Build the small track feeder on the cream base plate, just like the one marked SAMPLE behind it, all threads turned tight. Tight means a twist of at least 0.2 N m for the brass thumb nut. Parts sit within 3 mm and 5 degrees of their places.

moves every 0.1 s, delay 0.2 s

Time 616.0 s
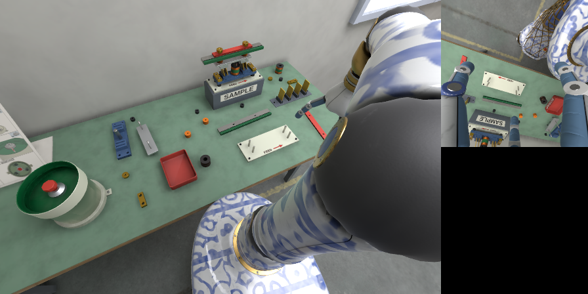C556 R568603333500600499403500475142t500418647i571541647m429541647e526528265

hold
R500499500t500506500i495497500m505497500
Rt500512500i490494500m510494500
R500499500i490494500m510494500
Rt500509499i491495499m509495499
Rt500506500i491495500m509495500
Rt500505500i490495500m510495500
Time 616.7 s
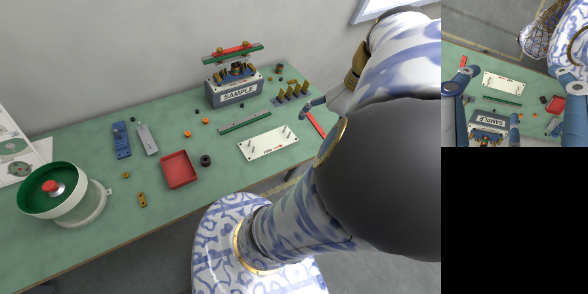C556 R568603333500600499403500475122t500431647i560534647m440534647e526528265

Rt500506500i490494500m510494500
Rt500507500i490494500m510494500
Rt500508500i490494500m510494500
R500500501t500508500i490494500m510494500
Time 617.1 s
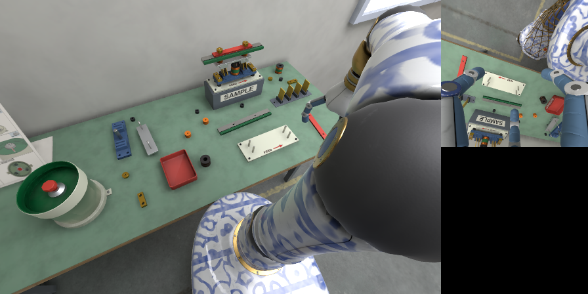C556 R568603333500600499403500475099t500438647i548528647m452528647e526528265

R500500507500503500500t500508500i490494500m510494500
R501500519501507499500t500508500i490494500m510494500
R501502535501512498500t500509500i489494500m511494500
R500504550502516498500t500509500i489494500m511494500
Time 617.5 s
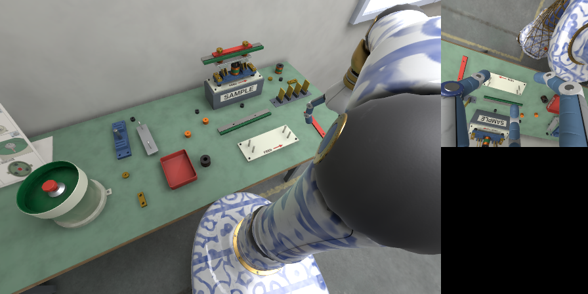C556 R569603336501600500402501480075t500448647i537521647m463521647e526528267

R497508563503521499500t500512500i489494500m511494500
R491514574505525500500t500512500i490494500m510494500
R484521583506528500500t500512500i495497500m505497500
R476528588507530502500t500512500i496498500m504498500
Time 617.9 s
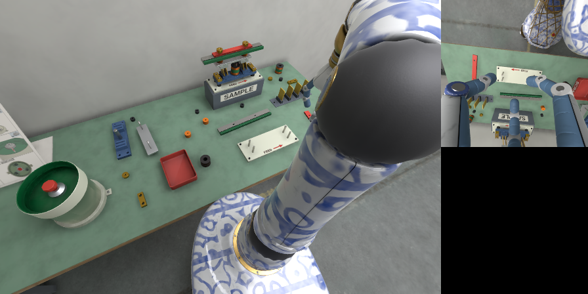C556 R567606361503600502400503508048t500461647i524514647m476514647e532529287

R467535588507531504500t500507500i498499499m502499499
R459541586507531506500t500506498i490494496m510494496
R454544579507531507500t500502500i499499500m501499500e498535559
R452546568506529509500t500502499i498499499m502499499e497537551
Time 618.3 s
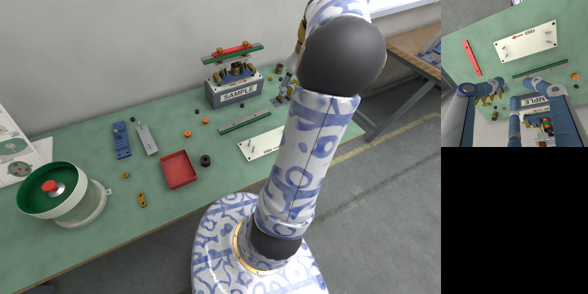C556 R555620397501600508413497550033t500472646i520511646m480511646e534539315

R453544557505527509500t500510497i492495496m508495496e494536544
R456541546504523509500t500503501i503502501m497502501e492534536
R463534534503519508500t500503499i497498499m503498499e493528526
R473525523502514507500t500497502i507504503m493504503e495521518
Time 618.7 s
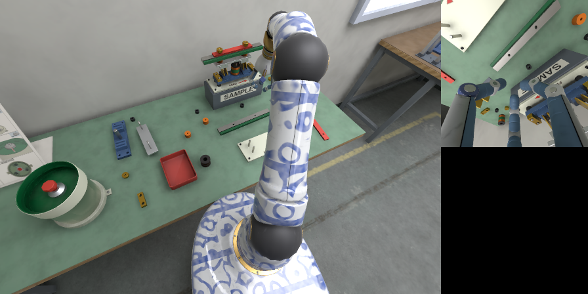C556 R536639422494599514439485578019t500479645i514508644m486508644e532555334

R484514514502509504500e497512510
R493506506e499504503
hold
hold
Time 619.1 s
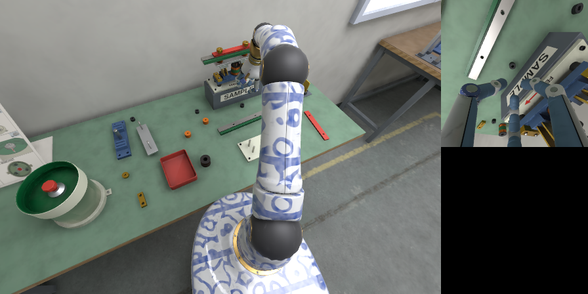C556 R527646429491598517452481586030t500476646i520511646m480511646e530561339

hold
R501507499
R501514498
R501522498
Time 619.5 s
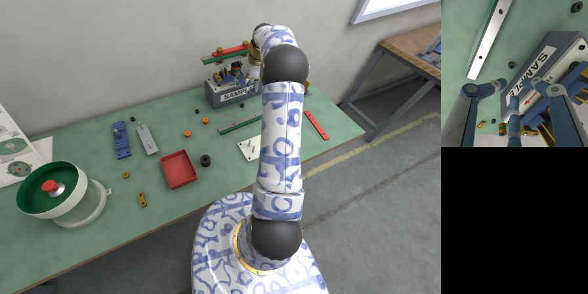C556 R528647429491598518452480586031t500476647i520512646m480512646e530561339

R501527498
R500529499
R500525501
R499519502
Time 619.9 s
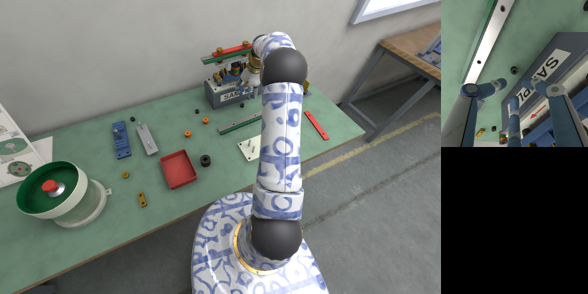C556 R528657428490598518452480585031t500476647i520512646m480512646e531564341

R499513502
R499507501
hold
hold
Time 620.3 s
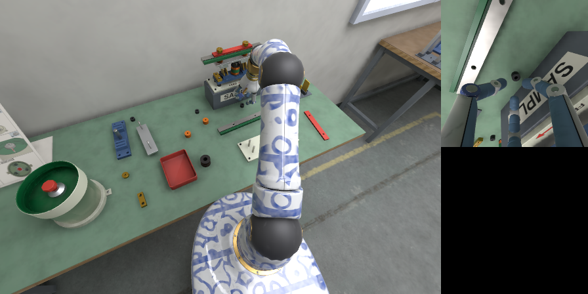C556 R528663428490598517452480585031t500476647i520512646m480512646e531567343

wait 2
R498506502
R497513505
R496519506
R497521505
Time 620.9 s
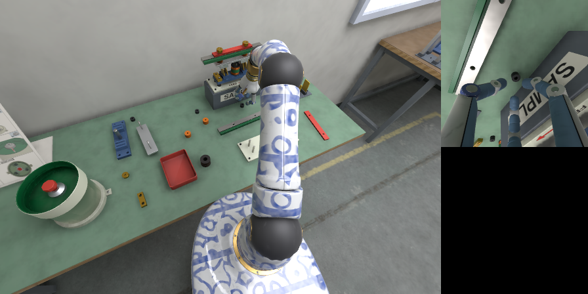C556 R527665429490598518452480585031t500476647i520512646m480512646e530569345

R498518503500500501500
R499513502
R500506501500500500500
hold
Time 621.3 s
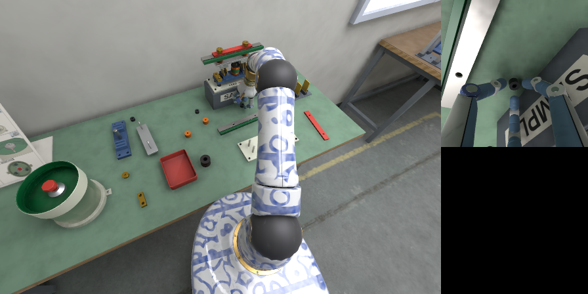C556 R526673431490598517452480586031t500476647i520512646m480512646e530574347

hold
hold
Rt500505500i496498500m504498500
hold
Rt500505500i496498500m504498500
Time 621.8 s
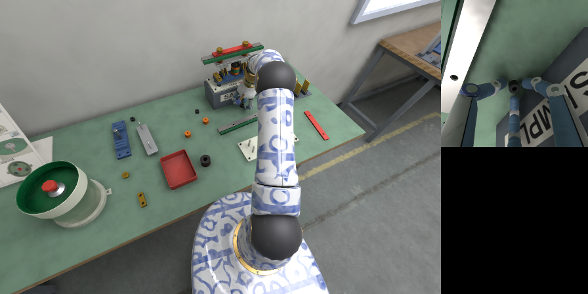C556 R526674431490598517452480585031t500476647i520512646m480512646e530575348

Rt500505500i496497500m504497500
Rt500505500i496497500m504497500
Rt500505500i496497500m504497500
Rt500501500i499500500m502499500
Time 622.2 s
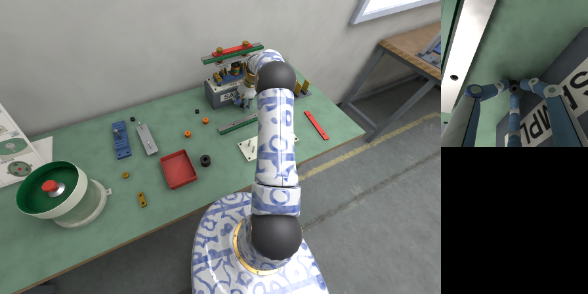C556 R526674431490598517452480585020t500483647i516509647m484509647e530575348

Rt500504498i494497497m506497497
Rt500509495i487493493m512493493
Rt500513493i483490490m517490490
R501499498
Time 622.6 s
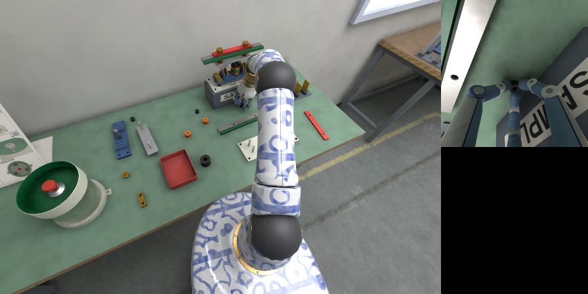C556 R526674431490598517452480585016t500485647i514508647m486508647e530575348

R502497495t500509496i490493494m511493494
R502498491i491494495
R503499487t500508496i490494494m510494494
R503500487t500509495i488493493m511493493
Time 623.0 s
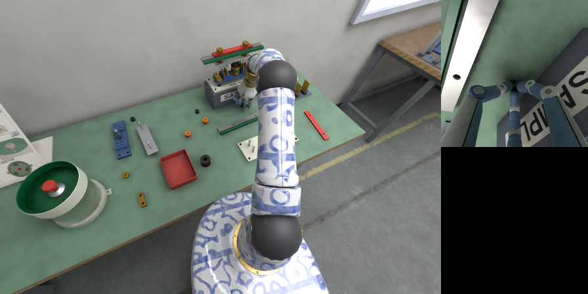C556 R526673430490598517452480585010t500487645i511507645m489506645e531572346

R503503490t500510495i487492492m512493492
R501503495
R501503497
R500503499
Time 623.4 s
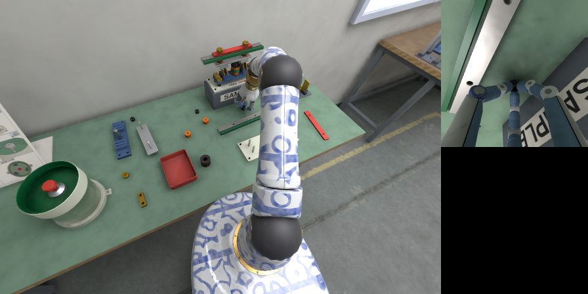C556 R527673426490598518452480585009t500488645i511507645m489507645e531569345

hold
hold
R500500500500500500500
hold
hold
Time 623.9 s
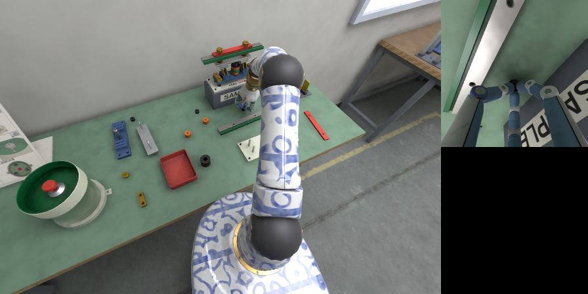C556 R527673425490598518452480585007t500491643i511506645m489506645e531569344

hold
R500500500
hold
hold
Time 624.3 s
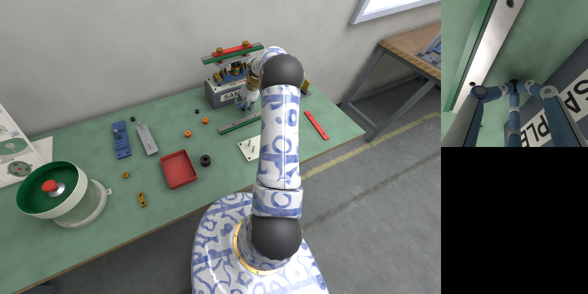C556 R528673425490598518452480585007t500490644i511506645m489506645e531569344

Rt500505498i491495495m508495496
hold
hold
R500501500t500501499i496498497m504498498
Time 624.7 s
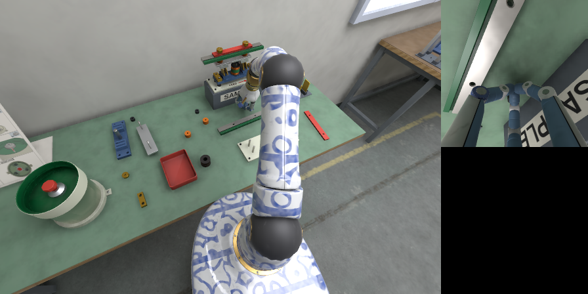C556 R528673425490598518452480585000t500493643i506503643m494503643e531569344

R500503500t500491501i507504501m493504501
R500503500t500483503i515508503m485509504
Rt500484503i515509504m485509504
Rt500490502
Ri505503501
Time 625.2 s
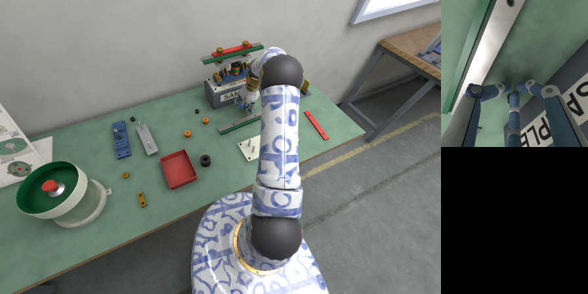C556 R528674425490598518452480585024t500478646i517509645m483510646e531569344

hold
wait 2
R500499500
R500493499499500500500
R499486500
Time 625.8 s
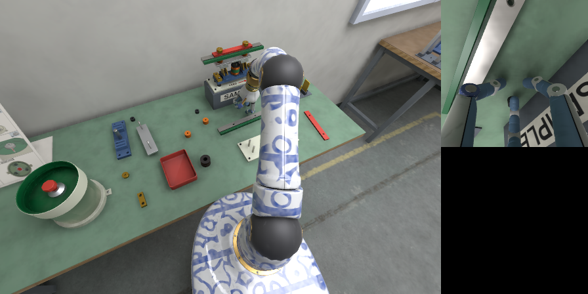C556 R528674425490598518452480585034t500475646i522512646m478512647e531569344

R499482501495500497500
R499481502490500494500
R498482502487500493500
R498485502489500493500
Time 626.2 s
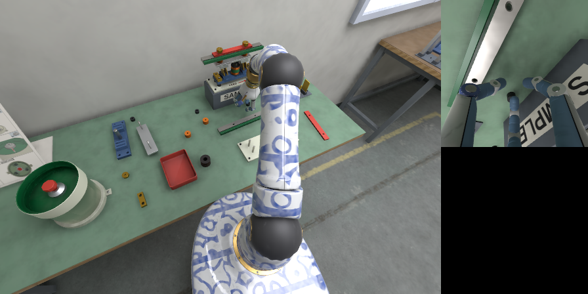C556 R527668425492599513452485586034t500475646i522512646m478512647e529570345

R499495501493500496500
R499505500
R501507500
hold
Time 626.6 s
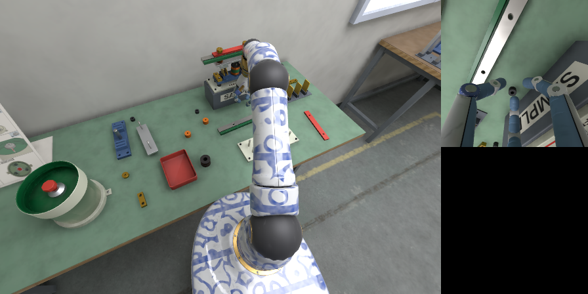C556 R527664425500600500451500587034t500475646i522512646m478512647e526576348

hold
hold
hold
R505496503503500501500t500501499i498499499m502499499
R512491507506500503500t500505499i494497498m507496498
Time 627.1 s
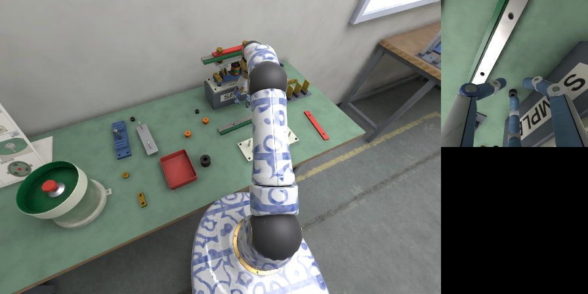C556 R527665425500600500451500587034t500475646i522512646m478512647e526576348

R518490511509500504500t500501500i498499500m502499500
R519492513509499504500t500504499i495497498m505497498
R513500511506499503500t500498501i502502501m497502501
R507506507
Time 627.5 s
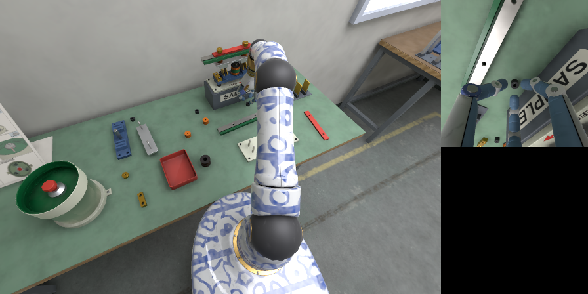C556 R533662430495599510451489586027t500478646i518510646m482510646e531573347

R502506504
Ri502501501
hold
hold
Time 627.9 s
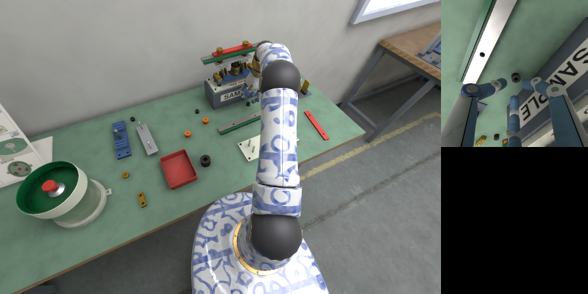C556 R535664432494599512451486586031t500476647i520512646m480512646e533575347

hold
R499507502
R498514504500501501500
R497519505
R498520504
R498518502
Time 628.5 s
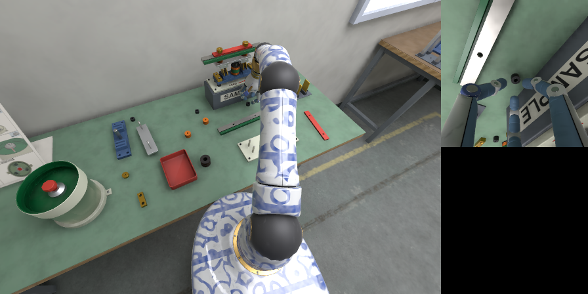C556 R534668433493599512452486586031t500476647i521512647m480512646e533578349

R499513501
R500507500
R500502500
hold
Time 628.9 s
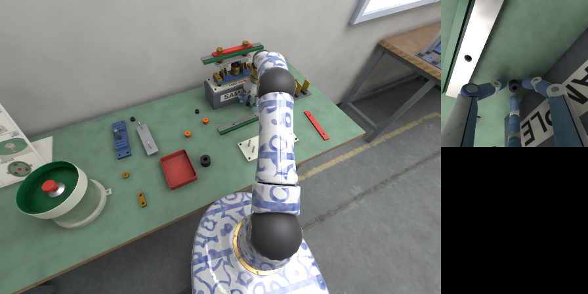C556 R534674434493599512452486586032t500476647i521512647m480512646e533582350

hold
Rt500505500i496497500m504498500
hold
Rt500505500i496497500m504498500
Rt500505500i495498500m504497500
Rt500505500i495498500m504497500
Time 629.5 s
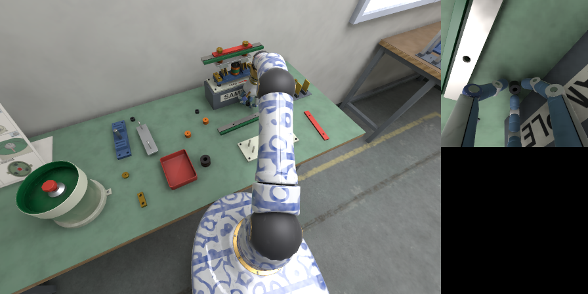C556 R534674434493599512452486586024t500480647i518510647m482510647e533582350

Rt500505500i495498500m504497500
Rt500502499i497498498m503498498
Rt500507496i491494494m510495494
Rt500511494i485490491m515492491
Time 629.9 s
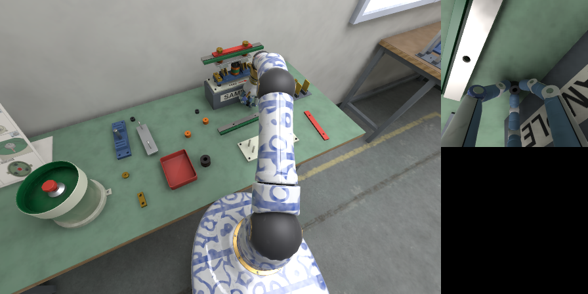C556 R534674434493599512452486586018t500484647i515509648m484509647e533582350

Rt500513494i484490491m516491491
R501494499t500512494i485491491m515492492
R502486497
R507479489
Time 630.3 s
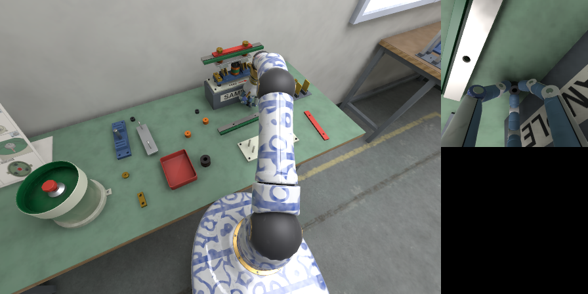C556 R534674434493599512452486586015t500485646i513508646m486508646e533581350

R515477478
R524478467
R530482460
R533486456
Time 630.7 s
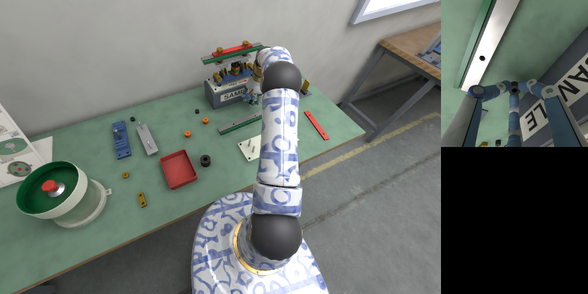C556 R538666427493599513452485586015t500485646i513508646m486508646e536569344

R534487455
R535487454
R535487454
R534487454498500499500
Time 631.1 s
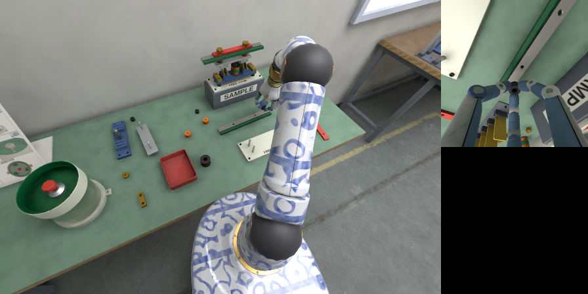C556 R551660409493599513452485586015t500485646i513508646m486508646e542554331

R534488455
R531492459
R528497464i487490492m516493492
R520502474
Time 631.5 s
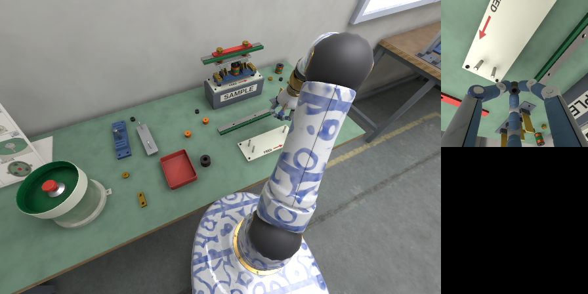C556 R565655390493599512452486586015t500485646i513508646m486508646e547545319

R512508484
R506509493
hold
R500501499
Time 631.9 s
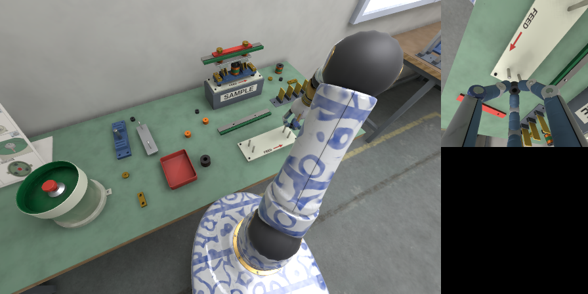C556 R572656381493599512452486586015t500485646i514507646m486508646e549543316

hold
R500500500
hold
hold
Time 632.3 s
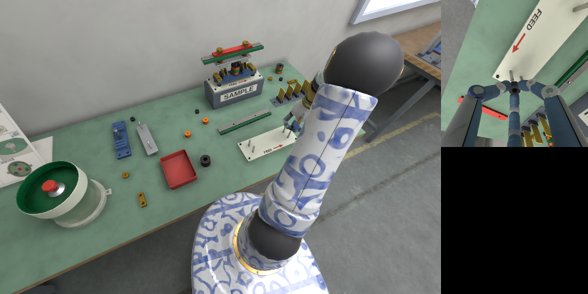C556 R573657380493599511452487587015t500485646i514507646m486508646e549544316

hold
R500501500499500499500
R500503500497500498500
R500505499495500497500
R500506499494500497500
R500505500496500497500t500512493i486492492m514492492
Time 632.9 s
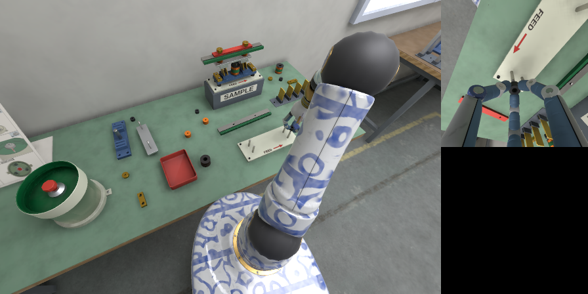C556 R573658380496600507451491587015t500485646i514507646m486508646e548545318

R499506500
R500506500
R500506500
R500506500
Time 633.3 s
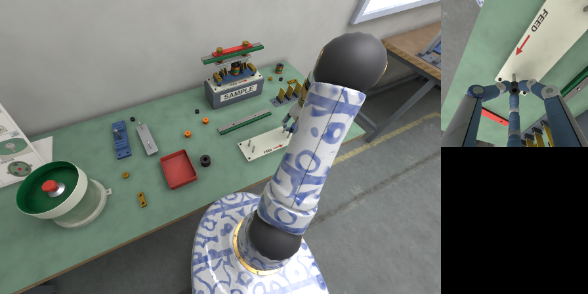C556 R573661380498600504451496587015t500485646i513508646m486508646e548546320

R500506500
R500506500
R500506500
R500506500
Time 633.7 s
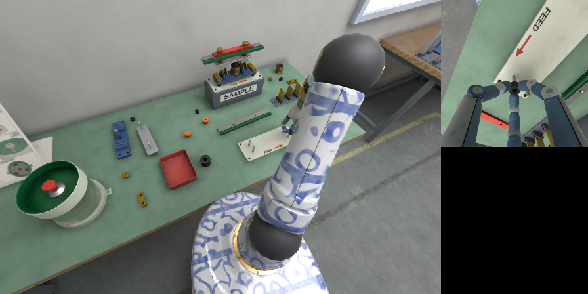C556 R573663380498600504451496587015t500485645i513508646m486508646e548547321

R500505500
R500505500
R500506500
R500506500
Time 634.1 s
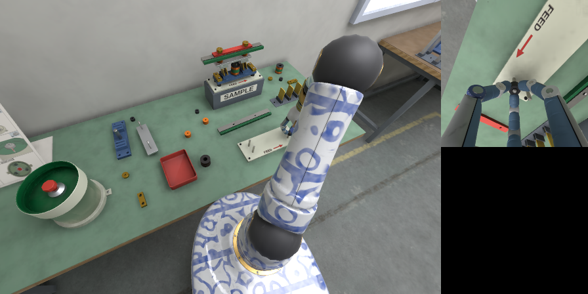C556 R573666380498600504451496587015t500485645i513508646m486508646e549548322

R500506500
R500506500
R500505500
R500505500
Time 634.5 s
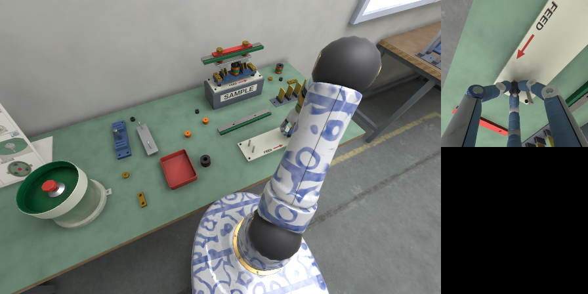C556 R573669380498600504451496587015t500485645i513508646m486508646e549549324

R500505500
R500506500i486490492m515493492
R500506500
R500506500
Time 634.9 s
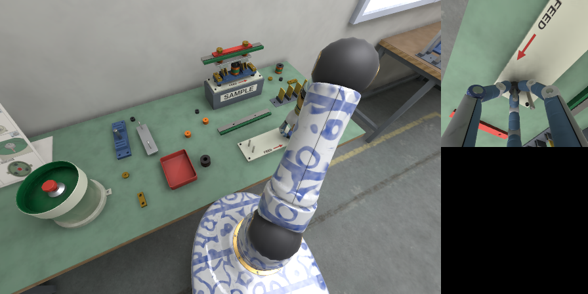C556 R573671380498600504451496587015t500485646i513508646m486508646e550550325

R500505500
hold
R500500500
hold
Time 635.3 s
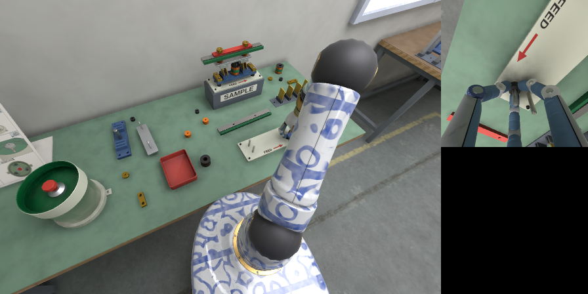C556 R573672380498600504451496587015t500485645i514507646m486508645e550551326

hold
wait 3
Rt500510495i488492493m513494493
Rt500504498i495497497m505497497
Rt500499500i501500500m499500500
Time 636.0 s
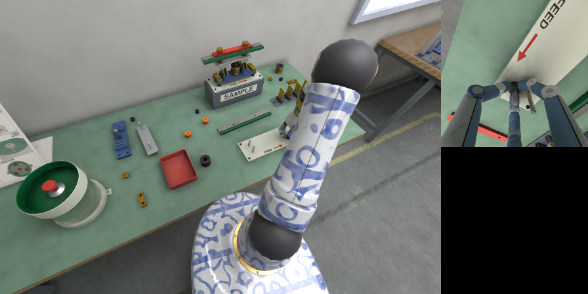C556 R573672380498600504451496587015t500485646i514507646m486508646e550551325

Rt500499500m499501500
Rt500499500i501501500m499501500
Rt500498500i502501500m499501500
Rt500496500i504503500m496502500
Rt500493500i506504500m494503500
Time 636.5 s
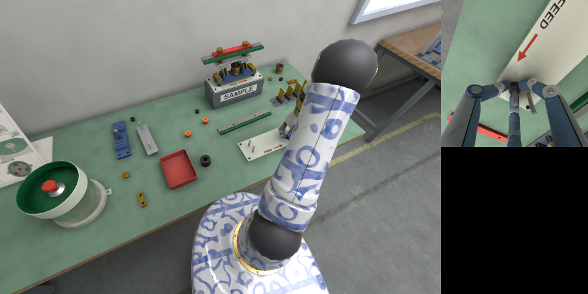C556 R573672380498600504451496587019t500483646i515508646m484509646e550551325

Rm495503501
Rt500496501
hold
hold
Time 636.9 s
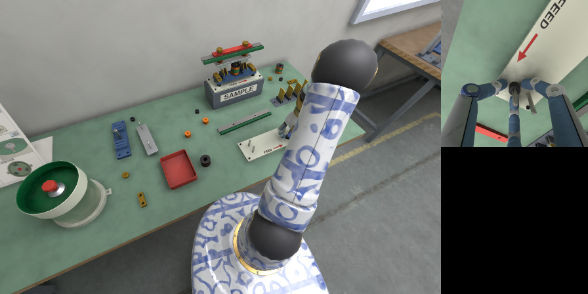C556 R573672380498600504451496587032t500476646i521512646m479512646e550551325

R500499500
R500492500t500499500i500500501
R500482500
R500476500
R500475500
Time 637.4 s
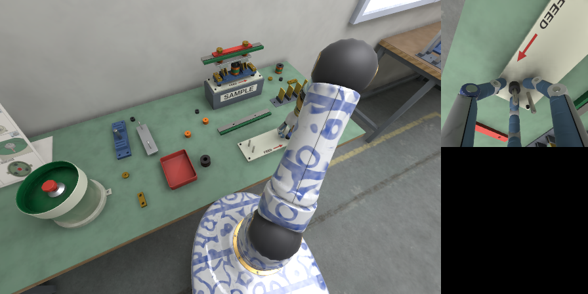C556 R573670380498600504451496587034t500475647i522512646m479512647e549549324

R500483500
hold
hold
R500500500
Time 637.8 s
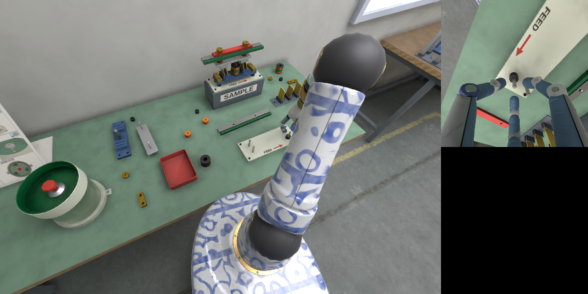C556 R573662380498600504451496587034t500475647i522512647m479512647e548546321

hold
R500496500e500496500
R500489500e501489500
R500482500e501482500
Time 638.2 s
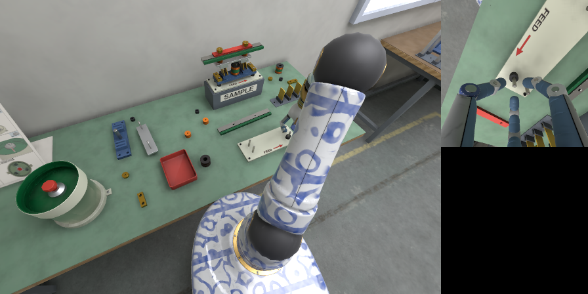C556 R573662380498600504451496587034t500475647i522512647m479512647e548546320

R500481499e500481501
R500485500e500485501
hold
hold
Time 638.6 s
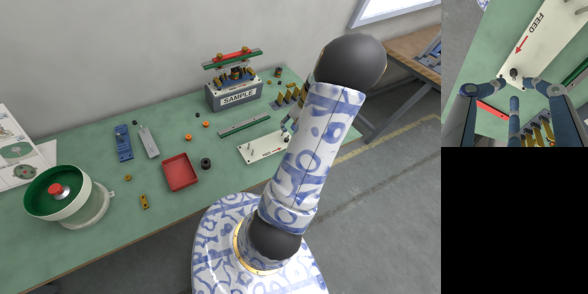C556 R573662380498600504451496587034t500475647i522512647m479512647e548546320

hold
hold
hold
B500498500
B501493502
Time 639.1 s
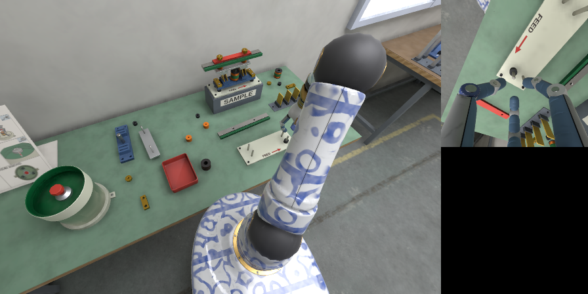C556 R573662380498600504451496587034t500475647i522512647m479512647e548546320

B503485504
B505478505
B507471506
B508464508
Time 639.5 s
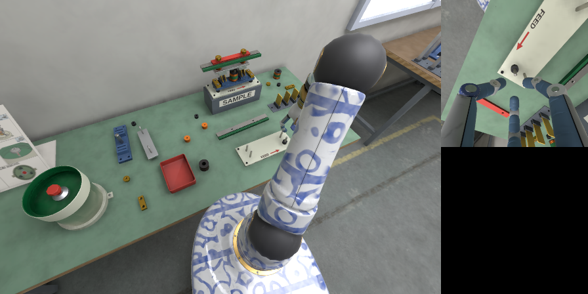C556 R573662380498600504451496587034t500475647i522512647m479512647e548546321

B509458510
B510452512
B512447513
B513443514
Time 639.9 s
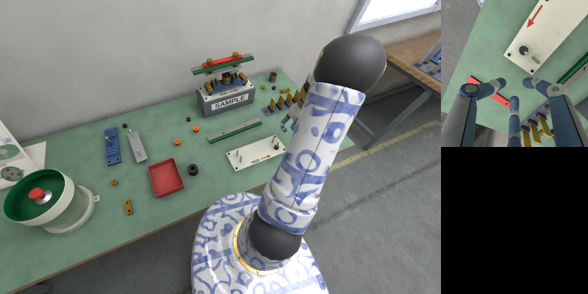C556 R573662380498600504451496587034t500475647i522512647m479512647e548546321

B513440514
B514437514
B515435515
B515434516
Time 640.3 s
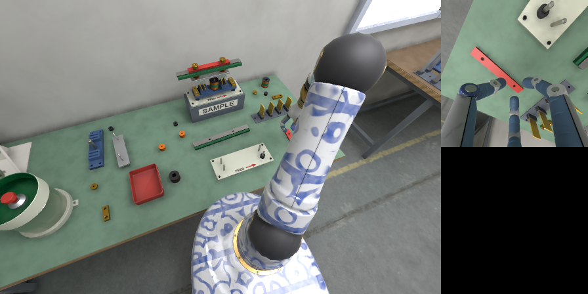C556 R573661380498600504451496587034t500475647i522512647m479512647e548546321

B514435516
B514436515
B514437515
B513440514
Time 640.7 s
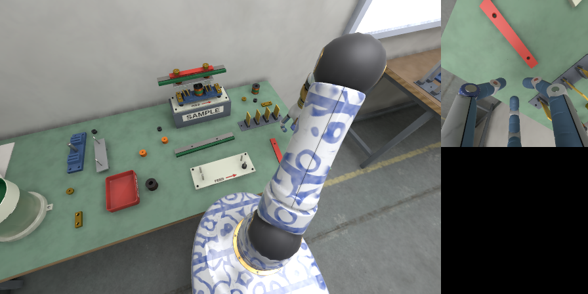C556 R573662380498600504451496587034t500475647i522512647m479512647e548546321

B513443513
B512448512
B510452511
B509458510
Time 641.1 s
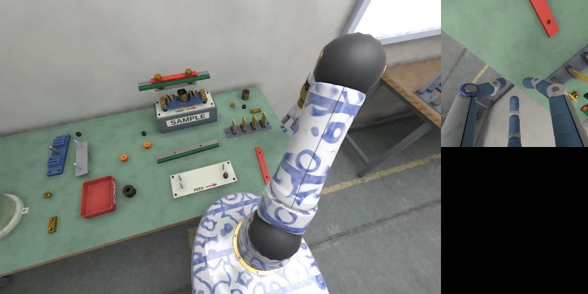C556 R573662380498600504451496587034t500475647i522512647m479512647e548546320

B508465508
B506471507
B504478505
B503486504
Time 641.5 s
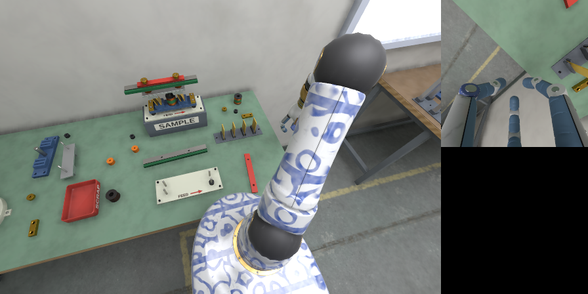C556 R573662380498600504451496587034t500475647i522512647m479512647e548546320

B502494502
hold
hold
hold
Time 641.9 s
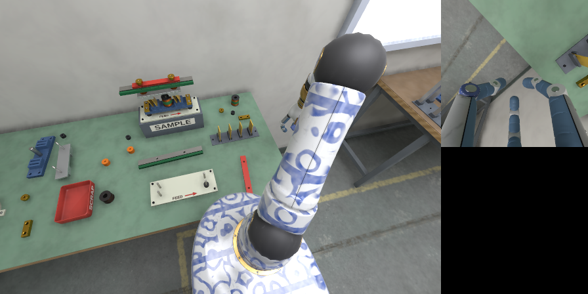C556 R573662380498600504451496587034t500475647i522512647m479512647e548546320

hold
hold
R495500507500502500500
R490501515500505500500
R482502525499509500500
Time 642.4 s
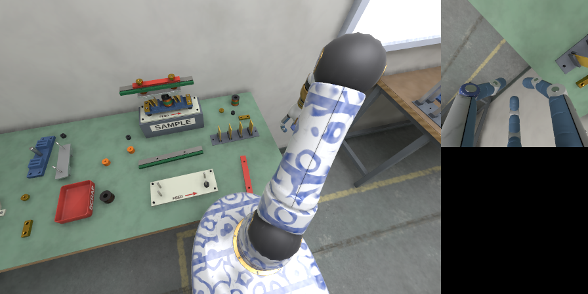C556 R573662380498600504452496587034t500475647i522512647m479512647e548547321

R477502532499512501500
R473503536499515501500
R472503537500517500500
R470503535500518500500
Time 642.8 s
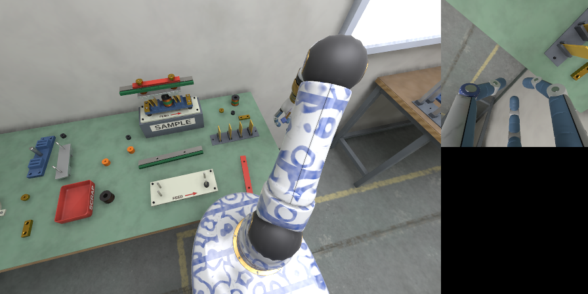C556 R565662391498600503464497593034t500475647i522512647m479512647e543552329

R470503532500518500500
R470503530500518500500
R470502528499518500500
R468502526499518501500
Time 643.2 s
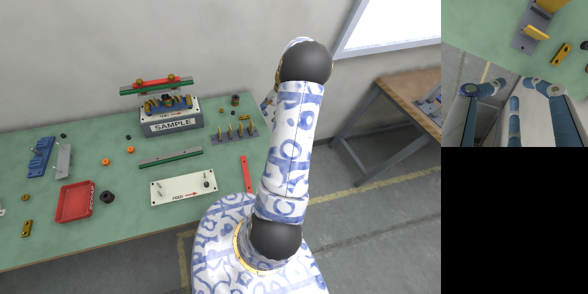C556 R553664405499600502490498599034t500475647i522512647m479512647e535560338

R466503525500518501500
R463503522500518500500
R460503520500518500500
R457504518500518500500
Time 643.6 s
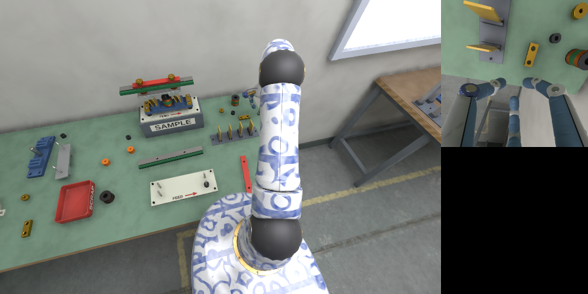C556 R539665416499600501516499599034t500475647i522512647m479512647e527568344

R457506516500516500500
R461508513500513500500
R469511511500509500500
R481512507500505500500
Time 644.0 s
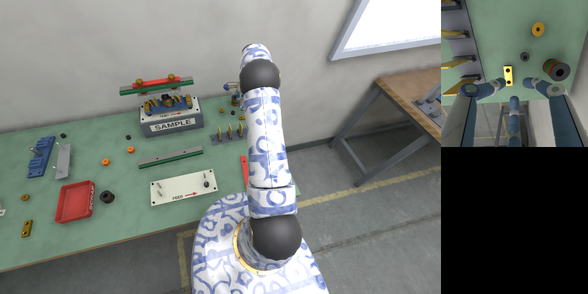C556 R522667424500600500539500592034t500475647i522512647m479512647e517576348

R490512504
R496507501
R499503500
hold
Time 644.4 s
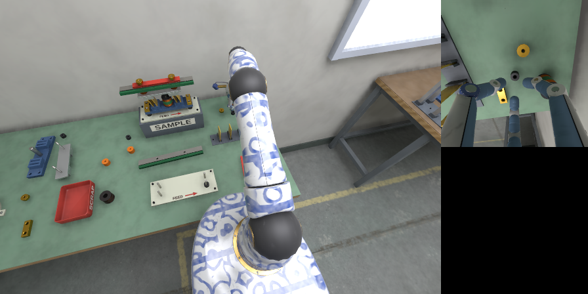C556 R514672426501600500545500589034t500475647i522512647m479512647e514582350

hold
hold
R500506500
R500514500
R501520500500500501500
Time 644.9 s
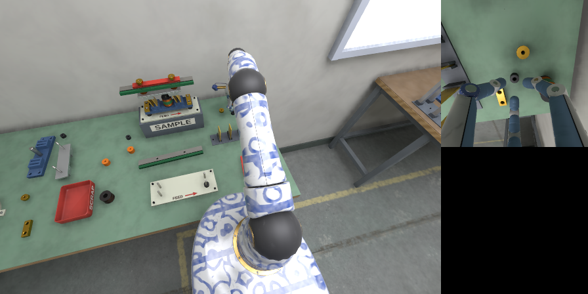C556 R514673426500600500545500589034t500475647i522512647m479512647e514582350

R501520500
R500517500
R500512500
R500506500
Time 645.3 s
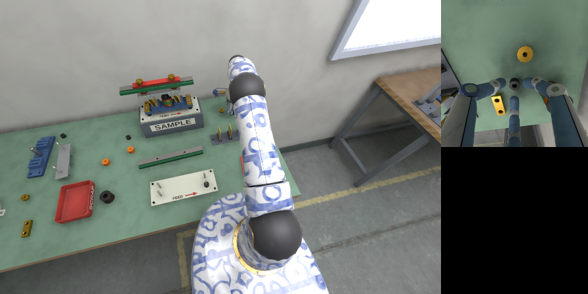C556 R514681426499600500545500589034t500475647i522512647m479512647e515586351

R500502500
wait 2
Rt500503500i497498500m503499500
Rt500505500i495497500m505498500
Ri495497500
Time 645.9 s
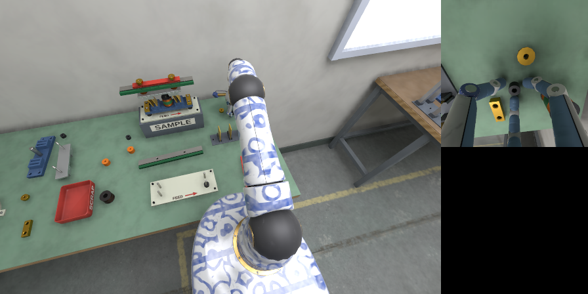C556 R514683426499600500545500589033t500475647i521512647m479512647e515587352

Rt500505500i495497500m505497500
Rt500505500i495497500m504497500
Rt500505500i495497500m504497500
Rt500505500i494497499m505497500
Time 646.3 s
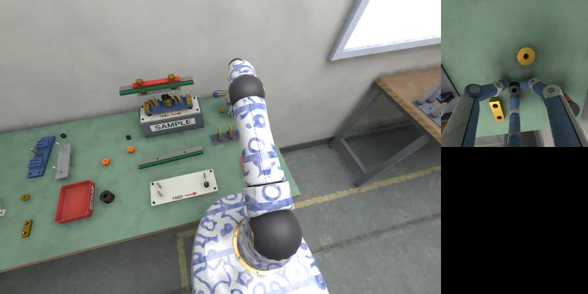C556 R514683426499600500545500589020t500482647i515509647m485509647e515587352

Rt500502499i495497498m504498498
Rt500507496i490494494m510494494
Rt500512494i484491490m516491490
R500498500t500513493i483490489m517491490
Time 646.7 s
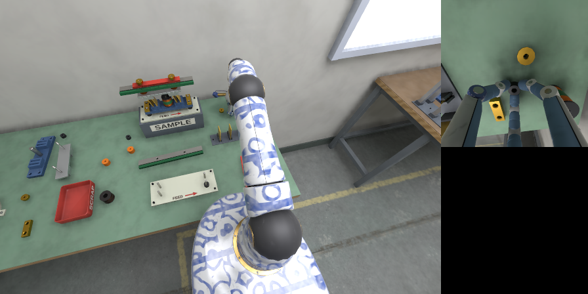C556 R514683426499600500545500589016t500483647i514508647m486508647e515587352

R500490500i484491490
R500480499m516492491
R500467496500501500500
R498457492500502500500
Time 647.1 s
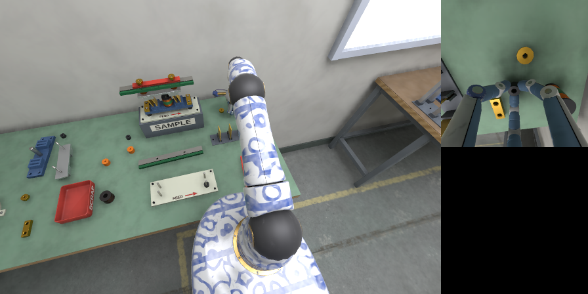C556 R514679426499600500545500589015t500484646i513508646m486508646e515584351

R494453483500503500500
R490455472499503500500
R486465461499503500500
R483477453499504500500
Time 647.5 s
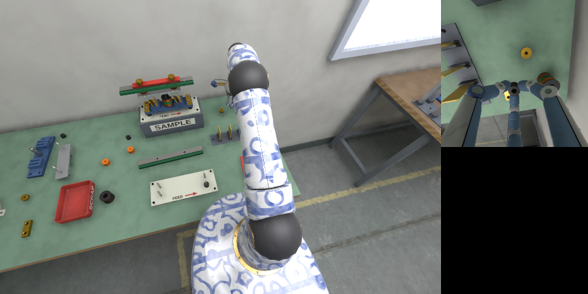C556 R512661420499600501548500588015t500484646i513508647m486508646e513569343

R481488448499504500500
R481495445499504500500
R481499445499505500500
R481500446499505500500
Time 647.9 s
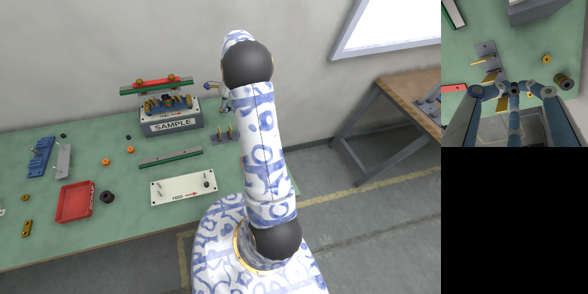C556 R505654399499600501553500585015t500484646i513508647m486508646e509551328

R480501446499505500500
R480501445499505500500
R480500445498504500500
R480500445498504500500
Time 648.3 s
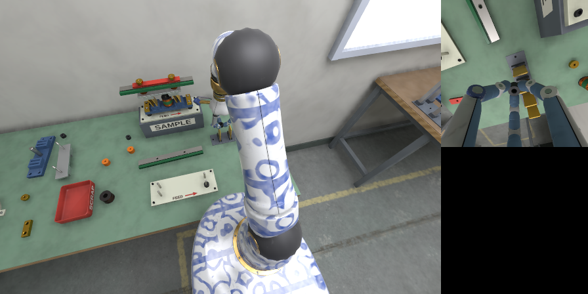C556 R497654377499600501559499581015t500484646i513508647m486508646e507541313

R481500446499504500500i485490490m516491490
R481501446499504500500
R481504447499504500500
R482509451499503500500
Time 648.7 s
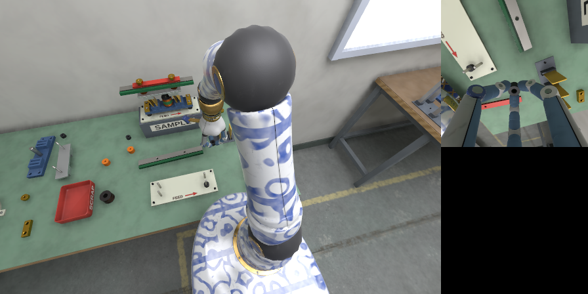C556 R488654354499600501563500577015t500484646i513507646m487508646e508534299

R485517461499502500500
R490522473499502500500
R495522485
R498517494
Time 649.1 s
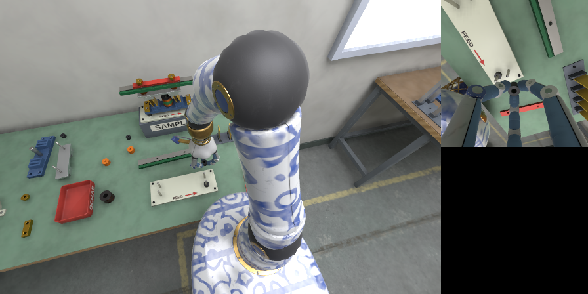C556 R482661337500600500566500575015t500484646i513507646m487507646e506533294

R500510499
hold
R500500500
hold
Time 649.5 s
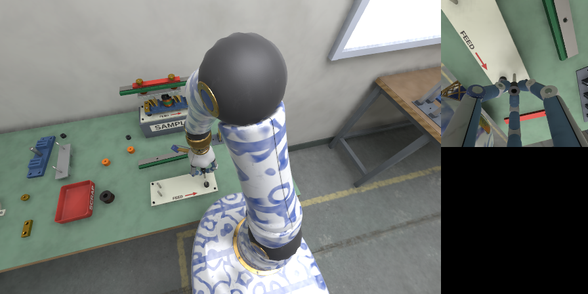C556 R482666336500600500567500575015t500484646i513507646m487507646e503534296

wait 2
R500502500
R501504500
R501506500
R501506500
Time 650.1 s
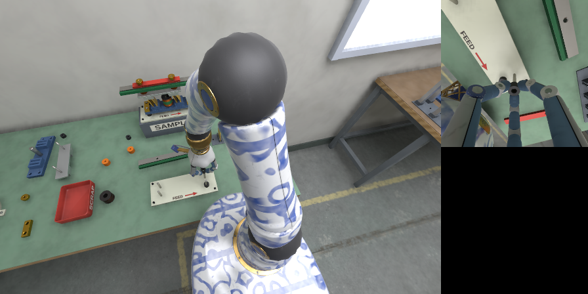C556 R482666336500600500567500575015t500484646i513507646m487507646e503535297

R500506500
R500505500
R500505500
R501506500
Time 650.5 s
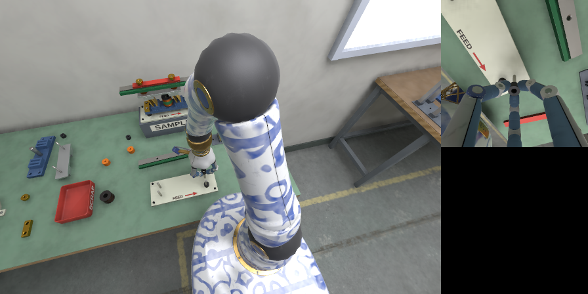C556 R482669336500600500567500575015t500484646i513507646m487507646e501536299

R500506500
R500506500
R500506500
R500506500
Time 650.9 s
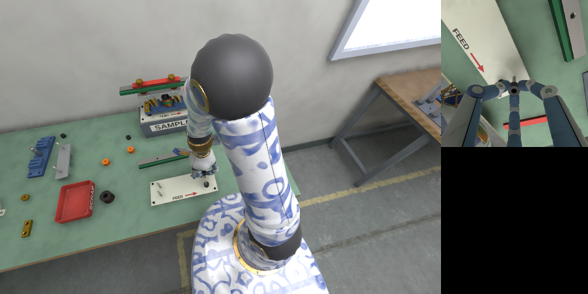C556 R482671336500600500567500575015t500484646i513507646m487508646e500537301

R500506500
R500506500
R500506500
R500505500
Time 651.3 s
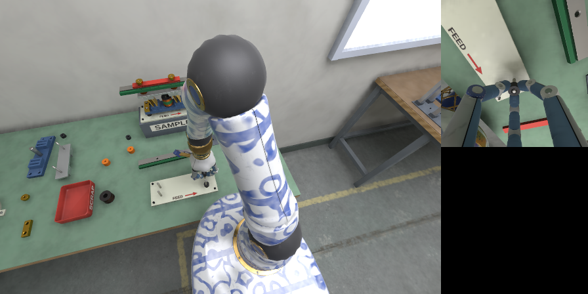C556 R482674336500600500567500575015t500484646i513507646m487508646e499538303

R500505500
R500506500
R500506500
R500506500
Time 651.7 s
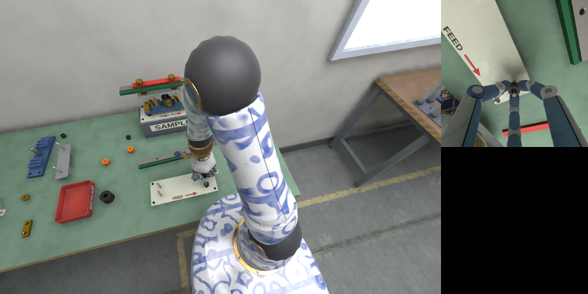C556 R482676336500600500567500575015t500484646i513507646m487508646e498540305

R500505500
R500506500
R500506500
R500506500
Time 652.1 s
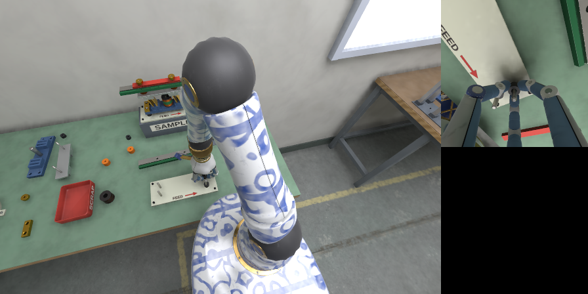C556 R482679336500600500567500575015t500484646i513507646m487508646e496541307

R500504500i485490491m515491491
R500502500
R500500500
hold
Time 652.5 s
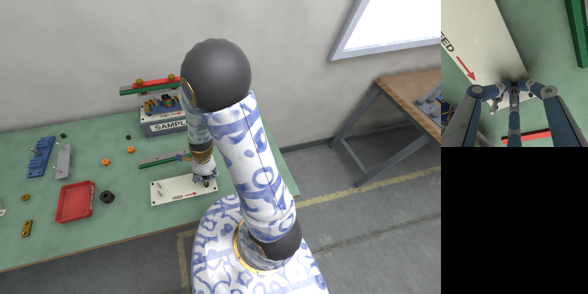C556 R482680336499600500567500575015t500484646i513507646m487507646e496542308

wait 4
Rt500507497i492495496m509495496
R500500500500500499500t500501500i499499500m501499500
Rt500499500i501500500m499500500
Rt500499500i501501500m499501500
Rt500498499i502501499m499501499
Rt500498500i502501500m498501500
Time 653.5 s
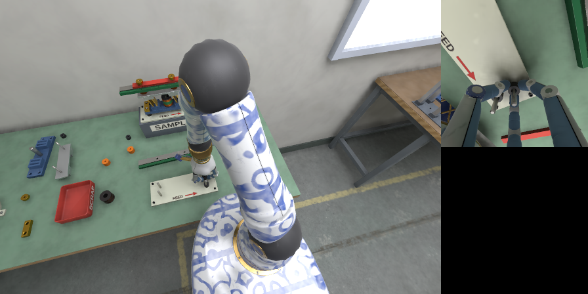C556 R482680336500600500566500575018t500482646i514508647m485508646e495542308

Rt500493500i508504500m494504500
Ri507505500m493504500
Rt500494500i508505500m493504500
Rt500496500i503502500m497502500
Rm499501501
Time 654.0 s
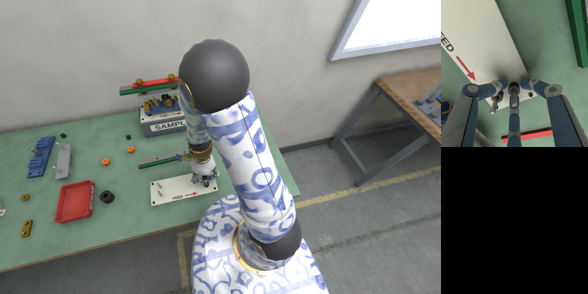C556 R482680336500600500567500575031t500476646i521511646m480511646e495542308

Rt500501500i499500500m501500500
R500496500t500506499i493496498m507496498
R500490500t500511497i487493495m512493495
R500480500t500512495i485491493m515492493
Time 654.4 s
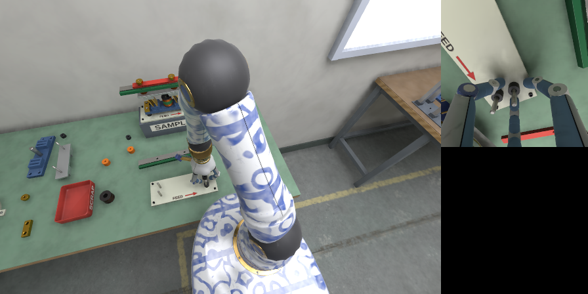C556 R482680336500600500567500575033t500475646i521512646m479512646e495542307

R500471500t500496501i504503502m495503502
R500466500t500492503
R500464500
R500468500
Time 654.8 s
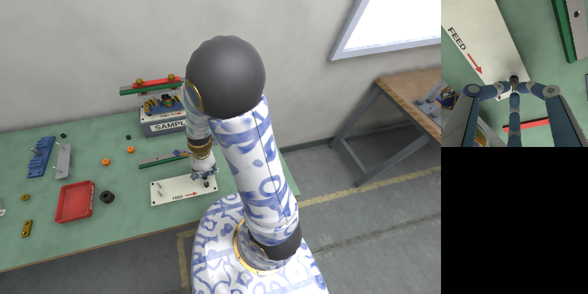C556 R482669336500600500567500575024t500478645i516510645m483510645e501536299

R500473500
R500482500
R500492500i501500500
R500498500
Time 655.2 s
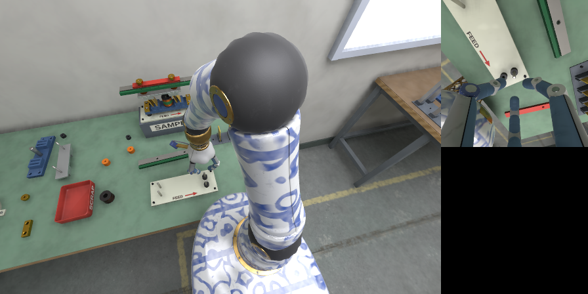C556 R482658336500600500567500575033t500475647i521513646m479512646e508532291

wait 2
B500501500
B500503500
B500508500
B501513500
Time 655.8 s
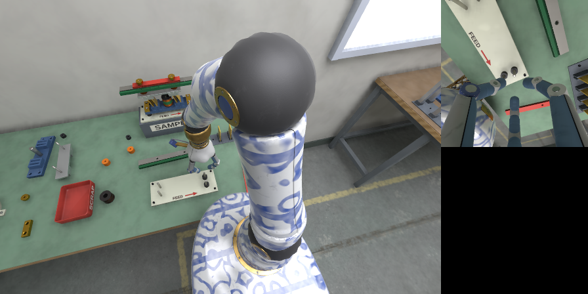C556 R482657336500600500567500575034t500475647i522513646m479513646e507532290

B501517500
B501521500
B501525500
B502530500
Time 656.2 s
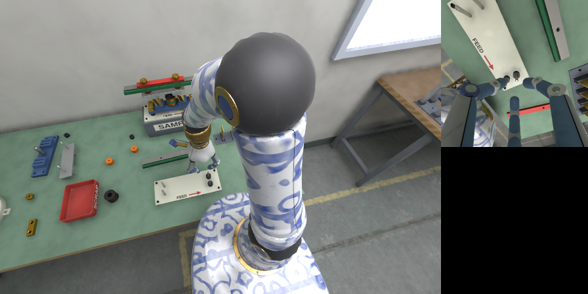C556 R482657336500600500567500575034t500475647i522513646m479513646e507532290

B502533500
B502537500
B501540500
B502543500
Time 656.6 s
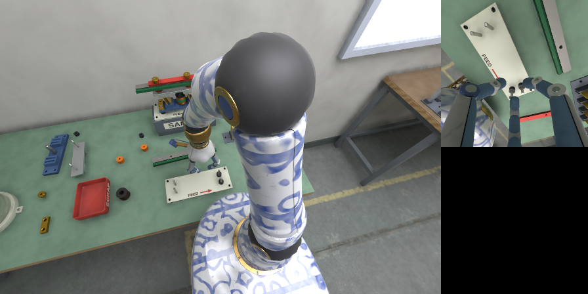C556 R482657336500600500567500575034t500475647i522513646m479513646e506532290

B502546501
B503549501
B502551500
B502552500
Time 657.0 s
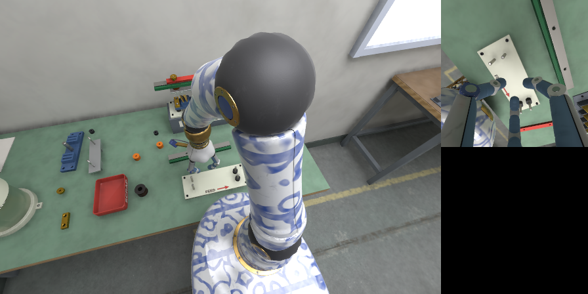C556 R482657336500600500567500575034t500475647i522513646m479513646e505532290

B502554500
B503556500
B503557500
B503557500
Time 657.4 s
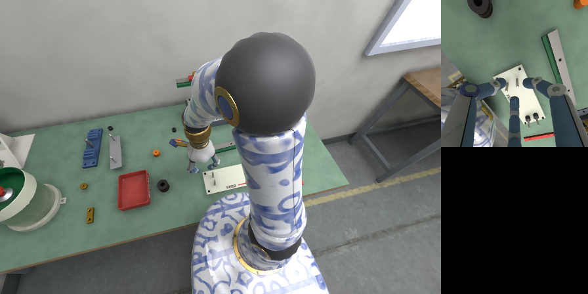C556 R482657336500600500567500575034t500475647i522513646m479513646e505532290

B503557500
B503556501
B503556501
B502555500
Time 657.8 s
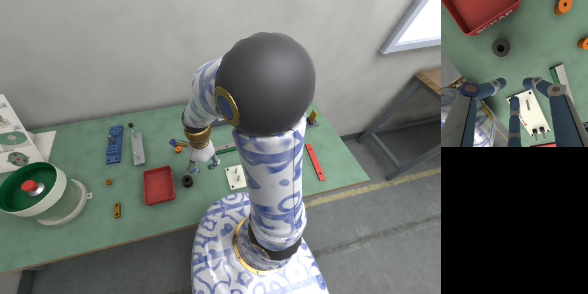C556 R482657336500600500567500575034t500475647i522513646m479513646e505532290

B502554500
B502552500
B503550500
B503548500
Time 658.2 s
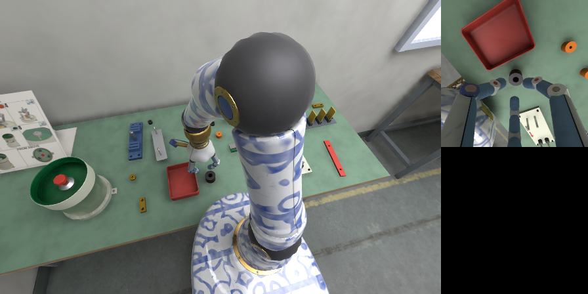C556 R482657336500600500567500575034t500475647i522513646m479513646e505532290

B502545500
B502542500
B502539500
B502535501
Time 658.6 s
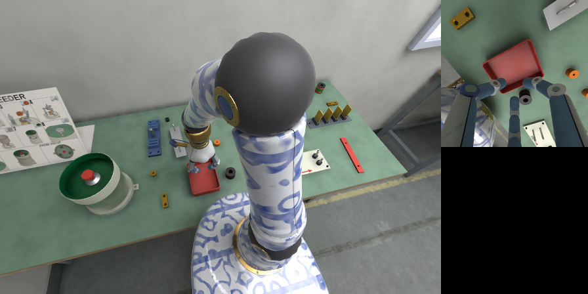C556 R482657336500600500567500575034t500475647i522513646m479513646e506532290

B501531500
B501528500
B501524500
B501520500
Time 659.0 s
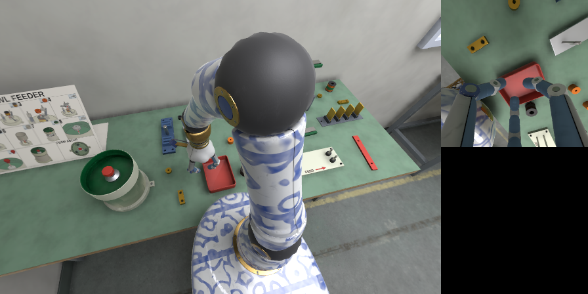C556 R482657336500600500567500575034t500475647i522513646m479513646e507532290

B501515500
B501510500
B500506500
hold
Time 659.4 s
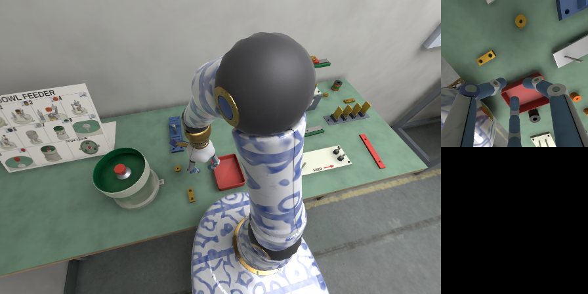C556 R482657336500600500567500575034t500475647i522513646m479513646e508532291

hold
hold
hold
hold
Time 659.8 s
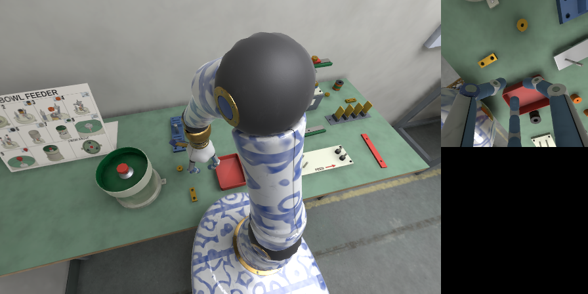C556 R482657336500600500567500575034t500475647i522513646m479513646e508532291

R505501508500498500500t500501500i499499500m501499500
R512502518500497500500t500503499i497498499m503498499
R519503530500494499500t500501500i499499500m501500500
R524504538500492499500
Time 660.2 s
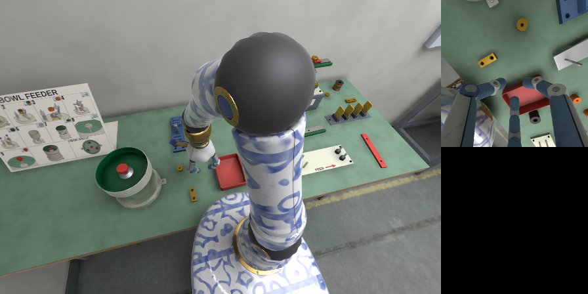C556 R483658338500600500565500576033t500475646i521512646m479512646e508532293

R528504544500489499500
R531505548500487499500
R531505549500486499500
R531505549500485499500
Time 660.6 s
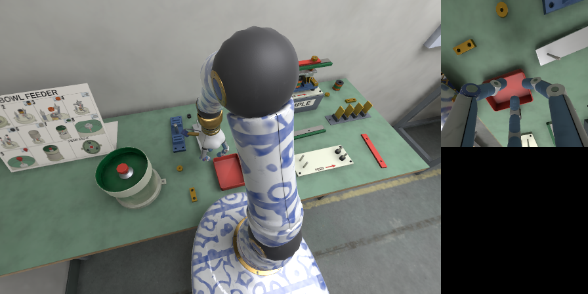C556 R494659354501600499555500584031t500476646i520512646m480512646e507536304

R531505548500484499500
R532505549500483499500
R531505549500484498500
R531505549500484498500
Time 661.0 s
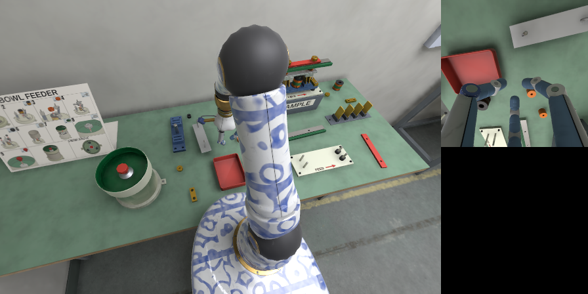C556 R507662374503600498535501594031t500476646i520512646m480512646e510543319

R531505549499484499500
R531505549499485499500
R531506548500487499500
R529508546500488499500
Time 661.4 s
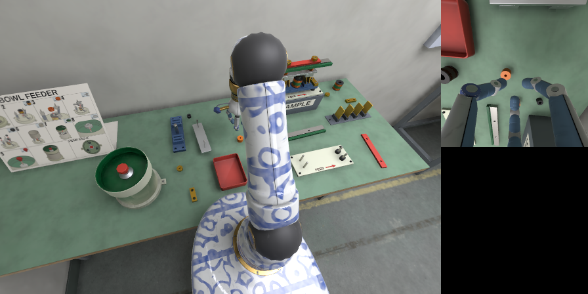C556 R520664395505600496513503599031t500476646i520512646m480512646e516554333

R525510539501491500500
R521512532501493500500
R514513520
R508513510
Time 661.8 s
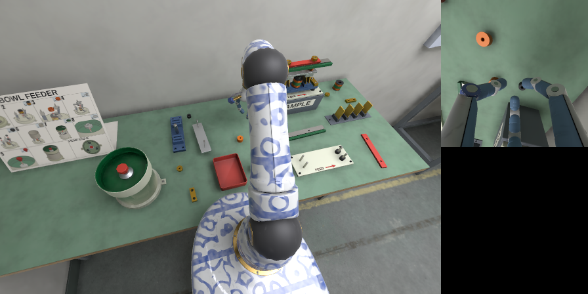C556 R532668412506600496497504600031t500476646i520512646m480512646e523568344

R503508504
hold
hold
hold
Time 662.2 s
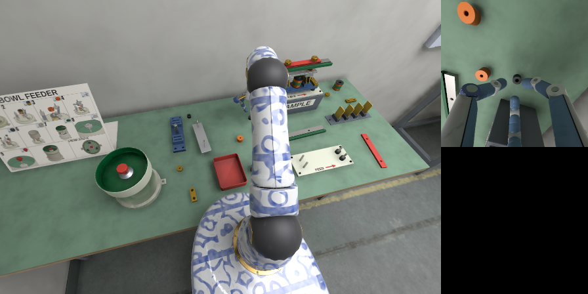C556 R535672417506600497495504600031t500476646i520512646m480512646e524572346

hold
R500507501
R501514503500499499500
R502520503
R502521502
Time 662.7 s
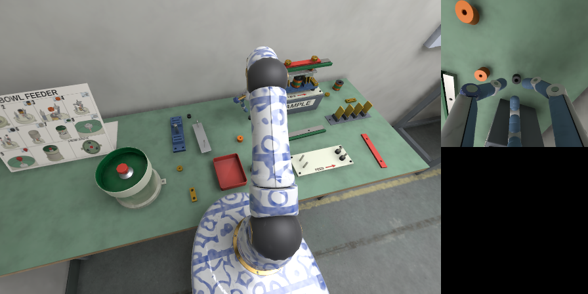C556 R535674417506600497495503600031t500476646i520512646m480512646e524574347

R501517501
R500513501
hold
R500502500
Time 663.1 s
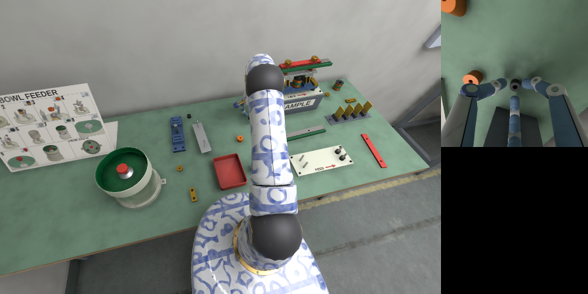C556 R536681418507600497494503600031t500476646i520512646m480512646e524578349

hold
hold
Rt500505500i496498500m503497500
hold
Rt500505500i496498500m504497500
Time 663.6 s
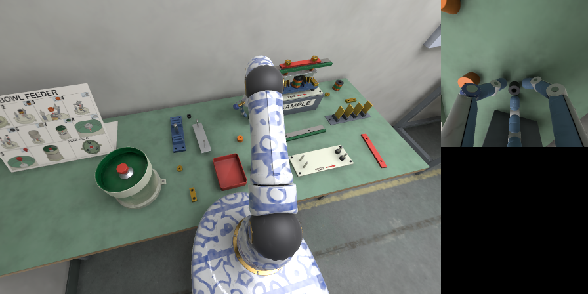C556 R536683418507600497494503600030t500477647i520511646m480512646e524579349

Rt500505500i496498500m504498500
Rt500505500i496498500m504498500
Rt500505500i496498500m504498500
Rt500501499i499499499m501499499
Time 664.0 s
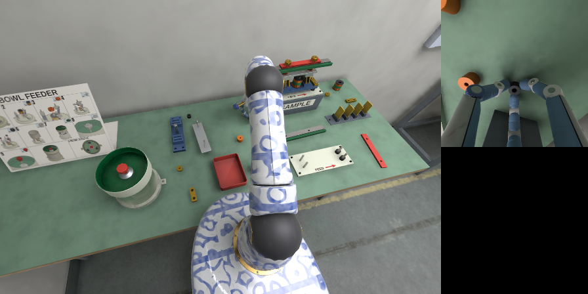C556 R536683418507600497494503600019t500483647i516509647m484509647e524579350

Rt500505497i493496496m507496496
Rt500510494i487492492m513492492
Rt500513494i484491491m516491491
R500495500
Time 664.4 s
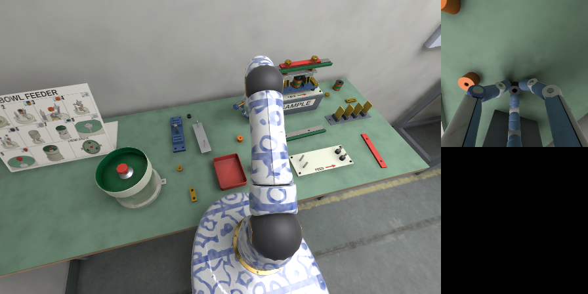C556 R536683418507600497494503600016t500485646i515508646m486508646e524579349

R499485500t500511495
R501478492
R506477477
R513481462
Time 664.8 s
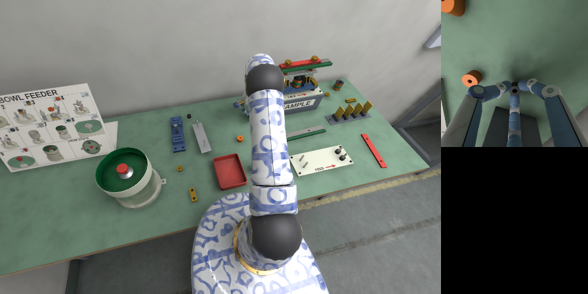C556 R536678417507600497494503600015t500486646i514508646m486508646e524575348

R518486452
R520489447
R521491446
R524491446
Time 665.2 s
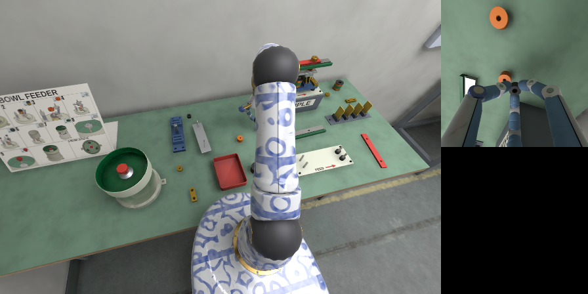C556 R542671399507600498494502600015t500486646i514508646m486508646e527558337

R528490448
R532490451
R535490454i484493492m514491492
R539490456
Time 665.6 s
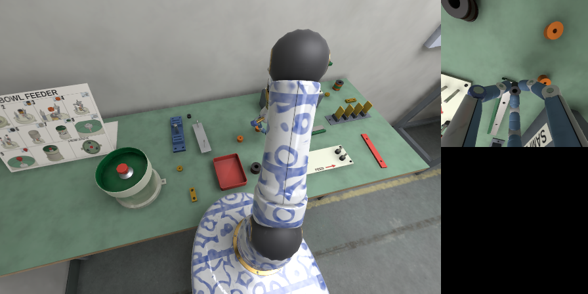C556 R553667377506600498494502600015t500486646i514508646m486508646e532546324

R542490459
R544491461
R544492463
R541495467500501499500
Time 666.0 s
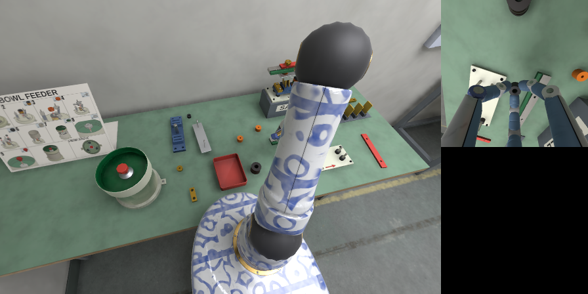C556 R570663360506600498494503600015t500486646i514508646m486508646e539540314

R537499472
R527504480
R516509488
R508509494
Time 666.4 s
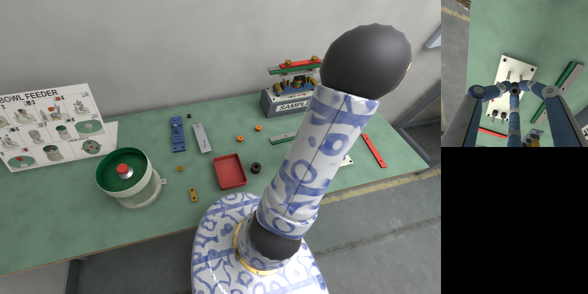C556 R584663348506600498495502600015t500486646i514508646m486508646e545538309

R503505498
hold
hold
hold
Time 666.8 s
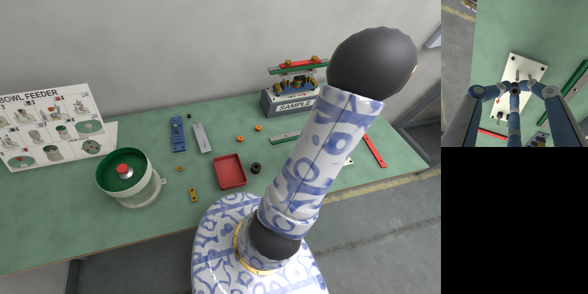C556 R587665346507600498495503600015t500486646i514508646m486508646e547539310

hold
R499501500
R498503500500500501500
R497505500500499502500
R497505500500499502500
R497505500500500502500
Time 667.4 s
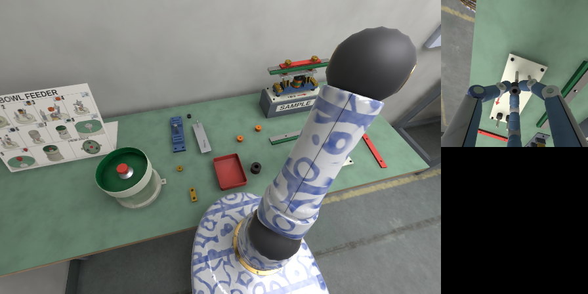C556 R586666346505600498494503600015t500486646i514508646m486508646e548540310

R498505500
R500506500
R500506500
R500506500
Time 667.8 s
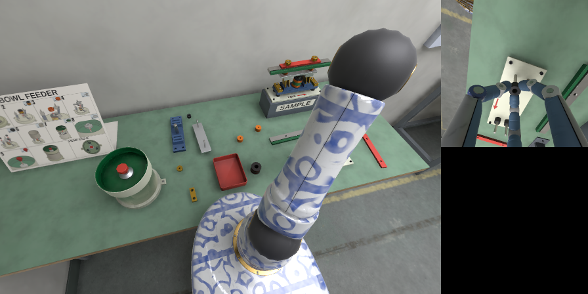C556 R585668346504600498494503600015t500486646i514508646m486508646e549541311

R500505500
R500506500
R500506500
R500506500
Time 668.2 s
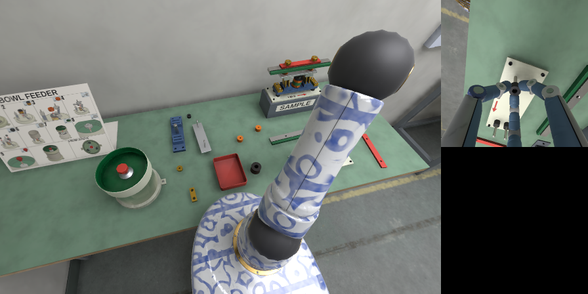C556 R585671346504600498494503600015t500486646i514508646m486508646e550542313

R500506500
R500506500
R500506500
R500505500
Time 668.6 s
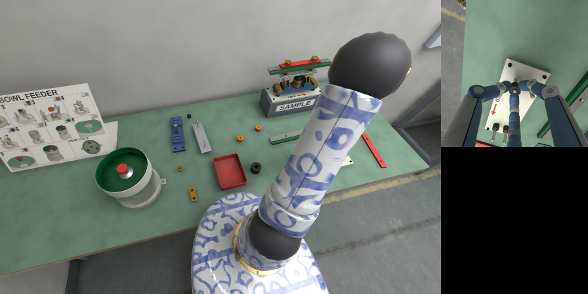C556 R585674346504600498494503600015t500485646i514508646m486508646e551543314

R500505500
R500506500
R500506500
R500506500
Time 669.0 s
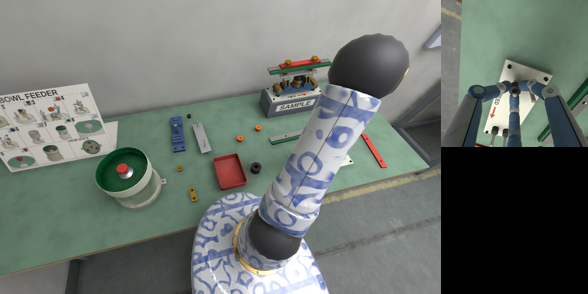C556 R585676346504600498494503600015t500486646i514508646m486508646e552545316

R500506500
R500506500
R500505500
R499505500
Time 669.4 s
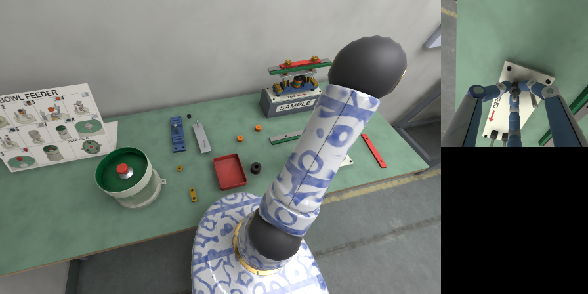C556 R585679346504600498494503600015t500485646i514508646m486508646e553546317

R500506500
R500505500
R500500500
Ri485492491m515493492
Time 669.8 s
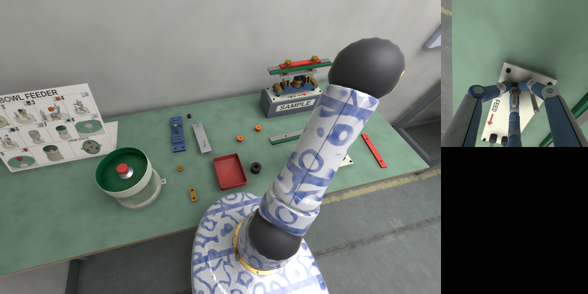C556 R585680347504600498494503600015t500486646i514508646m486508646e554547318

hold
hold
hold
hold
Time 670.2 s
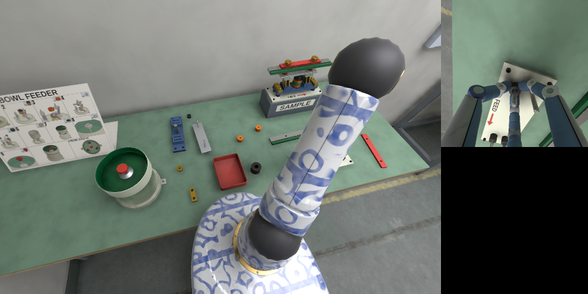C556 R585680346504600498494503600017t500485646i515508646m485509646e554547318

Rt500510495i486493492m513493493
Rt500504498i494497497m506497497
R500500500t500499500i500500501m500500501
Rt500499500i501500500m499500500
Rt500498500i501501500m499501500
Rt500498500i502501499m498501499
Rt500496500i503502500m497502500
Rt500493500i506503500m494503500
Ri505503501m495503501
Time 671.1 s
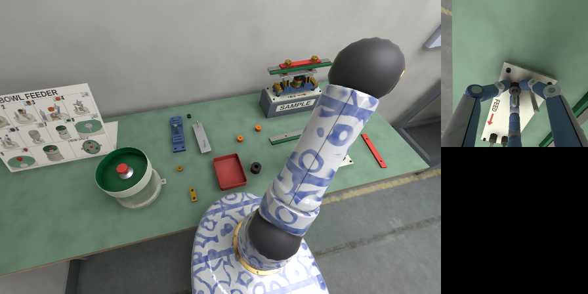C556 R585680346504600498494503600022t500482646i517510646m483510646e554547318

hold
Rt500498501
Ri502502501
Ri503502501
R500494500
R500485500
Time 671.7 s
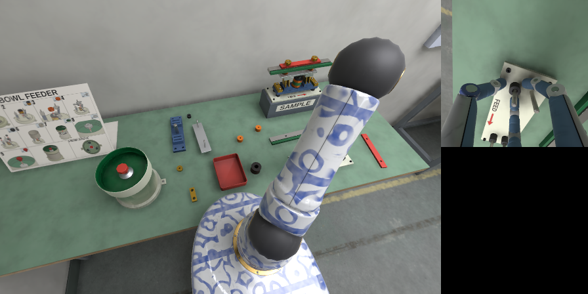C556 R585680346504600498494503600033t500475647i520512646m479513647e554547318

R498472501i501500500
R495463503i499499500
R484467512500501501500
R471481524500502501500
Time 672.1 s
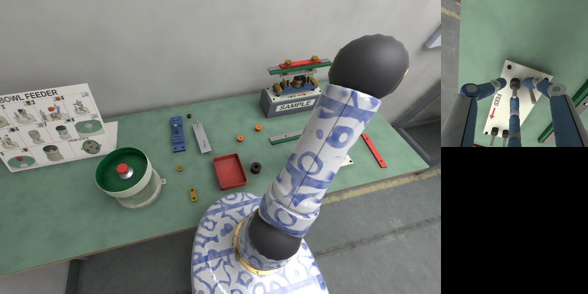C556 R584672347504600498494502600035t500475647i523513647m478513647e549541312

R461492533500502501500
R458497536501502501500
R457499535501503501500
R457500535501503501500
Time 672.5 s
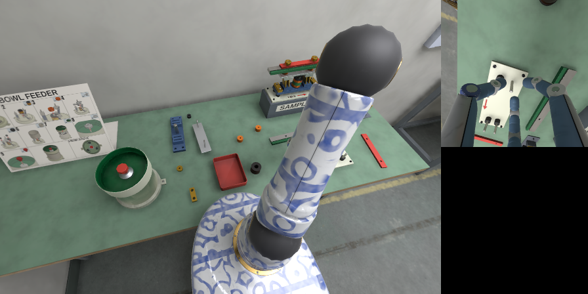C556 R572665357503600498497502600034t500475647i522512647m478513647e541540314

R457501535501503502500
R457500535501503502500
R456500533501503502500
R455500532501503501500
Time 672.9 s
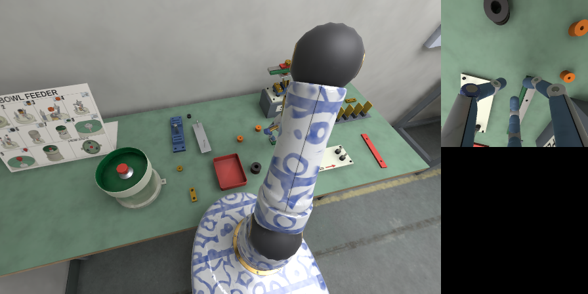C556 R554665372501600499501501600034t500475647i522512647m478513647e533543320

R454500531502503501500
R454500530502503502500
R453499528501503502500
R453499527501503502500
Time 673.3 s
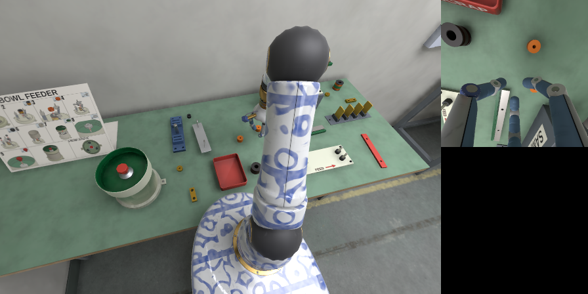C556 R536665385500600500506500600034t500475647i522512647m478513647e525547326

R451500526502503502500
R451500524502504501500
R451500523501504501500
R450499522501503502500
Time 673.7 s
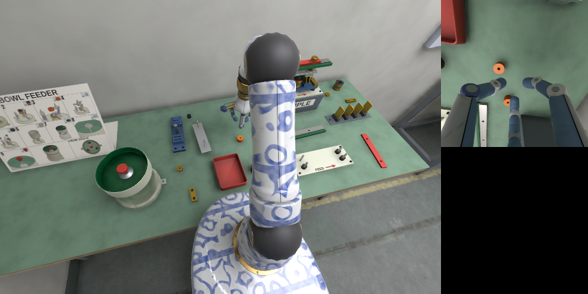C556 R516665397498600501511499599034t500475647i522512647m478513647e516553331

R449500520501503502500
R448500519501503502500
R447500519501502501500
R448499519502502501500
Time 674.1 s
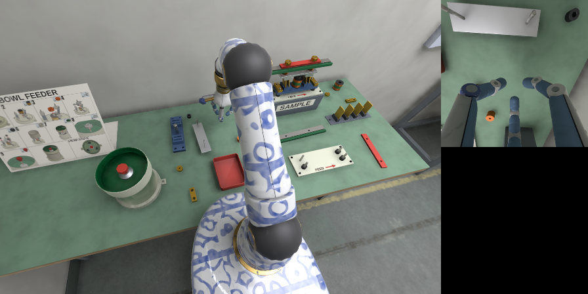C556 R494665406497600502516498599034t500475647i522512647m478513647e506561336

R450501518502502502500
R451503517501502502500
R458508515501502501500
R466513513
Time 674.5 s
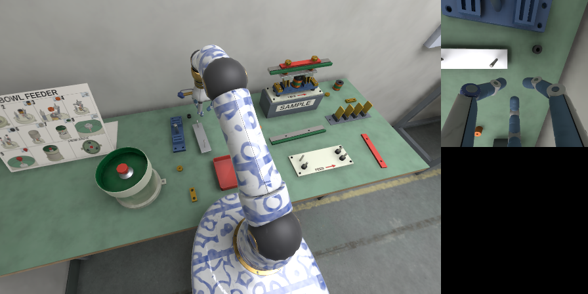C556 R473665414495600504519497598034t500475647i522512647m478513647e497572340

R478515509501501501500
R489515505
R496511502
hold
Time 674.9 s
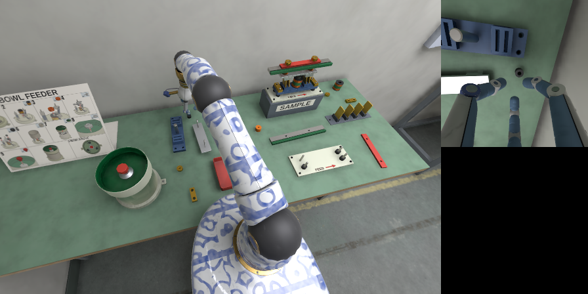C556 R461670419495600504521497598034t500475647i522512647m478513647e492583343

hold
hold
hold
R499506502t500501500i499500500m501499500
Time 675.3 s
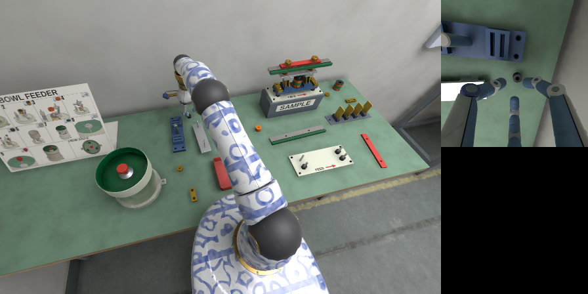C556 R460672419495600505521497598034t500475647i522512647m478513647e492584344

R497513504
R496519505
R497521504
R499518502
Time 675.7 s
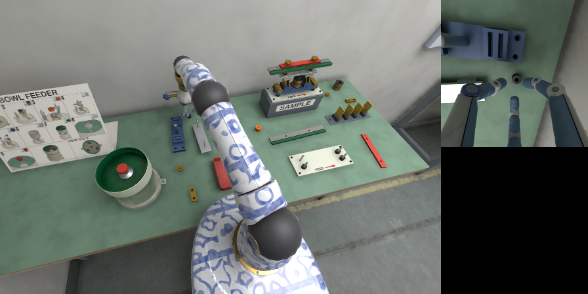C556 R459676420495600505521497598032t500476647i521512647m479512647e491589345

R500513501
R500506501
R500502500
hold
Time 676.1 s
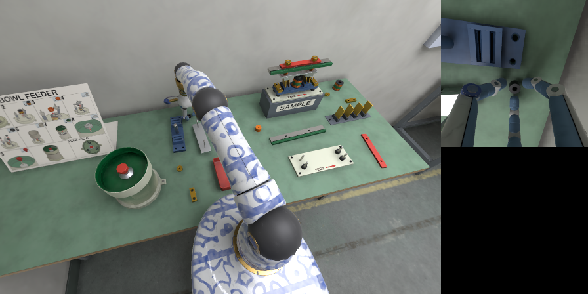C556 R459682421495600505521497598032t500476647i521512647m479512647e491593346

hold
Rt500504500i497498500m502499500
Rt500506500i495497500m504498500
Rt500506500m504498500
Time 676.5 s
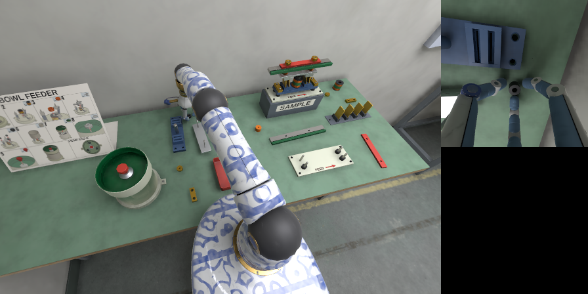C556 R459683421495600505521496598031t500477647i520512647m480512647e491593346

Rt500506500i495497500m504498500
Rt500506500i495497500m504497500
Rt500506500i495497500m504497500
Rt500502499i498499499m502499499
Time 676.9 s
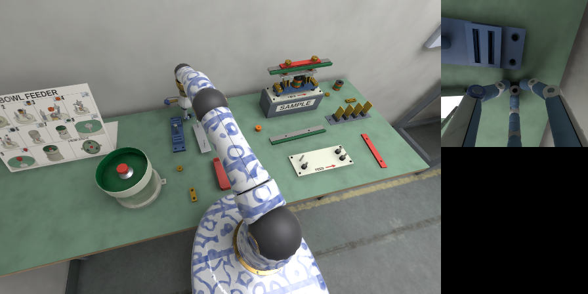C556 R459683421495600505521496598019t500484647i515509647m484509647e491593346

Rt500506496i492495495m508496496
Rt500511494i486491491m514492492
Rt500513493i483490489m517491490
R500498500i484490491
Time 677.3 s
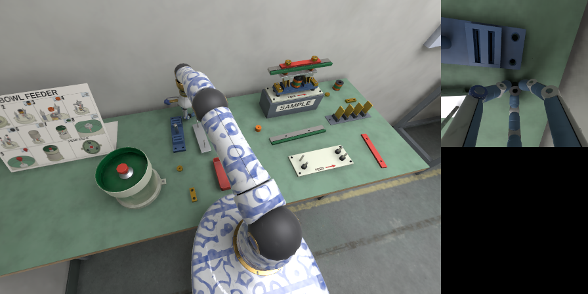C556 R459683421495600505521496598016t500486646i514508646m485509647e491593346

R501490499
R502479499
R502465498500501500500
R504457497499503500500
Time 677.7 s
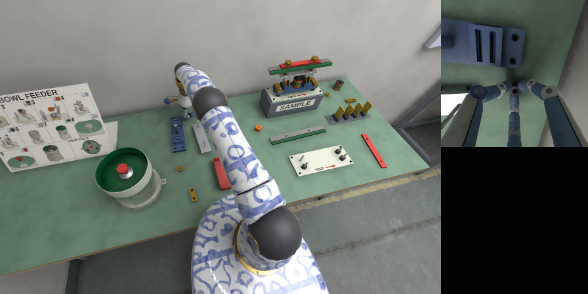C556 R459679421495600505521496598015t500486646i513508646m485508646e491590346

R516458491499504500500
R531467484499504499500
R544479477500505499500
R550491474500506500500
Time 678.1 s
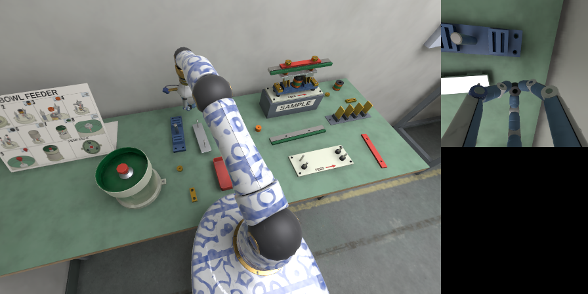C556 R465663417495600505526497597015t500486646i513508646m485508646e494575341

R552498473499506500500
R552499473499506499500
R552500473499506499500
R553500473499507499500
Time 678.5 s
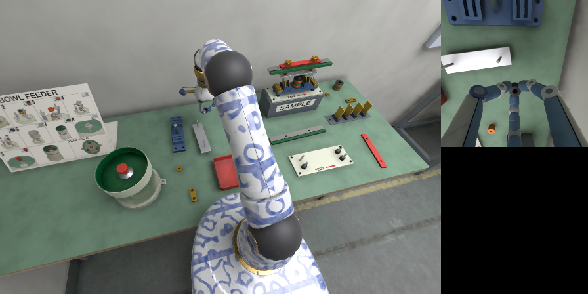C556 R486660406495600505534496594015t500486646i513508646m485508646e504558333

R553500473499507500500
R552499473499507500500
R552499473499507499500
R552500473499507499500
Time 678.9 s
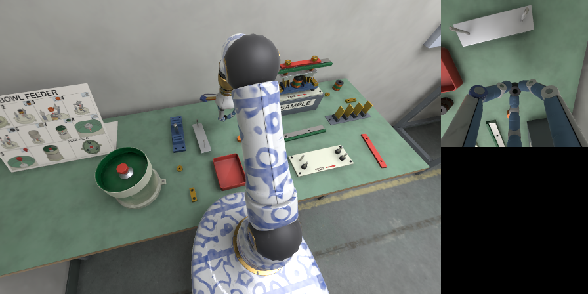C556 R508660395496600506543497590015t500486646i513508646m485508646e513548326

R551500473499507499500
R551500474499507500500
R552500474499506500500
R553500473499506499500
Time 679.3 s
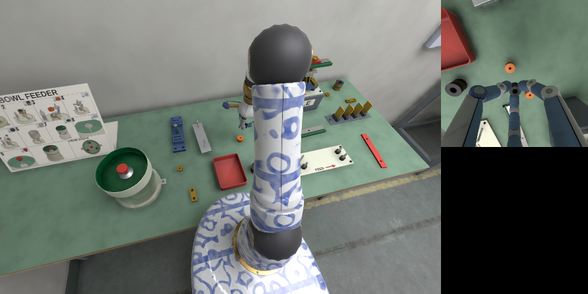C556 R529660383497600505552497586015t500486646i513508646m485508646e522543320

R552499473499506499500
R551499473500506499500
R551500473500506499500
R552500473499506499500
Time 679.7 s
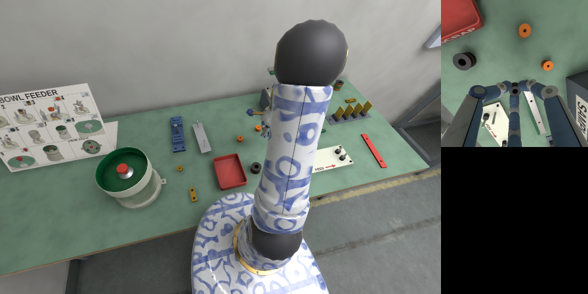C556 R551660372497600505559497581015t500486646i513508646m485508646e531539315

R552500474499505500500
R550502475500505500500
R544505477500504499500
R535508481499503499500
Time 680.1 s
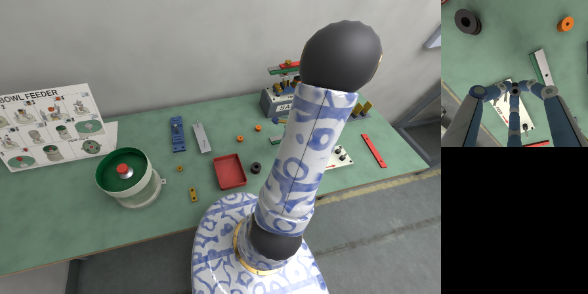C556 R572660361497600505565497576015t500486646i513508646m485508646e540539312

R522511488
R512512494
R505509498
Ri485489491
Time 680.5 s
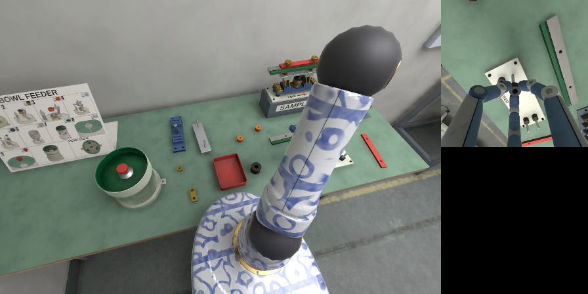C556 R583664355498600505567498574015t500486646i513508646m485508646e545541313

hold
hold
hold
R499501500
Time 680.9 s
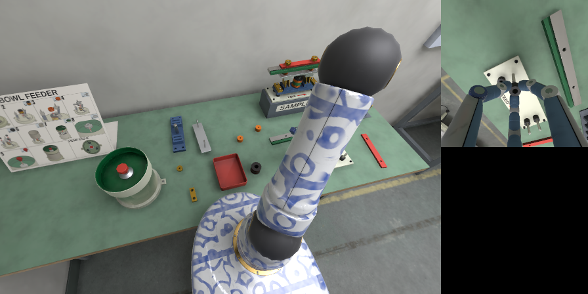C556 R583665355498600505567498574015t500486646i513508646m485508646e546541314

R499503500500500499500
R499505500499500499500
R499506500498500499500
R499506500499500499500
R500506500
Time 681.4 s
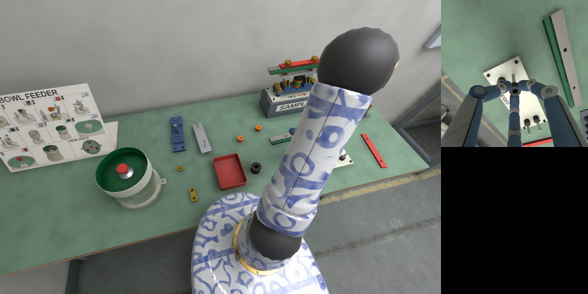C556 R583667355499600504567498574015t500486646i514508646m485508646e546542315

R500505500
R500505500
R500506500
R500506500
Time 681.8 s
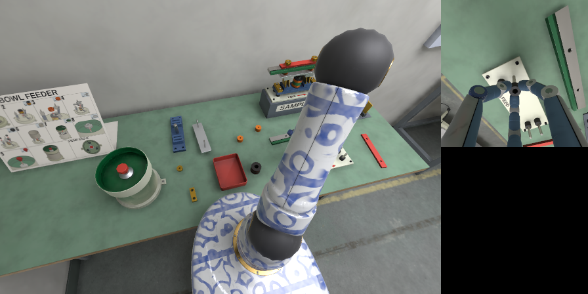C556 R583669355500600503567497574015t500486646i514508646m486508646e546543317

R500506500
R500506500
R500506500
R500506500
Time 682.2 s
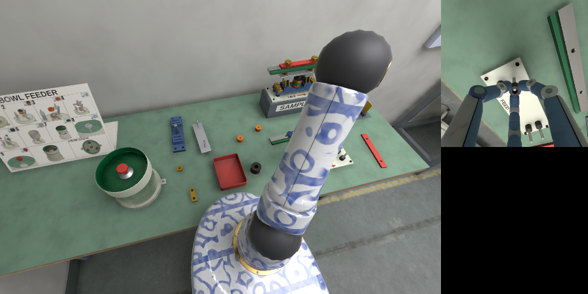C556 R583672355500600503567498574015t500486646i514508646m486508646e547544318

R500506500
R500505500
R500505501i485491491
R500505500
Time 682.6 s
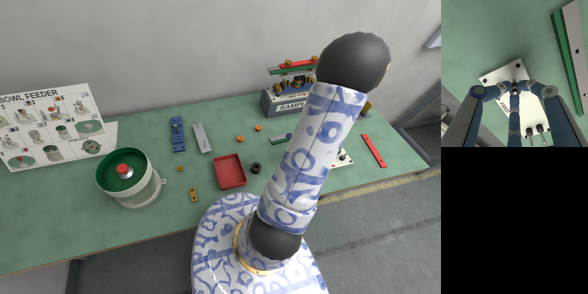C556 R583674355500600503567498574015t500486646i514508646m486508646e548546319

R500506500
R500506500
R500506500
R500506500
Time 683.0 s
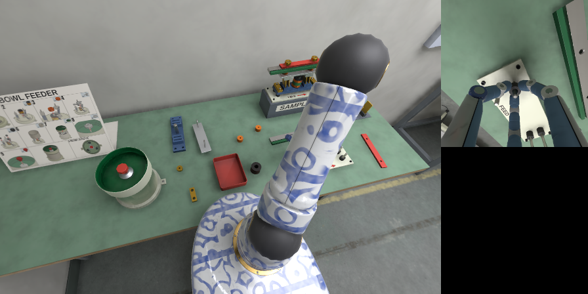C556 R583677355500600503567498574015t500486646i513508646m485508646e549547321

R500506500
R500506500
R500505500
R500504500
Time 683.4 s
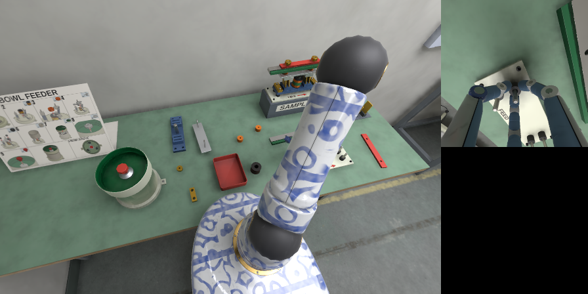C556 R583679355500600503567498574015t500486646i513508646m485508646e551548322

hold
hold
R500500500
hold
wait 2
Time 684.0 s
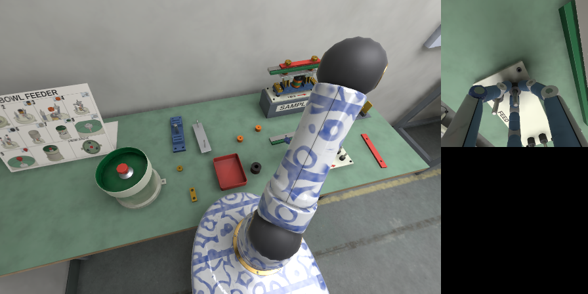C556 R583680355500600503567497574017t500485647i514509647m484509647e551549322

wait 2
Rt500507497i491495496m509495496
Rt500501500i499499500m501499500
Rt500499500i501500500m499500500
Rt500498500i501501500m499501500
Rt500498499i502501499m499501499
Rt500497500m498501500
Rt500491500i507504500m493504500
Rt500489500i506503500
Rt500489500m496502500
Rt500492500i502501500m499501500
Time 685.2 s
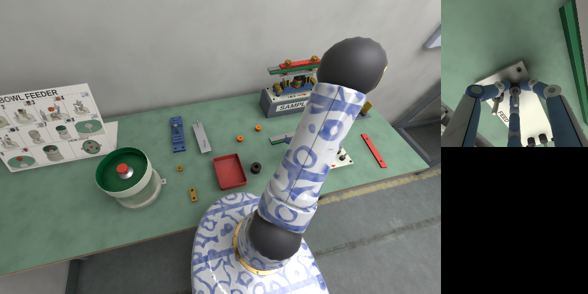C556 R583680355500600503567498574027t500480646i518511646m480511646e551549322

Rt500497501
Rt500502500i496498499m504498499
R500495501t500509498i490494496m510494496
R500486501t500514496i485491493m515491493
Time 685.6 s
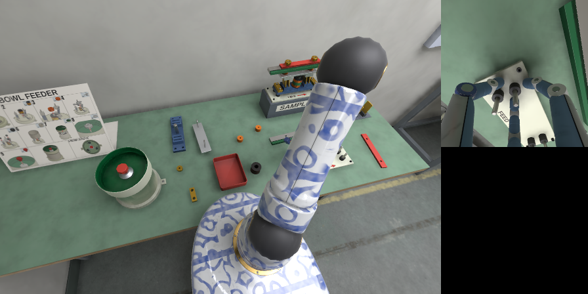C556 R583680355500600503567498574037t500471646i521512646m478513646e551549322

R499474500t500512496i487492494m513492494
R497462500t500496502i508505503m492504503
R489457502i513508506m488507506
R474460507499499500500
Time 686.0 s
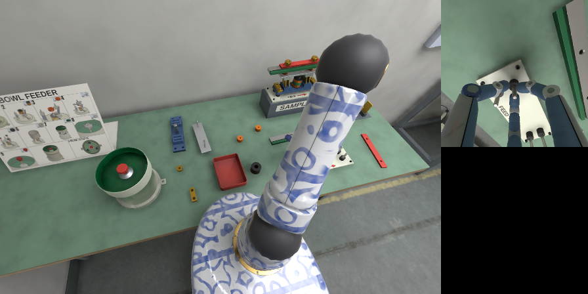C556 R583673355500600503567497574009t500484643i508505641m489506641e546543317

R459471512m495503502
R449485515499499500500
R445495516i501500500
R443499516499498501500
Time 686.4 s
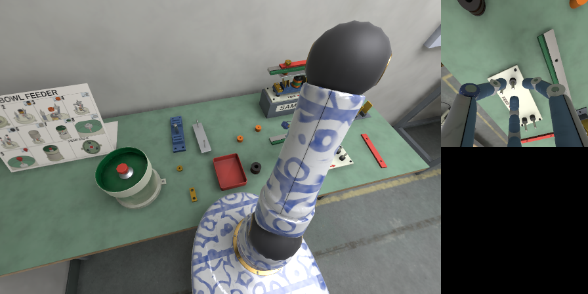C556 R571658359501600503566497575034t500475646i521513647m478512647e535537310

R443500516
R444500516500498501500
R444500516500498500500
R444500516500498500500
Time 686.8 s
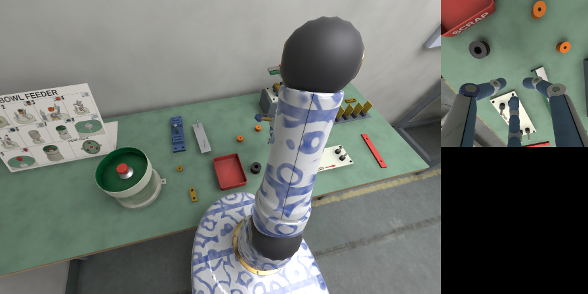C556 R547658365500600502565498576034t500475646i522512647m478512647e526537310

R444500516499498501500
R444500516499498501500
R444500516500498501500
R443499516500498501500
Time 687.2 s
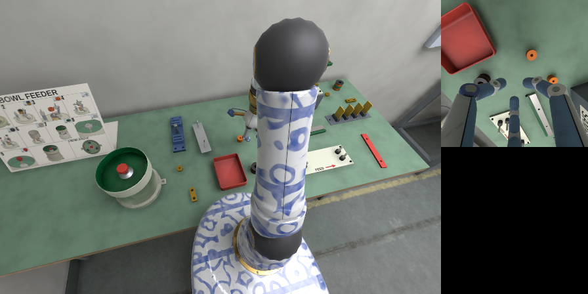C556 R524658372501600501562499578034t500475646i522512647m478512647e517539313

R444499515500498501500
R444500516
R444500516500498500500
R444499516500498500500
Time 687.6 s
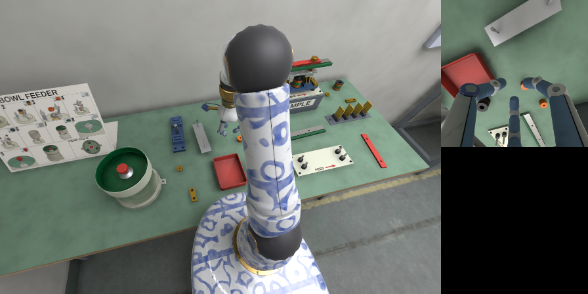C556 R500657379500600501560499580034t500475646i522512647m478512647e507543317

R444499516500498501500
R444500516
R444500516500498501500
R445501515
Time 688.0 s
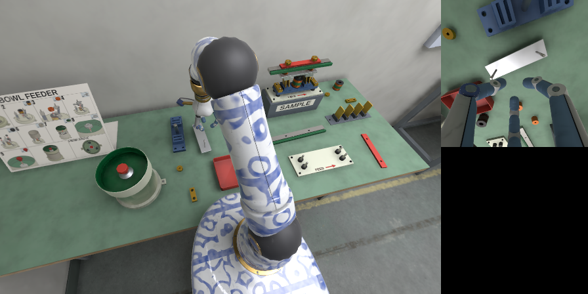C556 R477657386501600500558500581034t500475646i522512647m478512647e496551322

R449503514
R456506512500499501500
R468510509
R481512506
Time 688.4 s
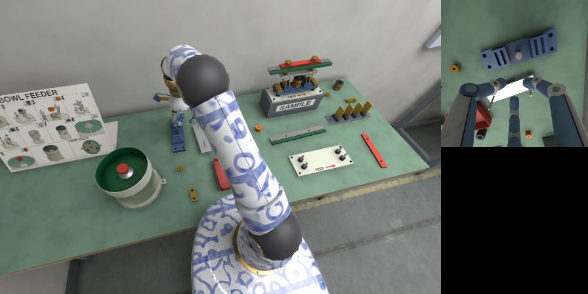C556 R455658392501600499557500582034t500475646i522512647m478512647e486562327

R491510503
R497505501
R500502500
hold
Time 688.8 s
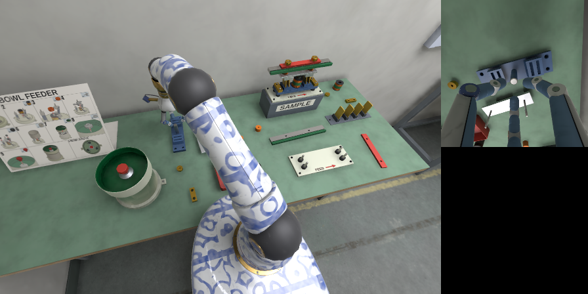C556 R447663394500600499556500583034t500475646i522512647m478512647e483567329

hold
hold
R500507500t500501500i498499499m503499499
R501515500501499500500t500504499i493496498m507496498
R501521500t500501500i498499499m502499499
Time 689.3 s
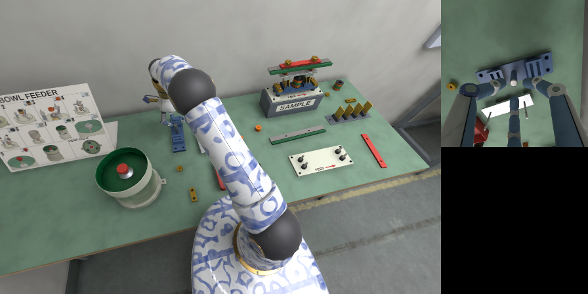C556 R447664394500600500556500583034t500475646i522512646m478512647e483567329

R500522500500498500500i501501501m499501501
R500519499500499500500i503502501m497502501
R501514500
R501507499
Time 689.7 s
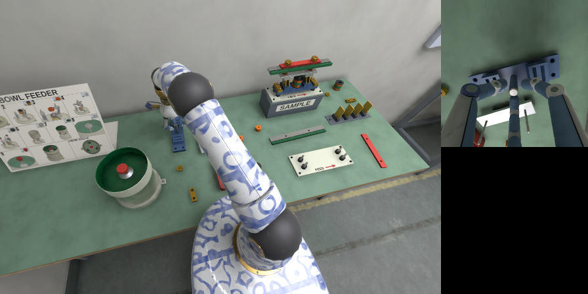C556 R448673394500600500555500584030t500477646i520512646m480511646e482571331

hold
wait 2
Rt500504500i496498500m504497500
R499500499
Rt500504500i496498500m504497500
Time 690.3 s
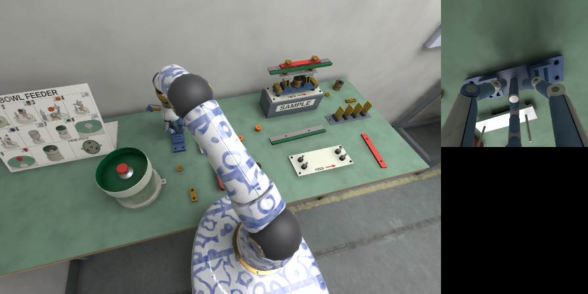C556 R448674394500600500555500584032t500476646i521512646m480512647e482571331

Rt500504500i496498500m505498500
Rt500504500i496498500m505498500
Rt500504500i496498500m505498500
Rt500504500i496497500m505497500
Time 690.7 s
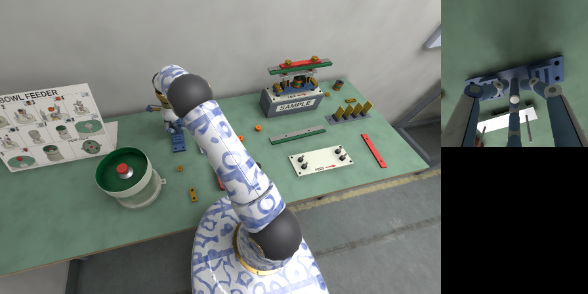C556 R447675394500600500555500584021t500482646i516510647m485509647e481571331

Rt500504500i496497500m505497500
Rt500499500i496497500m501499500
Rt500505497i493496496m508495495
Rt500516491i480489486m521488485
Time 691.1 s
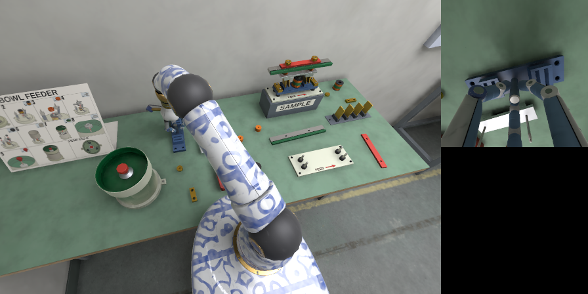C556 R448674394500600500555500584013t500485647i513507647m488507648e481571331

Rt500521489i476486482m525485481
Rt500519489i477487483m524486482
hold
Rt500518490
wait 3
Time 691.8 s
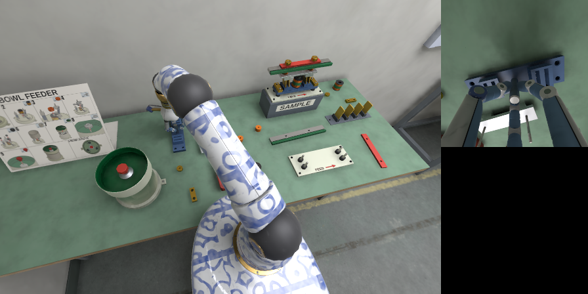C556 R448675394500600500555500584009t500487645i511507646m490506646e482571331

R500498500
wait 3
Rt500519489i476486482m525485481
Rt500518490i477486483m523486483
Rt500520488i474485480m526484479
Rt500523486i472483477m529482476
Rt500525484i469482473m531481472
hold
hold
R500496500m531481473
R500494500
R500492500
R500490500
R500485500
R501480499
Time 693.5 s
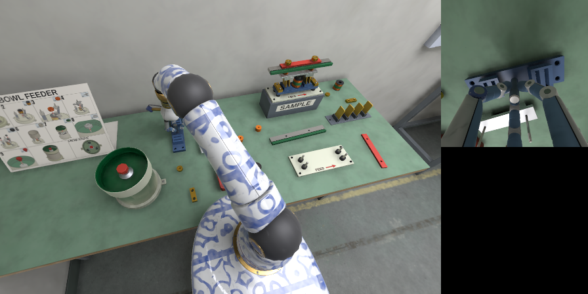C556 R448674393500600500555500584009t500487645i511507646m490506646e482571330

R501476499
R502468499500499500500
R503466499500498500500
R506468498500498500500
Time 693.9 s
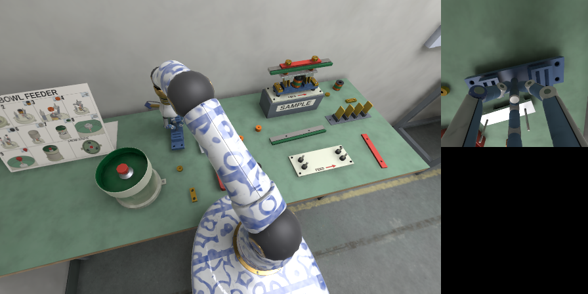C556 R448667393500600500554500584009t500487646i511507646m490506646e483567329

R509472496500497500500
R513472496500497500500
R519472495500496500500
R526475494500494500500
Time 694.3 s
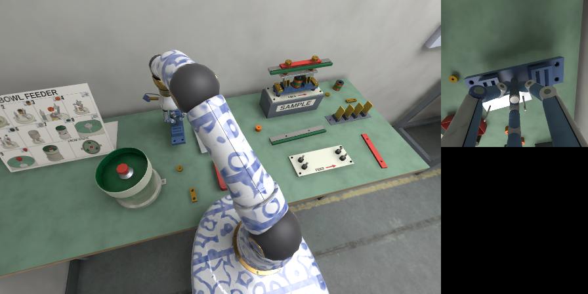C556 R451657393500600500551500586009t500487645i511507646m490506646e487561326

R534481491500492500500
R541486490500491500500
R547490488500489499500
R550493488500487499500
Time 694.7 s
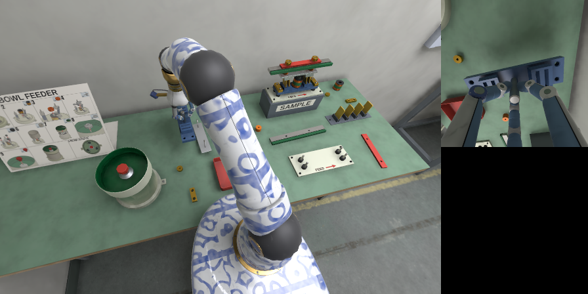C556 R464651390500600500542500591009t500487646i511507646m490506646e494552322

R552495487500486500500
R551494488499485500500
R551494488499484499500
R551494488500483499500
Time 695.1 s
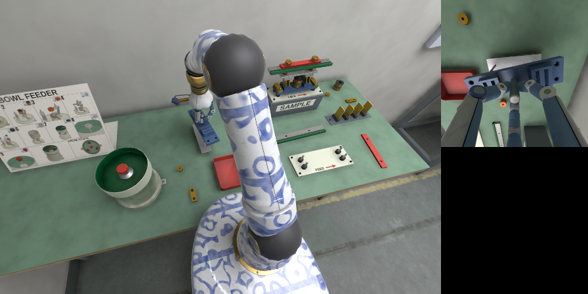C556 R485650385500600500523500597009t500487646i511507646m490506646e506544318

R551494488500482499500
R551494487499482499500
R551494488499481500500
R551494488500481500500
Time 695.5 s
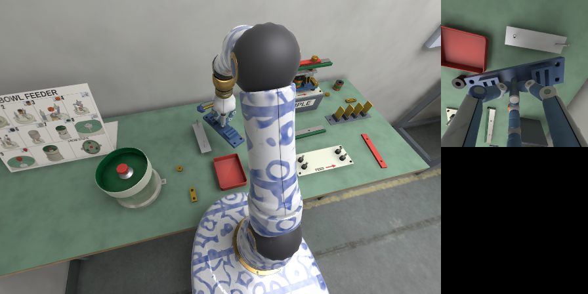C556 R506650380500600500497500600009t500487646i511507646m490506646e516540314

R551494488500481499500
R551494487500481499500
R551494487499481499500
R551493488499481499500
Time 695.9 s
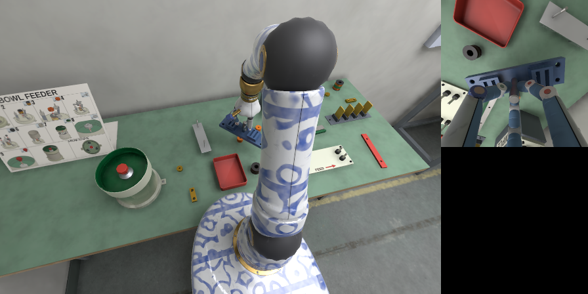C556 R527650375500600500470500595009t500487646i511507646m490506646e525537310

R550494488500482500500
R551494488500482500500
R551494488500483499500
R551494488499483499500
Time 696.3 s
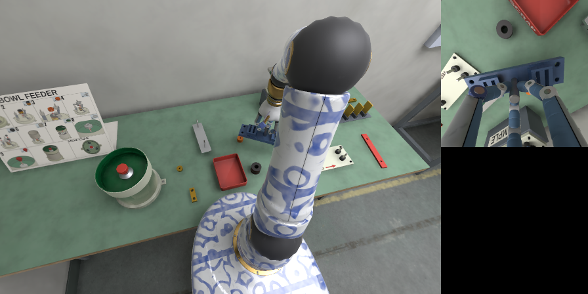C556 R548650370500600499446501584009t500487645i511507646m490506646e533536308

R551494488500484499500
R551494488500485499500
R550494487500487499500
R550494487499488500500
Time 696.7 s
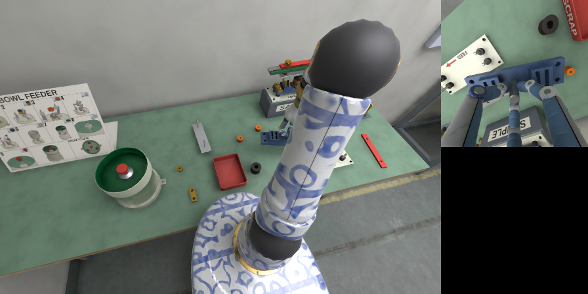C556 R570650365501600499428501570009t500487645i511507646m490506646e541537307

R550494488500489500500
R548494489500490499500
R543495490500492499500
R538498490500495499500
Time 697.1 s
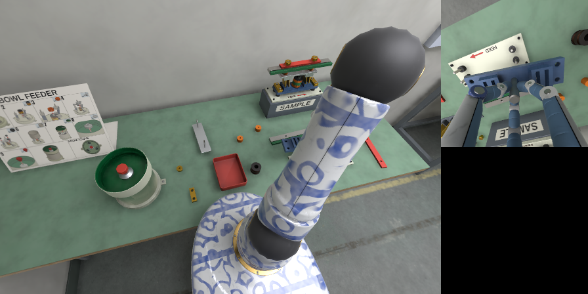C556 R590650360500600499418501557009t500487646i511507646m490506646e549539308

R531501492500497499500
R524503494500498499500
R515504496
R507504498
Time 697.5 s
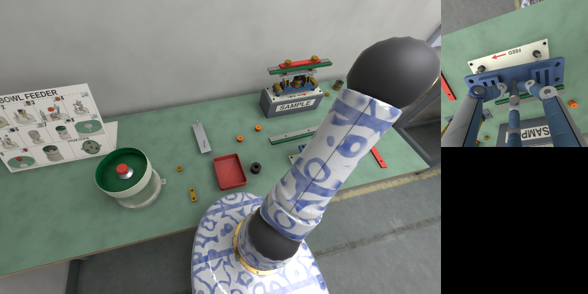C556 R604652357501600498415501552009t500487645i511507646m490505646e557543309

R502501499500500500500
hold
hold
hold
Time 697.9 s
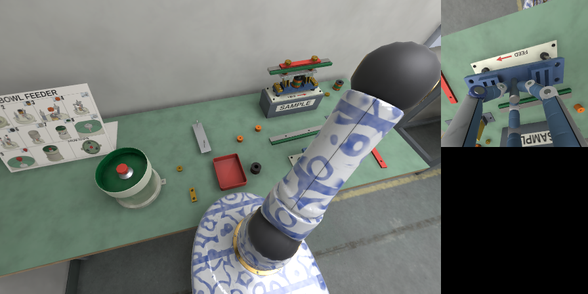C556 R606655356501600498415501552009t500487646i511507646m490506646e559544310

R499494499
hold
hold
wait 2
R499497499500499500500
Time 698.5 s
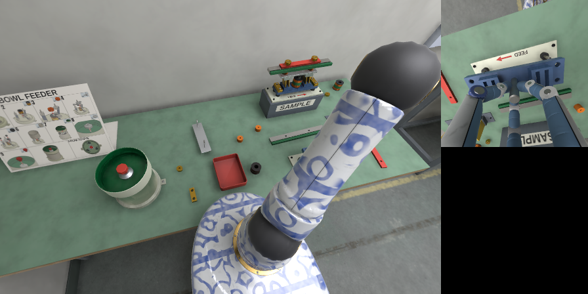C556 R606655356501600498415501552009t500487646i511507646m490506646e559544310

R499499500500498500500
R499500500499498500500
R499500500499498500500
R499500499499497500500
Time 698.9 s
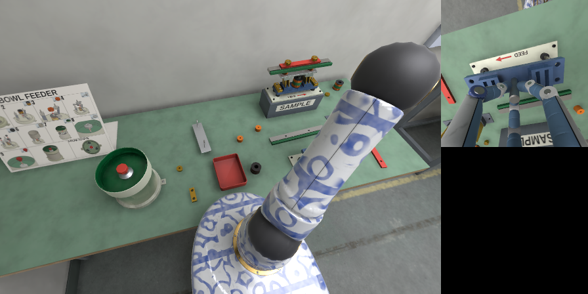C556 R606657356501600498414502550009t500487646i511507646m490506646e559545311

R499500499
R499500499
R499500499
R500500499
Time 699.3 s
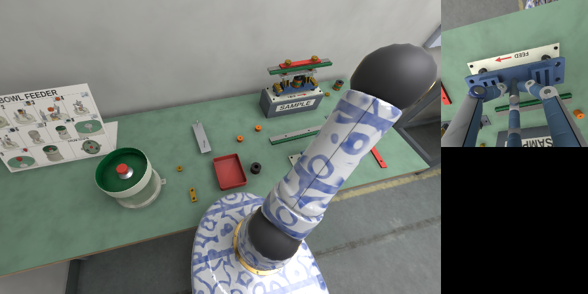C556 R606659356501600497412502548009t500487645i511507646m490506646e560546312

R500500499
R500500500
R499500500
R500500500
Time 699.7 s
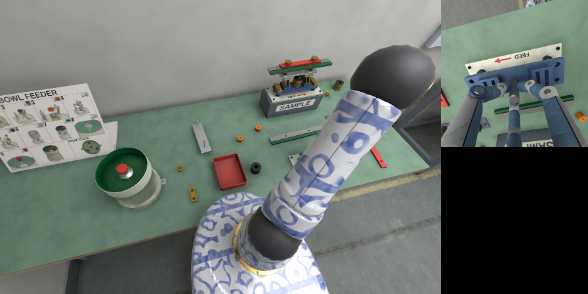C556 R606662356501600497412502548009t500487645i511507646m490506646e561547313

R500500500
R501500500
R500500500
R500500500
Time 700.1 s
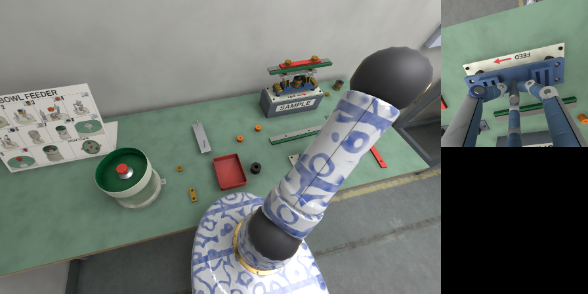C556 R606664356501600497412502548009t500487645i511507646m490506646e562548314

R500500500
R501500500
R501500500
R501500501
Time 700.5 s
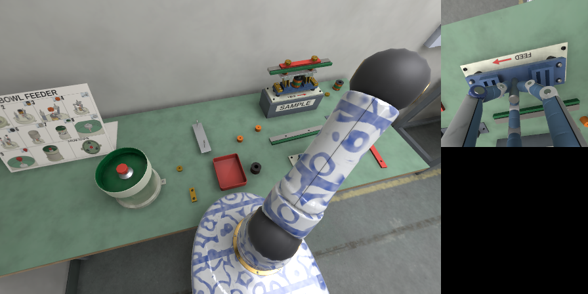C556 R606667357500600497412502548009t500487646i511507646m490506646e563550315

R501500501
R501502501
R501502501
R501494500
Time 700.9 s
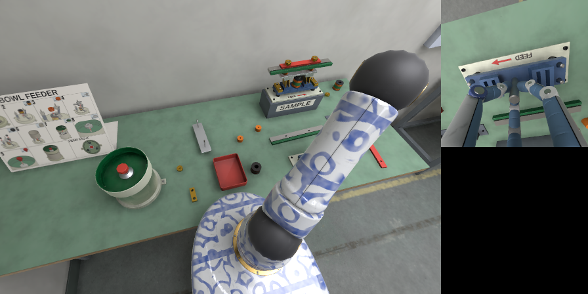C556 R607668357500600497412502548009t500487645i511507646m490506646e564550316

R501492501
hold
hold
hold
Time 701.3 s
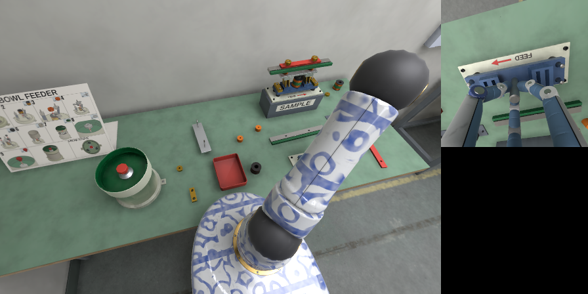C556 R606668357500600497412502548009t500487645i511507646m490506646e564550315

hold
R500495500
hold
hold
R500494500
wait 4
R500499500t500518489i477486483m524486482
Rt500506497i493496496m508496496
R501497501t500499500i500501500m499500500
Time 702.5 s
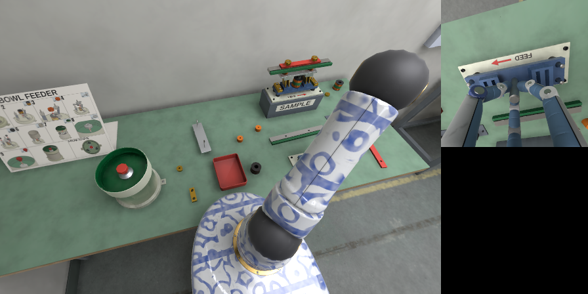C556 R606669357501600497412502548009t500487645i511507646m490506646e564550315

Rt500499500i501501500m499501500
Rt500498500i500500499m498501500
Rt500498500i500500499m497501500
Rt500493500i504502499m492504500
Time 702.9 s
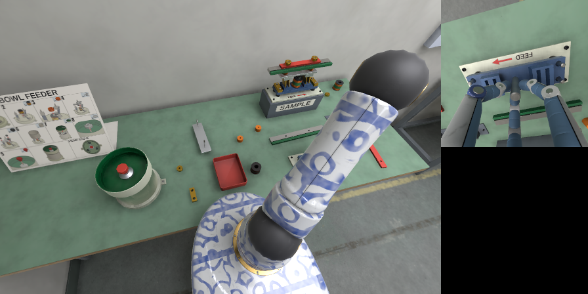C556 R607668357501600497412502548014t500485646i515509647m489507646e564550316

Rt500488500i510505499m488507500
Rt500483500i515508499m484509500
Rt500481500i516509500m483510500
Rt500481501i516509501m483510500
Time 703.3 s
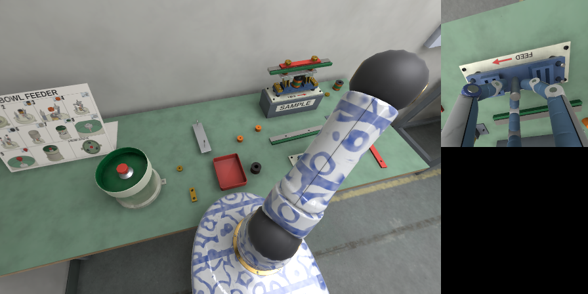C556 R607668357501600497412502548035t500473646i522513646m479512646e564550316

Rt500484501i515508501m484509500
hold
hold
hold
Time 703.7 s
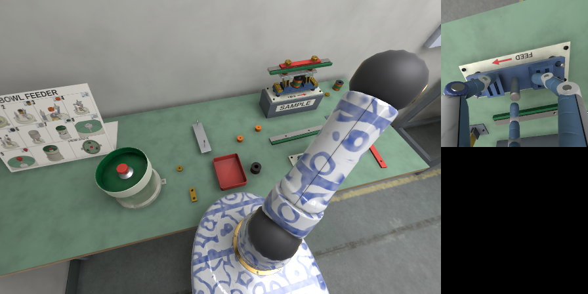C556 R607668357501600497412502548077t500453647i540523647m460523647e564550316

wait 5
R500498500
R500490500
R499479500
R495468499
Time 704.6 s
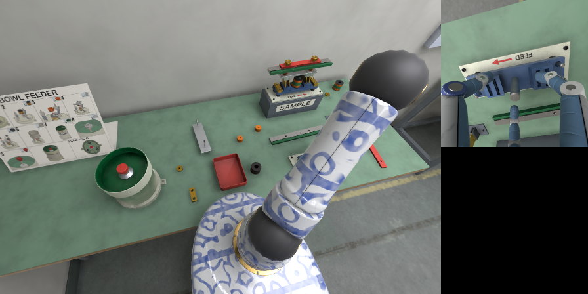C556 R606667357501600497412502548081t500451647i542524647m458524646e563549315

R486464500
R469475501500501500500
R453489502500502500500
R445497503500502501500
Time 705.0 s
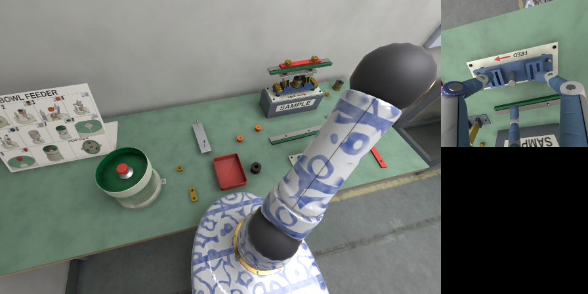C556 R603655357501600498412502548081t500451647i542524647m458524646e556543310

R444499503500502501500
R444500503500503501500
R443500502500503501500
R444500502500503501500
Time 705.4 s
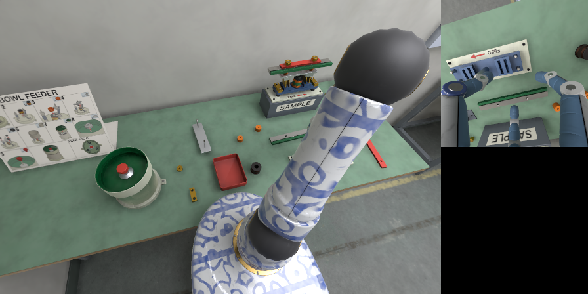C556 R580653358501600498414502551081t500451647i542524647m458524646e545537306

R444500500500503501500
R444500498500503501500
R444500495500502501500
R444500492500502501500
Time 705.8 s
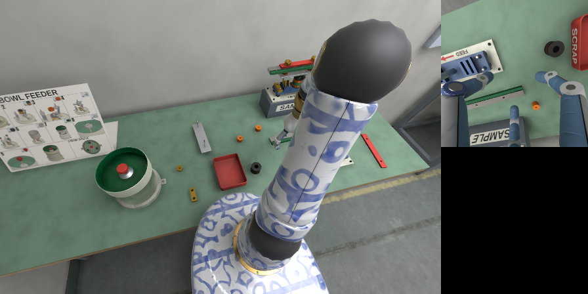C556 R557653359501600498416502555081t500451647i542524647m458524646e536534303

R445500490501503501500
R446500487500503501500
R446500483500503501500
R447500481500503501500
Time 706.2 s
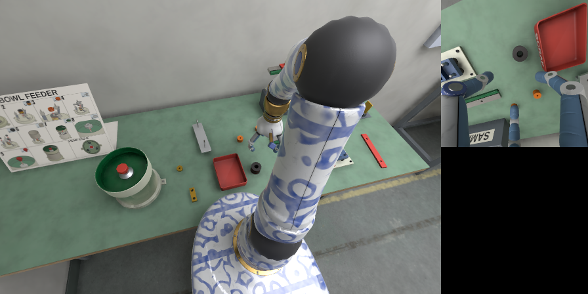C556 R534653355501600499419501558081t500451647i542524647m458524646e528532298

R448500478500503501500
R450500475500503501500
R451500473500503501500
R453500471500503501500
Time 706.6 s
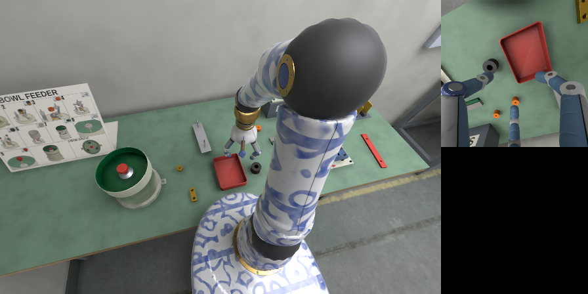C556 R512653347501600500421501562081t500451647i542524647m458524646e523530293

R453500469500503501500
R453500468500503501500
R454500468
R454503468499502501500
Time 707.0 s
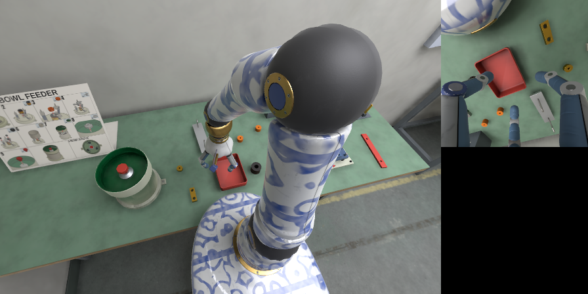C556 R492653335501600501424500565081t500451647i542524647m458524646e519529288

R455508469499503501500
R460520473
R468530479500502501500
R480536488
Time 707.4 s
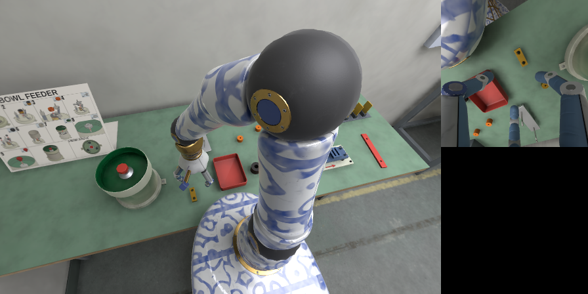C556 R473656322501600501427500568081t500451647i542524647m458524646e512531290

R490534494500501501500
R496527498
R499518499
R500508500
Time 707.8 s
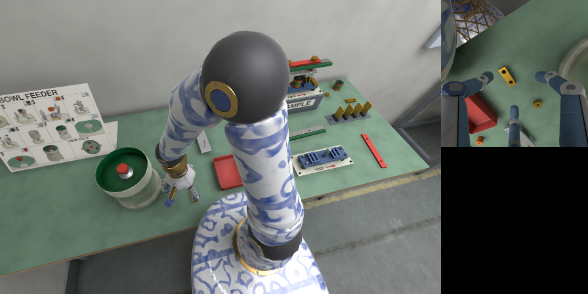C556 R466670317501600501428500569081t500451647i542524647m458524646e501536299

R501502500
hold
hold
hold
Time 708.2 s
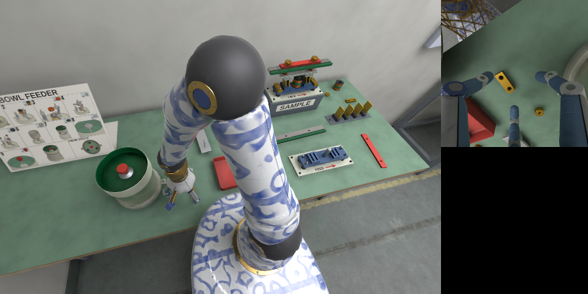C556 R466673317500600501428500569081t500451647i542524647m458524646e499537301

R501506500
R502513500499499500500
R502518500
R501519500
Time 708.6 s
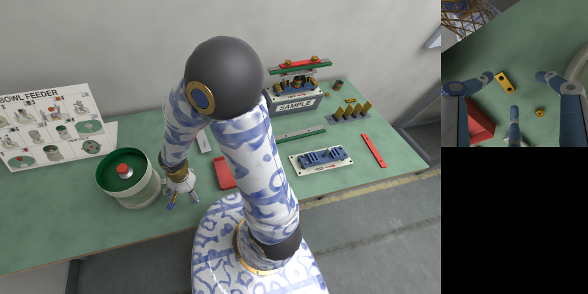C556 R466676317500600500427500569081t500451647i542524647m458524646e497539302

R501516499
R501511500
R501505500
hold
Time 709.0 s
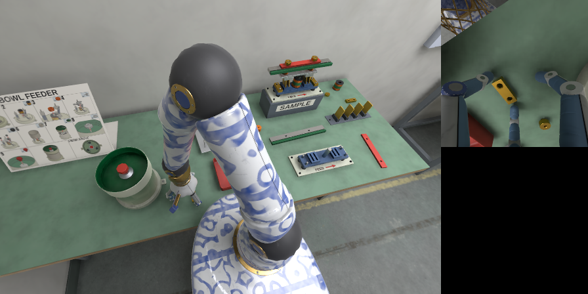C556 R467682317500600500427500568081t500451647i542524647m458524646e492543306

R500501500
hold
Rt500503500i497499500m503499500
Rt500508500i493496500m507496500
Rt500512500i489494500m511494500
Rt500512500m510494500
Rt500513499i489494500m510494500
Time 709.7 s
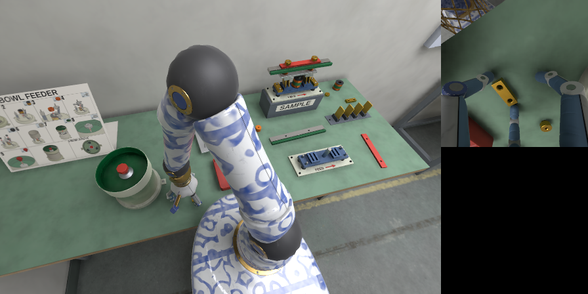C556 R467683317500600500427500568075t500455647i540523647m461523646e492543306

Rt500503499i498499500m502499500
Rt500506498i496498499m508495498
Rt500509497i492495497m513491496
R499499500t500511497i490495496m514491496
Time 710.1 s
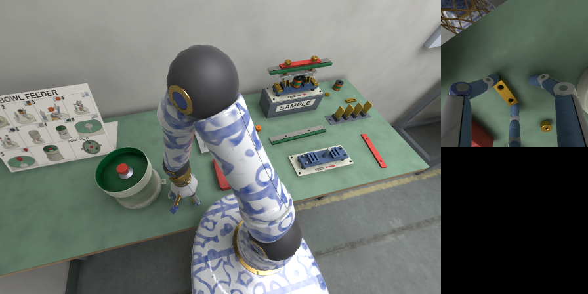C556 R467683317500600500427500569060t500461647i531518647m466520647e491543306

R499491500t500514497i489494497m515489496
R500481501m512487496
R504468503i497498499m510485496
R508459506m510484496
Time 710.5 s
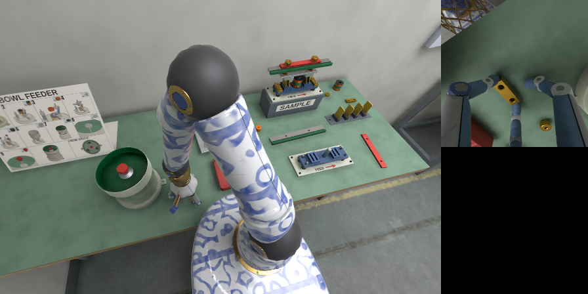C556 R467680317500600500427500569050t500463646i521512643m471522646e495540304

R518459514
R528465522
R537477530m510483495
R541488534499501500500
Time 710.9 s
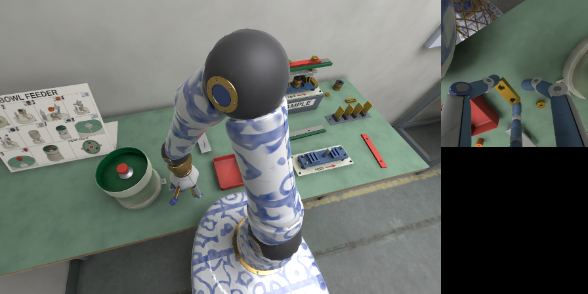C556 R472665321500600500427500568048t500463647i519511642m470522646e510532296

R543496536
R544499536500501499500
R546500534
R547500531501501499500m509483495
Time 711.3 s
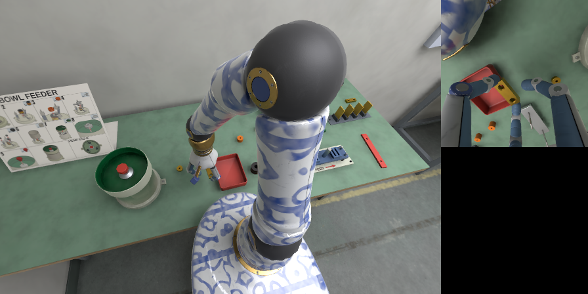C556 R489660335499600499428500569048t500463647i519511642m470522646e518532297

R549500529
R551500525500501499500
R552500521500501499500
R554500516
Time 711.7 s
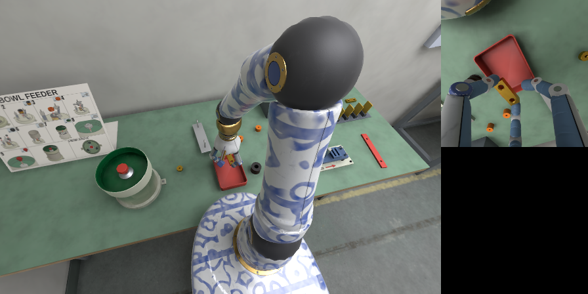C556 R508660347499600499428500570049t500462647i519511642m469521646e525533301

R556499512501501499500
R556499507
R556500503500501499500
R556500499500501499500
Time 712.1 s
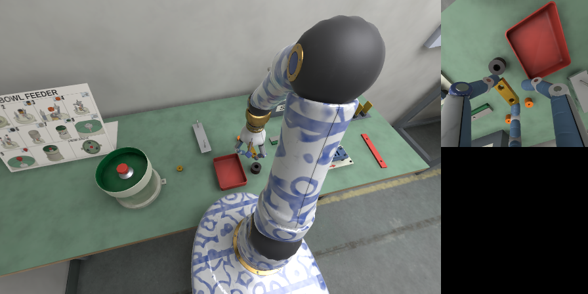C556 R531660353499600499429500571049t500462647i519511642m468521646e533534303

R557499496500501499500
R556499494500501499500
R555501493
R553502494m510483495
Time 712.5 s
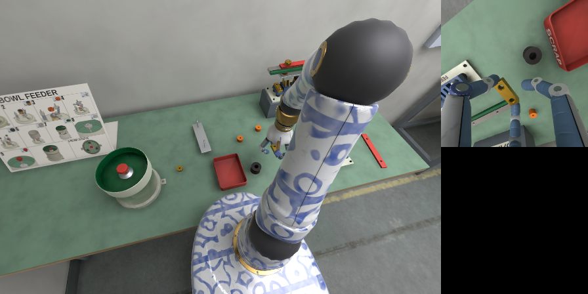C556 R554660352499600499430500572049t500462647i519511642m468521646e541535303

R545505495
R537508495500501499500
R523511497
R512511499
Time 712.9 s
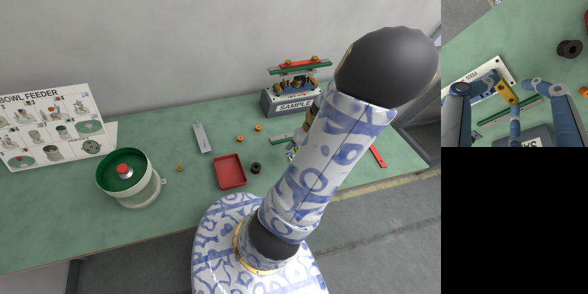C556 R575662350499600499431500572049t500462647i519511642m468520646e549538305

R504507500
R501502500
hold
hold
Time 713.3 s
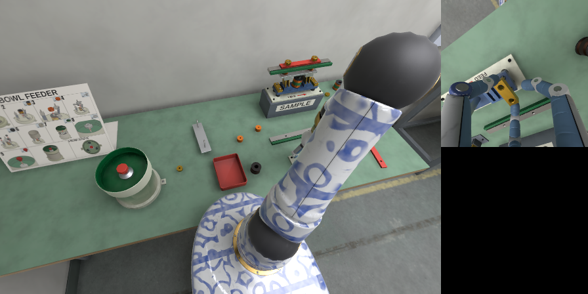C556 R580666349499600499431500572049t500462647i519511642m468520646e552539306

hold
R500501500
R501503500500501500500
R502505500
R502505501500502500500
R501505501
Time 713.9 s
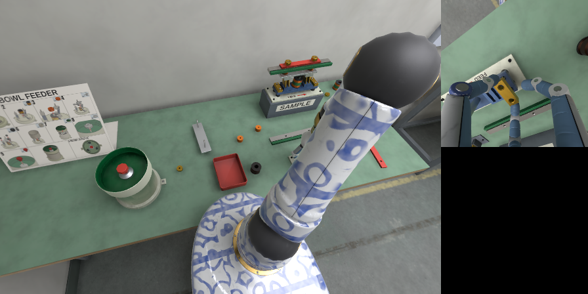C556 R580666349499600499432501573049t500462647i519511642m468520646e553540307

R500505500
R500505500
R500505500
R500506500
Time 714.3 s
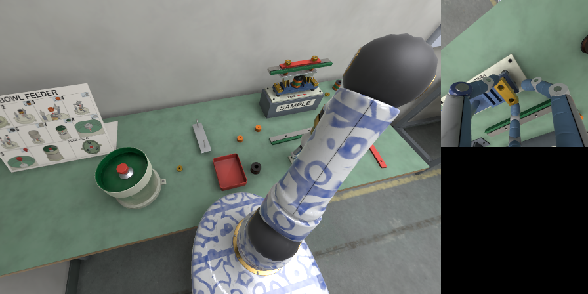C556 R580669350499600499433501574049t500462647i519511642m468520646e554541309

R500506500
R500506499
R500505499
R500505500
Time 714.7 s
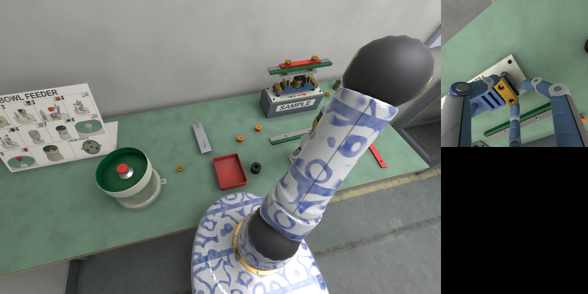C556 R580671350499600499433500574049t500462647i519511642m467520646e555542310

R500506500
R500505500
hold
R500499500
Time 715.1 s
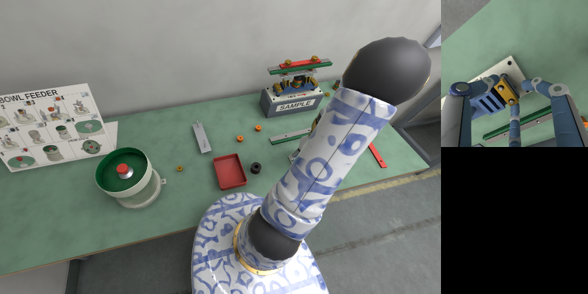C556 R580674350500600499433500574049t500463647i519511642m467520646e556543311

hold
hold
hold
hold
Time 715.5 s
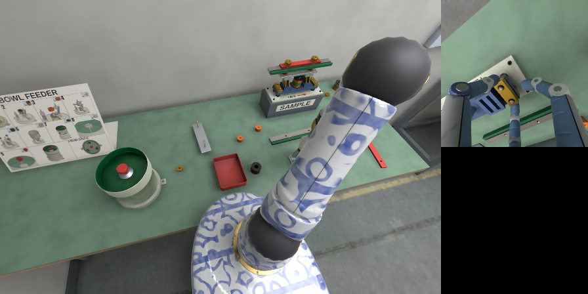C556 R580673350499600499433500574049t500462647i519511642m467520646e555543311

hold
Rt500506498m506493498
Rt500500499m501500500
Rt500499500i501501500m499500500
Rt500499500i502501500m498500500
Rt500498500i503502500m498500500
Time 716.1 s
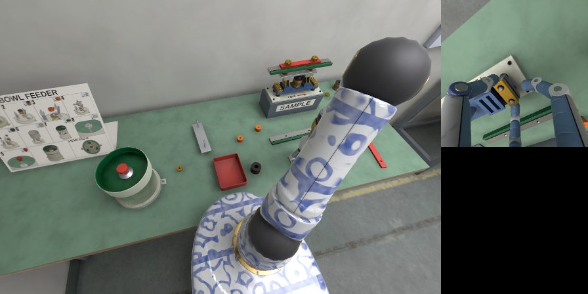C556 R580673350499600499433500574051t500461646i519511642m467522646e556543311

Rt500498500i503502500m497501500
Rt500492500i513508503m492503500
Rt500494500i516509503m492503500
Rt500496500i515508503m495502500
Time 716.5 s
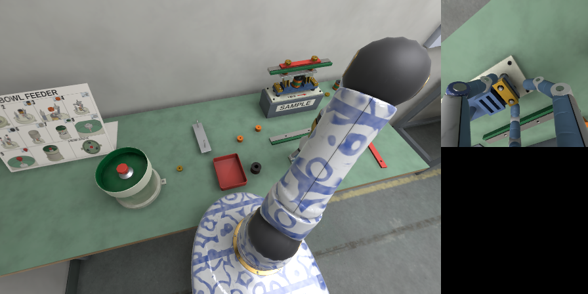C556 R580673350499600499433500574059t500458647i524514643m463523646e556543311

Ri509505502m500499500
Ri505503501
hold
R500496499
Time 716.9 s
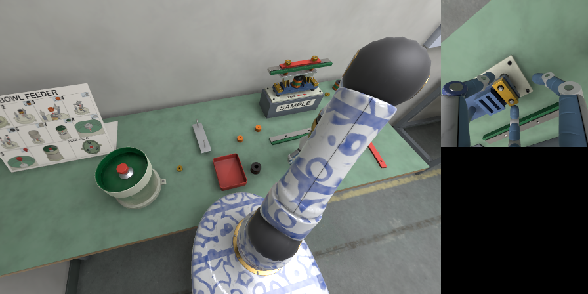C556 R580673350499600499433500574076t500454647i538522646m459524646e556543311

R500489499
R500479500
R500469500
R500464500
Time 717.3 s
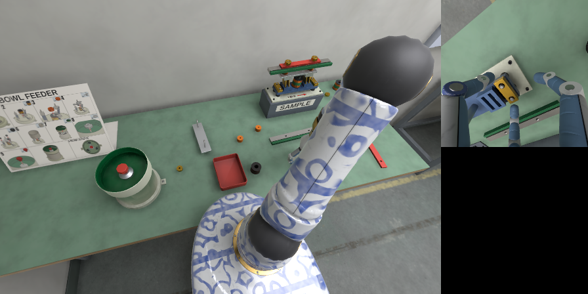C556 R580669350499600499433500574076t500454647i539523646m460523646e554541309

R500463500
R500467500
R500474500
R500483500
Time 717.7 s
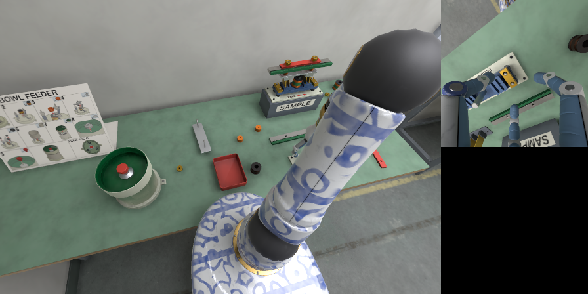C556 R580654350500600499433501574076t500454647i539523646m460523646e548535300

hold
hold
R500500500
hold
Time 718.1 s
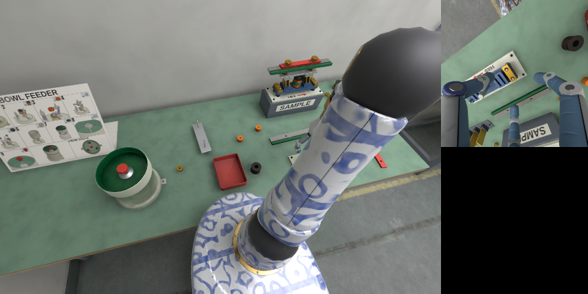C556 R580650350500600499433501574076t500454647i539523646m460523646e546534298

B500499500
B500496500
B500491500
B500486500
B500481500
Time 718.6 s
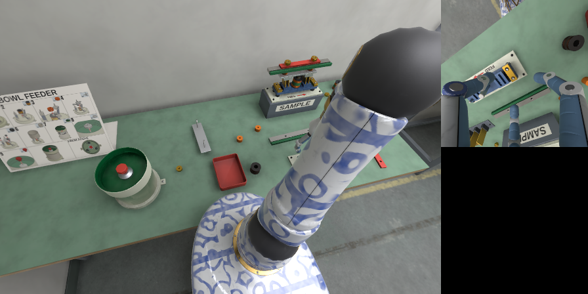C556 R580650350500600499433501574076t500454647i539523646m460523646e546534298

B500477500
B500472500
B500468499
B500463499
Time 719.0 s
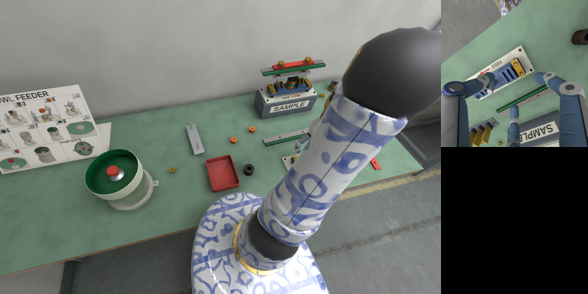C556 R580650350500600499433501574076t500454647i539523646m460523646e546534298

B501460500
B501456500
B500454500
B500451499
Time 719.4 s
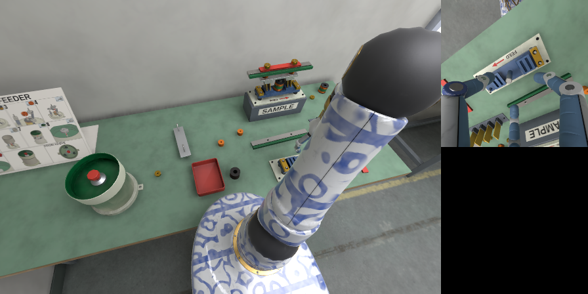C556 R580650350500600499433501574076t500454647i539523646m460523646e546534298

B500448499
B501446499
B500444500
B500442500
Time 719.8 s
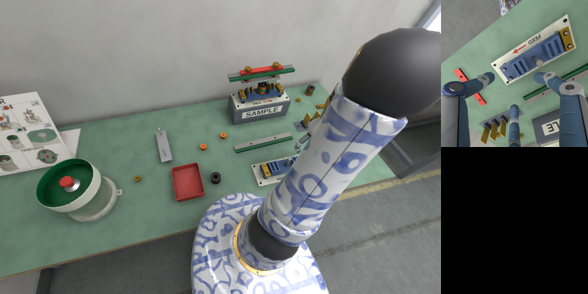C556 R580650350500600499433501574076t500454647i539523646m460523646e546534298

B500442500
B501441499
B501441499
B500441499
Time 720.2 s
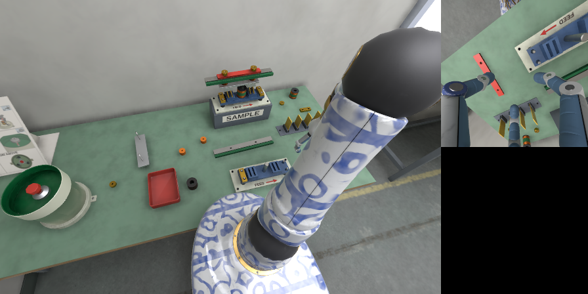C556 R580650350499600499433501574076t500454647i539523646m460523646e546534298

B500442500
B500443500
B501444500
B500447499
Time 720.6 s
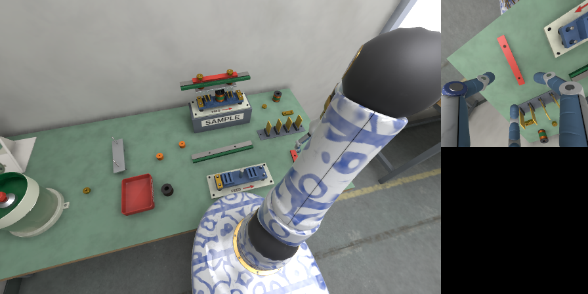C556 R580650350500600499433501574076t500454647i539523646m460523646e546534298

B500449499
B500451500
B501454500
B500457500
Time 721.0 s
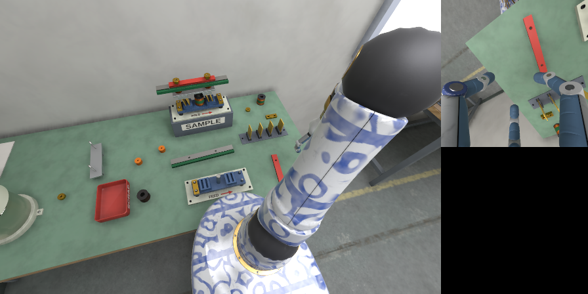C556 R580650350499600499433501574076t500454647i539523646m460523646e546534298

B500461499
B500465500
B501468500
B500473500
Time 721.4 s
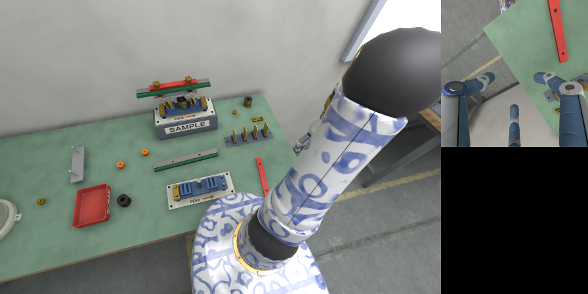C556 R580650350499600499433501574076t500454647i539523646m460523646e546534298

B500478499
B500483500
B500486500
B500491500
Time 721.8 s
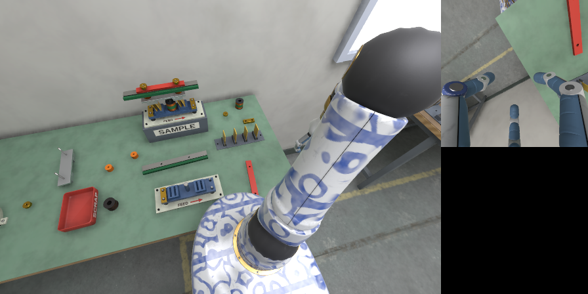C556 R580650350499600499433501574076t500454647i539523646m460523646e546534298

hold
hold
hold
hold
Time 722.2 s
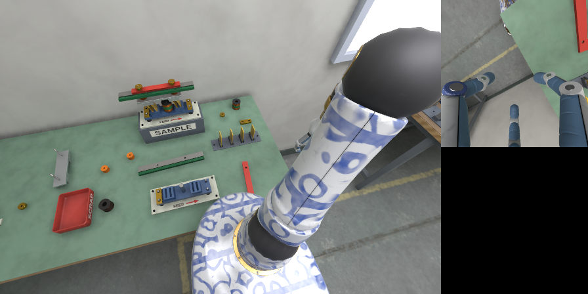C556 R580650350499600499433501574076t500454647i539523646m460523646e546534298

hold
R496493505499505500500t500498500i503502500m498501500
R491487511498511499500
R482487520497519499500
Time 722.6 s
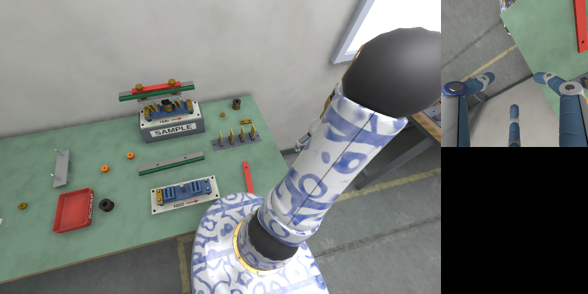C556 R580649350499600498435501576077t500453647i540523646m460523646e546534298

R475491529496526498500
R472496533496530498500
R471498534496532497500
R473499531496533496500
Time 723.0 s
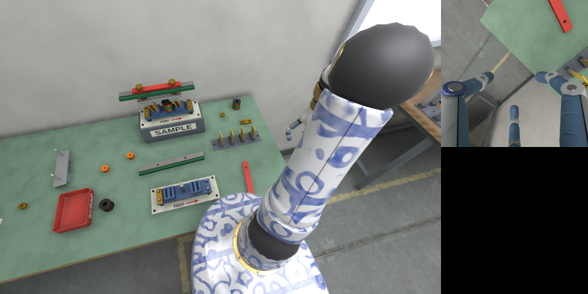C556 R571645361501600493464507593081t500452647i542524646m458524646e542536304

R474500530496534496500
R475500529496534495500
R476500528496533495500
R476500528497533494500
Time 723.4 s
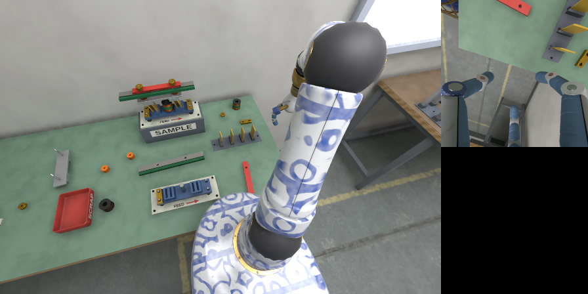C556 R560645373503599485511514598081t500452647i542524646m458524646e538540315

R477500527497533493500
R477500526496532492500
R477501526496532492500
R477501527497532491500
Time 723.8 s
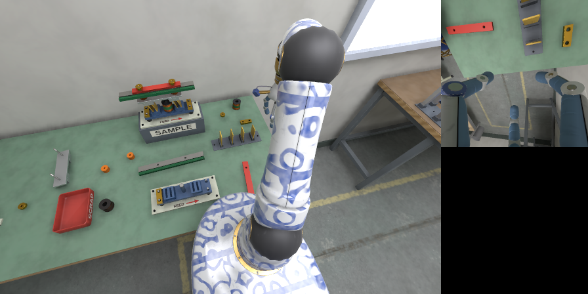C556 R551644385505597478556516581081t500452647i542524646m458524646e532548326

R477500528498532491500
R477502528498532490500
R477506527497532490500
R477513527497532489500
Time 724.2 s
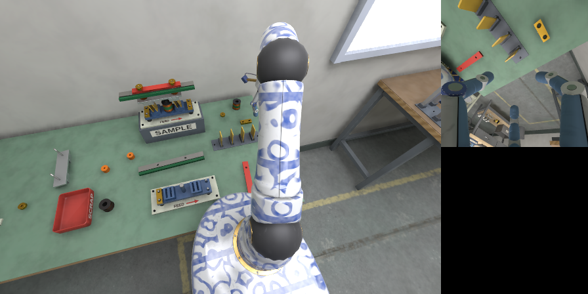C556 R541645396506596472588508547081t500452647i542524646m458524646e525559337

R479521525498531488500
R483532519498531487500
R489540513498530488500
R494541507499525490500
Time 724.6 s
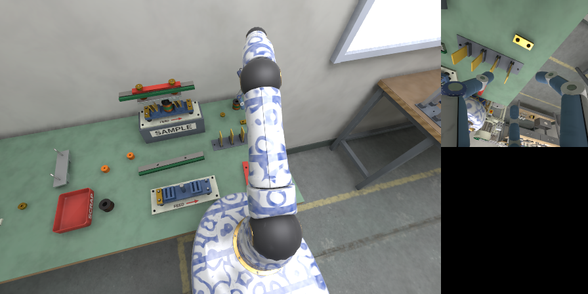C556 R533653406508593464600492503081t500452647i542524646m458524646e520577349

R498538503499520491500
R500529501500511495500
R501520501500504498500
R501509500
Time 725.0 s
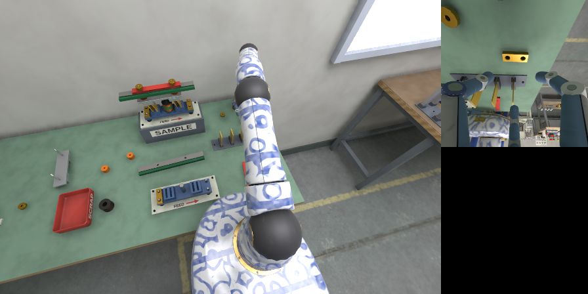C556 R531669407509591460595479475081t500452647i542524646m458524646e519592354

R500503500
hold
hold
hold
R499506500
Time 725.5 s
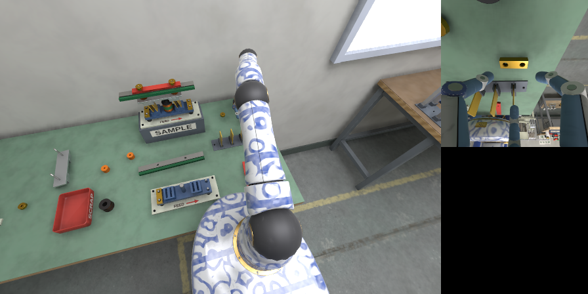C556 R531671408509591460594479474081t500452647i542524646m458524646e519593354

R499513500
R499519500501500501500
R499519500
R500516499
R500512500
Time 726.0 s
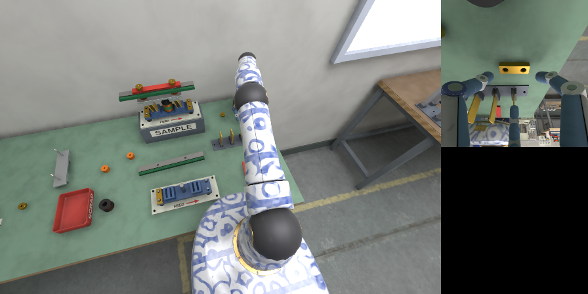C556 R531677408508591460595480474081t500452647i542524646m458524646e519596355

R500506500
hold
Ri501499501
hold
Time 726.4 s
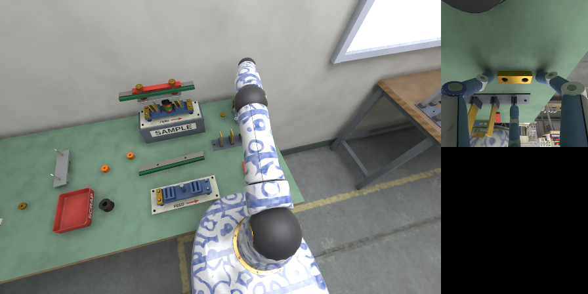C556 R531681408508592461595480474080t500452647i541525646m458524646e519598355

Rt500503500i498497501m503499500
Rt500508500i493495500m507496500
Rt500512500i490493500m510494500
Rt500512500i490493500m510494500
Rt500511500i490493500m510494500
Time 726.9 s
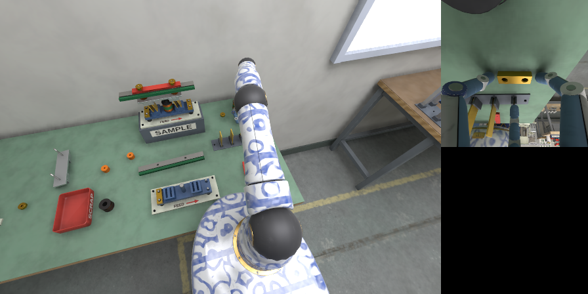C556 R531681408509592461595480474072t500457647i539524646m462522646e519598355

R500501499t500502499i498497499m502499499
Rt500505498i493493498m505497498
Rt500509497i488490496m508495497
R500499499t500510497m509495497
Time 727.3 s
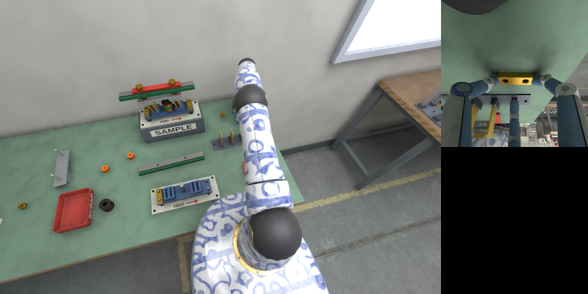C556 R530681408508592461595480474058t500462647i533522647m471517646e519598355

R500491499t500513497i486488496m509495497
R500480499500499500500t500513497
R498466498501495501500t500513497i488486496
R495456495502490502500
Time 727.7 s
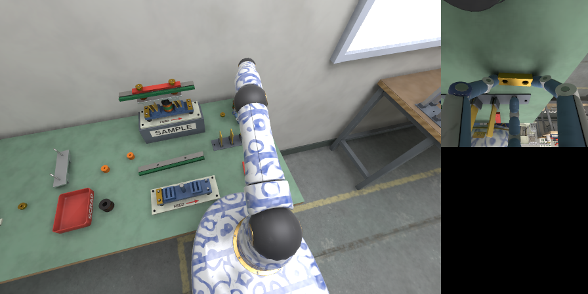C556 R530679407508592461595480474049t500463646i530523646m480511643e519595354

R489452487503485502500i489484495
R482454478504481502500
R473463469504478503500
R467473462504476503500i490483495
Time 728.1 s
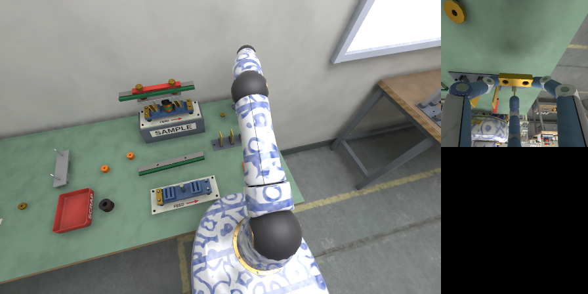C556 R527662404512593466598484489047t500464646i530523646m482510642e513574346

R463485458503474502500
R462494456503473501500
R464498454502473500500
R466499452502472499500
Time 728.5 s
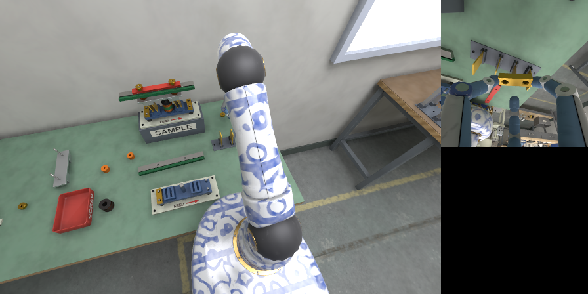C556 R514652389519595477596487523047t500463646i530522646m482510642e505553329

R470500450502472499500
R473500448501472498500
R477500446500473497500i490483496m500500501
R480500445500474496500
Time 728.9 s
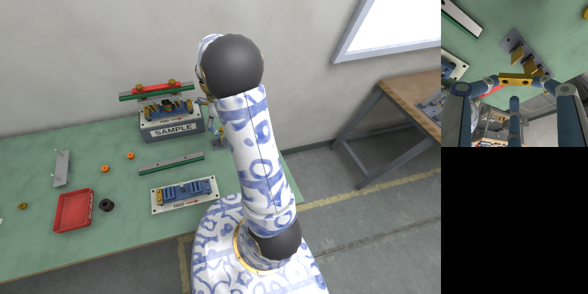C556 R501652369527596490579484559048t500463646i531522646m482510642e501541311

R484500444499475496500
R487501444499476495500
R488504445498478495500
R488509449498482495500
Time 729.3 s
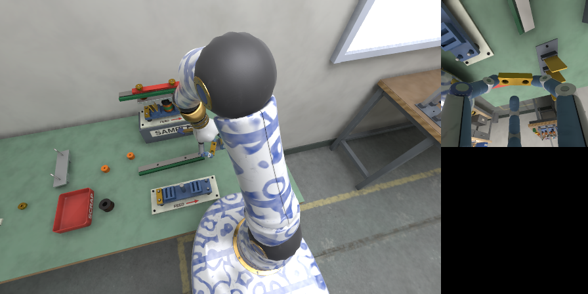C556 R493652347533594502550480584048t500463646i532521647m482510643e503534295

R491517460498486496500
R494523472499490497500
R496522485499494498500
R498517494
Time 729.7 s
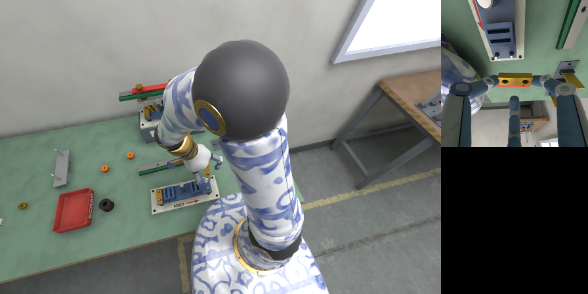C556 R489658328538592510526479594048t500463646i532521647m482510643e499534290

R500510499
hold
R500499500
hold
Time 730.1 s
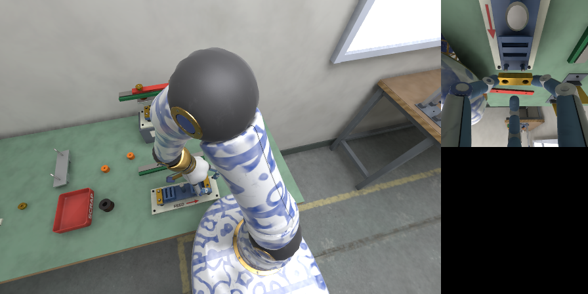C556 R488664325539591511522479595048t500463646i532521647m482510643e495536292

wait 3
R500500500i489483495
hold
hold
R500500500
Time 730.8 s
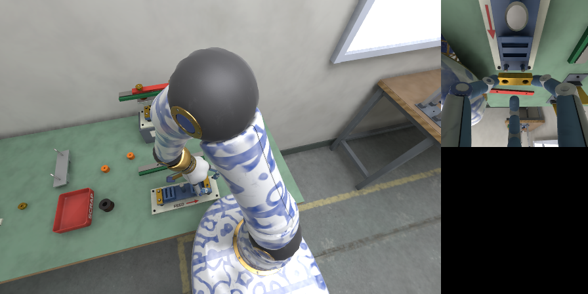C556 R488664325539591511523479595048t500463646i532521647m482510643e495536292

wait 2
R500500500
R500502500
R500504500499500500500
R501505500
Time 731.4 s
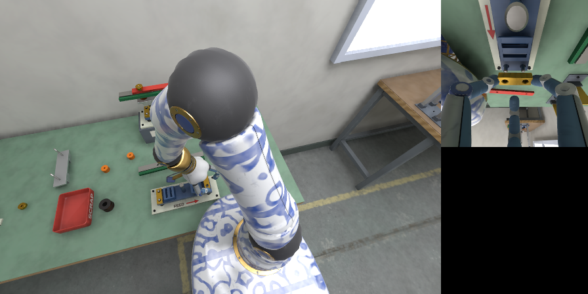C556 R488664325539591511523479595048t500463646i532521647m482510643e495536292

R501506499
R500506499
R500505500
R500505501
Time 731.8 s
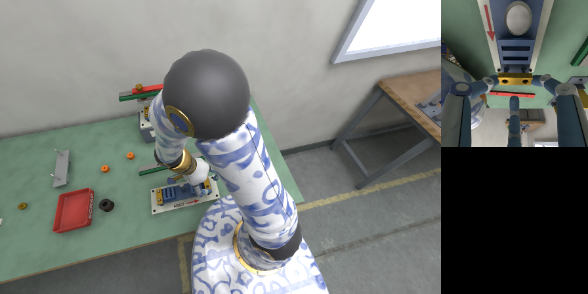C556 R488667325539591510523480595048t500463646i532521647m482510643e493537293

R500505500
R500505500
R500505500
R500506500
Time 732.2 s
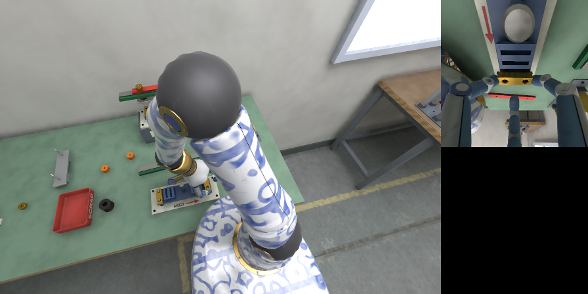C556 R488669325539591510523480595048t500463646i532521647m482510643e491539295

R500506500
R500505500
R500503500
R500499500
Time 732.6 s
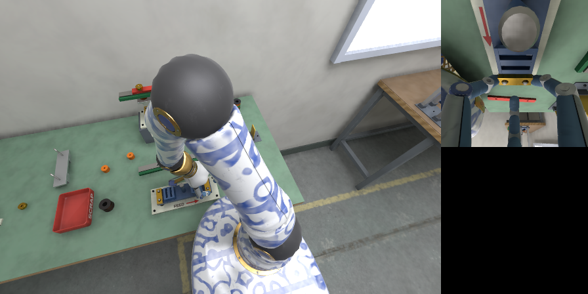C556 R488671325539592510523480595048t500463646i532521647m482510643e489540296

hold
hold
hold
R500500500
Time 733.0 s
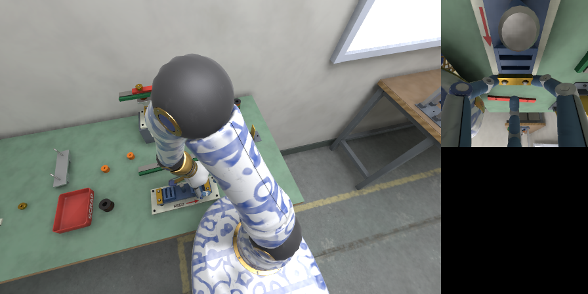C556 R488671325539592510523480595048t500463646i532521647m482510643e489540295

hold
Rt500508498i491491497
Rt500502500i498497500
Rt500499500i501500500m499500500
Rt500498500i502500500m498501500
Rt500498500i502500500
Rt500498500i502500500m497502500
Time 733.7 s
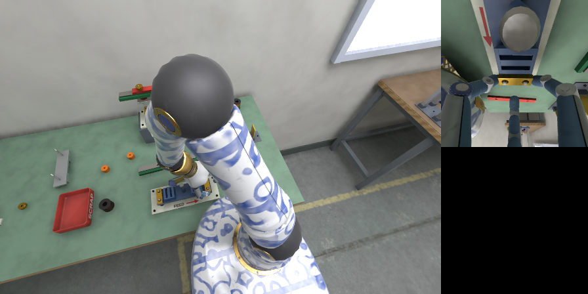C556 R488671325539592510523480595050t500462647i533522647m482510643e489540295

Rt500493500i506502500m490506502
Rt500491500i509503500m483510503
Rt500494500i506502500m484510503
Rt500499500i502500500m488507502
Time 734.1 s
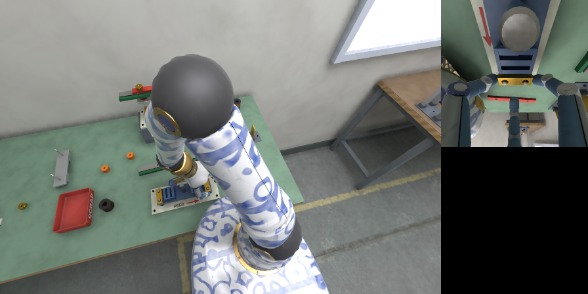C556 R488671325539592510523480595060t500457647i537523647m476514644e489540295

Ri499498500
hold
hold
Rm499501500
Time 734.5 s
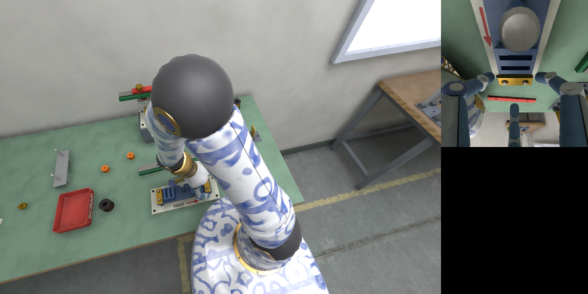C556 R488671325539592510523480595076t500454647i540523647m461522647e489540295

R500497500
R500488500
R501478502
R503468508499498501500
R505465519498496501500
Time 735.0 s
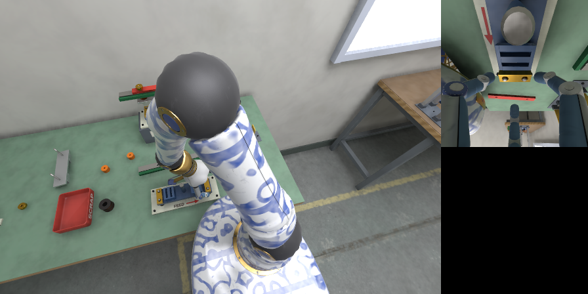C556 R488666325539592510523480595076t500454647i540523647m461523647e493537293

R509472534498495502500
R513483547498494502500
R515493554498493502500
R515498555498492502500
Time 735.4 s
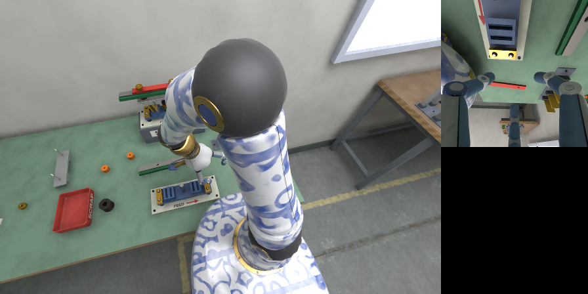C556 R491655338535593510517484597076t500454647i540523647m461523647e503533293

R515500556498491503500
R514500556498491503500
R515500556499491503500
R515500556499491504500
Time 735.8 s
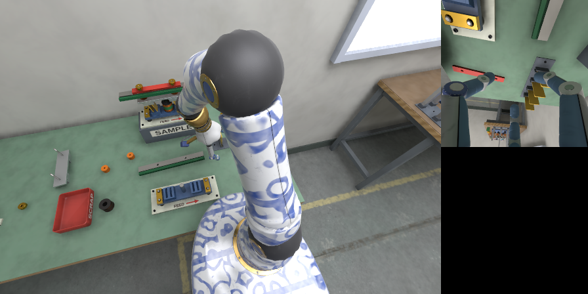C556 R497655361530595509506489599076t500454647i540523647m461523647e504537304

R515500555499490504500
R514500555499490504500
R514500555499491503500
R514500556500491503500
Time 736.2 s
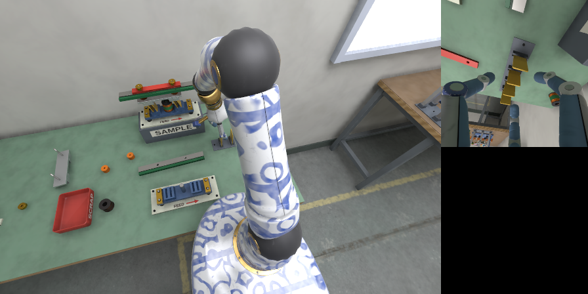C556 R503655384524597510493491599076t500454647i540523647m461523647e507543316

R514501556500490504500
R514501556500491504500
R515501555500492503500
R514502555500492503500
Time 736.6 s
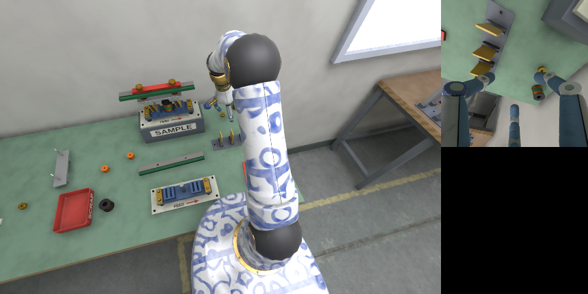C556 R509655407518598511481493598076t500454647i540523647m461523647e512553330

R513507553500492503500
R513514548501493503500
R510522537501495502500
R507525525501497501500
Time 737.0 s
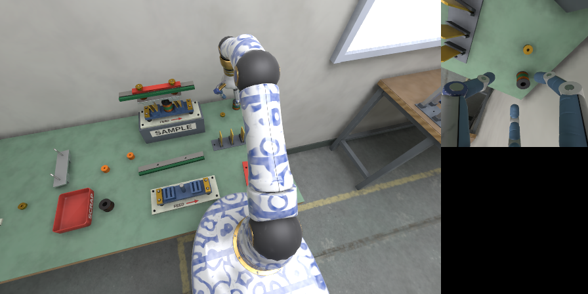C556 R515658428513599511471493595076t500454647i540523647m461523647e518570344

R503523513
R501517505
R500508501
hold
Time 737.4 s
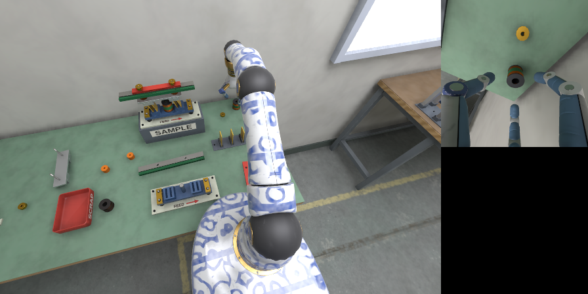C556 R517667435511599512468493595076t500454647i540523647m461523647e519581350

R500500500
hold
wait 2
R502506503t500504500i496498500m503498500
R504512506500499501500t500510500i492495500m508495500
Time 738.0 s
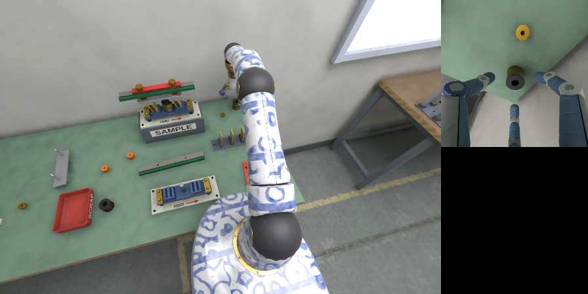C556 R517667435511599512468492594076t500454647i540523647m461523647e519581350

R504518507t500502500i497499500m502498500
R503521504t500507499i491495498m509494498
R502518502t500504500i497498500m503498500
R501513501t500505500i495497500m504498500
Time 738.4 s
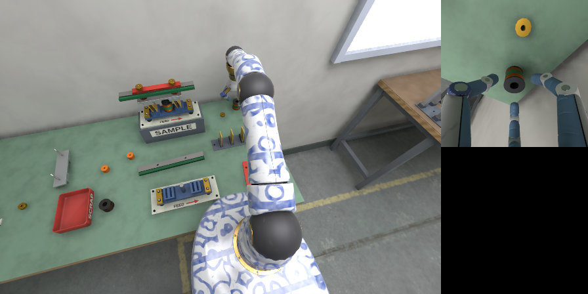C556 R519674437510599512468492594064t500460647i534520647m465520646e520588353

Rt500502500i497498500m503499500
R500502500t500509498i488493497m511494497
Rt500502499i497498499m502499499
Rt500500501i502501500m499501501
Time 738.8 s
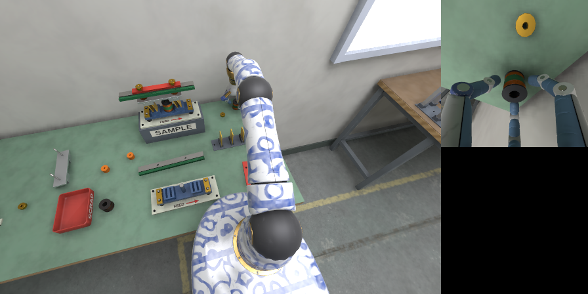C556 R519678438510599512467492594050t500466646i528516646m472516646e520589353

Rt500500501i502502501m499501502
Rt500503501i502501501m502499501
Rt500505500i501501501
Rt500505500m504498500
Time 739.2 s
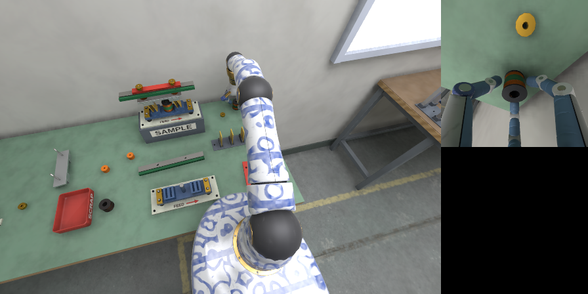C556 R519678438510599512467492594047t500468647i528516646m473516646e520589353

Rt500505500m504498500
Rt500505500m504498500
Rt500499500m504498500
Rt500503499i495497499m504497499
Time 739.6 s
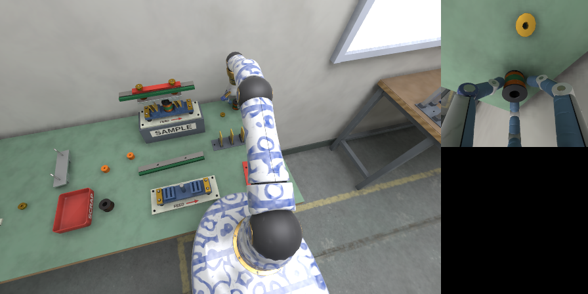C556 R519678438510599512467492594042t500473647i528517647m477514647e520589353

Rt500509496i488493496m511493495
Rt500512496i485491495m513492494
R499498499t500509496i491494496m510493495
R498490498t500510497i489494496m511492495
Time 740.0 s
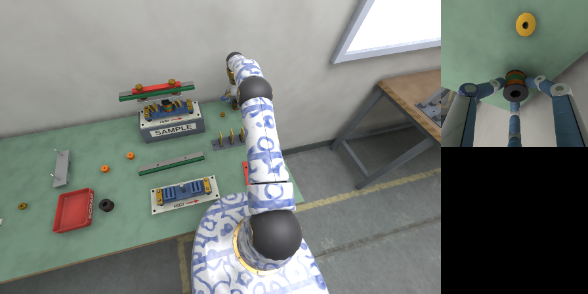C556 R519678438510599512467492594036t500475646i525514646m479513646e520589353

R497479496
R497466496500501500500t500511496i488494495m512492494
R497454496500502500500
R498447495500504500500t500512495i487492494m514491493
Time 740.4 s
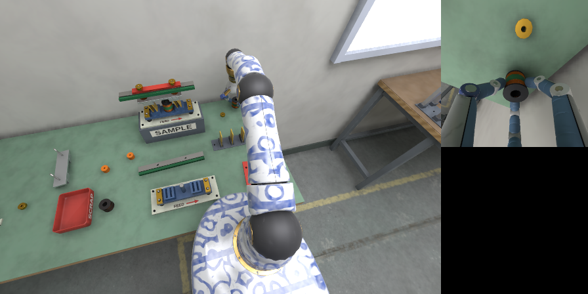C556 R518670437510599512468492594036t500475646i525514646m479513646e520584351

R497445491500505500500t500514494i485491493m515490492
R490455477499505500500i484491493m516489492
R483468462499505500500
R478482452499506500500t500514494
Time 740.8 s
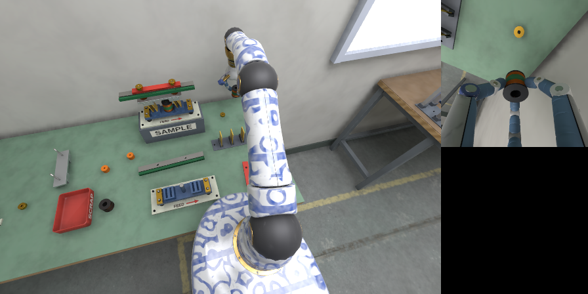C556 R516650432511599512474492596035t500475646i524514646m479513646e519571345

R477492448499506500500
R476498447499507501500
R475499447499507501500
R475500447499507500500
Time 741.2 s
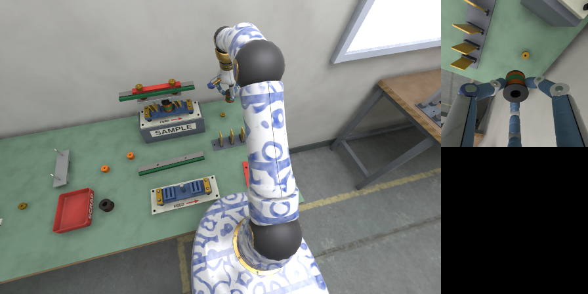C556 R507645411512599511482491598035t500475646i524514646m479513646e515552330

R475500446499507500500
R476499446499507500500
R476499447499507500500
R475500447499507500500
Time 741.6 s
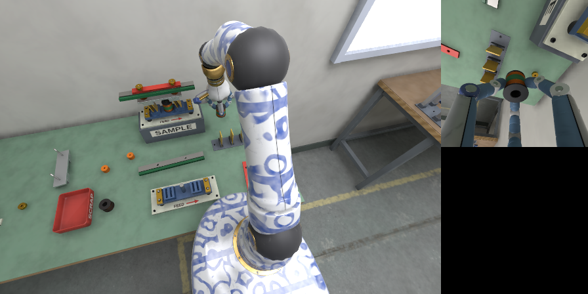C556 R496645389513599510492491599035t500475646i524514646m479513646e511542316

R475500447498507500500
R476499447499507501500
R476499447499507501500
R475499447499506500500
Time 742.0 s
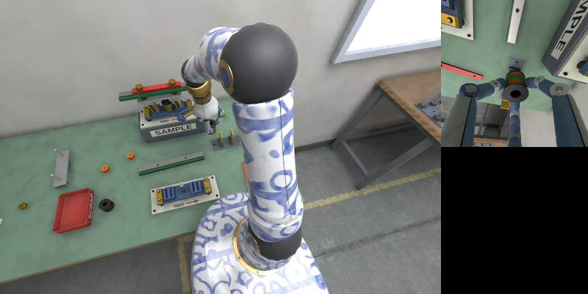C556 R486645367513599508502491600035t500475646i524514646m479513646e509535303

R475499447499506500500
R476499447499506500500
R476499447499506500500
R476500449499505500500
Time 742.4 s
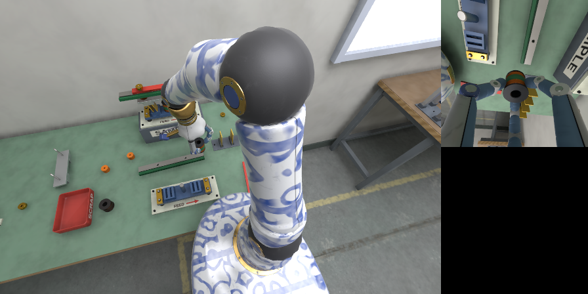C556 R476645345514599507511491599035t500475646i524514646m479513646e509532292

R476501450499504500500
R479504456499504500500
R484508465499503500500
R489511477
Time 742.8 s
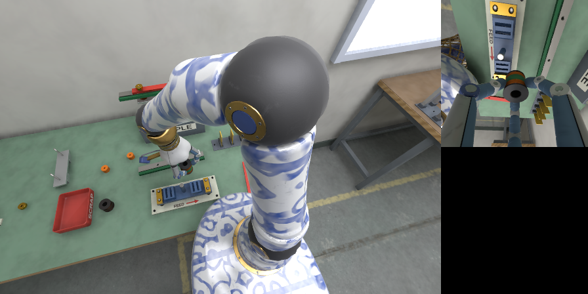C556 R467645325515599506518491598035t500475646i524514646m479513646e509530286

R494512488
R497508495
hold
hold
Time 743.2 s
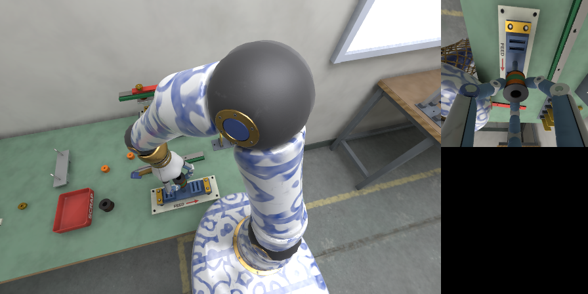C556 R464650318515599505519492598035t500475646i524514646m479513646e506531286

hold
hold
R500500500499500501500
R501502501499500502500
R501504502499501503500
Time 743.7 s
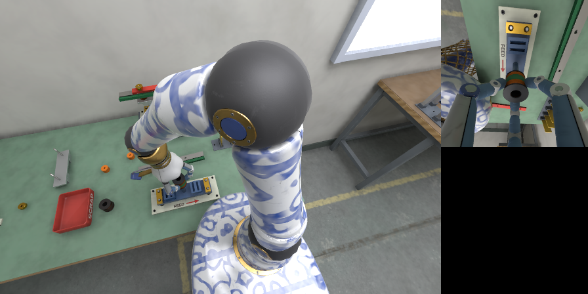C556 R463650318514599505519493598035t500475646i524514646m479513646e506531287

R501505501499501503500
R501505500t500515494i483491493m515489493
R500505500
R500505500
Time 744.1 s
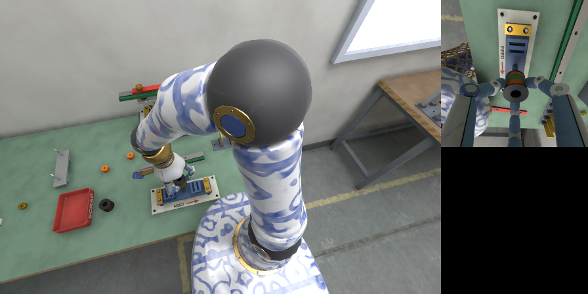C556 R464652319511599503520495598035t500475646i524514646m479513646e506531287

R500505500
R500505500
R500505500
R500505500
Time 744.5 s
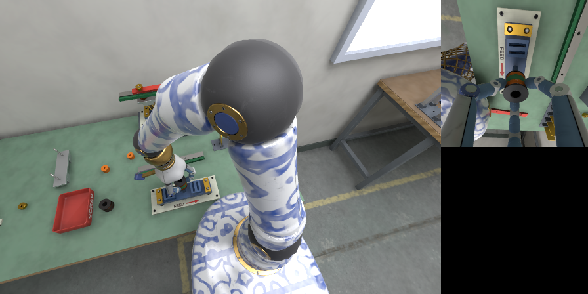C556 R464655319511599503520495598035t500475646i524515646m479513646e504532289

R501505500
R501505500
R500505500
R500505500
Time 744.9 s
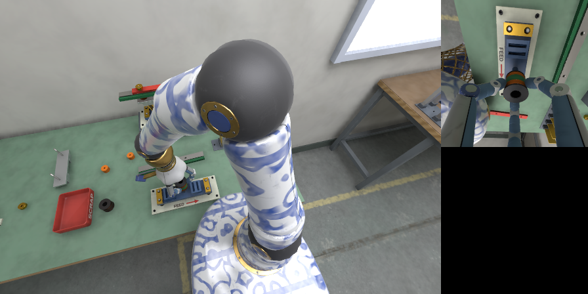C556 R464657319511599503520495598035t500475646i524515646m479513646e503533290

R500505500
R501505500
R501505500
R501505500
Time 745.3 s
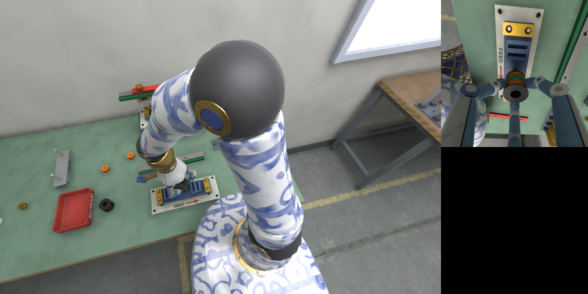C556 R464660319511599503520495598035t500475646i524515646m479513646e501534291

R501505500
R501505500
R501505500
R501505500
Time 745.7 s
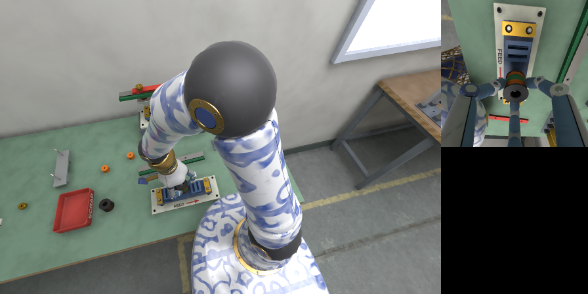C556 R464662319511599503520495598035t500475646i524515646m479512646e500534292

R501505500
R501505501
R501506501
R501506500
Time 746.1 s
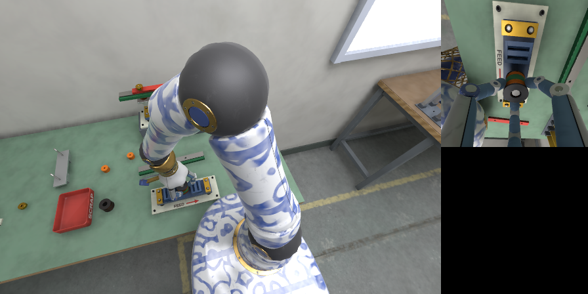C556 R464665319511599503520495598035t500475646i524514646m479512646e498535293

R501505500
R501505500
R501505500
R501504500
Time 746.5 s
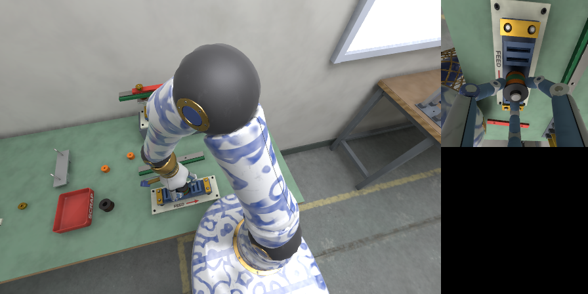C556 R464667319511599503520495598035t500475646i524514646m480512646e496536295

R500499500
hold
hold
R501499500
hold
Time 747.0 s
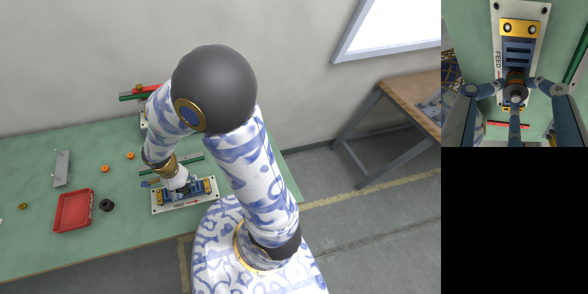C556 R464668319511599503520495598037t500474646i525515646m479513646e496537295

hold
R501500500t499513495i486492494m512491494
Rt500505498i494497498m505496498
Rt500499500i501500500m499500500
Rt500499500i501501500m499501500
Rt500498500i501501500m498501500
Rt500498500i501501500m498501500
Rt500495500i503502500m496502500
Rt500492500i507504500m493504500
Ri506503500m493504500
Rt500496500i503502500
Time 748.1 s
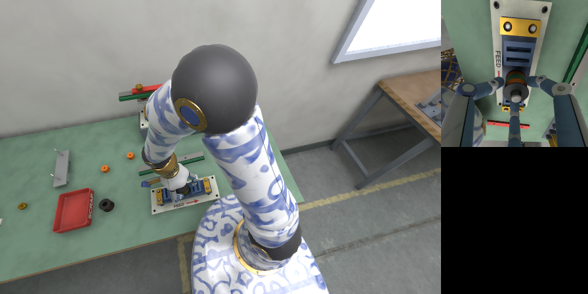C556 R464668319511599503520495598047t500468647i529517646m475515646e496537295

Ri499499500
hold
R500499500
R500492500
R501483501499499500500
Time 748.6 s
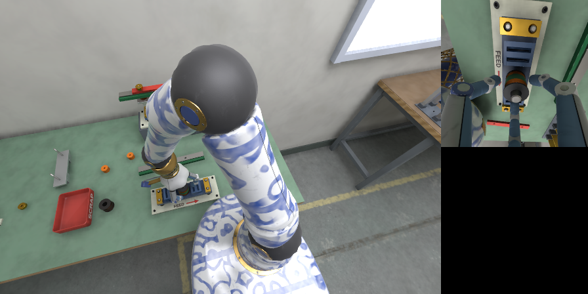C556 R464668319511599503520495598055t500465647i531518646m470518646e496537295

R506474505499496500500
R512471512499492501500
R524478523498484502500
R534490533497477503500
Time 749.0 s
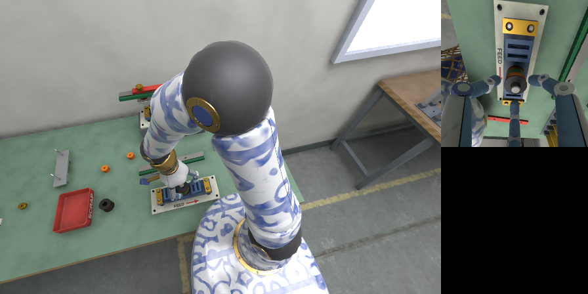C556 R466660320510599503516495599055t500465647i531518646m470518646e504533291

R540498539497472503500
R540499539497469503500
R539499538498467504500
R538499537499466505500
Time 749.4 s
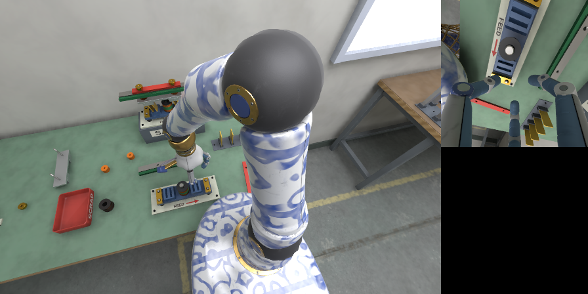C556 R479656334505600501483500598055t500465647i531518646m470518646e513531293

R537499535500466505500
R535499534500466504500
R534499533501466504500
R534499534501466505500
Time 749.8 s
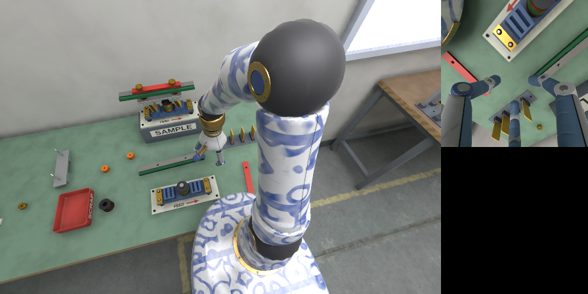C556 R495655348497600499439499580055t500465647i531518646m470518646e519532300

R535499534502467505500
R536499534502467505500
R537499536503466505500
R538499537504467506500
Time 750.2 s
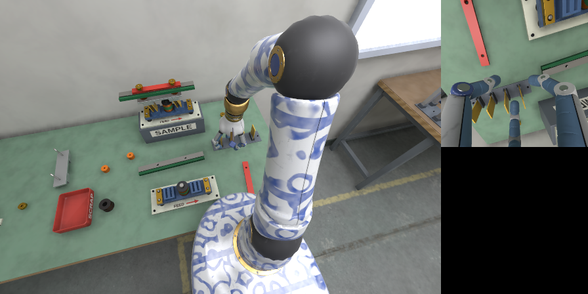C556 R509655362490599497410492543055t500465647i531518646m470518646e528536309

R540500538504469506500
R540501538504471505500
R535504534504476504500
R528507527504483503500
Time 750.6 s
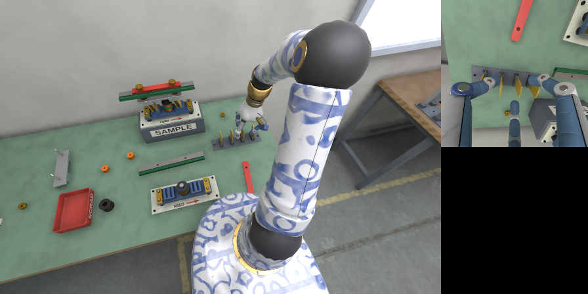C556 R525655378483598495402483498055t500465647i531518646m470518646e541543319

R518510518503490502500
R511512510
R504509504
R501504501
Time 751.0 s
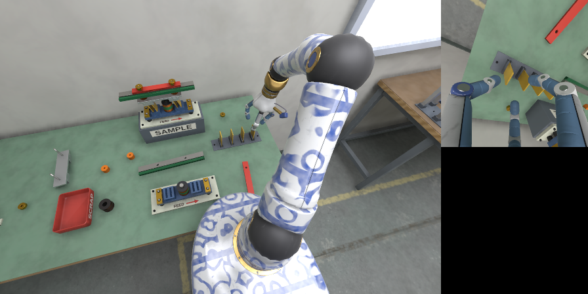C556 R535658388479598494405479475055t500465647i531518646m470518646e547550325

hold
hold
hold
Rt500505500i497498500m503498500
Ri496498500
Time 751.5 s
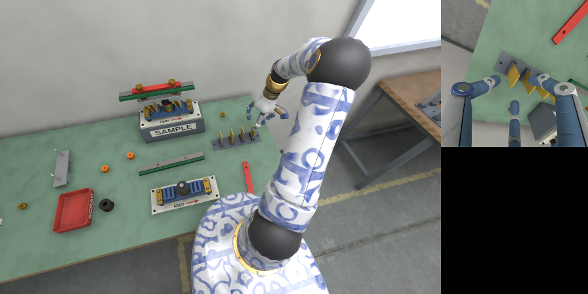C556 R536660389480598495405479476055t500465647i531518646m470518646e548550326

Rt500505500m503498500
Rt500504500i496498500m503498500
Ri496498500m503498500
Ri498499500m501499500
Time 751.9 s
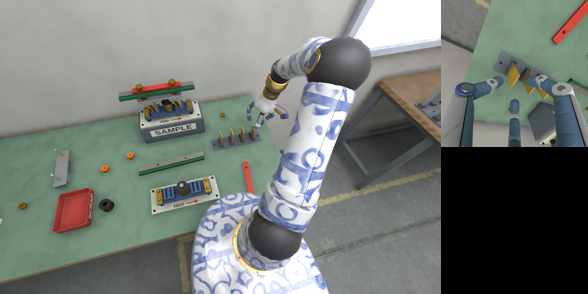C556 R536660389480598495405479476046t500470647i527515646m473516646e548550326

Rt500506498i493496498m507496498
Rt500501500i499500500m501499500
Rt500499501
Rt500497501
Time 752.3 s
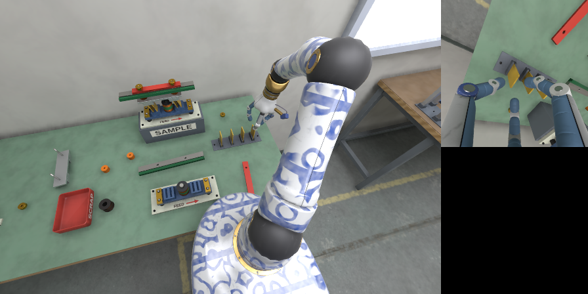C556 R536660388480598495405479476035t500475646i522513645m477513645e548550326

hold
Rm500500501
hold
Rt500505502i501500501
hold
Rt500506501
Rt500509499
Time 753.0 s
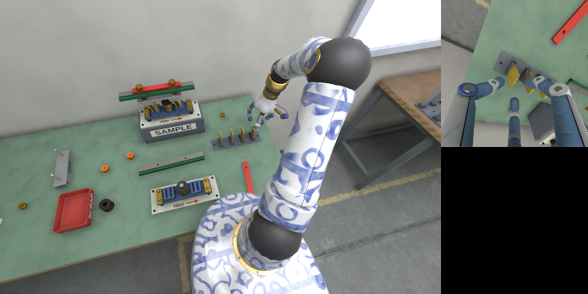C556 R536660388480598495405479476039t500474648i524514647m476514647e548550326

Rt500510498
hold
hold
hold
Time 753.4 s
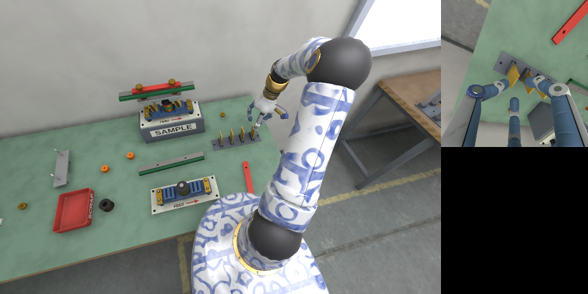C556 R536660388480598495405479476032t500484647i525514647m476514647e548550326

hold
hold
R500506500
R500512499499500500500
R499517499
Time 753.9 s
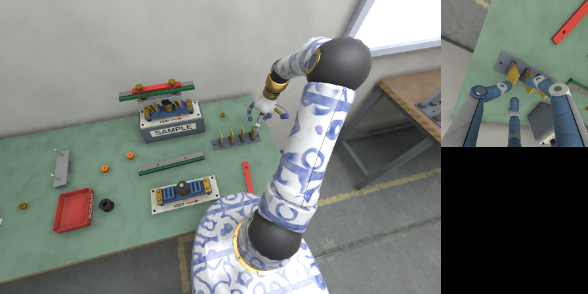C556 R536661389480598495405479476030t500487647i525514647m476514647e548551326

R499518499
R500515499500500499500
R500511500
R500506500
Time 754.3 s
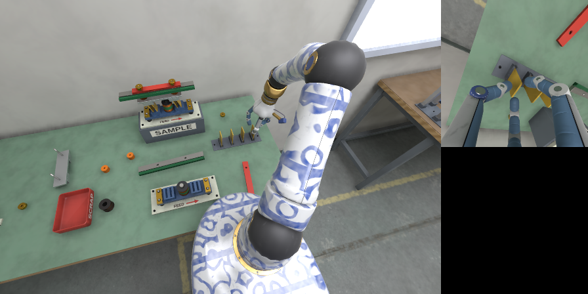C556 R536668388480598494405479476030t500487647i525514647m476514647e548554329

hold
hold
hold
Rt500507499i497498501m503498501
hold
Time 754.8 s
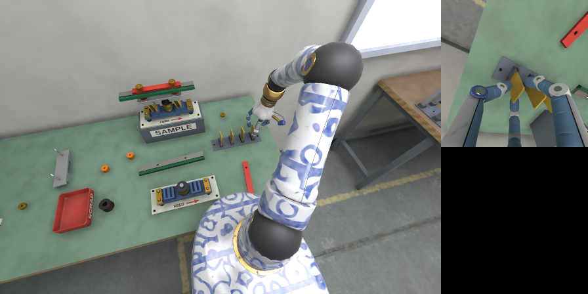C556 R536669388480598494405480476030t500487647i525514647m476514647e549555330

Rt500507498
Rt500506497i496498500m504498500
Rt500504498i496498500m504498500
Ri496498500m504498500
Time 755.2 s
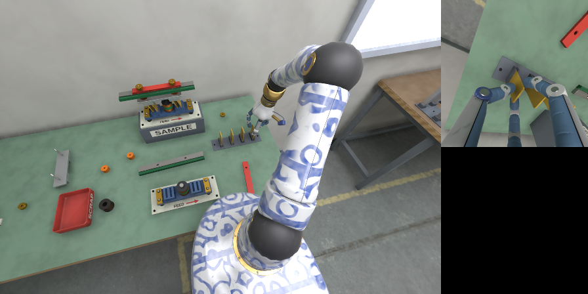C556 R536669388480598494405480476020t500495645i522512648m479512648e548555330

Rt500503499i495497499m504497499
Rt500503500i495497499m505497499
Rt500504500i496497499m504497499
Ri498497499
Rt500504498m502497499
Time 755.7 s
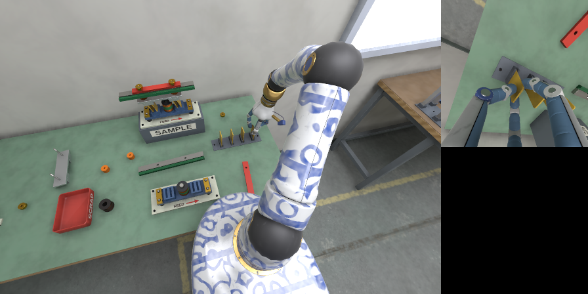C556 R536669388480598494405480476015t500496645i518511648m482511648e548555330

Ri499497499
R500499500
R500491500
R499480500
R498467498499500499500
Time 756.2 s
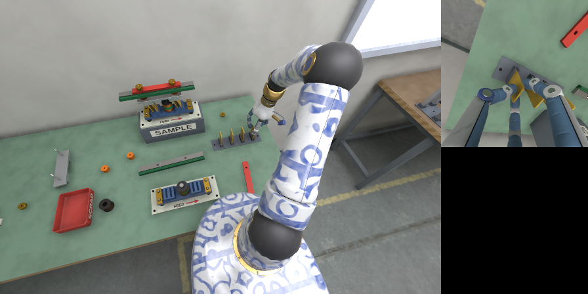C556 R536669388480598494405480476015t500497645i518512648m482512648e548554329

R495458496
R487453490500500498500
R479455483501500498500
R469466475501500498500
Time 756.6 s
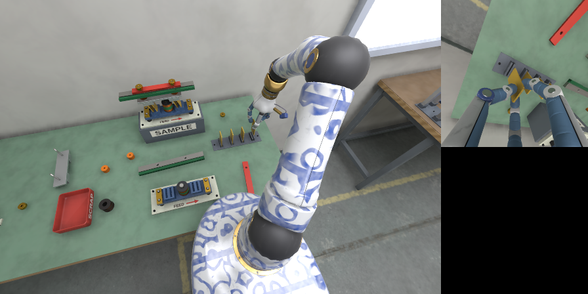C556 R534655387482598494405481476015t500497645i518512648m482512648e544546321

R462479469500500498500
R457490466500500497500
R456496464500500497500
R455499464500499497500
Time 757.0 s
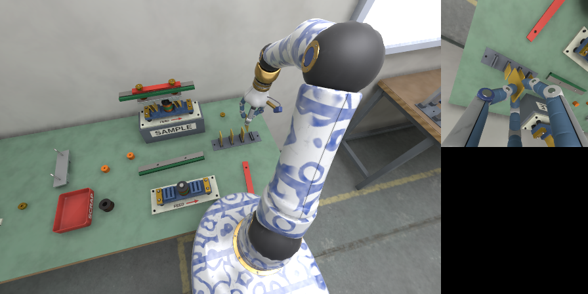C556 R521642376485599496404485476015t500497645i518512648m482512648e535536308

R456500464500499497500
R456500465501500496500
R455500463501500496500
R456500464500500497500
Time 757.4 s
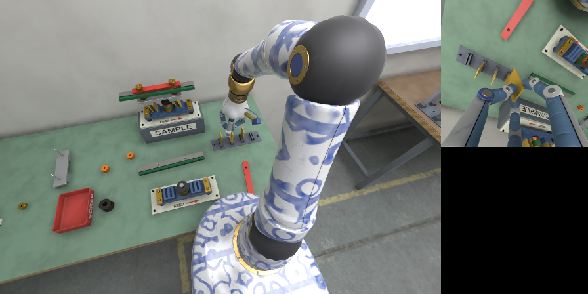C556 R502642361491600497404490475015t500497645i518512648m482512648e527532298

R456500464500500497500
R456500465500500497500
R455500464500500497500
R455499464500500497500
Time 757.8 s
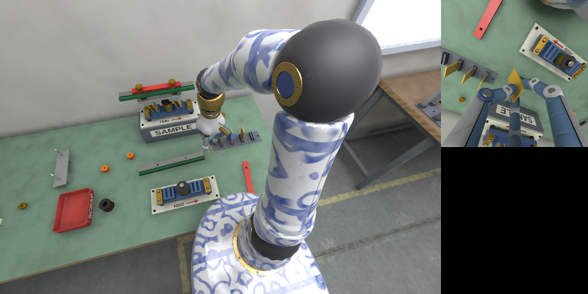C556 R484642347497600498403496475015t500497645i518512648m482512648e521530292

R455500464501500498500
R455500464501500498500
R456500464500500498500
R457504465500500498500
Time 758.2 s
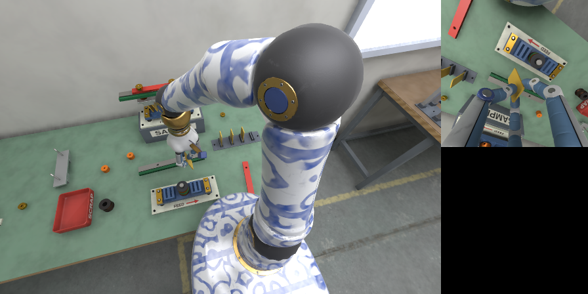C556 R465642332501600500403501475015t500497645i518512648m482512648e515530291

R460509468500500498500
R469517474
R479522483500500499500
R489522491
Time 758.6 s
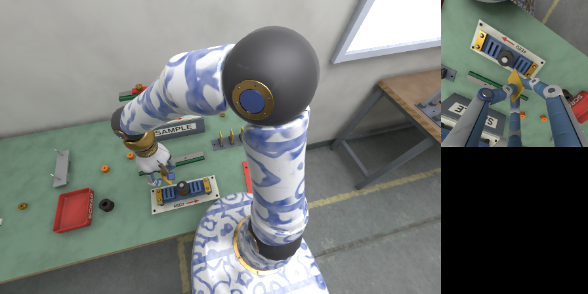C556 R448644318505600501403505475015t500497645i518512648m482512648e506534297

R495517496
R499509499
hold
hold
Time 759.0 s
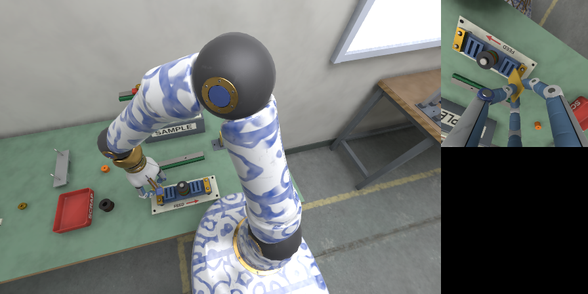C556 R444652314506600501403506475015t500497645i518512648m482512648e501537301

R501500500
hold
hold
hold
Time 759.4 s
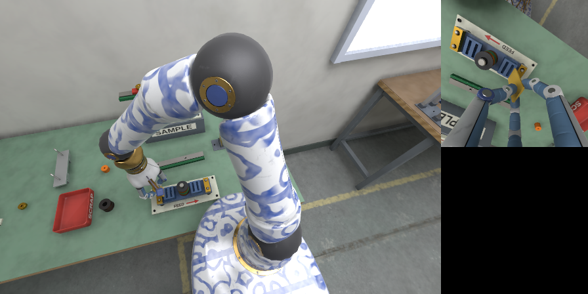C556 R444653314506600501403506475015t500497645i518512648m482512648e501537301

R500501501
R501503501
R502504501
R503505501
R503505501
R502505501
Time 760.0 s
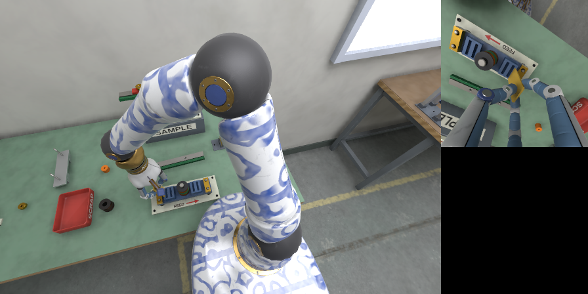C556 R444654314506600501403506475015t500497645i518512648m482512648e500537301

R502505501
R502506500
R502506500
R501505500
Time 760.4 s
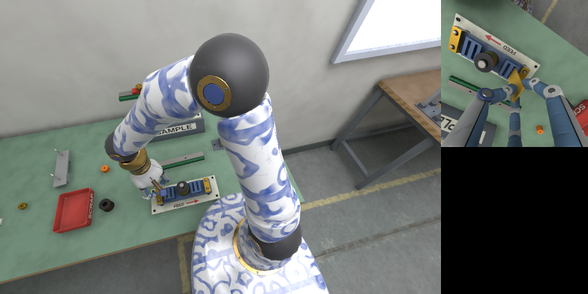C556 R445656315506600501403506475015t500497645i518512648m482512648e500538302

R501505501
R502505501
R502506501
R502506500
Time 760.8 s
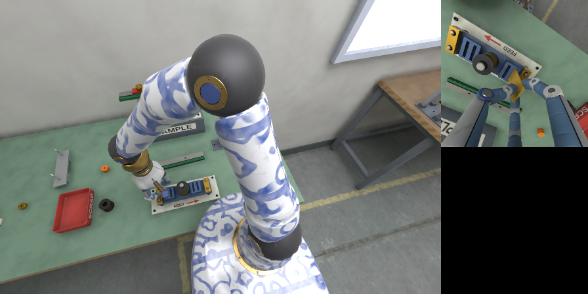C556 R446659315506600501403506475015t500497645i518512648m482512648e499538303

R501506500
R501504500
R500499500
hold
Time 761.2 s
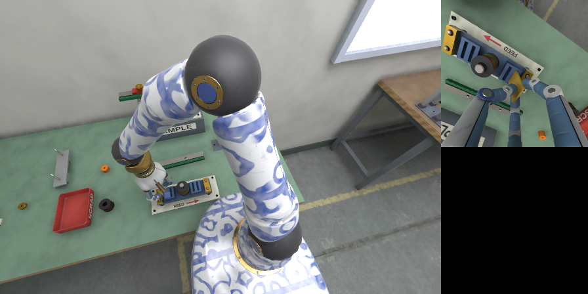C556 R446661315506600501403506475014t500497645i518512648m482512648e498539304

hold
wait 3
Rt500495500i504502500m496502500
Rt500496499i503502499m497502499
hold
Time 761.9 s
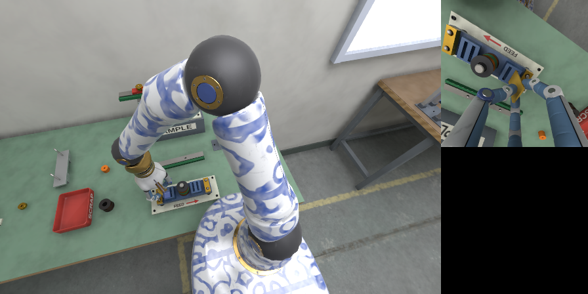C556 R446661315506600501403506475015t500497645i518512648m482512648e498539304

Rt500494501i504502500m496502500
Rt500494502i504501500m496501500
hold
Ri502500499m498500499
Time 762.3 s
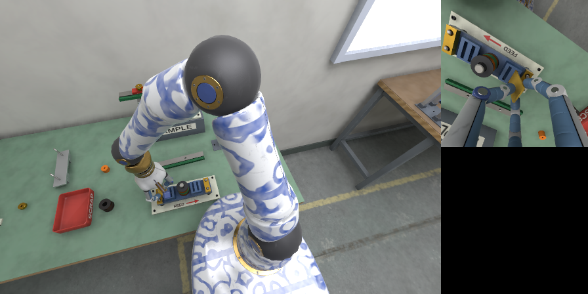C556 R446661315506600501403506475024t500491645i522514648m479514648e498539304

Rt500499501
Rt500499501
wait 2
R498491499
R498483500
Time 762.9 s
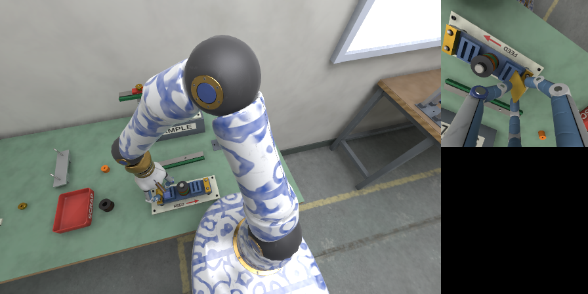C556 R446661315506600501403506475030t500487647i524514647m476514647e498539304

R505478507500500501500
R514480516500501502500
R527488526500501502500
R537496533499500503500
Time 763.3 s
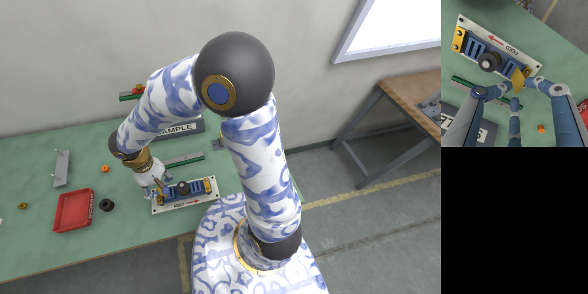C556 R448653318504600501403504476030t500487647i524514647m476514647e504536300

R541501537499500503500
R542501537499500503500
R542501537499500504500
R542501537500500504500
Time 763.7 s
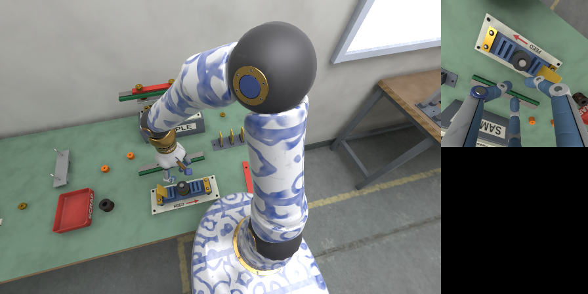C556 R464652332500600499403499476030t500487647i524514647m476514647e514533300

R543502537500500504500
R542501536499500504500
R542501536499500504500
R542501537500500504500
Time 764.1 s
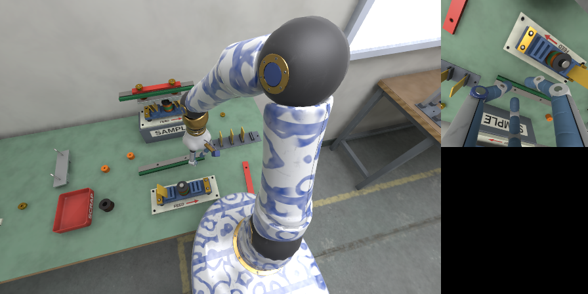C556 R481653347493600498403492476030t500487647i524514647m476514647e523533303

R542502537500500504500
R542501537499500504500
R542501537499500504500
R541501536500500503500
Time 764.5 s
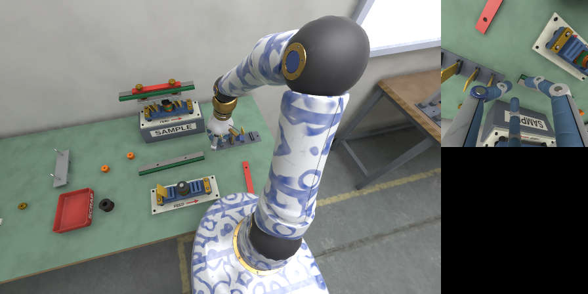C556 R499654363486599496404486476030t500487647i524514647m476514647e532537310

R541502536500500503500
R539504534500500503500
R534507530
R527509524500500501500
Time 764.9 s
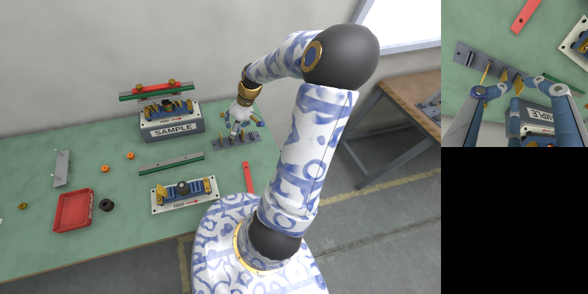C556 R516655377481598495405480476030t500487647i524514647m476514647e542543318

R516511515
R509512508
R503508503501501500500
hold
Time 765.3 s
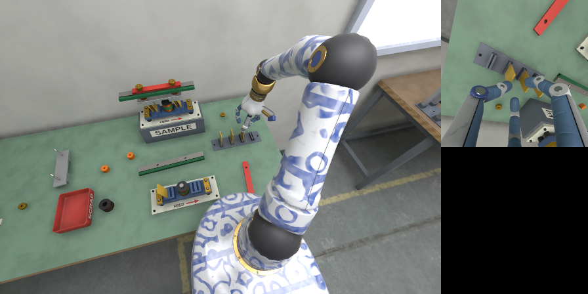C556 R524659384480598494405479476030t500487647i524514647m476514647e547548323

hold
hold
hold
R499506500500499500500
R499512500500498500500
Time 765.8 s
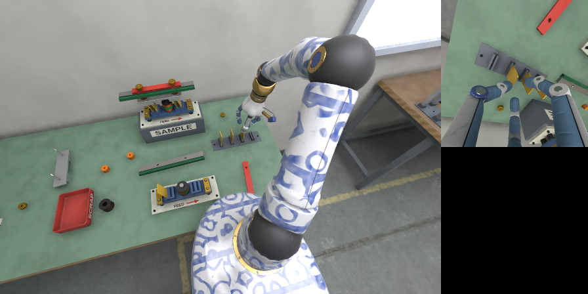C556 R524660385480598495405479477030t500487647i524514647m476514647e547549324

R499517501
R499518501499499499500
R499515500
R500511500500499500500
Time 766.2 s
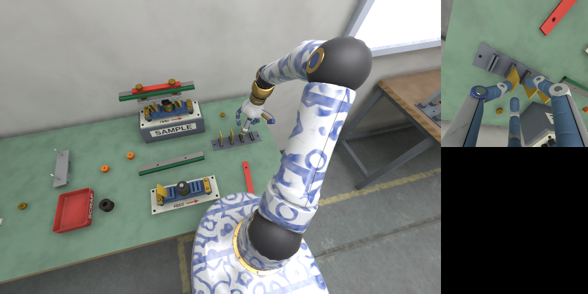C556 R523665385480598495405479475030t500487647i524514647m476514647e548552327

R501506500
hold
hold
hold
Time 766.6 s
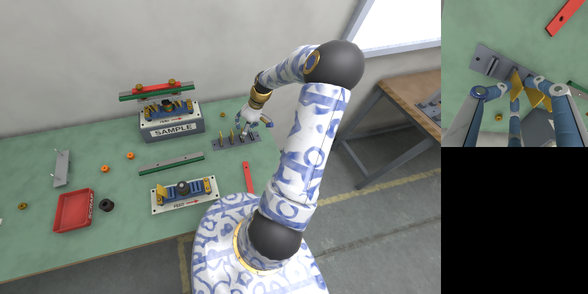C556 R523669385480598494406479474030t500487647i524514647m476514647e548553329

Rt500507498i497498501m503498501
hold
Rt500507498
Rt500506498i497498500m503498500
Ri496498500m504498500
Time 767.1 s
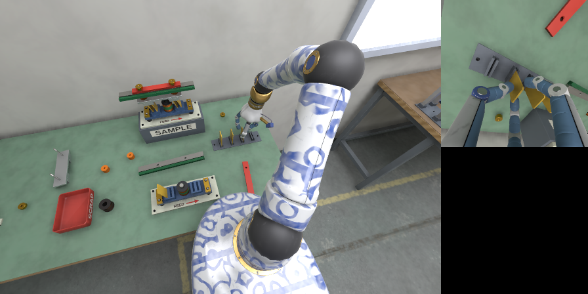C556 R523669385480598494406479474023t500493645i522513648m478513648e548553329

Ri496498500m504497500
Ri497498500
Rt500502500i497497500m504497499
Ri497496500m504496499
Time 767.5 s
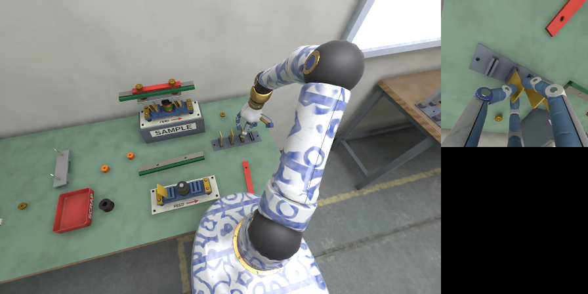C556 R523669385480598494406479474017t500496644i520512648m481512648e548553329

Rt500503500
hold
Rm502497499
R500499500
R500491500
R500481499
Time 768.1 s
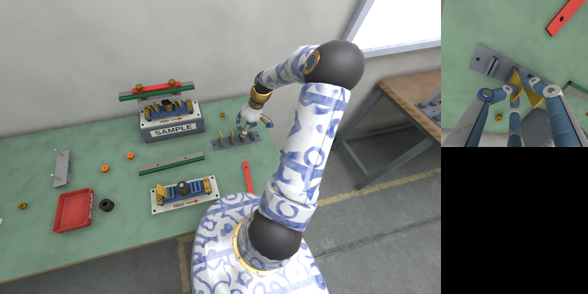C556 R523669385480598494406479474015t500496646i519511649m482511648e548553329

R499468498
R496460496500500499500
R489455491501499498500
R481456483
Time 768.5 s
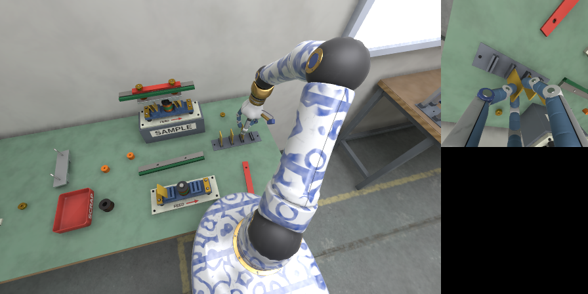C556 R523660384480598494406479474015t500496646i519511649m482511648e546547322

R472465474500500498500
R465477467500501497500
R461489464500500497500
R460496462500500497500
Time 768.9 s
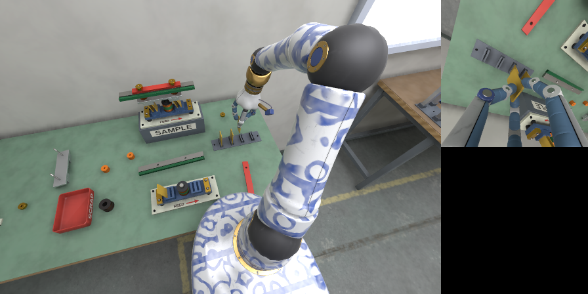C556 R514643376484599496405483474015t500496646i519511649m482511648e538537310

R460499462500500497500
R459500462501500497500
R459500462501500497500
R460500462500500497500
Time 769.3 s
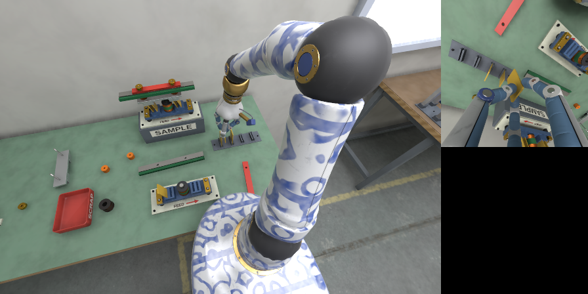C556 R498642361489599497404488474015t500496646i519511649m482511648e529532299

R460500462500500497500
R460500462500500497500
R460500462501500497500
R460500462501500497500
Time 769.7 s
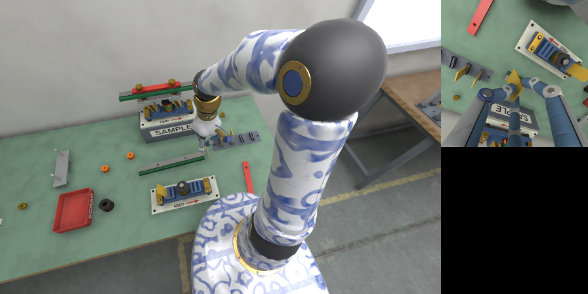C556 R481642345494600499404494474015t500496646i519511649m482511648e522530292

R459500462500500497500
R459501463500501497500
R461504464500501498500
R464510466500500498500
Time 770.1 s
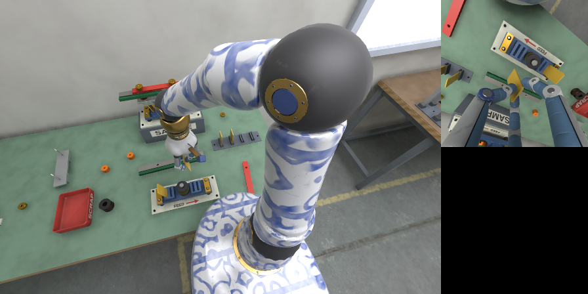C556 R464642329499600500403499474015t500496646i519511649m482511648e517530291

R472517474500500499500
R481522482
R490521491
R496517496500500500500
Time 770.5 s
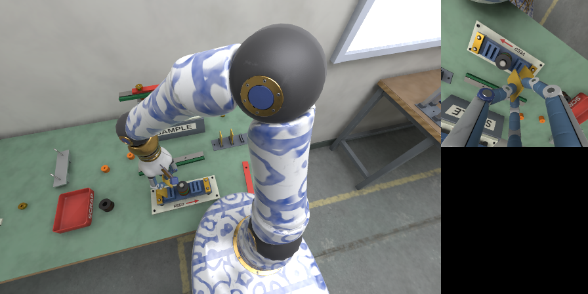C556 R451647317502600501403503475015t500496646i519511649m482511648e509533298

hold
R500503500
hold
hold
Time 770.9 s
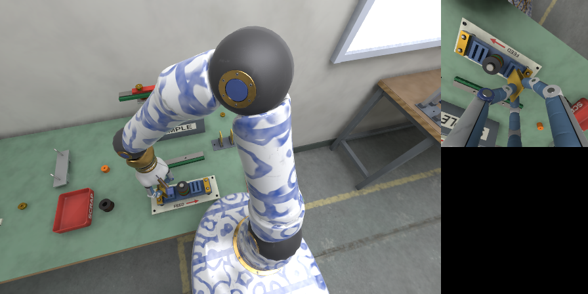C556 R449653315503600501403503475015t500496646i519511649m482511648e506535301

hold
R500501500499500500500
R500503501498499499500
R500505502498498497500
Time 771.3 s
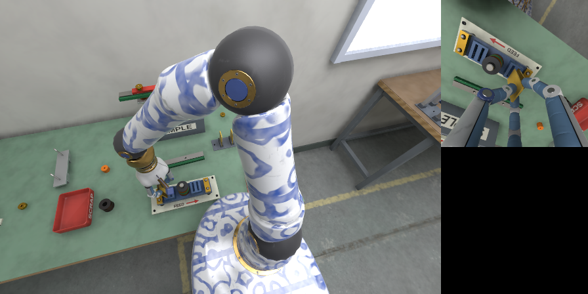C556 R449653315502600500403503475015t500496646i519511649m482511648e506535301

R501506502498498497500
R501505501
R502505500
R501505500
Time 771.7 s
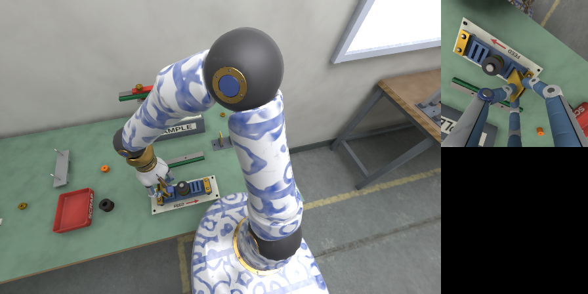C556 R449655316506600498404505472015t500496646i519511649m482511648e504537304

R501506500
R501506501
R502505501
R502505500
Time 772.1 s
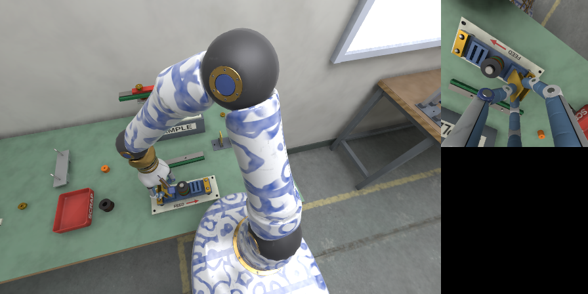C556 R450658316506600498404505472015t500496646i519511649m482511648e503538306

R501505500
R501506500
R501505500
R501503500
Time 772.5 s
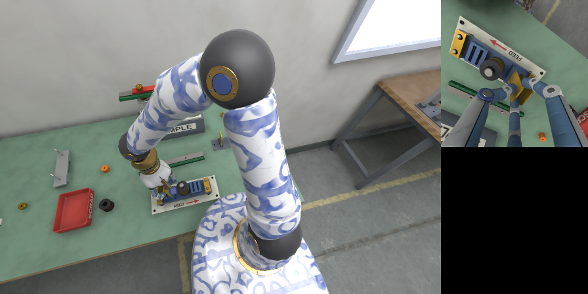C556 R450660316506600498404505472015t500496646i519511649m482511648e502539307

R500499500
R500499500
hold
hold
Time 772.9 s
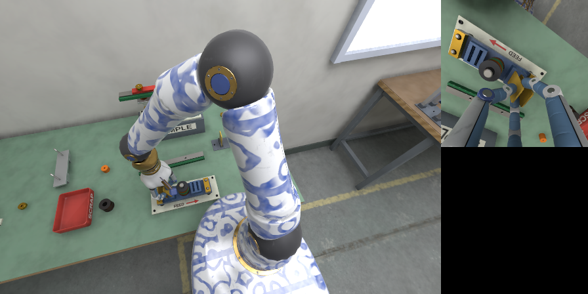C556 R450660316506600498404505472015t500496646i519511649m483511648e502539307

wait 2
Rt500496500i504502500m497502500
Ri503502500
Ri503502499
Rt500496500i503502500m497502499
Ri501501500m497502499
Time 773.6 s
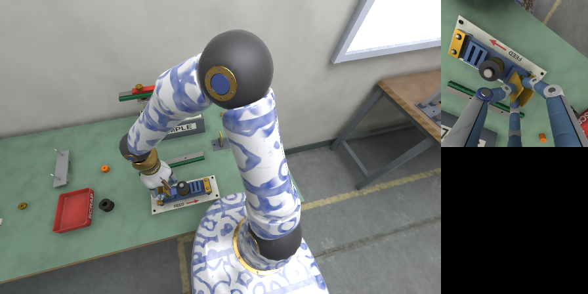C556 R450660316506600498404505472020t500493646i522513649m481512648e502539307

Rt500499500i500500501m496502500
Rm495503501
hold
Rm499502501
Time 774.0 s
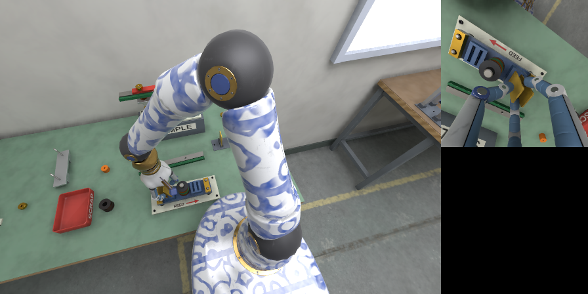C556 R450660316506600498404505472026t500490646i523514649m478513647e502539307

Rm502500501
Rm504500501
hold
R500498500m505499500
R499491499
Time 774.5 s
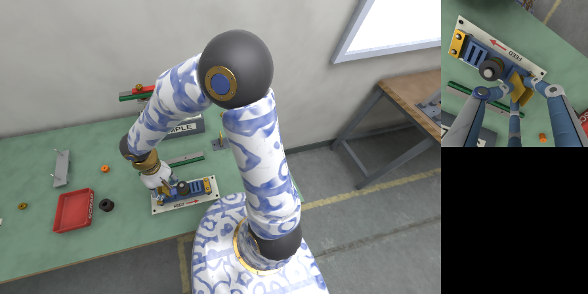C556 R450660316506600498404505472026t500491646i523513650m477514649e502539307

R498484500m503498499
R503479507500500501500t500499500i500500499m499500499
R511479516t500498500i502501499m496501499
R523487527499500502500t500497501i503502499m496501499
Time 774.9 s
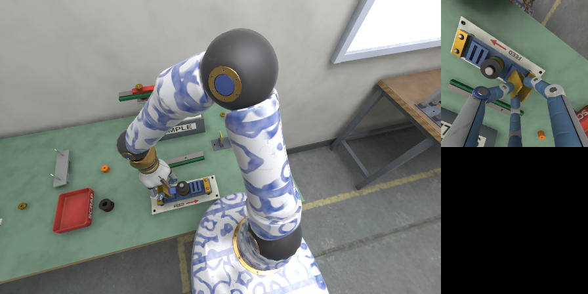C556 R450656316505600498404505472023t500491646i523513650m481513649e505537304

R532497536499500503500t500497501m496501499
R537501540500501504500i502501499
R538502540500501504500
R538501540500501505500t500499500
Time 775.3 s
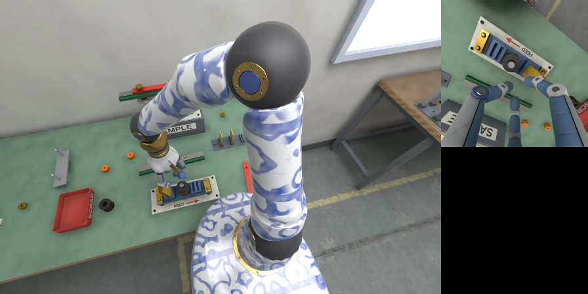C556 R460652328502600497404501472029t500488646i525515649m477514647e515534303

R538502540499500505500i499499499
R538502540500501505500i499499499
R538501540500501505500
R538501540500501504500
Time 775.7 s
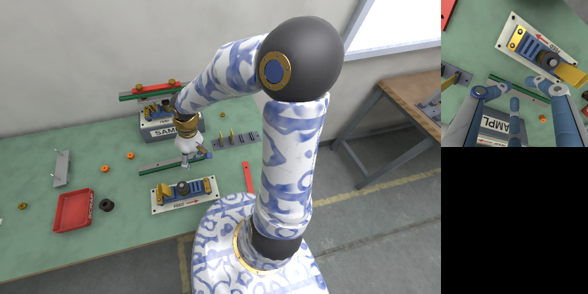C556 R475653344494600496404493473031t500487647i525515648m476514647e524535306

R538501539500501504500
R537502539500500504500
R537502540500500504500
R536503539500501504500
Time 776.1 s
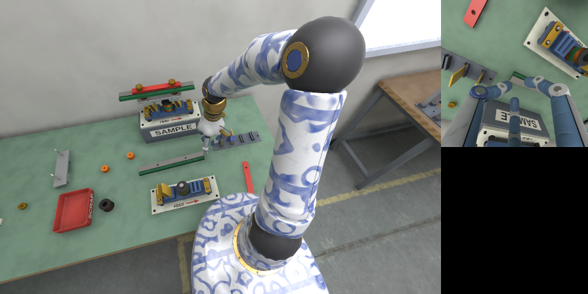C556 R491653361487599495404486475030t500487647i524514647m476514647e534538312

R534504536500501504500
R529507531
R523510525500500501500
R514512516500500501500
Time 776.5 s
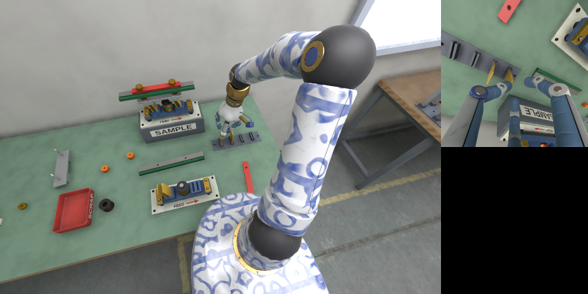C556 R505655377481598494405480476030t500487647i524514647m476514647e543545320

R508511508
R503507502
hold
hold
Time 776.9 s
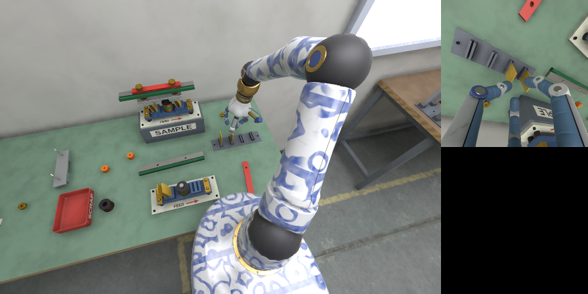C556 R511659382479598494405479476030t500487647i524514647m476514647e546549324

R500500500
hold
hold
R500506500
R500513499
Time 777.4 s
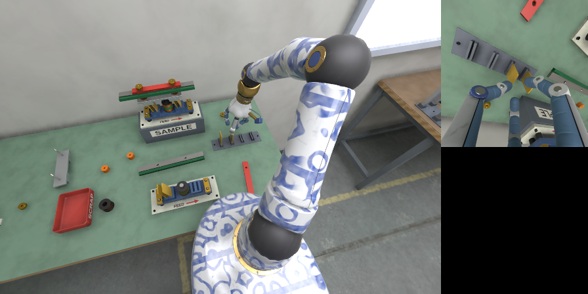C556 R511660382480598494405479476030t500487647i524514647m476514647e546549324

R500518499
R501518500500499499500
R501515500
R500511500
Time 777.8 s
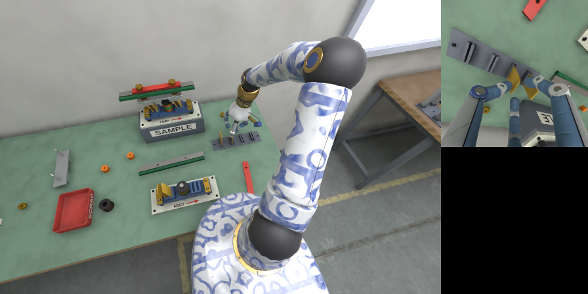C556 R511666382480598494405479475030t500487647i524514647m476514647e546552328

R500506500
hold
R500500500
hold
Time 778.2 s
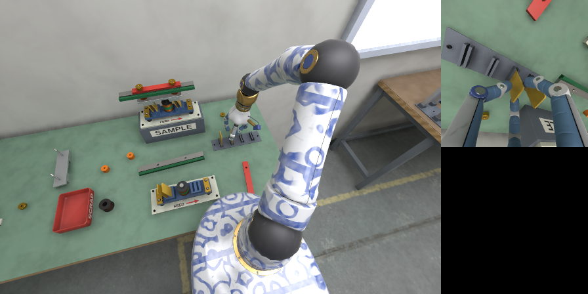C556 R511669382481598494405480475030t500487647i524514647m476514647e546553329

Rt500507499i497498501m503498501
hold
Rt500507498
Rt500506498i496498500m504498500
Ri496498500m504497500
Ri496498500m505497500
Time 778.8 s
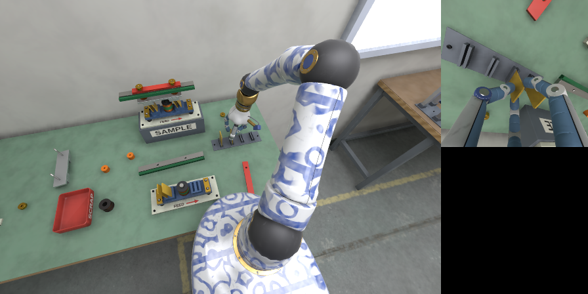C556 R511669382481598494405480475021t500494645i522512648m479513648e546553329

Rt500503499i496497500m505497499
Ri495496498m505496498
Rt500504498i496496498
Ri497497499m502497499
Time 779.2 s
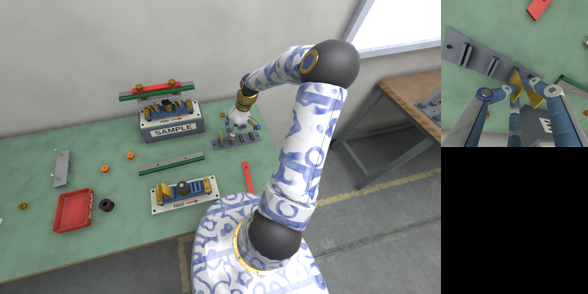C556 R511669382481598494405480475016t500496645i519511649m482511649e546553329

Ri499497499m501497499
Rt500505497i499497500
hold
R500498500
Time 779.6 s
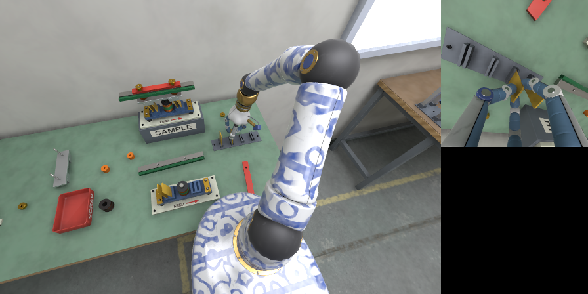C556 R511669382481598494405480475015t500496645i518511648m482511648e546553329

R500491500
R500483499
R498475492500500499500
R495472483501500498500
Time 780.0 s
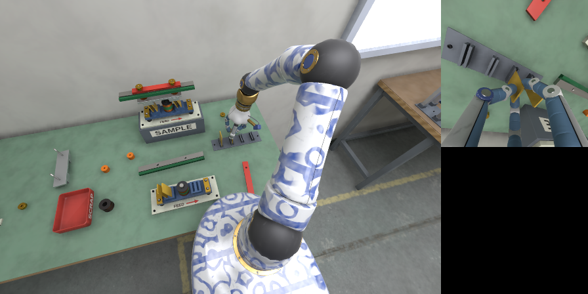C556 R511667382481598494405480475015t500496644i518511649m482511648e546552327

R490478468501500497500
R486486455501500496500
R484492450500500496500
R482493449500500495500
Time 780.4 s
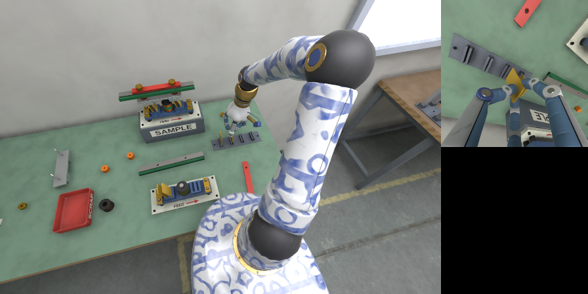C556 R508657373484599496405483475015t500496644i518511649m482511648e541541316

R480493451501500495500
R476492452501500495500
R471492454501501495500
R467492457501500494500
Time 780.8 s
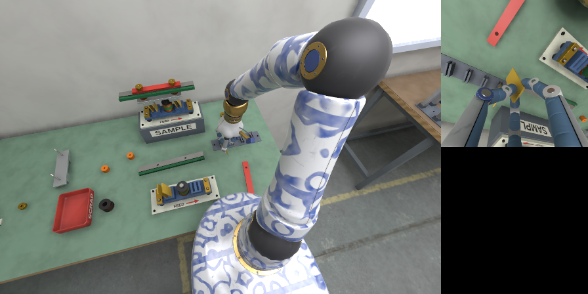C556 R501654352491600498404491475015t500496644i518511649m482511648e531533300

R463492461500500495500
R460493464500500495500
R459494467500500496500
R460495469500500497500
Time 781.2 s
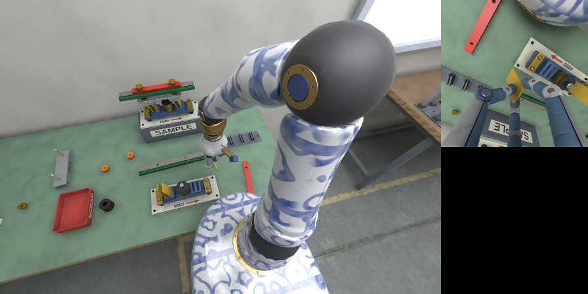C556 R487651335499600500403499475015t500496644i518511649m482511648e522529290

R465499475500500498500
R471504480500500498500
R481509487
R490510493
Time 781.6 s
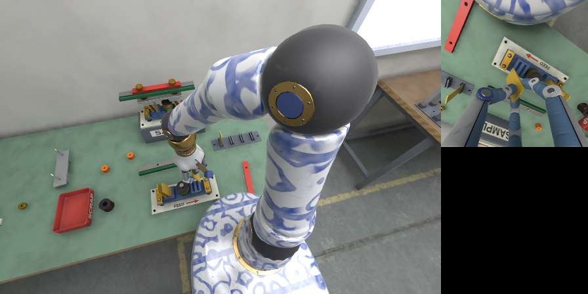C556 R472650323504600501403505475015t500496644i518511649m482511648e518530292

R497507497
hold
hold
hold
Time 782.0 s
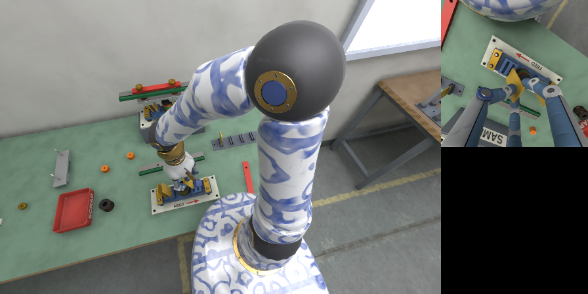C556 R468653320505600501403505475015t500496644i518511649m482511648e516531295

hold
R500501501499500501500
R501503501498500503500
R502505501497500504500
R503505501497500504500
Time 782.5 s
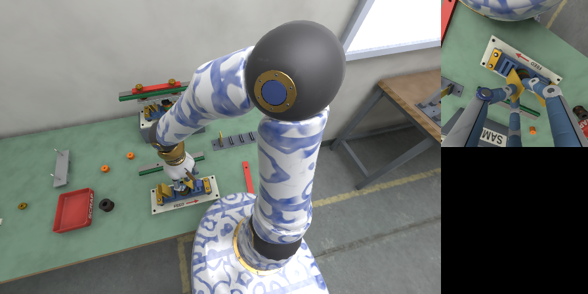C556 R468653321504600500403504475015t500496644i518511649m482511648e516532296

R503506500498500503500e505502508
R502506500
R501505500
R501505500
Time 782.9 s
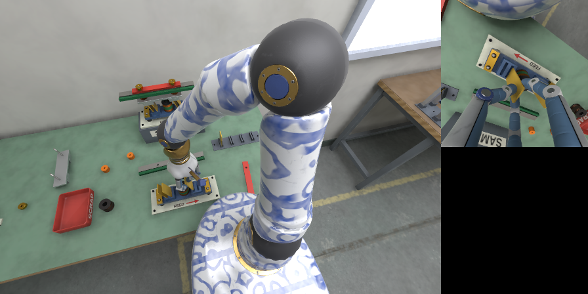C556 R469656321499600497403498475015t500496644i518511649m482511648e518532299

R502506501
R502506501
R502505500
R501505500
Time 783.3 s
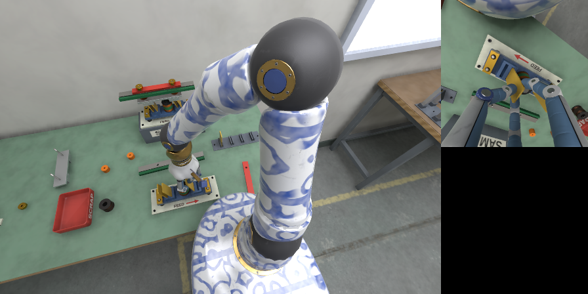C556 R470658321499600497403498475015t500496644i518511649m482511648e518533301

R501506501
R501506501
R502504500
hold
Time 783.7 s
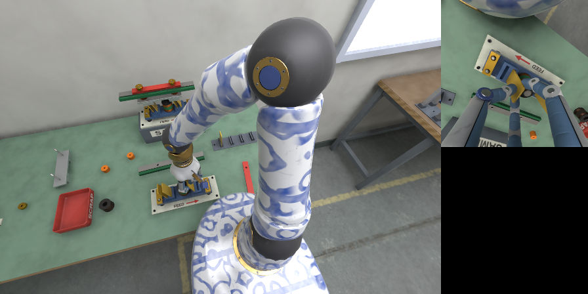C556 R470661321499600497403498475015t500496644i518511649m482511648e517534303

R500499500
hold
hold
hold
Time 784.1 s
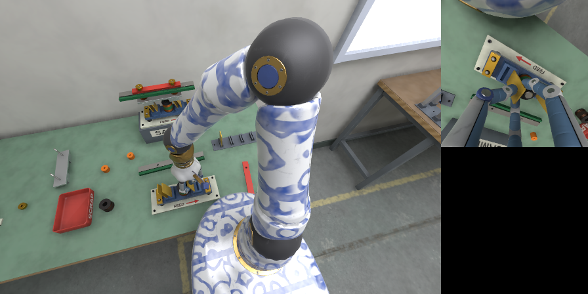C556 R470661321499600497403498475014t500497644i518512649m483512648e517534303

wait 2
Rt500495501i504502500m497502500
Rt500496500i503502500
Rm497502499
Rt500495501i503502500m497502500
Rt500492502i503501499m496501499
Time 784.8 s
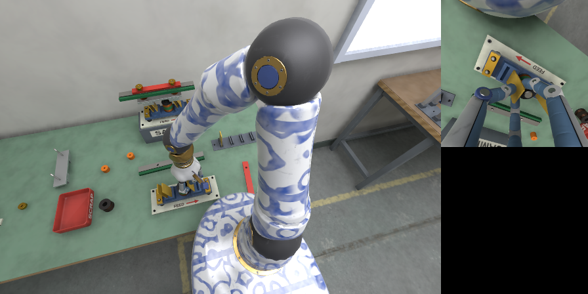C556 R470661321499600497403498475020t500494644i520513649m480513648e517534303

Rt500494502i503501499
Ri503501499m497500499
Rt500499501i502500499
Ri501500499
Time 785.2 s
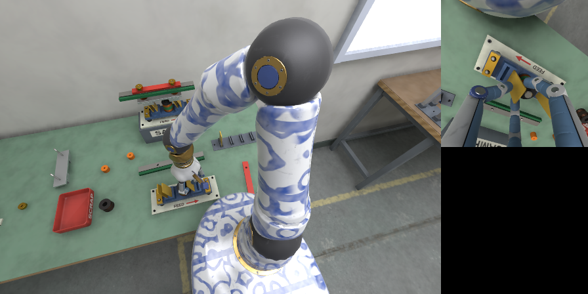C556 R470661321499600497403498475029t500487646i523514648m477514647e517534303

hold
hold
R498492500
R497483500
R504478506
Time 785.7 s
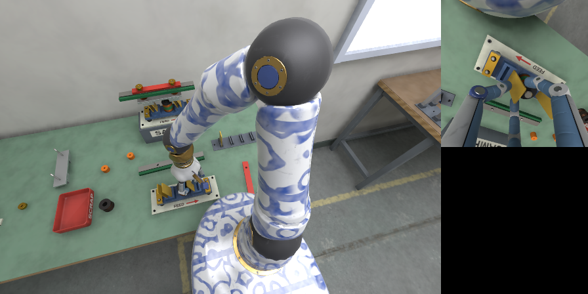C556 R470660321499600497403498475031t500486647i524514647m476514647e517533302

R513479514500500501500
R526488525499500503500
R535497533499500504500
R540501538499501504500
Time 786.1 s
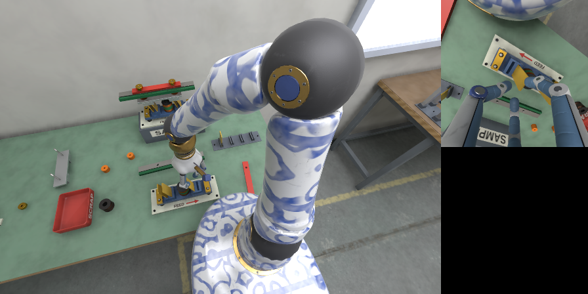C556 R475652327497600497403496475031t500486647i524514647m476514647e522531295

R538501540500501505500
R534502543500500505500
R529502547500500505500
R522502549500500504500
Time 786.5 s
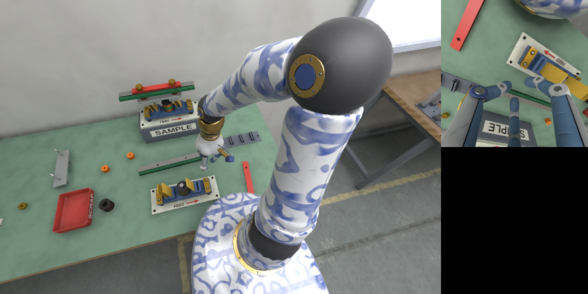C556 R490653343489599495404488476031t500486647i524514647m476514647e530532300

R516502551500500504500
R511503551500500504500
R508504550500500504500
R506507542
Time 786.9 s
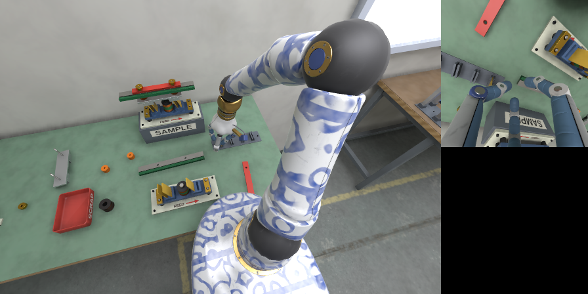C556 R497654364483598494405482476031t500486647i524514647m476514647e539540313

R504510534501500502500
R502512521
R501511511
R500507504
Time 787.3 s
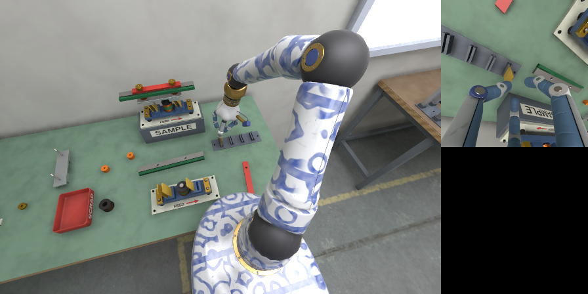C556 R500658378479598494405478476031t500486647i524514647m476514647e543548324

hold
hold
hold
hold
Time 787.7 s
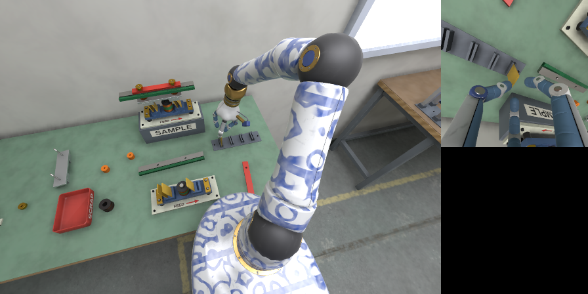C556 R500660379479598494405479476031t500486647i524514647m476514647e543549325

R499506500
R498513499
R499517499500499500500
R499518500
R500515500
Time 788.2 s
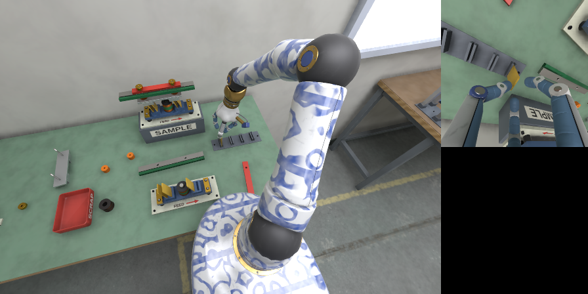C556 R499663379479598494405479476031t500486647i524514647m476514647e543551327

R500511500
R500506500
R500502500
hold
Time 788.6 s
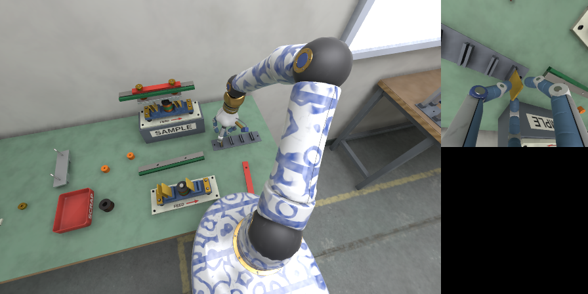C556 R499669379479598494406479475031t500486647i524514647m476514647e543553330

hold
Rt500507499i497498501m503498501
hold
Rt500507498
Rt500506498i496498501m503498501
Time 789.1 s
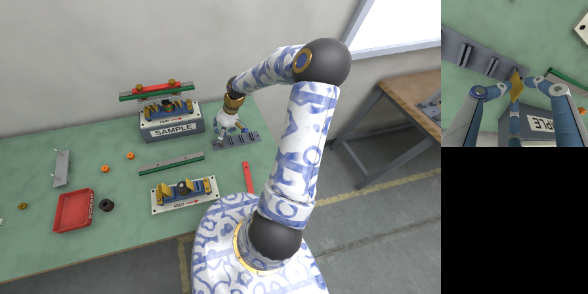C556 R499669379479598494406479475027t500489646i524514647m477513647e543553330

Rt500505498i496498500m504498500
Ri495497500m504498500
Ri494496498m505497499
Rt500503499i494496498m505497499
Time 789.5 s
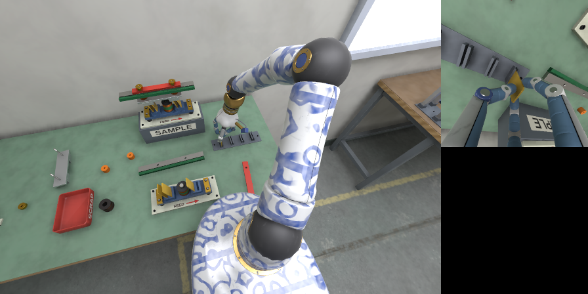C556 R499669379479598494406479475018t500496644i520512649m480512648e543553330

Ri496496498
Ri498497499m502497499
Ri499497499
Rt500504498i500497499m500497499
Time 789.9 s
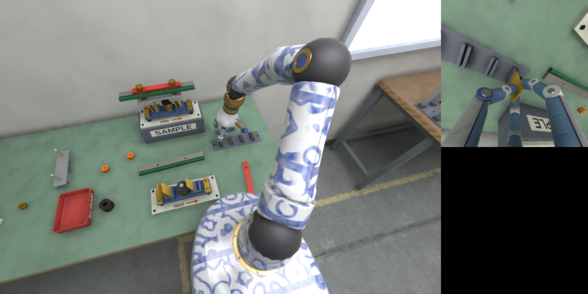C556 R499669379479598494406479475014t500496645i517511648m483511648e543553330

R500498500
R500490500
R499481498
R495473489500500499500
R490472477500500498500
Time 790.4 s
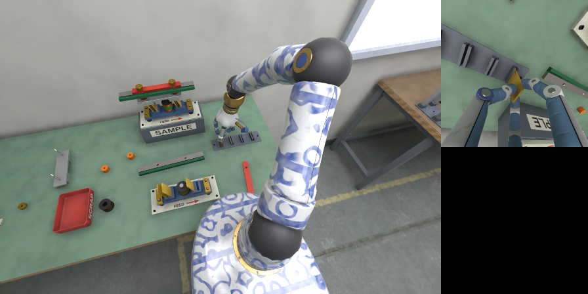C556 R499667379479598494406479475015t500496645i518511648m482511648e543551328

R483477463501500496500
R478485453501500495500
R475489448501500494500
R475490447501501493500
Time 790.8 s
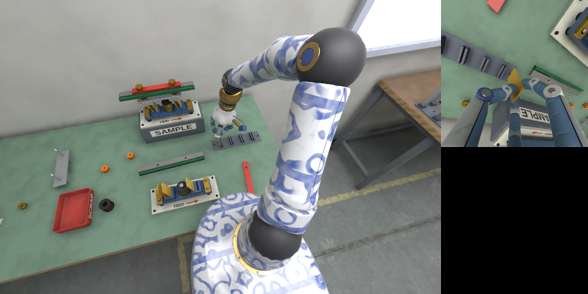C556 R494656368483599496405483475015t500496645i518511648m482511648e536540316

R475490447501500493500
R474490447501500493500
R475490448501500493500
R476492449501500494500
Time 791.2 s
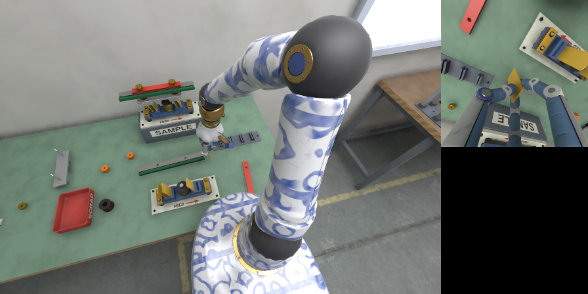C556 R484652346493600499403493475015t500496645i518511648m482511648e525532300

R479496454501500496500
R483501463500500497500
R489507476
R493510487
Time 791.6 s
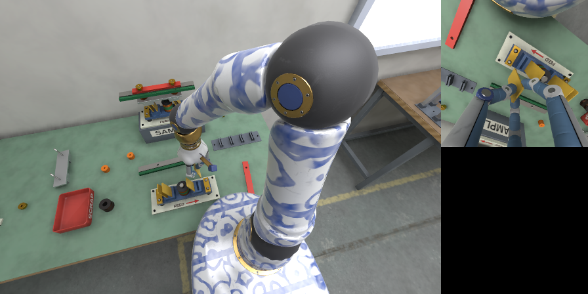C556 R475650327501600502403502475015t500496645i518511648m482511648e519529289

R497508495
hold
hold
hold
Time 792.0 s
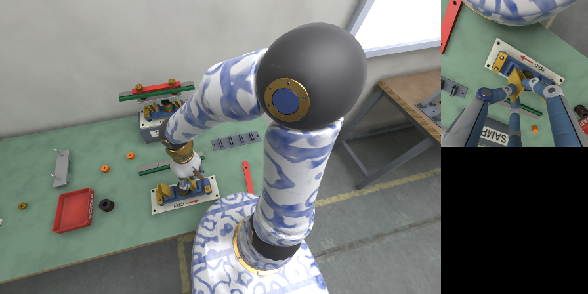C556 R472653321502600501403502475015t500496645i518511648m482511648e518530291

hold
R500501500
R501503500500500499500
R501505500
R501505500500501499500
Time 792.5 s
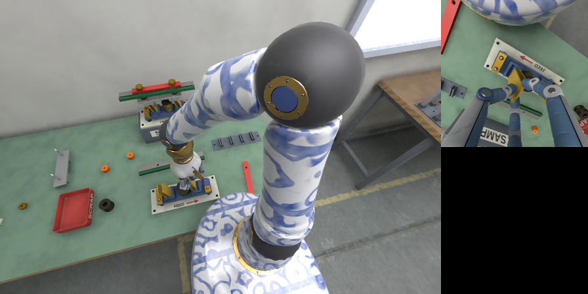C556 R473653321502600501403503475015t500496645i518511648m482511648e518530292

R502505500
R502506500
R502506500
R501505500
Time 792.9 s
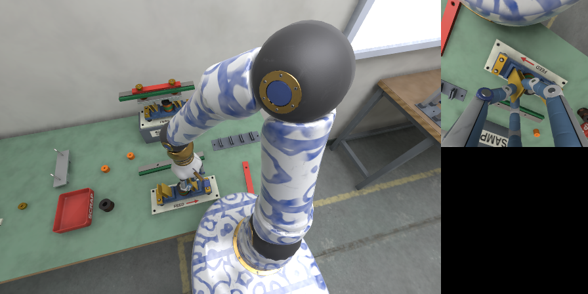C556 R473656321503600501403503476015t500496645i518511648m482511648e517531295

R501505500
R501505501
R502506501
R502506500
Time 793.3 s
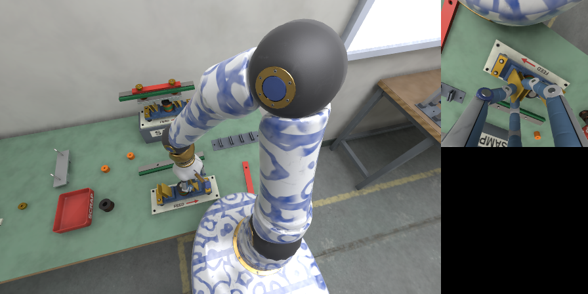C556 R474658321503600501403503476015t500496645i518511648m482511648e517532297

R502506500
R501505500
R501505500
hold
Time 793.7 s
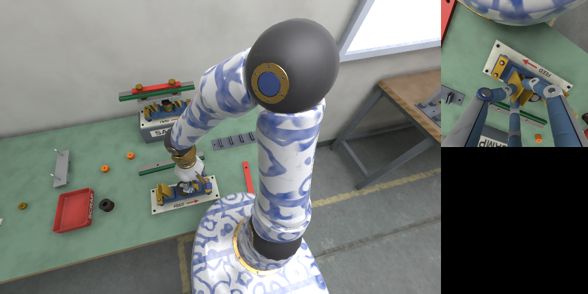C556 R474661321503600501403503476015t500496645i518511648m482511648e516533299

R500499500
hold
hold
hold
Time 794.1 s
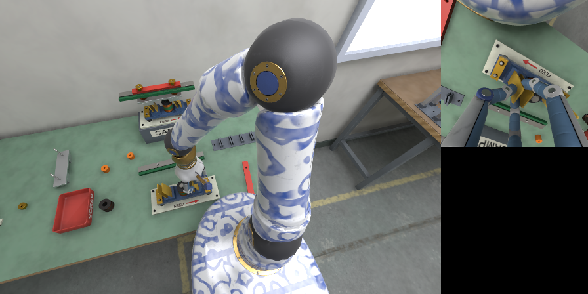C556 R474661321503600501403503476015t500496644i518511648m482511648e516533299

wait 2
Rt500494501i504502500m496502500
Rt500496500i503502500m497502500
Ri503502499m497502499
Rt500494501i504502500m497502499
Rt500493502i503502500m497503500
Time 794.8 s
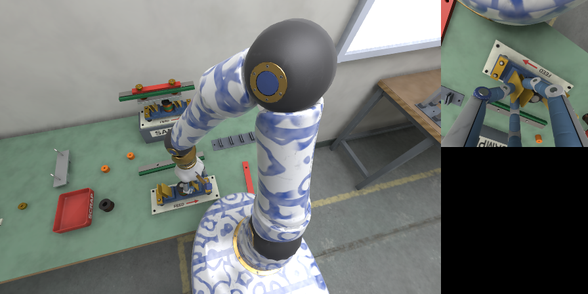C556 R474661321503600501403503476021t500493645i520513648m480512648e516533299

Rt500495502i502501501m495504501
Rm495504502
hold
Rm500502501
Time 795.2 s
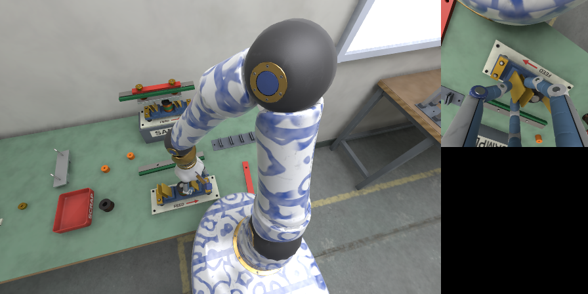C556 R474661321503600501403503476031t500486647i523514648m475515648e516533299

Rm502499500
Rm503498500
Rm503498499
R500498500
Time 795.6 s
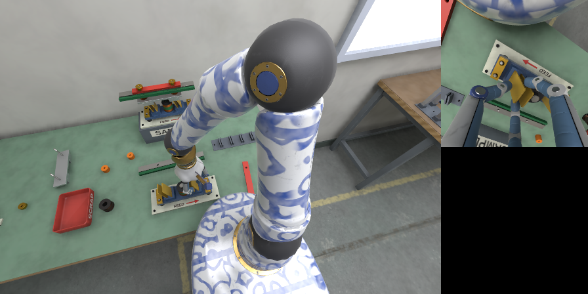C556 R474661321503600501403503476031t500487647i523514648m475516649e516533299

R499490500m503498499
R497480499i499500500
R496469499m500499500
R497463499i501500499m499500499
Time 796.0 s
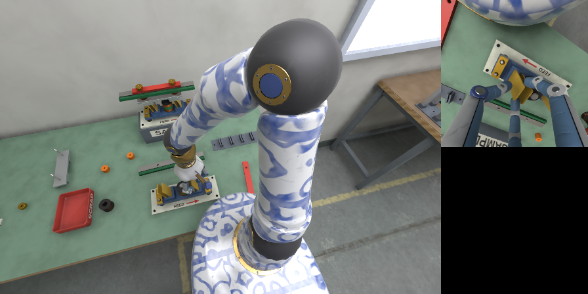C556 R474657321503600501403503476029t500487647i523514648m478514648e517531295

R498465499m498500499
R499472499i502500499
R499484500i501500499
R500494500
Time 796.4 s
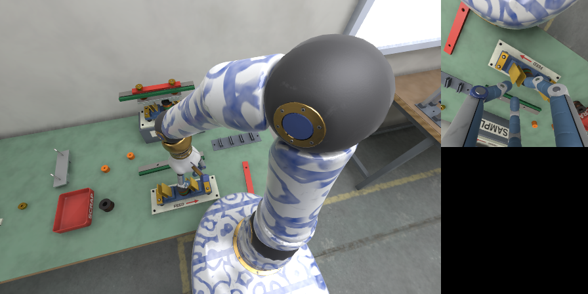C556 R473643321503600501403503476030t500487647i524514647m477514647e519528281

Rm499500500
hold
hold
B500502500
B499506500
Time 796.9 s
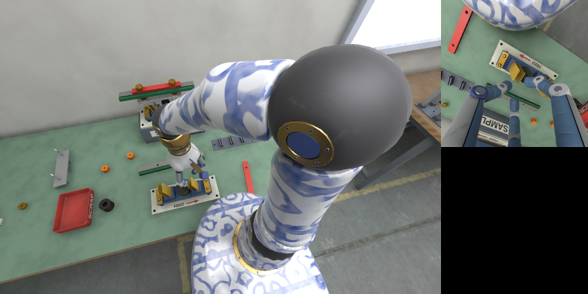C556 R473641321503600501403503476030t500486647i524514647m476514647e519528279

B498512500
B497517500
B496521500
B495525500
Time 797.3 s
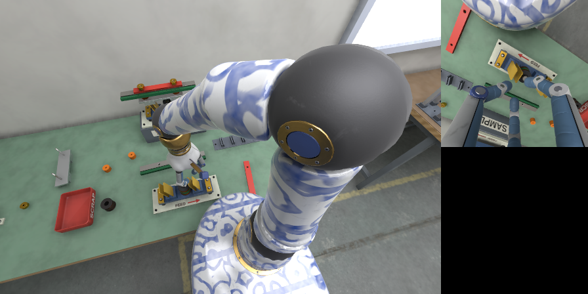C556 R473642321503600501403503476030t500486647i524514647m476514647e518528279

B494529500
B494533500
B494536500
B493539500
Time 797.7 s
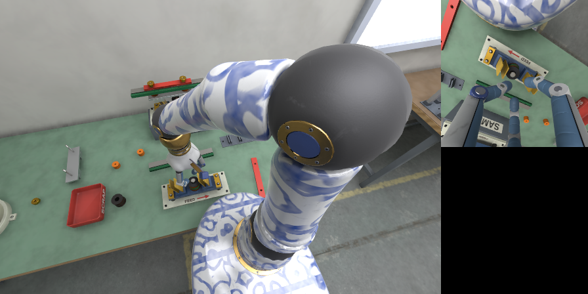C556 R473642321503600501403503476030t500486647i524514647m476514647e518528278

B492542500
B492544501
B492546501
B491547500
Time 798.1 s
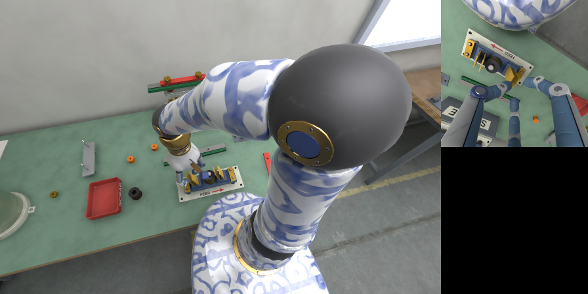C556 R473642321503600501403503476030t500486647i524514647m476514647e517528278

B491548500
B491548500
B491548500
B491547500
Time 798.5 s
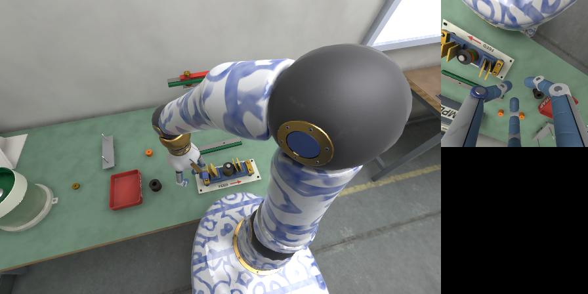C556 R473641321503600501403504476030t500486647i524514647m476514647e517528278

B492545500
B492544500
B493542500
B493539501
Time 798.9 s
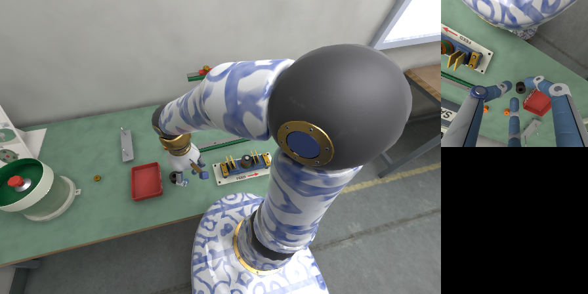C556 R473642321503600501403503476030t500486647i524514647m476514647e517528278

B493537500
B494533500
B495529500
B495525500
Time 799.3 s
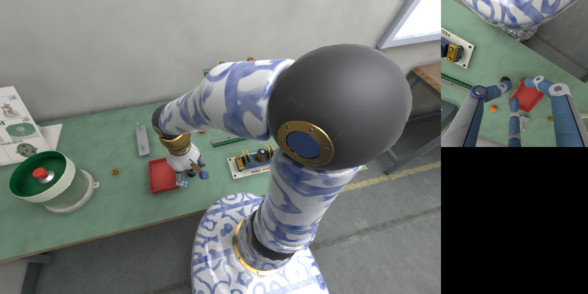C556 R473642321503600501403504476030t500486647i524514647m476514647e518528279

B496521500
B497516500
R501500501 B498512500
B499507500
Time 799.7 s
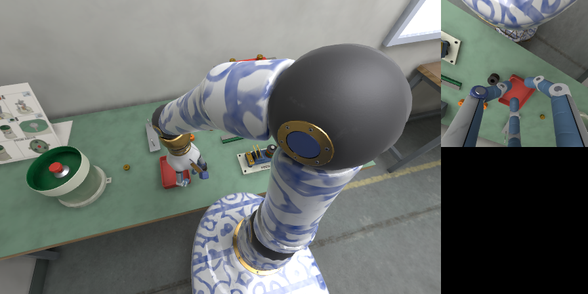C556 R473641321504600501403504476030t500486647i524514647m476514647e519528279

hold
hold
R495502508500507500500t500493500i495497500m505497500
R489504517500515500500t500486500i500499500m501500500
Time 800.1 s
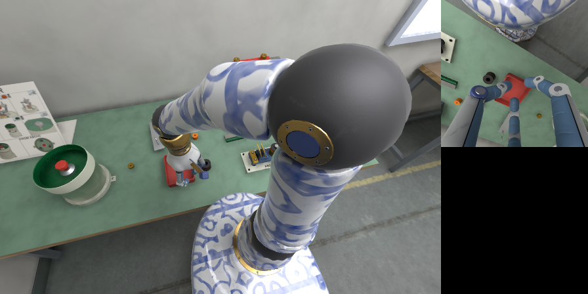C556 R473642321503600501403504476030t500486647i524514647m476514647e519528279

R483506526501523501500t500481500i505503500m495503500
R481507529501530501500t500480500i512507500m488507500
R480508529501534501500t500481500i515509500m485509500
R480508528501535501500t500484500i515509500m486508500
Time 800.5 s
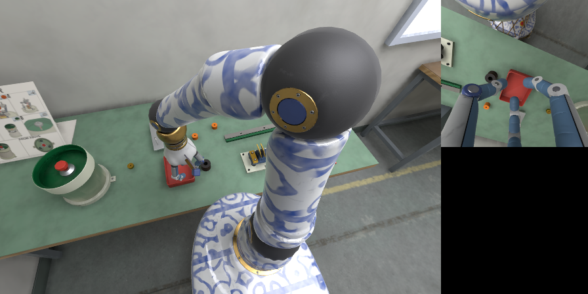C556 R468643329503600500400503501042t500471647i525514647m475514647e518531294

R482506526502534501500i510506500
R483505525502534501500
R484506524502534501500
R484506524501535501500
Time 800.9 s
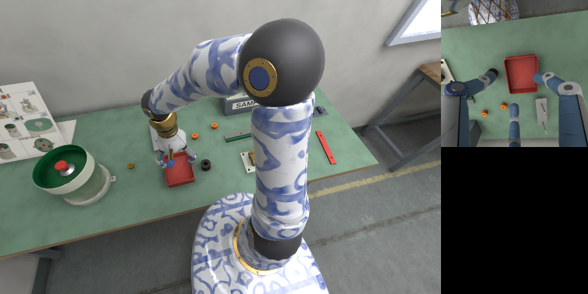C556 R460647340503600500412503548077t500453647i540523647m460523647e513536306

R484505523501535501500
R485505523501534501500
R485506522501534501500
R485506522501534501500
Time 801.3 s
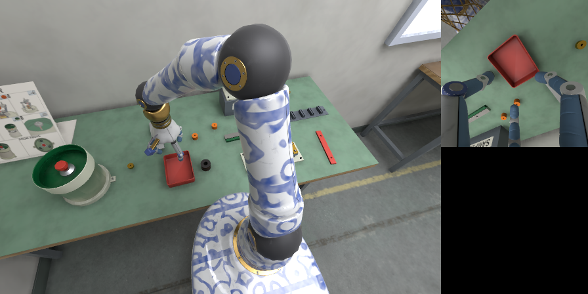C556 R453649350503600500447502585079t500452647i541524647m459523647e506541313

R485505522501534501500
R485505522501534501500
R485505522501534501500
R484506522501534501500
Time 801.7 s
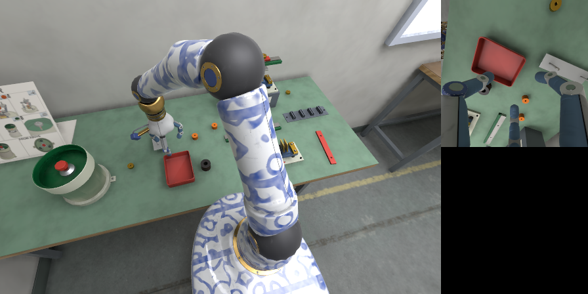C556 R447652359502600499493501600079t500452647i541524647m459523647e499546317

R484506523501534501500
R484506524501534501500
R484506525501534501500
R483506526501534501500
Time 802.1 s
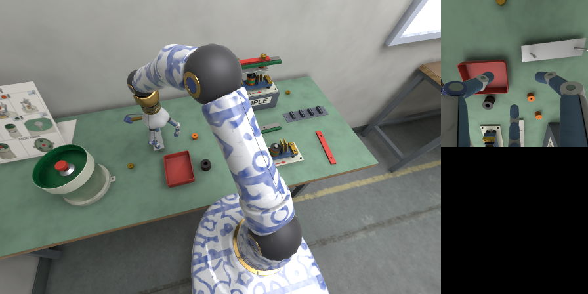C556 R440654369501600500542500591079t500452647i541524647m459523647e492553322

R481508527500534501500
R480510529500534501500
R480513528501531501500
R482515526501526501500
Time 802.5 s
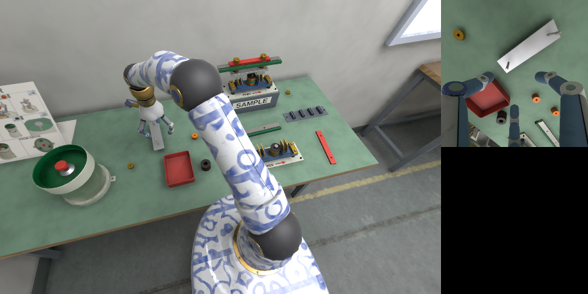C556 R433658380501600499580500560079t500452647i541524647m459523647e483564327

R487516519501516501500
R493515511501506500500
R498509503
hold
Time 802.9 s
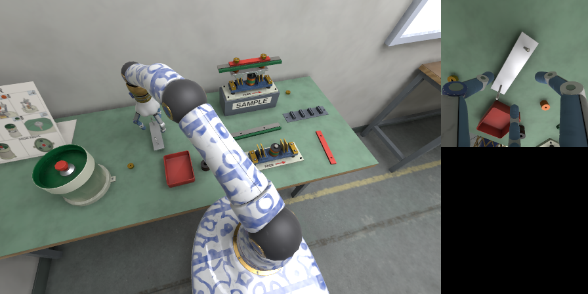C556 R427664390500600500595500532079t500452647i541524647m459523647e477577331

R500499500500500501500
hold
hold
hold
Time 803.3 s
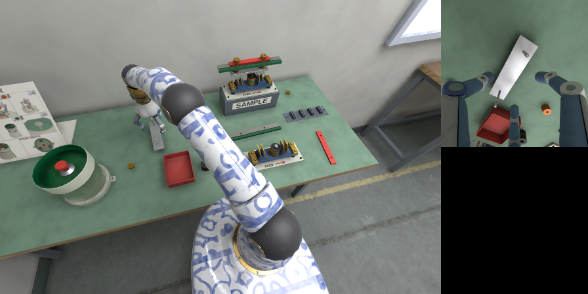C556 R426665390500600500595500532079t500452647i541524647m459523647e477577331

R500510500
R499521500500499500500
R499529500
R499531499500499499500
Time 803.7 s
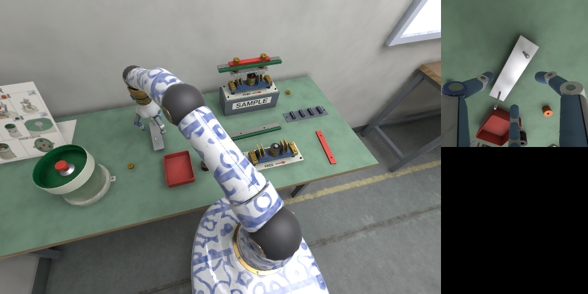C556 R426669390500600500595500532079t500452647i541524647m459523647e477579332

R500527499
R500520500
R500510501
hold
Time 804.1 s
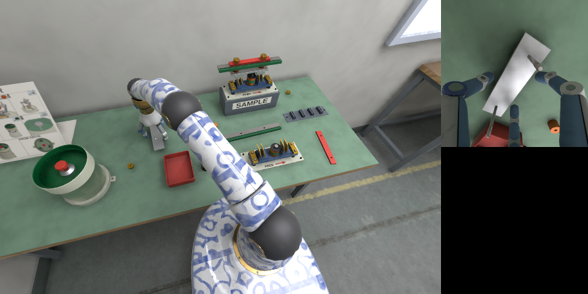C556 R426680390501600500594499533079t500452647i541524647m459523647e475585333

hold
hold
Rt500519500i491495500m508495500
hold
Rt500518500
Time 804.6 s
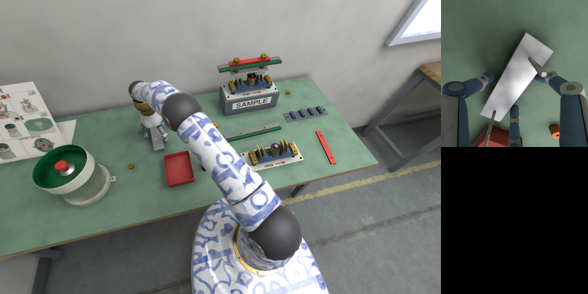C556 R426681390501600500594499533076t500455647i540523647m460523647e475586334

Rt500517497i495496499m505497499
Rt500521496i493492499m508493499
Ri490488497m510490497
Ri488484497m512485496
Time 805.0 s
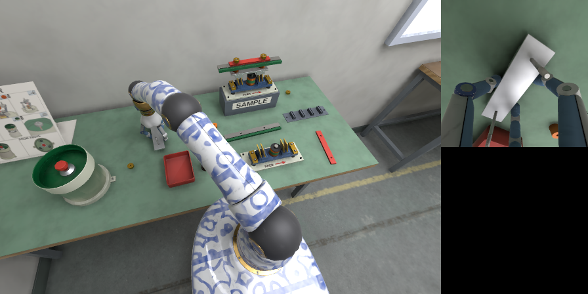C556 R426681390500600500594500533063t500467648i535524647m465524647e475586334

Ri489480495m511481495
Ri490478495m510479495
hold
hold
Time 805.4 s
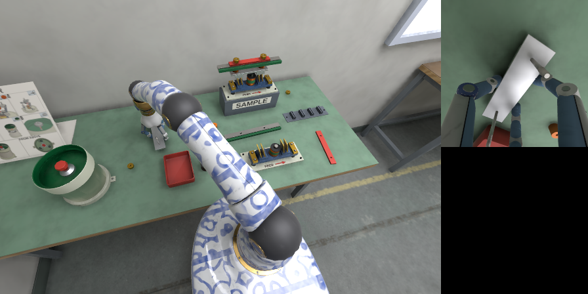C556 R426681390500600500594500533060t500466650i534522647m467522647e475586334

R499491499e503496501
R502482499500499499500
R513474497500496500500
R527471495500492500500
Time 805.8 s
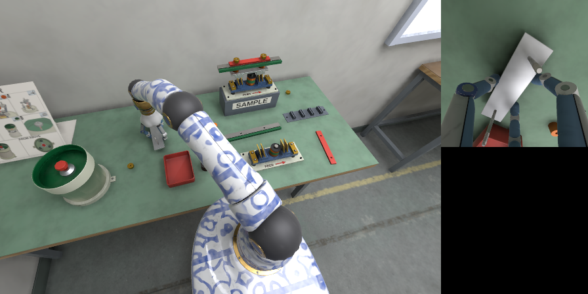C556 R426678390501600500594499533060t500463650i534518647m467519647e476584333

R541475493500488500500
R549482492500485500500
R554486491499483500500
R555486490499481500500
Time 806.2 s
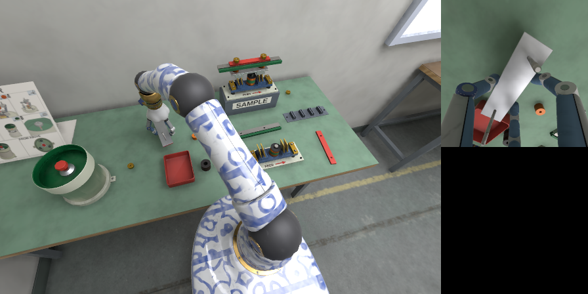C556 R441669387500600500588500548060t500463650i534518647m467519646e486567331

R551486490499481499500
R549487492499481499500
R548488492499480499500
R548488492499480500500
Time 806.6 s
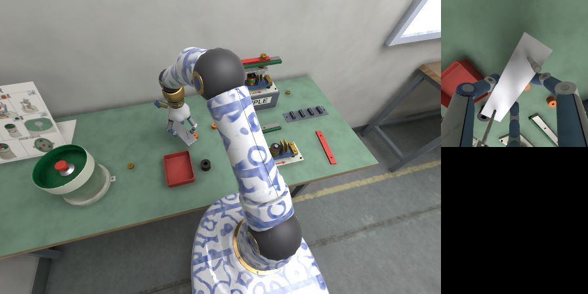C556 R462664383500600500572500570060t500463650i534518647m467519646e500554328

R546488492498481500500
R545488493498481500500
R545488493499481500500e530486490
R546488492499481500500e530487488
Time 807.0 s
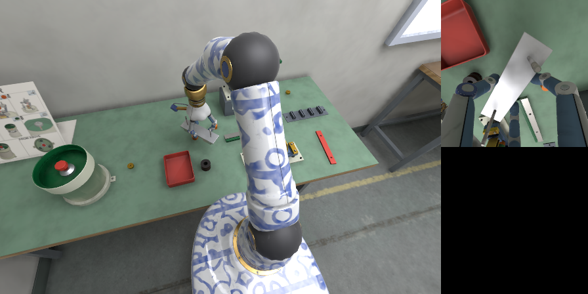C556 R482659380500600498549501587060t500463650i534518647m467519646e513547323

R546488491499481500500e527488487
R546488492499481499500e524489486
R547487492499480499500
R550487491499480500500
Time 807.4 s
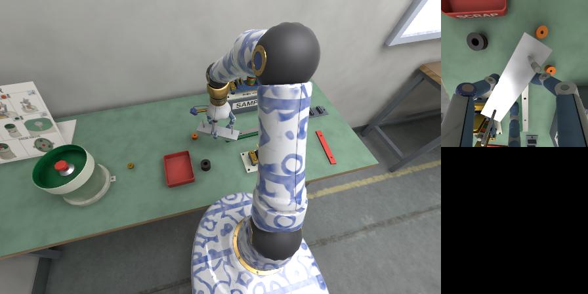C556 R501655376500600498523502597060t500463650i534518647m467519646e524541318

R552487491499481500500
R552487491499482500500
R552487491499482500500
R552488491499484500500
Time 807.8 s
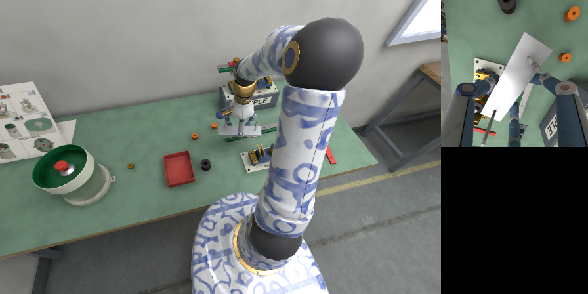C556 R522650373500600497496503600060t500463650i534518647m467519646e533537310

R546493491499487500500
R537499493500491500500
R524505496500495499500
R514508498
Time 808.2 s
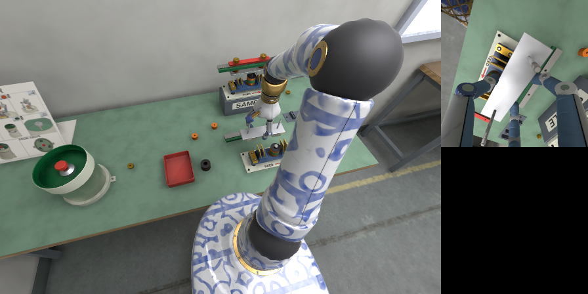C556 R541647369500600497476503597060t500463650i534518647m467519646e539535305

R505506499
R501502500
hold
hold
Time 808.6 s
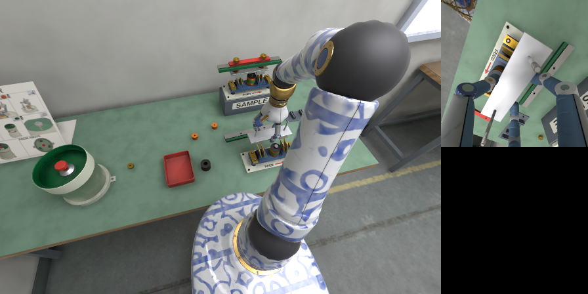C556 R544650368501600497475503597060t500463650i534518647m467519646e540536306

hold
R500499499
R501500497499500500500
R502500495
R502500494499501500500
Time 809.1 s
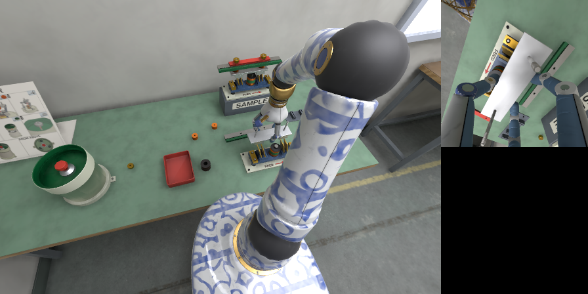C556 R545650368501600496475504597060t500463650i534518647m467519646e541536306

R502500494499501500500
R502501495
R502501495499501500500
R501500494498501500500
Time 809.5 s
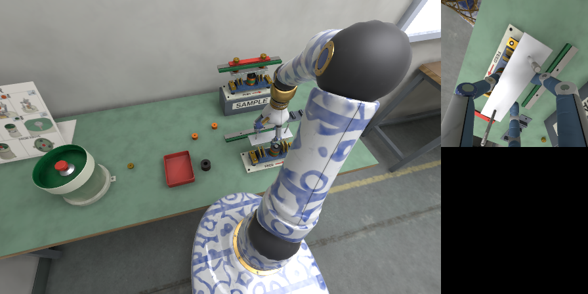C556 R545651366500600495476505597060t500463650i534518647m467519646e541536306

R501500494
R502500495499500499500
R502501495499500499500
R502501495
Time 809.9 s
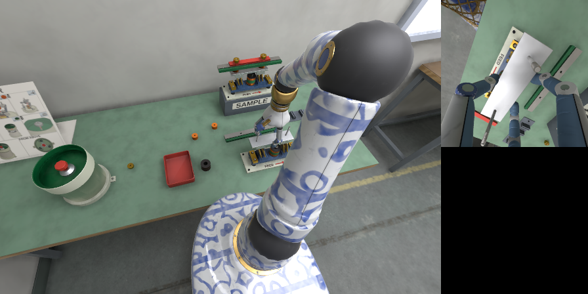C556 R546651363501600493477507597060t500463650i534518647m467519646e541536305

R501501496499501500500
R501502498
R501504499
R502505500
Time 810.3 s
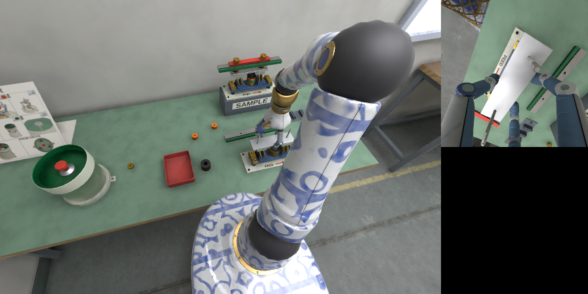C556 R547652362501600492478508597060t500463650i534518647m467519646e541536305

R502505500
R502504500
R501504500
R501505500
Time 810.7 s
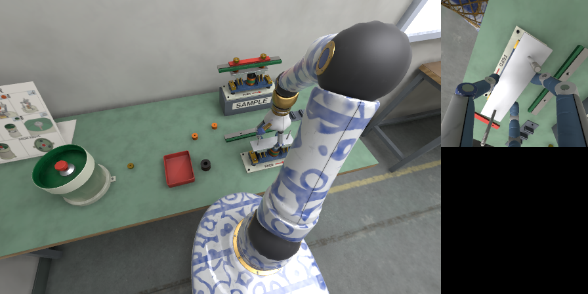C556 R547655362501600492477508597060t500463650i534518647m467519646e542537307

R502505501
R502504501
R502504500
R500499500
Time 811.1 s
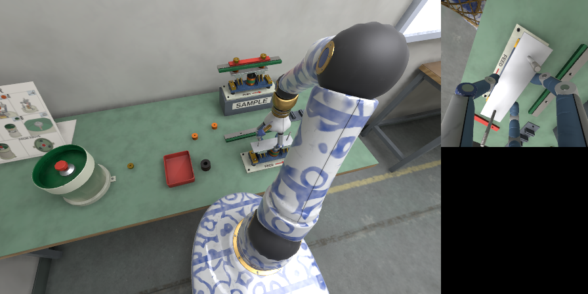C556 R548657362501600492477508597060t500462650i535518647m467518646e542537308

R499498500
hold
hold
hold
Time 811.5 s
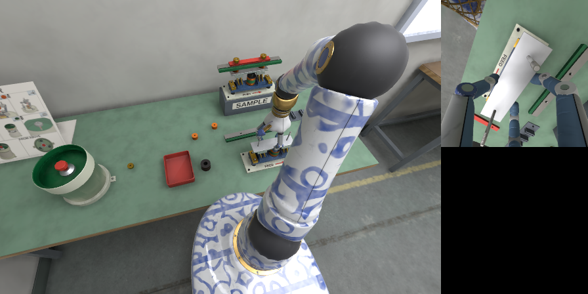C556 R548657362501600492478508597060t500462650i534517647m467518646e542537308

hold
R500500499t500513497i499501500m500500501
Rt500501500i499500500m500500501
Rt500499500i501500500m499500500
Rt500497500i502498500
Rt500497500i502499500m498499499
Ri503500500m497500500
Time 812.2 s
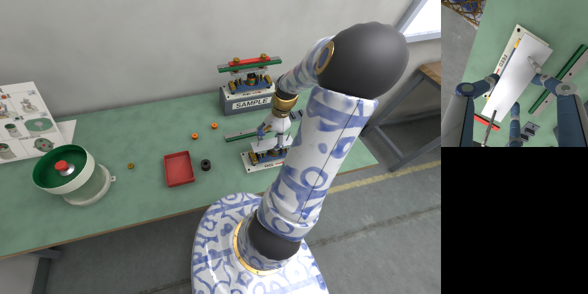C556 R548657362501600492477508597063t500461650i535520647m466521647e542537308

Rt500493498i508504500m492503500
R500500500t500491497i513507500m487507500
Rt500494497m487506500
Rt500499498i504503500m495503500
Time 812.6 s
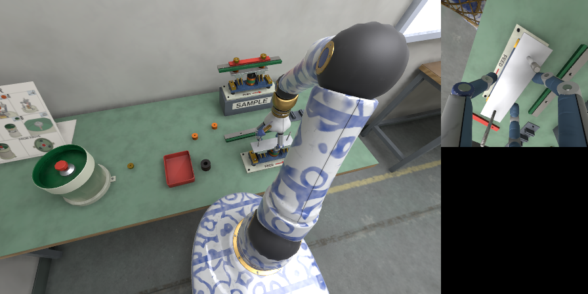C556 R548657362501600492477508597077t500454649i541523647m460523647e542537308

Ri498500500m501500500
Ri495498500m505498500
R500495500t500501500i494498500m505497500
R500487500i495498500m505497500
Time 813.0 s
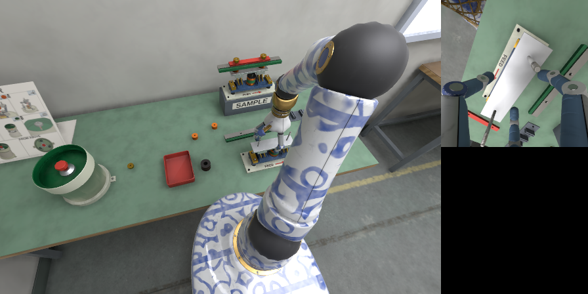C556 R548657362501600492478508597084t500453647i545525647m455526647e542537308

R498478502m503498500
R494470508500499500500
R487471519501499500500
R477483532501499501500
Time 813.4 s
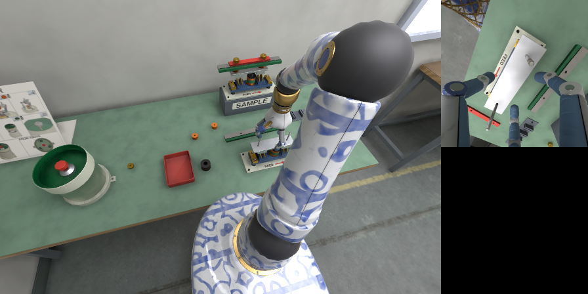C556 R547648363501600492477508597077t500453647i540523647m460523647e540535304

R470495541501499501500
R467500544501498501500
R464500542502498500500
R461499539502498500500
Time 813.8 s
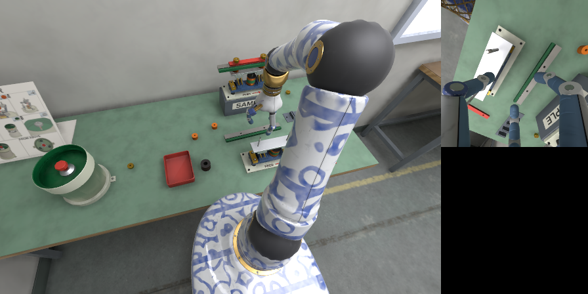C556 R536644379501600493475507597077t500453647i540523647m460523647e538539313

R458500534502498501500
R454500529502498501500
R451500525503498501500
R449501520503498500500
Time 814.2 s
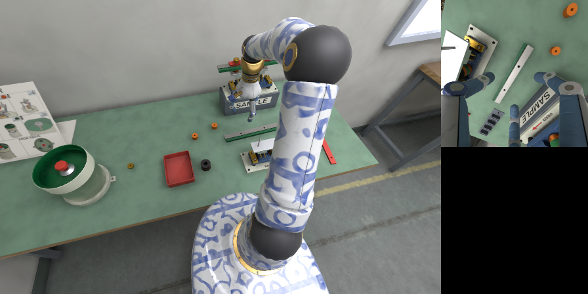C556 R518644393500600495473505596077t500453647i540523647m460523647e533546324

R449507516502498500500
R452517513502498501500
R462529511
R475540508502499501500
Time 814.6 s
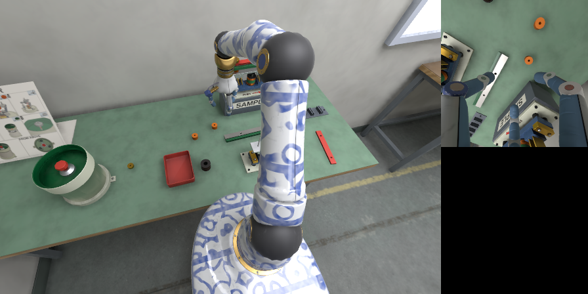C556 R498647401501600498470503595077t500453647i540523647m460523647e524553332

R487545504502499500500e495520516
R496541501502499500500e499517513
R500533500e500513510
R501524500e499509507
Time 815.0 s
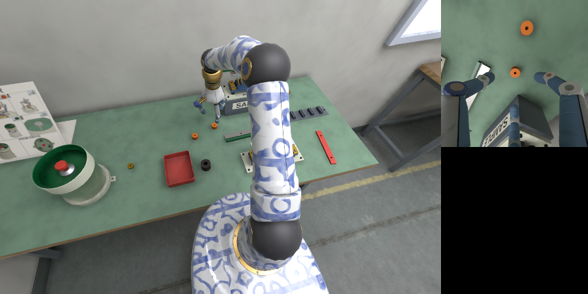C556 R490664403501600499469501595077t500453647i540523647m460523647e520561339

R501515500
R501506500
hold
hold
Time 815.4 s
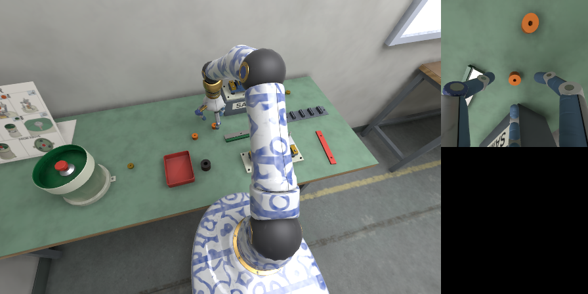C556 R491672403500600500468500595077t500453647i540523647m460523647e520564341

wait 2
R500507500t500505500i496497500m504498500
R500514501t500511500i491494500m509495500
R500519501t500512500i489494500m510494500
R500520501t500513500i489494500m511494500
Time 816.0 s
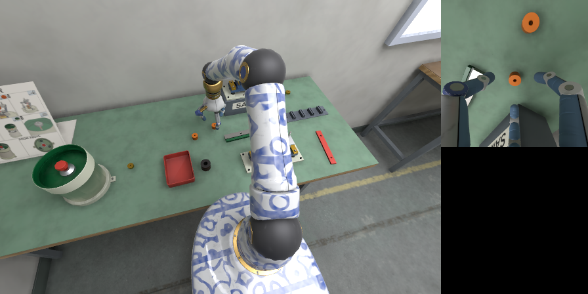C556 R491674403500600500468500595073t500456647i538522647m461522647e520566342

R500517500t500503499i497498499m502499499
R500512500t500506498i492496497m507496498
R500506500t500503500i496498500m503498500
hold
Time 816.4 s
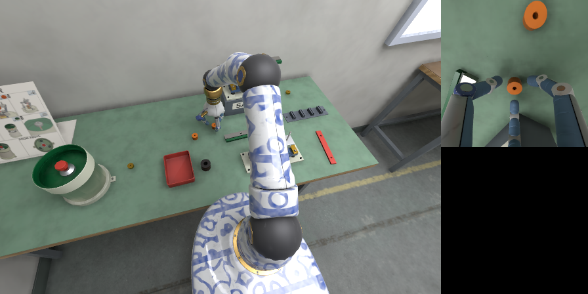C556 R491681403500600500468500595050t500468647i528516647m471517646e519570344

Rt500499501i501500501m499500501
Rt500505498i494496498m506497498
Rt500503500i497498500m502499500
Rt500505500i496498500m504498500
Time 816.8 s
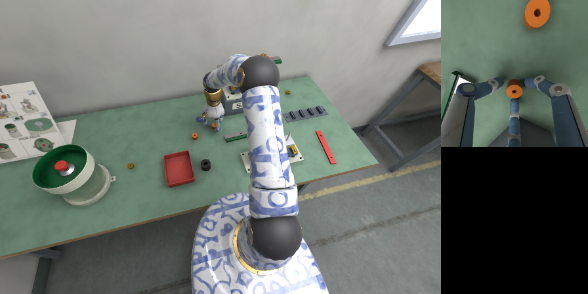C556 R491682404500600500468500595043t500470647i525515647m473515647e519570345

Rt500503501i497499501m502499501
Rt500504500i496498500m503498500
Rt500505500i496498500m504498500
Rt500505500i496497500m504498500
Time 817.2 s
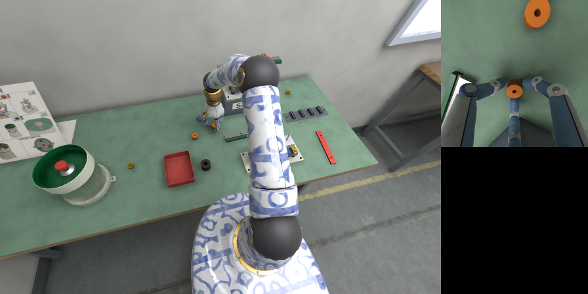C556 R491682404500600500468500595033t500476647i520512647m478513646e519570345

Rt500505500i496497500m504498500
Rt500505500i496497500m504498500
Rt500502499i497498498m502498499
Rt500506497i492495495m508495496
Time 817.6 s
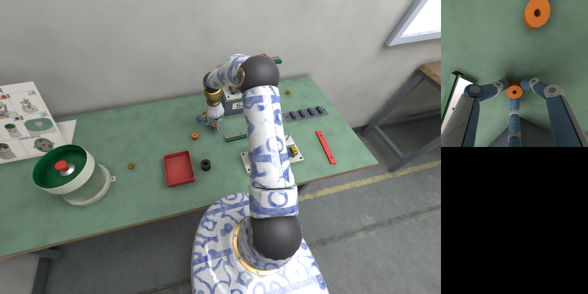C556 R491682404500600500468500595025t500481647i517510647m481511647e519570345

Rt500510495i487492492m513492493
Rt500511495i487492493
R500499500m513493494
R500491500
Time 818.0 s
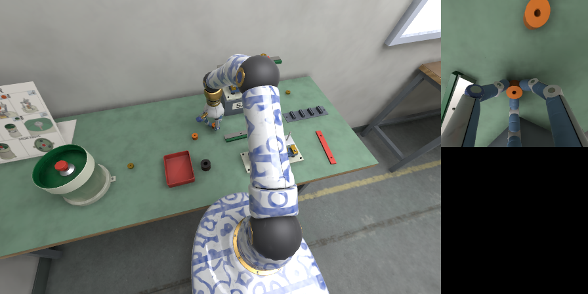C556 R491682404500600500468500595022t500481646i515509646m482510646e519570345

R502482499
R510475494m513494494
R520472489
R531471483
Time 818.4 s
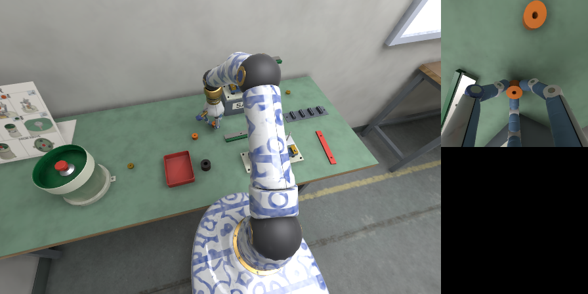C556 R491677403500600500468500595022t500482646i515509646m482510646e520565342

R538473479
R541475477
R542475477
R543475477
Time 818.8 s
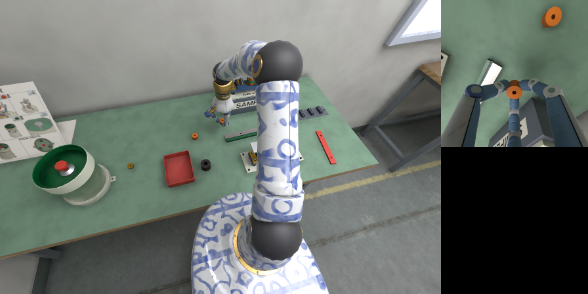C556 R504666396500600501468499595022t500482646i515509646m482510646e529553332

R543475477
R542475477
R542475477
R543475477
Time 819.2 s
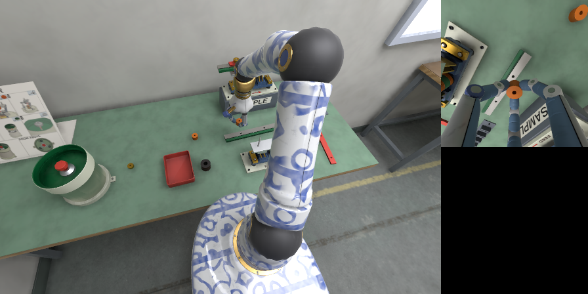C556 R522655386500600501468499595022t500482646i515509646m482510646e536543320

R543475477
R542475477
R542475477
R541476477
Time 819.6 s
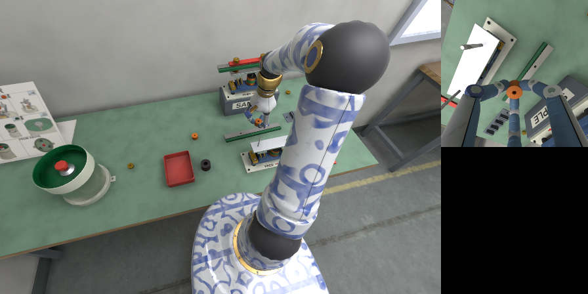C556 R539645377500600501468499595022t500482646i515509646m482510646e540536306

R539478479
R535484481
R529491484
R520500490
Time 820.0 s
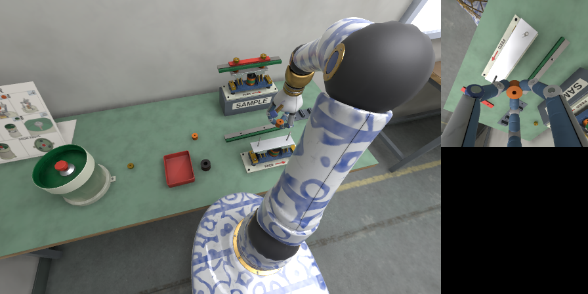C556 R556635367500600500468499595022t500482646i515509646m482510646e540532297

R512506494
R505506498
hold
Rt500510495i489493494
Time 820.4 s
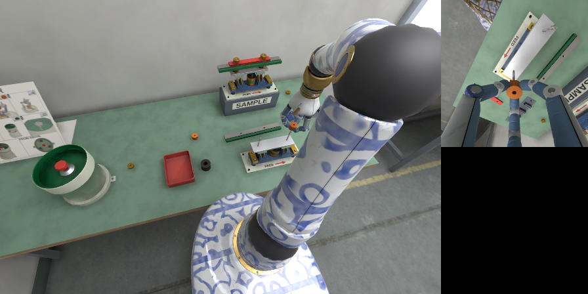C556 R564635363499600500468500595022t500482646i515509646m482510646e542532296

hold
hold
R499501499
R498503499500500499500
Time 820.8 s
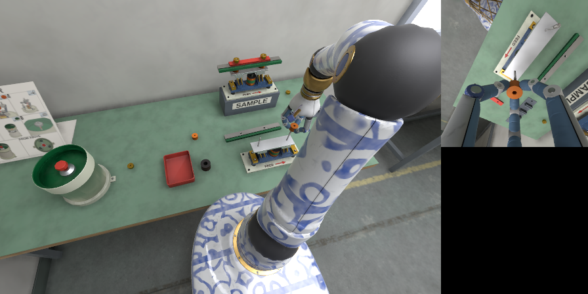C556 R564636363500600500468500595022t500482646i516509646m482511646e542532296

R497504499500500498500
R497505499500500498500
R498505499
R500506499
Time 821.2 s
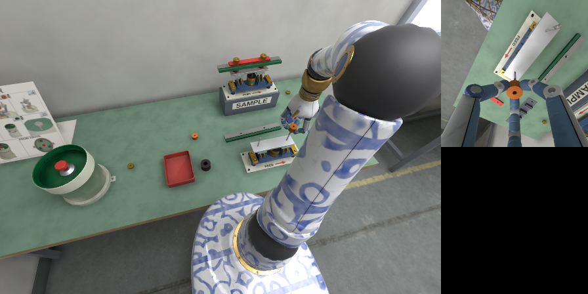C556 R563637363501600500468501595022t500482646i516509646m482511646e541532296

R500506500
R500506500
R500505500
R500506500
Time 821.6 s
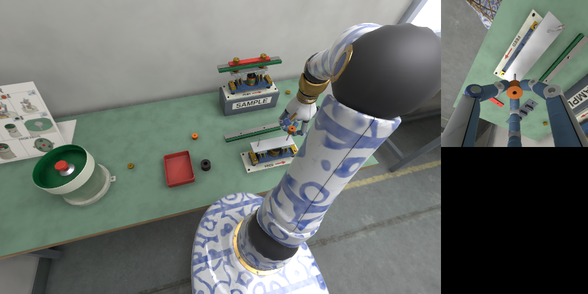C556 R563640363502600500468501595022t500482646i516509646m482511646e542533297

R500506500
R500506500
R500506500
R500506500
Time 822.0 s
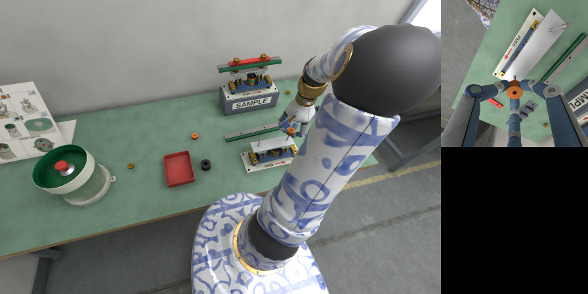C556 R563642363502600500468501595022t500482646i516509646m482511646e542533298

R500505500
R500505500e505502502
R500506500
R501506500
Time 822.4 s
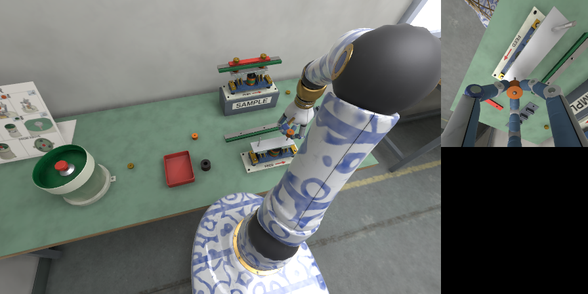C556 R563645363502600500468501595022t500482646i516509646m482511646e544534299

R500506500
R500505500
R500505500
R500506500
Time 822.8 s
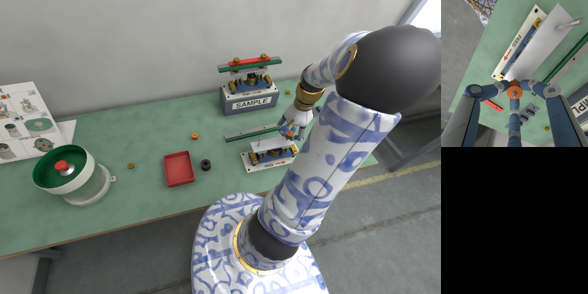C556 R563647363502600500468501595022t500482646i516509646m482511646e545535300

R500506500
R500506500
R500506500
R500506500
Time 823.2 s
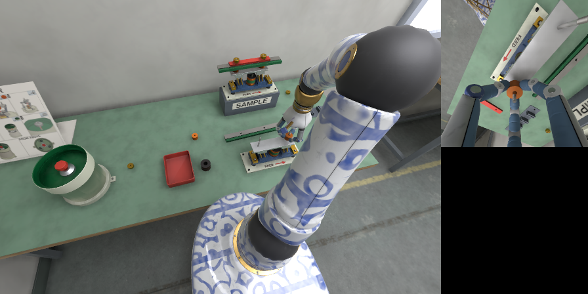C556 R563650363502600500468501595022t500482646i516509646m482511646e546535302

R501505500
R501505500
R500505500
R500504500
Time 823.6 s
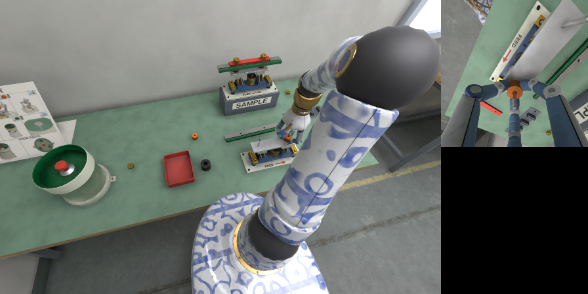C556 R563652363502600500468501595022t500482646i516509646m482511646e546536303

R500500500
hold
hold
hold
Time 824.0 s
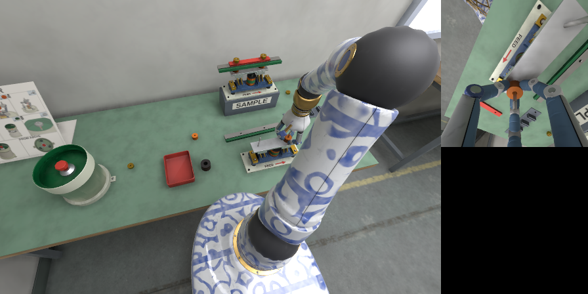C556 R563652363502600500468501595022t500482646i516509646m482511646e546536303

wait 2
Rt500509496i489493495m512493494
Rt500504498i495497498m506496497
Rt500499500i500500501m500500501
Ri501500500m499501500
Rt500499500i501501500m499501500
Rt500498500i502501499m498501499
Rt500497500i503502500m497502500
Rt500492500i506504500m494503500
Rm496502501
Ri504502500
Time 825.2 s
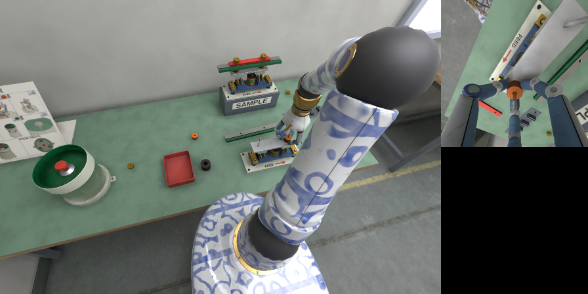C556 R563653363502600500468501595030t500478646i519511646m479513646e546536303

hold
Rt500499501
R500499500i501500501
R500493500
R500484500i501500500
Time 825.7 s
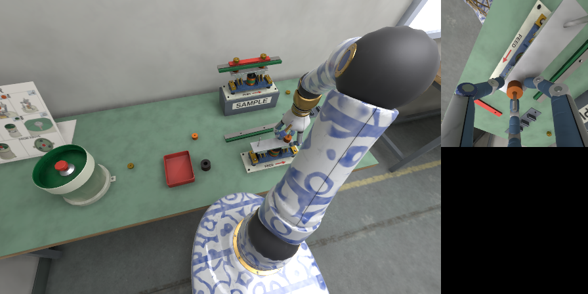C556 R563653363502600500468501595040t500472646i524514646m475514647e546536303

R499472500
R498462500
R486463504499500500500
R468473509
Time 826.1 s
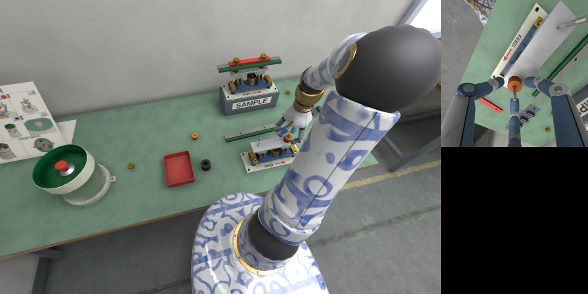C556 R563644363502600500468501595041t500471647i525514646m476514647e543533298

R452486513
R446495514
R445499514
R445501514500500501500
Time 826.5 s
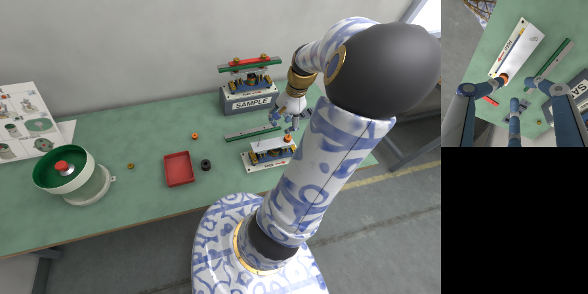C556 R549635367503600499468502595041t500471647i525514646m476514647e537532297

R445501514
R445501514
R445500515
R445500515
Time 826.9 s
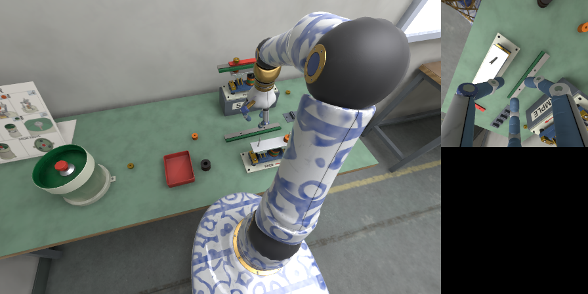C556 R526635373502600499469502595041t500471647i525514646m476514647e533534303

R445500514
R445500514
R445500514501500502500
R445501515
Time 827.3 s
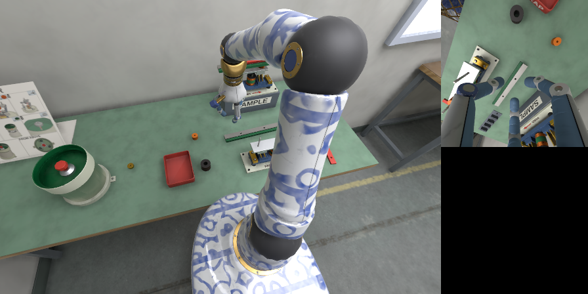C556 R503635379503600499469502595041t500471647i525514646m476514647e527538312

R447505514e482518527
R448513514500500501500
R457526512
R468540508
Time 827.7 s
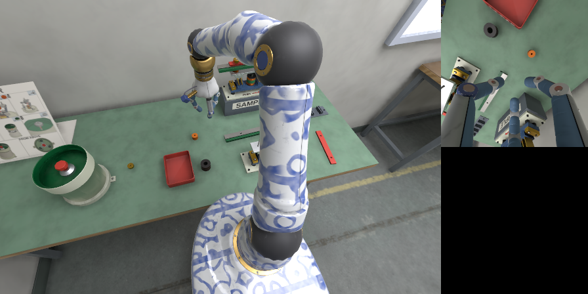C556 R480636385502600499469501595041t500471647i525514646m476514647e519545323

R482549505
R493553502
R500550501
R502543500
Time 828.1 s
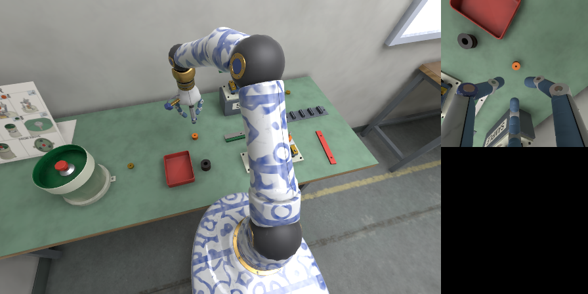C556 R468653388501600499469502595041t500471647i525514646m476514647e512555332

R502532500
R501523500
R500514499
hold
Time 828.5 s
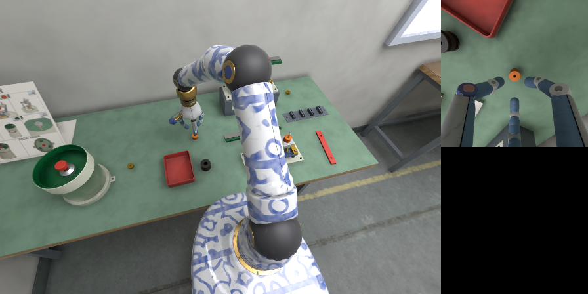C556 R468670388501600499469501595041t500471647i525514646m476514647e510561337

hold
hold
hold
R500506501
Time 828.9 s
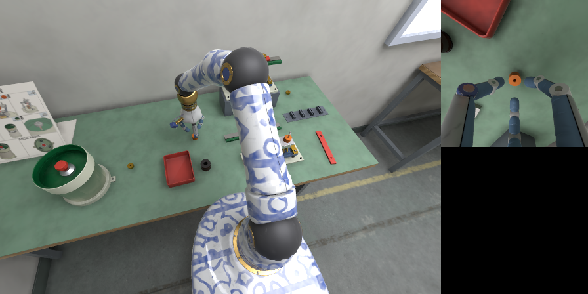C556 R468672388501600499469501595041t500471647i525514646m476514647e510561337

R500513500
R500518500501500501500
R500518500
R500515500
R500512500
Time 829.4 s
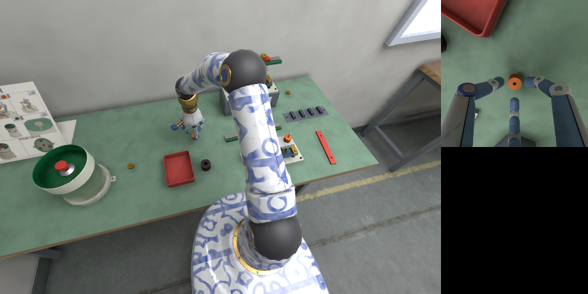C556 R468678388500600500469500595041t500471647i525514646m476514647e509564339

R500506500
hold
hold
Rt500504500i498499500m503498500
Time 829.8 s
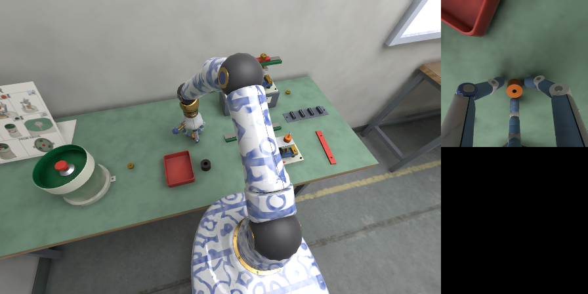C556 R468682388500600500469500595041t500471647i525514646m476514647e508566340

Rt500506500i496498500m505497500
Rt500506500
Rt500506500i496498501m505497500
Rt500506500i496498500m505497500
Rt500506500i496498500m505497500
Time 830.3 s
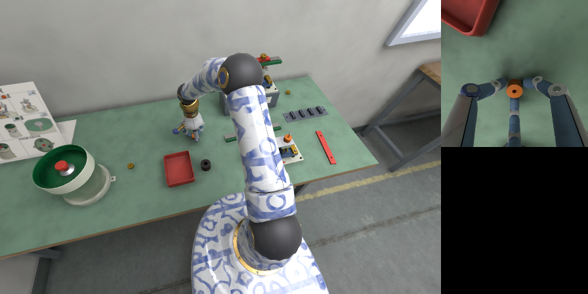C556 R468682388500600500469500595031t500477647i522512646m480512647e508566340

Rt500506500i495497500m505497500
Rt500502499i499499499m502499499
Rt500505497i493496497m507495496
Rt500509495i488493494m512492493
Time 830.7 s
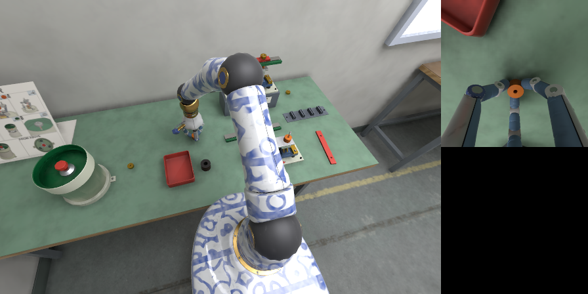C556 R468682388500600500469500595024t500482648i519511647m483510648e508566340

R500499500t500512495i485492493m515491492
R500491500t500511495i486492493
R502481499t500511495
R511473495t500509496i489493494m512493494e514482490
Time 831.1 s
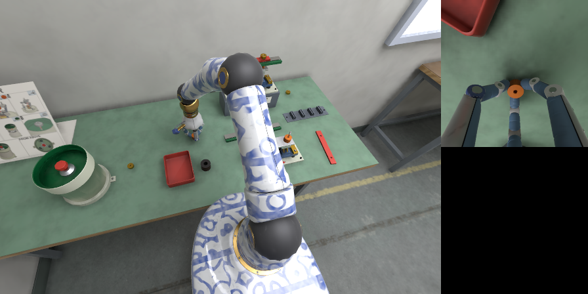C556 R468682388500600500469500595022t500483647i518510646m484510647e509565340

R521470489t500507496i491495495m510494495
R532469485t500508496i490494495m510493495
R539470481t500509496i488494495m512492494
R543471479t500511496i487493494m513492493
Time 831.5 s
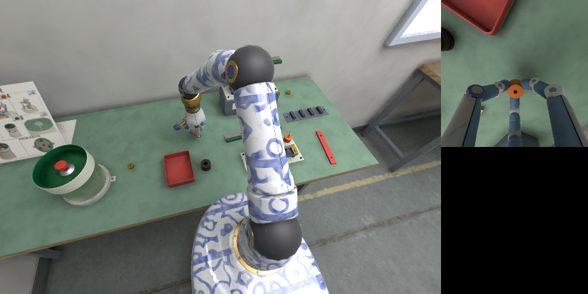C556 R474670385500600501468499595022t500482646i518510646m484510647e516555333

R544472479t500511495
R543472479
R543472479i487492493m514491492
R543471479
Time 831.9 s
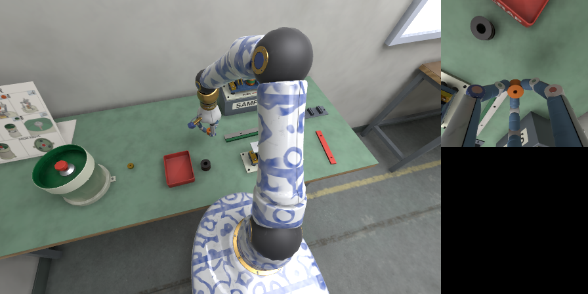C556 R491658377499600501469499595022t500483646i518510646m484510647e526543320

R543471479
R543471479
R543472479
R543473480
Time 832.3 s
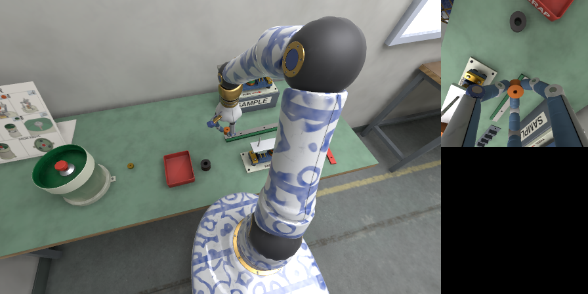C556 R509646368499600501469499595022t500483646i518510646m484510646e531534303

R542474480
R537480482
R531487485
R522498491
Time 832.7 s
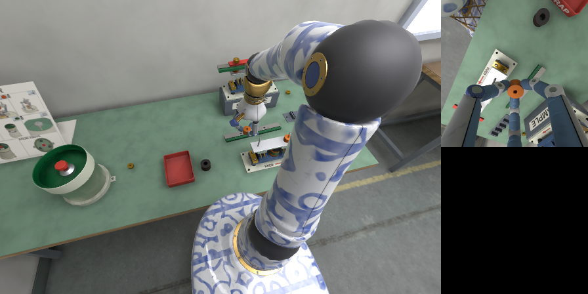C556 R526636360499600501469499595022t500483646i518510646m484509646e530529289

R513505495t500507497i491495496m509494496
R505505498
R501502499t500508497
Rm510494495
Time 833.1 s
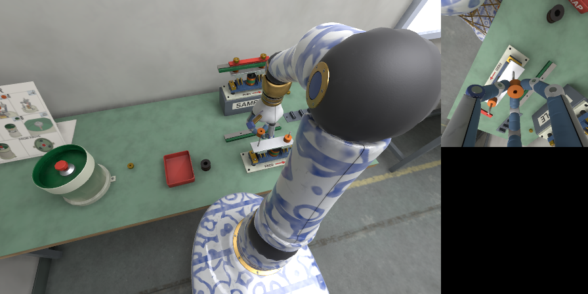C556 R534635356499600500469499595022t500482646i518510646m484509647e530529287

R500500500
hold
hold
R500501500500500499500
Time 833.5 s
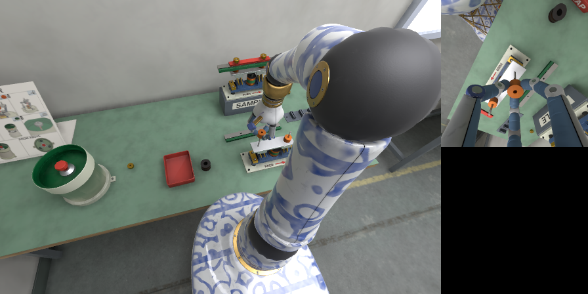C556 R534635356499600500469500595022t500482647i518510646m484509647e530529287

R500503500
R500505500501500498500
R500506500
R500506500500500499500
R501506500
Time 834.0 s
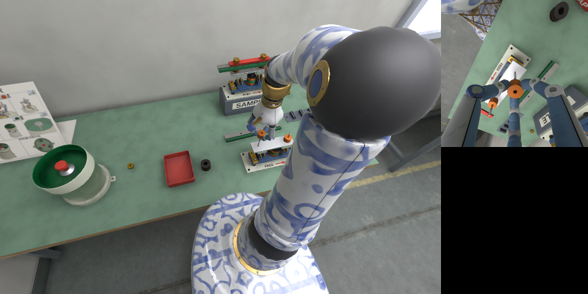C556 R534637356501600501469500595022t500482647i518510646m484509647e530529287

R501506500
R500505500
R500505500
R500506500
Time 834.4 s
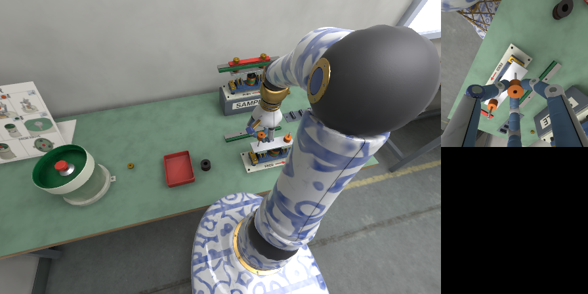C556 R534639356502600501469500595022t500482647i518510646m484510647e531529289

R500506500
R500506500
R501505500
R501505500
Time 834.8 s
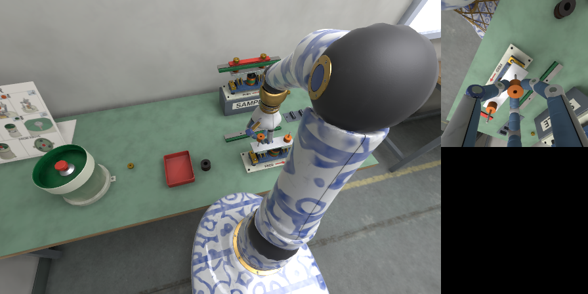C556 R534642356502600501469500595022t500482647i518510646m484510647e532530291

R500506500
R500506500
R500506500
R500505500
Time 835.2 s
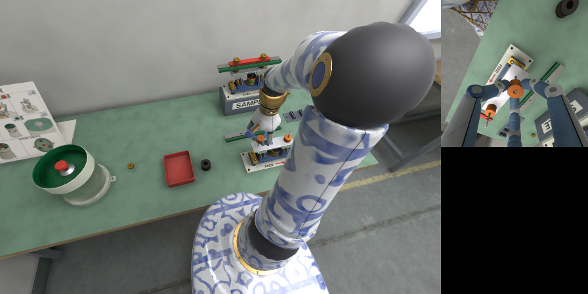C556 R535644356502600500469500595022t500482647i518510646m484510647e533530292

R500506500
R501506500
R501506500
R501505500
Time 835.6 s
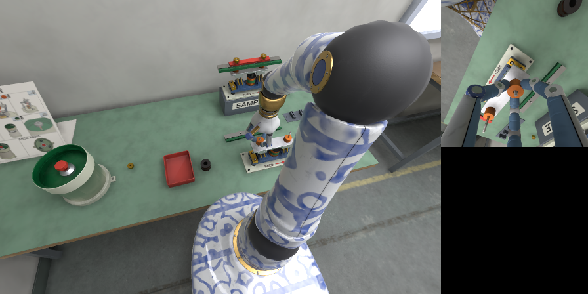C556 R535647356502600501469500595022t500482647i518510646m484510647e534531294

R500505500
R500506500
R501506500
R501506500
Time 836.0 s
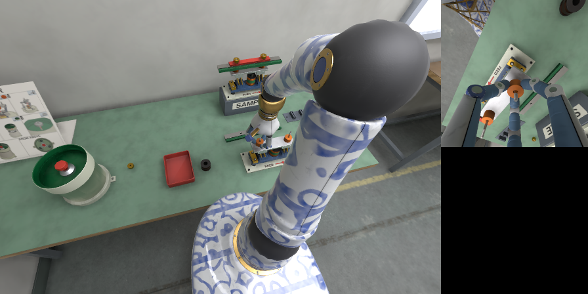C556 R535649356502600501468500595022t500482647i518510646m484510647e534531295

R501506500
R500506500
R500505501
R501504500
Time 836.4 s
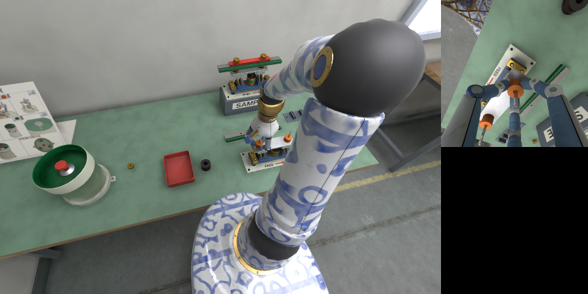C556 R535652356502600501469500595022t500482647i518510646m484510647e535532297

R500500500t500510496i488494495m511492494
Rm512492494
hold
R501500500
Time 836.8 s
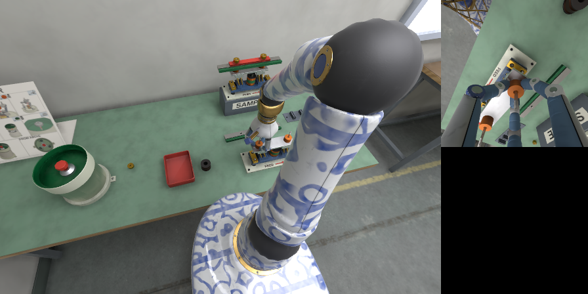C556 R535652356502600501469500595022t500483647i518510646m484510646e535532297

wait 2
Rt500508496i490494495m510493495
Rt500503499i496498499m504497499
Rt500499500i501500500m499500500
Rt500499500i501501500m499501500
Rt500498500i501501500m498501500
Rt500498500i502501500m498501500
Rt500494500i504503500m496502500
Rt500489500i510506500m491505500
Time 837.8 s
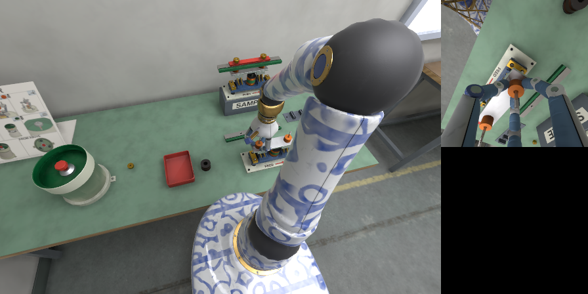C556 R535652356502600501469500595027t500480647i521512647m482511647e535532297

Rt500484500i513508500m487507500
Rt500483500i515509500m485508500
Ri509505500
Ri504502500
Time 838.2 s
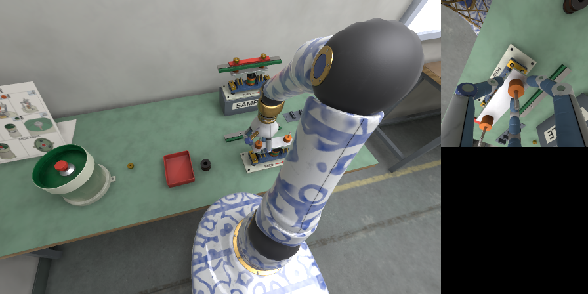C556 R535652356502600501469500595056t500464647i533519647m471517647e535532297

hold
hold
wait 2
R500498500
R500492500
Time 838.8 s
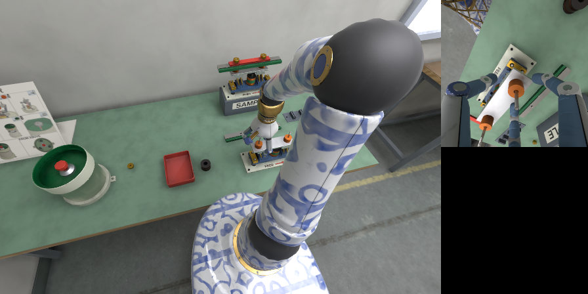C556 R535652356502600501469500595067t500458647i537521647m464521647e535532297

R500483500
R500471500
R500462502
R500465516
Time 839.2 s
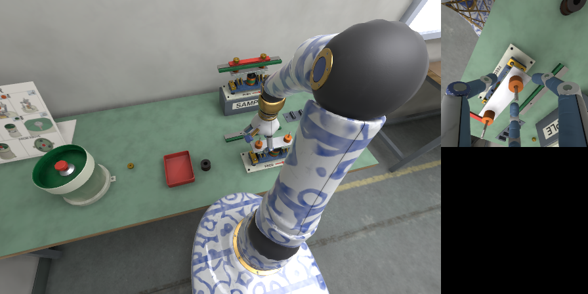C556 R535646356502600501469500595067t500458647i537521647m464521647e533530292

R501475533
R502487547
R502495553499501500500
R502501554499501500500
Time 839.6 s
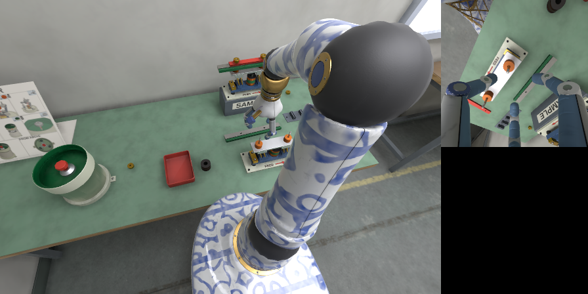C556 R535634368502600500469500595067t500458647i537521647m464521647e534531296

R502506554499501500500
R502517549
R501530541500501500500
R501542528
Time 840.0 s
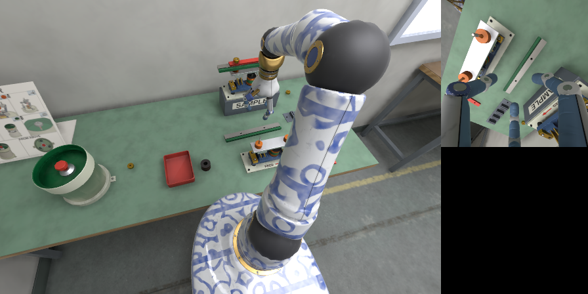C556 R536637389502600498470503595067t500458647i537521647m464521647e540541316

R501549516501501500500
R500552506501501501500
R500552502e507521520
R500546500500500500500e506520518
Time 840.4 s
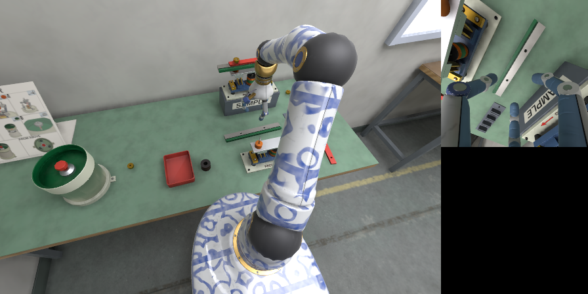C556 R537656397501600497471503596067t500458647i537521647m464521647e542552329

R500537500
R500527500
R500519500
R500510500
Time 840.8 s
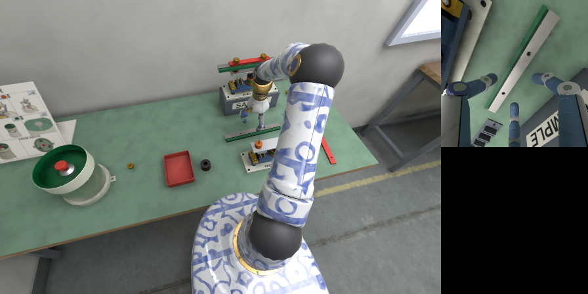C556 R537672397501600497471503596067t500458647i537521647m464521647e544559335

hold
R500500499
hold
hold
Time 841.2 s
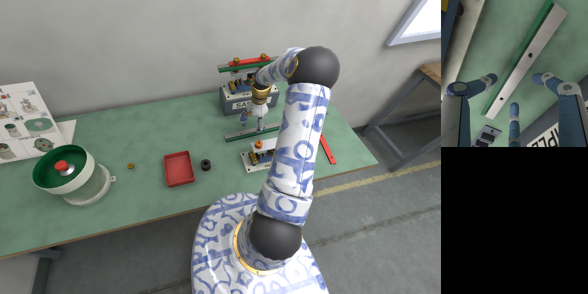C556 R536675397501600497471503596067t500458647i537521647m464521647e544560336

hold
R500501500
R500503500
R500505499
R500505499500501500500
R500505499
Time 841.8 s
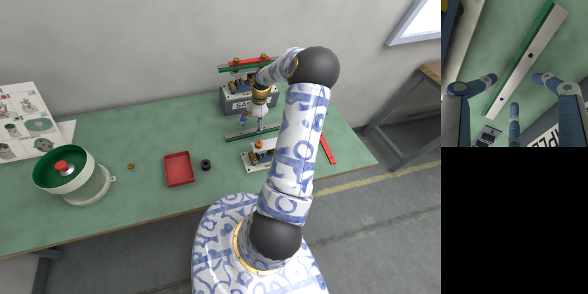C556 R537676397501600497471503596067t500458647i537521647m464521647e544561337

R499506499
R499506499
R500506500
R500506500
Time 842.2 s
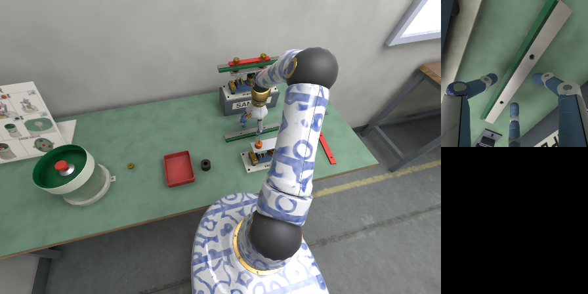C556 R536678397501600497472503596067t500458647i537521647m464521647e543562337

R500506500
R500505500
R500505500
R500506500
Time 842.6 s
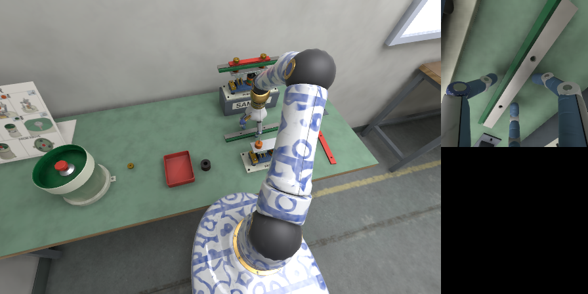C556 R536681397501600497472503596067t500458647i537521647m464521647e544563338

R500506500
R500506500
R500500500
Rm499501500
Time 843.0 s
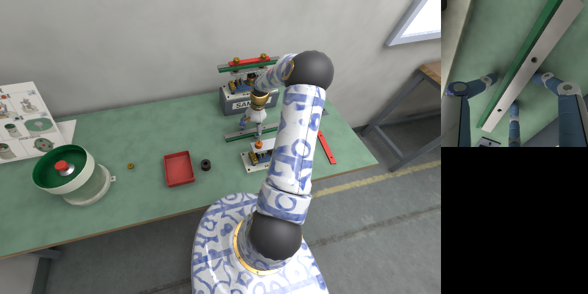C556 R536683397501600497472503596067t500458647i537521647m464520647e544564339

hold
hold
hold
hold
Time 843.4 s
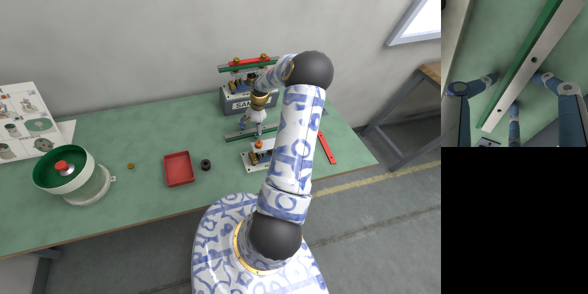C556 R536683397501600497472503596068t500458647i537521647m463521647e544564339

Rt500502500
Rt500515501
Rt500515501
Rt500516500
Rt500518498
R500500500t500519496
Rt500521494
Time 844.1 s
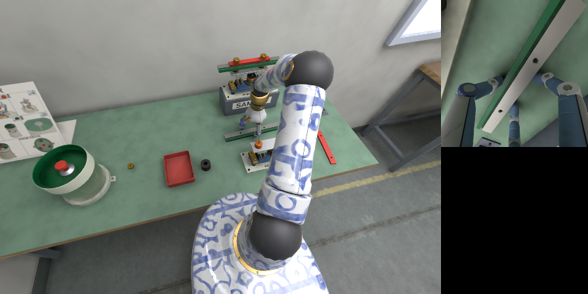C556 R536683397501600497472503596060t500471649i536522647m463522647e544564339

Rt500524491m501496500
Rt500526488i499495500
Rt500525486
Rt500522487
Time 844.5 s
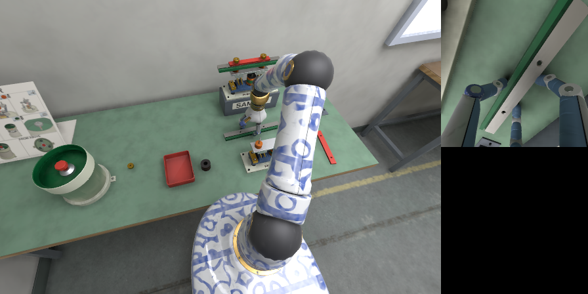C556 R536683397501600497472503596059t500479648i537528647m463528647e544564339

hold
hold
R500490500
R500479499
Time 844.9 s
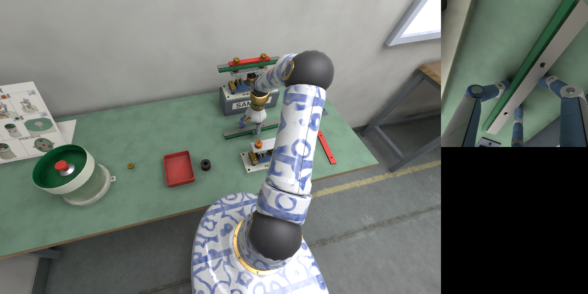C556 R536683397501600497472503596060t500483646i537532647m463532647e544564339

R503467492501501500500
R506458483
R510453473502501501500
R511453467502501501500
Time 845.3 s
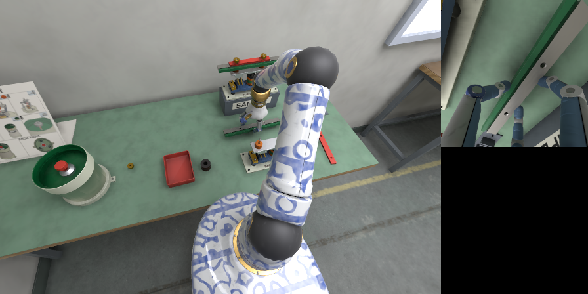C556 R537673394501600498473502596060t500484645i537532647m463532647e544555332

R512454463502501501500
R512454463502501501500
R512455464502502501500
R512456465
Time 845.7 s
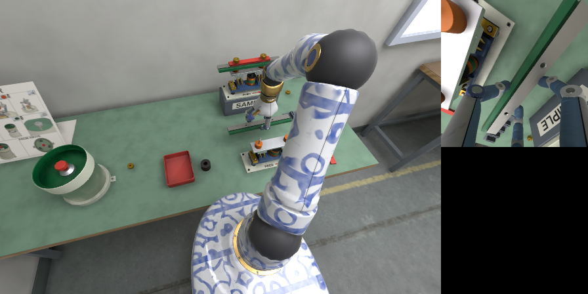C556 R541654381500600502474498597060t500484645i537532647m463532647e543540312

R511462468501501500500
R509471472
R507485479
R505497487
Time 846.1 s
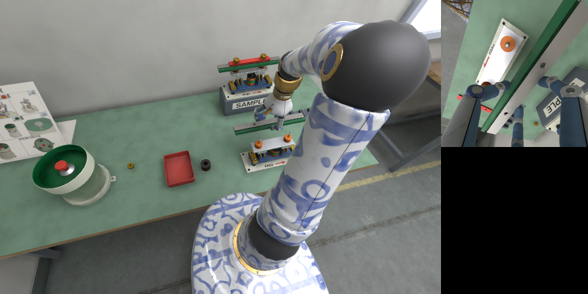C556 R546638368499600505476495597060t500484645i537532647m463532647e537531294

R503502494
hold
hold
hold
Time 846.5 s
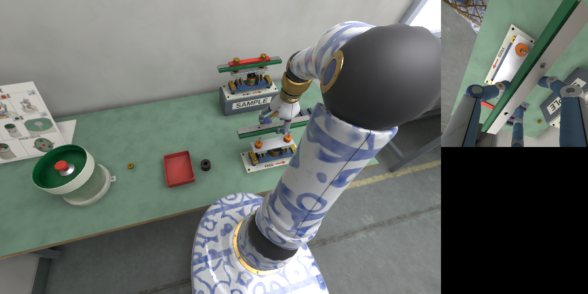C556 R548636362499600505476495597060t500484645i537532647m463532647e536530291

hold
R500499499
R501500497501500501500
R501500495
R502500494
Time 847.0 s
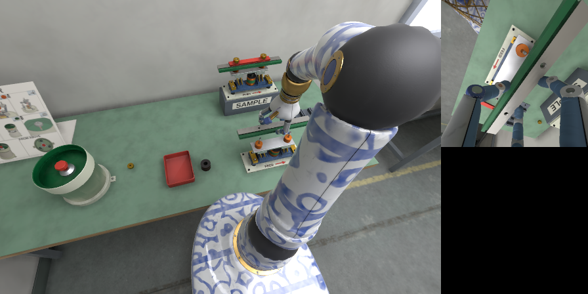C556 R548636362499600505476495597060t500484645i537532647m463532647e536530291

R502501494
R502501494501500500500
R501501494
R501501494
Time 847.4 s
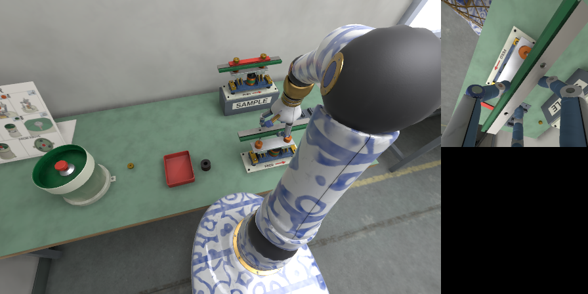C556 R549637360499600506476494597060t500484645i537532647m463532647e535530289

R501501494
R502500494501500501500
R502500494
R501501495
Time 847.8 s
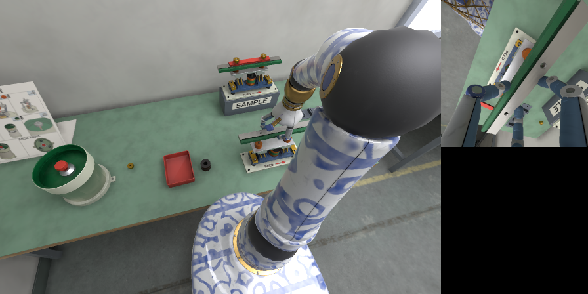C556 R549638357498600507476493597060t500484645i537532647m463532647e534529287

R501502497
R501504499
R500505499
R500505500
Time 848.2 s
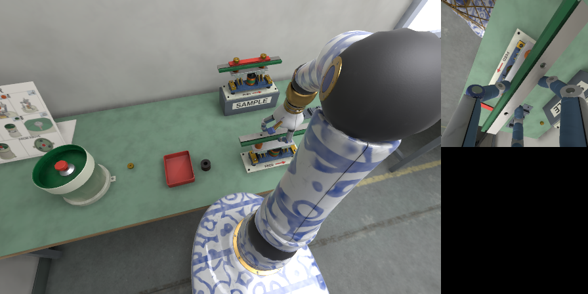C556 R550639356498600507476492597060t500484645i537532647m463532647e534529287

R500505500
R500505500
R500505500
R500504500
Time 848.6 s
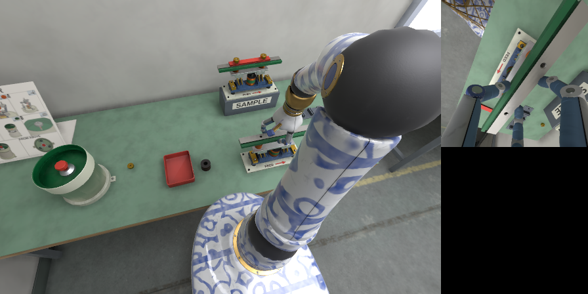C556 R550642356498600507476493597060t500484645i537532647m463532647e535530288

R500504500
R500505500
R500505500
R500505500
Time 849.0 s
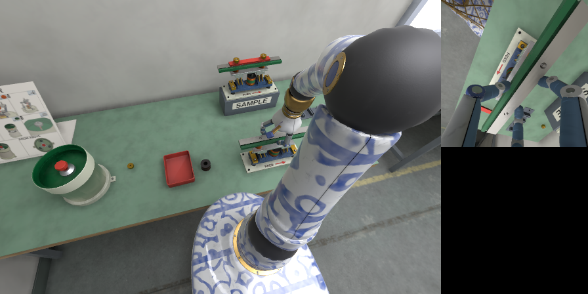C556 R550644356498600507476493597060t500484645i537532647m463532647e536530290

R500505500
R500505499
R500504499
R500504500
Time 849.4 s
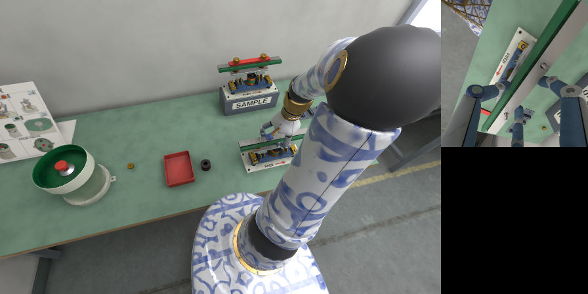C556 R550647356498600507476493597060t500484645i537532647m463532647e537530291

R500505500
R501504500
R500499500
hold
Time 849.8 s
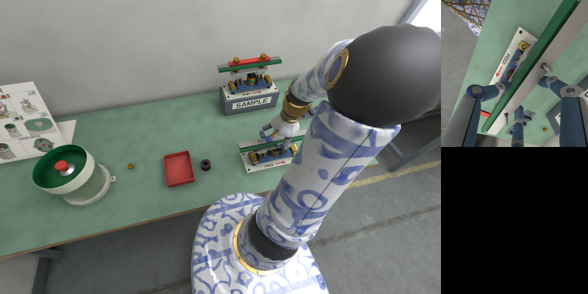C556 R550649356498600507476492597060t500484645i537533647m463533647e538531292

R500499500
hold
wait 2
Rt500496502i502496500m498496500
Rt500493503i516509499m484509499
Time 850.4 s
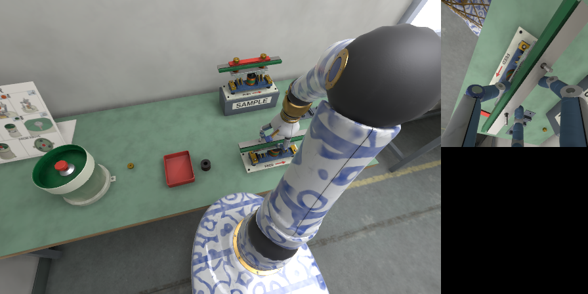C556 R550648356498600507476492597060t500484645i537533647m463533647e538531292

Rt500490504i517510499m483510499
Ri516511498m483511498
R500501500t500500499i514504498m486505498
Rt500505498i510498500m490498500
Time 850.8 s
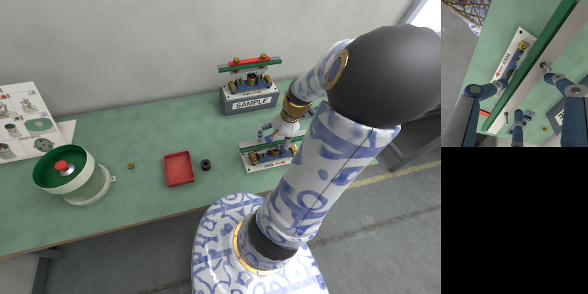C556 R550648356498600507476492597089t500475649i552541646m448541646e538531292

Rt500506498i506495501m494495501
Ri502495501m498494501
Ri500496501
hold
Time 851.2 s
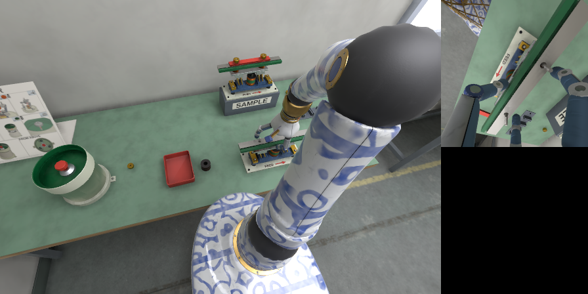C556 R550648356498600507476492597094t500480647i561538646m438538646e538531292

hold
Rt500497501i501500500
Rt500482505i503501500m498501501
Rt500462505i506503500m494503500
Rt500449501i508504500m492504500
Rt500457496i507504500m493503500
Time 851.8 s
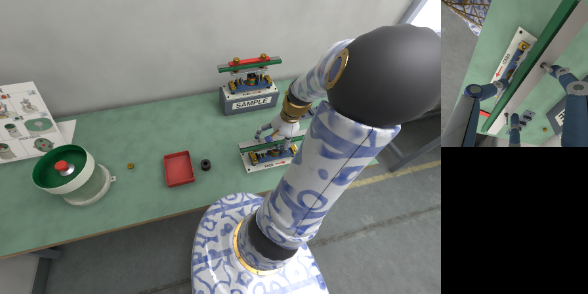C556 R550648356498600507476492597101t500471650i563537647m437537647e538531292

Rt500473494i504502500
Rt500486495
Rt500494498
Rt500498499
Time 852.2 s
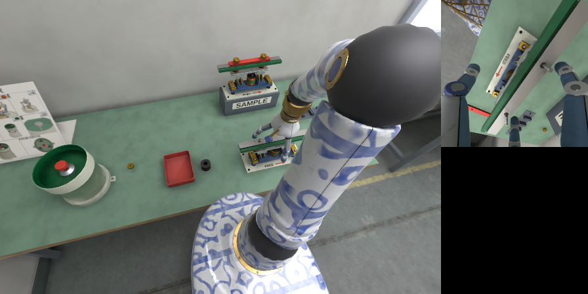C556 R550648356498600507476492597142t500422648i571541647m429541647e538531292

R500495500t500511500i495497500m505497500
R500486500t500513500i490494500m510494500
R503475501500502500500t500512500i490494500m510495500
R508466502500505501500t500508500i491495500m509495500
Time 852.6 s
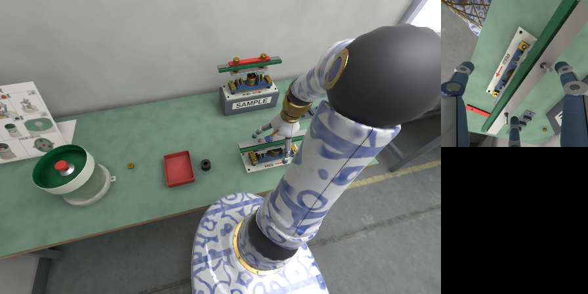C556 R550647356498600507476493597140t500424647i568540647m432539647e537530291

R521469505499510501500t500506500i491495500m509495500
R539482510499516501500t500505500i491495500m509495500
R551494514498522501500t500505500i491495500m509495500
R556499515498525501500t500506500i491495500m509495500
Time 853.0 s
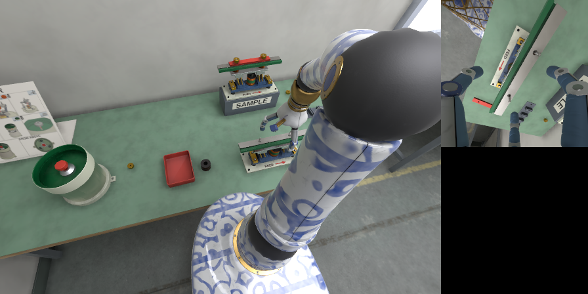C556 R556635358498600507486493599114t500435647i556533647m444532647e536530288

R555500515498527501500t500507500i491494500m509495500
R555500514499528501500t500507500i491494500m509495500
R555500514499529500500t500508500i490494499m510494499
R555500514499530500500t500508500i490494494m510494495
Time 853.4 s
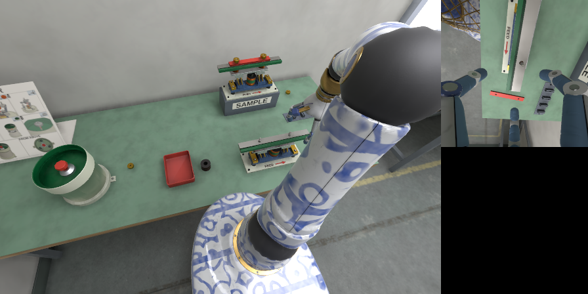C556 R578634363497600505523496597093t500442647i546526647m454527647e547534298

R554501515499531500500t500508500i489494490m510494491
R555503515499532500500t500508500i489494487m511494487
R551511514499531500500t500511494i492496491m509495490
R546523513499530500500t500512490i497498495m503498495e528530524
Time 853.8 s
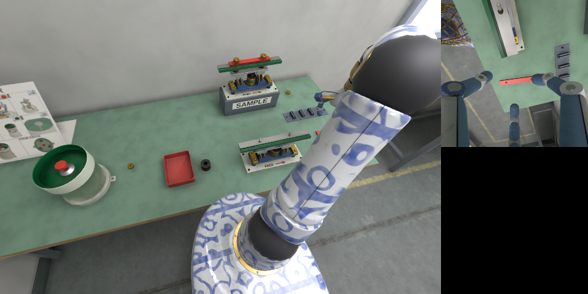C556 R601635369498600503562499579066t500452647i532518640m467519641e558543308

R535536510499529499500t500512487i498499498m502499498e524529522
R522547506499528499500t500510492i498499498m502499498
R509553504499526499500t500509499i490494495m510494494
R502555502499523499500t500497502i499500500m501499500
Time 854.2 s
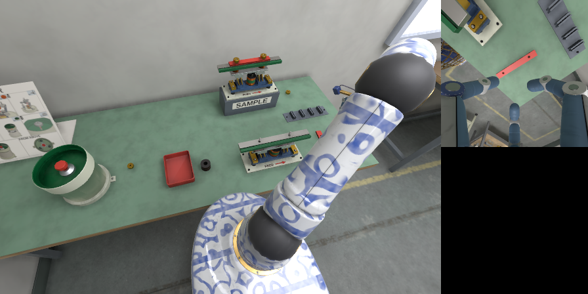C556 R618646373499600501589501545048t500467636i527515633m473516633e568555318

R500550501500519499500t500498498i502501501
R499543500500515499500t500499497
R499533500500510499500t500504498i495497498m505497498
R499524501t500499500i501500500m499501500
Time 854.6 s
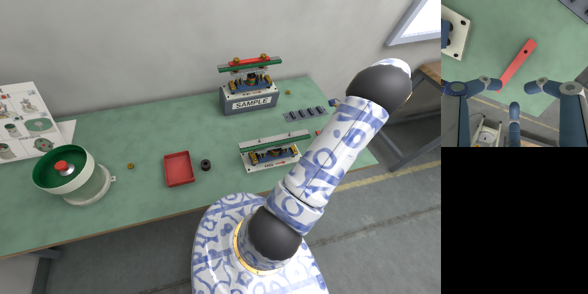C556 R620667374499600500599501515043t500468635i524514632m476514632e571564325

R500514500t500501499i497498499m502499499
R500506500t500500499i504502502m496502501
Rt500501499
hold
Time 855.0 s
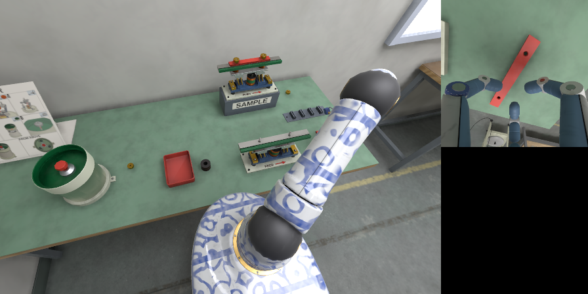C556 R620676374500600499600500509040t500470633i523513631m477513632e572567327

hold
hold
R499506500
R498514500
R497519500501499501500
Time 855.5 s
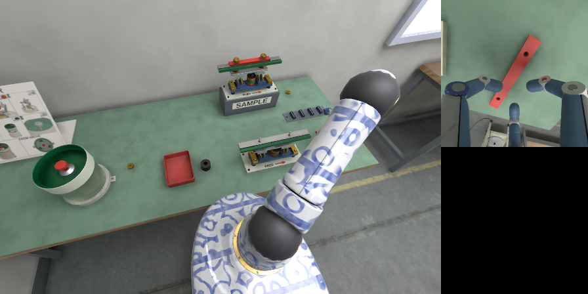C556 R620676374500600500600500510043t500470632i526515633m474515632e572567327

R497520499
R498518499
R499513500
hold
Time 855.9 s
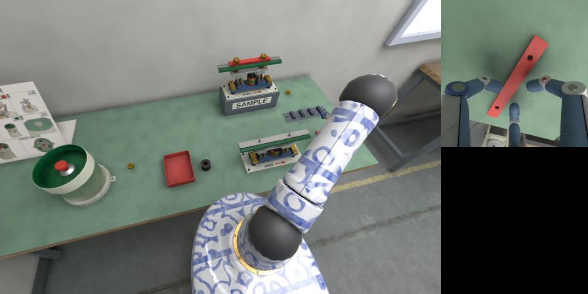C556 R619684374499600500599501510043t500470632i526515633m474515632e574571328

hold
R500500500
hold
Rt500504500i497499500m502499500
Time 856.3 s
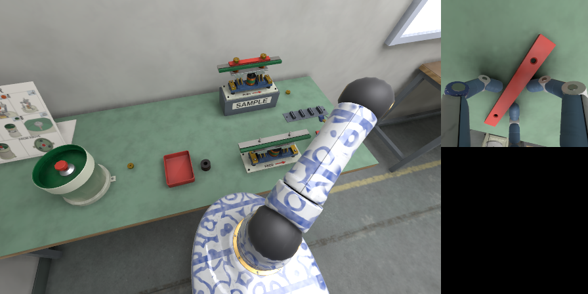C556 R619687374499600501599501511043t500470632i526515633m474515632e574572329

Rt500510500i492496500m507496500
Rt500513500i489494500m510495500
Rt500511500i489494500m510494500
Rt500498499i497497499m500499499
Rt500500497i498496496m501497497
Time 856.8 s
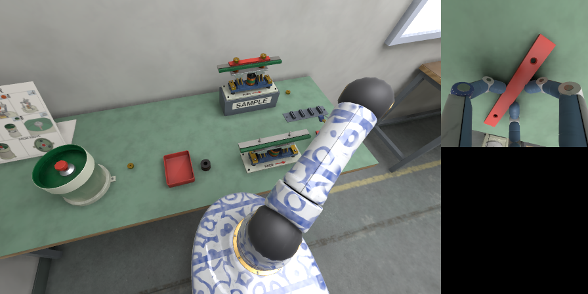C556 R619686374499600501599500511031t500477634i520513634m480513633e574572329

Rt500502496i497495495m503495496
Rt500504497i498496497m503496497
Rt500505498i495496497m505497498
R500500500i496496498
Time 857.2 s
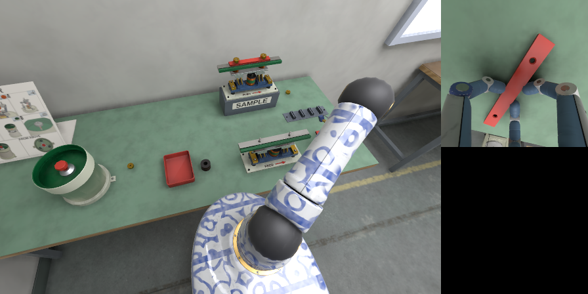C556 R619687374499600501599501511030t500475632i518512632m481512632e574572329

R500501500
hold
hold
R500491500m501496499
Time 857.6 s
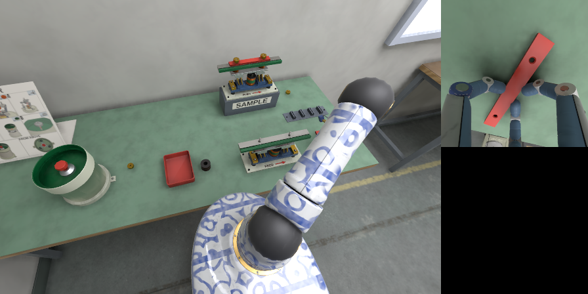C556 R619687374499600501599501511027t500476632i517511631m483512631e574572329

R500480499500499500500
R499467499500495500500
R498459499500490500500
R496454500500485500500
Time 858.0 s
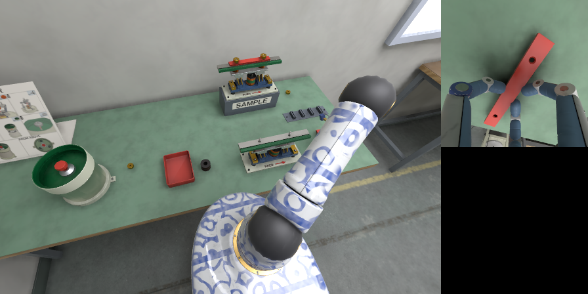C556 R619682374499600501599501512027t500475633i516512632m483512631e573568327

R494454499499482500500
R492457498499481500500i499495498m501496498
R489461498499480501500
R487464498499480501500
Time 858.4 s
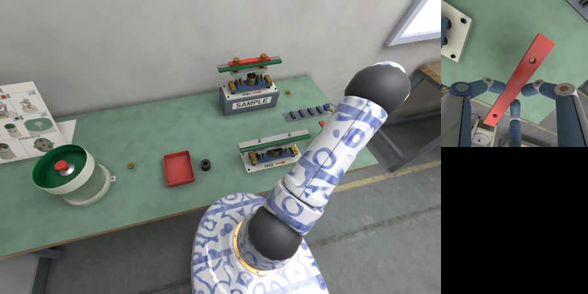C556 R617663374500600500594500533027t500475633i516512632m483511631e568558321

R485466498499481500500
R483469498499481500500
R480472498499481500500
R477476497499481501500
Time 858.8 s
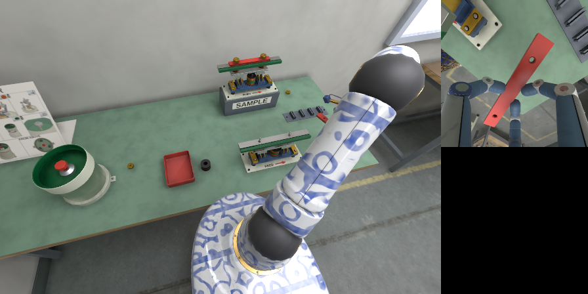C556 R611648373500600500581500559027t500475633i516511632m483511631e563550315

R475478496499481501500
R472481496499481501500i500496499m500495499
R471485497499481500500
R469489497499481500500
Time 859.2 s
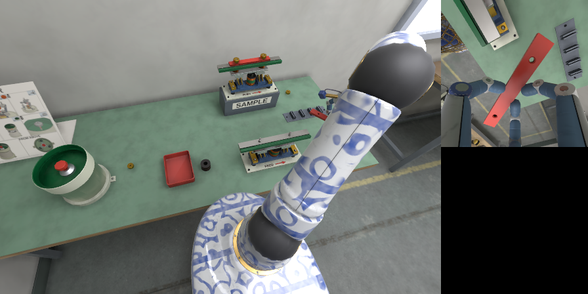C556 R602638372499600499562502579027t500475633i516511632m483511631e557543310

R468491496500481501500
R467494495500481501500
R466496495499481501500
R464498496499481501500
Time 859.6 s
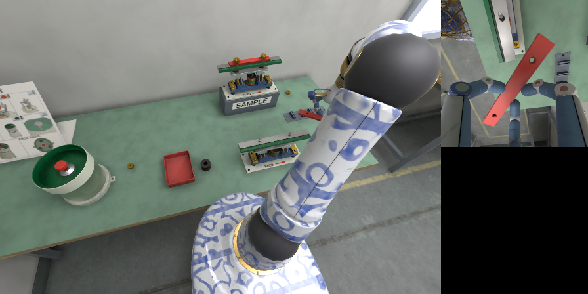C556 R589634370500600498538502593027t500475633i516511632m483511632e551538305

R463499496499481501500
R462500495499481501500
R460500495499480501500
R458500495499481501500
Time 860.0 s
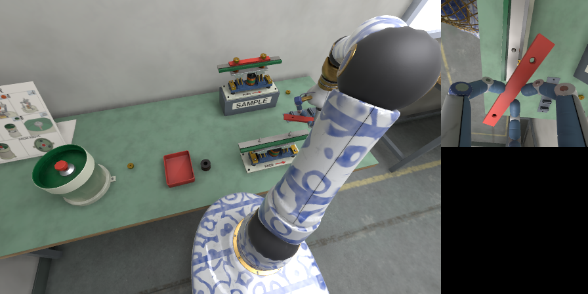C556 R574633368500600497511503599027t500475633i516511632m483511632e545535301

R456501495499482501500
R459505495499484501500
R465509495500488501500
R477511497500493501500
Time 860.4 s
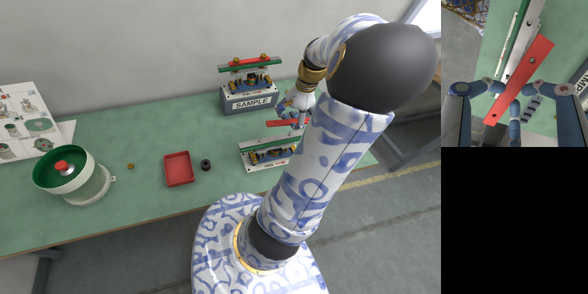C556 R556633366500600496484504599027t500475633i516511632m483511632e539533298

R487511498
R495508500
hold
Rt500506497i500495499m500496499
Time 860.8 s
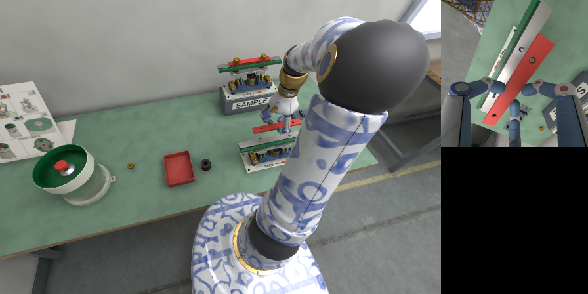C556 R547638365500600496475504597027t500475633i516511632m483511632e538533299

hold
hold
R501500499
R501502497501500500500
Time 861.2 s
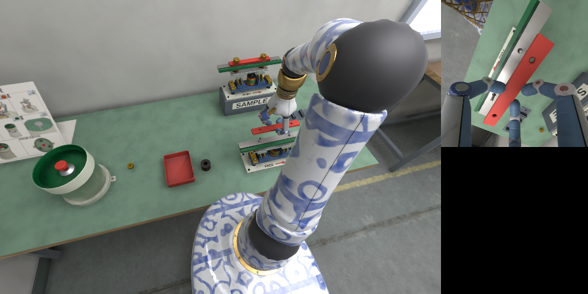C556 R547638365499600496475504597028t500475633i517511632m482511632e538533299

R501503496
R501503495502500501500
R501503495
R501503495501500500500
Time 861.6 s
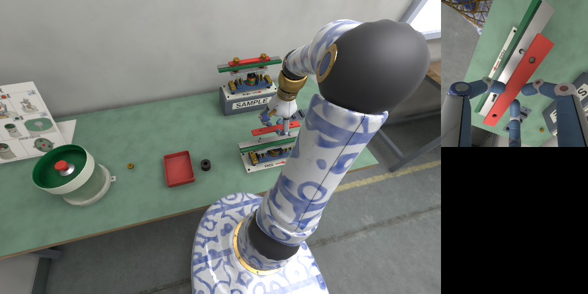C556 R547639364499600497475503597028t500475633i517511632m482511632e538532298

R501504495501500500500
R501504495502500500500
R502503496
R501504498
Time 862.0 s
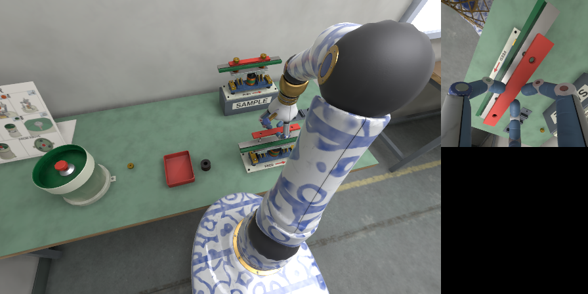C556 R548641362498600499475501597028t500475633i517511632m482511632e537532296

R500506500
R500506500e506502503
R500505500
R501505500
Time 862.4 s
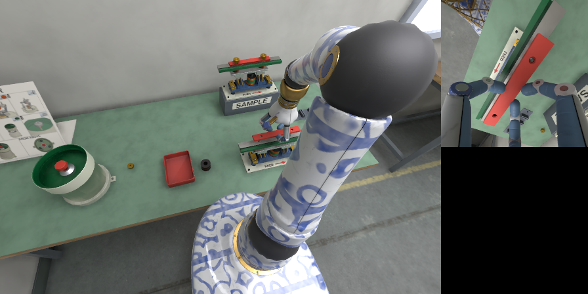C556 R548643361498600500475500597028t500475633i517511632m482511632e538532296

R500506500
R500506500
R500506500
R500506500
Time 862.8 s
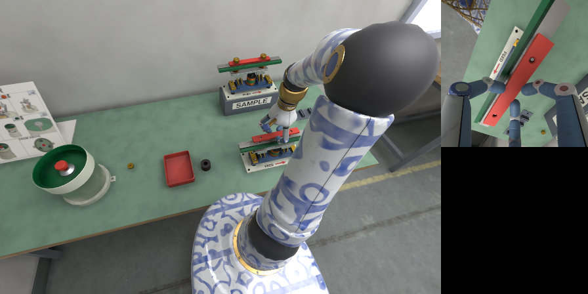C556 R548645361499600500475500597028t500475633i517511632m482511632e539533298

R501506500
R501506500
R501505500
R500505500
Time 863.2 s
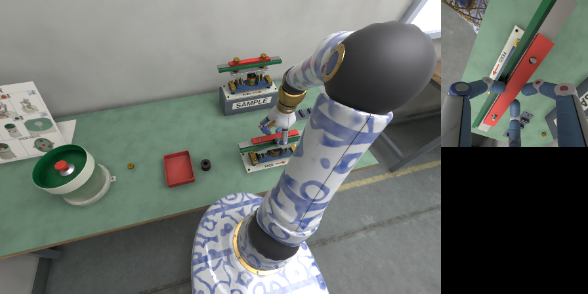C556 R548648361498600500475500597028t500475633i517511632m482511632e540533299

hold
R500499500
hold
hold
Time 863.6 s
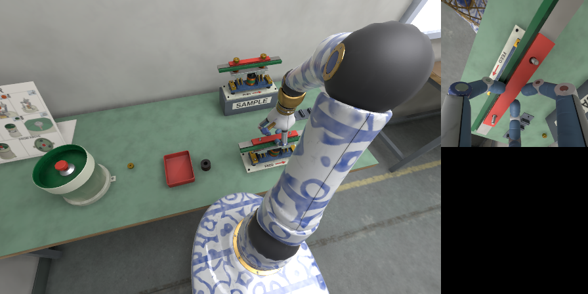C556 R548649361499600500475500597027t500475632i517511632m483511631e540533300

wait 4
Rt500504498i500497499m500497499
Rt500501500i500499500m500499500
Rt500499500i501500500m499500500
Rt500499500i501501500m499501500
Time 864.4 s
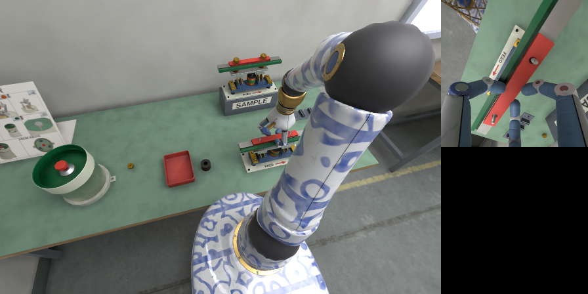C556 R548649361498600500475500597028t500475632i517511632m482511632e540533299

Rt500498500i502501500m498501500
Rt500498499i503501500m497501500
Rt500494500i507503500m494503500
Rt500496500i507503501m494503501
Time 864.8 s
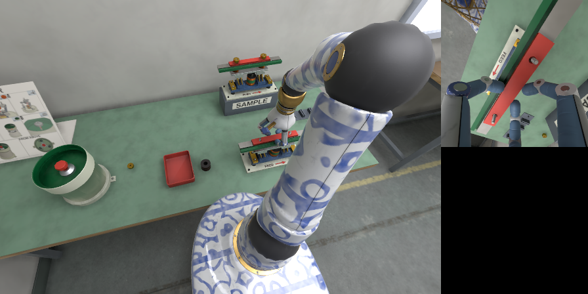C556 R548649361499600500475500597032t500473633i518512632m481512632e540533299

Rt500498500
Rt500501500i503501500
R500499500m498500500
R500491500i501500500
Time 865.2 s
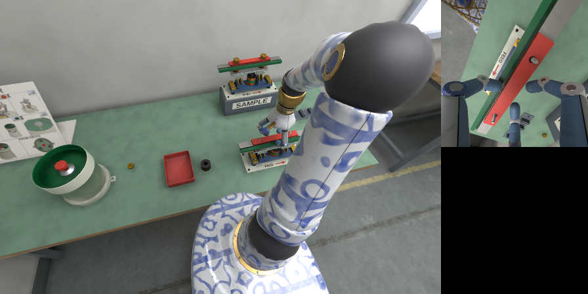C556 R548649361498600500475500597043t500469632i525515633m475515633e540533299

R500483500
R500479500
R500480500
R500487500500500501500
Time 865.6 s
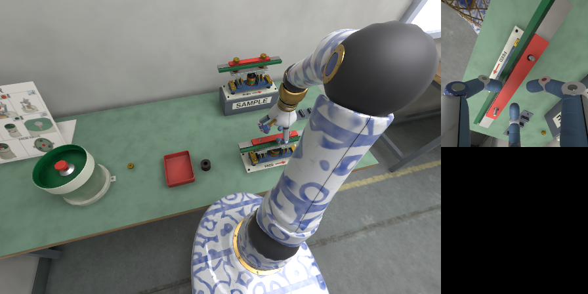C556 R548643361499600500475500597044t500470633i525515633m474515632e538532296

hold
hold
hold
Rt500498502i502501502m498501502
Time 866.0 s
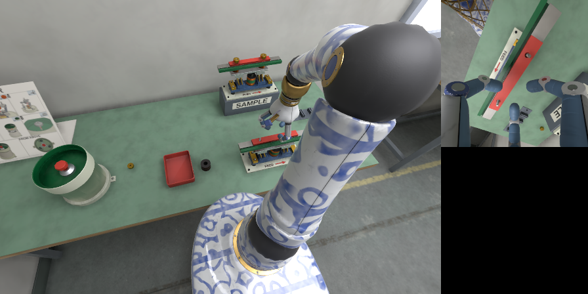C556 R548640361498600500475499597044t500470633i526515633m474515632e538531294

Rt500487510i512506510m489507510
Rt500474514i528516515m472516515
Rt500456512i537521512m463521512
Rt500463506i533519505m467519505
Rt500475500i521512499m479512499
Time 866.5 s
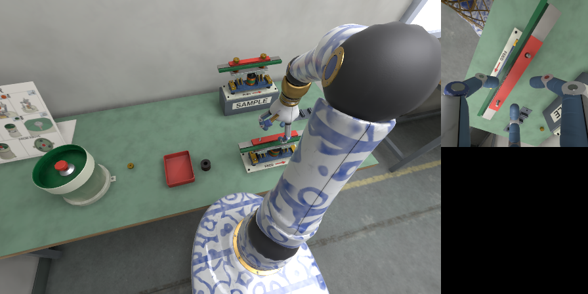C556 R548640361498600500475499597082t500452645i543525646m457525645e538531295

Rt500489498i510506498
hold
hold
R495493499500498500500t500508500i495497500m505497500
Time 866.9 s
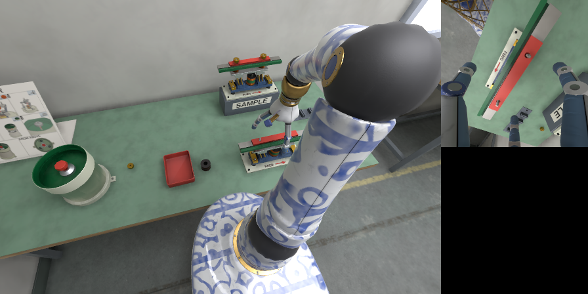C556 R548640361498600500475499597142t500419647i570540647m430540647e538531295

R487488499500497500500t500513500i490494500m510494500
R472487498500494500500i490494500m511494500
R459491497500492500500t500508500i491495500m510494500
R450495495500489500500t500506500i491495500m510494500
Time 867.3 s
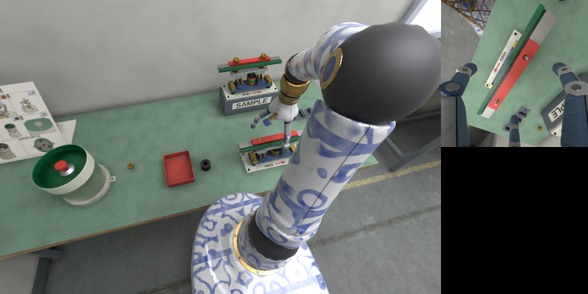C556 R545637361498600500472499596129t500428647i563537647m437536647e535530292

R446498495500488500500i490495500m510494500
R444499495500486500500t500505500i491495500m510494500
R443500495500485500500t500506500i491494500m510494500
R444500495500485500500t500508500i490494500m510494500
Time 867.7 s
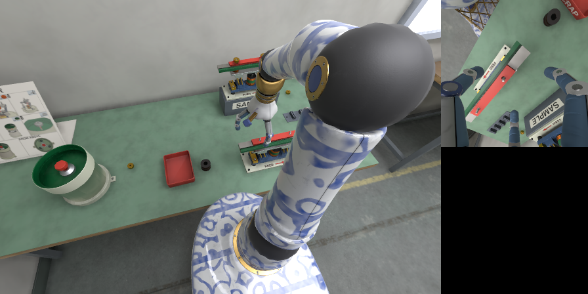C556 R524635359499600500457499590107t500436647i553531647m449529647e529529290

R443500495500484501500t500508500i490494500m510494500
R443500496500484501500t500508500i490494500m510494500
R444500495500483501500t500508500i490494500m511494500
R444500496500483500500t500508500i489494500m511494500
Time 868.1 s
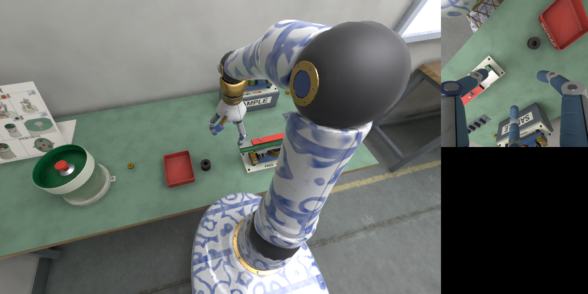C556 R500635357499600500438500578084t500444647i542524647m460523647e526530293

R444500495500483500500t500509500i489494500m511494500
R444500495500482501500t500511500i489494500m505497500e491509525
R444500495501482501500t500512500i495497500m505497500
R445500496501482501500t500513500i496498500
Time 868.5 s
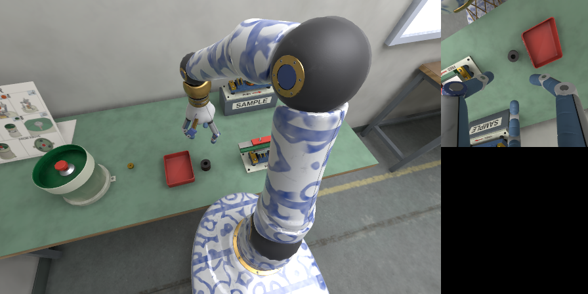C556 R476635355500600500420500561058t500455647i530517647m472516647e522533302

R443500495500482501500t500507499i498499499m502499499
R444500495500482500500t500504499i493496498m507496498
R444500495500482500500t500503500i499499500m501500500
R444500495500482501500t500502500i499499500m501500500
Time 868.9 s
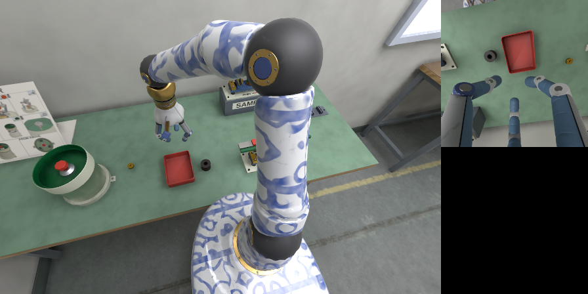C556 R453635354500600500407500538043t500468647i525514647m476514646e513540313

R444500495500483501500t500506499i496498499m504498499
R444500495501483501500t500501500i501501500m499500500
R444501495501483501500t500502500
R446508496500484501500m497502501
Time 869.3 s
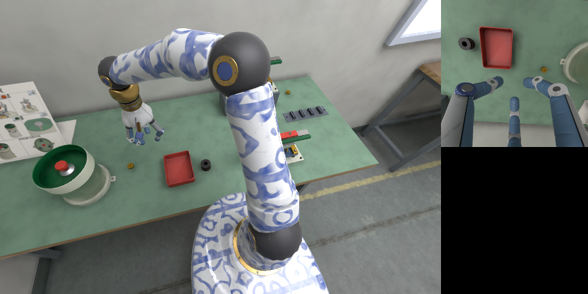C556 R429635352500600499401501513035t500472646i521512646m479512646e499549322

R450517496500485501500
R461532497501486501500
R474544498501487500500e476533509
R487552500501487500500
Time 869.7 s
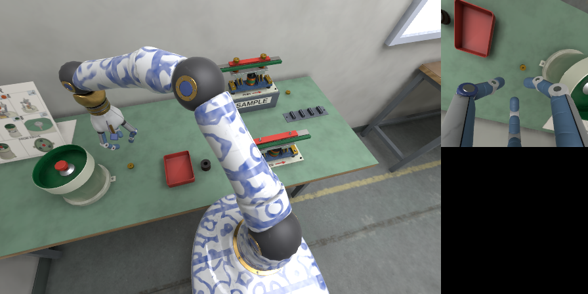C556 R408640350500600499400500490038t500472646i523513646m477514646e482563325

R495553501500488501500
R499547501500491501500
R501539501500494501500
R501528500501496501500
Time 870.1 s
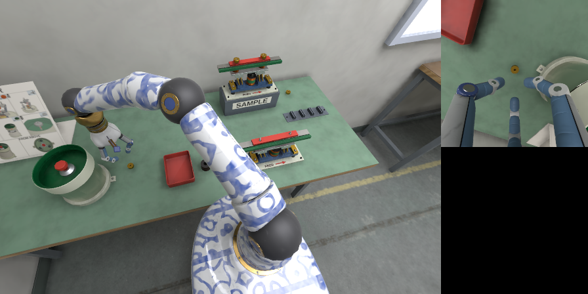C556 R403661350501600499404501473038t500472646i523514646m477514646e477575329

R501519500
R501509500500500500500
hold
R500500500
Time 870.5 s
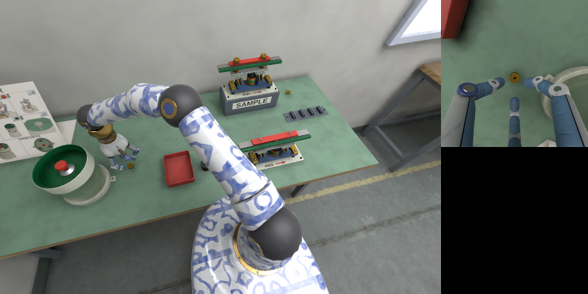C556 R403672350500600500405500468038t500472646i523514646m477514646e476578331

hold
hold
hold
R500506500
R500513500
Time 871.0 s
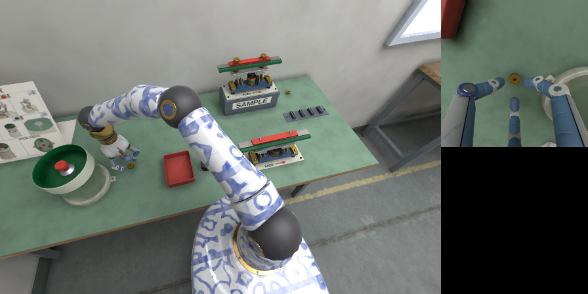C556 R403672350500600500405500469038t500472646i523514646m477514646e476578331

R500519500
R500520500501500501500
R500517500
R500512499
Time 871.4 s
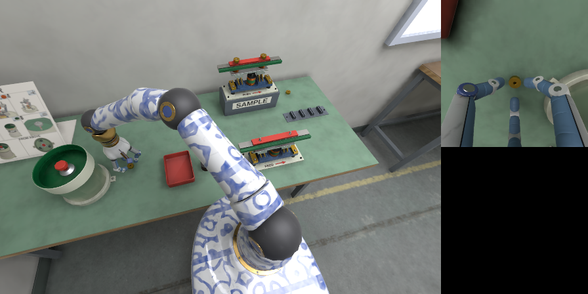C556 R402678350500600500405500469038t500472646i523514646m477514646e474582331

hold
R500501500
hold
R500500500
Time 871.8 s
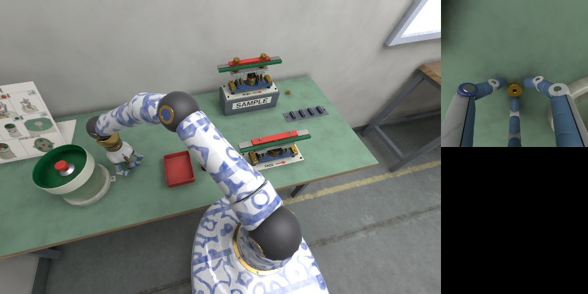C556 R403683350500600501405500468038t500472646i523514646m477514646e474583331

Rt500503500i498499500m502499500
Rt500505500i496498500m504497500
hold
Rt500505500i496498500m504497500
Rt500505500i496498500m504498500
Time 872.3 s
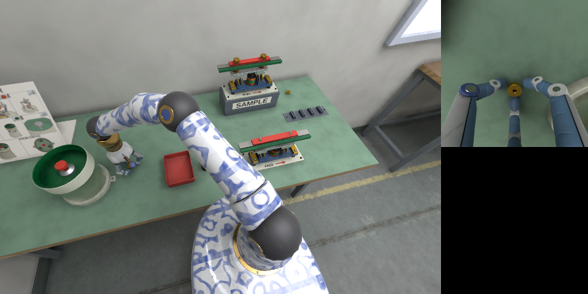C556 R402683350500600501405500469031t500476646i520512646m480512646e474583331

Rt500505500i496498500m504498500
Rt500505500i496498500m504498500
Rt500501500i496497500m504498500
Rt500502499i497498499m503498499
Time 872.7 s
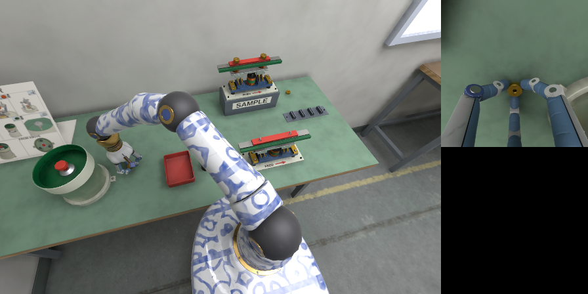C556 R402683350500600501405500469022t500481647i517510647m483510647e474583331

Rt500506497i493495496m508495496
Rt500510495i489493493m512493493
Rt500510495i488493493
R500498500i489494494
R500490500t500509496
R502481500
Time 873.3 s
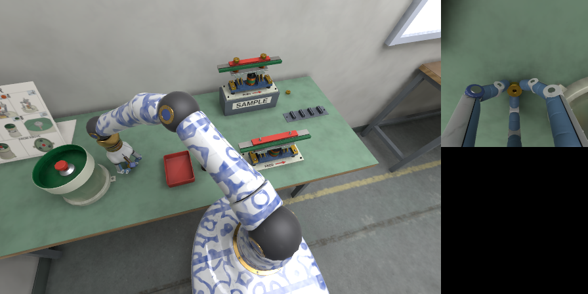C556 R402683350500600501405500469020t500482646i516509646m484509646e474583331

R514476503500499500500
R528476507500498499500e526476507
R541478511500496499500
R549482512499495500500
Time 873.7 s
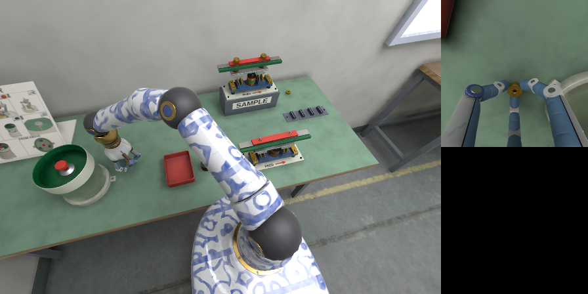C556 R406675350499600501405500468020t500482646i516509646m484509646e480575332

R553484512499495500500
R553484513500495499500
R553484513500495499500
R554484513500494499500
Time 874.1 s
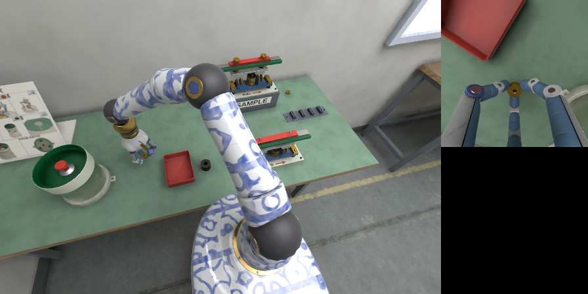C556 R426668355499600501408499462020t500482646i516509646m484509646e497563334

R554484512499494499500
R553484511499494499500e542482495
R553485511499494499500
R554485510500493499500
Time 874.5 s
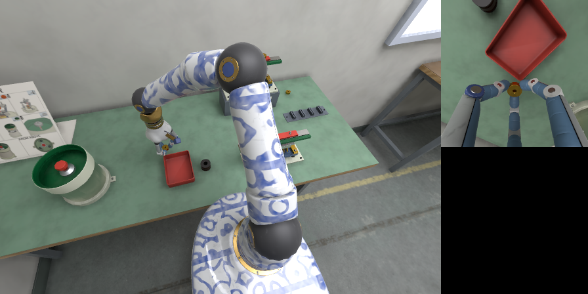C556 R448661360499600501411500454020t500482646i516509646m484509646e514554332

R553484508500493499500
R554484507500493499500
R553484506499493499500
R554484505499493499500
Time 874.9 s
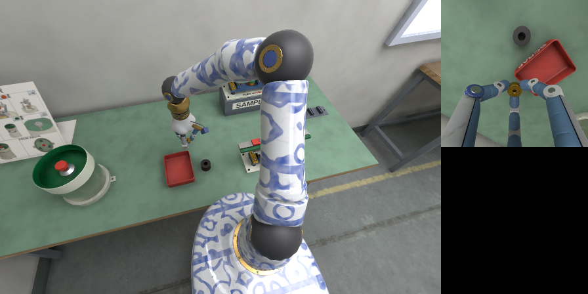C556 R470654364500600501416500446020t500482646i516509646m484509646e530546325

R554484504500493500500e532489476
R554485503500493500500e530490475
R554484502500493499500e526491474
R554484500499494499500
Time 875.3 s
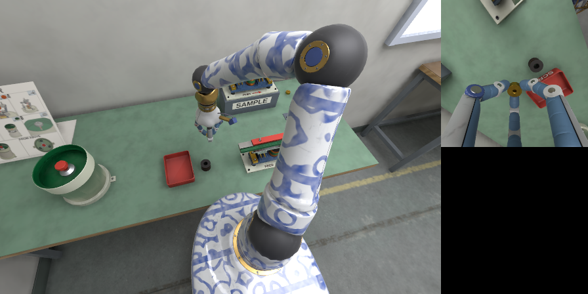C556 R493648366499600501422500437020t500482646i516509646m484509646e543541315

R553485499499494499500
R555485498500494499500
R554484497500494500500
R554484496500494500500
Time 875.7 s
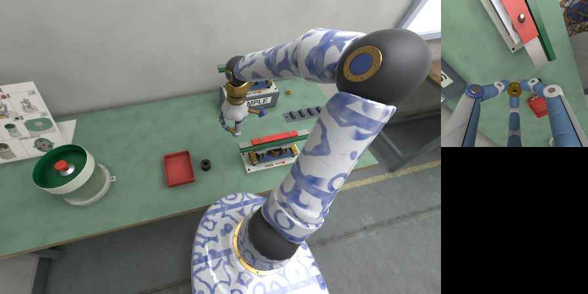C556 R515641366500600500428500430020t500482646i516509646m484509646e552538303

R554484497499494499500
R554485497499495499500
R553486496500495499500e517502481
R551487496500496499500e517504483
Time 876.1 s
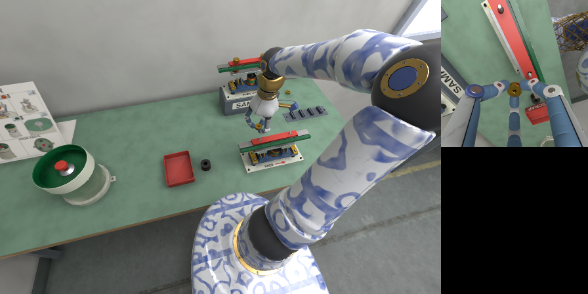C556 R538635364500600500435500424020t500482646i516509646m484509646e558536292

R545491497500497500500e515505488
R537497498500497500500
R525505498
R514509499
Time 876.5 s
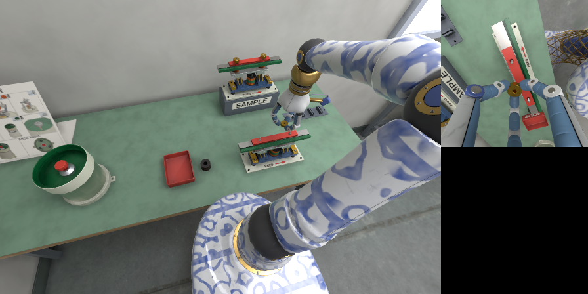C556 R558630363499600501439500421020t500482646i516509646m484509646e564538286

R505507500
hold
R499500500500500499500
hold
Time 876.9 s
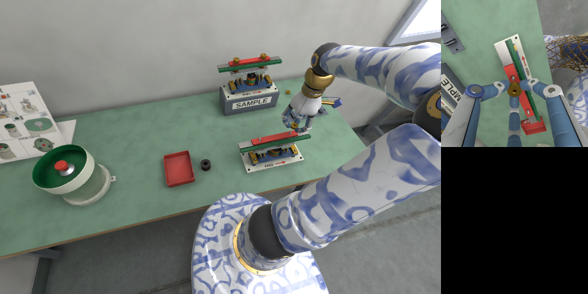C556 R563633362499600501440500420020t500482646i516509646m484509646e566539287

hold
hold
R501501500
R501503501i490493495
R501505501
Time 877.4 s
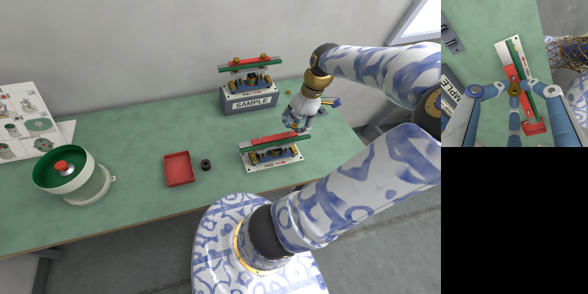C556 R563633363500600501440500420020t500482646i516509646m484509646e566539287

R501505501
R501505501
R501505501
R501506501
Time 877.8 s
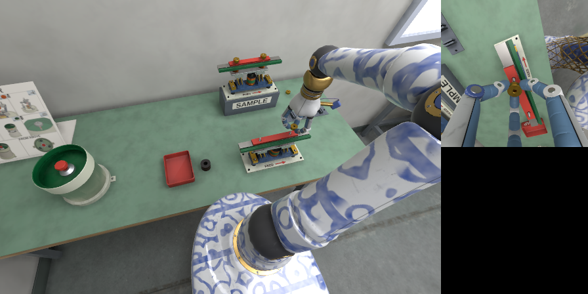C556 R563635363500600500440500420020t500482646i516509646m485509646e567540288

R500506500
R500506500
R500505500
R500505500
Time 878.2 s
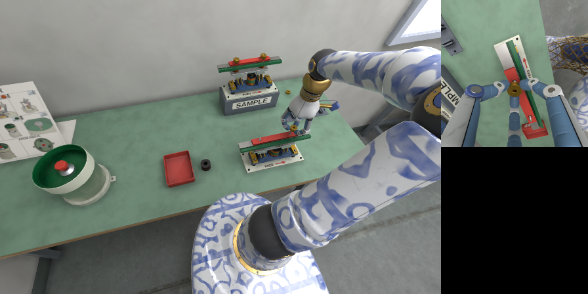C556 R564637363500600500440500420020t500482646i516509646m485509646e568541289

R500505500
R500506500
R500506500
R500499500
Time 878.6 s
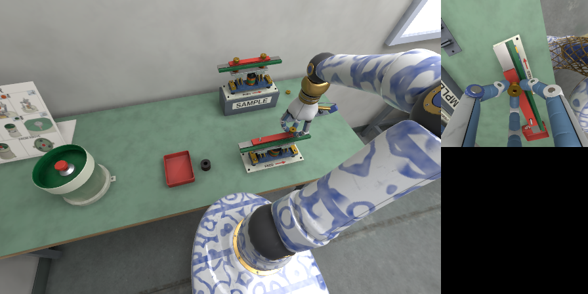C556 R564640363500600501440500420020t500482646i516509646m485509646e569541290

hold
hold
hold
hold
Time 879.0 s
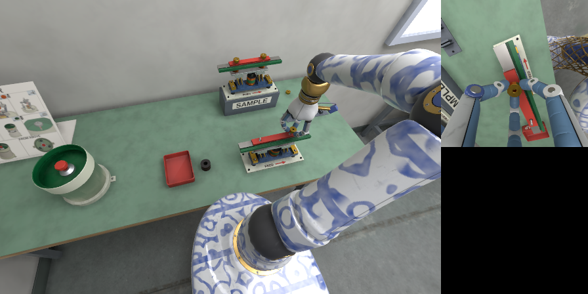C556 R564640363500600501440500420020t500482646i516509646m485509646e569541290

hold
R500501500i488494494m510493495
R500503500
R499505500
R499506500
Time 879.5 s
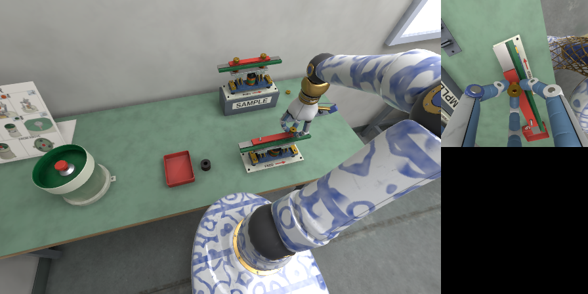C556 R564640363500600501440501420020t500482646i516509646m485508646e569541290

R500499500
hold
hold
hold
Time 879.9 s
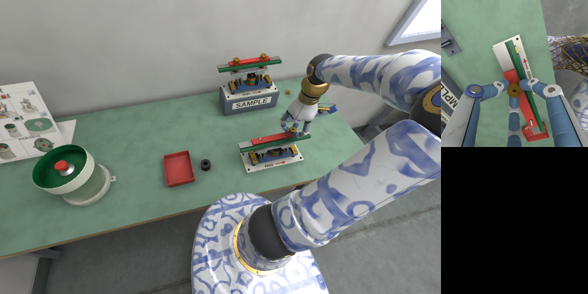C556 R564640363500600501440500420020t500482646i516509646m484508646e569541290

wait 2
R499495500
R499490500499500500500
R499486500
R499486500
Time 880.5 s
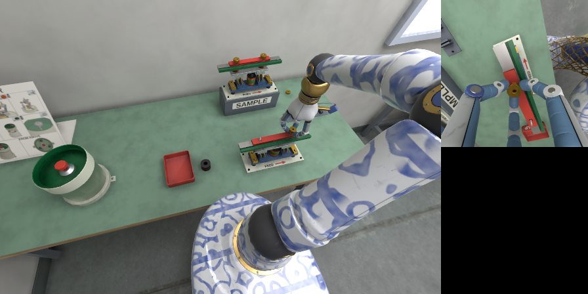C556 R563639363500600500440500420020t500482646i515509646m484508646e568541289

R500487500
R500488500
R500493500i490493495
hold
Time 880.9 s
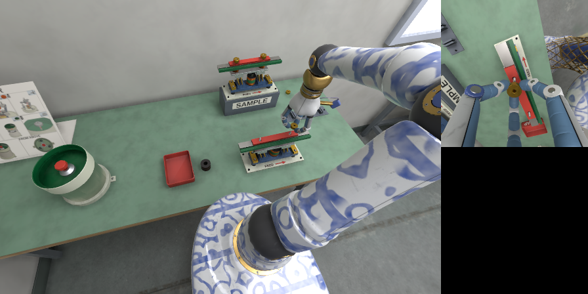C556 R563633363500600500440500420020t500482646i515509646m484508646e566539288

hold
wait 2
R500501500
R500503500500501499500
R499505500500501498500
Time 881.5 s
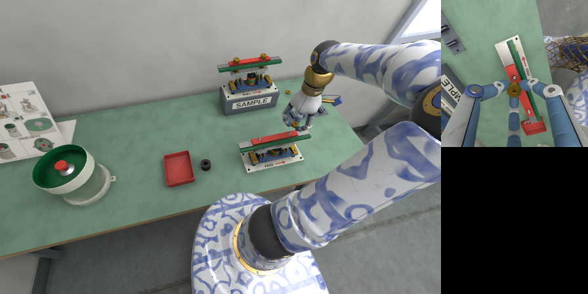C556 R563632363500600500440500420020t500482646i516509646m484508646e566539288

R498505500500500497500
R499505499500500497500
R500505500500500497500
R500506500501500497500
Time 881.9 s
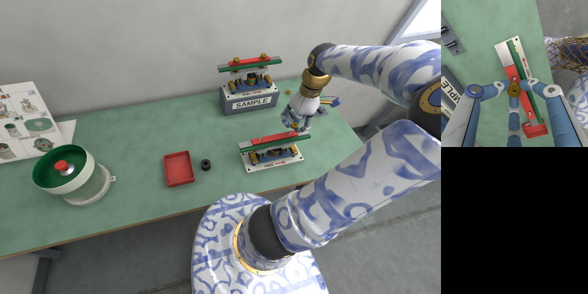C556 R563634363503600500439502421020t500482646i516509646m484508646e565539289

R499506500
R499506499500500499500
R500505500
R500506500
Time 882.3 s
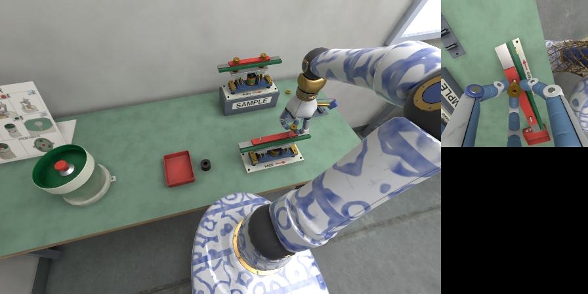C556 R563637363506600500439504421020t500482646i516509646m484508646e564539290

R500506500
R500506500
R500505500
R500505500
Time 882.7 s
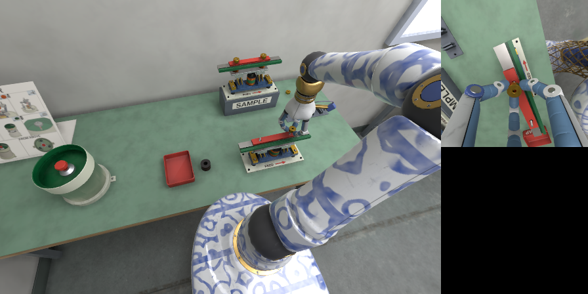C556 R563639363507600500439504421020t500482646i516509646m484508646e565539291

R500506500
R500506500
R500505500
R500503500
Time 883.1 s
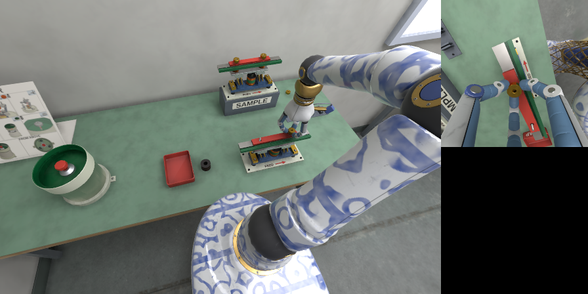C556 R563642363506600500439504421020t500482646i516509646m484508646e566540292

R500500500
hold
hold
hold
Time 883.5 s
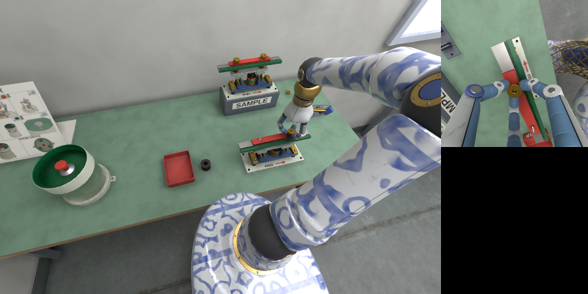C556 R563642363507600500439504421020t500482646i516509646m484508646e566540292

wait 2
R501500500501525503500
R501500500502549506500
R501500500502560505500
R500500500501561503500
R500500501501561501500
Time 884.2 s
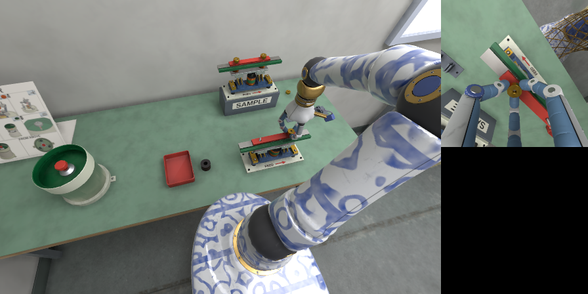C556 R563642363501600500406501465020t500482646i516509646m484509646e562538293

R500500501500562500500
R500500501500562500500e487496505
R500500501500562500500
R501500500501562500500
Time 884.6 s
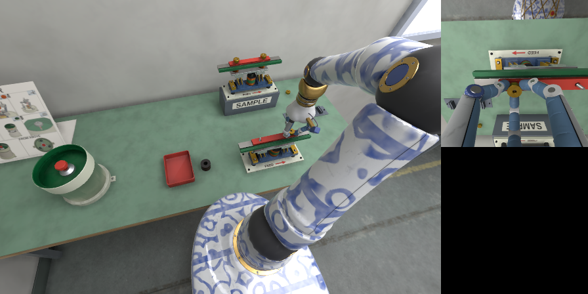C556 R563642363500600500413500550020t500482646i516508646m485509646e555536295

R500500501501561500500
R500500501501561500500
R501500501500561500500
R501500500500561501500
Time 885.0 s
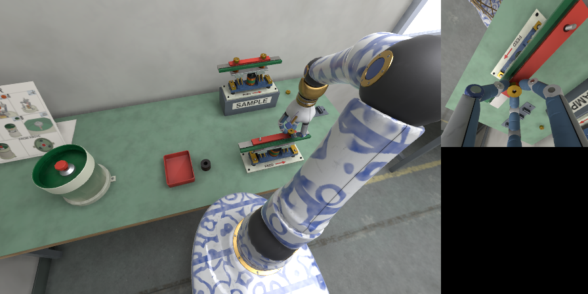C556 R563643363500600500484500599020t500482646i516508646m485509646e550535297

R501500500501562500500e494499502
R500500500501561500500
R500500500500561500500
R500500500500562500500
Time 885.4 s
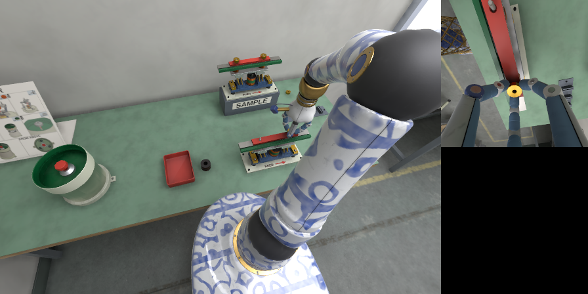C556 R563643363500600500566500575020t500482646i516508646m485509646e547534298

R501500500500561500500
R501500500501561500500i490495495m511492494
R500500500501562500500
R500500500500562500500
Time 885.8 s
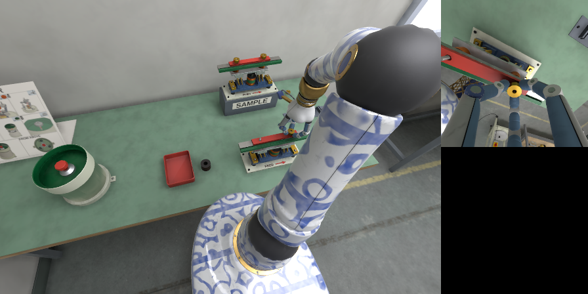C556 R563643363500600500600500497020t500482646i516509646m484509646e543534299

R500500500500561500500
R500500500500561500500e497500501
R500500500500561500500
R500500500500561501500
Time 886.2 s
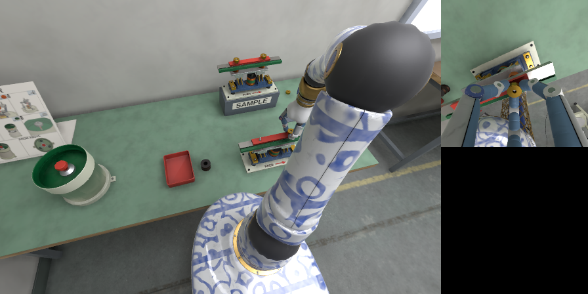C556 R563643363500600500561500420020t500482646i516509646m484508646e541533300

R500500500500558500500
R500500500500538500500
hold
hold
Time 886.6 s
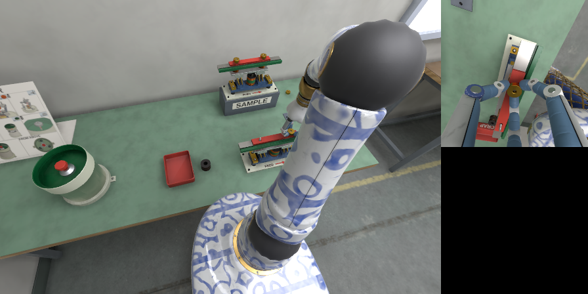C556 R563643363500600500490500401020t500482646i516509646m484508646e539533300

hold
R500499500500500500500t500505498i495497498m506496497
Rt500499500i499500500m501500500
R500498500i501500500m499500500
R499498501500495500500t500498500i501501500m499501500
R499498501500475500500t500498500i502501500m498501500
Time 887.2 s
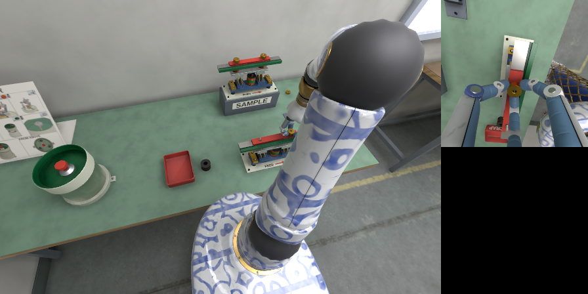C556 R563642363500600500488500401023t500480646i517510646m483509647e538533300

R500498500500453500500t500497500i502501500m498501500
R500499500500442500500t500496500i503501499m497502499
R500500500500439500500m497502500
R500500500500438500500i502501500m497502500e509501497
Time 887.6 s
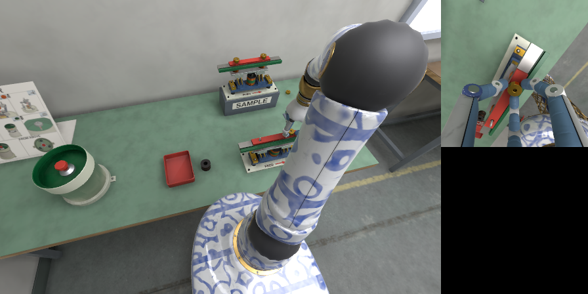C556 R563642363500600500542500409028t500477646i519511646m481510647e539533300

R500500500500438500500t500499500i502501501
R501500500500439500500t500499500
R500500500500439499500
R500500500500438499500
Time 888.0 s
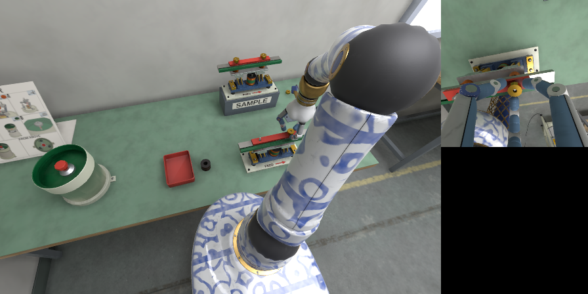C556 R563642363500600500597500475033t500475646i521512646m478512647e542533299

R500499500500438500500
R500500500500438500500e510501497
R500500500500439500500
R500500499500439500500
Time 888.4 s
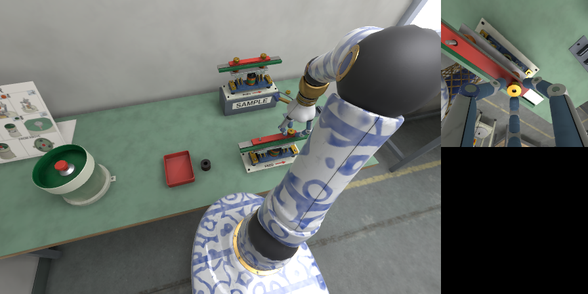C556 R563642363500600500580500560034t500475646i522512646m478512647e545534297

R500500500499438500500
R500500500499439500500
R500500500500438500500e511502496
R500500500500439500500
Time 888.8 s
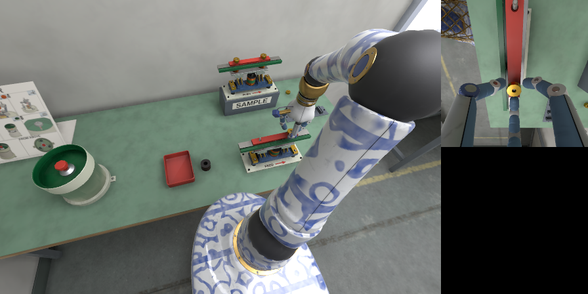C556 R563642363500600499504501600034t500475646i522512646m478512647e548534297

R501500500500439499500
R500500500500438500500
R500500500500438500500e515504495
R500500500500439500500
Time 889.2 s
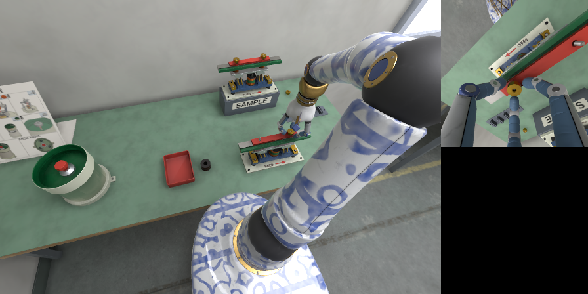C556 R563642363500600500425500566034t500475646i522512646m478512647e553535295

R501500500500439500500
R500500500500439500500
R500500499500438500500e520508495
R500500499500439500500
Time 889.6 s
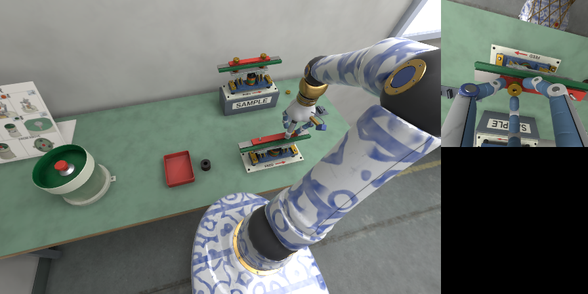C556 R563642363500600500401500484034t500475646i522512646m478512647e560537293

R500500500500443500500
R500500500500463500500
R500500500500486500500
hold
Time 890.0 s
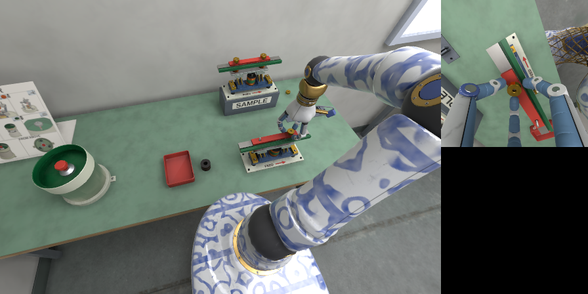C556 R563642363500600500439500421034t500475646i522512646m478512647e567541291

R500500500500500500500
hold
Rt500502500i498499500m503499500
Rt500504500i496498500m505497500
hold
Rt500504500i496498500m505497500
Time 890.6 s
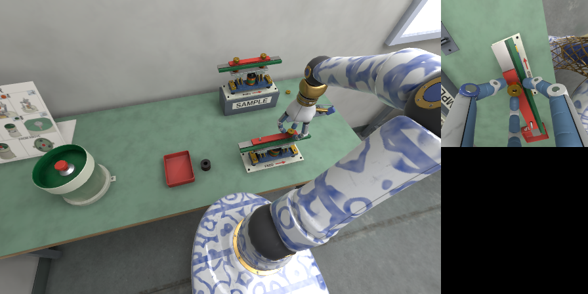C556 R563642363500600500441500420031t500477646i520512647m480512647e567541291

R501500499t500504500i496498500
R501500499501501499500t500501500i497498499m504498499
R501500500501505499500t500504498i494496497m508496496
R500500500500525500500t500506497i492495495m511494494
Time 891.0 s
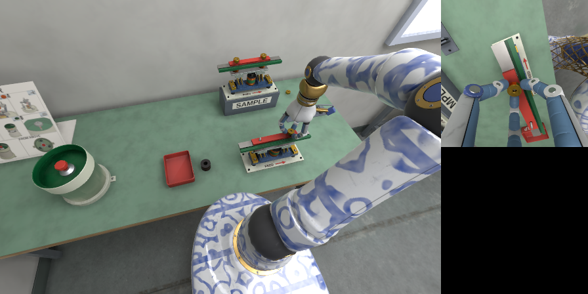C556 R563642363500600500440500420023t500480646i516510647m483510647e567541291

R500500500500547501500
R500499500500559500500i492496496
R501499500500561500500t500506497i490496495m510493494e483493504
R501499500500561500500t500508497i489495495m511492494
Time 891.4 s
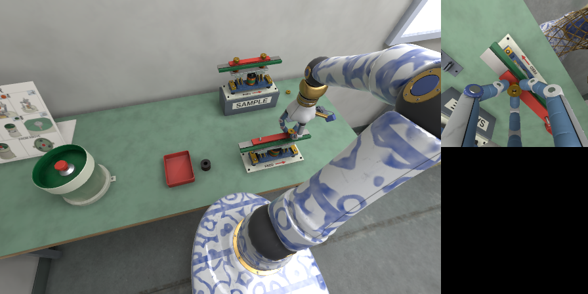C556 R563642363500600500407500464021t500481646i516508646m485510646e561538293

R500499500501562500500t500508496i488495494m512491493
R500499501501562500500
R500499500500562501500
R501499500500562501500
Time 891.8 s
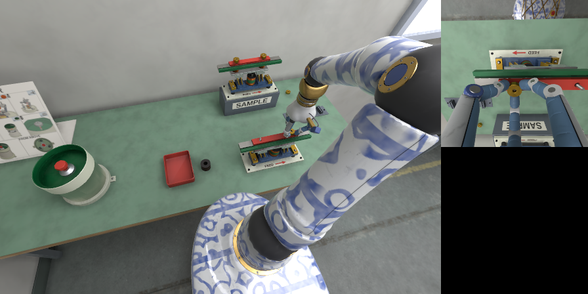C556 R563642363501600501413500549020t500482645i516509646m485509646e554535294

R500499500500562500500
R500499500500561500500e492498502
R500499500501561501500
R501499500501562501500
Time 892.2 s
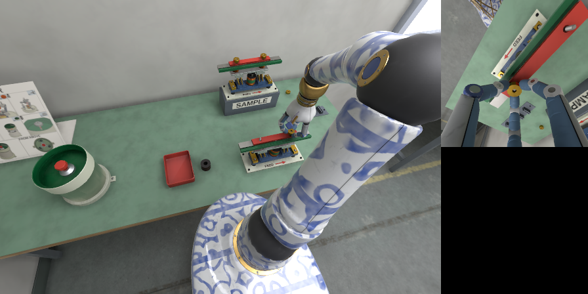C556 R563642363500600500483500599020t500482645i516509645m485509646e550534296

R500499500500562500500
R500499500500562500500
R500499500500561501500i488496495m511491494
R500499500500561501500
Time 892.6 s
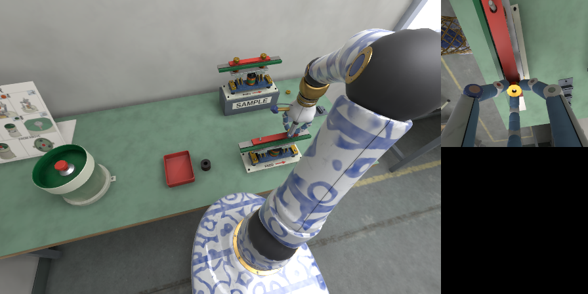C556 R563642363500600500566500575020t500481645i516508645m485509646e546534297

R500499500500561500500
R500499500500562500500
R500499500501562500500e496499500
R500499500501561500500
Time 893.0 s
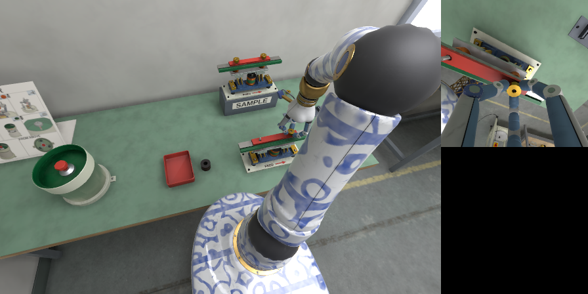C556 R563642363500600500600500496020t500481645i515509646m484508646e542533299

R500499500500561501500
R500499500500562501500
R500499500500562500500m513493493
R500499500500562500500
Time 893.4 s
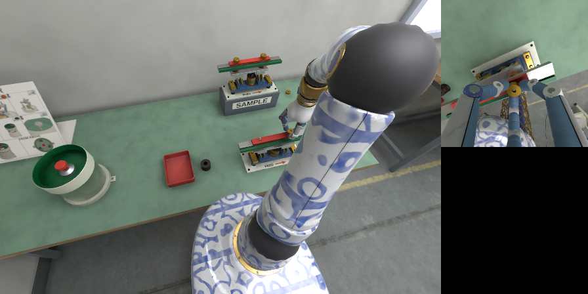C556 R563642363500600500560500420020t500481645i515509646m484508646e540533299

R500499500500557500500
R500499500500537500500
hold
Rt500507497i491496495m511493494
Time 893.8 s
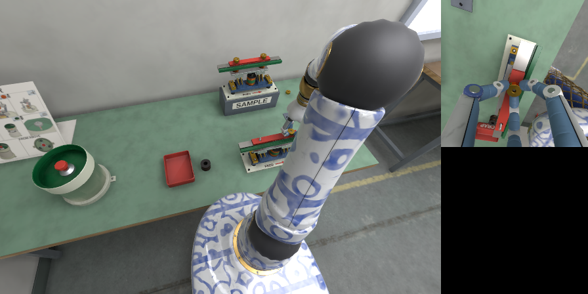C556 R563642363500600500489500401020t500481645i515509646m484508646e538533300

Rt500505498i493497497m509494496
Rt500504499i495498498m506496497
R500499501t500501499i498499499m502499499
R499499501500496500500t500500499i500500499m500500499
R499499501500476500500t500499500i501500500m499500500
R499499501500453500500t500498500i501501500m499501500
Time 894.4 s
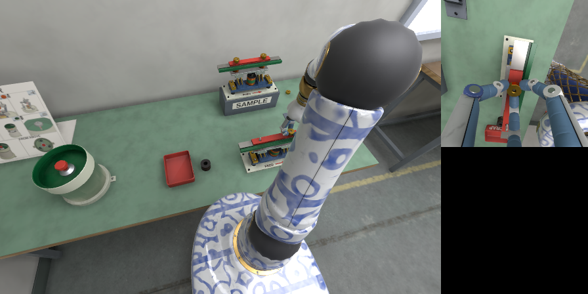C556 R563642363500600500488500401022t500481645i516510646m483509647e538533300

R500499500500441500500t500497500i502500500m498501500e508500496
R499499500500438500500t500497500i502501500m498502500
R500499500500438500500t500499500
R500500500500438500500
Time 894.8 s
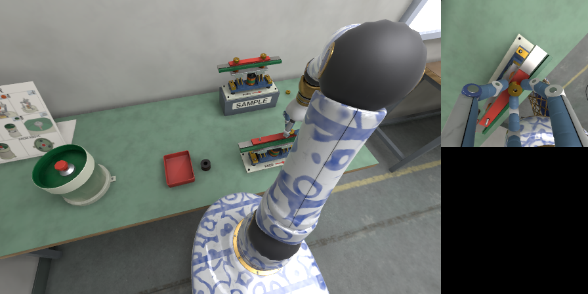C556 R563642363500600500552500414027t500478645i518511646m481510647e540533299

R500500500500438500500t500499501i502501500m498502500
R500500500500439499500t500498501i502501500
R500500500501439499500i502501500e509500496
R500500500500439500500t500498501
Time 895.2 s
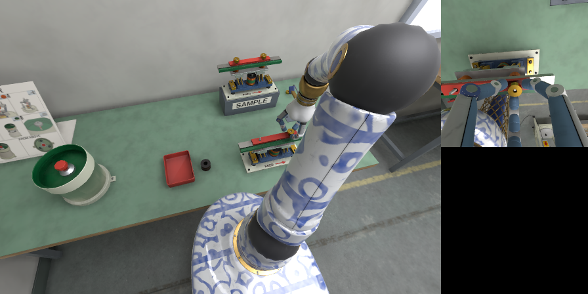C556 R563642363500600500599500487030t500477646i520512646m479512647e542533299

R501500500500438500500i501500500
R500500500500439500500
R500500500500438499500
R500500500500439499500
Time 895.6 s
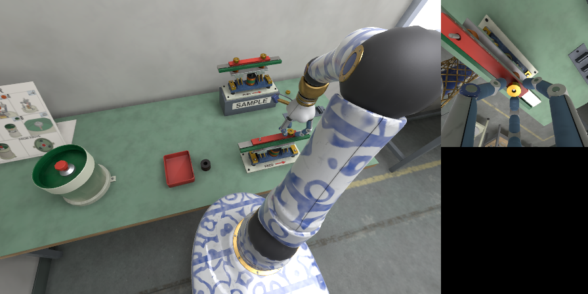C556 R563642364500600501573500568034t500475647i521513646m478512647e546534297

R500500500500438499500e511502496
R500500500499439500500
R500500499499439500500
R500500500500438500500
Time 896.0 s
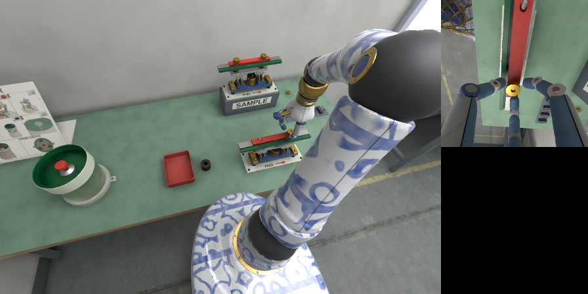C556 R563642364500600501494499600034t500475647i521512646m478512647e550535296

R500500500500438499500
R500499500500438499500e514504496
R500500500500438500500
R500500500500438500500
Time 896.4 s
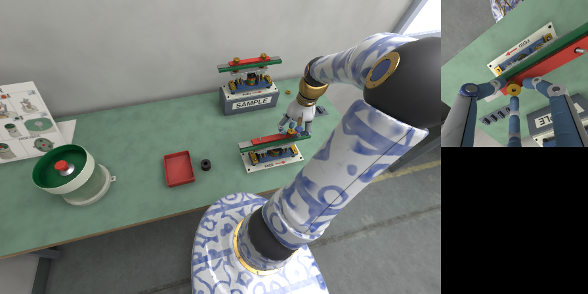C556 R563642364500600500419500558034t500475647i522512646m478512647e554536295

R500500500500439499500
R500500500500439499500e519507495
R500500499500438500500
R501500499500443500500
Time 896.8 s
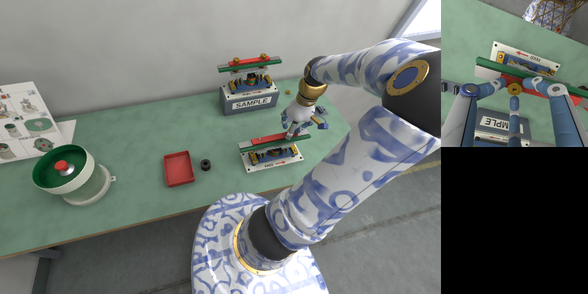C556 R563642364500600500403500474034t500475647i522512646m478512647e561538293

R500500500500464500500
R500500500500485500500
hold
R500500500
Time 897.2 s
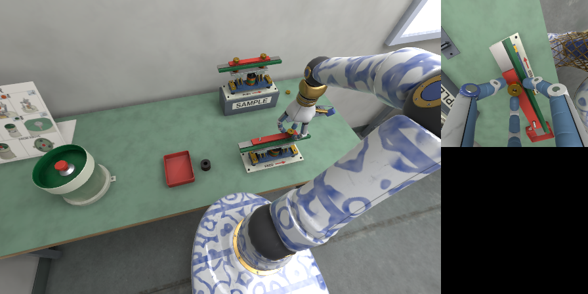C556 R563642364500600500440500420034t500475647i522512646m478512647e567541291

Rt500504500i498499501m503498500
R500500500499501500500t500506500i496498501m505497500
Rt500506500i496498500
Rt500505500i495497500m505497500
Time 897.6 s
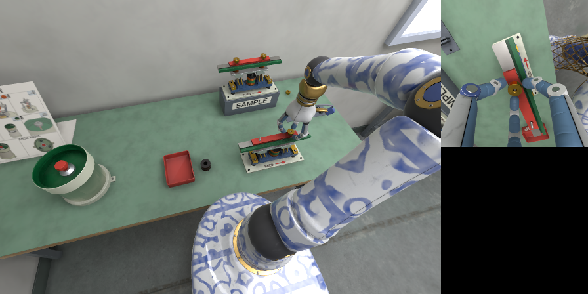C556 R563642364500600500440500420030t500478647i520512647m480511647e567541291

Rt500504498i495497498m504498498
R500500499t500507497i491494496m509495496
R501500499500505499500t500510495i487493493m512493493
R500500499500525499500i488493494
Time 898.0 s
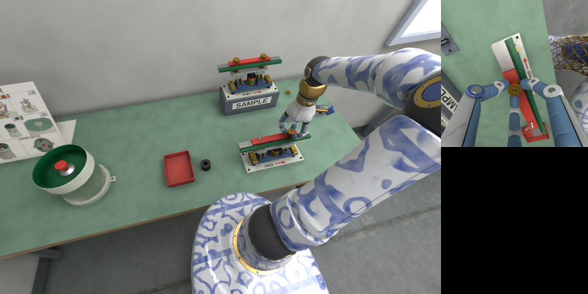C556 R563642363500600500440500420022t500482646i517510647m484509646e567541292

R500499500500547500500t500510495i488493493m513493493
R500499500501559500500
R500499500501561500500i487493494m512492494
R500499500500561500500e485495504
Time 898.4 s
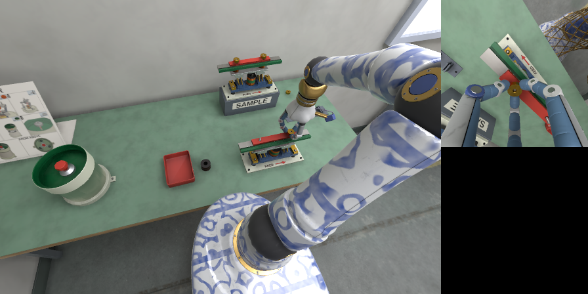C556 R563642363500600500406500465020t500483646i516509646m485510646e561538293

R500499500500562500500
R500499500500562500500
R500499500500562500500
R500499500500561500500
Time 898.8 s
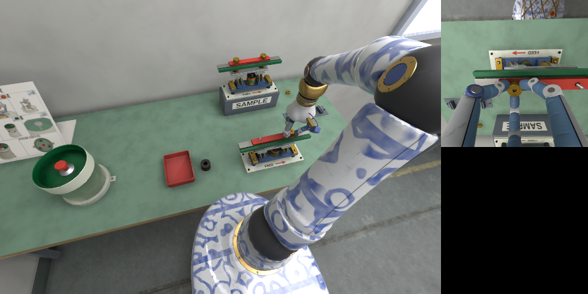C556 R563642363500600500413500550020t500482646i516509646m485509646e554536295

R500499500501561500500
R500499500501562500500
R500499500500562500500i486494493
R500499501500561500500e494499502
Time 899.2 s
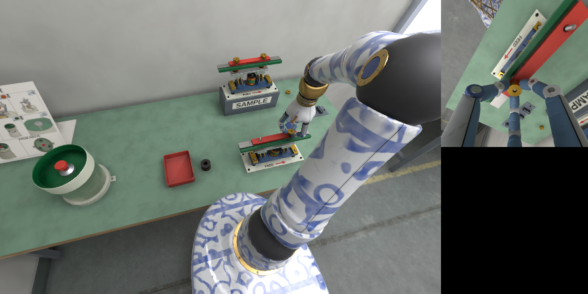C556 R563642363500600500484500599020t500482646i516509646m485509646e549534296

R500499501500561500500
R500499500501561500500
R499499500501562500500
R500499500500562500500
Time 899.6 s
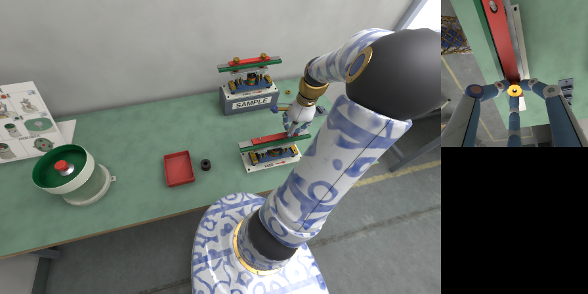C556 R563642363500600500566500575020t500482646i516509646m484509646e546534298

R500499500500562501500
R500499500500562501500
R500499500501562500500
R500499500500562500500
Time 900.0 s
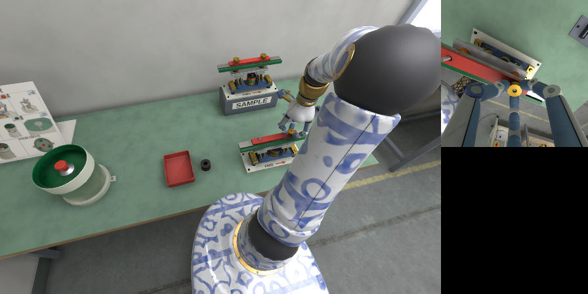C556 R563642363500600499600500496020t500482646i516509646m484509646e542534299

R500499500500562500500e497499501
R500499500500562500500
R500499500500562500500
R500499500500561500500
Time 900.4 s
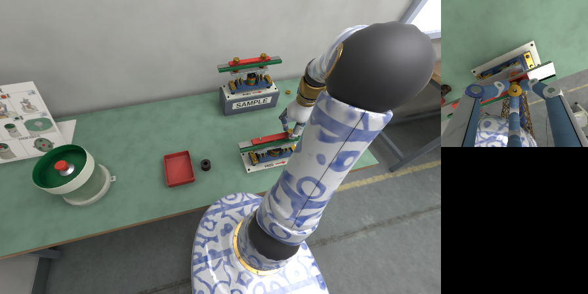C556 R563642363500600500559500420020t500482646i516509646m484509646e540533300

R500499500500558500500
R500499500500537500500
R500499500500514500500
hold
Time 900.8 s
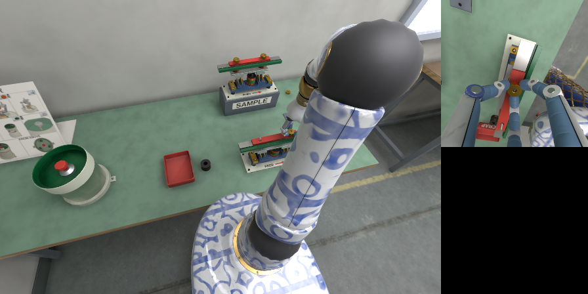C556 R563642363500600500489500401020t500482646i516509646m484509646e538533301

hold
Rt500507497i490494495m509493495
R499499500501496500500t500502499i497498498m503498498
R499499500501475500500t500499500i501500500m500501500
R500499500500453500500t500499500i501501500m499501500
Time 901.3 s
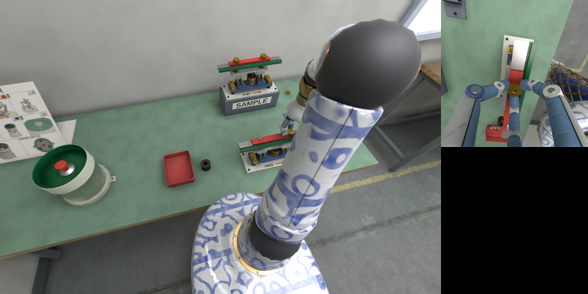C556 R563642363500600500487500401020t500482646i516509646m484509646e538533300

R500499501500441499500t500498500i501500500m499501500
R500499501500438499500t500498500i502501500m498502500e508500497
R500500500500438499500t500496500i504502500m496503500
R500500499500439500500t500496500i505502500m496503500
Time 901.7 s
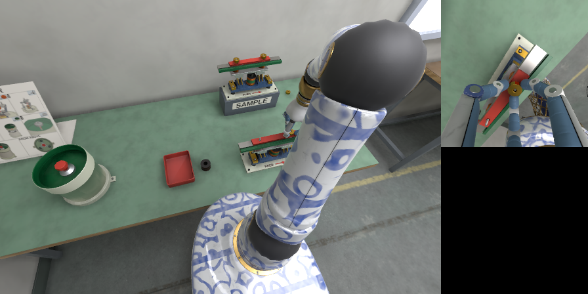C556 R563642363500600500551500414025t500480646i518511647m482510647e540533300

R500500500500438500500t500496500i503501500m497502500
R500500500500439500500m499501500
R500500500500438499500
R500500500500438499500e509501496
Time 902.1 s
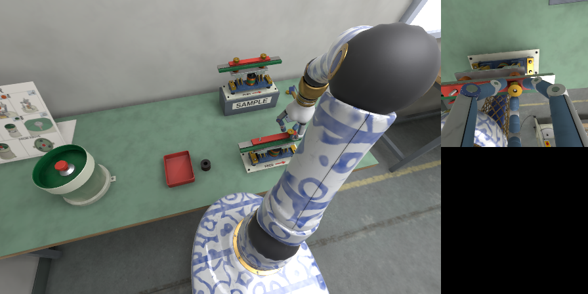C556 R563642363500600500599500485034t500475646i522513647m478512647e543534299

R500499500500438499500
R501500500499438500500
R500500500499438500500
R500500500500439500500
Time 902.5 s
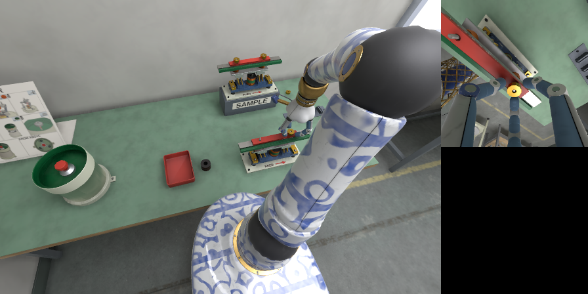C556 R563642364501600501574499568035t500475646i522513647m478513647e546534297

R500500499500439500500
R500500499500439499500e511502496
R500500500500438499500
R500500500499439500500
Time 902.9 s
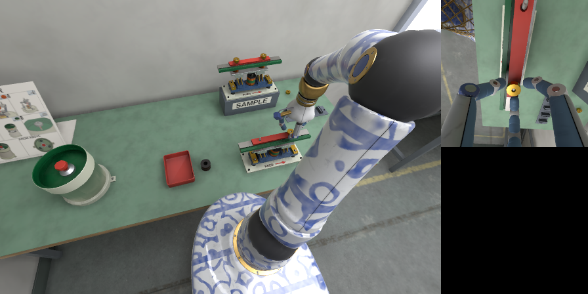C556 R563642363500600500494500600035t500475646i522513647m478513647e549534296

R500500500499439500500
R500500500500438500500
R500499500500438499500e515504495
R500500500500439499500
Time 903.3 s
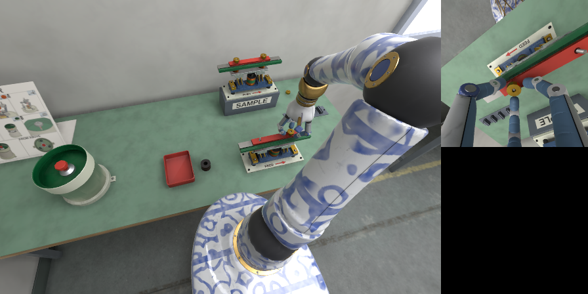C556 R563642363500600500419500558035t500475646i522513647m478513647e554536295

R500500500500439500500
R500500500500438500500
R500500500500438500500
R500500500500442500500e522510495
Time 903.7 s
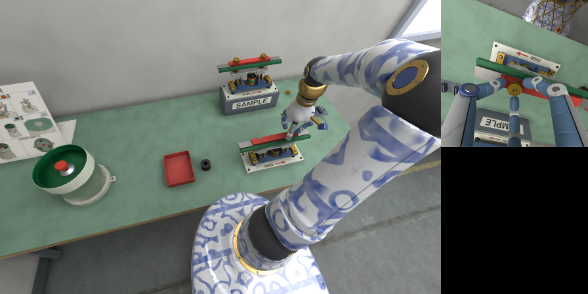C556 R563642363500600500403500474035t500475646i522513647m478513647e561538293

R500500500500463500500
hold
hold
R500500500
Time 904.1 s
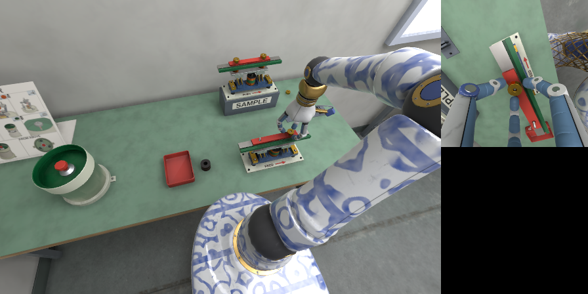C556 R563642363500600500440500420035t500475646i522513647m478513647e567541291

Rt500502500i497498500m502499500
Rt500504500i495497500m504498500
R500500500t500504500
R501500499t500504500i495497500m504497500
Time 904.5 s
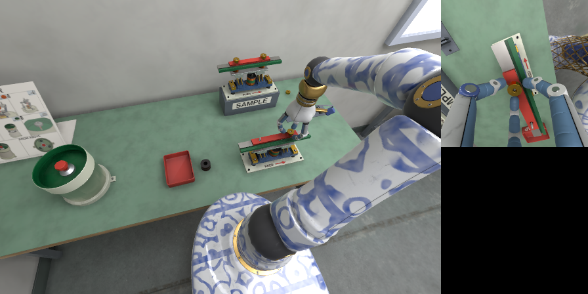C556 R563642363500600500440500420031t500476646i520511647m479512647e567541291

Rt500504500m504498500
Rt500501500i497498499m503498499
R501500500500504500500t500504498i493496496m507496496
R501500500500525500500t500508496i488493493m512493493
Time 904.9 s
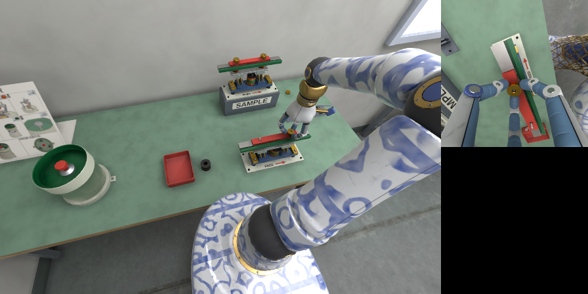C556 R563642363500600500440500420023t500480647i516509647m482510647e567541291

R500500500500547500500t500510496i487493493m513492493
R500499500500559500500
R500499501500561500500t500508496
R500499500500562500500
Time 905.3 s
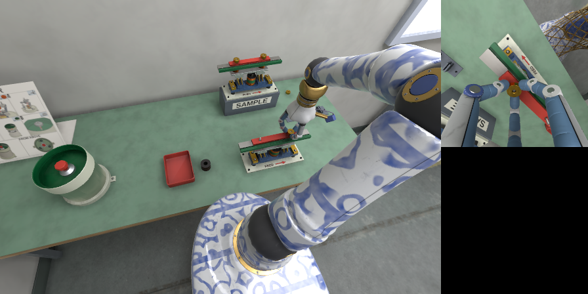C556 R563642363500600500407500464021t500482646i515508646m484510646e561538293

R500499500500562500500e486496504
R501499500500561500500
R501499500500561500500
R500499501500562500500
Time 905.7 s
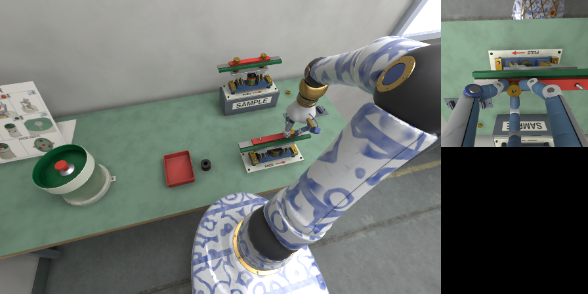C556 R563642363500600500413500550021t500481645i515508646m484510646e554536295

R500499501500562500500
R501499500501562500500
R500499500501561500500
R500499500500561501500i487495494m511492494
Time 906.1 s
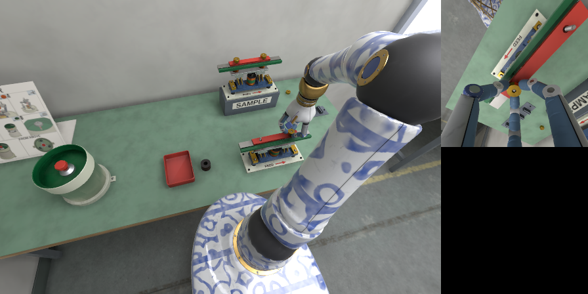C556 R563642363500600500484500599021t500481645i515508646m484510646e549534296

R500500500500561501500e495499502
R501499500500562500500
R501499499500561500500
R500499500500562500500
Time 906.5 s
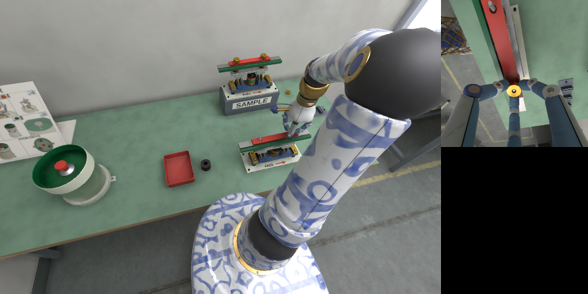C556 R563643363500600500566500575021t500481645i515508646m484509646e546534298

R500499500501562500500
R500499500501562500500
R500499500500562501500
R500499500500561501500
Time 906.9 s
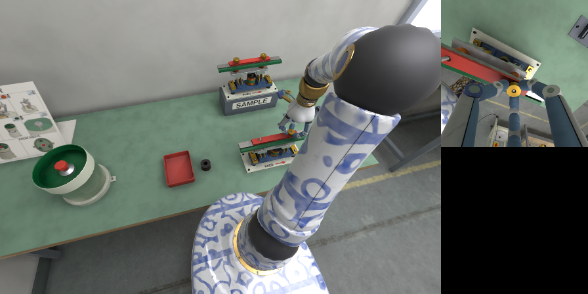C556 R563643363500600500600500496021t500481645i515508646m484509646e542534299

R500499500500561500500e496499501
R500499500500561500500
R500499500500562500500
R500499500500562500500
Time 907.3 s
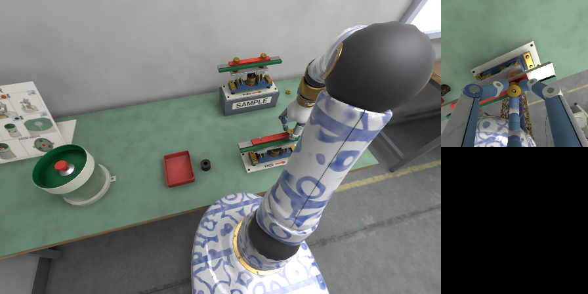C556 R563643363500600500560500420021t500481645i515508646m483509646e540534300

R499499500500557500500
R500499500500537500500
R500499500500515500500
hold
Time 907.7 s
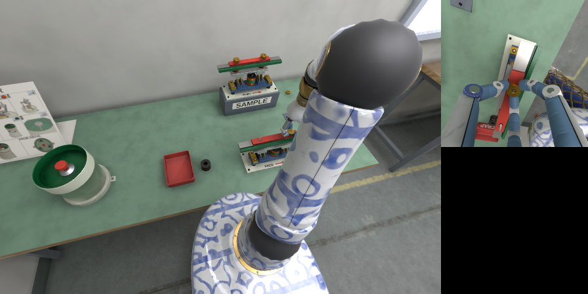C556 R563643363500600500489500401021t500481645i515508646m483509646e538533301

hold
Rt500505498i494498497m506496497
R499499501500496500500t500501500i499500500m501500500
R499499501500476500500t500499500i501500500m499500500
R499499500500454500500t500498500i501500500m499501500
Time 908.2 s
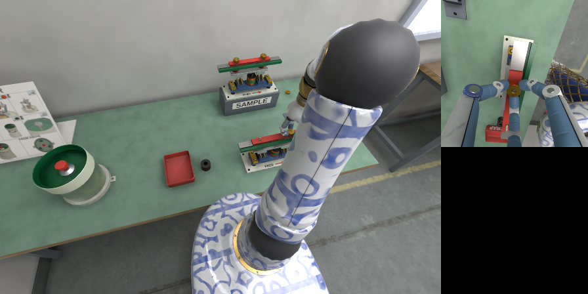C556 R563643363500600500489500401022t500481646i515509646m483509646e538533301

R499499500501443500500t500497500i502500500m498501500
R499499500500441500500t500497500i502500499m498502500e508500495
R500500500500440499500i502500499
R500500500500440499500
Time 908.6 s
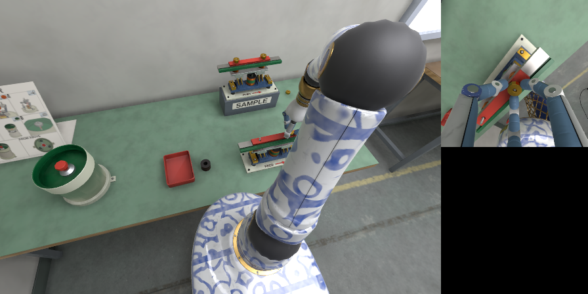C556 R563642363500600500559500419027t500478646i518511647m481510646e540533300

R500500500500440500500i502501500m499501500
R500500500500441500500t500499500i503502500m498501500
R500500500500441500500i503502501
R500500500500441500500t500498501
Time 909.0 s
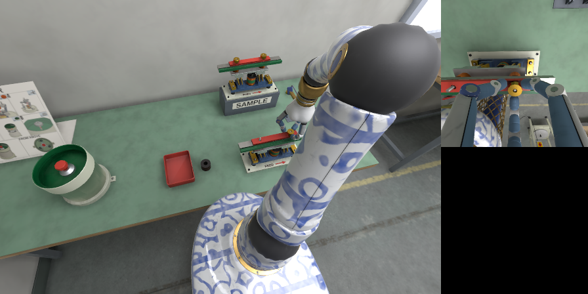C556 R563642363500600500600500492030t500477646i520511646m480512646e542533299

R500500500500440499500e510501497
R501500500500440499500
R500499500500440500500m500501500
R500500500499441500500
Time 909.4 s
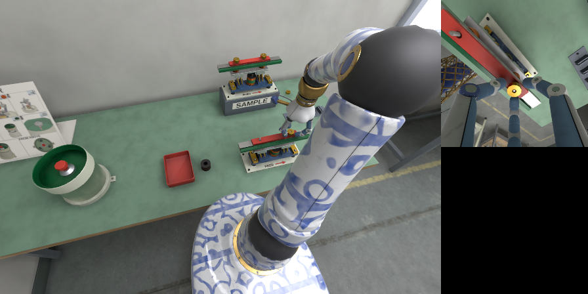C556 R563642363500600501572499570034t500475647i522512647m478512646e545534297

R500500500499440499500
R500500500500441500500
R500500499500441500500e511502496
R500500499500441500500
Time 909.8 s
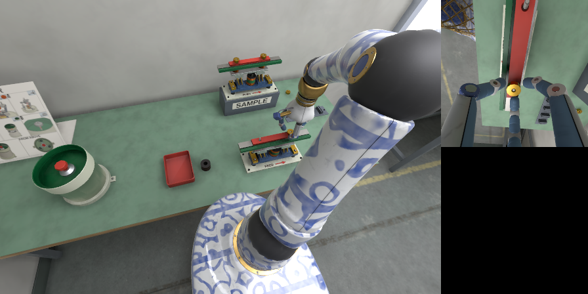C556 R563642364500600500494500600034t500475647i522512647m478513646e548534297

R500500500500440499500
R500500500500440499500
R500500500500441500500e514504496
R501500500499440500500
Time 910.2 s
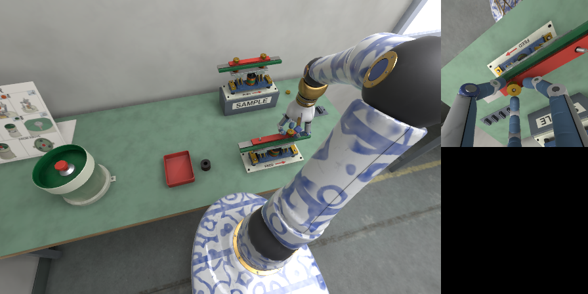C556 R563642363500600500420500561034t500475647i522512647m478513646e553535295

R501500500500441499500
R500500500500441499500e517506495
R499500499500441500500
R500500500500444500500
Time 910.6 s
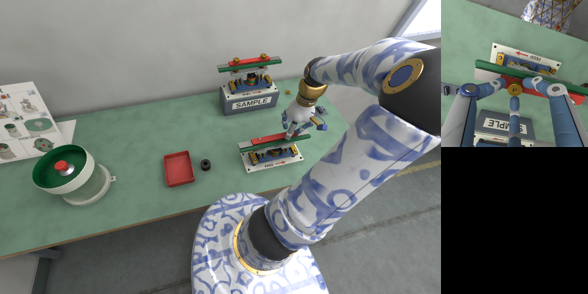C556 R563642363500600500402500480034t500475647i522512647m478513646e559537293

R500500500500464500500
R500500500500486500500
hold
hold
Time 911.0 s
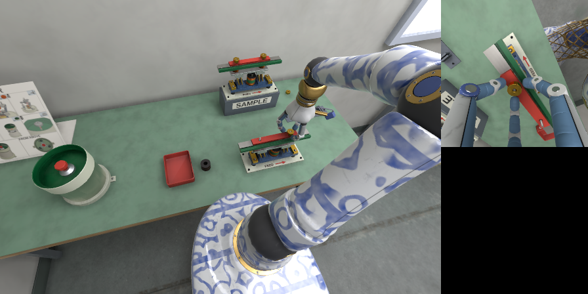C556 R563642363500600500426500432034t500475647i522512647m478513646e565539292

R500500500500506500500t500503500i497499500m502499500
R501500499500512500500t500505500i495498500m507496500
R501500499500510500500t500505500m508495500
R500500500t500505500i495497500m504497500
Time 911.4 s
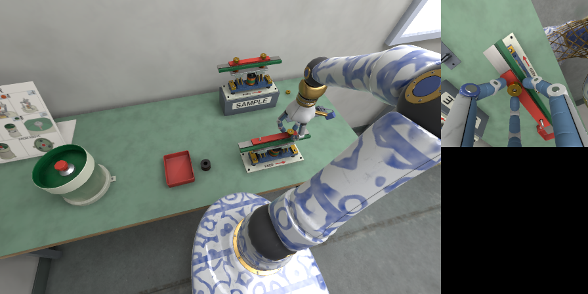C556 R563642363500600500421500439030t500477647i520512647m480512646e564539292

Rt500505500i495497500m499500500
R500500500500504500500t500503499i496497498m505497498
R500500500500525500500t500509495i488493493m514491492
R500500500500547500500t500514492i482489488m522487487
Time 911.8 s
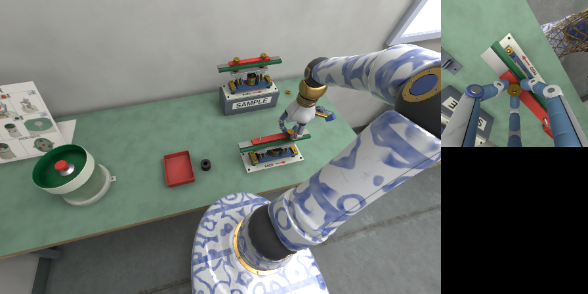C556 R563642363500600500418500443023t500481647i516510647m483511647e563539292

R500500500500559500500t500516492i480489488m521487487
R500499500500562500500t500518491i476488485m524485484
R500499500500562500500t500521489i473487482m526483481
R500499500500561501500t500522487i472486480m528482479e489497503
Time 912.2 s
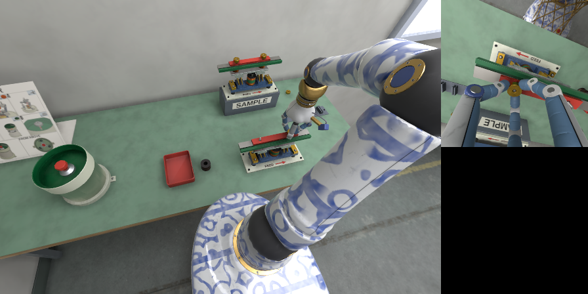C556 R563643363500600500401500516019t500482646i516508646m486510646e556536294

R500499500500562501500m527482480
R500499500500562500500
R500498500500562500500t500521488i471486480
R500499500500561500500
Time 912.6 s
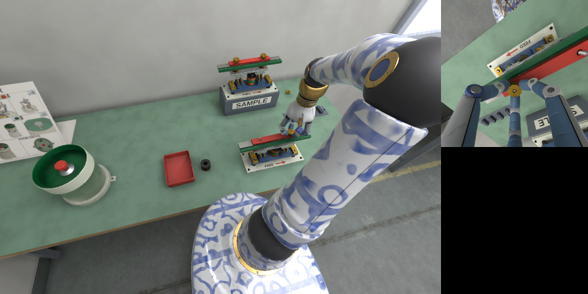C556 R563643363500600500450500587019t500483645i516508646m486510646e551535296

R500499500500561500500
R500498500500561500500
R500498500501558500500e495498501
R500499500501554500500
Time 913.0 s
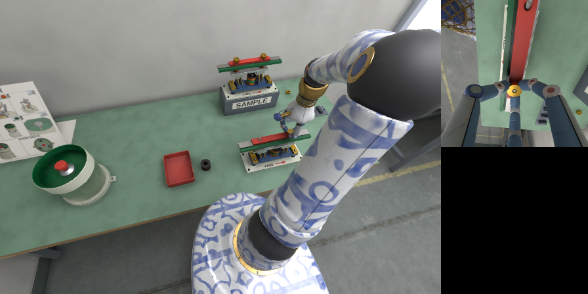C556 R563643363500600500535500594019t500483645i515508646m486510646e546534297

R500499500500547501500
R500499500500540501500
R500498500500535500500t500516492i477491486m521484486
R500498500500530500500t500514493i478492488m519485488
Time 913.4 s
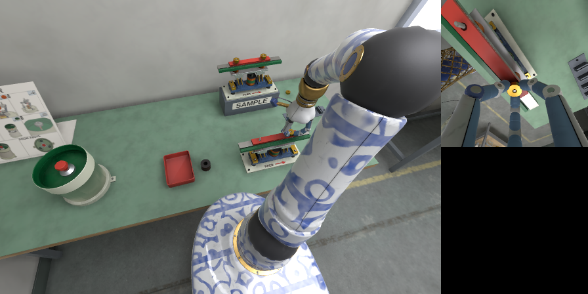C556 R563643363500600500587500550019t500483645i515508646m486510646e545534298

R500499500500525500500
R500499500501522500500
R500499500501519500500t500517491i475491485m522483485
R500499500500517500500t500520489i473490482m524481482
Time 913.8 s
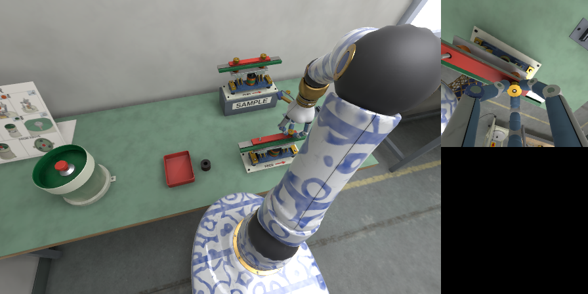C556 R563643363500600500599500514019t500482646i516508646m486510646e543534299

R500499500500515500500t500522488i470488480m526480480
R500498500500513500500
R500498500500510500500i470489480m526480479
R500499501500507500500
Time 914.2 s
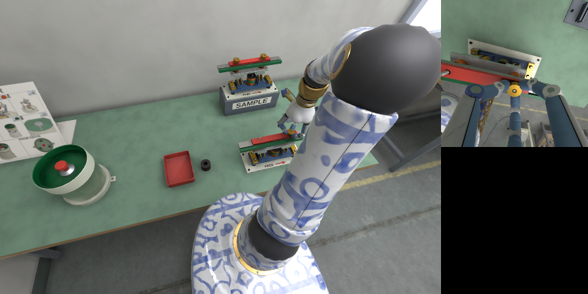C556 R563643363500600500600500492019t500483646i516508646m486510646e542534299

R500499500500505500500
R500499500500504500500
R500499500500504500500
R500499500500505500500m525479480
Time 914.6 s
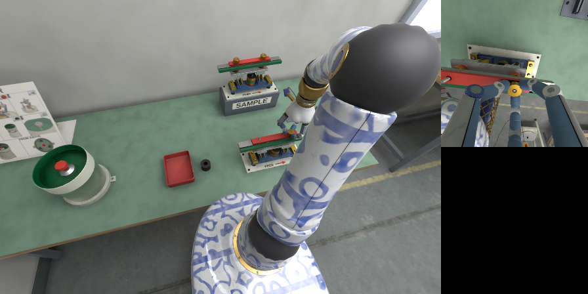C556 R563643363500600500599500484019t500483646i516508646m486510646e542534299

R500498500500505500500
R500498500501505500500
R500499500501505500500
R500499500500505500500
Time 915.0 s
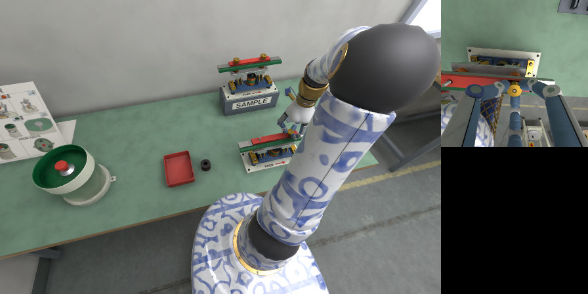C556 R563643363500600500598500478019t500483646i515508646m486510646e542534299

R500499500500505500500i469490480
R500499500500505500500
R500498500500505500500
R500499500500505500500i469491480m525478480
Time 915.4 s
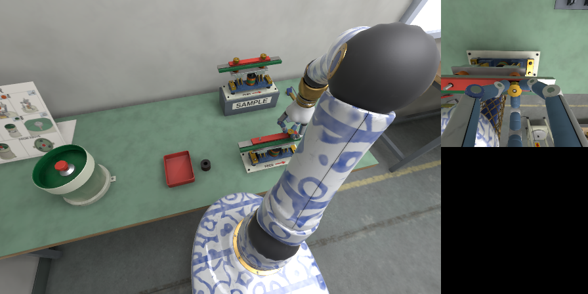C556 R563643363500600500596500472019t500483646i516508646m486510646e542534299

R500499500500505500500
R500499500500505500500
R500500500500500500500
Ri468491480m524477480
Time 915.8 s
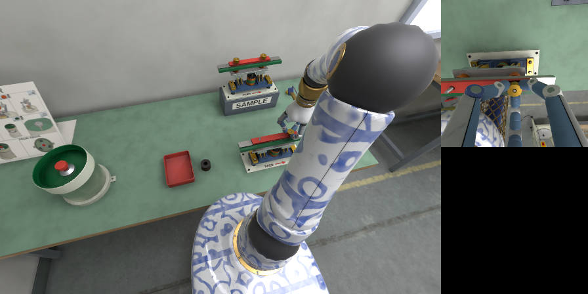C556 R563643363500600500594500466019t500483646i516508646m486510646e541534300

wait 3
Rt500521488i470490480m525479480
Rt500510495i485495492m512489492
Rt500499500i499500500m500500501
Ri501501500m499500500
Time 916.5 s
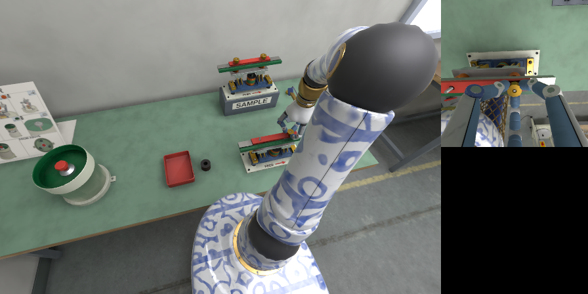C556 R563643363500600500595500468019t500482646i516508646m486510646e541534300

Rt500499500m498500500
Rt500499499i501502499m498500499
Rt500497500i502502500m497501500
Rt500492500i506505500m492503500
hold
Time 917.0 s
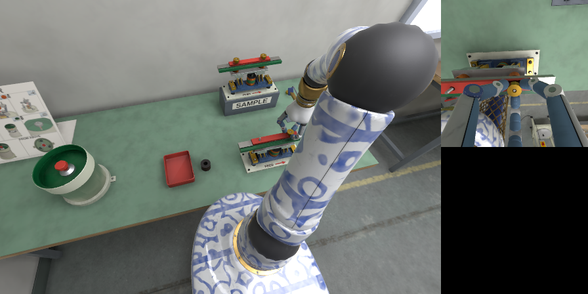C556 R563643363500600500595500468025t500480646i518509646m483511646e541534299

Rt500496500m495502500
hold
hold
R500499500
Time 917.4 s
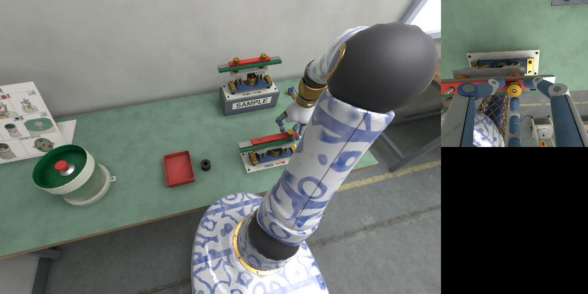C556 R563643363500600500595500468039t500473646i523514646m476514646e541534299

R500496500
R500490500
R500483500
R500478500
R500478500
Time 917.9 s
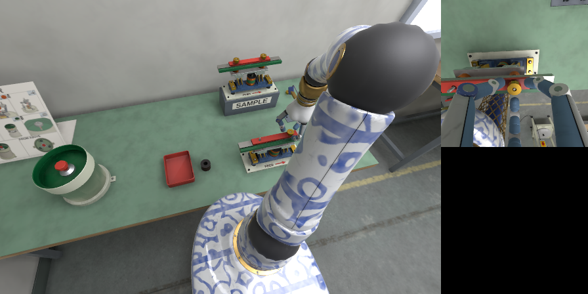C556 R563640363500600500595500468039t500473646i524514646m476514646e540533298

R500481500t500500501
R500487500
hold
R500499500
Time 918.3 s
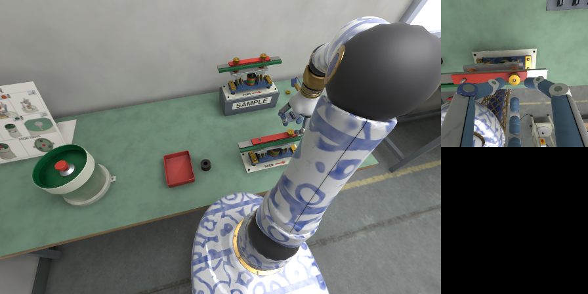C556 R563632363500600500595500467039t500473646i524514646m476514646e538531294

R500500500
hold
B500498500
B501492500
B503484500
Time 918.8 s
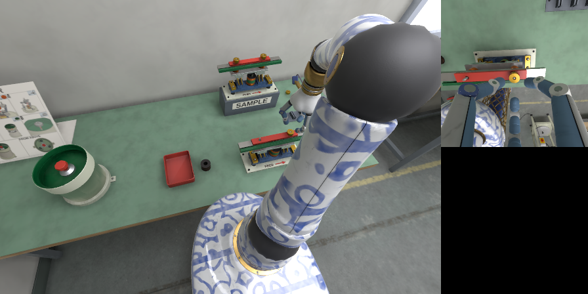C556 R563631363500600500595500467039t500473647i524514646m476514646e538531294

B505475501
B506468501
B507461501
B508455500
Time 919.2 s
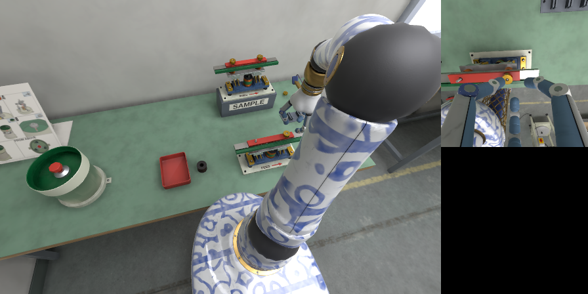C556 R563631363501600500595499467039t500473647i524514646m476514646e540531295

B510449501
B511444501
B511441501
B511438501
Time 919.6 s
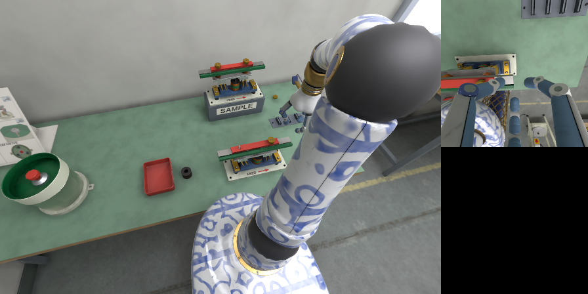C556 R563631363500600500595500467039t500473647i524514646m476514646e541531296

B511436501
B512437501
B512437501
B511439501
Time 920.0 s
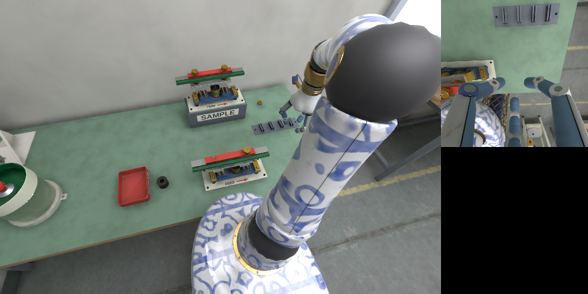C556 R563631363500600500595500467039t500473647i524514646m476514646e541531296

B510442501
B510447501
B509451501
B508458501
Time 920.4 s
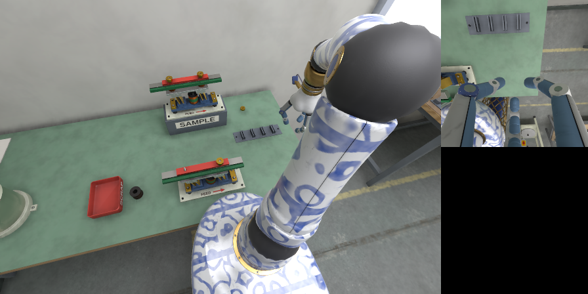C556 R563631363500600500595500467039t500473647i524514646m476514646e541531296

B507464501
B505472500
B504479500
B502488500
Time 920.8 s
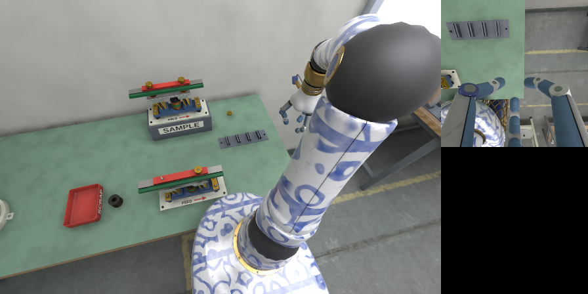C556 R563631363500600500595500467039t500473647i524514646m476514646e539531295

hold
hold
hold
hold
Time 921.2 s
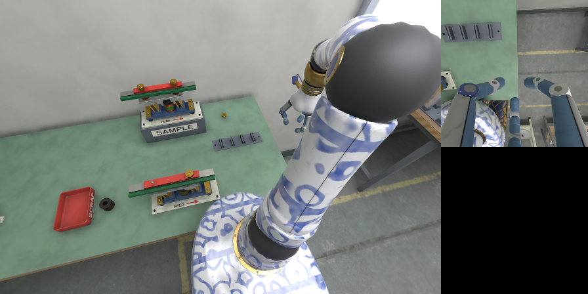C556 R563631363500600500595500467039t500473647i524514646m476514646e538531294

R495503506500496500500
R487507512500490500500
R480512520500482500500
R475514525500476500500
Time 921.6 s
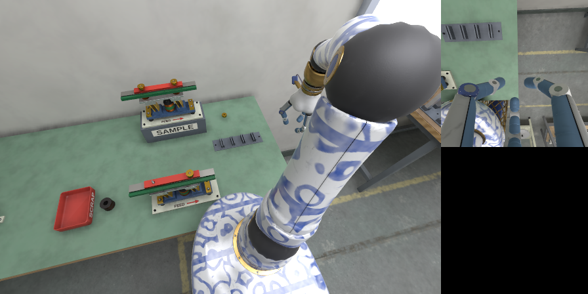C556 R562632365500600500596500471039t500473647i524514646m476514646e539532297

R472516527500472500500
R472516527500469500500
R474515525500468500500
R475514524501468500500
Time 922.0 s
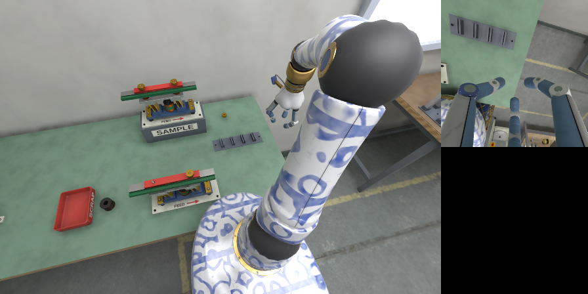C556 R551638375500600499600500506039t500473647i524514646m476514646e540536306

R476514523501469500500
R476514523501469500500
R477514522500468501500e506515522
R477513522500468500500e506516522
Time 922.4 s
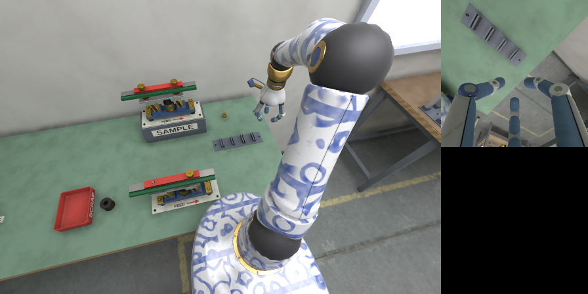C556 R541644385501600500587500550039t500473647i524514646m476514646e541541316

R478512522500468500500
R477513522501468500500
R478513522501468501500
R477513522501469500500
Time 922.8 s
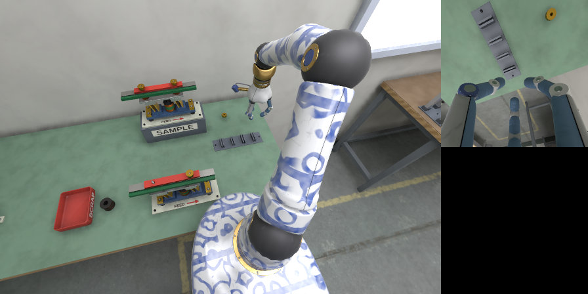C556 R531650394501600499555500584039t500473647i524514646m476514646e543549325

R477514522500469500500
R476514523500468500500
R476515524501468500500
R474515525501469500500
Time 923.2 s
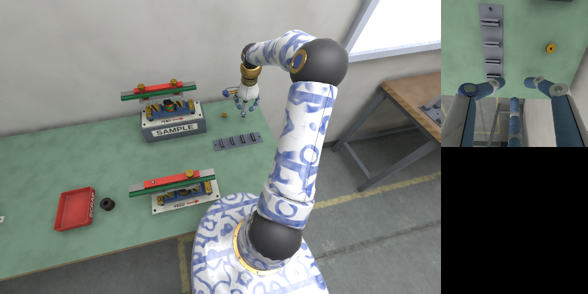C556 R522656404500600499512501599039t500473647i524514646m476514646e542558335

R472517527501469500500
R472519527500470500500
R475521524501475500500
R480521519501481500500
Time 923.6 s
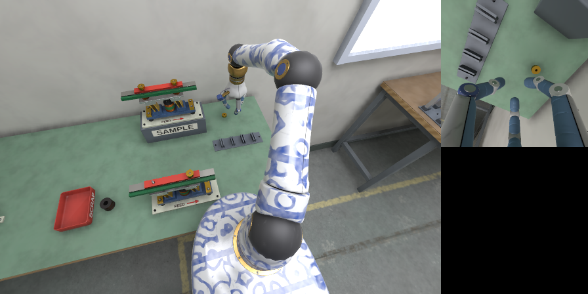C556 R511663414500600500467501594039t500473647i524514646m476514646e536571345

R487518512501490501500
R494514507
R498508503501500500500
hold
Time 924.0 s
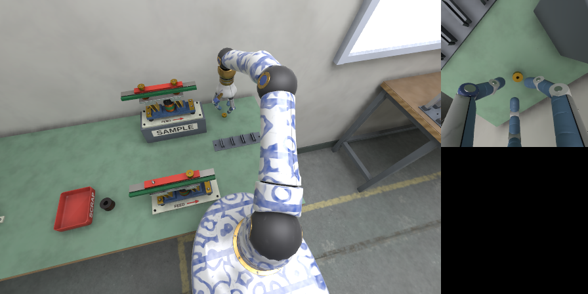C556 R503671421500600499446500584039t500473647i524514646m476514646e532581350

hold
hold
hold
R500507499e503505502
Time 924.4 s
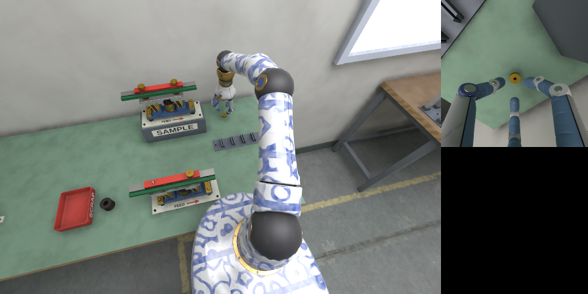C556 R503672422500600500446500584039t500473647i524514646m476514646e532581350

R499514499
R499520500
R499521500
R500518500
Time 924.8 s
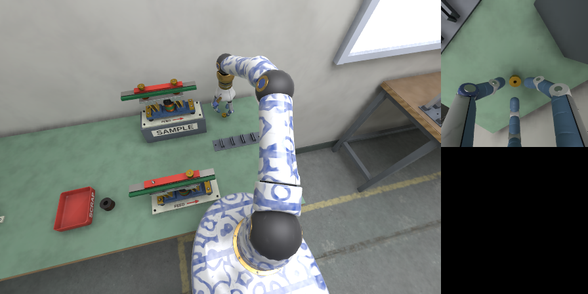C556 R503677422500600500446500584039t500473647i524514646m476514646e532584351

R500513500
hold
R500502500
hold
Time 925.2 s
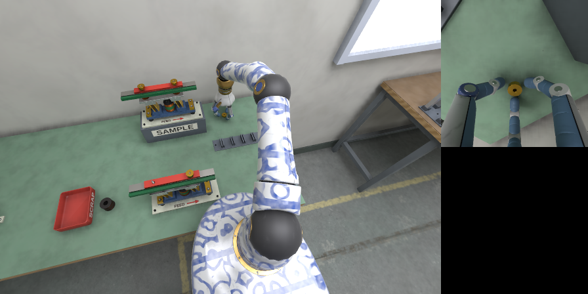C556 R503683422500600500446500584039t500473647i524514646m476514646e532587352

hold
Rt500503500i499499501m502498500
Rt500506500i497498501m504497500
hold
Rt500506500i495497500m504498500
Rt500506500i495497500m504498500
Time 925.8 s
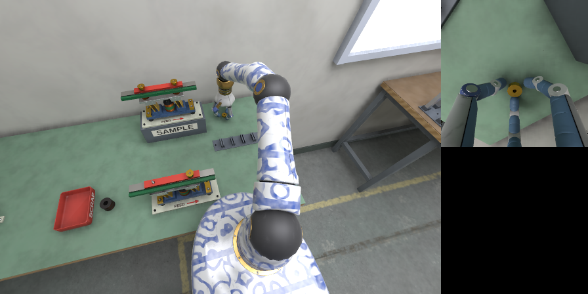C556 R503683422500600500446500584032t500478647i522513647m479512647e532587352

Rt500506500i495497500m504498500
Rt500506500i495497500m504498500
Rt500502499i498499499m501499499
Rt500505497i493496496m506496497
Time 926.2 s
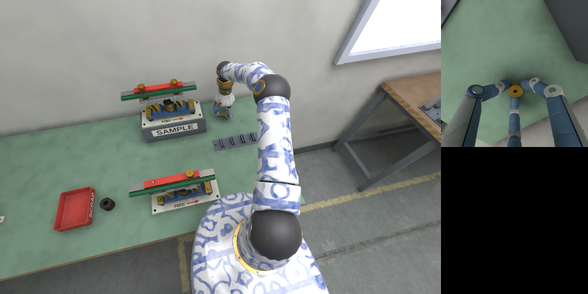C556 R503683422500600500446500584023t500483648i518510648m482511647e532587352

Rt500508496i489493494m511494495
R500498500t500510495i487492493m513493493
R500490500
R499481498500498500500
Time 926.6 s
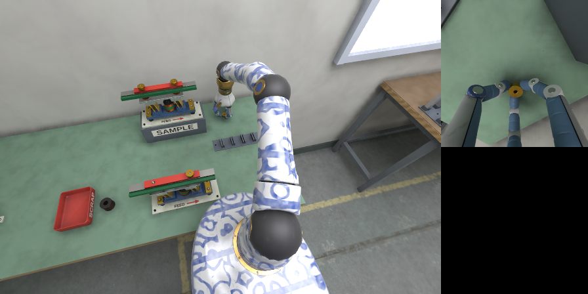C556 R503683422500600500446500584021t500484647i517510647m483510646e532587352

R496475486500491500500
R492473474500482500500m512494495
R489475462499474500500
R487479456499469500500e514466481
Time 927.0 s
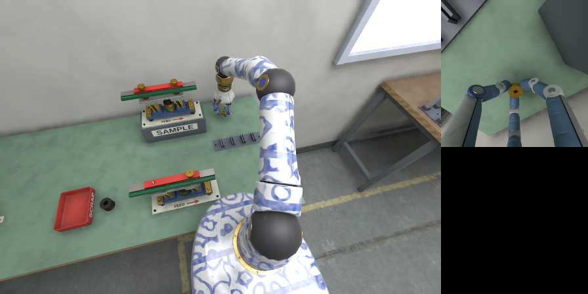C556 R501674416500600501436499577020t500484646i517510647m483509646e534578349

R487482455499467500500e514469480
R487483456499467500500e512473481
R487483459499466500500e509477482
R488484461499466500500e508480483
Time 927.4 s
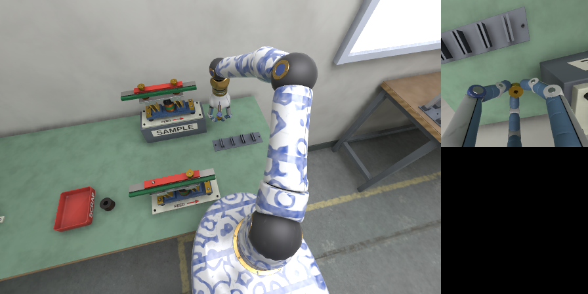C556 R495666399500600500409500541020t500484646i517510647m483510646e539564341

R488485463499466500500e508483485
R488486464499467500500e507485486
R487486465499466500500e506487487
R486486466499466500500e505489488
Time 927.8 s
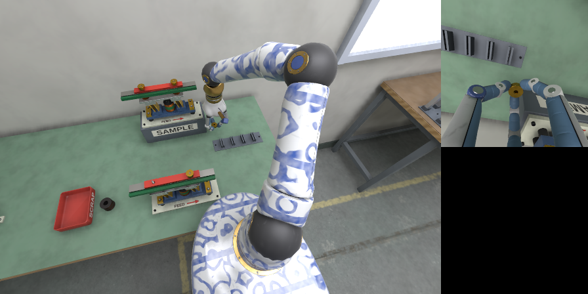C556 R490659383500600500400500494020t500484646i517510647m483510646e542556333

R486486468499467500500e504491489
R485486468500467500500e504492490
R484487468500467500500
R484486469499467500500
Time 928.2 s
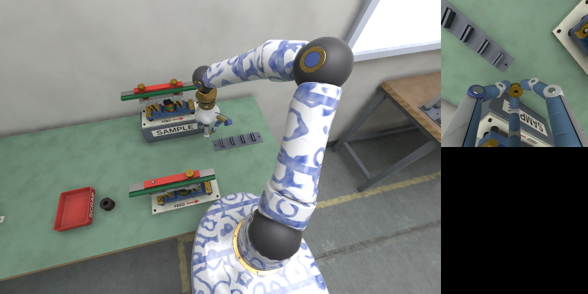C556 R484653369500600500415500448020t500484646i517510647m483510646e543551328

R483486470499467500500
R483487470499467500500
R482487470499467500500
R481486470499467500500e499501502
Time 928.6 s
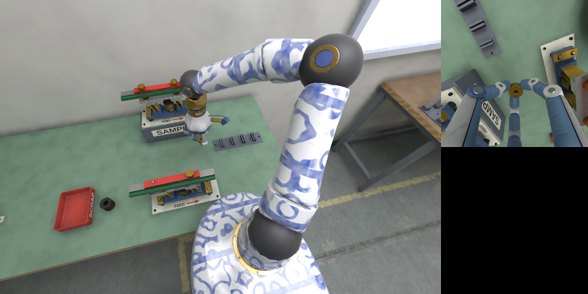C556 R477648357500600500449500414020t500484646i517510647m483510646e544549325

R479486470500467500500e497503504
R478486470500467500500m513494493
R476485469499467500500
R475484469499467500500
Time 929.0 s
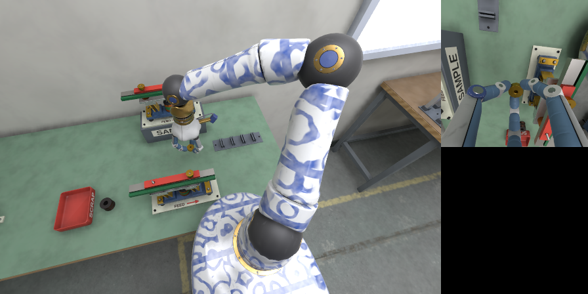C556 R469642344500600501494501400020t500484646i517510647m483510646e542549326

R473484468499467500500
R472484467499467500500
R470483464499468500500
R470483464500470500500
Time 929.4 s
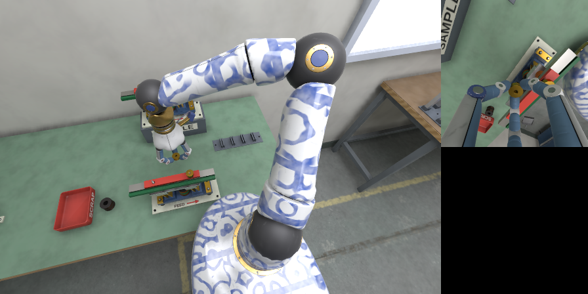C556 R457635331500600500542500409020t500484646i517510647m484510646e536550329

R472488466500475500500
R476494472499481501500
R484502481499490501500
R491507489i486494493m512494494
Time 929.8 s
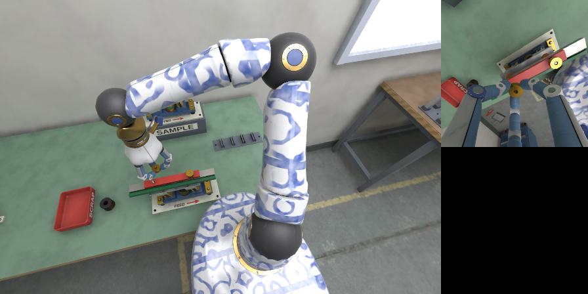C556 R446630317500600500572500430020t500484646i517510647m484510646e525551331

R497506495
R499503499500500500500
hold
hold
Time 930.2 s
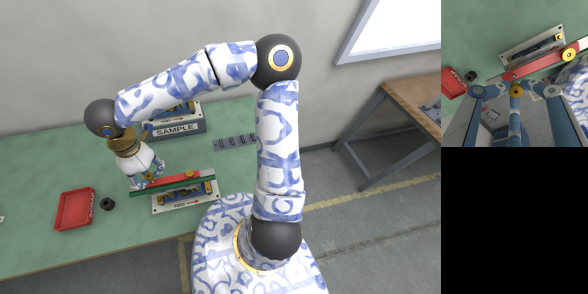C556 R443632314500600500574500433020t500484646i516510646m483510646e521552331

hold
R501500501
R500503501
R499505501
R499505501
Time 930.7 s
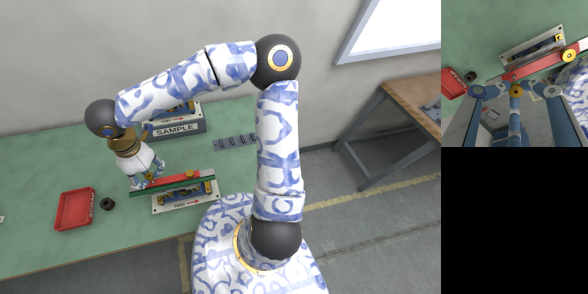C556 R444633314500600500574500433020t500484646i516510646m483510646e521552331

R499505502
R499505502i487492493m513495494
R499506502
R500505501
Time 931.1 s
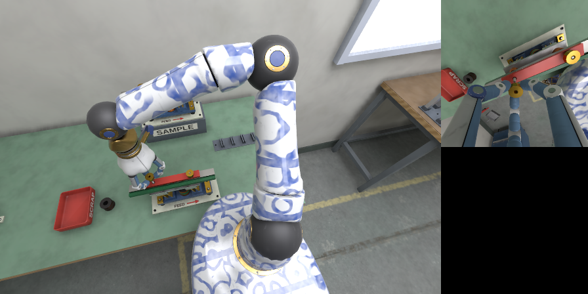C556 R443635315500600500574500433020t500484646i516510646m483510646e520553332

R500505501
R500506500
R500506500
R500505500
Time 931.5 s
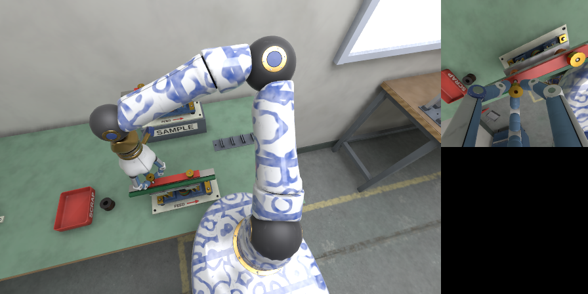C556 R443638315500600500574500433020t500484646i517510646m483510646e520554333

R500505500
R500506500
R500506500
R500499500
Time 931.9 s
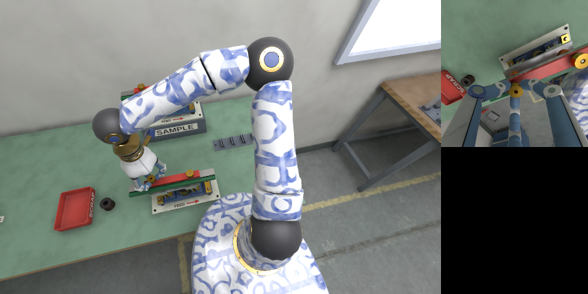C556 R443640315500600500574500433020t500484646i516510646m483510646e519554333

hold
hold
hold
hold
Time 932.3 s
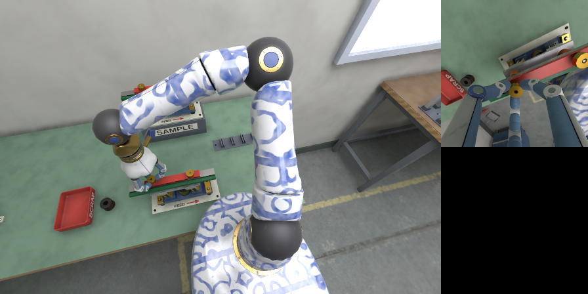C556 R443640315500600500574500433020t500484646i516510646m483510646e519554333

hold
R500495501
R500491501
R501488500
R500488499
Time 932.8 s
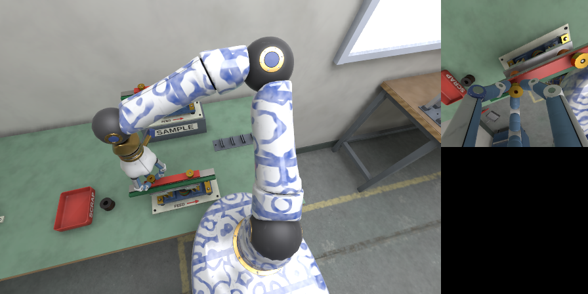C556 R443638316500600500574500433020t500484646i516510646m483510646e520554333

R500489500
R500490500
R500493500
hold
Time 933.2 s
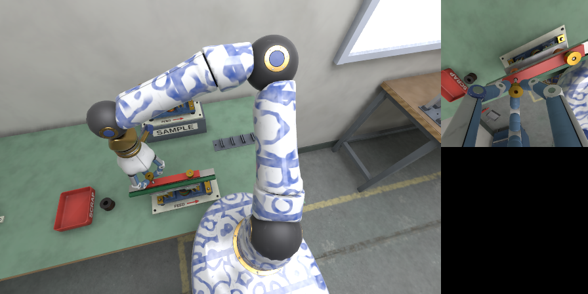C556 R443634315500600500574500433020t500484646i516510646m483510646e521552331

Ri487494493m512493494
hold
hold
R500501500
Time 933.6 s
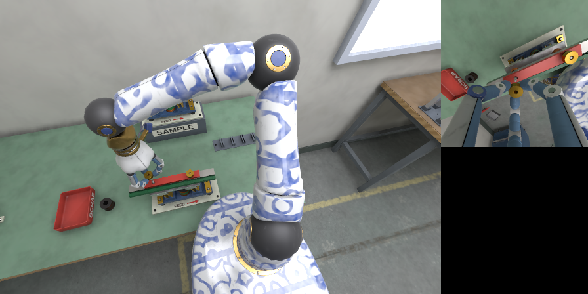C556 R443633315500600500574500433020t500484646i516510646m483510646e521552331

R500504500
R500505499
R500505499
R500505499500499501500
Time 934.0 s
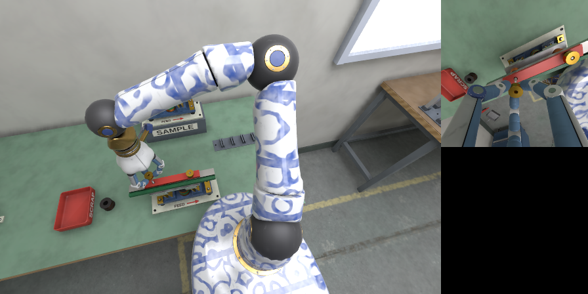C556 R443634315500600500574500433020t500484646i516511646m483510646e520552332

R500506500
R501506500i488492494m513495494
R500506499
R500505500
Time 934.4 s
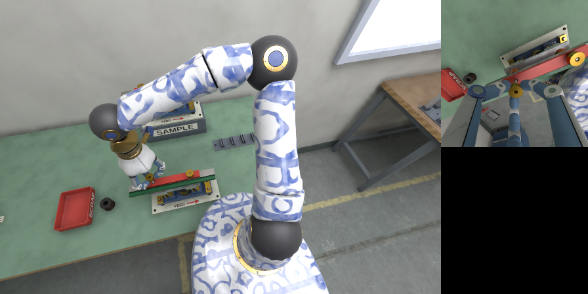C556 R443637315499600500574500433020t500484646i516510646m483510646e520553332

R500505500
R500506500
R500506500
R500505500
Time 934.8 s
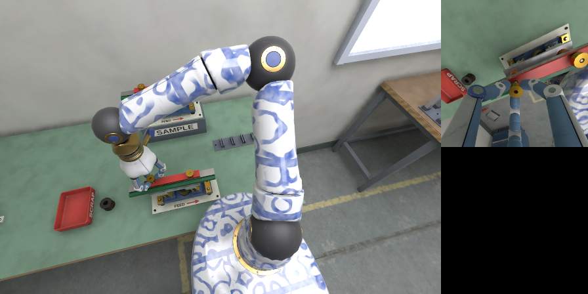C556 R443639315499600500575500433020t500484646i517510646m483510646e519554333

R500505500
R500506500
R500506500
R501504500
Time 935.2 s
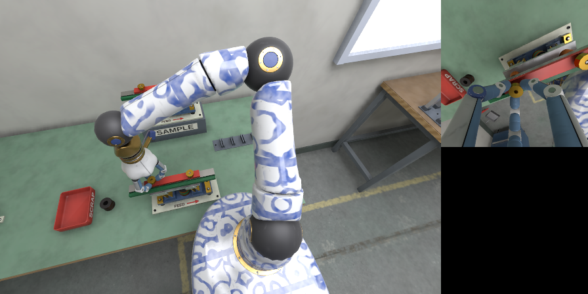C556 R443642315499600500574500433020t500484646i517510646m483510646e519554333

R500499500t500508497i487494494
hold
hold
hold
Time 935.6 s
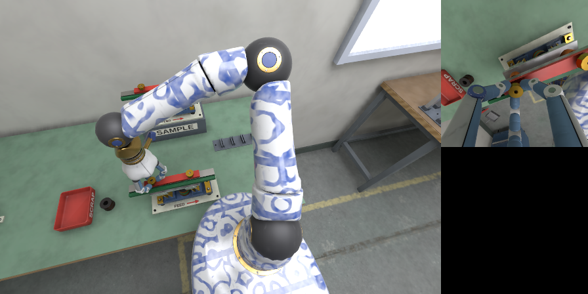C556 R443642315499600500575500433020t500484646i517510646m484510646e518554333

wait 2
R501500501500525500500
R501500501500550499500
R501500500500561499500
R501500500500561500500
R501500500500561501500
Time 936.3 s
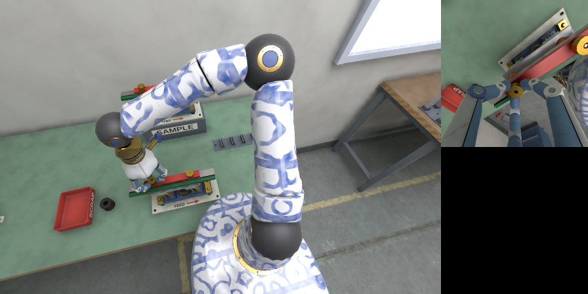C556 R443642315500600500538500408020t500484647i517510646m484510646e517548326

R501500499500562500500e494482473
R501500499500562500500
R501500499500562500500
R500500499500561500500
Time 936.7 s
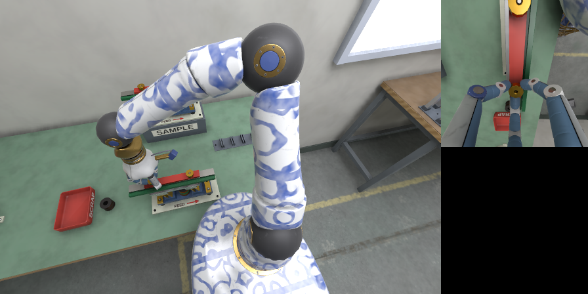C556 R443642315500600500452500412020t500484647i517510646m484510646e515540314

R500500499500561500500t500508496i486495494m512493494
R500500499500561500500e494492480
R499500499500562501500
R499500499500562501500
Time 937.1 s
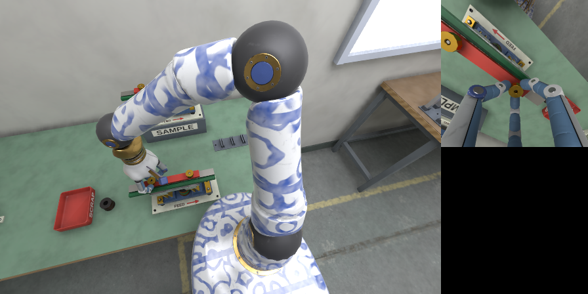C556 R444642315500600500402500481020t500484647i517510646m484510646e511535304

R499499499500562500500
R499500499500561500500
R498500499500562500500
R498499499500562500500
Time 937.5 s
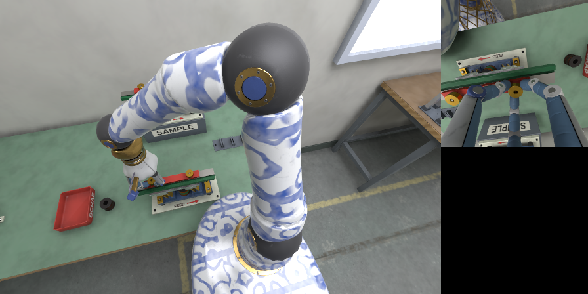C556 R444642314500600500423500564020t500484646i516510646m483510646e509533298

R498500500500561500500
R498500500500562501500
R498499500500562501500
R499499501500562500500
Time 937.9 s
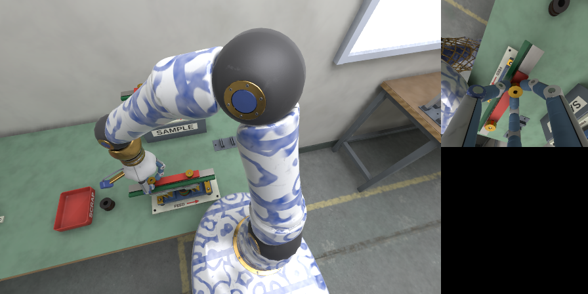C556 R443643314501600500501500600020t500484646i516510646m483510646e506533294

R499500501500561500500
R499500501500561500500i488493494
R499500501500561500500e498500498
R499500501500561500500
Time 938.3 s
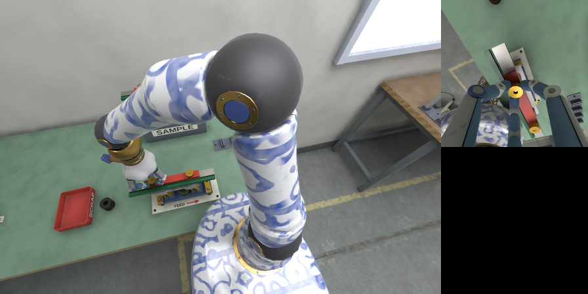C556 R443643314500600500579500562020t500484646i516511646m483510646e505532291

R500500501500558500500
R500499500500538500500
hold
hold
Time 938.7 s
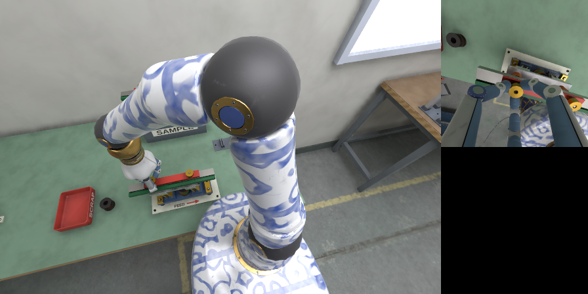C556 R443643315500600500599500484020t500485646i517510646m483510646e504532290

R500500500
R500500500500500500500t500506497i490495495m510495495
R500499500t500502499i496498499m503498499
Rt500499500i501500500m499500500
R500498500t500499500i501501500m499501500
R501498499500496500500t500498500i501501500m498501500
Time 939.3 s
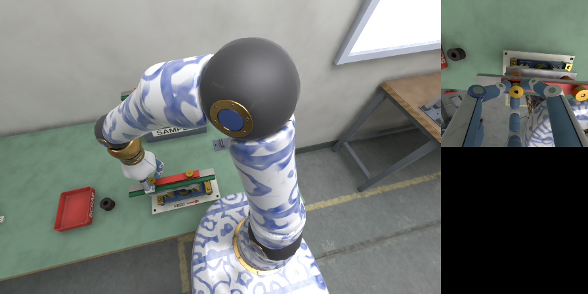C556 R443642315500600500598500479022t500484646i518511647m483511646e504532290

R501499499500475500500t500497500i501501500m498501500
R501499500500453500500t500493500i504502499m496502500
R500499500501441500500t500493500
R500500500501438500500i502501499m498500500
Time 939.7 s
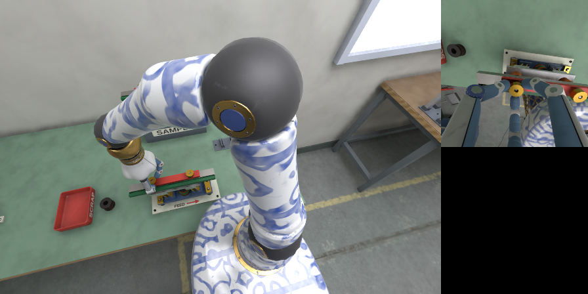C556 R443642315500600500600500502027t500481646i519512647m481512646e505532290

R501500500500439500500i501500500m499500500
R501500500500438499500
R500500500500439499500e504501509
R500500500500438500500
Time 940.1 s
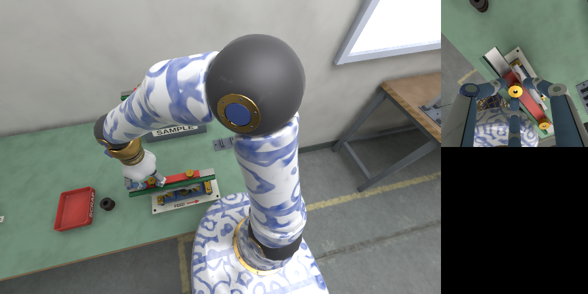C556 R443642315500600500562500578035t500475646i522513646m478513646e506532292

R500500501500438500500
R500500500500439500500
R500500499500439500500
R500500500500438500500e505503513
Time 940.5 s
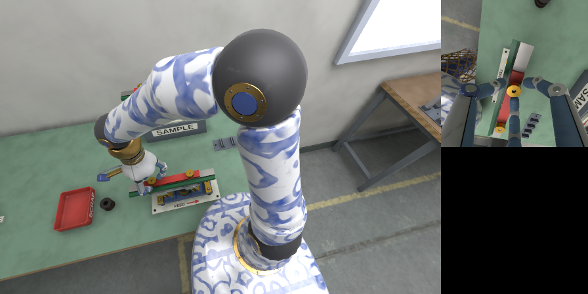C556 R443642315500600500479500598035t500475646i522513646m478513646e508533295

R500500500500438499500
R500500501500438499500
R500500500500439500500
R501500500500439500500
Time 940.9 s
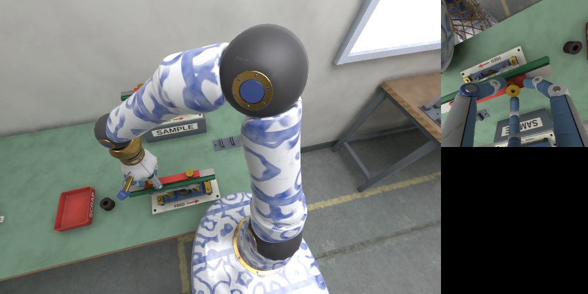C556 R443642314500600500411500545035t500475646i522513646m478513646e510534300

R501500500500439500500e507507520
R500500500500438499500
R500500501500439499500
R500500500500438500500
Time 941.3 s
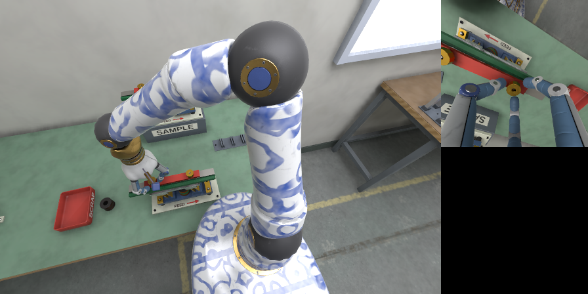C556 R443642315500600500408500460035t500475646i522513646m478513646e513537308

R500500500500438500500e509514527
R501500500500438500500
R500500500500439500500
R500500500500439500500
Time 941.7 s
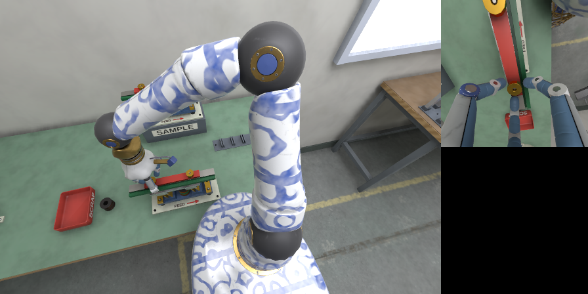C556 R443642315500600500474500404035t500475646i522513646m478513646e516543319

R500500500500439500500
R501500500500443500500e504524527
R500500500500463500500
R500500500500486500500
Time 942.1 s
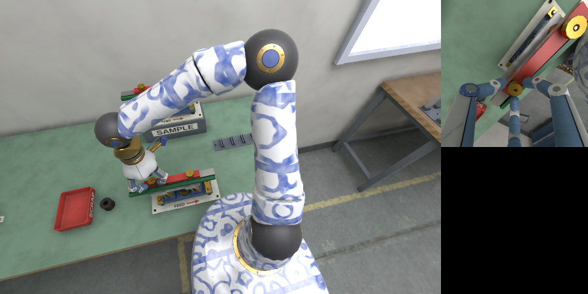C556 R443642315500600500558500418035t500475646i522513646m478513646e518551330

hold
hold
R501500500t500502500i498499500m502499500
R501500500501500499500t500504500i496498500m504498500
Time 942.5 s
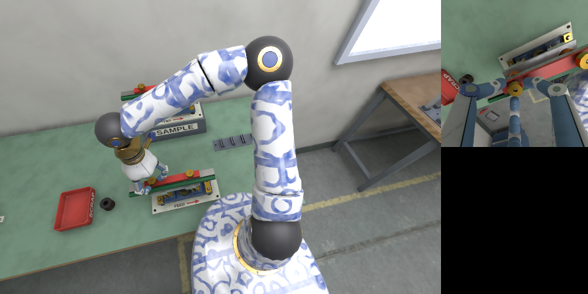C556 R443642315500600500574500433035t500475646i522513646m478513646e518553332

Rt500504500
Rt500504500i496498500m504498500
R501500500t500504500i496498500m504498500
R501500500500505500500t500501500i499499500m501499500
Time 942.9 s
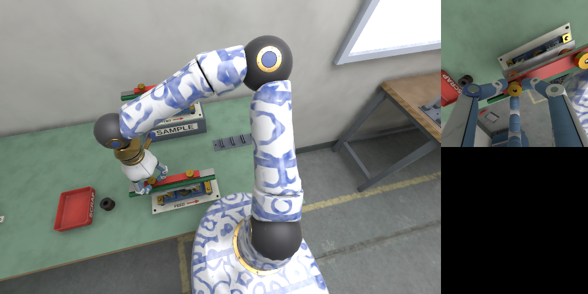C556 R443642315501600501574500433027t500479646i519511646m482511646e518553332

R501500500500525501500t500503499i495497498m505497498
R501500500500547501500t500507497i492495496m509495496
R501500499500559500500t500508496i490495495m510494495
R500499499500561500500t500508496m510493494
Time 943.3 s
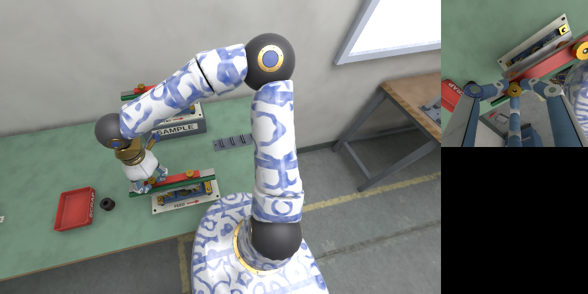C556 R443642315500600501548500412022t500481646i516509646m484510646e518549327

R499499500500562501500t500509496i490496495m510492494
R500499500500562501500t500509496i489496495m510491494e494484473
R500499500500561500500
R500499500500561500500
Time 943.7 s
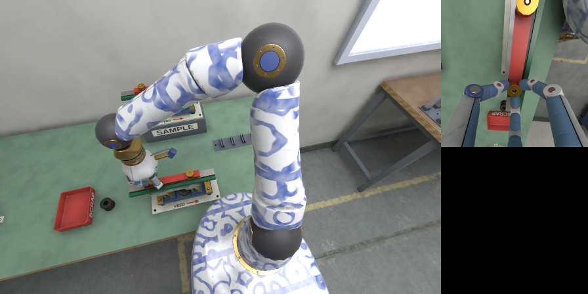C556 R443642314500600500462500408020t500482646i516508645m485510646e515540315

R500499500501562500500
R500499500501562501500
R500499500500562501500
R500499500500562501500
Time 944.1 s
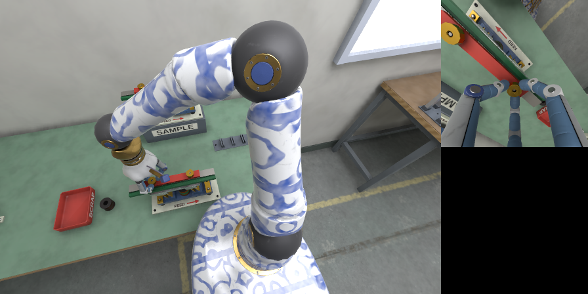C556 R443642315501600501404501471020t500482646i516508645m485510646e512536305

R500499500500561500500e495496488
R500499500500561500500
R500499500500561501500
R500499500500562501500m509491494
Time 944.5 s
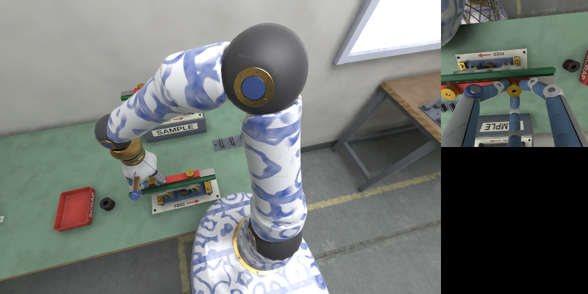C556 R443642314501600500417501556020t500482646i516508645m485510646e509534299

R500499500500562501500
R500499500500562500500
R500499500500561500500
R500499499500561500500
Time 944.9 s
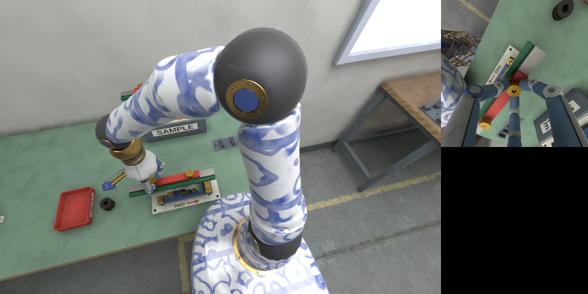C556 R443642315500600500491500600020t500482646i515509645m484509646e507533294

R500499500501561501500
R500499500501562501500
R500499499500561500500
R500499499499561500500
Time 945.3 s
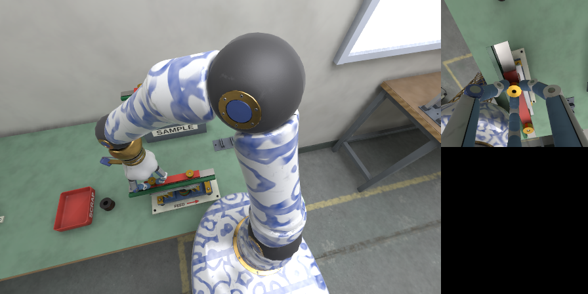C556 R443642315500600501572499570020t500482646i515509645m484509646e506532291

R500499500500562501500
R500499499500558501500
R499498499500537500500
R499498500500514500500
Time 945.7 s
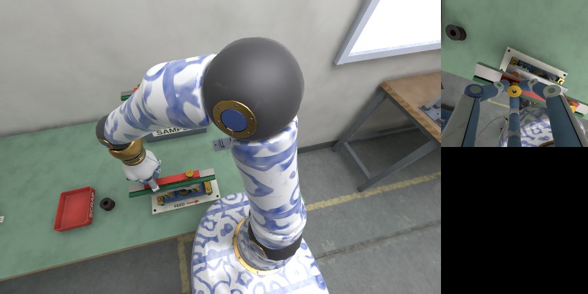C556 R444643315500600500600500490020t500482646i515509645m484509646e505532289

hold
hold
Rt500505498i495497498m505495497
R499498500500495500500t500501500i499500500m501500500
R499498499500475500500t500499500i501500500m499500500
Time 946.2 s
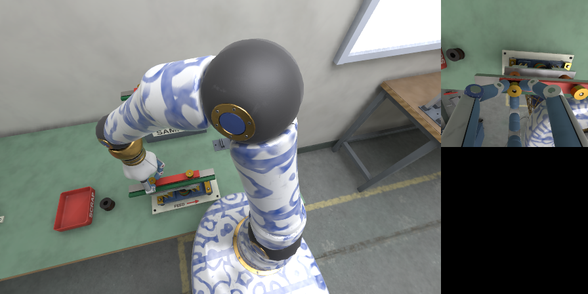C556 R444642315500600500598500478020t500482646i515509645m484509646e505532288

R499498499500453500500t500498500i501500500m499501500e503501507
R499499500500441500500t500497499i501500499m498501499
R499499501500438500500t500497500i501500499m498502500
R500500500500438499500t500497500i502501499m498502500
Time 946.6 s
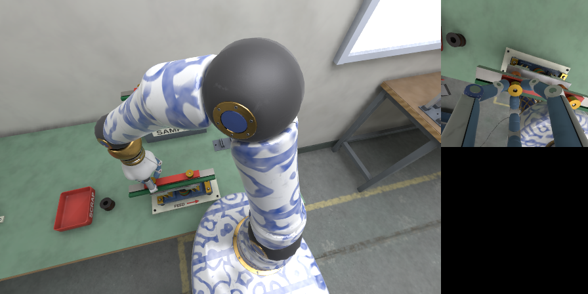C556 R443642314500600500598500522025t500480646i518511647m482510646e506532291

R500500500500438499500m498501500
R500500500500438500500i502501500
R500500500500438500500t500498500i502501500
R501500500500438500500t500498501i502500501
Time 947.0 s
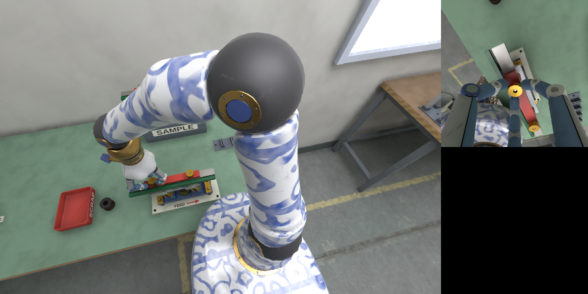C556 R443642314501600500544500590030t500477646i519512645m479512646e506533293

R500500500500438500500i502500501e505502511
R500500500500438500500m499501501
R500500501500439500500
R500500500500438499500
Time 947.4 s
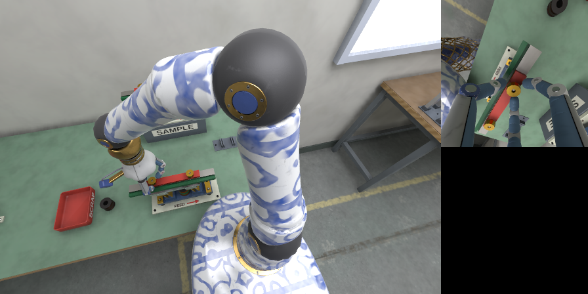C556 R443642314500600500458500591033t500475647i521512646m479512646e508533297

R501500500500438499500
R501500500500438500500e506504516
R500500500500439500500
R500500500500438500500
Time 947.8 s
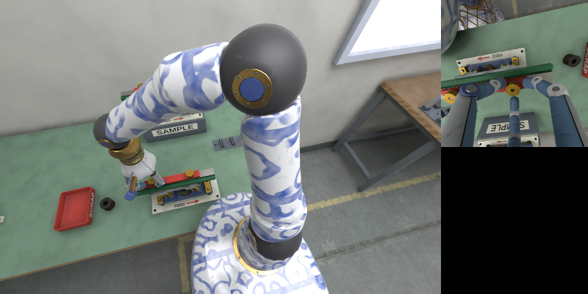C556 R443642315500600500403500525034t500475647i522512646m478513647e510534302

R500500500500439499500
R501500500500438499500e508511524
R500500501500438500500
R500500501500439500500
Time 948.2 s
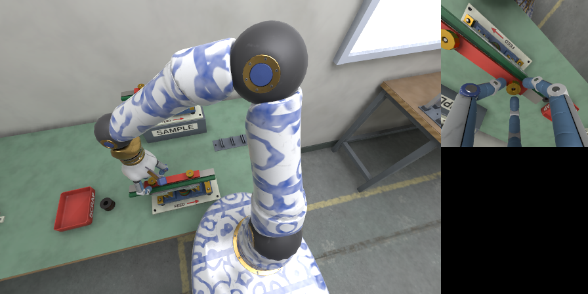C556 R443642314500600500419500441034t500475647i522512646m478513647e513538310

R501500500500439500500
R500500499500439500500
R500500500500439499500e506522530
R500500500500438499500
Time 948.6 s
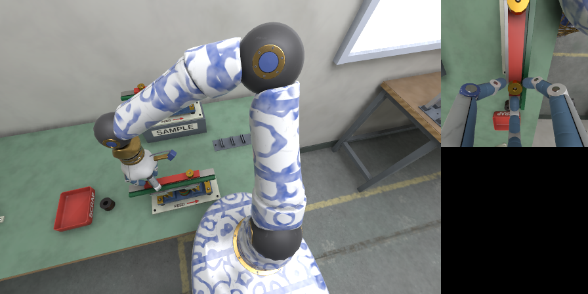C556 R443642315500600500495500400034t500475647i522512646m478513647e517544321

R500500500500442500500
R501500500500464500500
R501500500500486500500
R500500500
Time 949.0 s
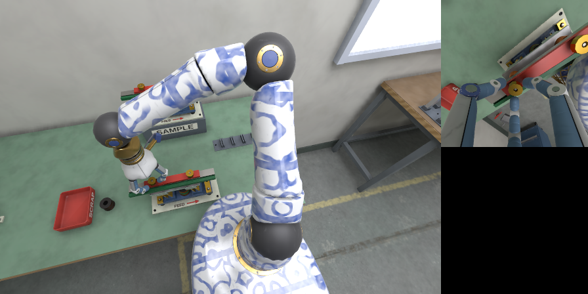C556 R443641314500600500571500429034t500475647i522512646m478513647e518552331

R500500500500500500500
hold
Rt500503500i498499500m503498500
Rt500505500i496498500m505497500
Rt500505500i496498500
R501500500t500505500i496498500m505497500
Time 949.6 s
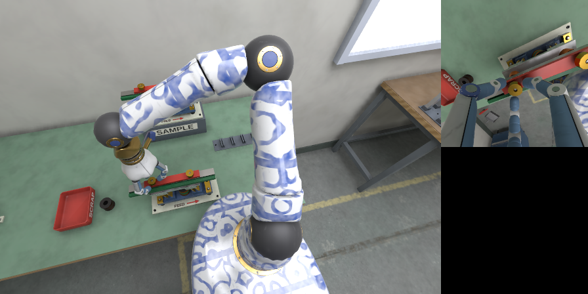C556 R443642315500600500574500433032t500476647i521512646m479512647e518553331

Rt500501499i499499499m502499499
R501500500t500504498i494497497m506496497
R501500500500505500500t500508496i490494495m511494494
R501500500500525500500t500508497i491495496m510495495
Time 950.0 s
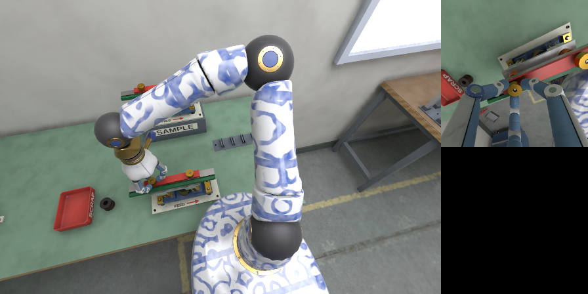C556 R443642315500600500574500433024t500481646i518510646m483510647e518552331

R500499500500547500500m509495496
R500499499500559500500i491496496m509494495
R500499499500561500500t500508497i489495496m510493495e495479473
R500499499500561500500t500509496i488494494m512492494
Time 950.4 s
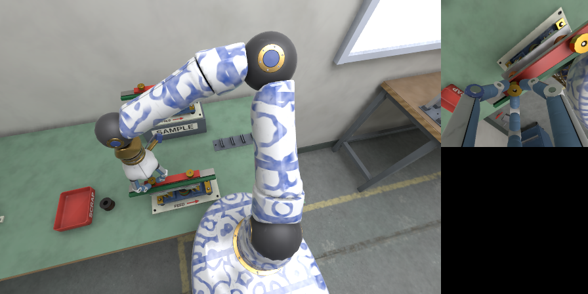C556 R443642315500600500538500407021t500482646i517509646m484510646e517546324

R500499500500562500500t500510496
R500499500500562500500
R500499500501561501500i488495494
R500499500501561501500e493489478
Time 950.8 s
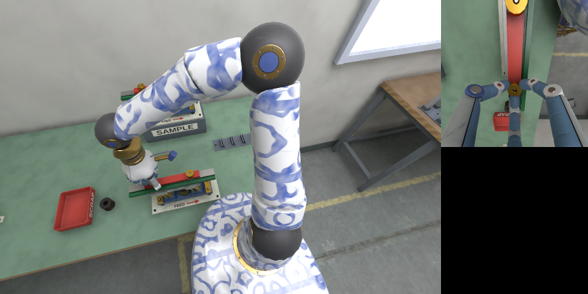C556 R443642314500600500452500412020t500482646i516508646m485509646e514539312

R500499500500562500500
R500499500499561500500
R500499500500562500500
R500499499500561501500
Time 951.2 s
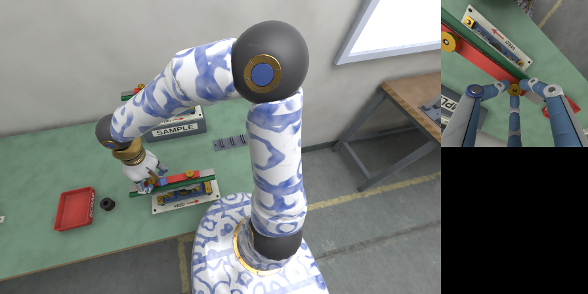C556 R443642314500600500402500482020t500482646i516509646m485509646e511535304

R499499500500561501500
R499499500500561500500
R499499500500562500500
R500499500500561501500
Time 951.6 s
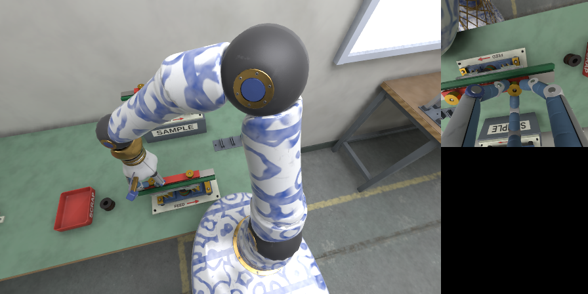C556 R443642314500600500424500565020t500482646i516509646m484509646e508533297

R500499500500561501500
R500499500500561500500
R499499500500562500500m512491493
R500499500500562500500
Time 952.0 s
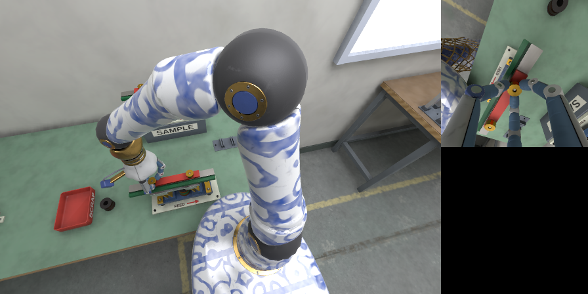C556 R443643315500600500502500600020t500482646i516509645m484509646e507533293

R500499500500562500500
R500499499500561500500
R500499499500561500500
R500499499500562500500
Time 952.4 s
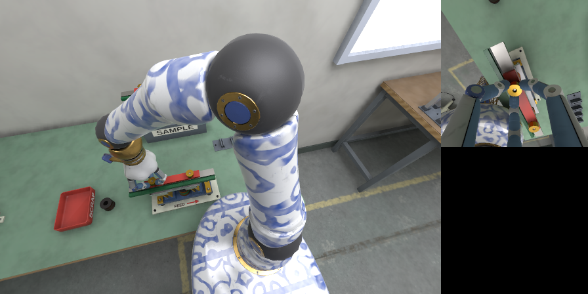C556 R443643315500600500579500562020t500483646i516509646m484509646e505532291

R500499500500558500500
R500499500500537500500
hold
R500499500500502500500
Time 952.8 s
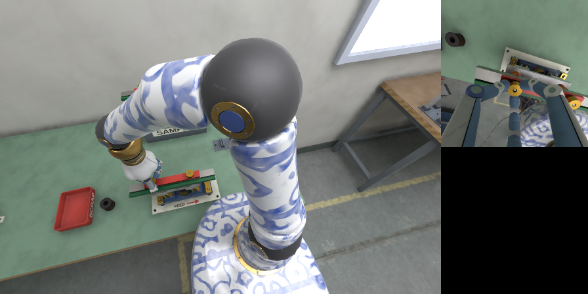C556 R443643315500600500599500483020t500483646i516509646m484509646e504532289

hold
Rt500507496i491495496m509494495
Rt500502499i497498499m503498499
R499499500501496501500t500499500i501500500m499500500
R499499499501475501500t500499500i501501500m499501500e504501504
R499499499501453500500t500498500i501501500m499501500
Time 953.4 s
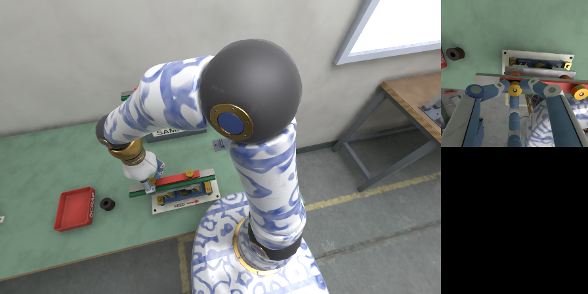C556 R443643315500600500598500479021t500482646i517509646m484509646e505532288

R499499501500441499500t500498500i501500499m498501500
R499500500500439499500t500495500i504501499m496503499
R500500500500438500500i505502500m496503500
R501500500500438500500t500496501i503502501m496503500
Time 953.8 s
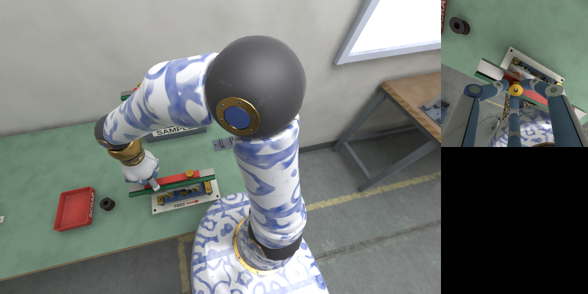C556 R443642314500600500590500543026t500480646i519511646m481510647e506532291

R501500500500438500500t500498500i501501501m498501500
R500500500501439500500
R500500500501439500500t500499500m501500500
R500500500500438499500e504502511
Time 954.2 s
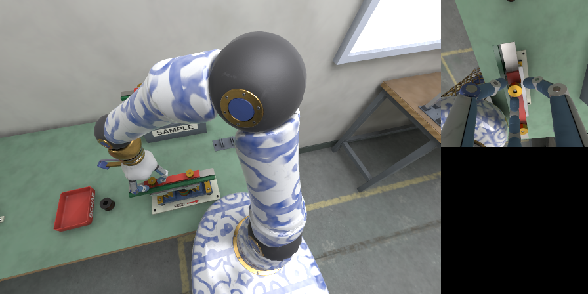C556 R443642314500600500524500597035t500475646i522513646m477513646e507532293

R500500500500438499500
R500500501500438499500
R501500500500439500500
R500500500500439500500e506503514
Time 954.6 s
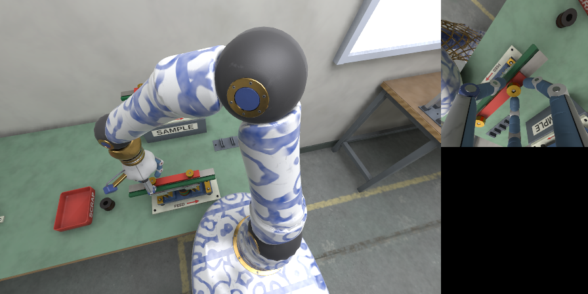C556 R443642314500600500439500579035t500474647i522513647m478513646e508533297

R500500500500438500500
R500500500501438499500
R501500500501438499500e506507519
R500500500500439499500
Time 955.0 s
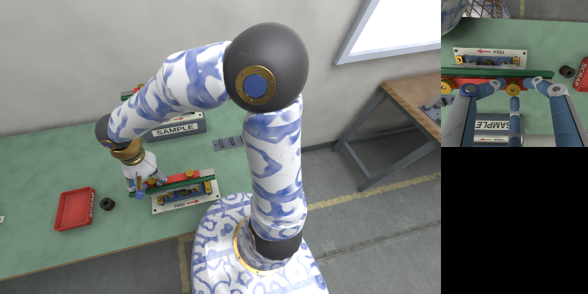C556 R443642314500600500400500503035t500474647i522513647m478513646e511535303

R500500501500439500500
R500500500500439500500
R501500499500438499500
R500500500500439499500e508517529
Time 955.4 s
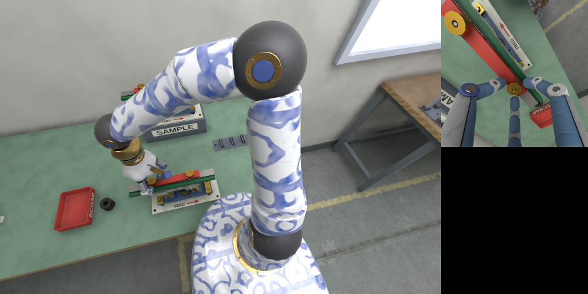C556 R443642314499600500435500424035t500474647i522513647m478513646e514539312

R500500501500439500500
R501500500500438500500
R501500499500438500500
R500500500500442500500
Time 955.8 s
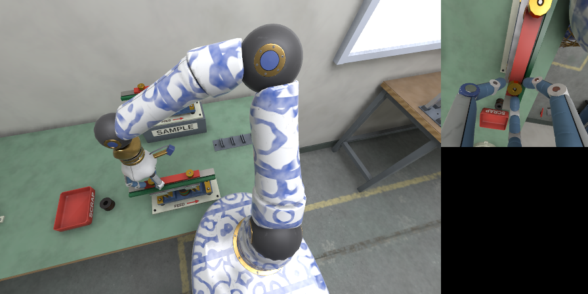C556 R443642314500600500517500401035t500474647i522513647m478513646e517546324

R500500501501464500500
R500500500501486500500
hold
hold
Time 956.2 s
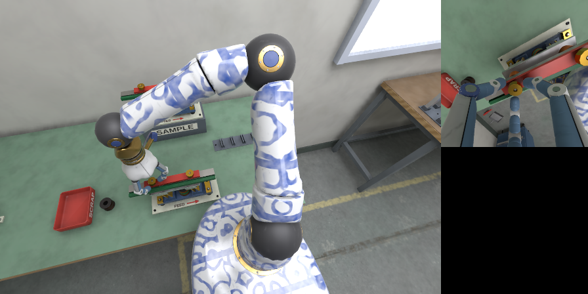C556 R443642314499600501574501433035t500474647i522513647m478513646e518552330

R501500501499500499500t500503500i498499500m502498500
Rt500505500i496497500m504497500
Rt500505500
R501500500500501500500t500505500i496497500m504498500
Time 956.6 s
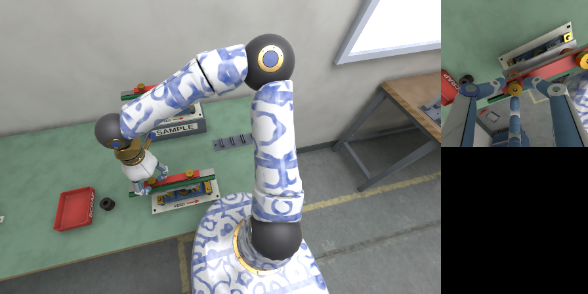C556 R443642315500600500574500433033t500476647i521512647m479512646e518552331

Rt500501500i499500500m501500500
R501500500500505500500t500504499i495497498m505497498
R501500500500525500500t500508496i490495495m510494495e499492492
R501500500500547500500t500508497
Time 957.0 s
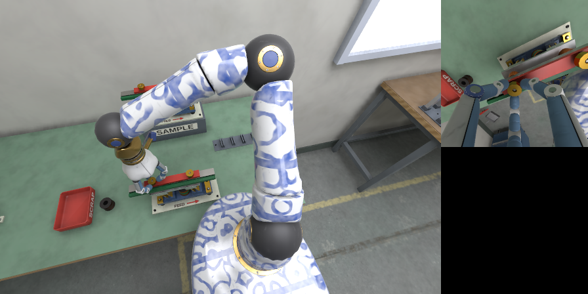C556 R443642315500600500574500432024t500480647i518510647m482510647e518552330

R500500500500559500500
R500499500500561500500t500508496i490495495m510493495
R500499500500562500500t500509496i489494495m511493494
R500499500500561500500m512492494
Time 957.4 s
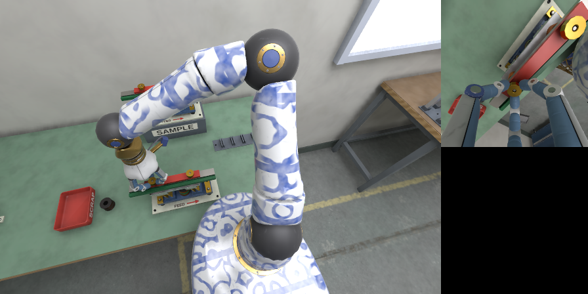C556 R443642315500600500516499401021t500482646i516509645m484510646e517544321

R500499499500561500500t500509496i488494494
R500499500500562500500e492488476
R500499500500561500500m511492494
R500499500500562500500
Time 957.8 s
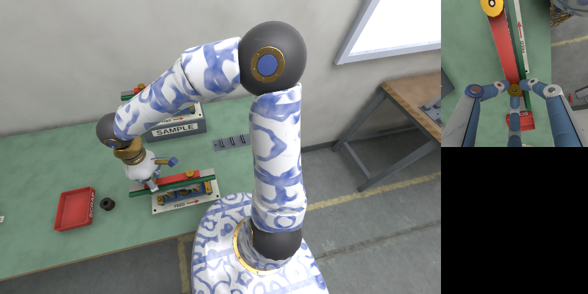C556 R444642314500600499434500425020t500482646i516509646m484510646e513538310

R500499500500561500500
R500499500500562500500
R500499500500561500500
R500499500500561500500
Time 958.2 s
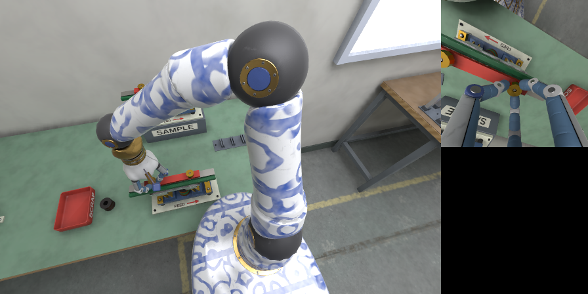C556 R444643315500600499400500505020t500482646i516509646m484510646e510534301

R500499500500562500500
R500499500500561500500
R500499500500562500500
R500499500500562500500
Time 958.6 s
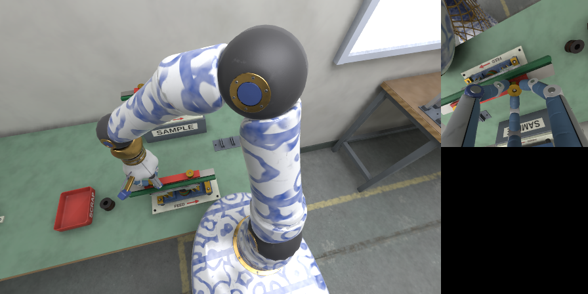C556 R444643315500600500440500580020t500482646i516509646m484509646e508533296

R500499500500561500500
R500499500500561500500
R500499499500561500500
R500499499500561500500
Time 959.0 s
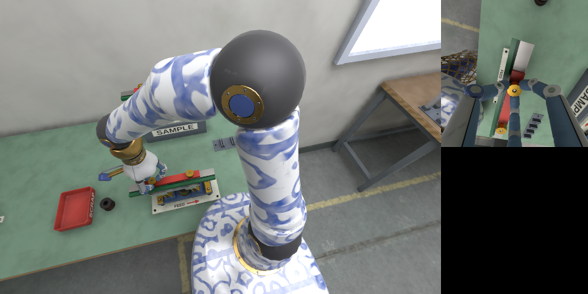C556 R444643315500600500524500597020t500482646i516509646m484509646e506532292

R500499500500562500500
R500499500500561500500
R500499500500561500500
R500499500500558500500
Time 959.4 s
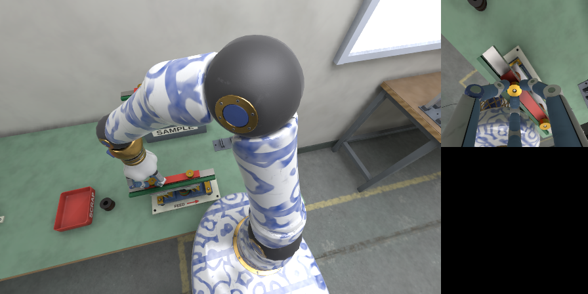C556 R444643315500600500590500543020t500482646i516509646m484510646e505532290

R500499500500538500500
R500499500500515500500
Rt500508496i490496495m509493495
R500499500500500500500t500506498i492497497m507494497
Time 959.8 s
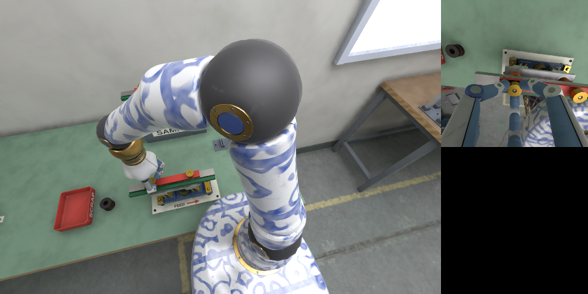C556 R444643315500600500598500478020t500482646i516509646m484510646e504532288

Rt500504498i494497497m505495497
R499499499t500502499i498499499m502498499
R499499499500496500500t500500499i501500500m500500499
R499499499500477500500t500499500m499501500e503501505
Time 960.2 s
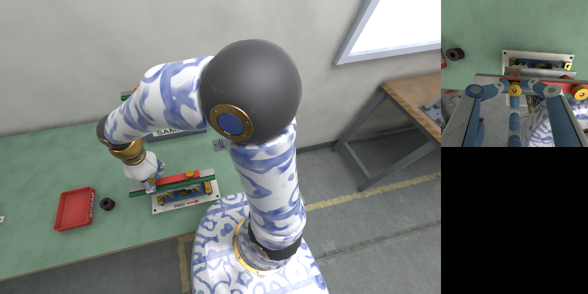C556 R444643315500600500597500478021t500482646i516509646m484510646e504532288

R499499499500456500500t500498500i501500500m498501500
R500499500500445500500t500497500i501500499m498501500
R499500500500442500500t500496500i502501499m497502500
R500500500500442500500i503501499
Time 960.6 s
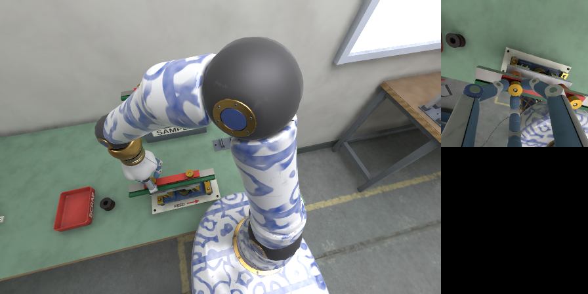C556 R443642314500600500598500520025t500480646i518511646m482511646e505532290

R500500500500442500500i502501500
R500500500500442500500i501500500
R500500500500442500500t500499500i501501501m499500500
R500500500500442500500t500498501
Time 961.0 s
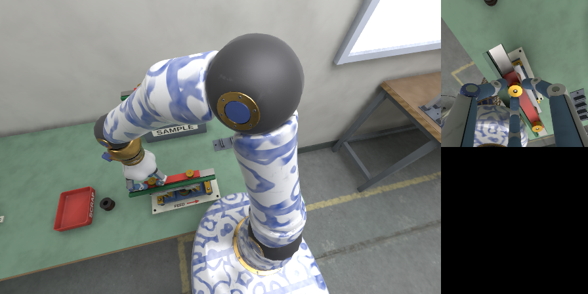C556 R443642314500600500551500586031t500477646i521512645m480512646e506533293

R501500500500442500500e505501510
R501500500500442500500
R500500500500443500500m499501500
R500499500500443500500
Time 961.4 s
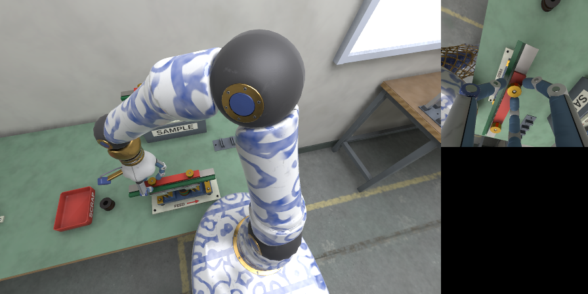C556 R443642314500600500470500596033t500475647i521512646m479512646e508533296

R500499500500442500500
R500500500500442500500
R500501500500442500500e505505516
R500500500500442499500
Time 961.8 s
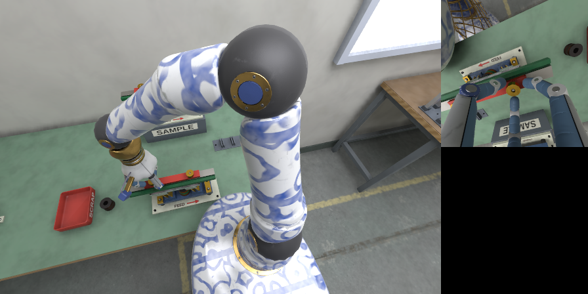C556 R443642314500600500410500543034t500475647i522512646m478513646e509534300

R501500501500443499500
R500500500500442500500
R500500500500442500500e508509522
R500500500500443500500
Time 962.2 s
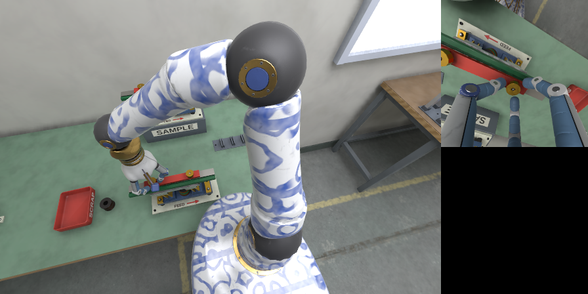C556 R443642314500600500408500462034t500475647i522512646m478513646e512536307

R501500500500442500500
R501500500500442500500
R500500500500442499500
R500500500500442499500
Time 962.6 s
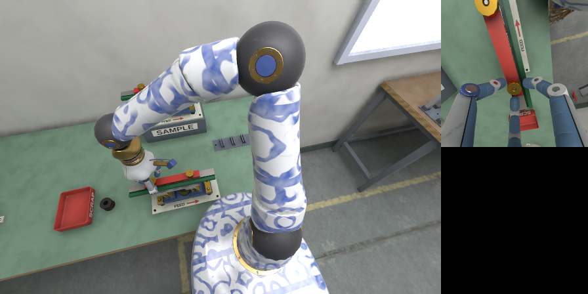C556 R443642314500600500466500406034t500475647i522512646m478513646e515541317

R500500500500446500500e506520527
R501500500500466500500
R500500500500487500500
hold
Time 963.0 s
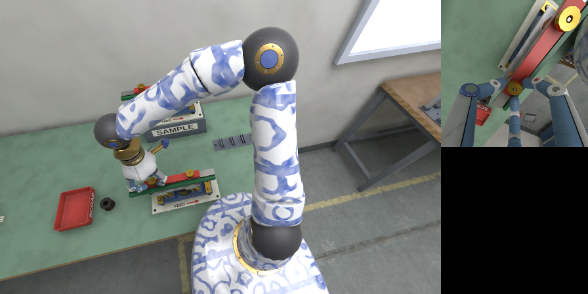C556 R443642314500600500542500409034t500475647i522512646m478513646e517548327

hold
R501501501500502500500t500503500i498499501m501499501
R502501501500504500500t500505500i493496501m506496501
Rt500506500i496498500m509495500
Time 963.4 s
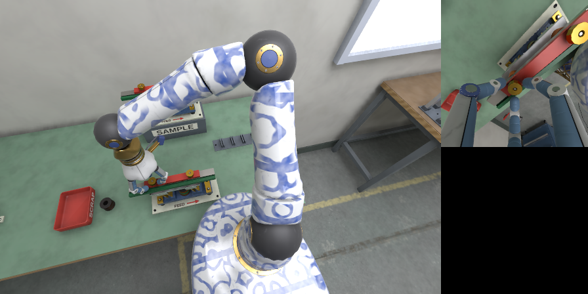C556 R443642314500600500547500412034t500475647i522512646m478513646e517548327

Rt500505500i494497500m505497500
Rt500505500i496498500m505497500
R500500500500504500500t500507497i489494495m510494495
R500500500500525500500t500513493i482489489m518490489
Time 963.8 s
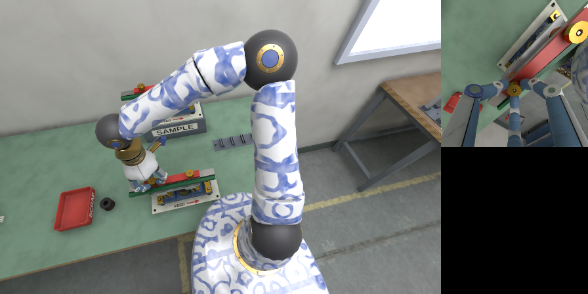C556 R443642314500600500544500410023t500480647i517510647m483510647e517548326

R500500500500548500500t500513493i482489489m518489489
R500499500500559500500t500512494i483491490m516490490
R500499500500561501500t500514493i480491488m518488489
R500499500500562501500t500517491i476489485m521486486
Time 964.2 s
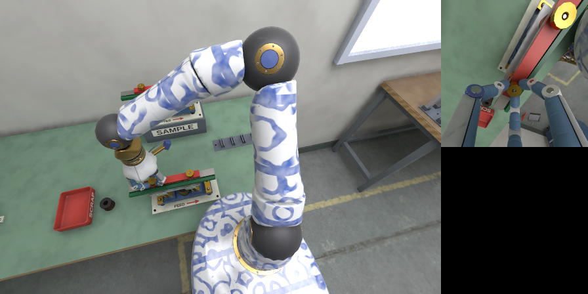C556 R443643314500600500500500400020t500482646i516508647m485509646e516543319

R500499500500562500500t500518490i475488484m522485485
R500499500500562500500m523485484e492490478
R500499500500562500500t500519490i475487483
R500499500500562500500i474487483m524485483
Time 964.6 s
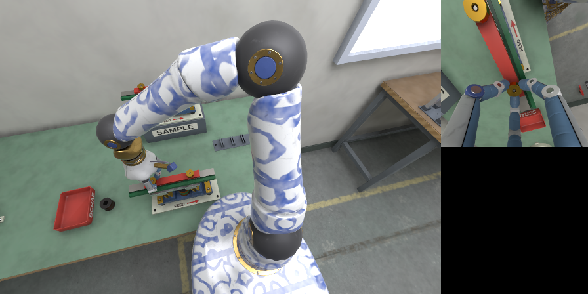C556 R443643314500600500423500437019t500482646i515508646m485509646e512537308

R500498499500562500500t500519489i473487482
R500498499500561500500m524484482
R500498500500561500500
R499498500500560500500
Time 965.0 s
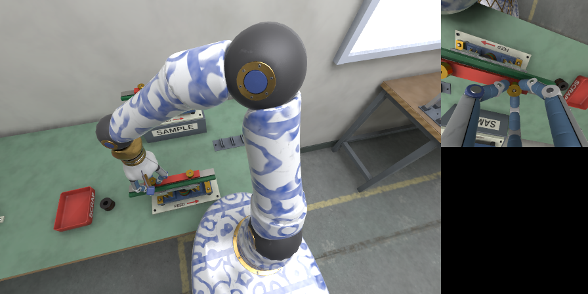C556 R443643314500600500402500520019t500482646i515508646m485509646e509534300

R499498500500559500500t500521489i472486481m526484481
R500498500500553500500t500522488i472486480m527484480
R500498500500546500500
R500498499500539500500
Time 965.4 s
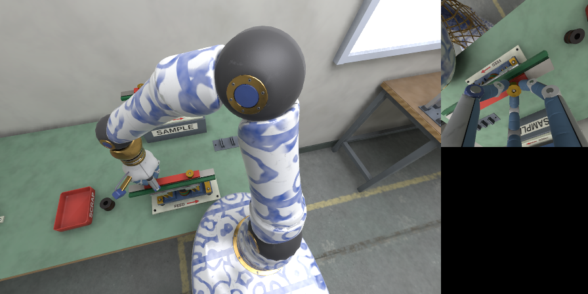C556 R443643314501600500451501587019t500482646i515508646m485508646e507533296

R500498499500534501500t500516492i478489486m520487486
R500498499501529500500t500517491i477489485m521486485
R500498500500525500500t500519490i474488483m524484483
R499498500500521500500t500521488i471486480m526482480
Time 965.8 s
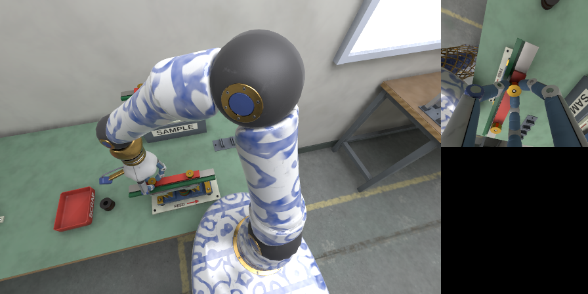C556 R443643314500600500504500600019t500482646i515508646m485509646e506533293

R499498500500519500500t500522488m527482480
R499498499500516500500
R500498499500515500500t500521488
R500498500500513500500
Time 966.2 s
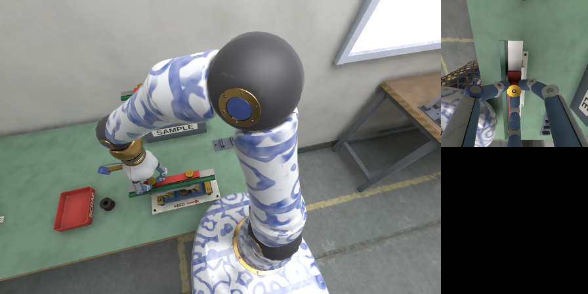C556 R443643314500600500533500594019t500482646i515508646m485510646e506533292

R499498500500512500500i471487480m525481480
R499498500500510500500
R500498499500507500500
R500498499500505500500t500520489i470488480m525479480
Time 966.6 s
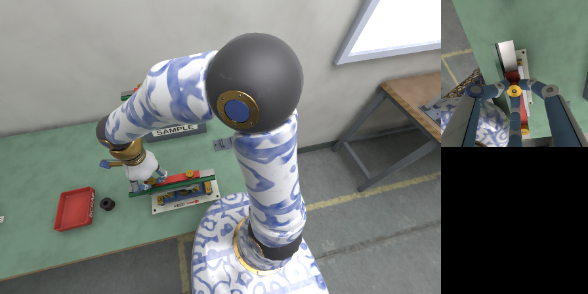C556 R443643314500600500550500587019t500483645i515507646m486511646e506532292

R500498499500504500500
R499498500500504500500i469489479
R499498500500504500500
R500498500500504500500
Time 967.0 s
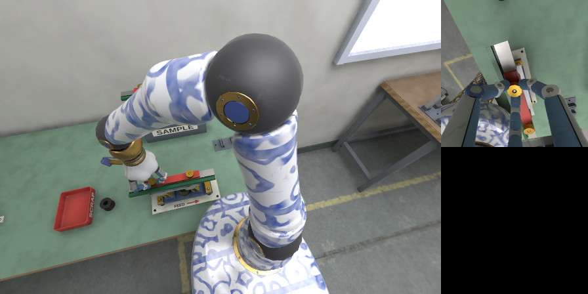C556 R443643314501600500556500583019t500483645i516507646m486511646e505532292

R500498499500504500500m524478480
R500498499500505500500
R500498499500505500500
R500498500500504500500i469490479m524477480
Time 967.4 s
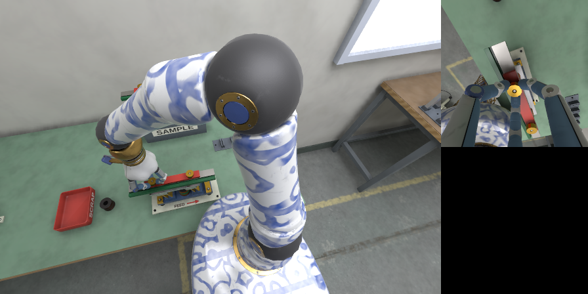C556 R443643314501600500561500579019t500483645i515507646m486510646e505532291

R499498500500504500500
R499498500500505500500
R500498499500505501500
R500498499500505501500
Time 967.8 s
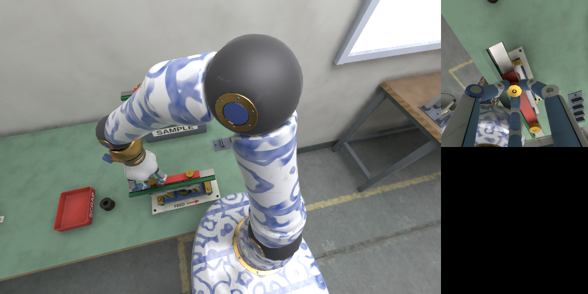C556 R443643314501600500566499575019t500483645i515507646m486510646e505532291

R500498499500504500500
R499498500500504500500
R499498500500505500500i468491479m524477479
R500498500500505500500
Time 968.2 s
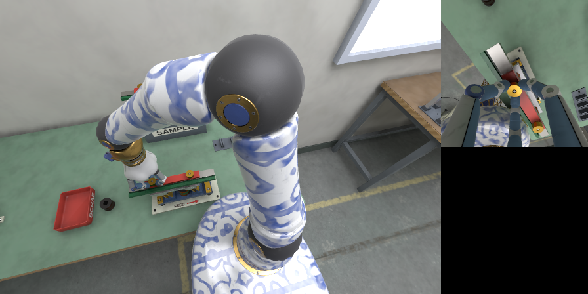C556 R443643314500600500570500571019t500483645i515508646m485510646e505532291

R500498500500505500500
R500500500500499500500
hold
R500499500500499500500
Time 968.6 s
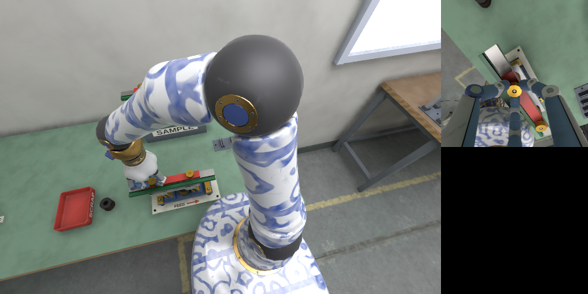C556 R443643314500600500575500567019t500483645i515508646m485510646e505532291

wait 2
Rt500515492i475492485m520485486
Rt500505498i491497496m507493496
R500499499t500499500i500501500m499500500
Rt500499500i501501500m499500500
Rt500498500i501501500m498500500
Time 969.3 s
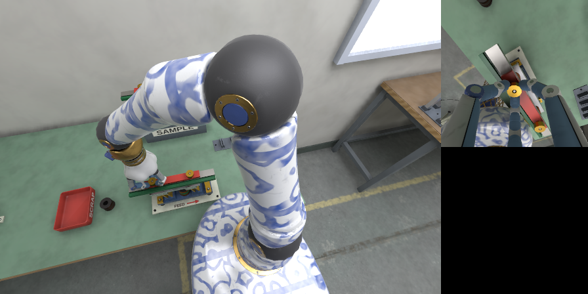C556 R443643315500600500573500569020t500482646i515508646m485510647e505532291

Rt500498500i501501500
Rt500494500i505504499m495502499
Rt500488500i511508499m488505499
Rt500484501i515509500m485508500
Rt500481500i516509500m484509500
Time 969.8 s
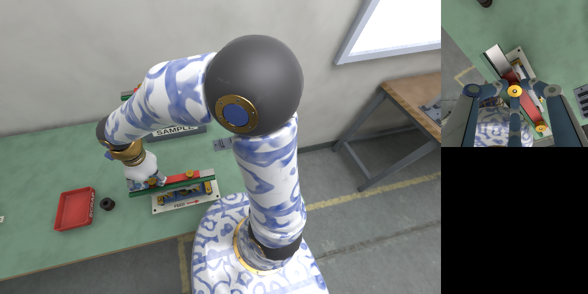C556 R443643314500600500573500568029t500477646i519511646m481512646e505532291

Rt500482500i516509500m485509500
Rt500488500i511506500m489506500
hold
hold
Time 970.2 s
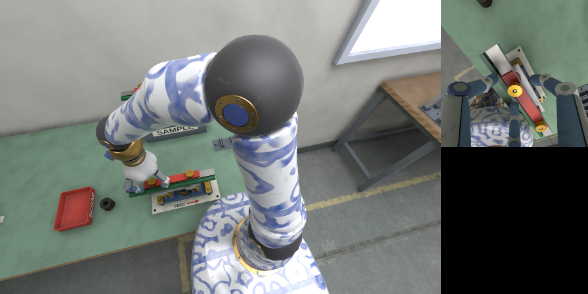C556 R443643314500600500573500568071t500455646i537522646m463522646e505532291

hold
hold
R500498500
R500491500
R498482500500499500500
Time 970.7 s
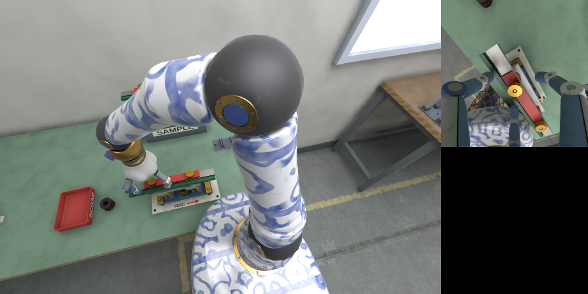C556 R443643314500600500573500568080t500452647i541524647m459524646e505532291

R493473498500491500500
R487467496500482500500
R481470495500474500500
R477475495500470500500
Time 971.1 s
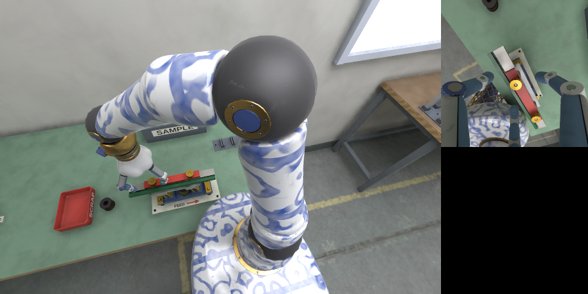C556 R440633314500600500564500577080t500452647i541524647m459524646e508531288

R475478494500468500500
R476479494500471500500
R480482495500478500500
R485487497499485500500
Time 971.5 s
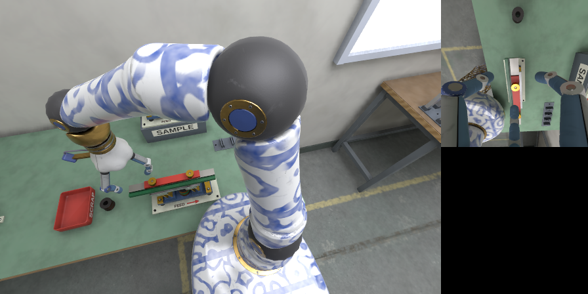C556 R431623311500600500525500597080t500452647i541524647m458524646e505532290

R492493498
R497498499500498500500
hold
hold
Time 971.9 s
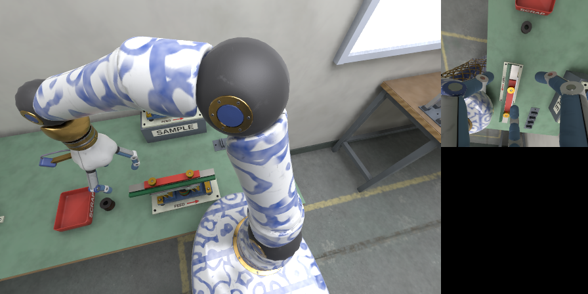C556 R426619310500600500512500599080t500452647i541524647m458524646e503533292

hold
hold
hold
hold
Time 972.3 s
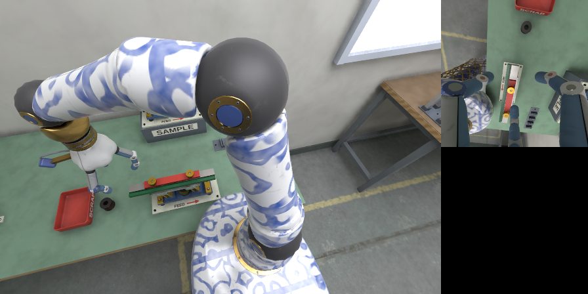C556 R426619310500600500512500599080t500452647i541524647m458524646e502533292

hold
hold
hold
hold
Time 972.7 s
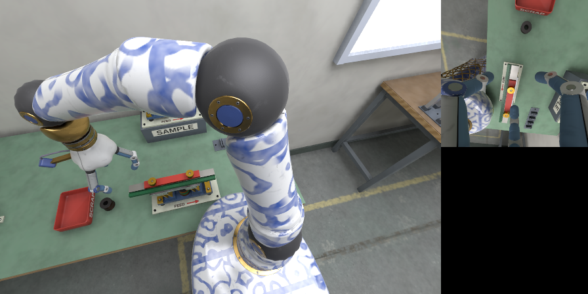C556 R426619310500600500512500599080t500452647i541524647m458524646e503533292

done
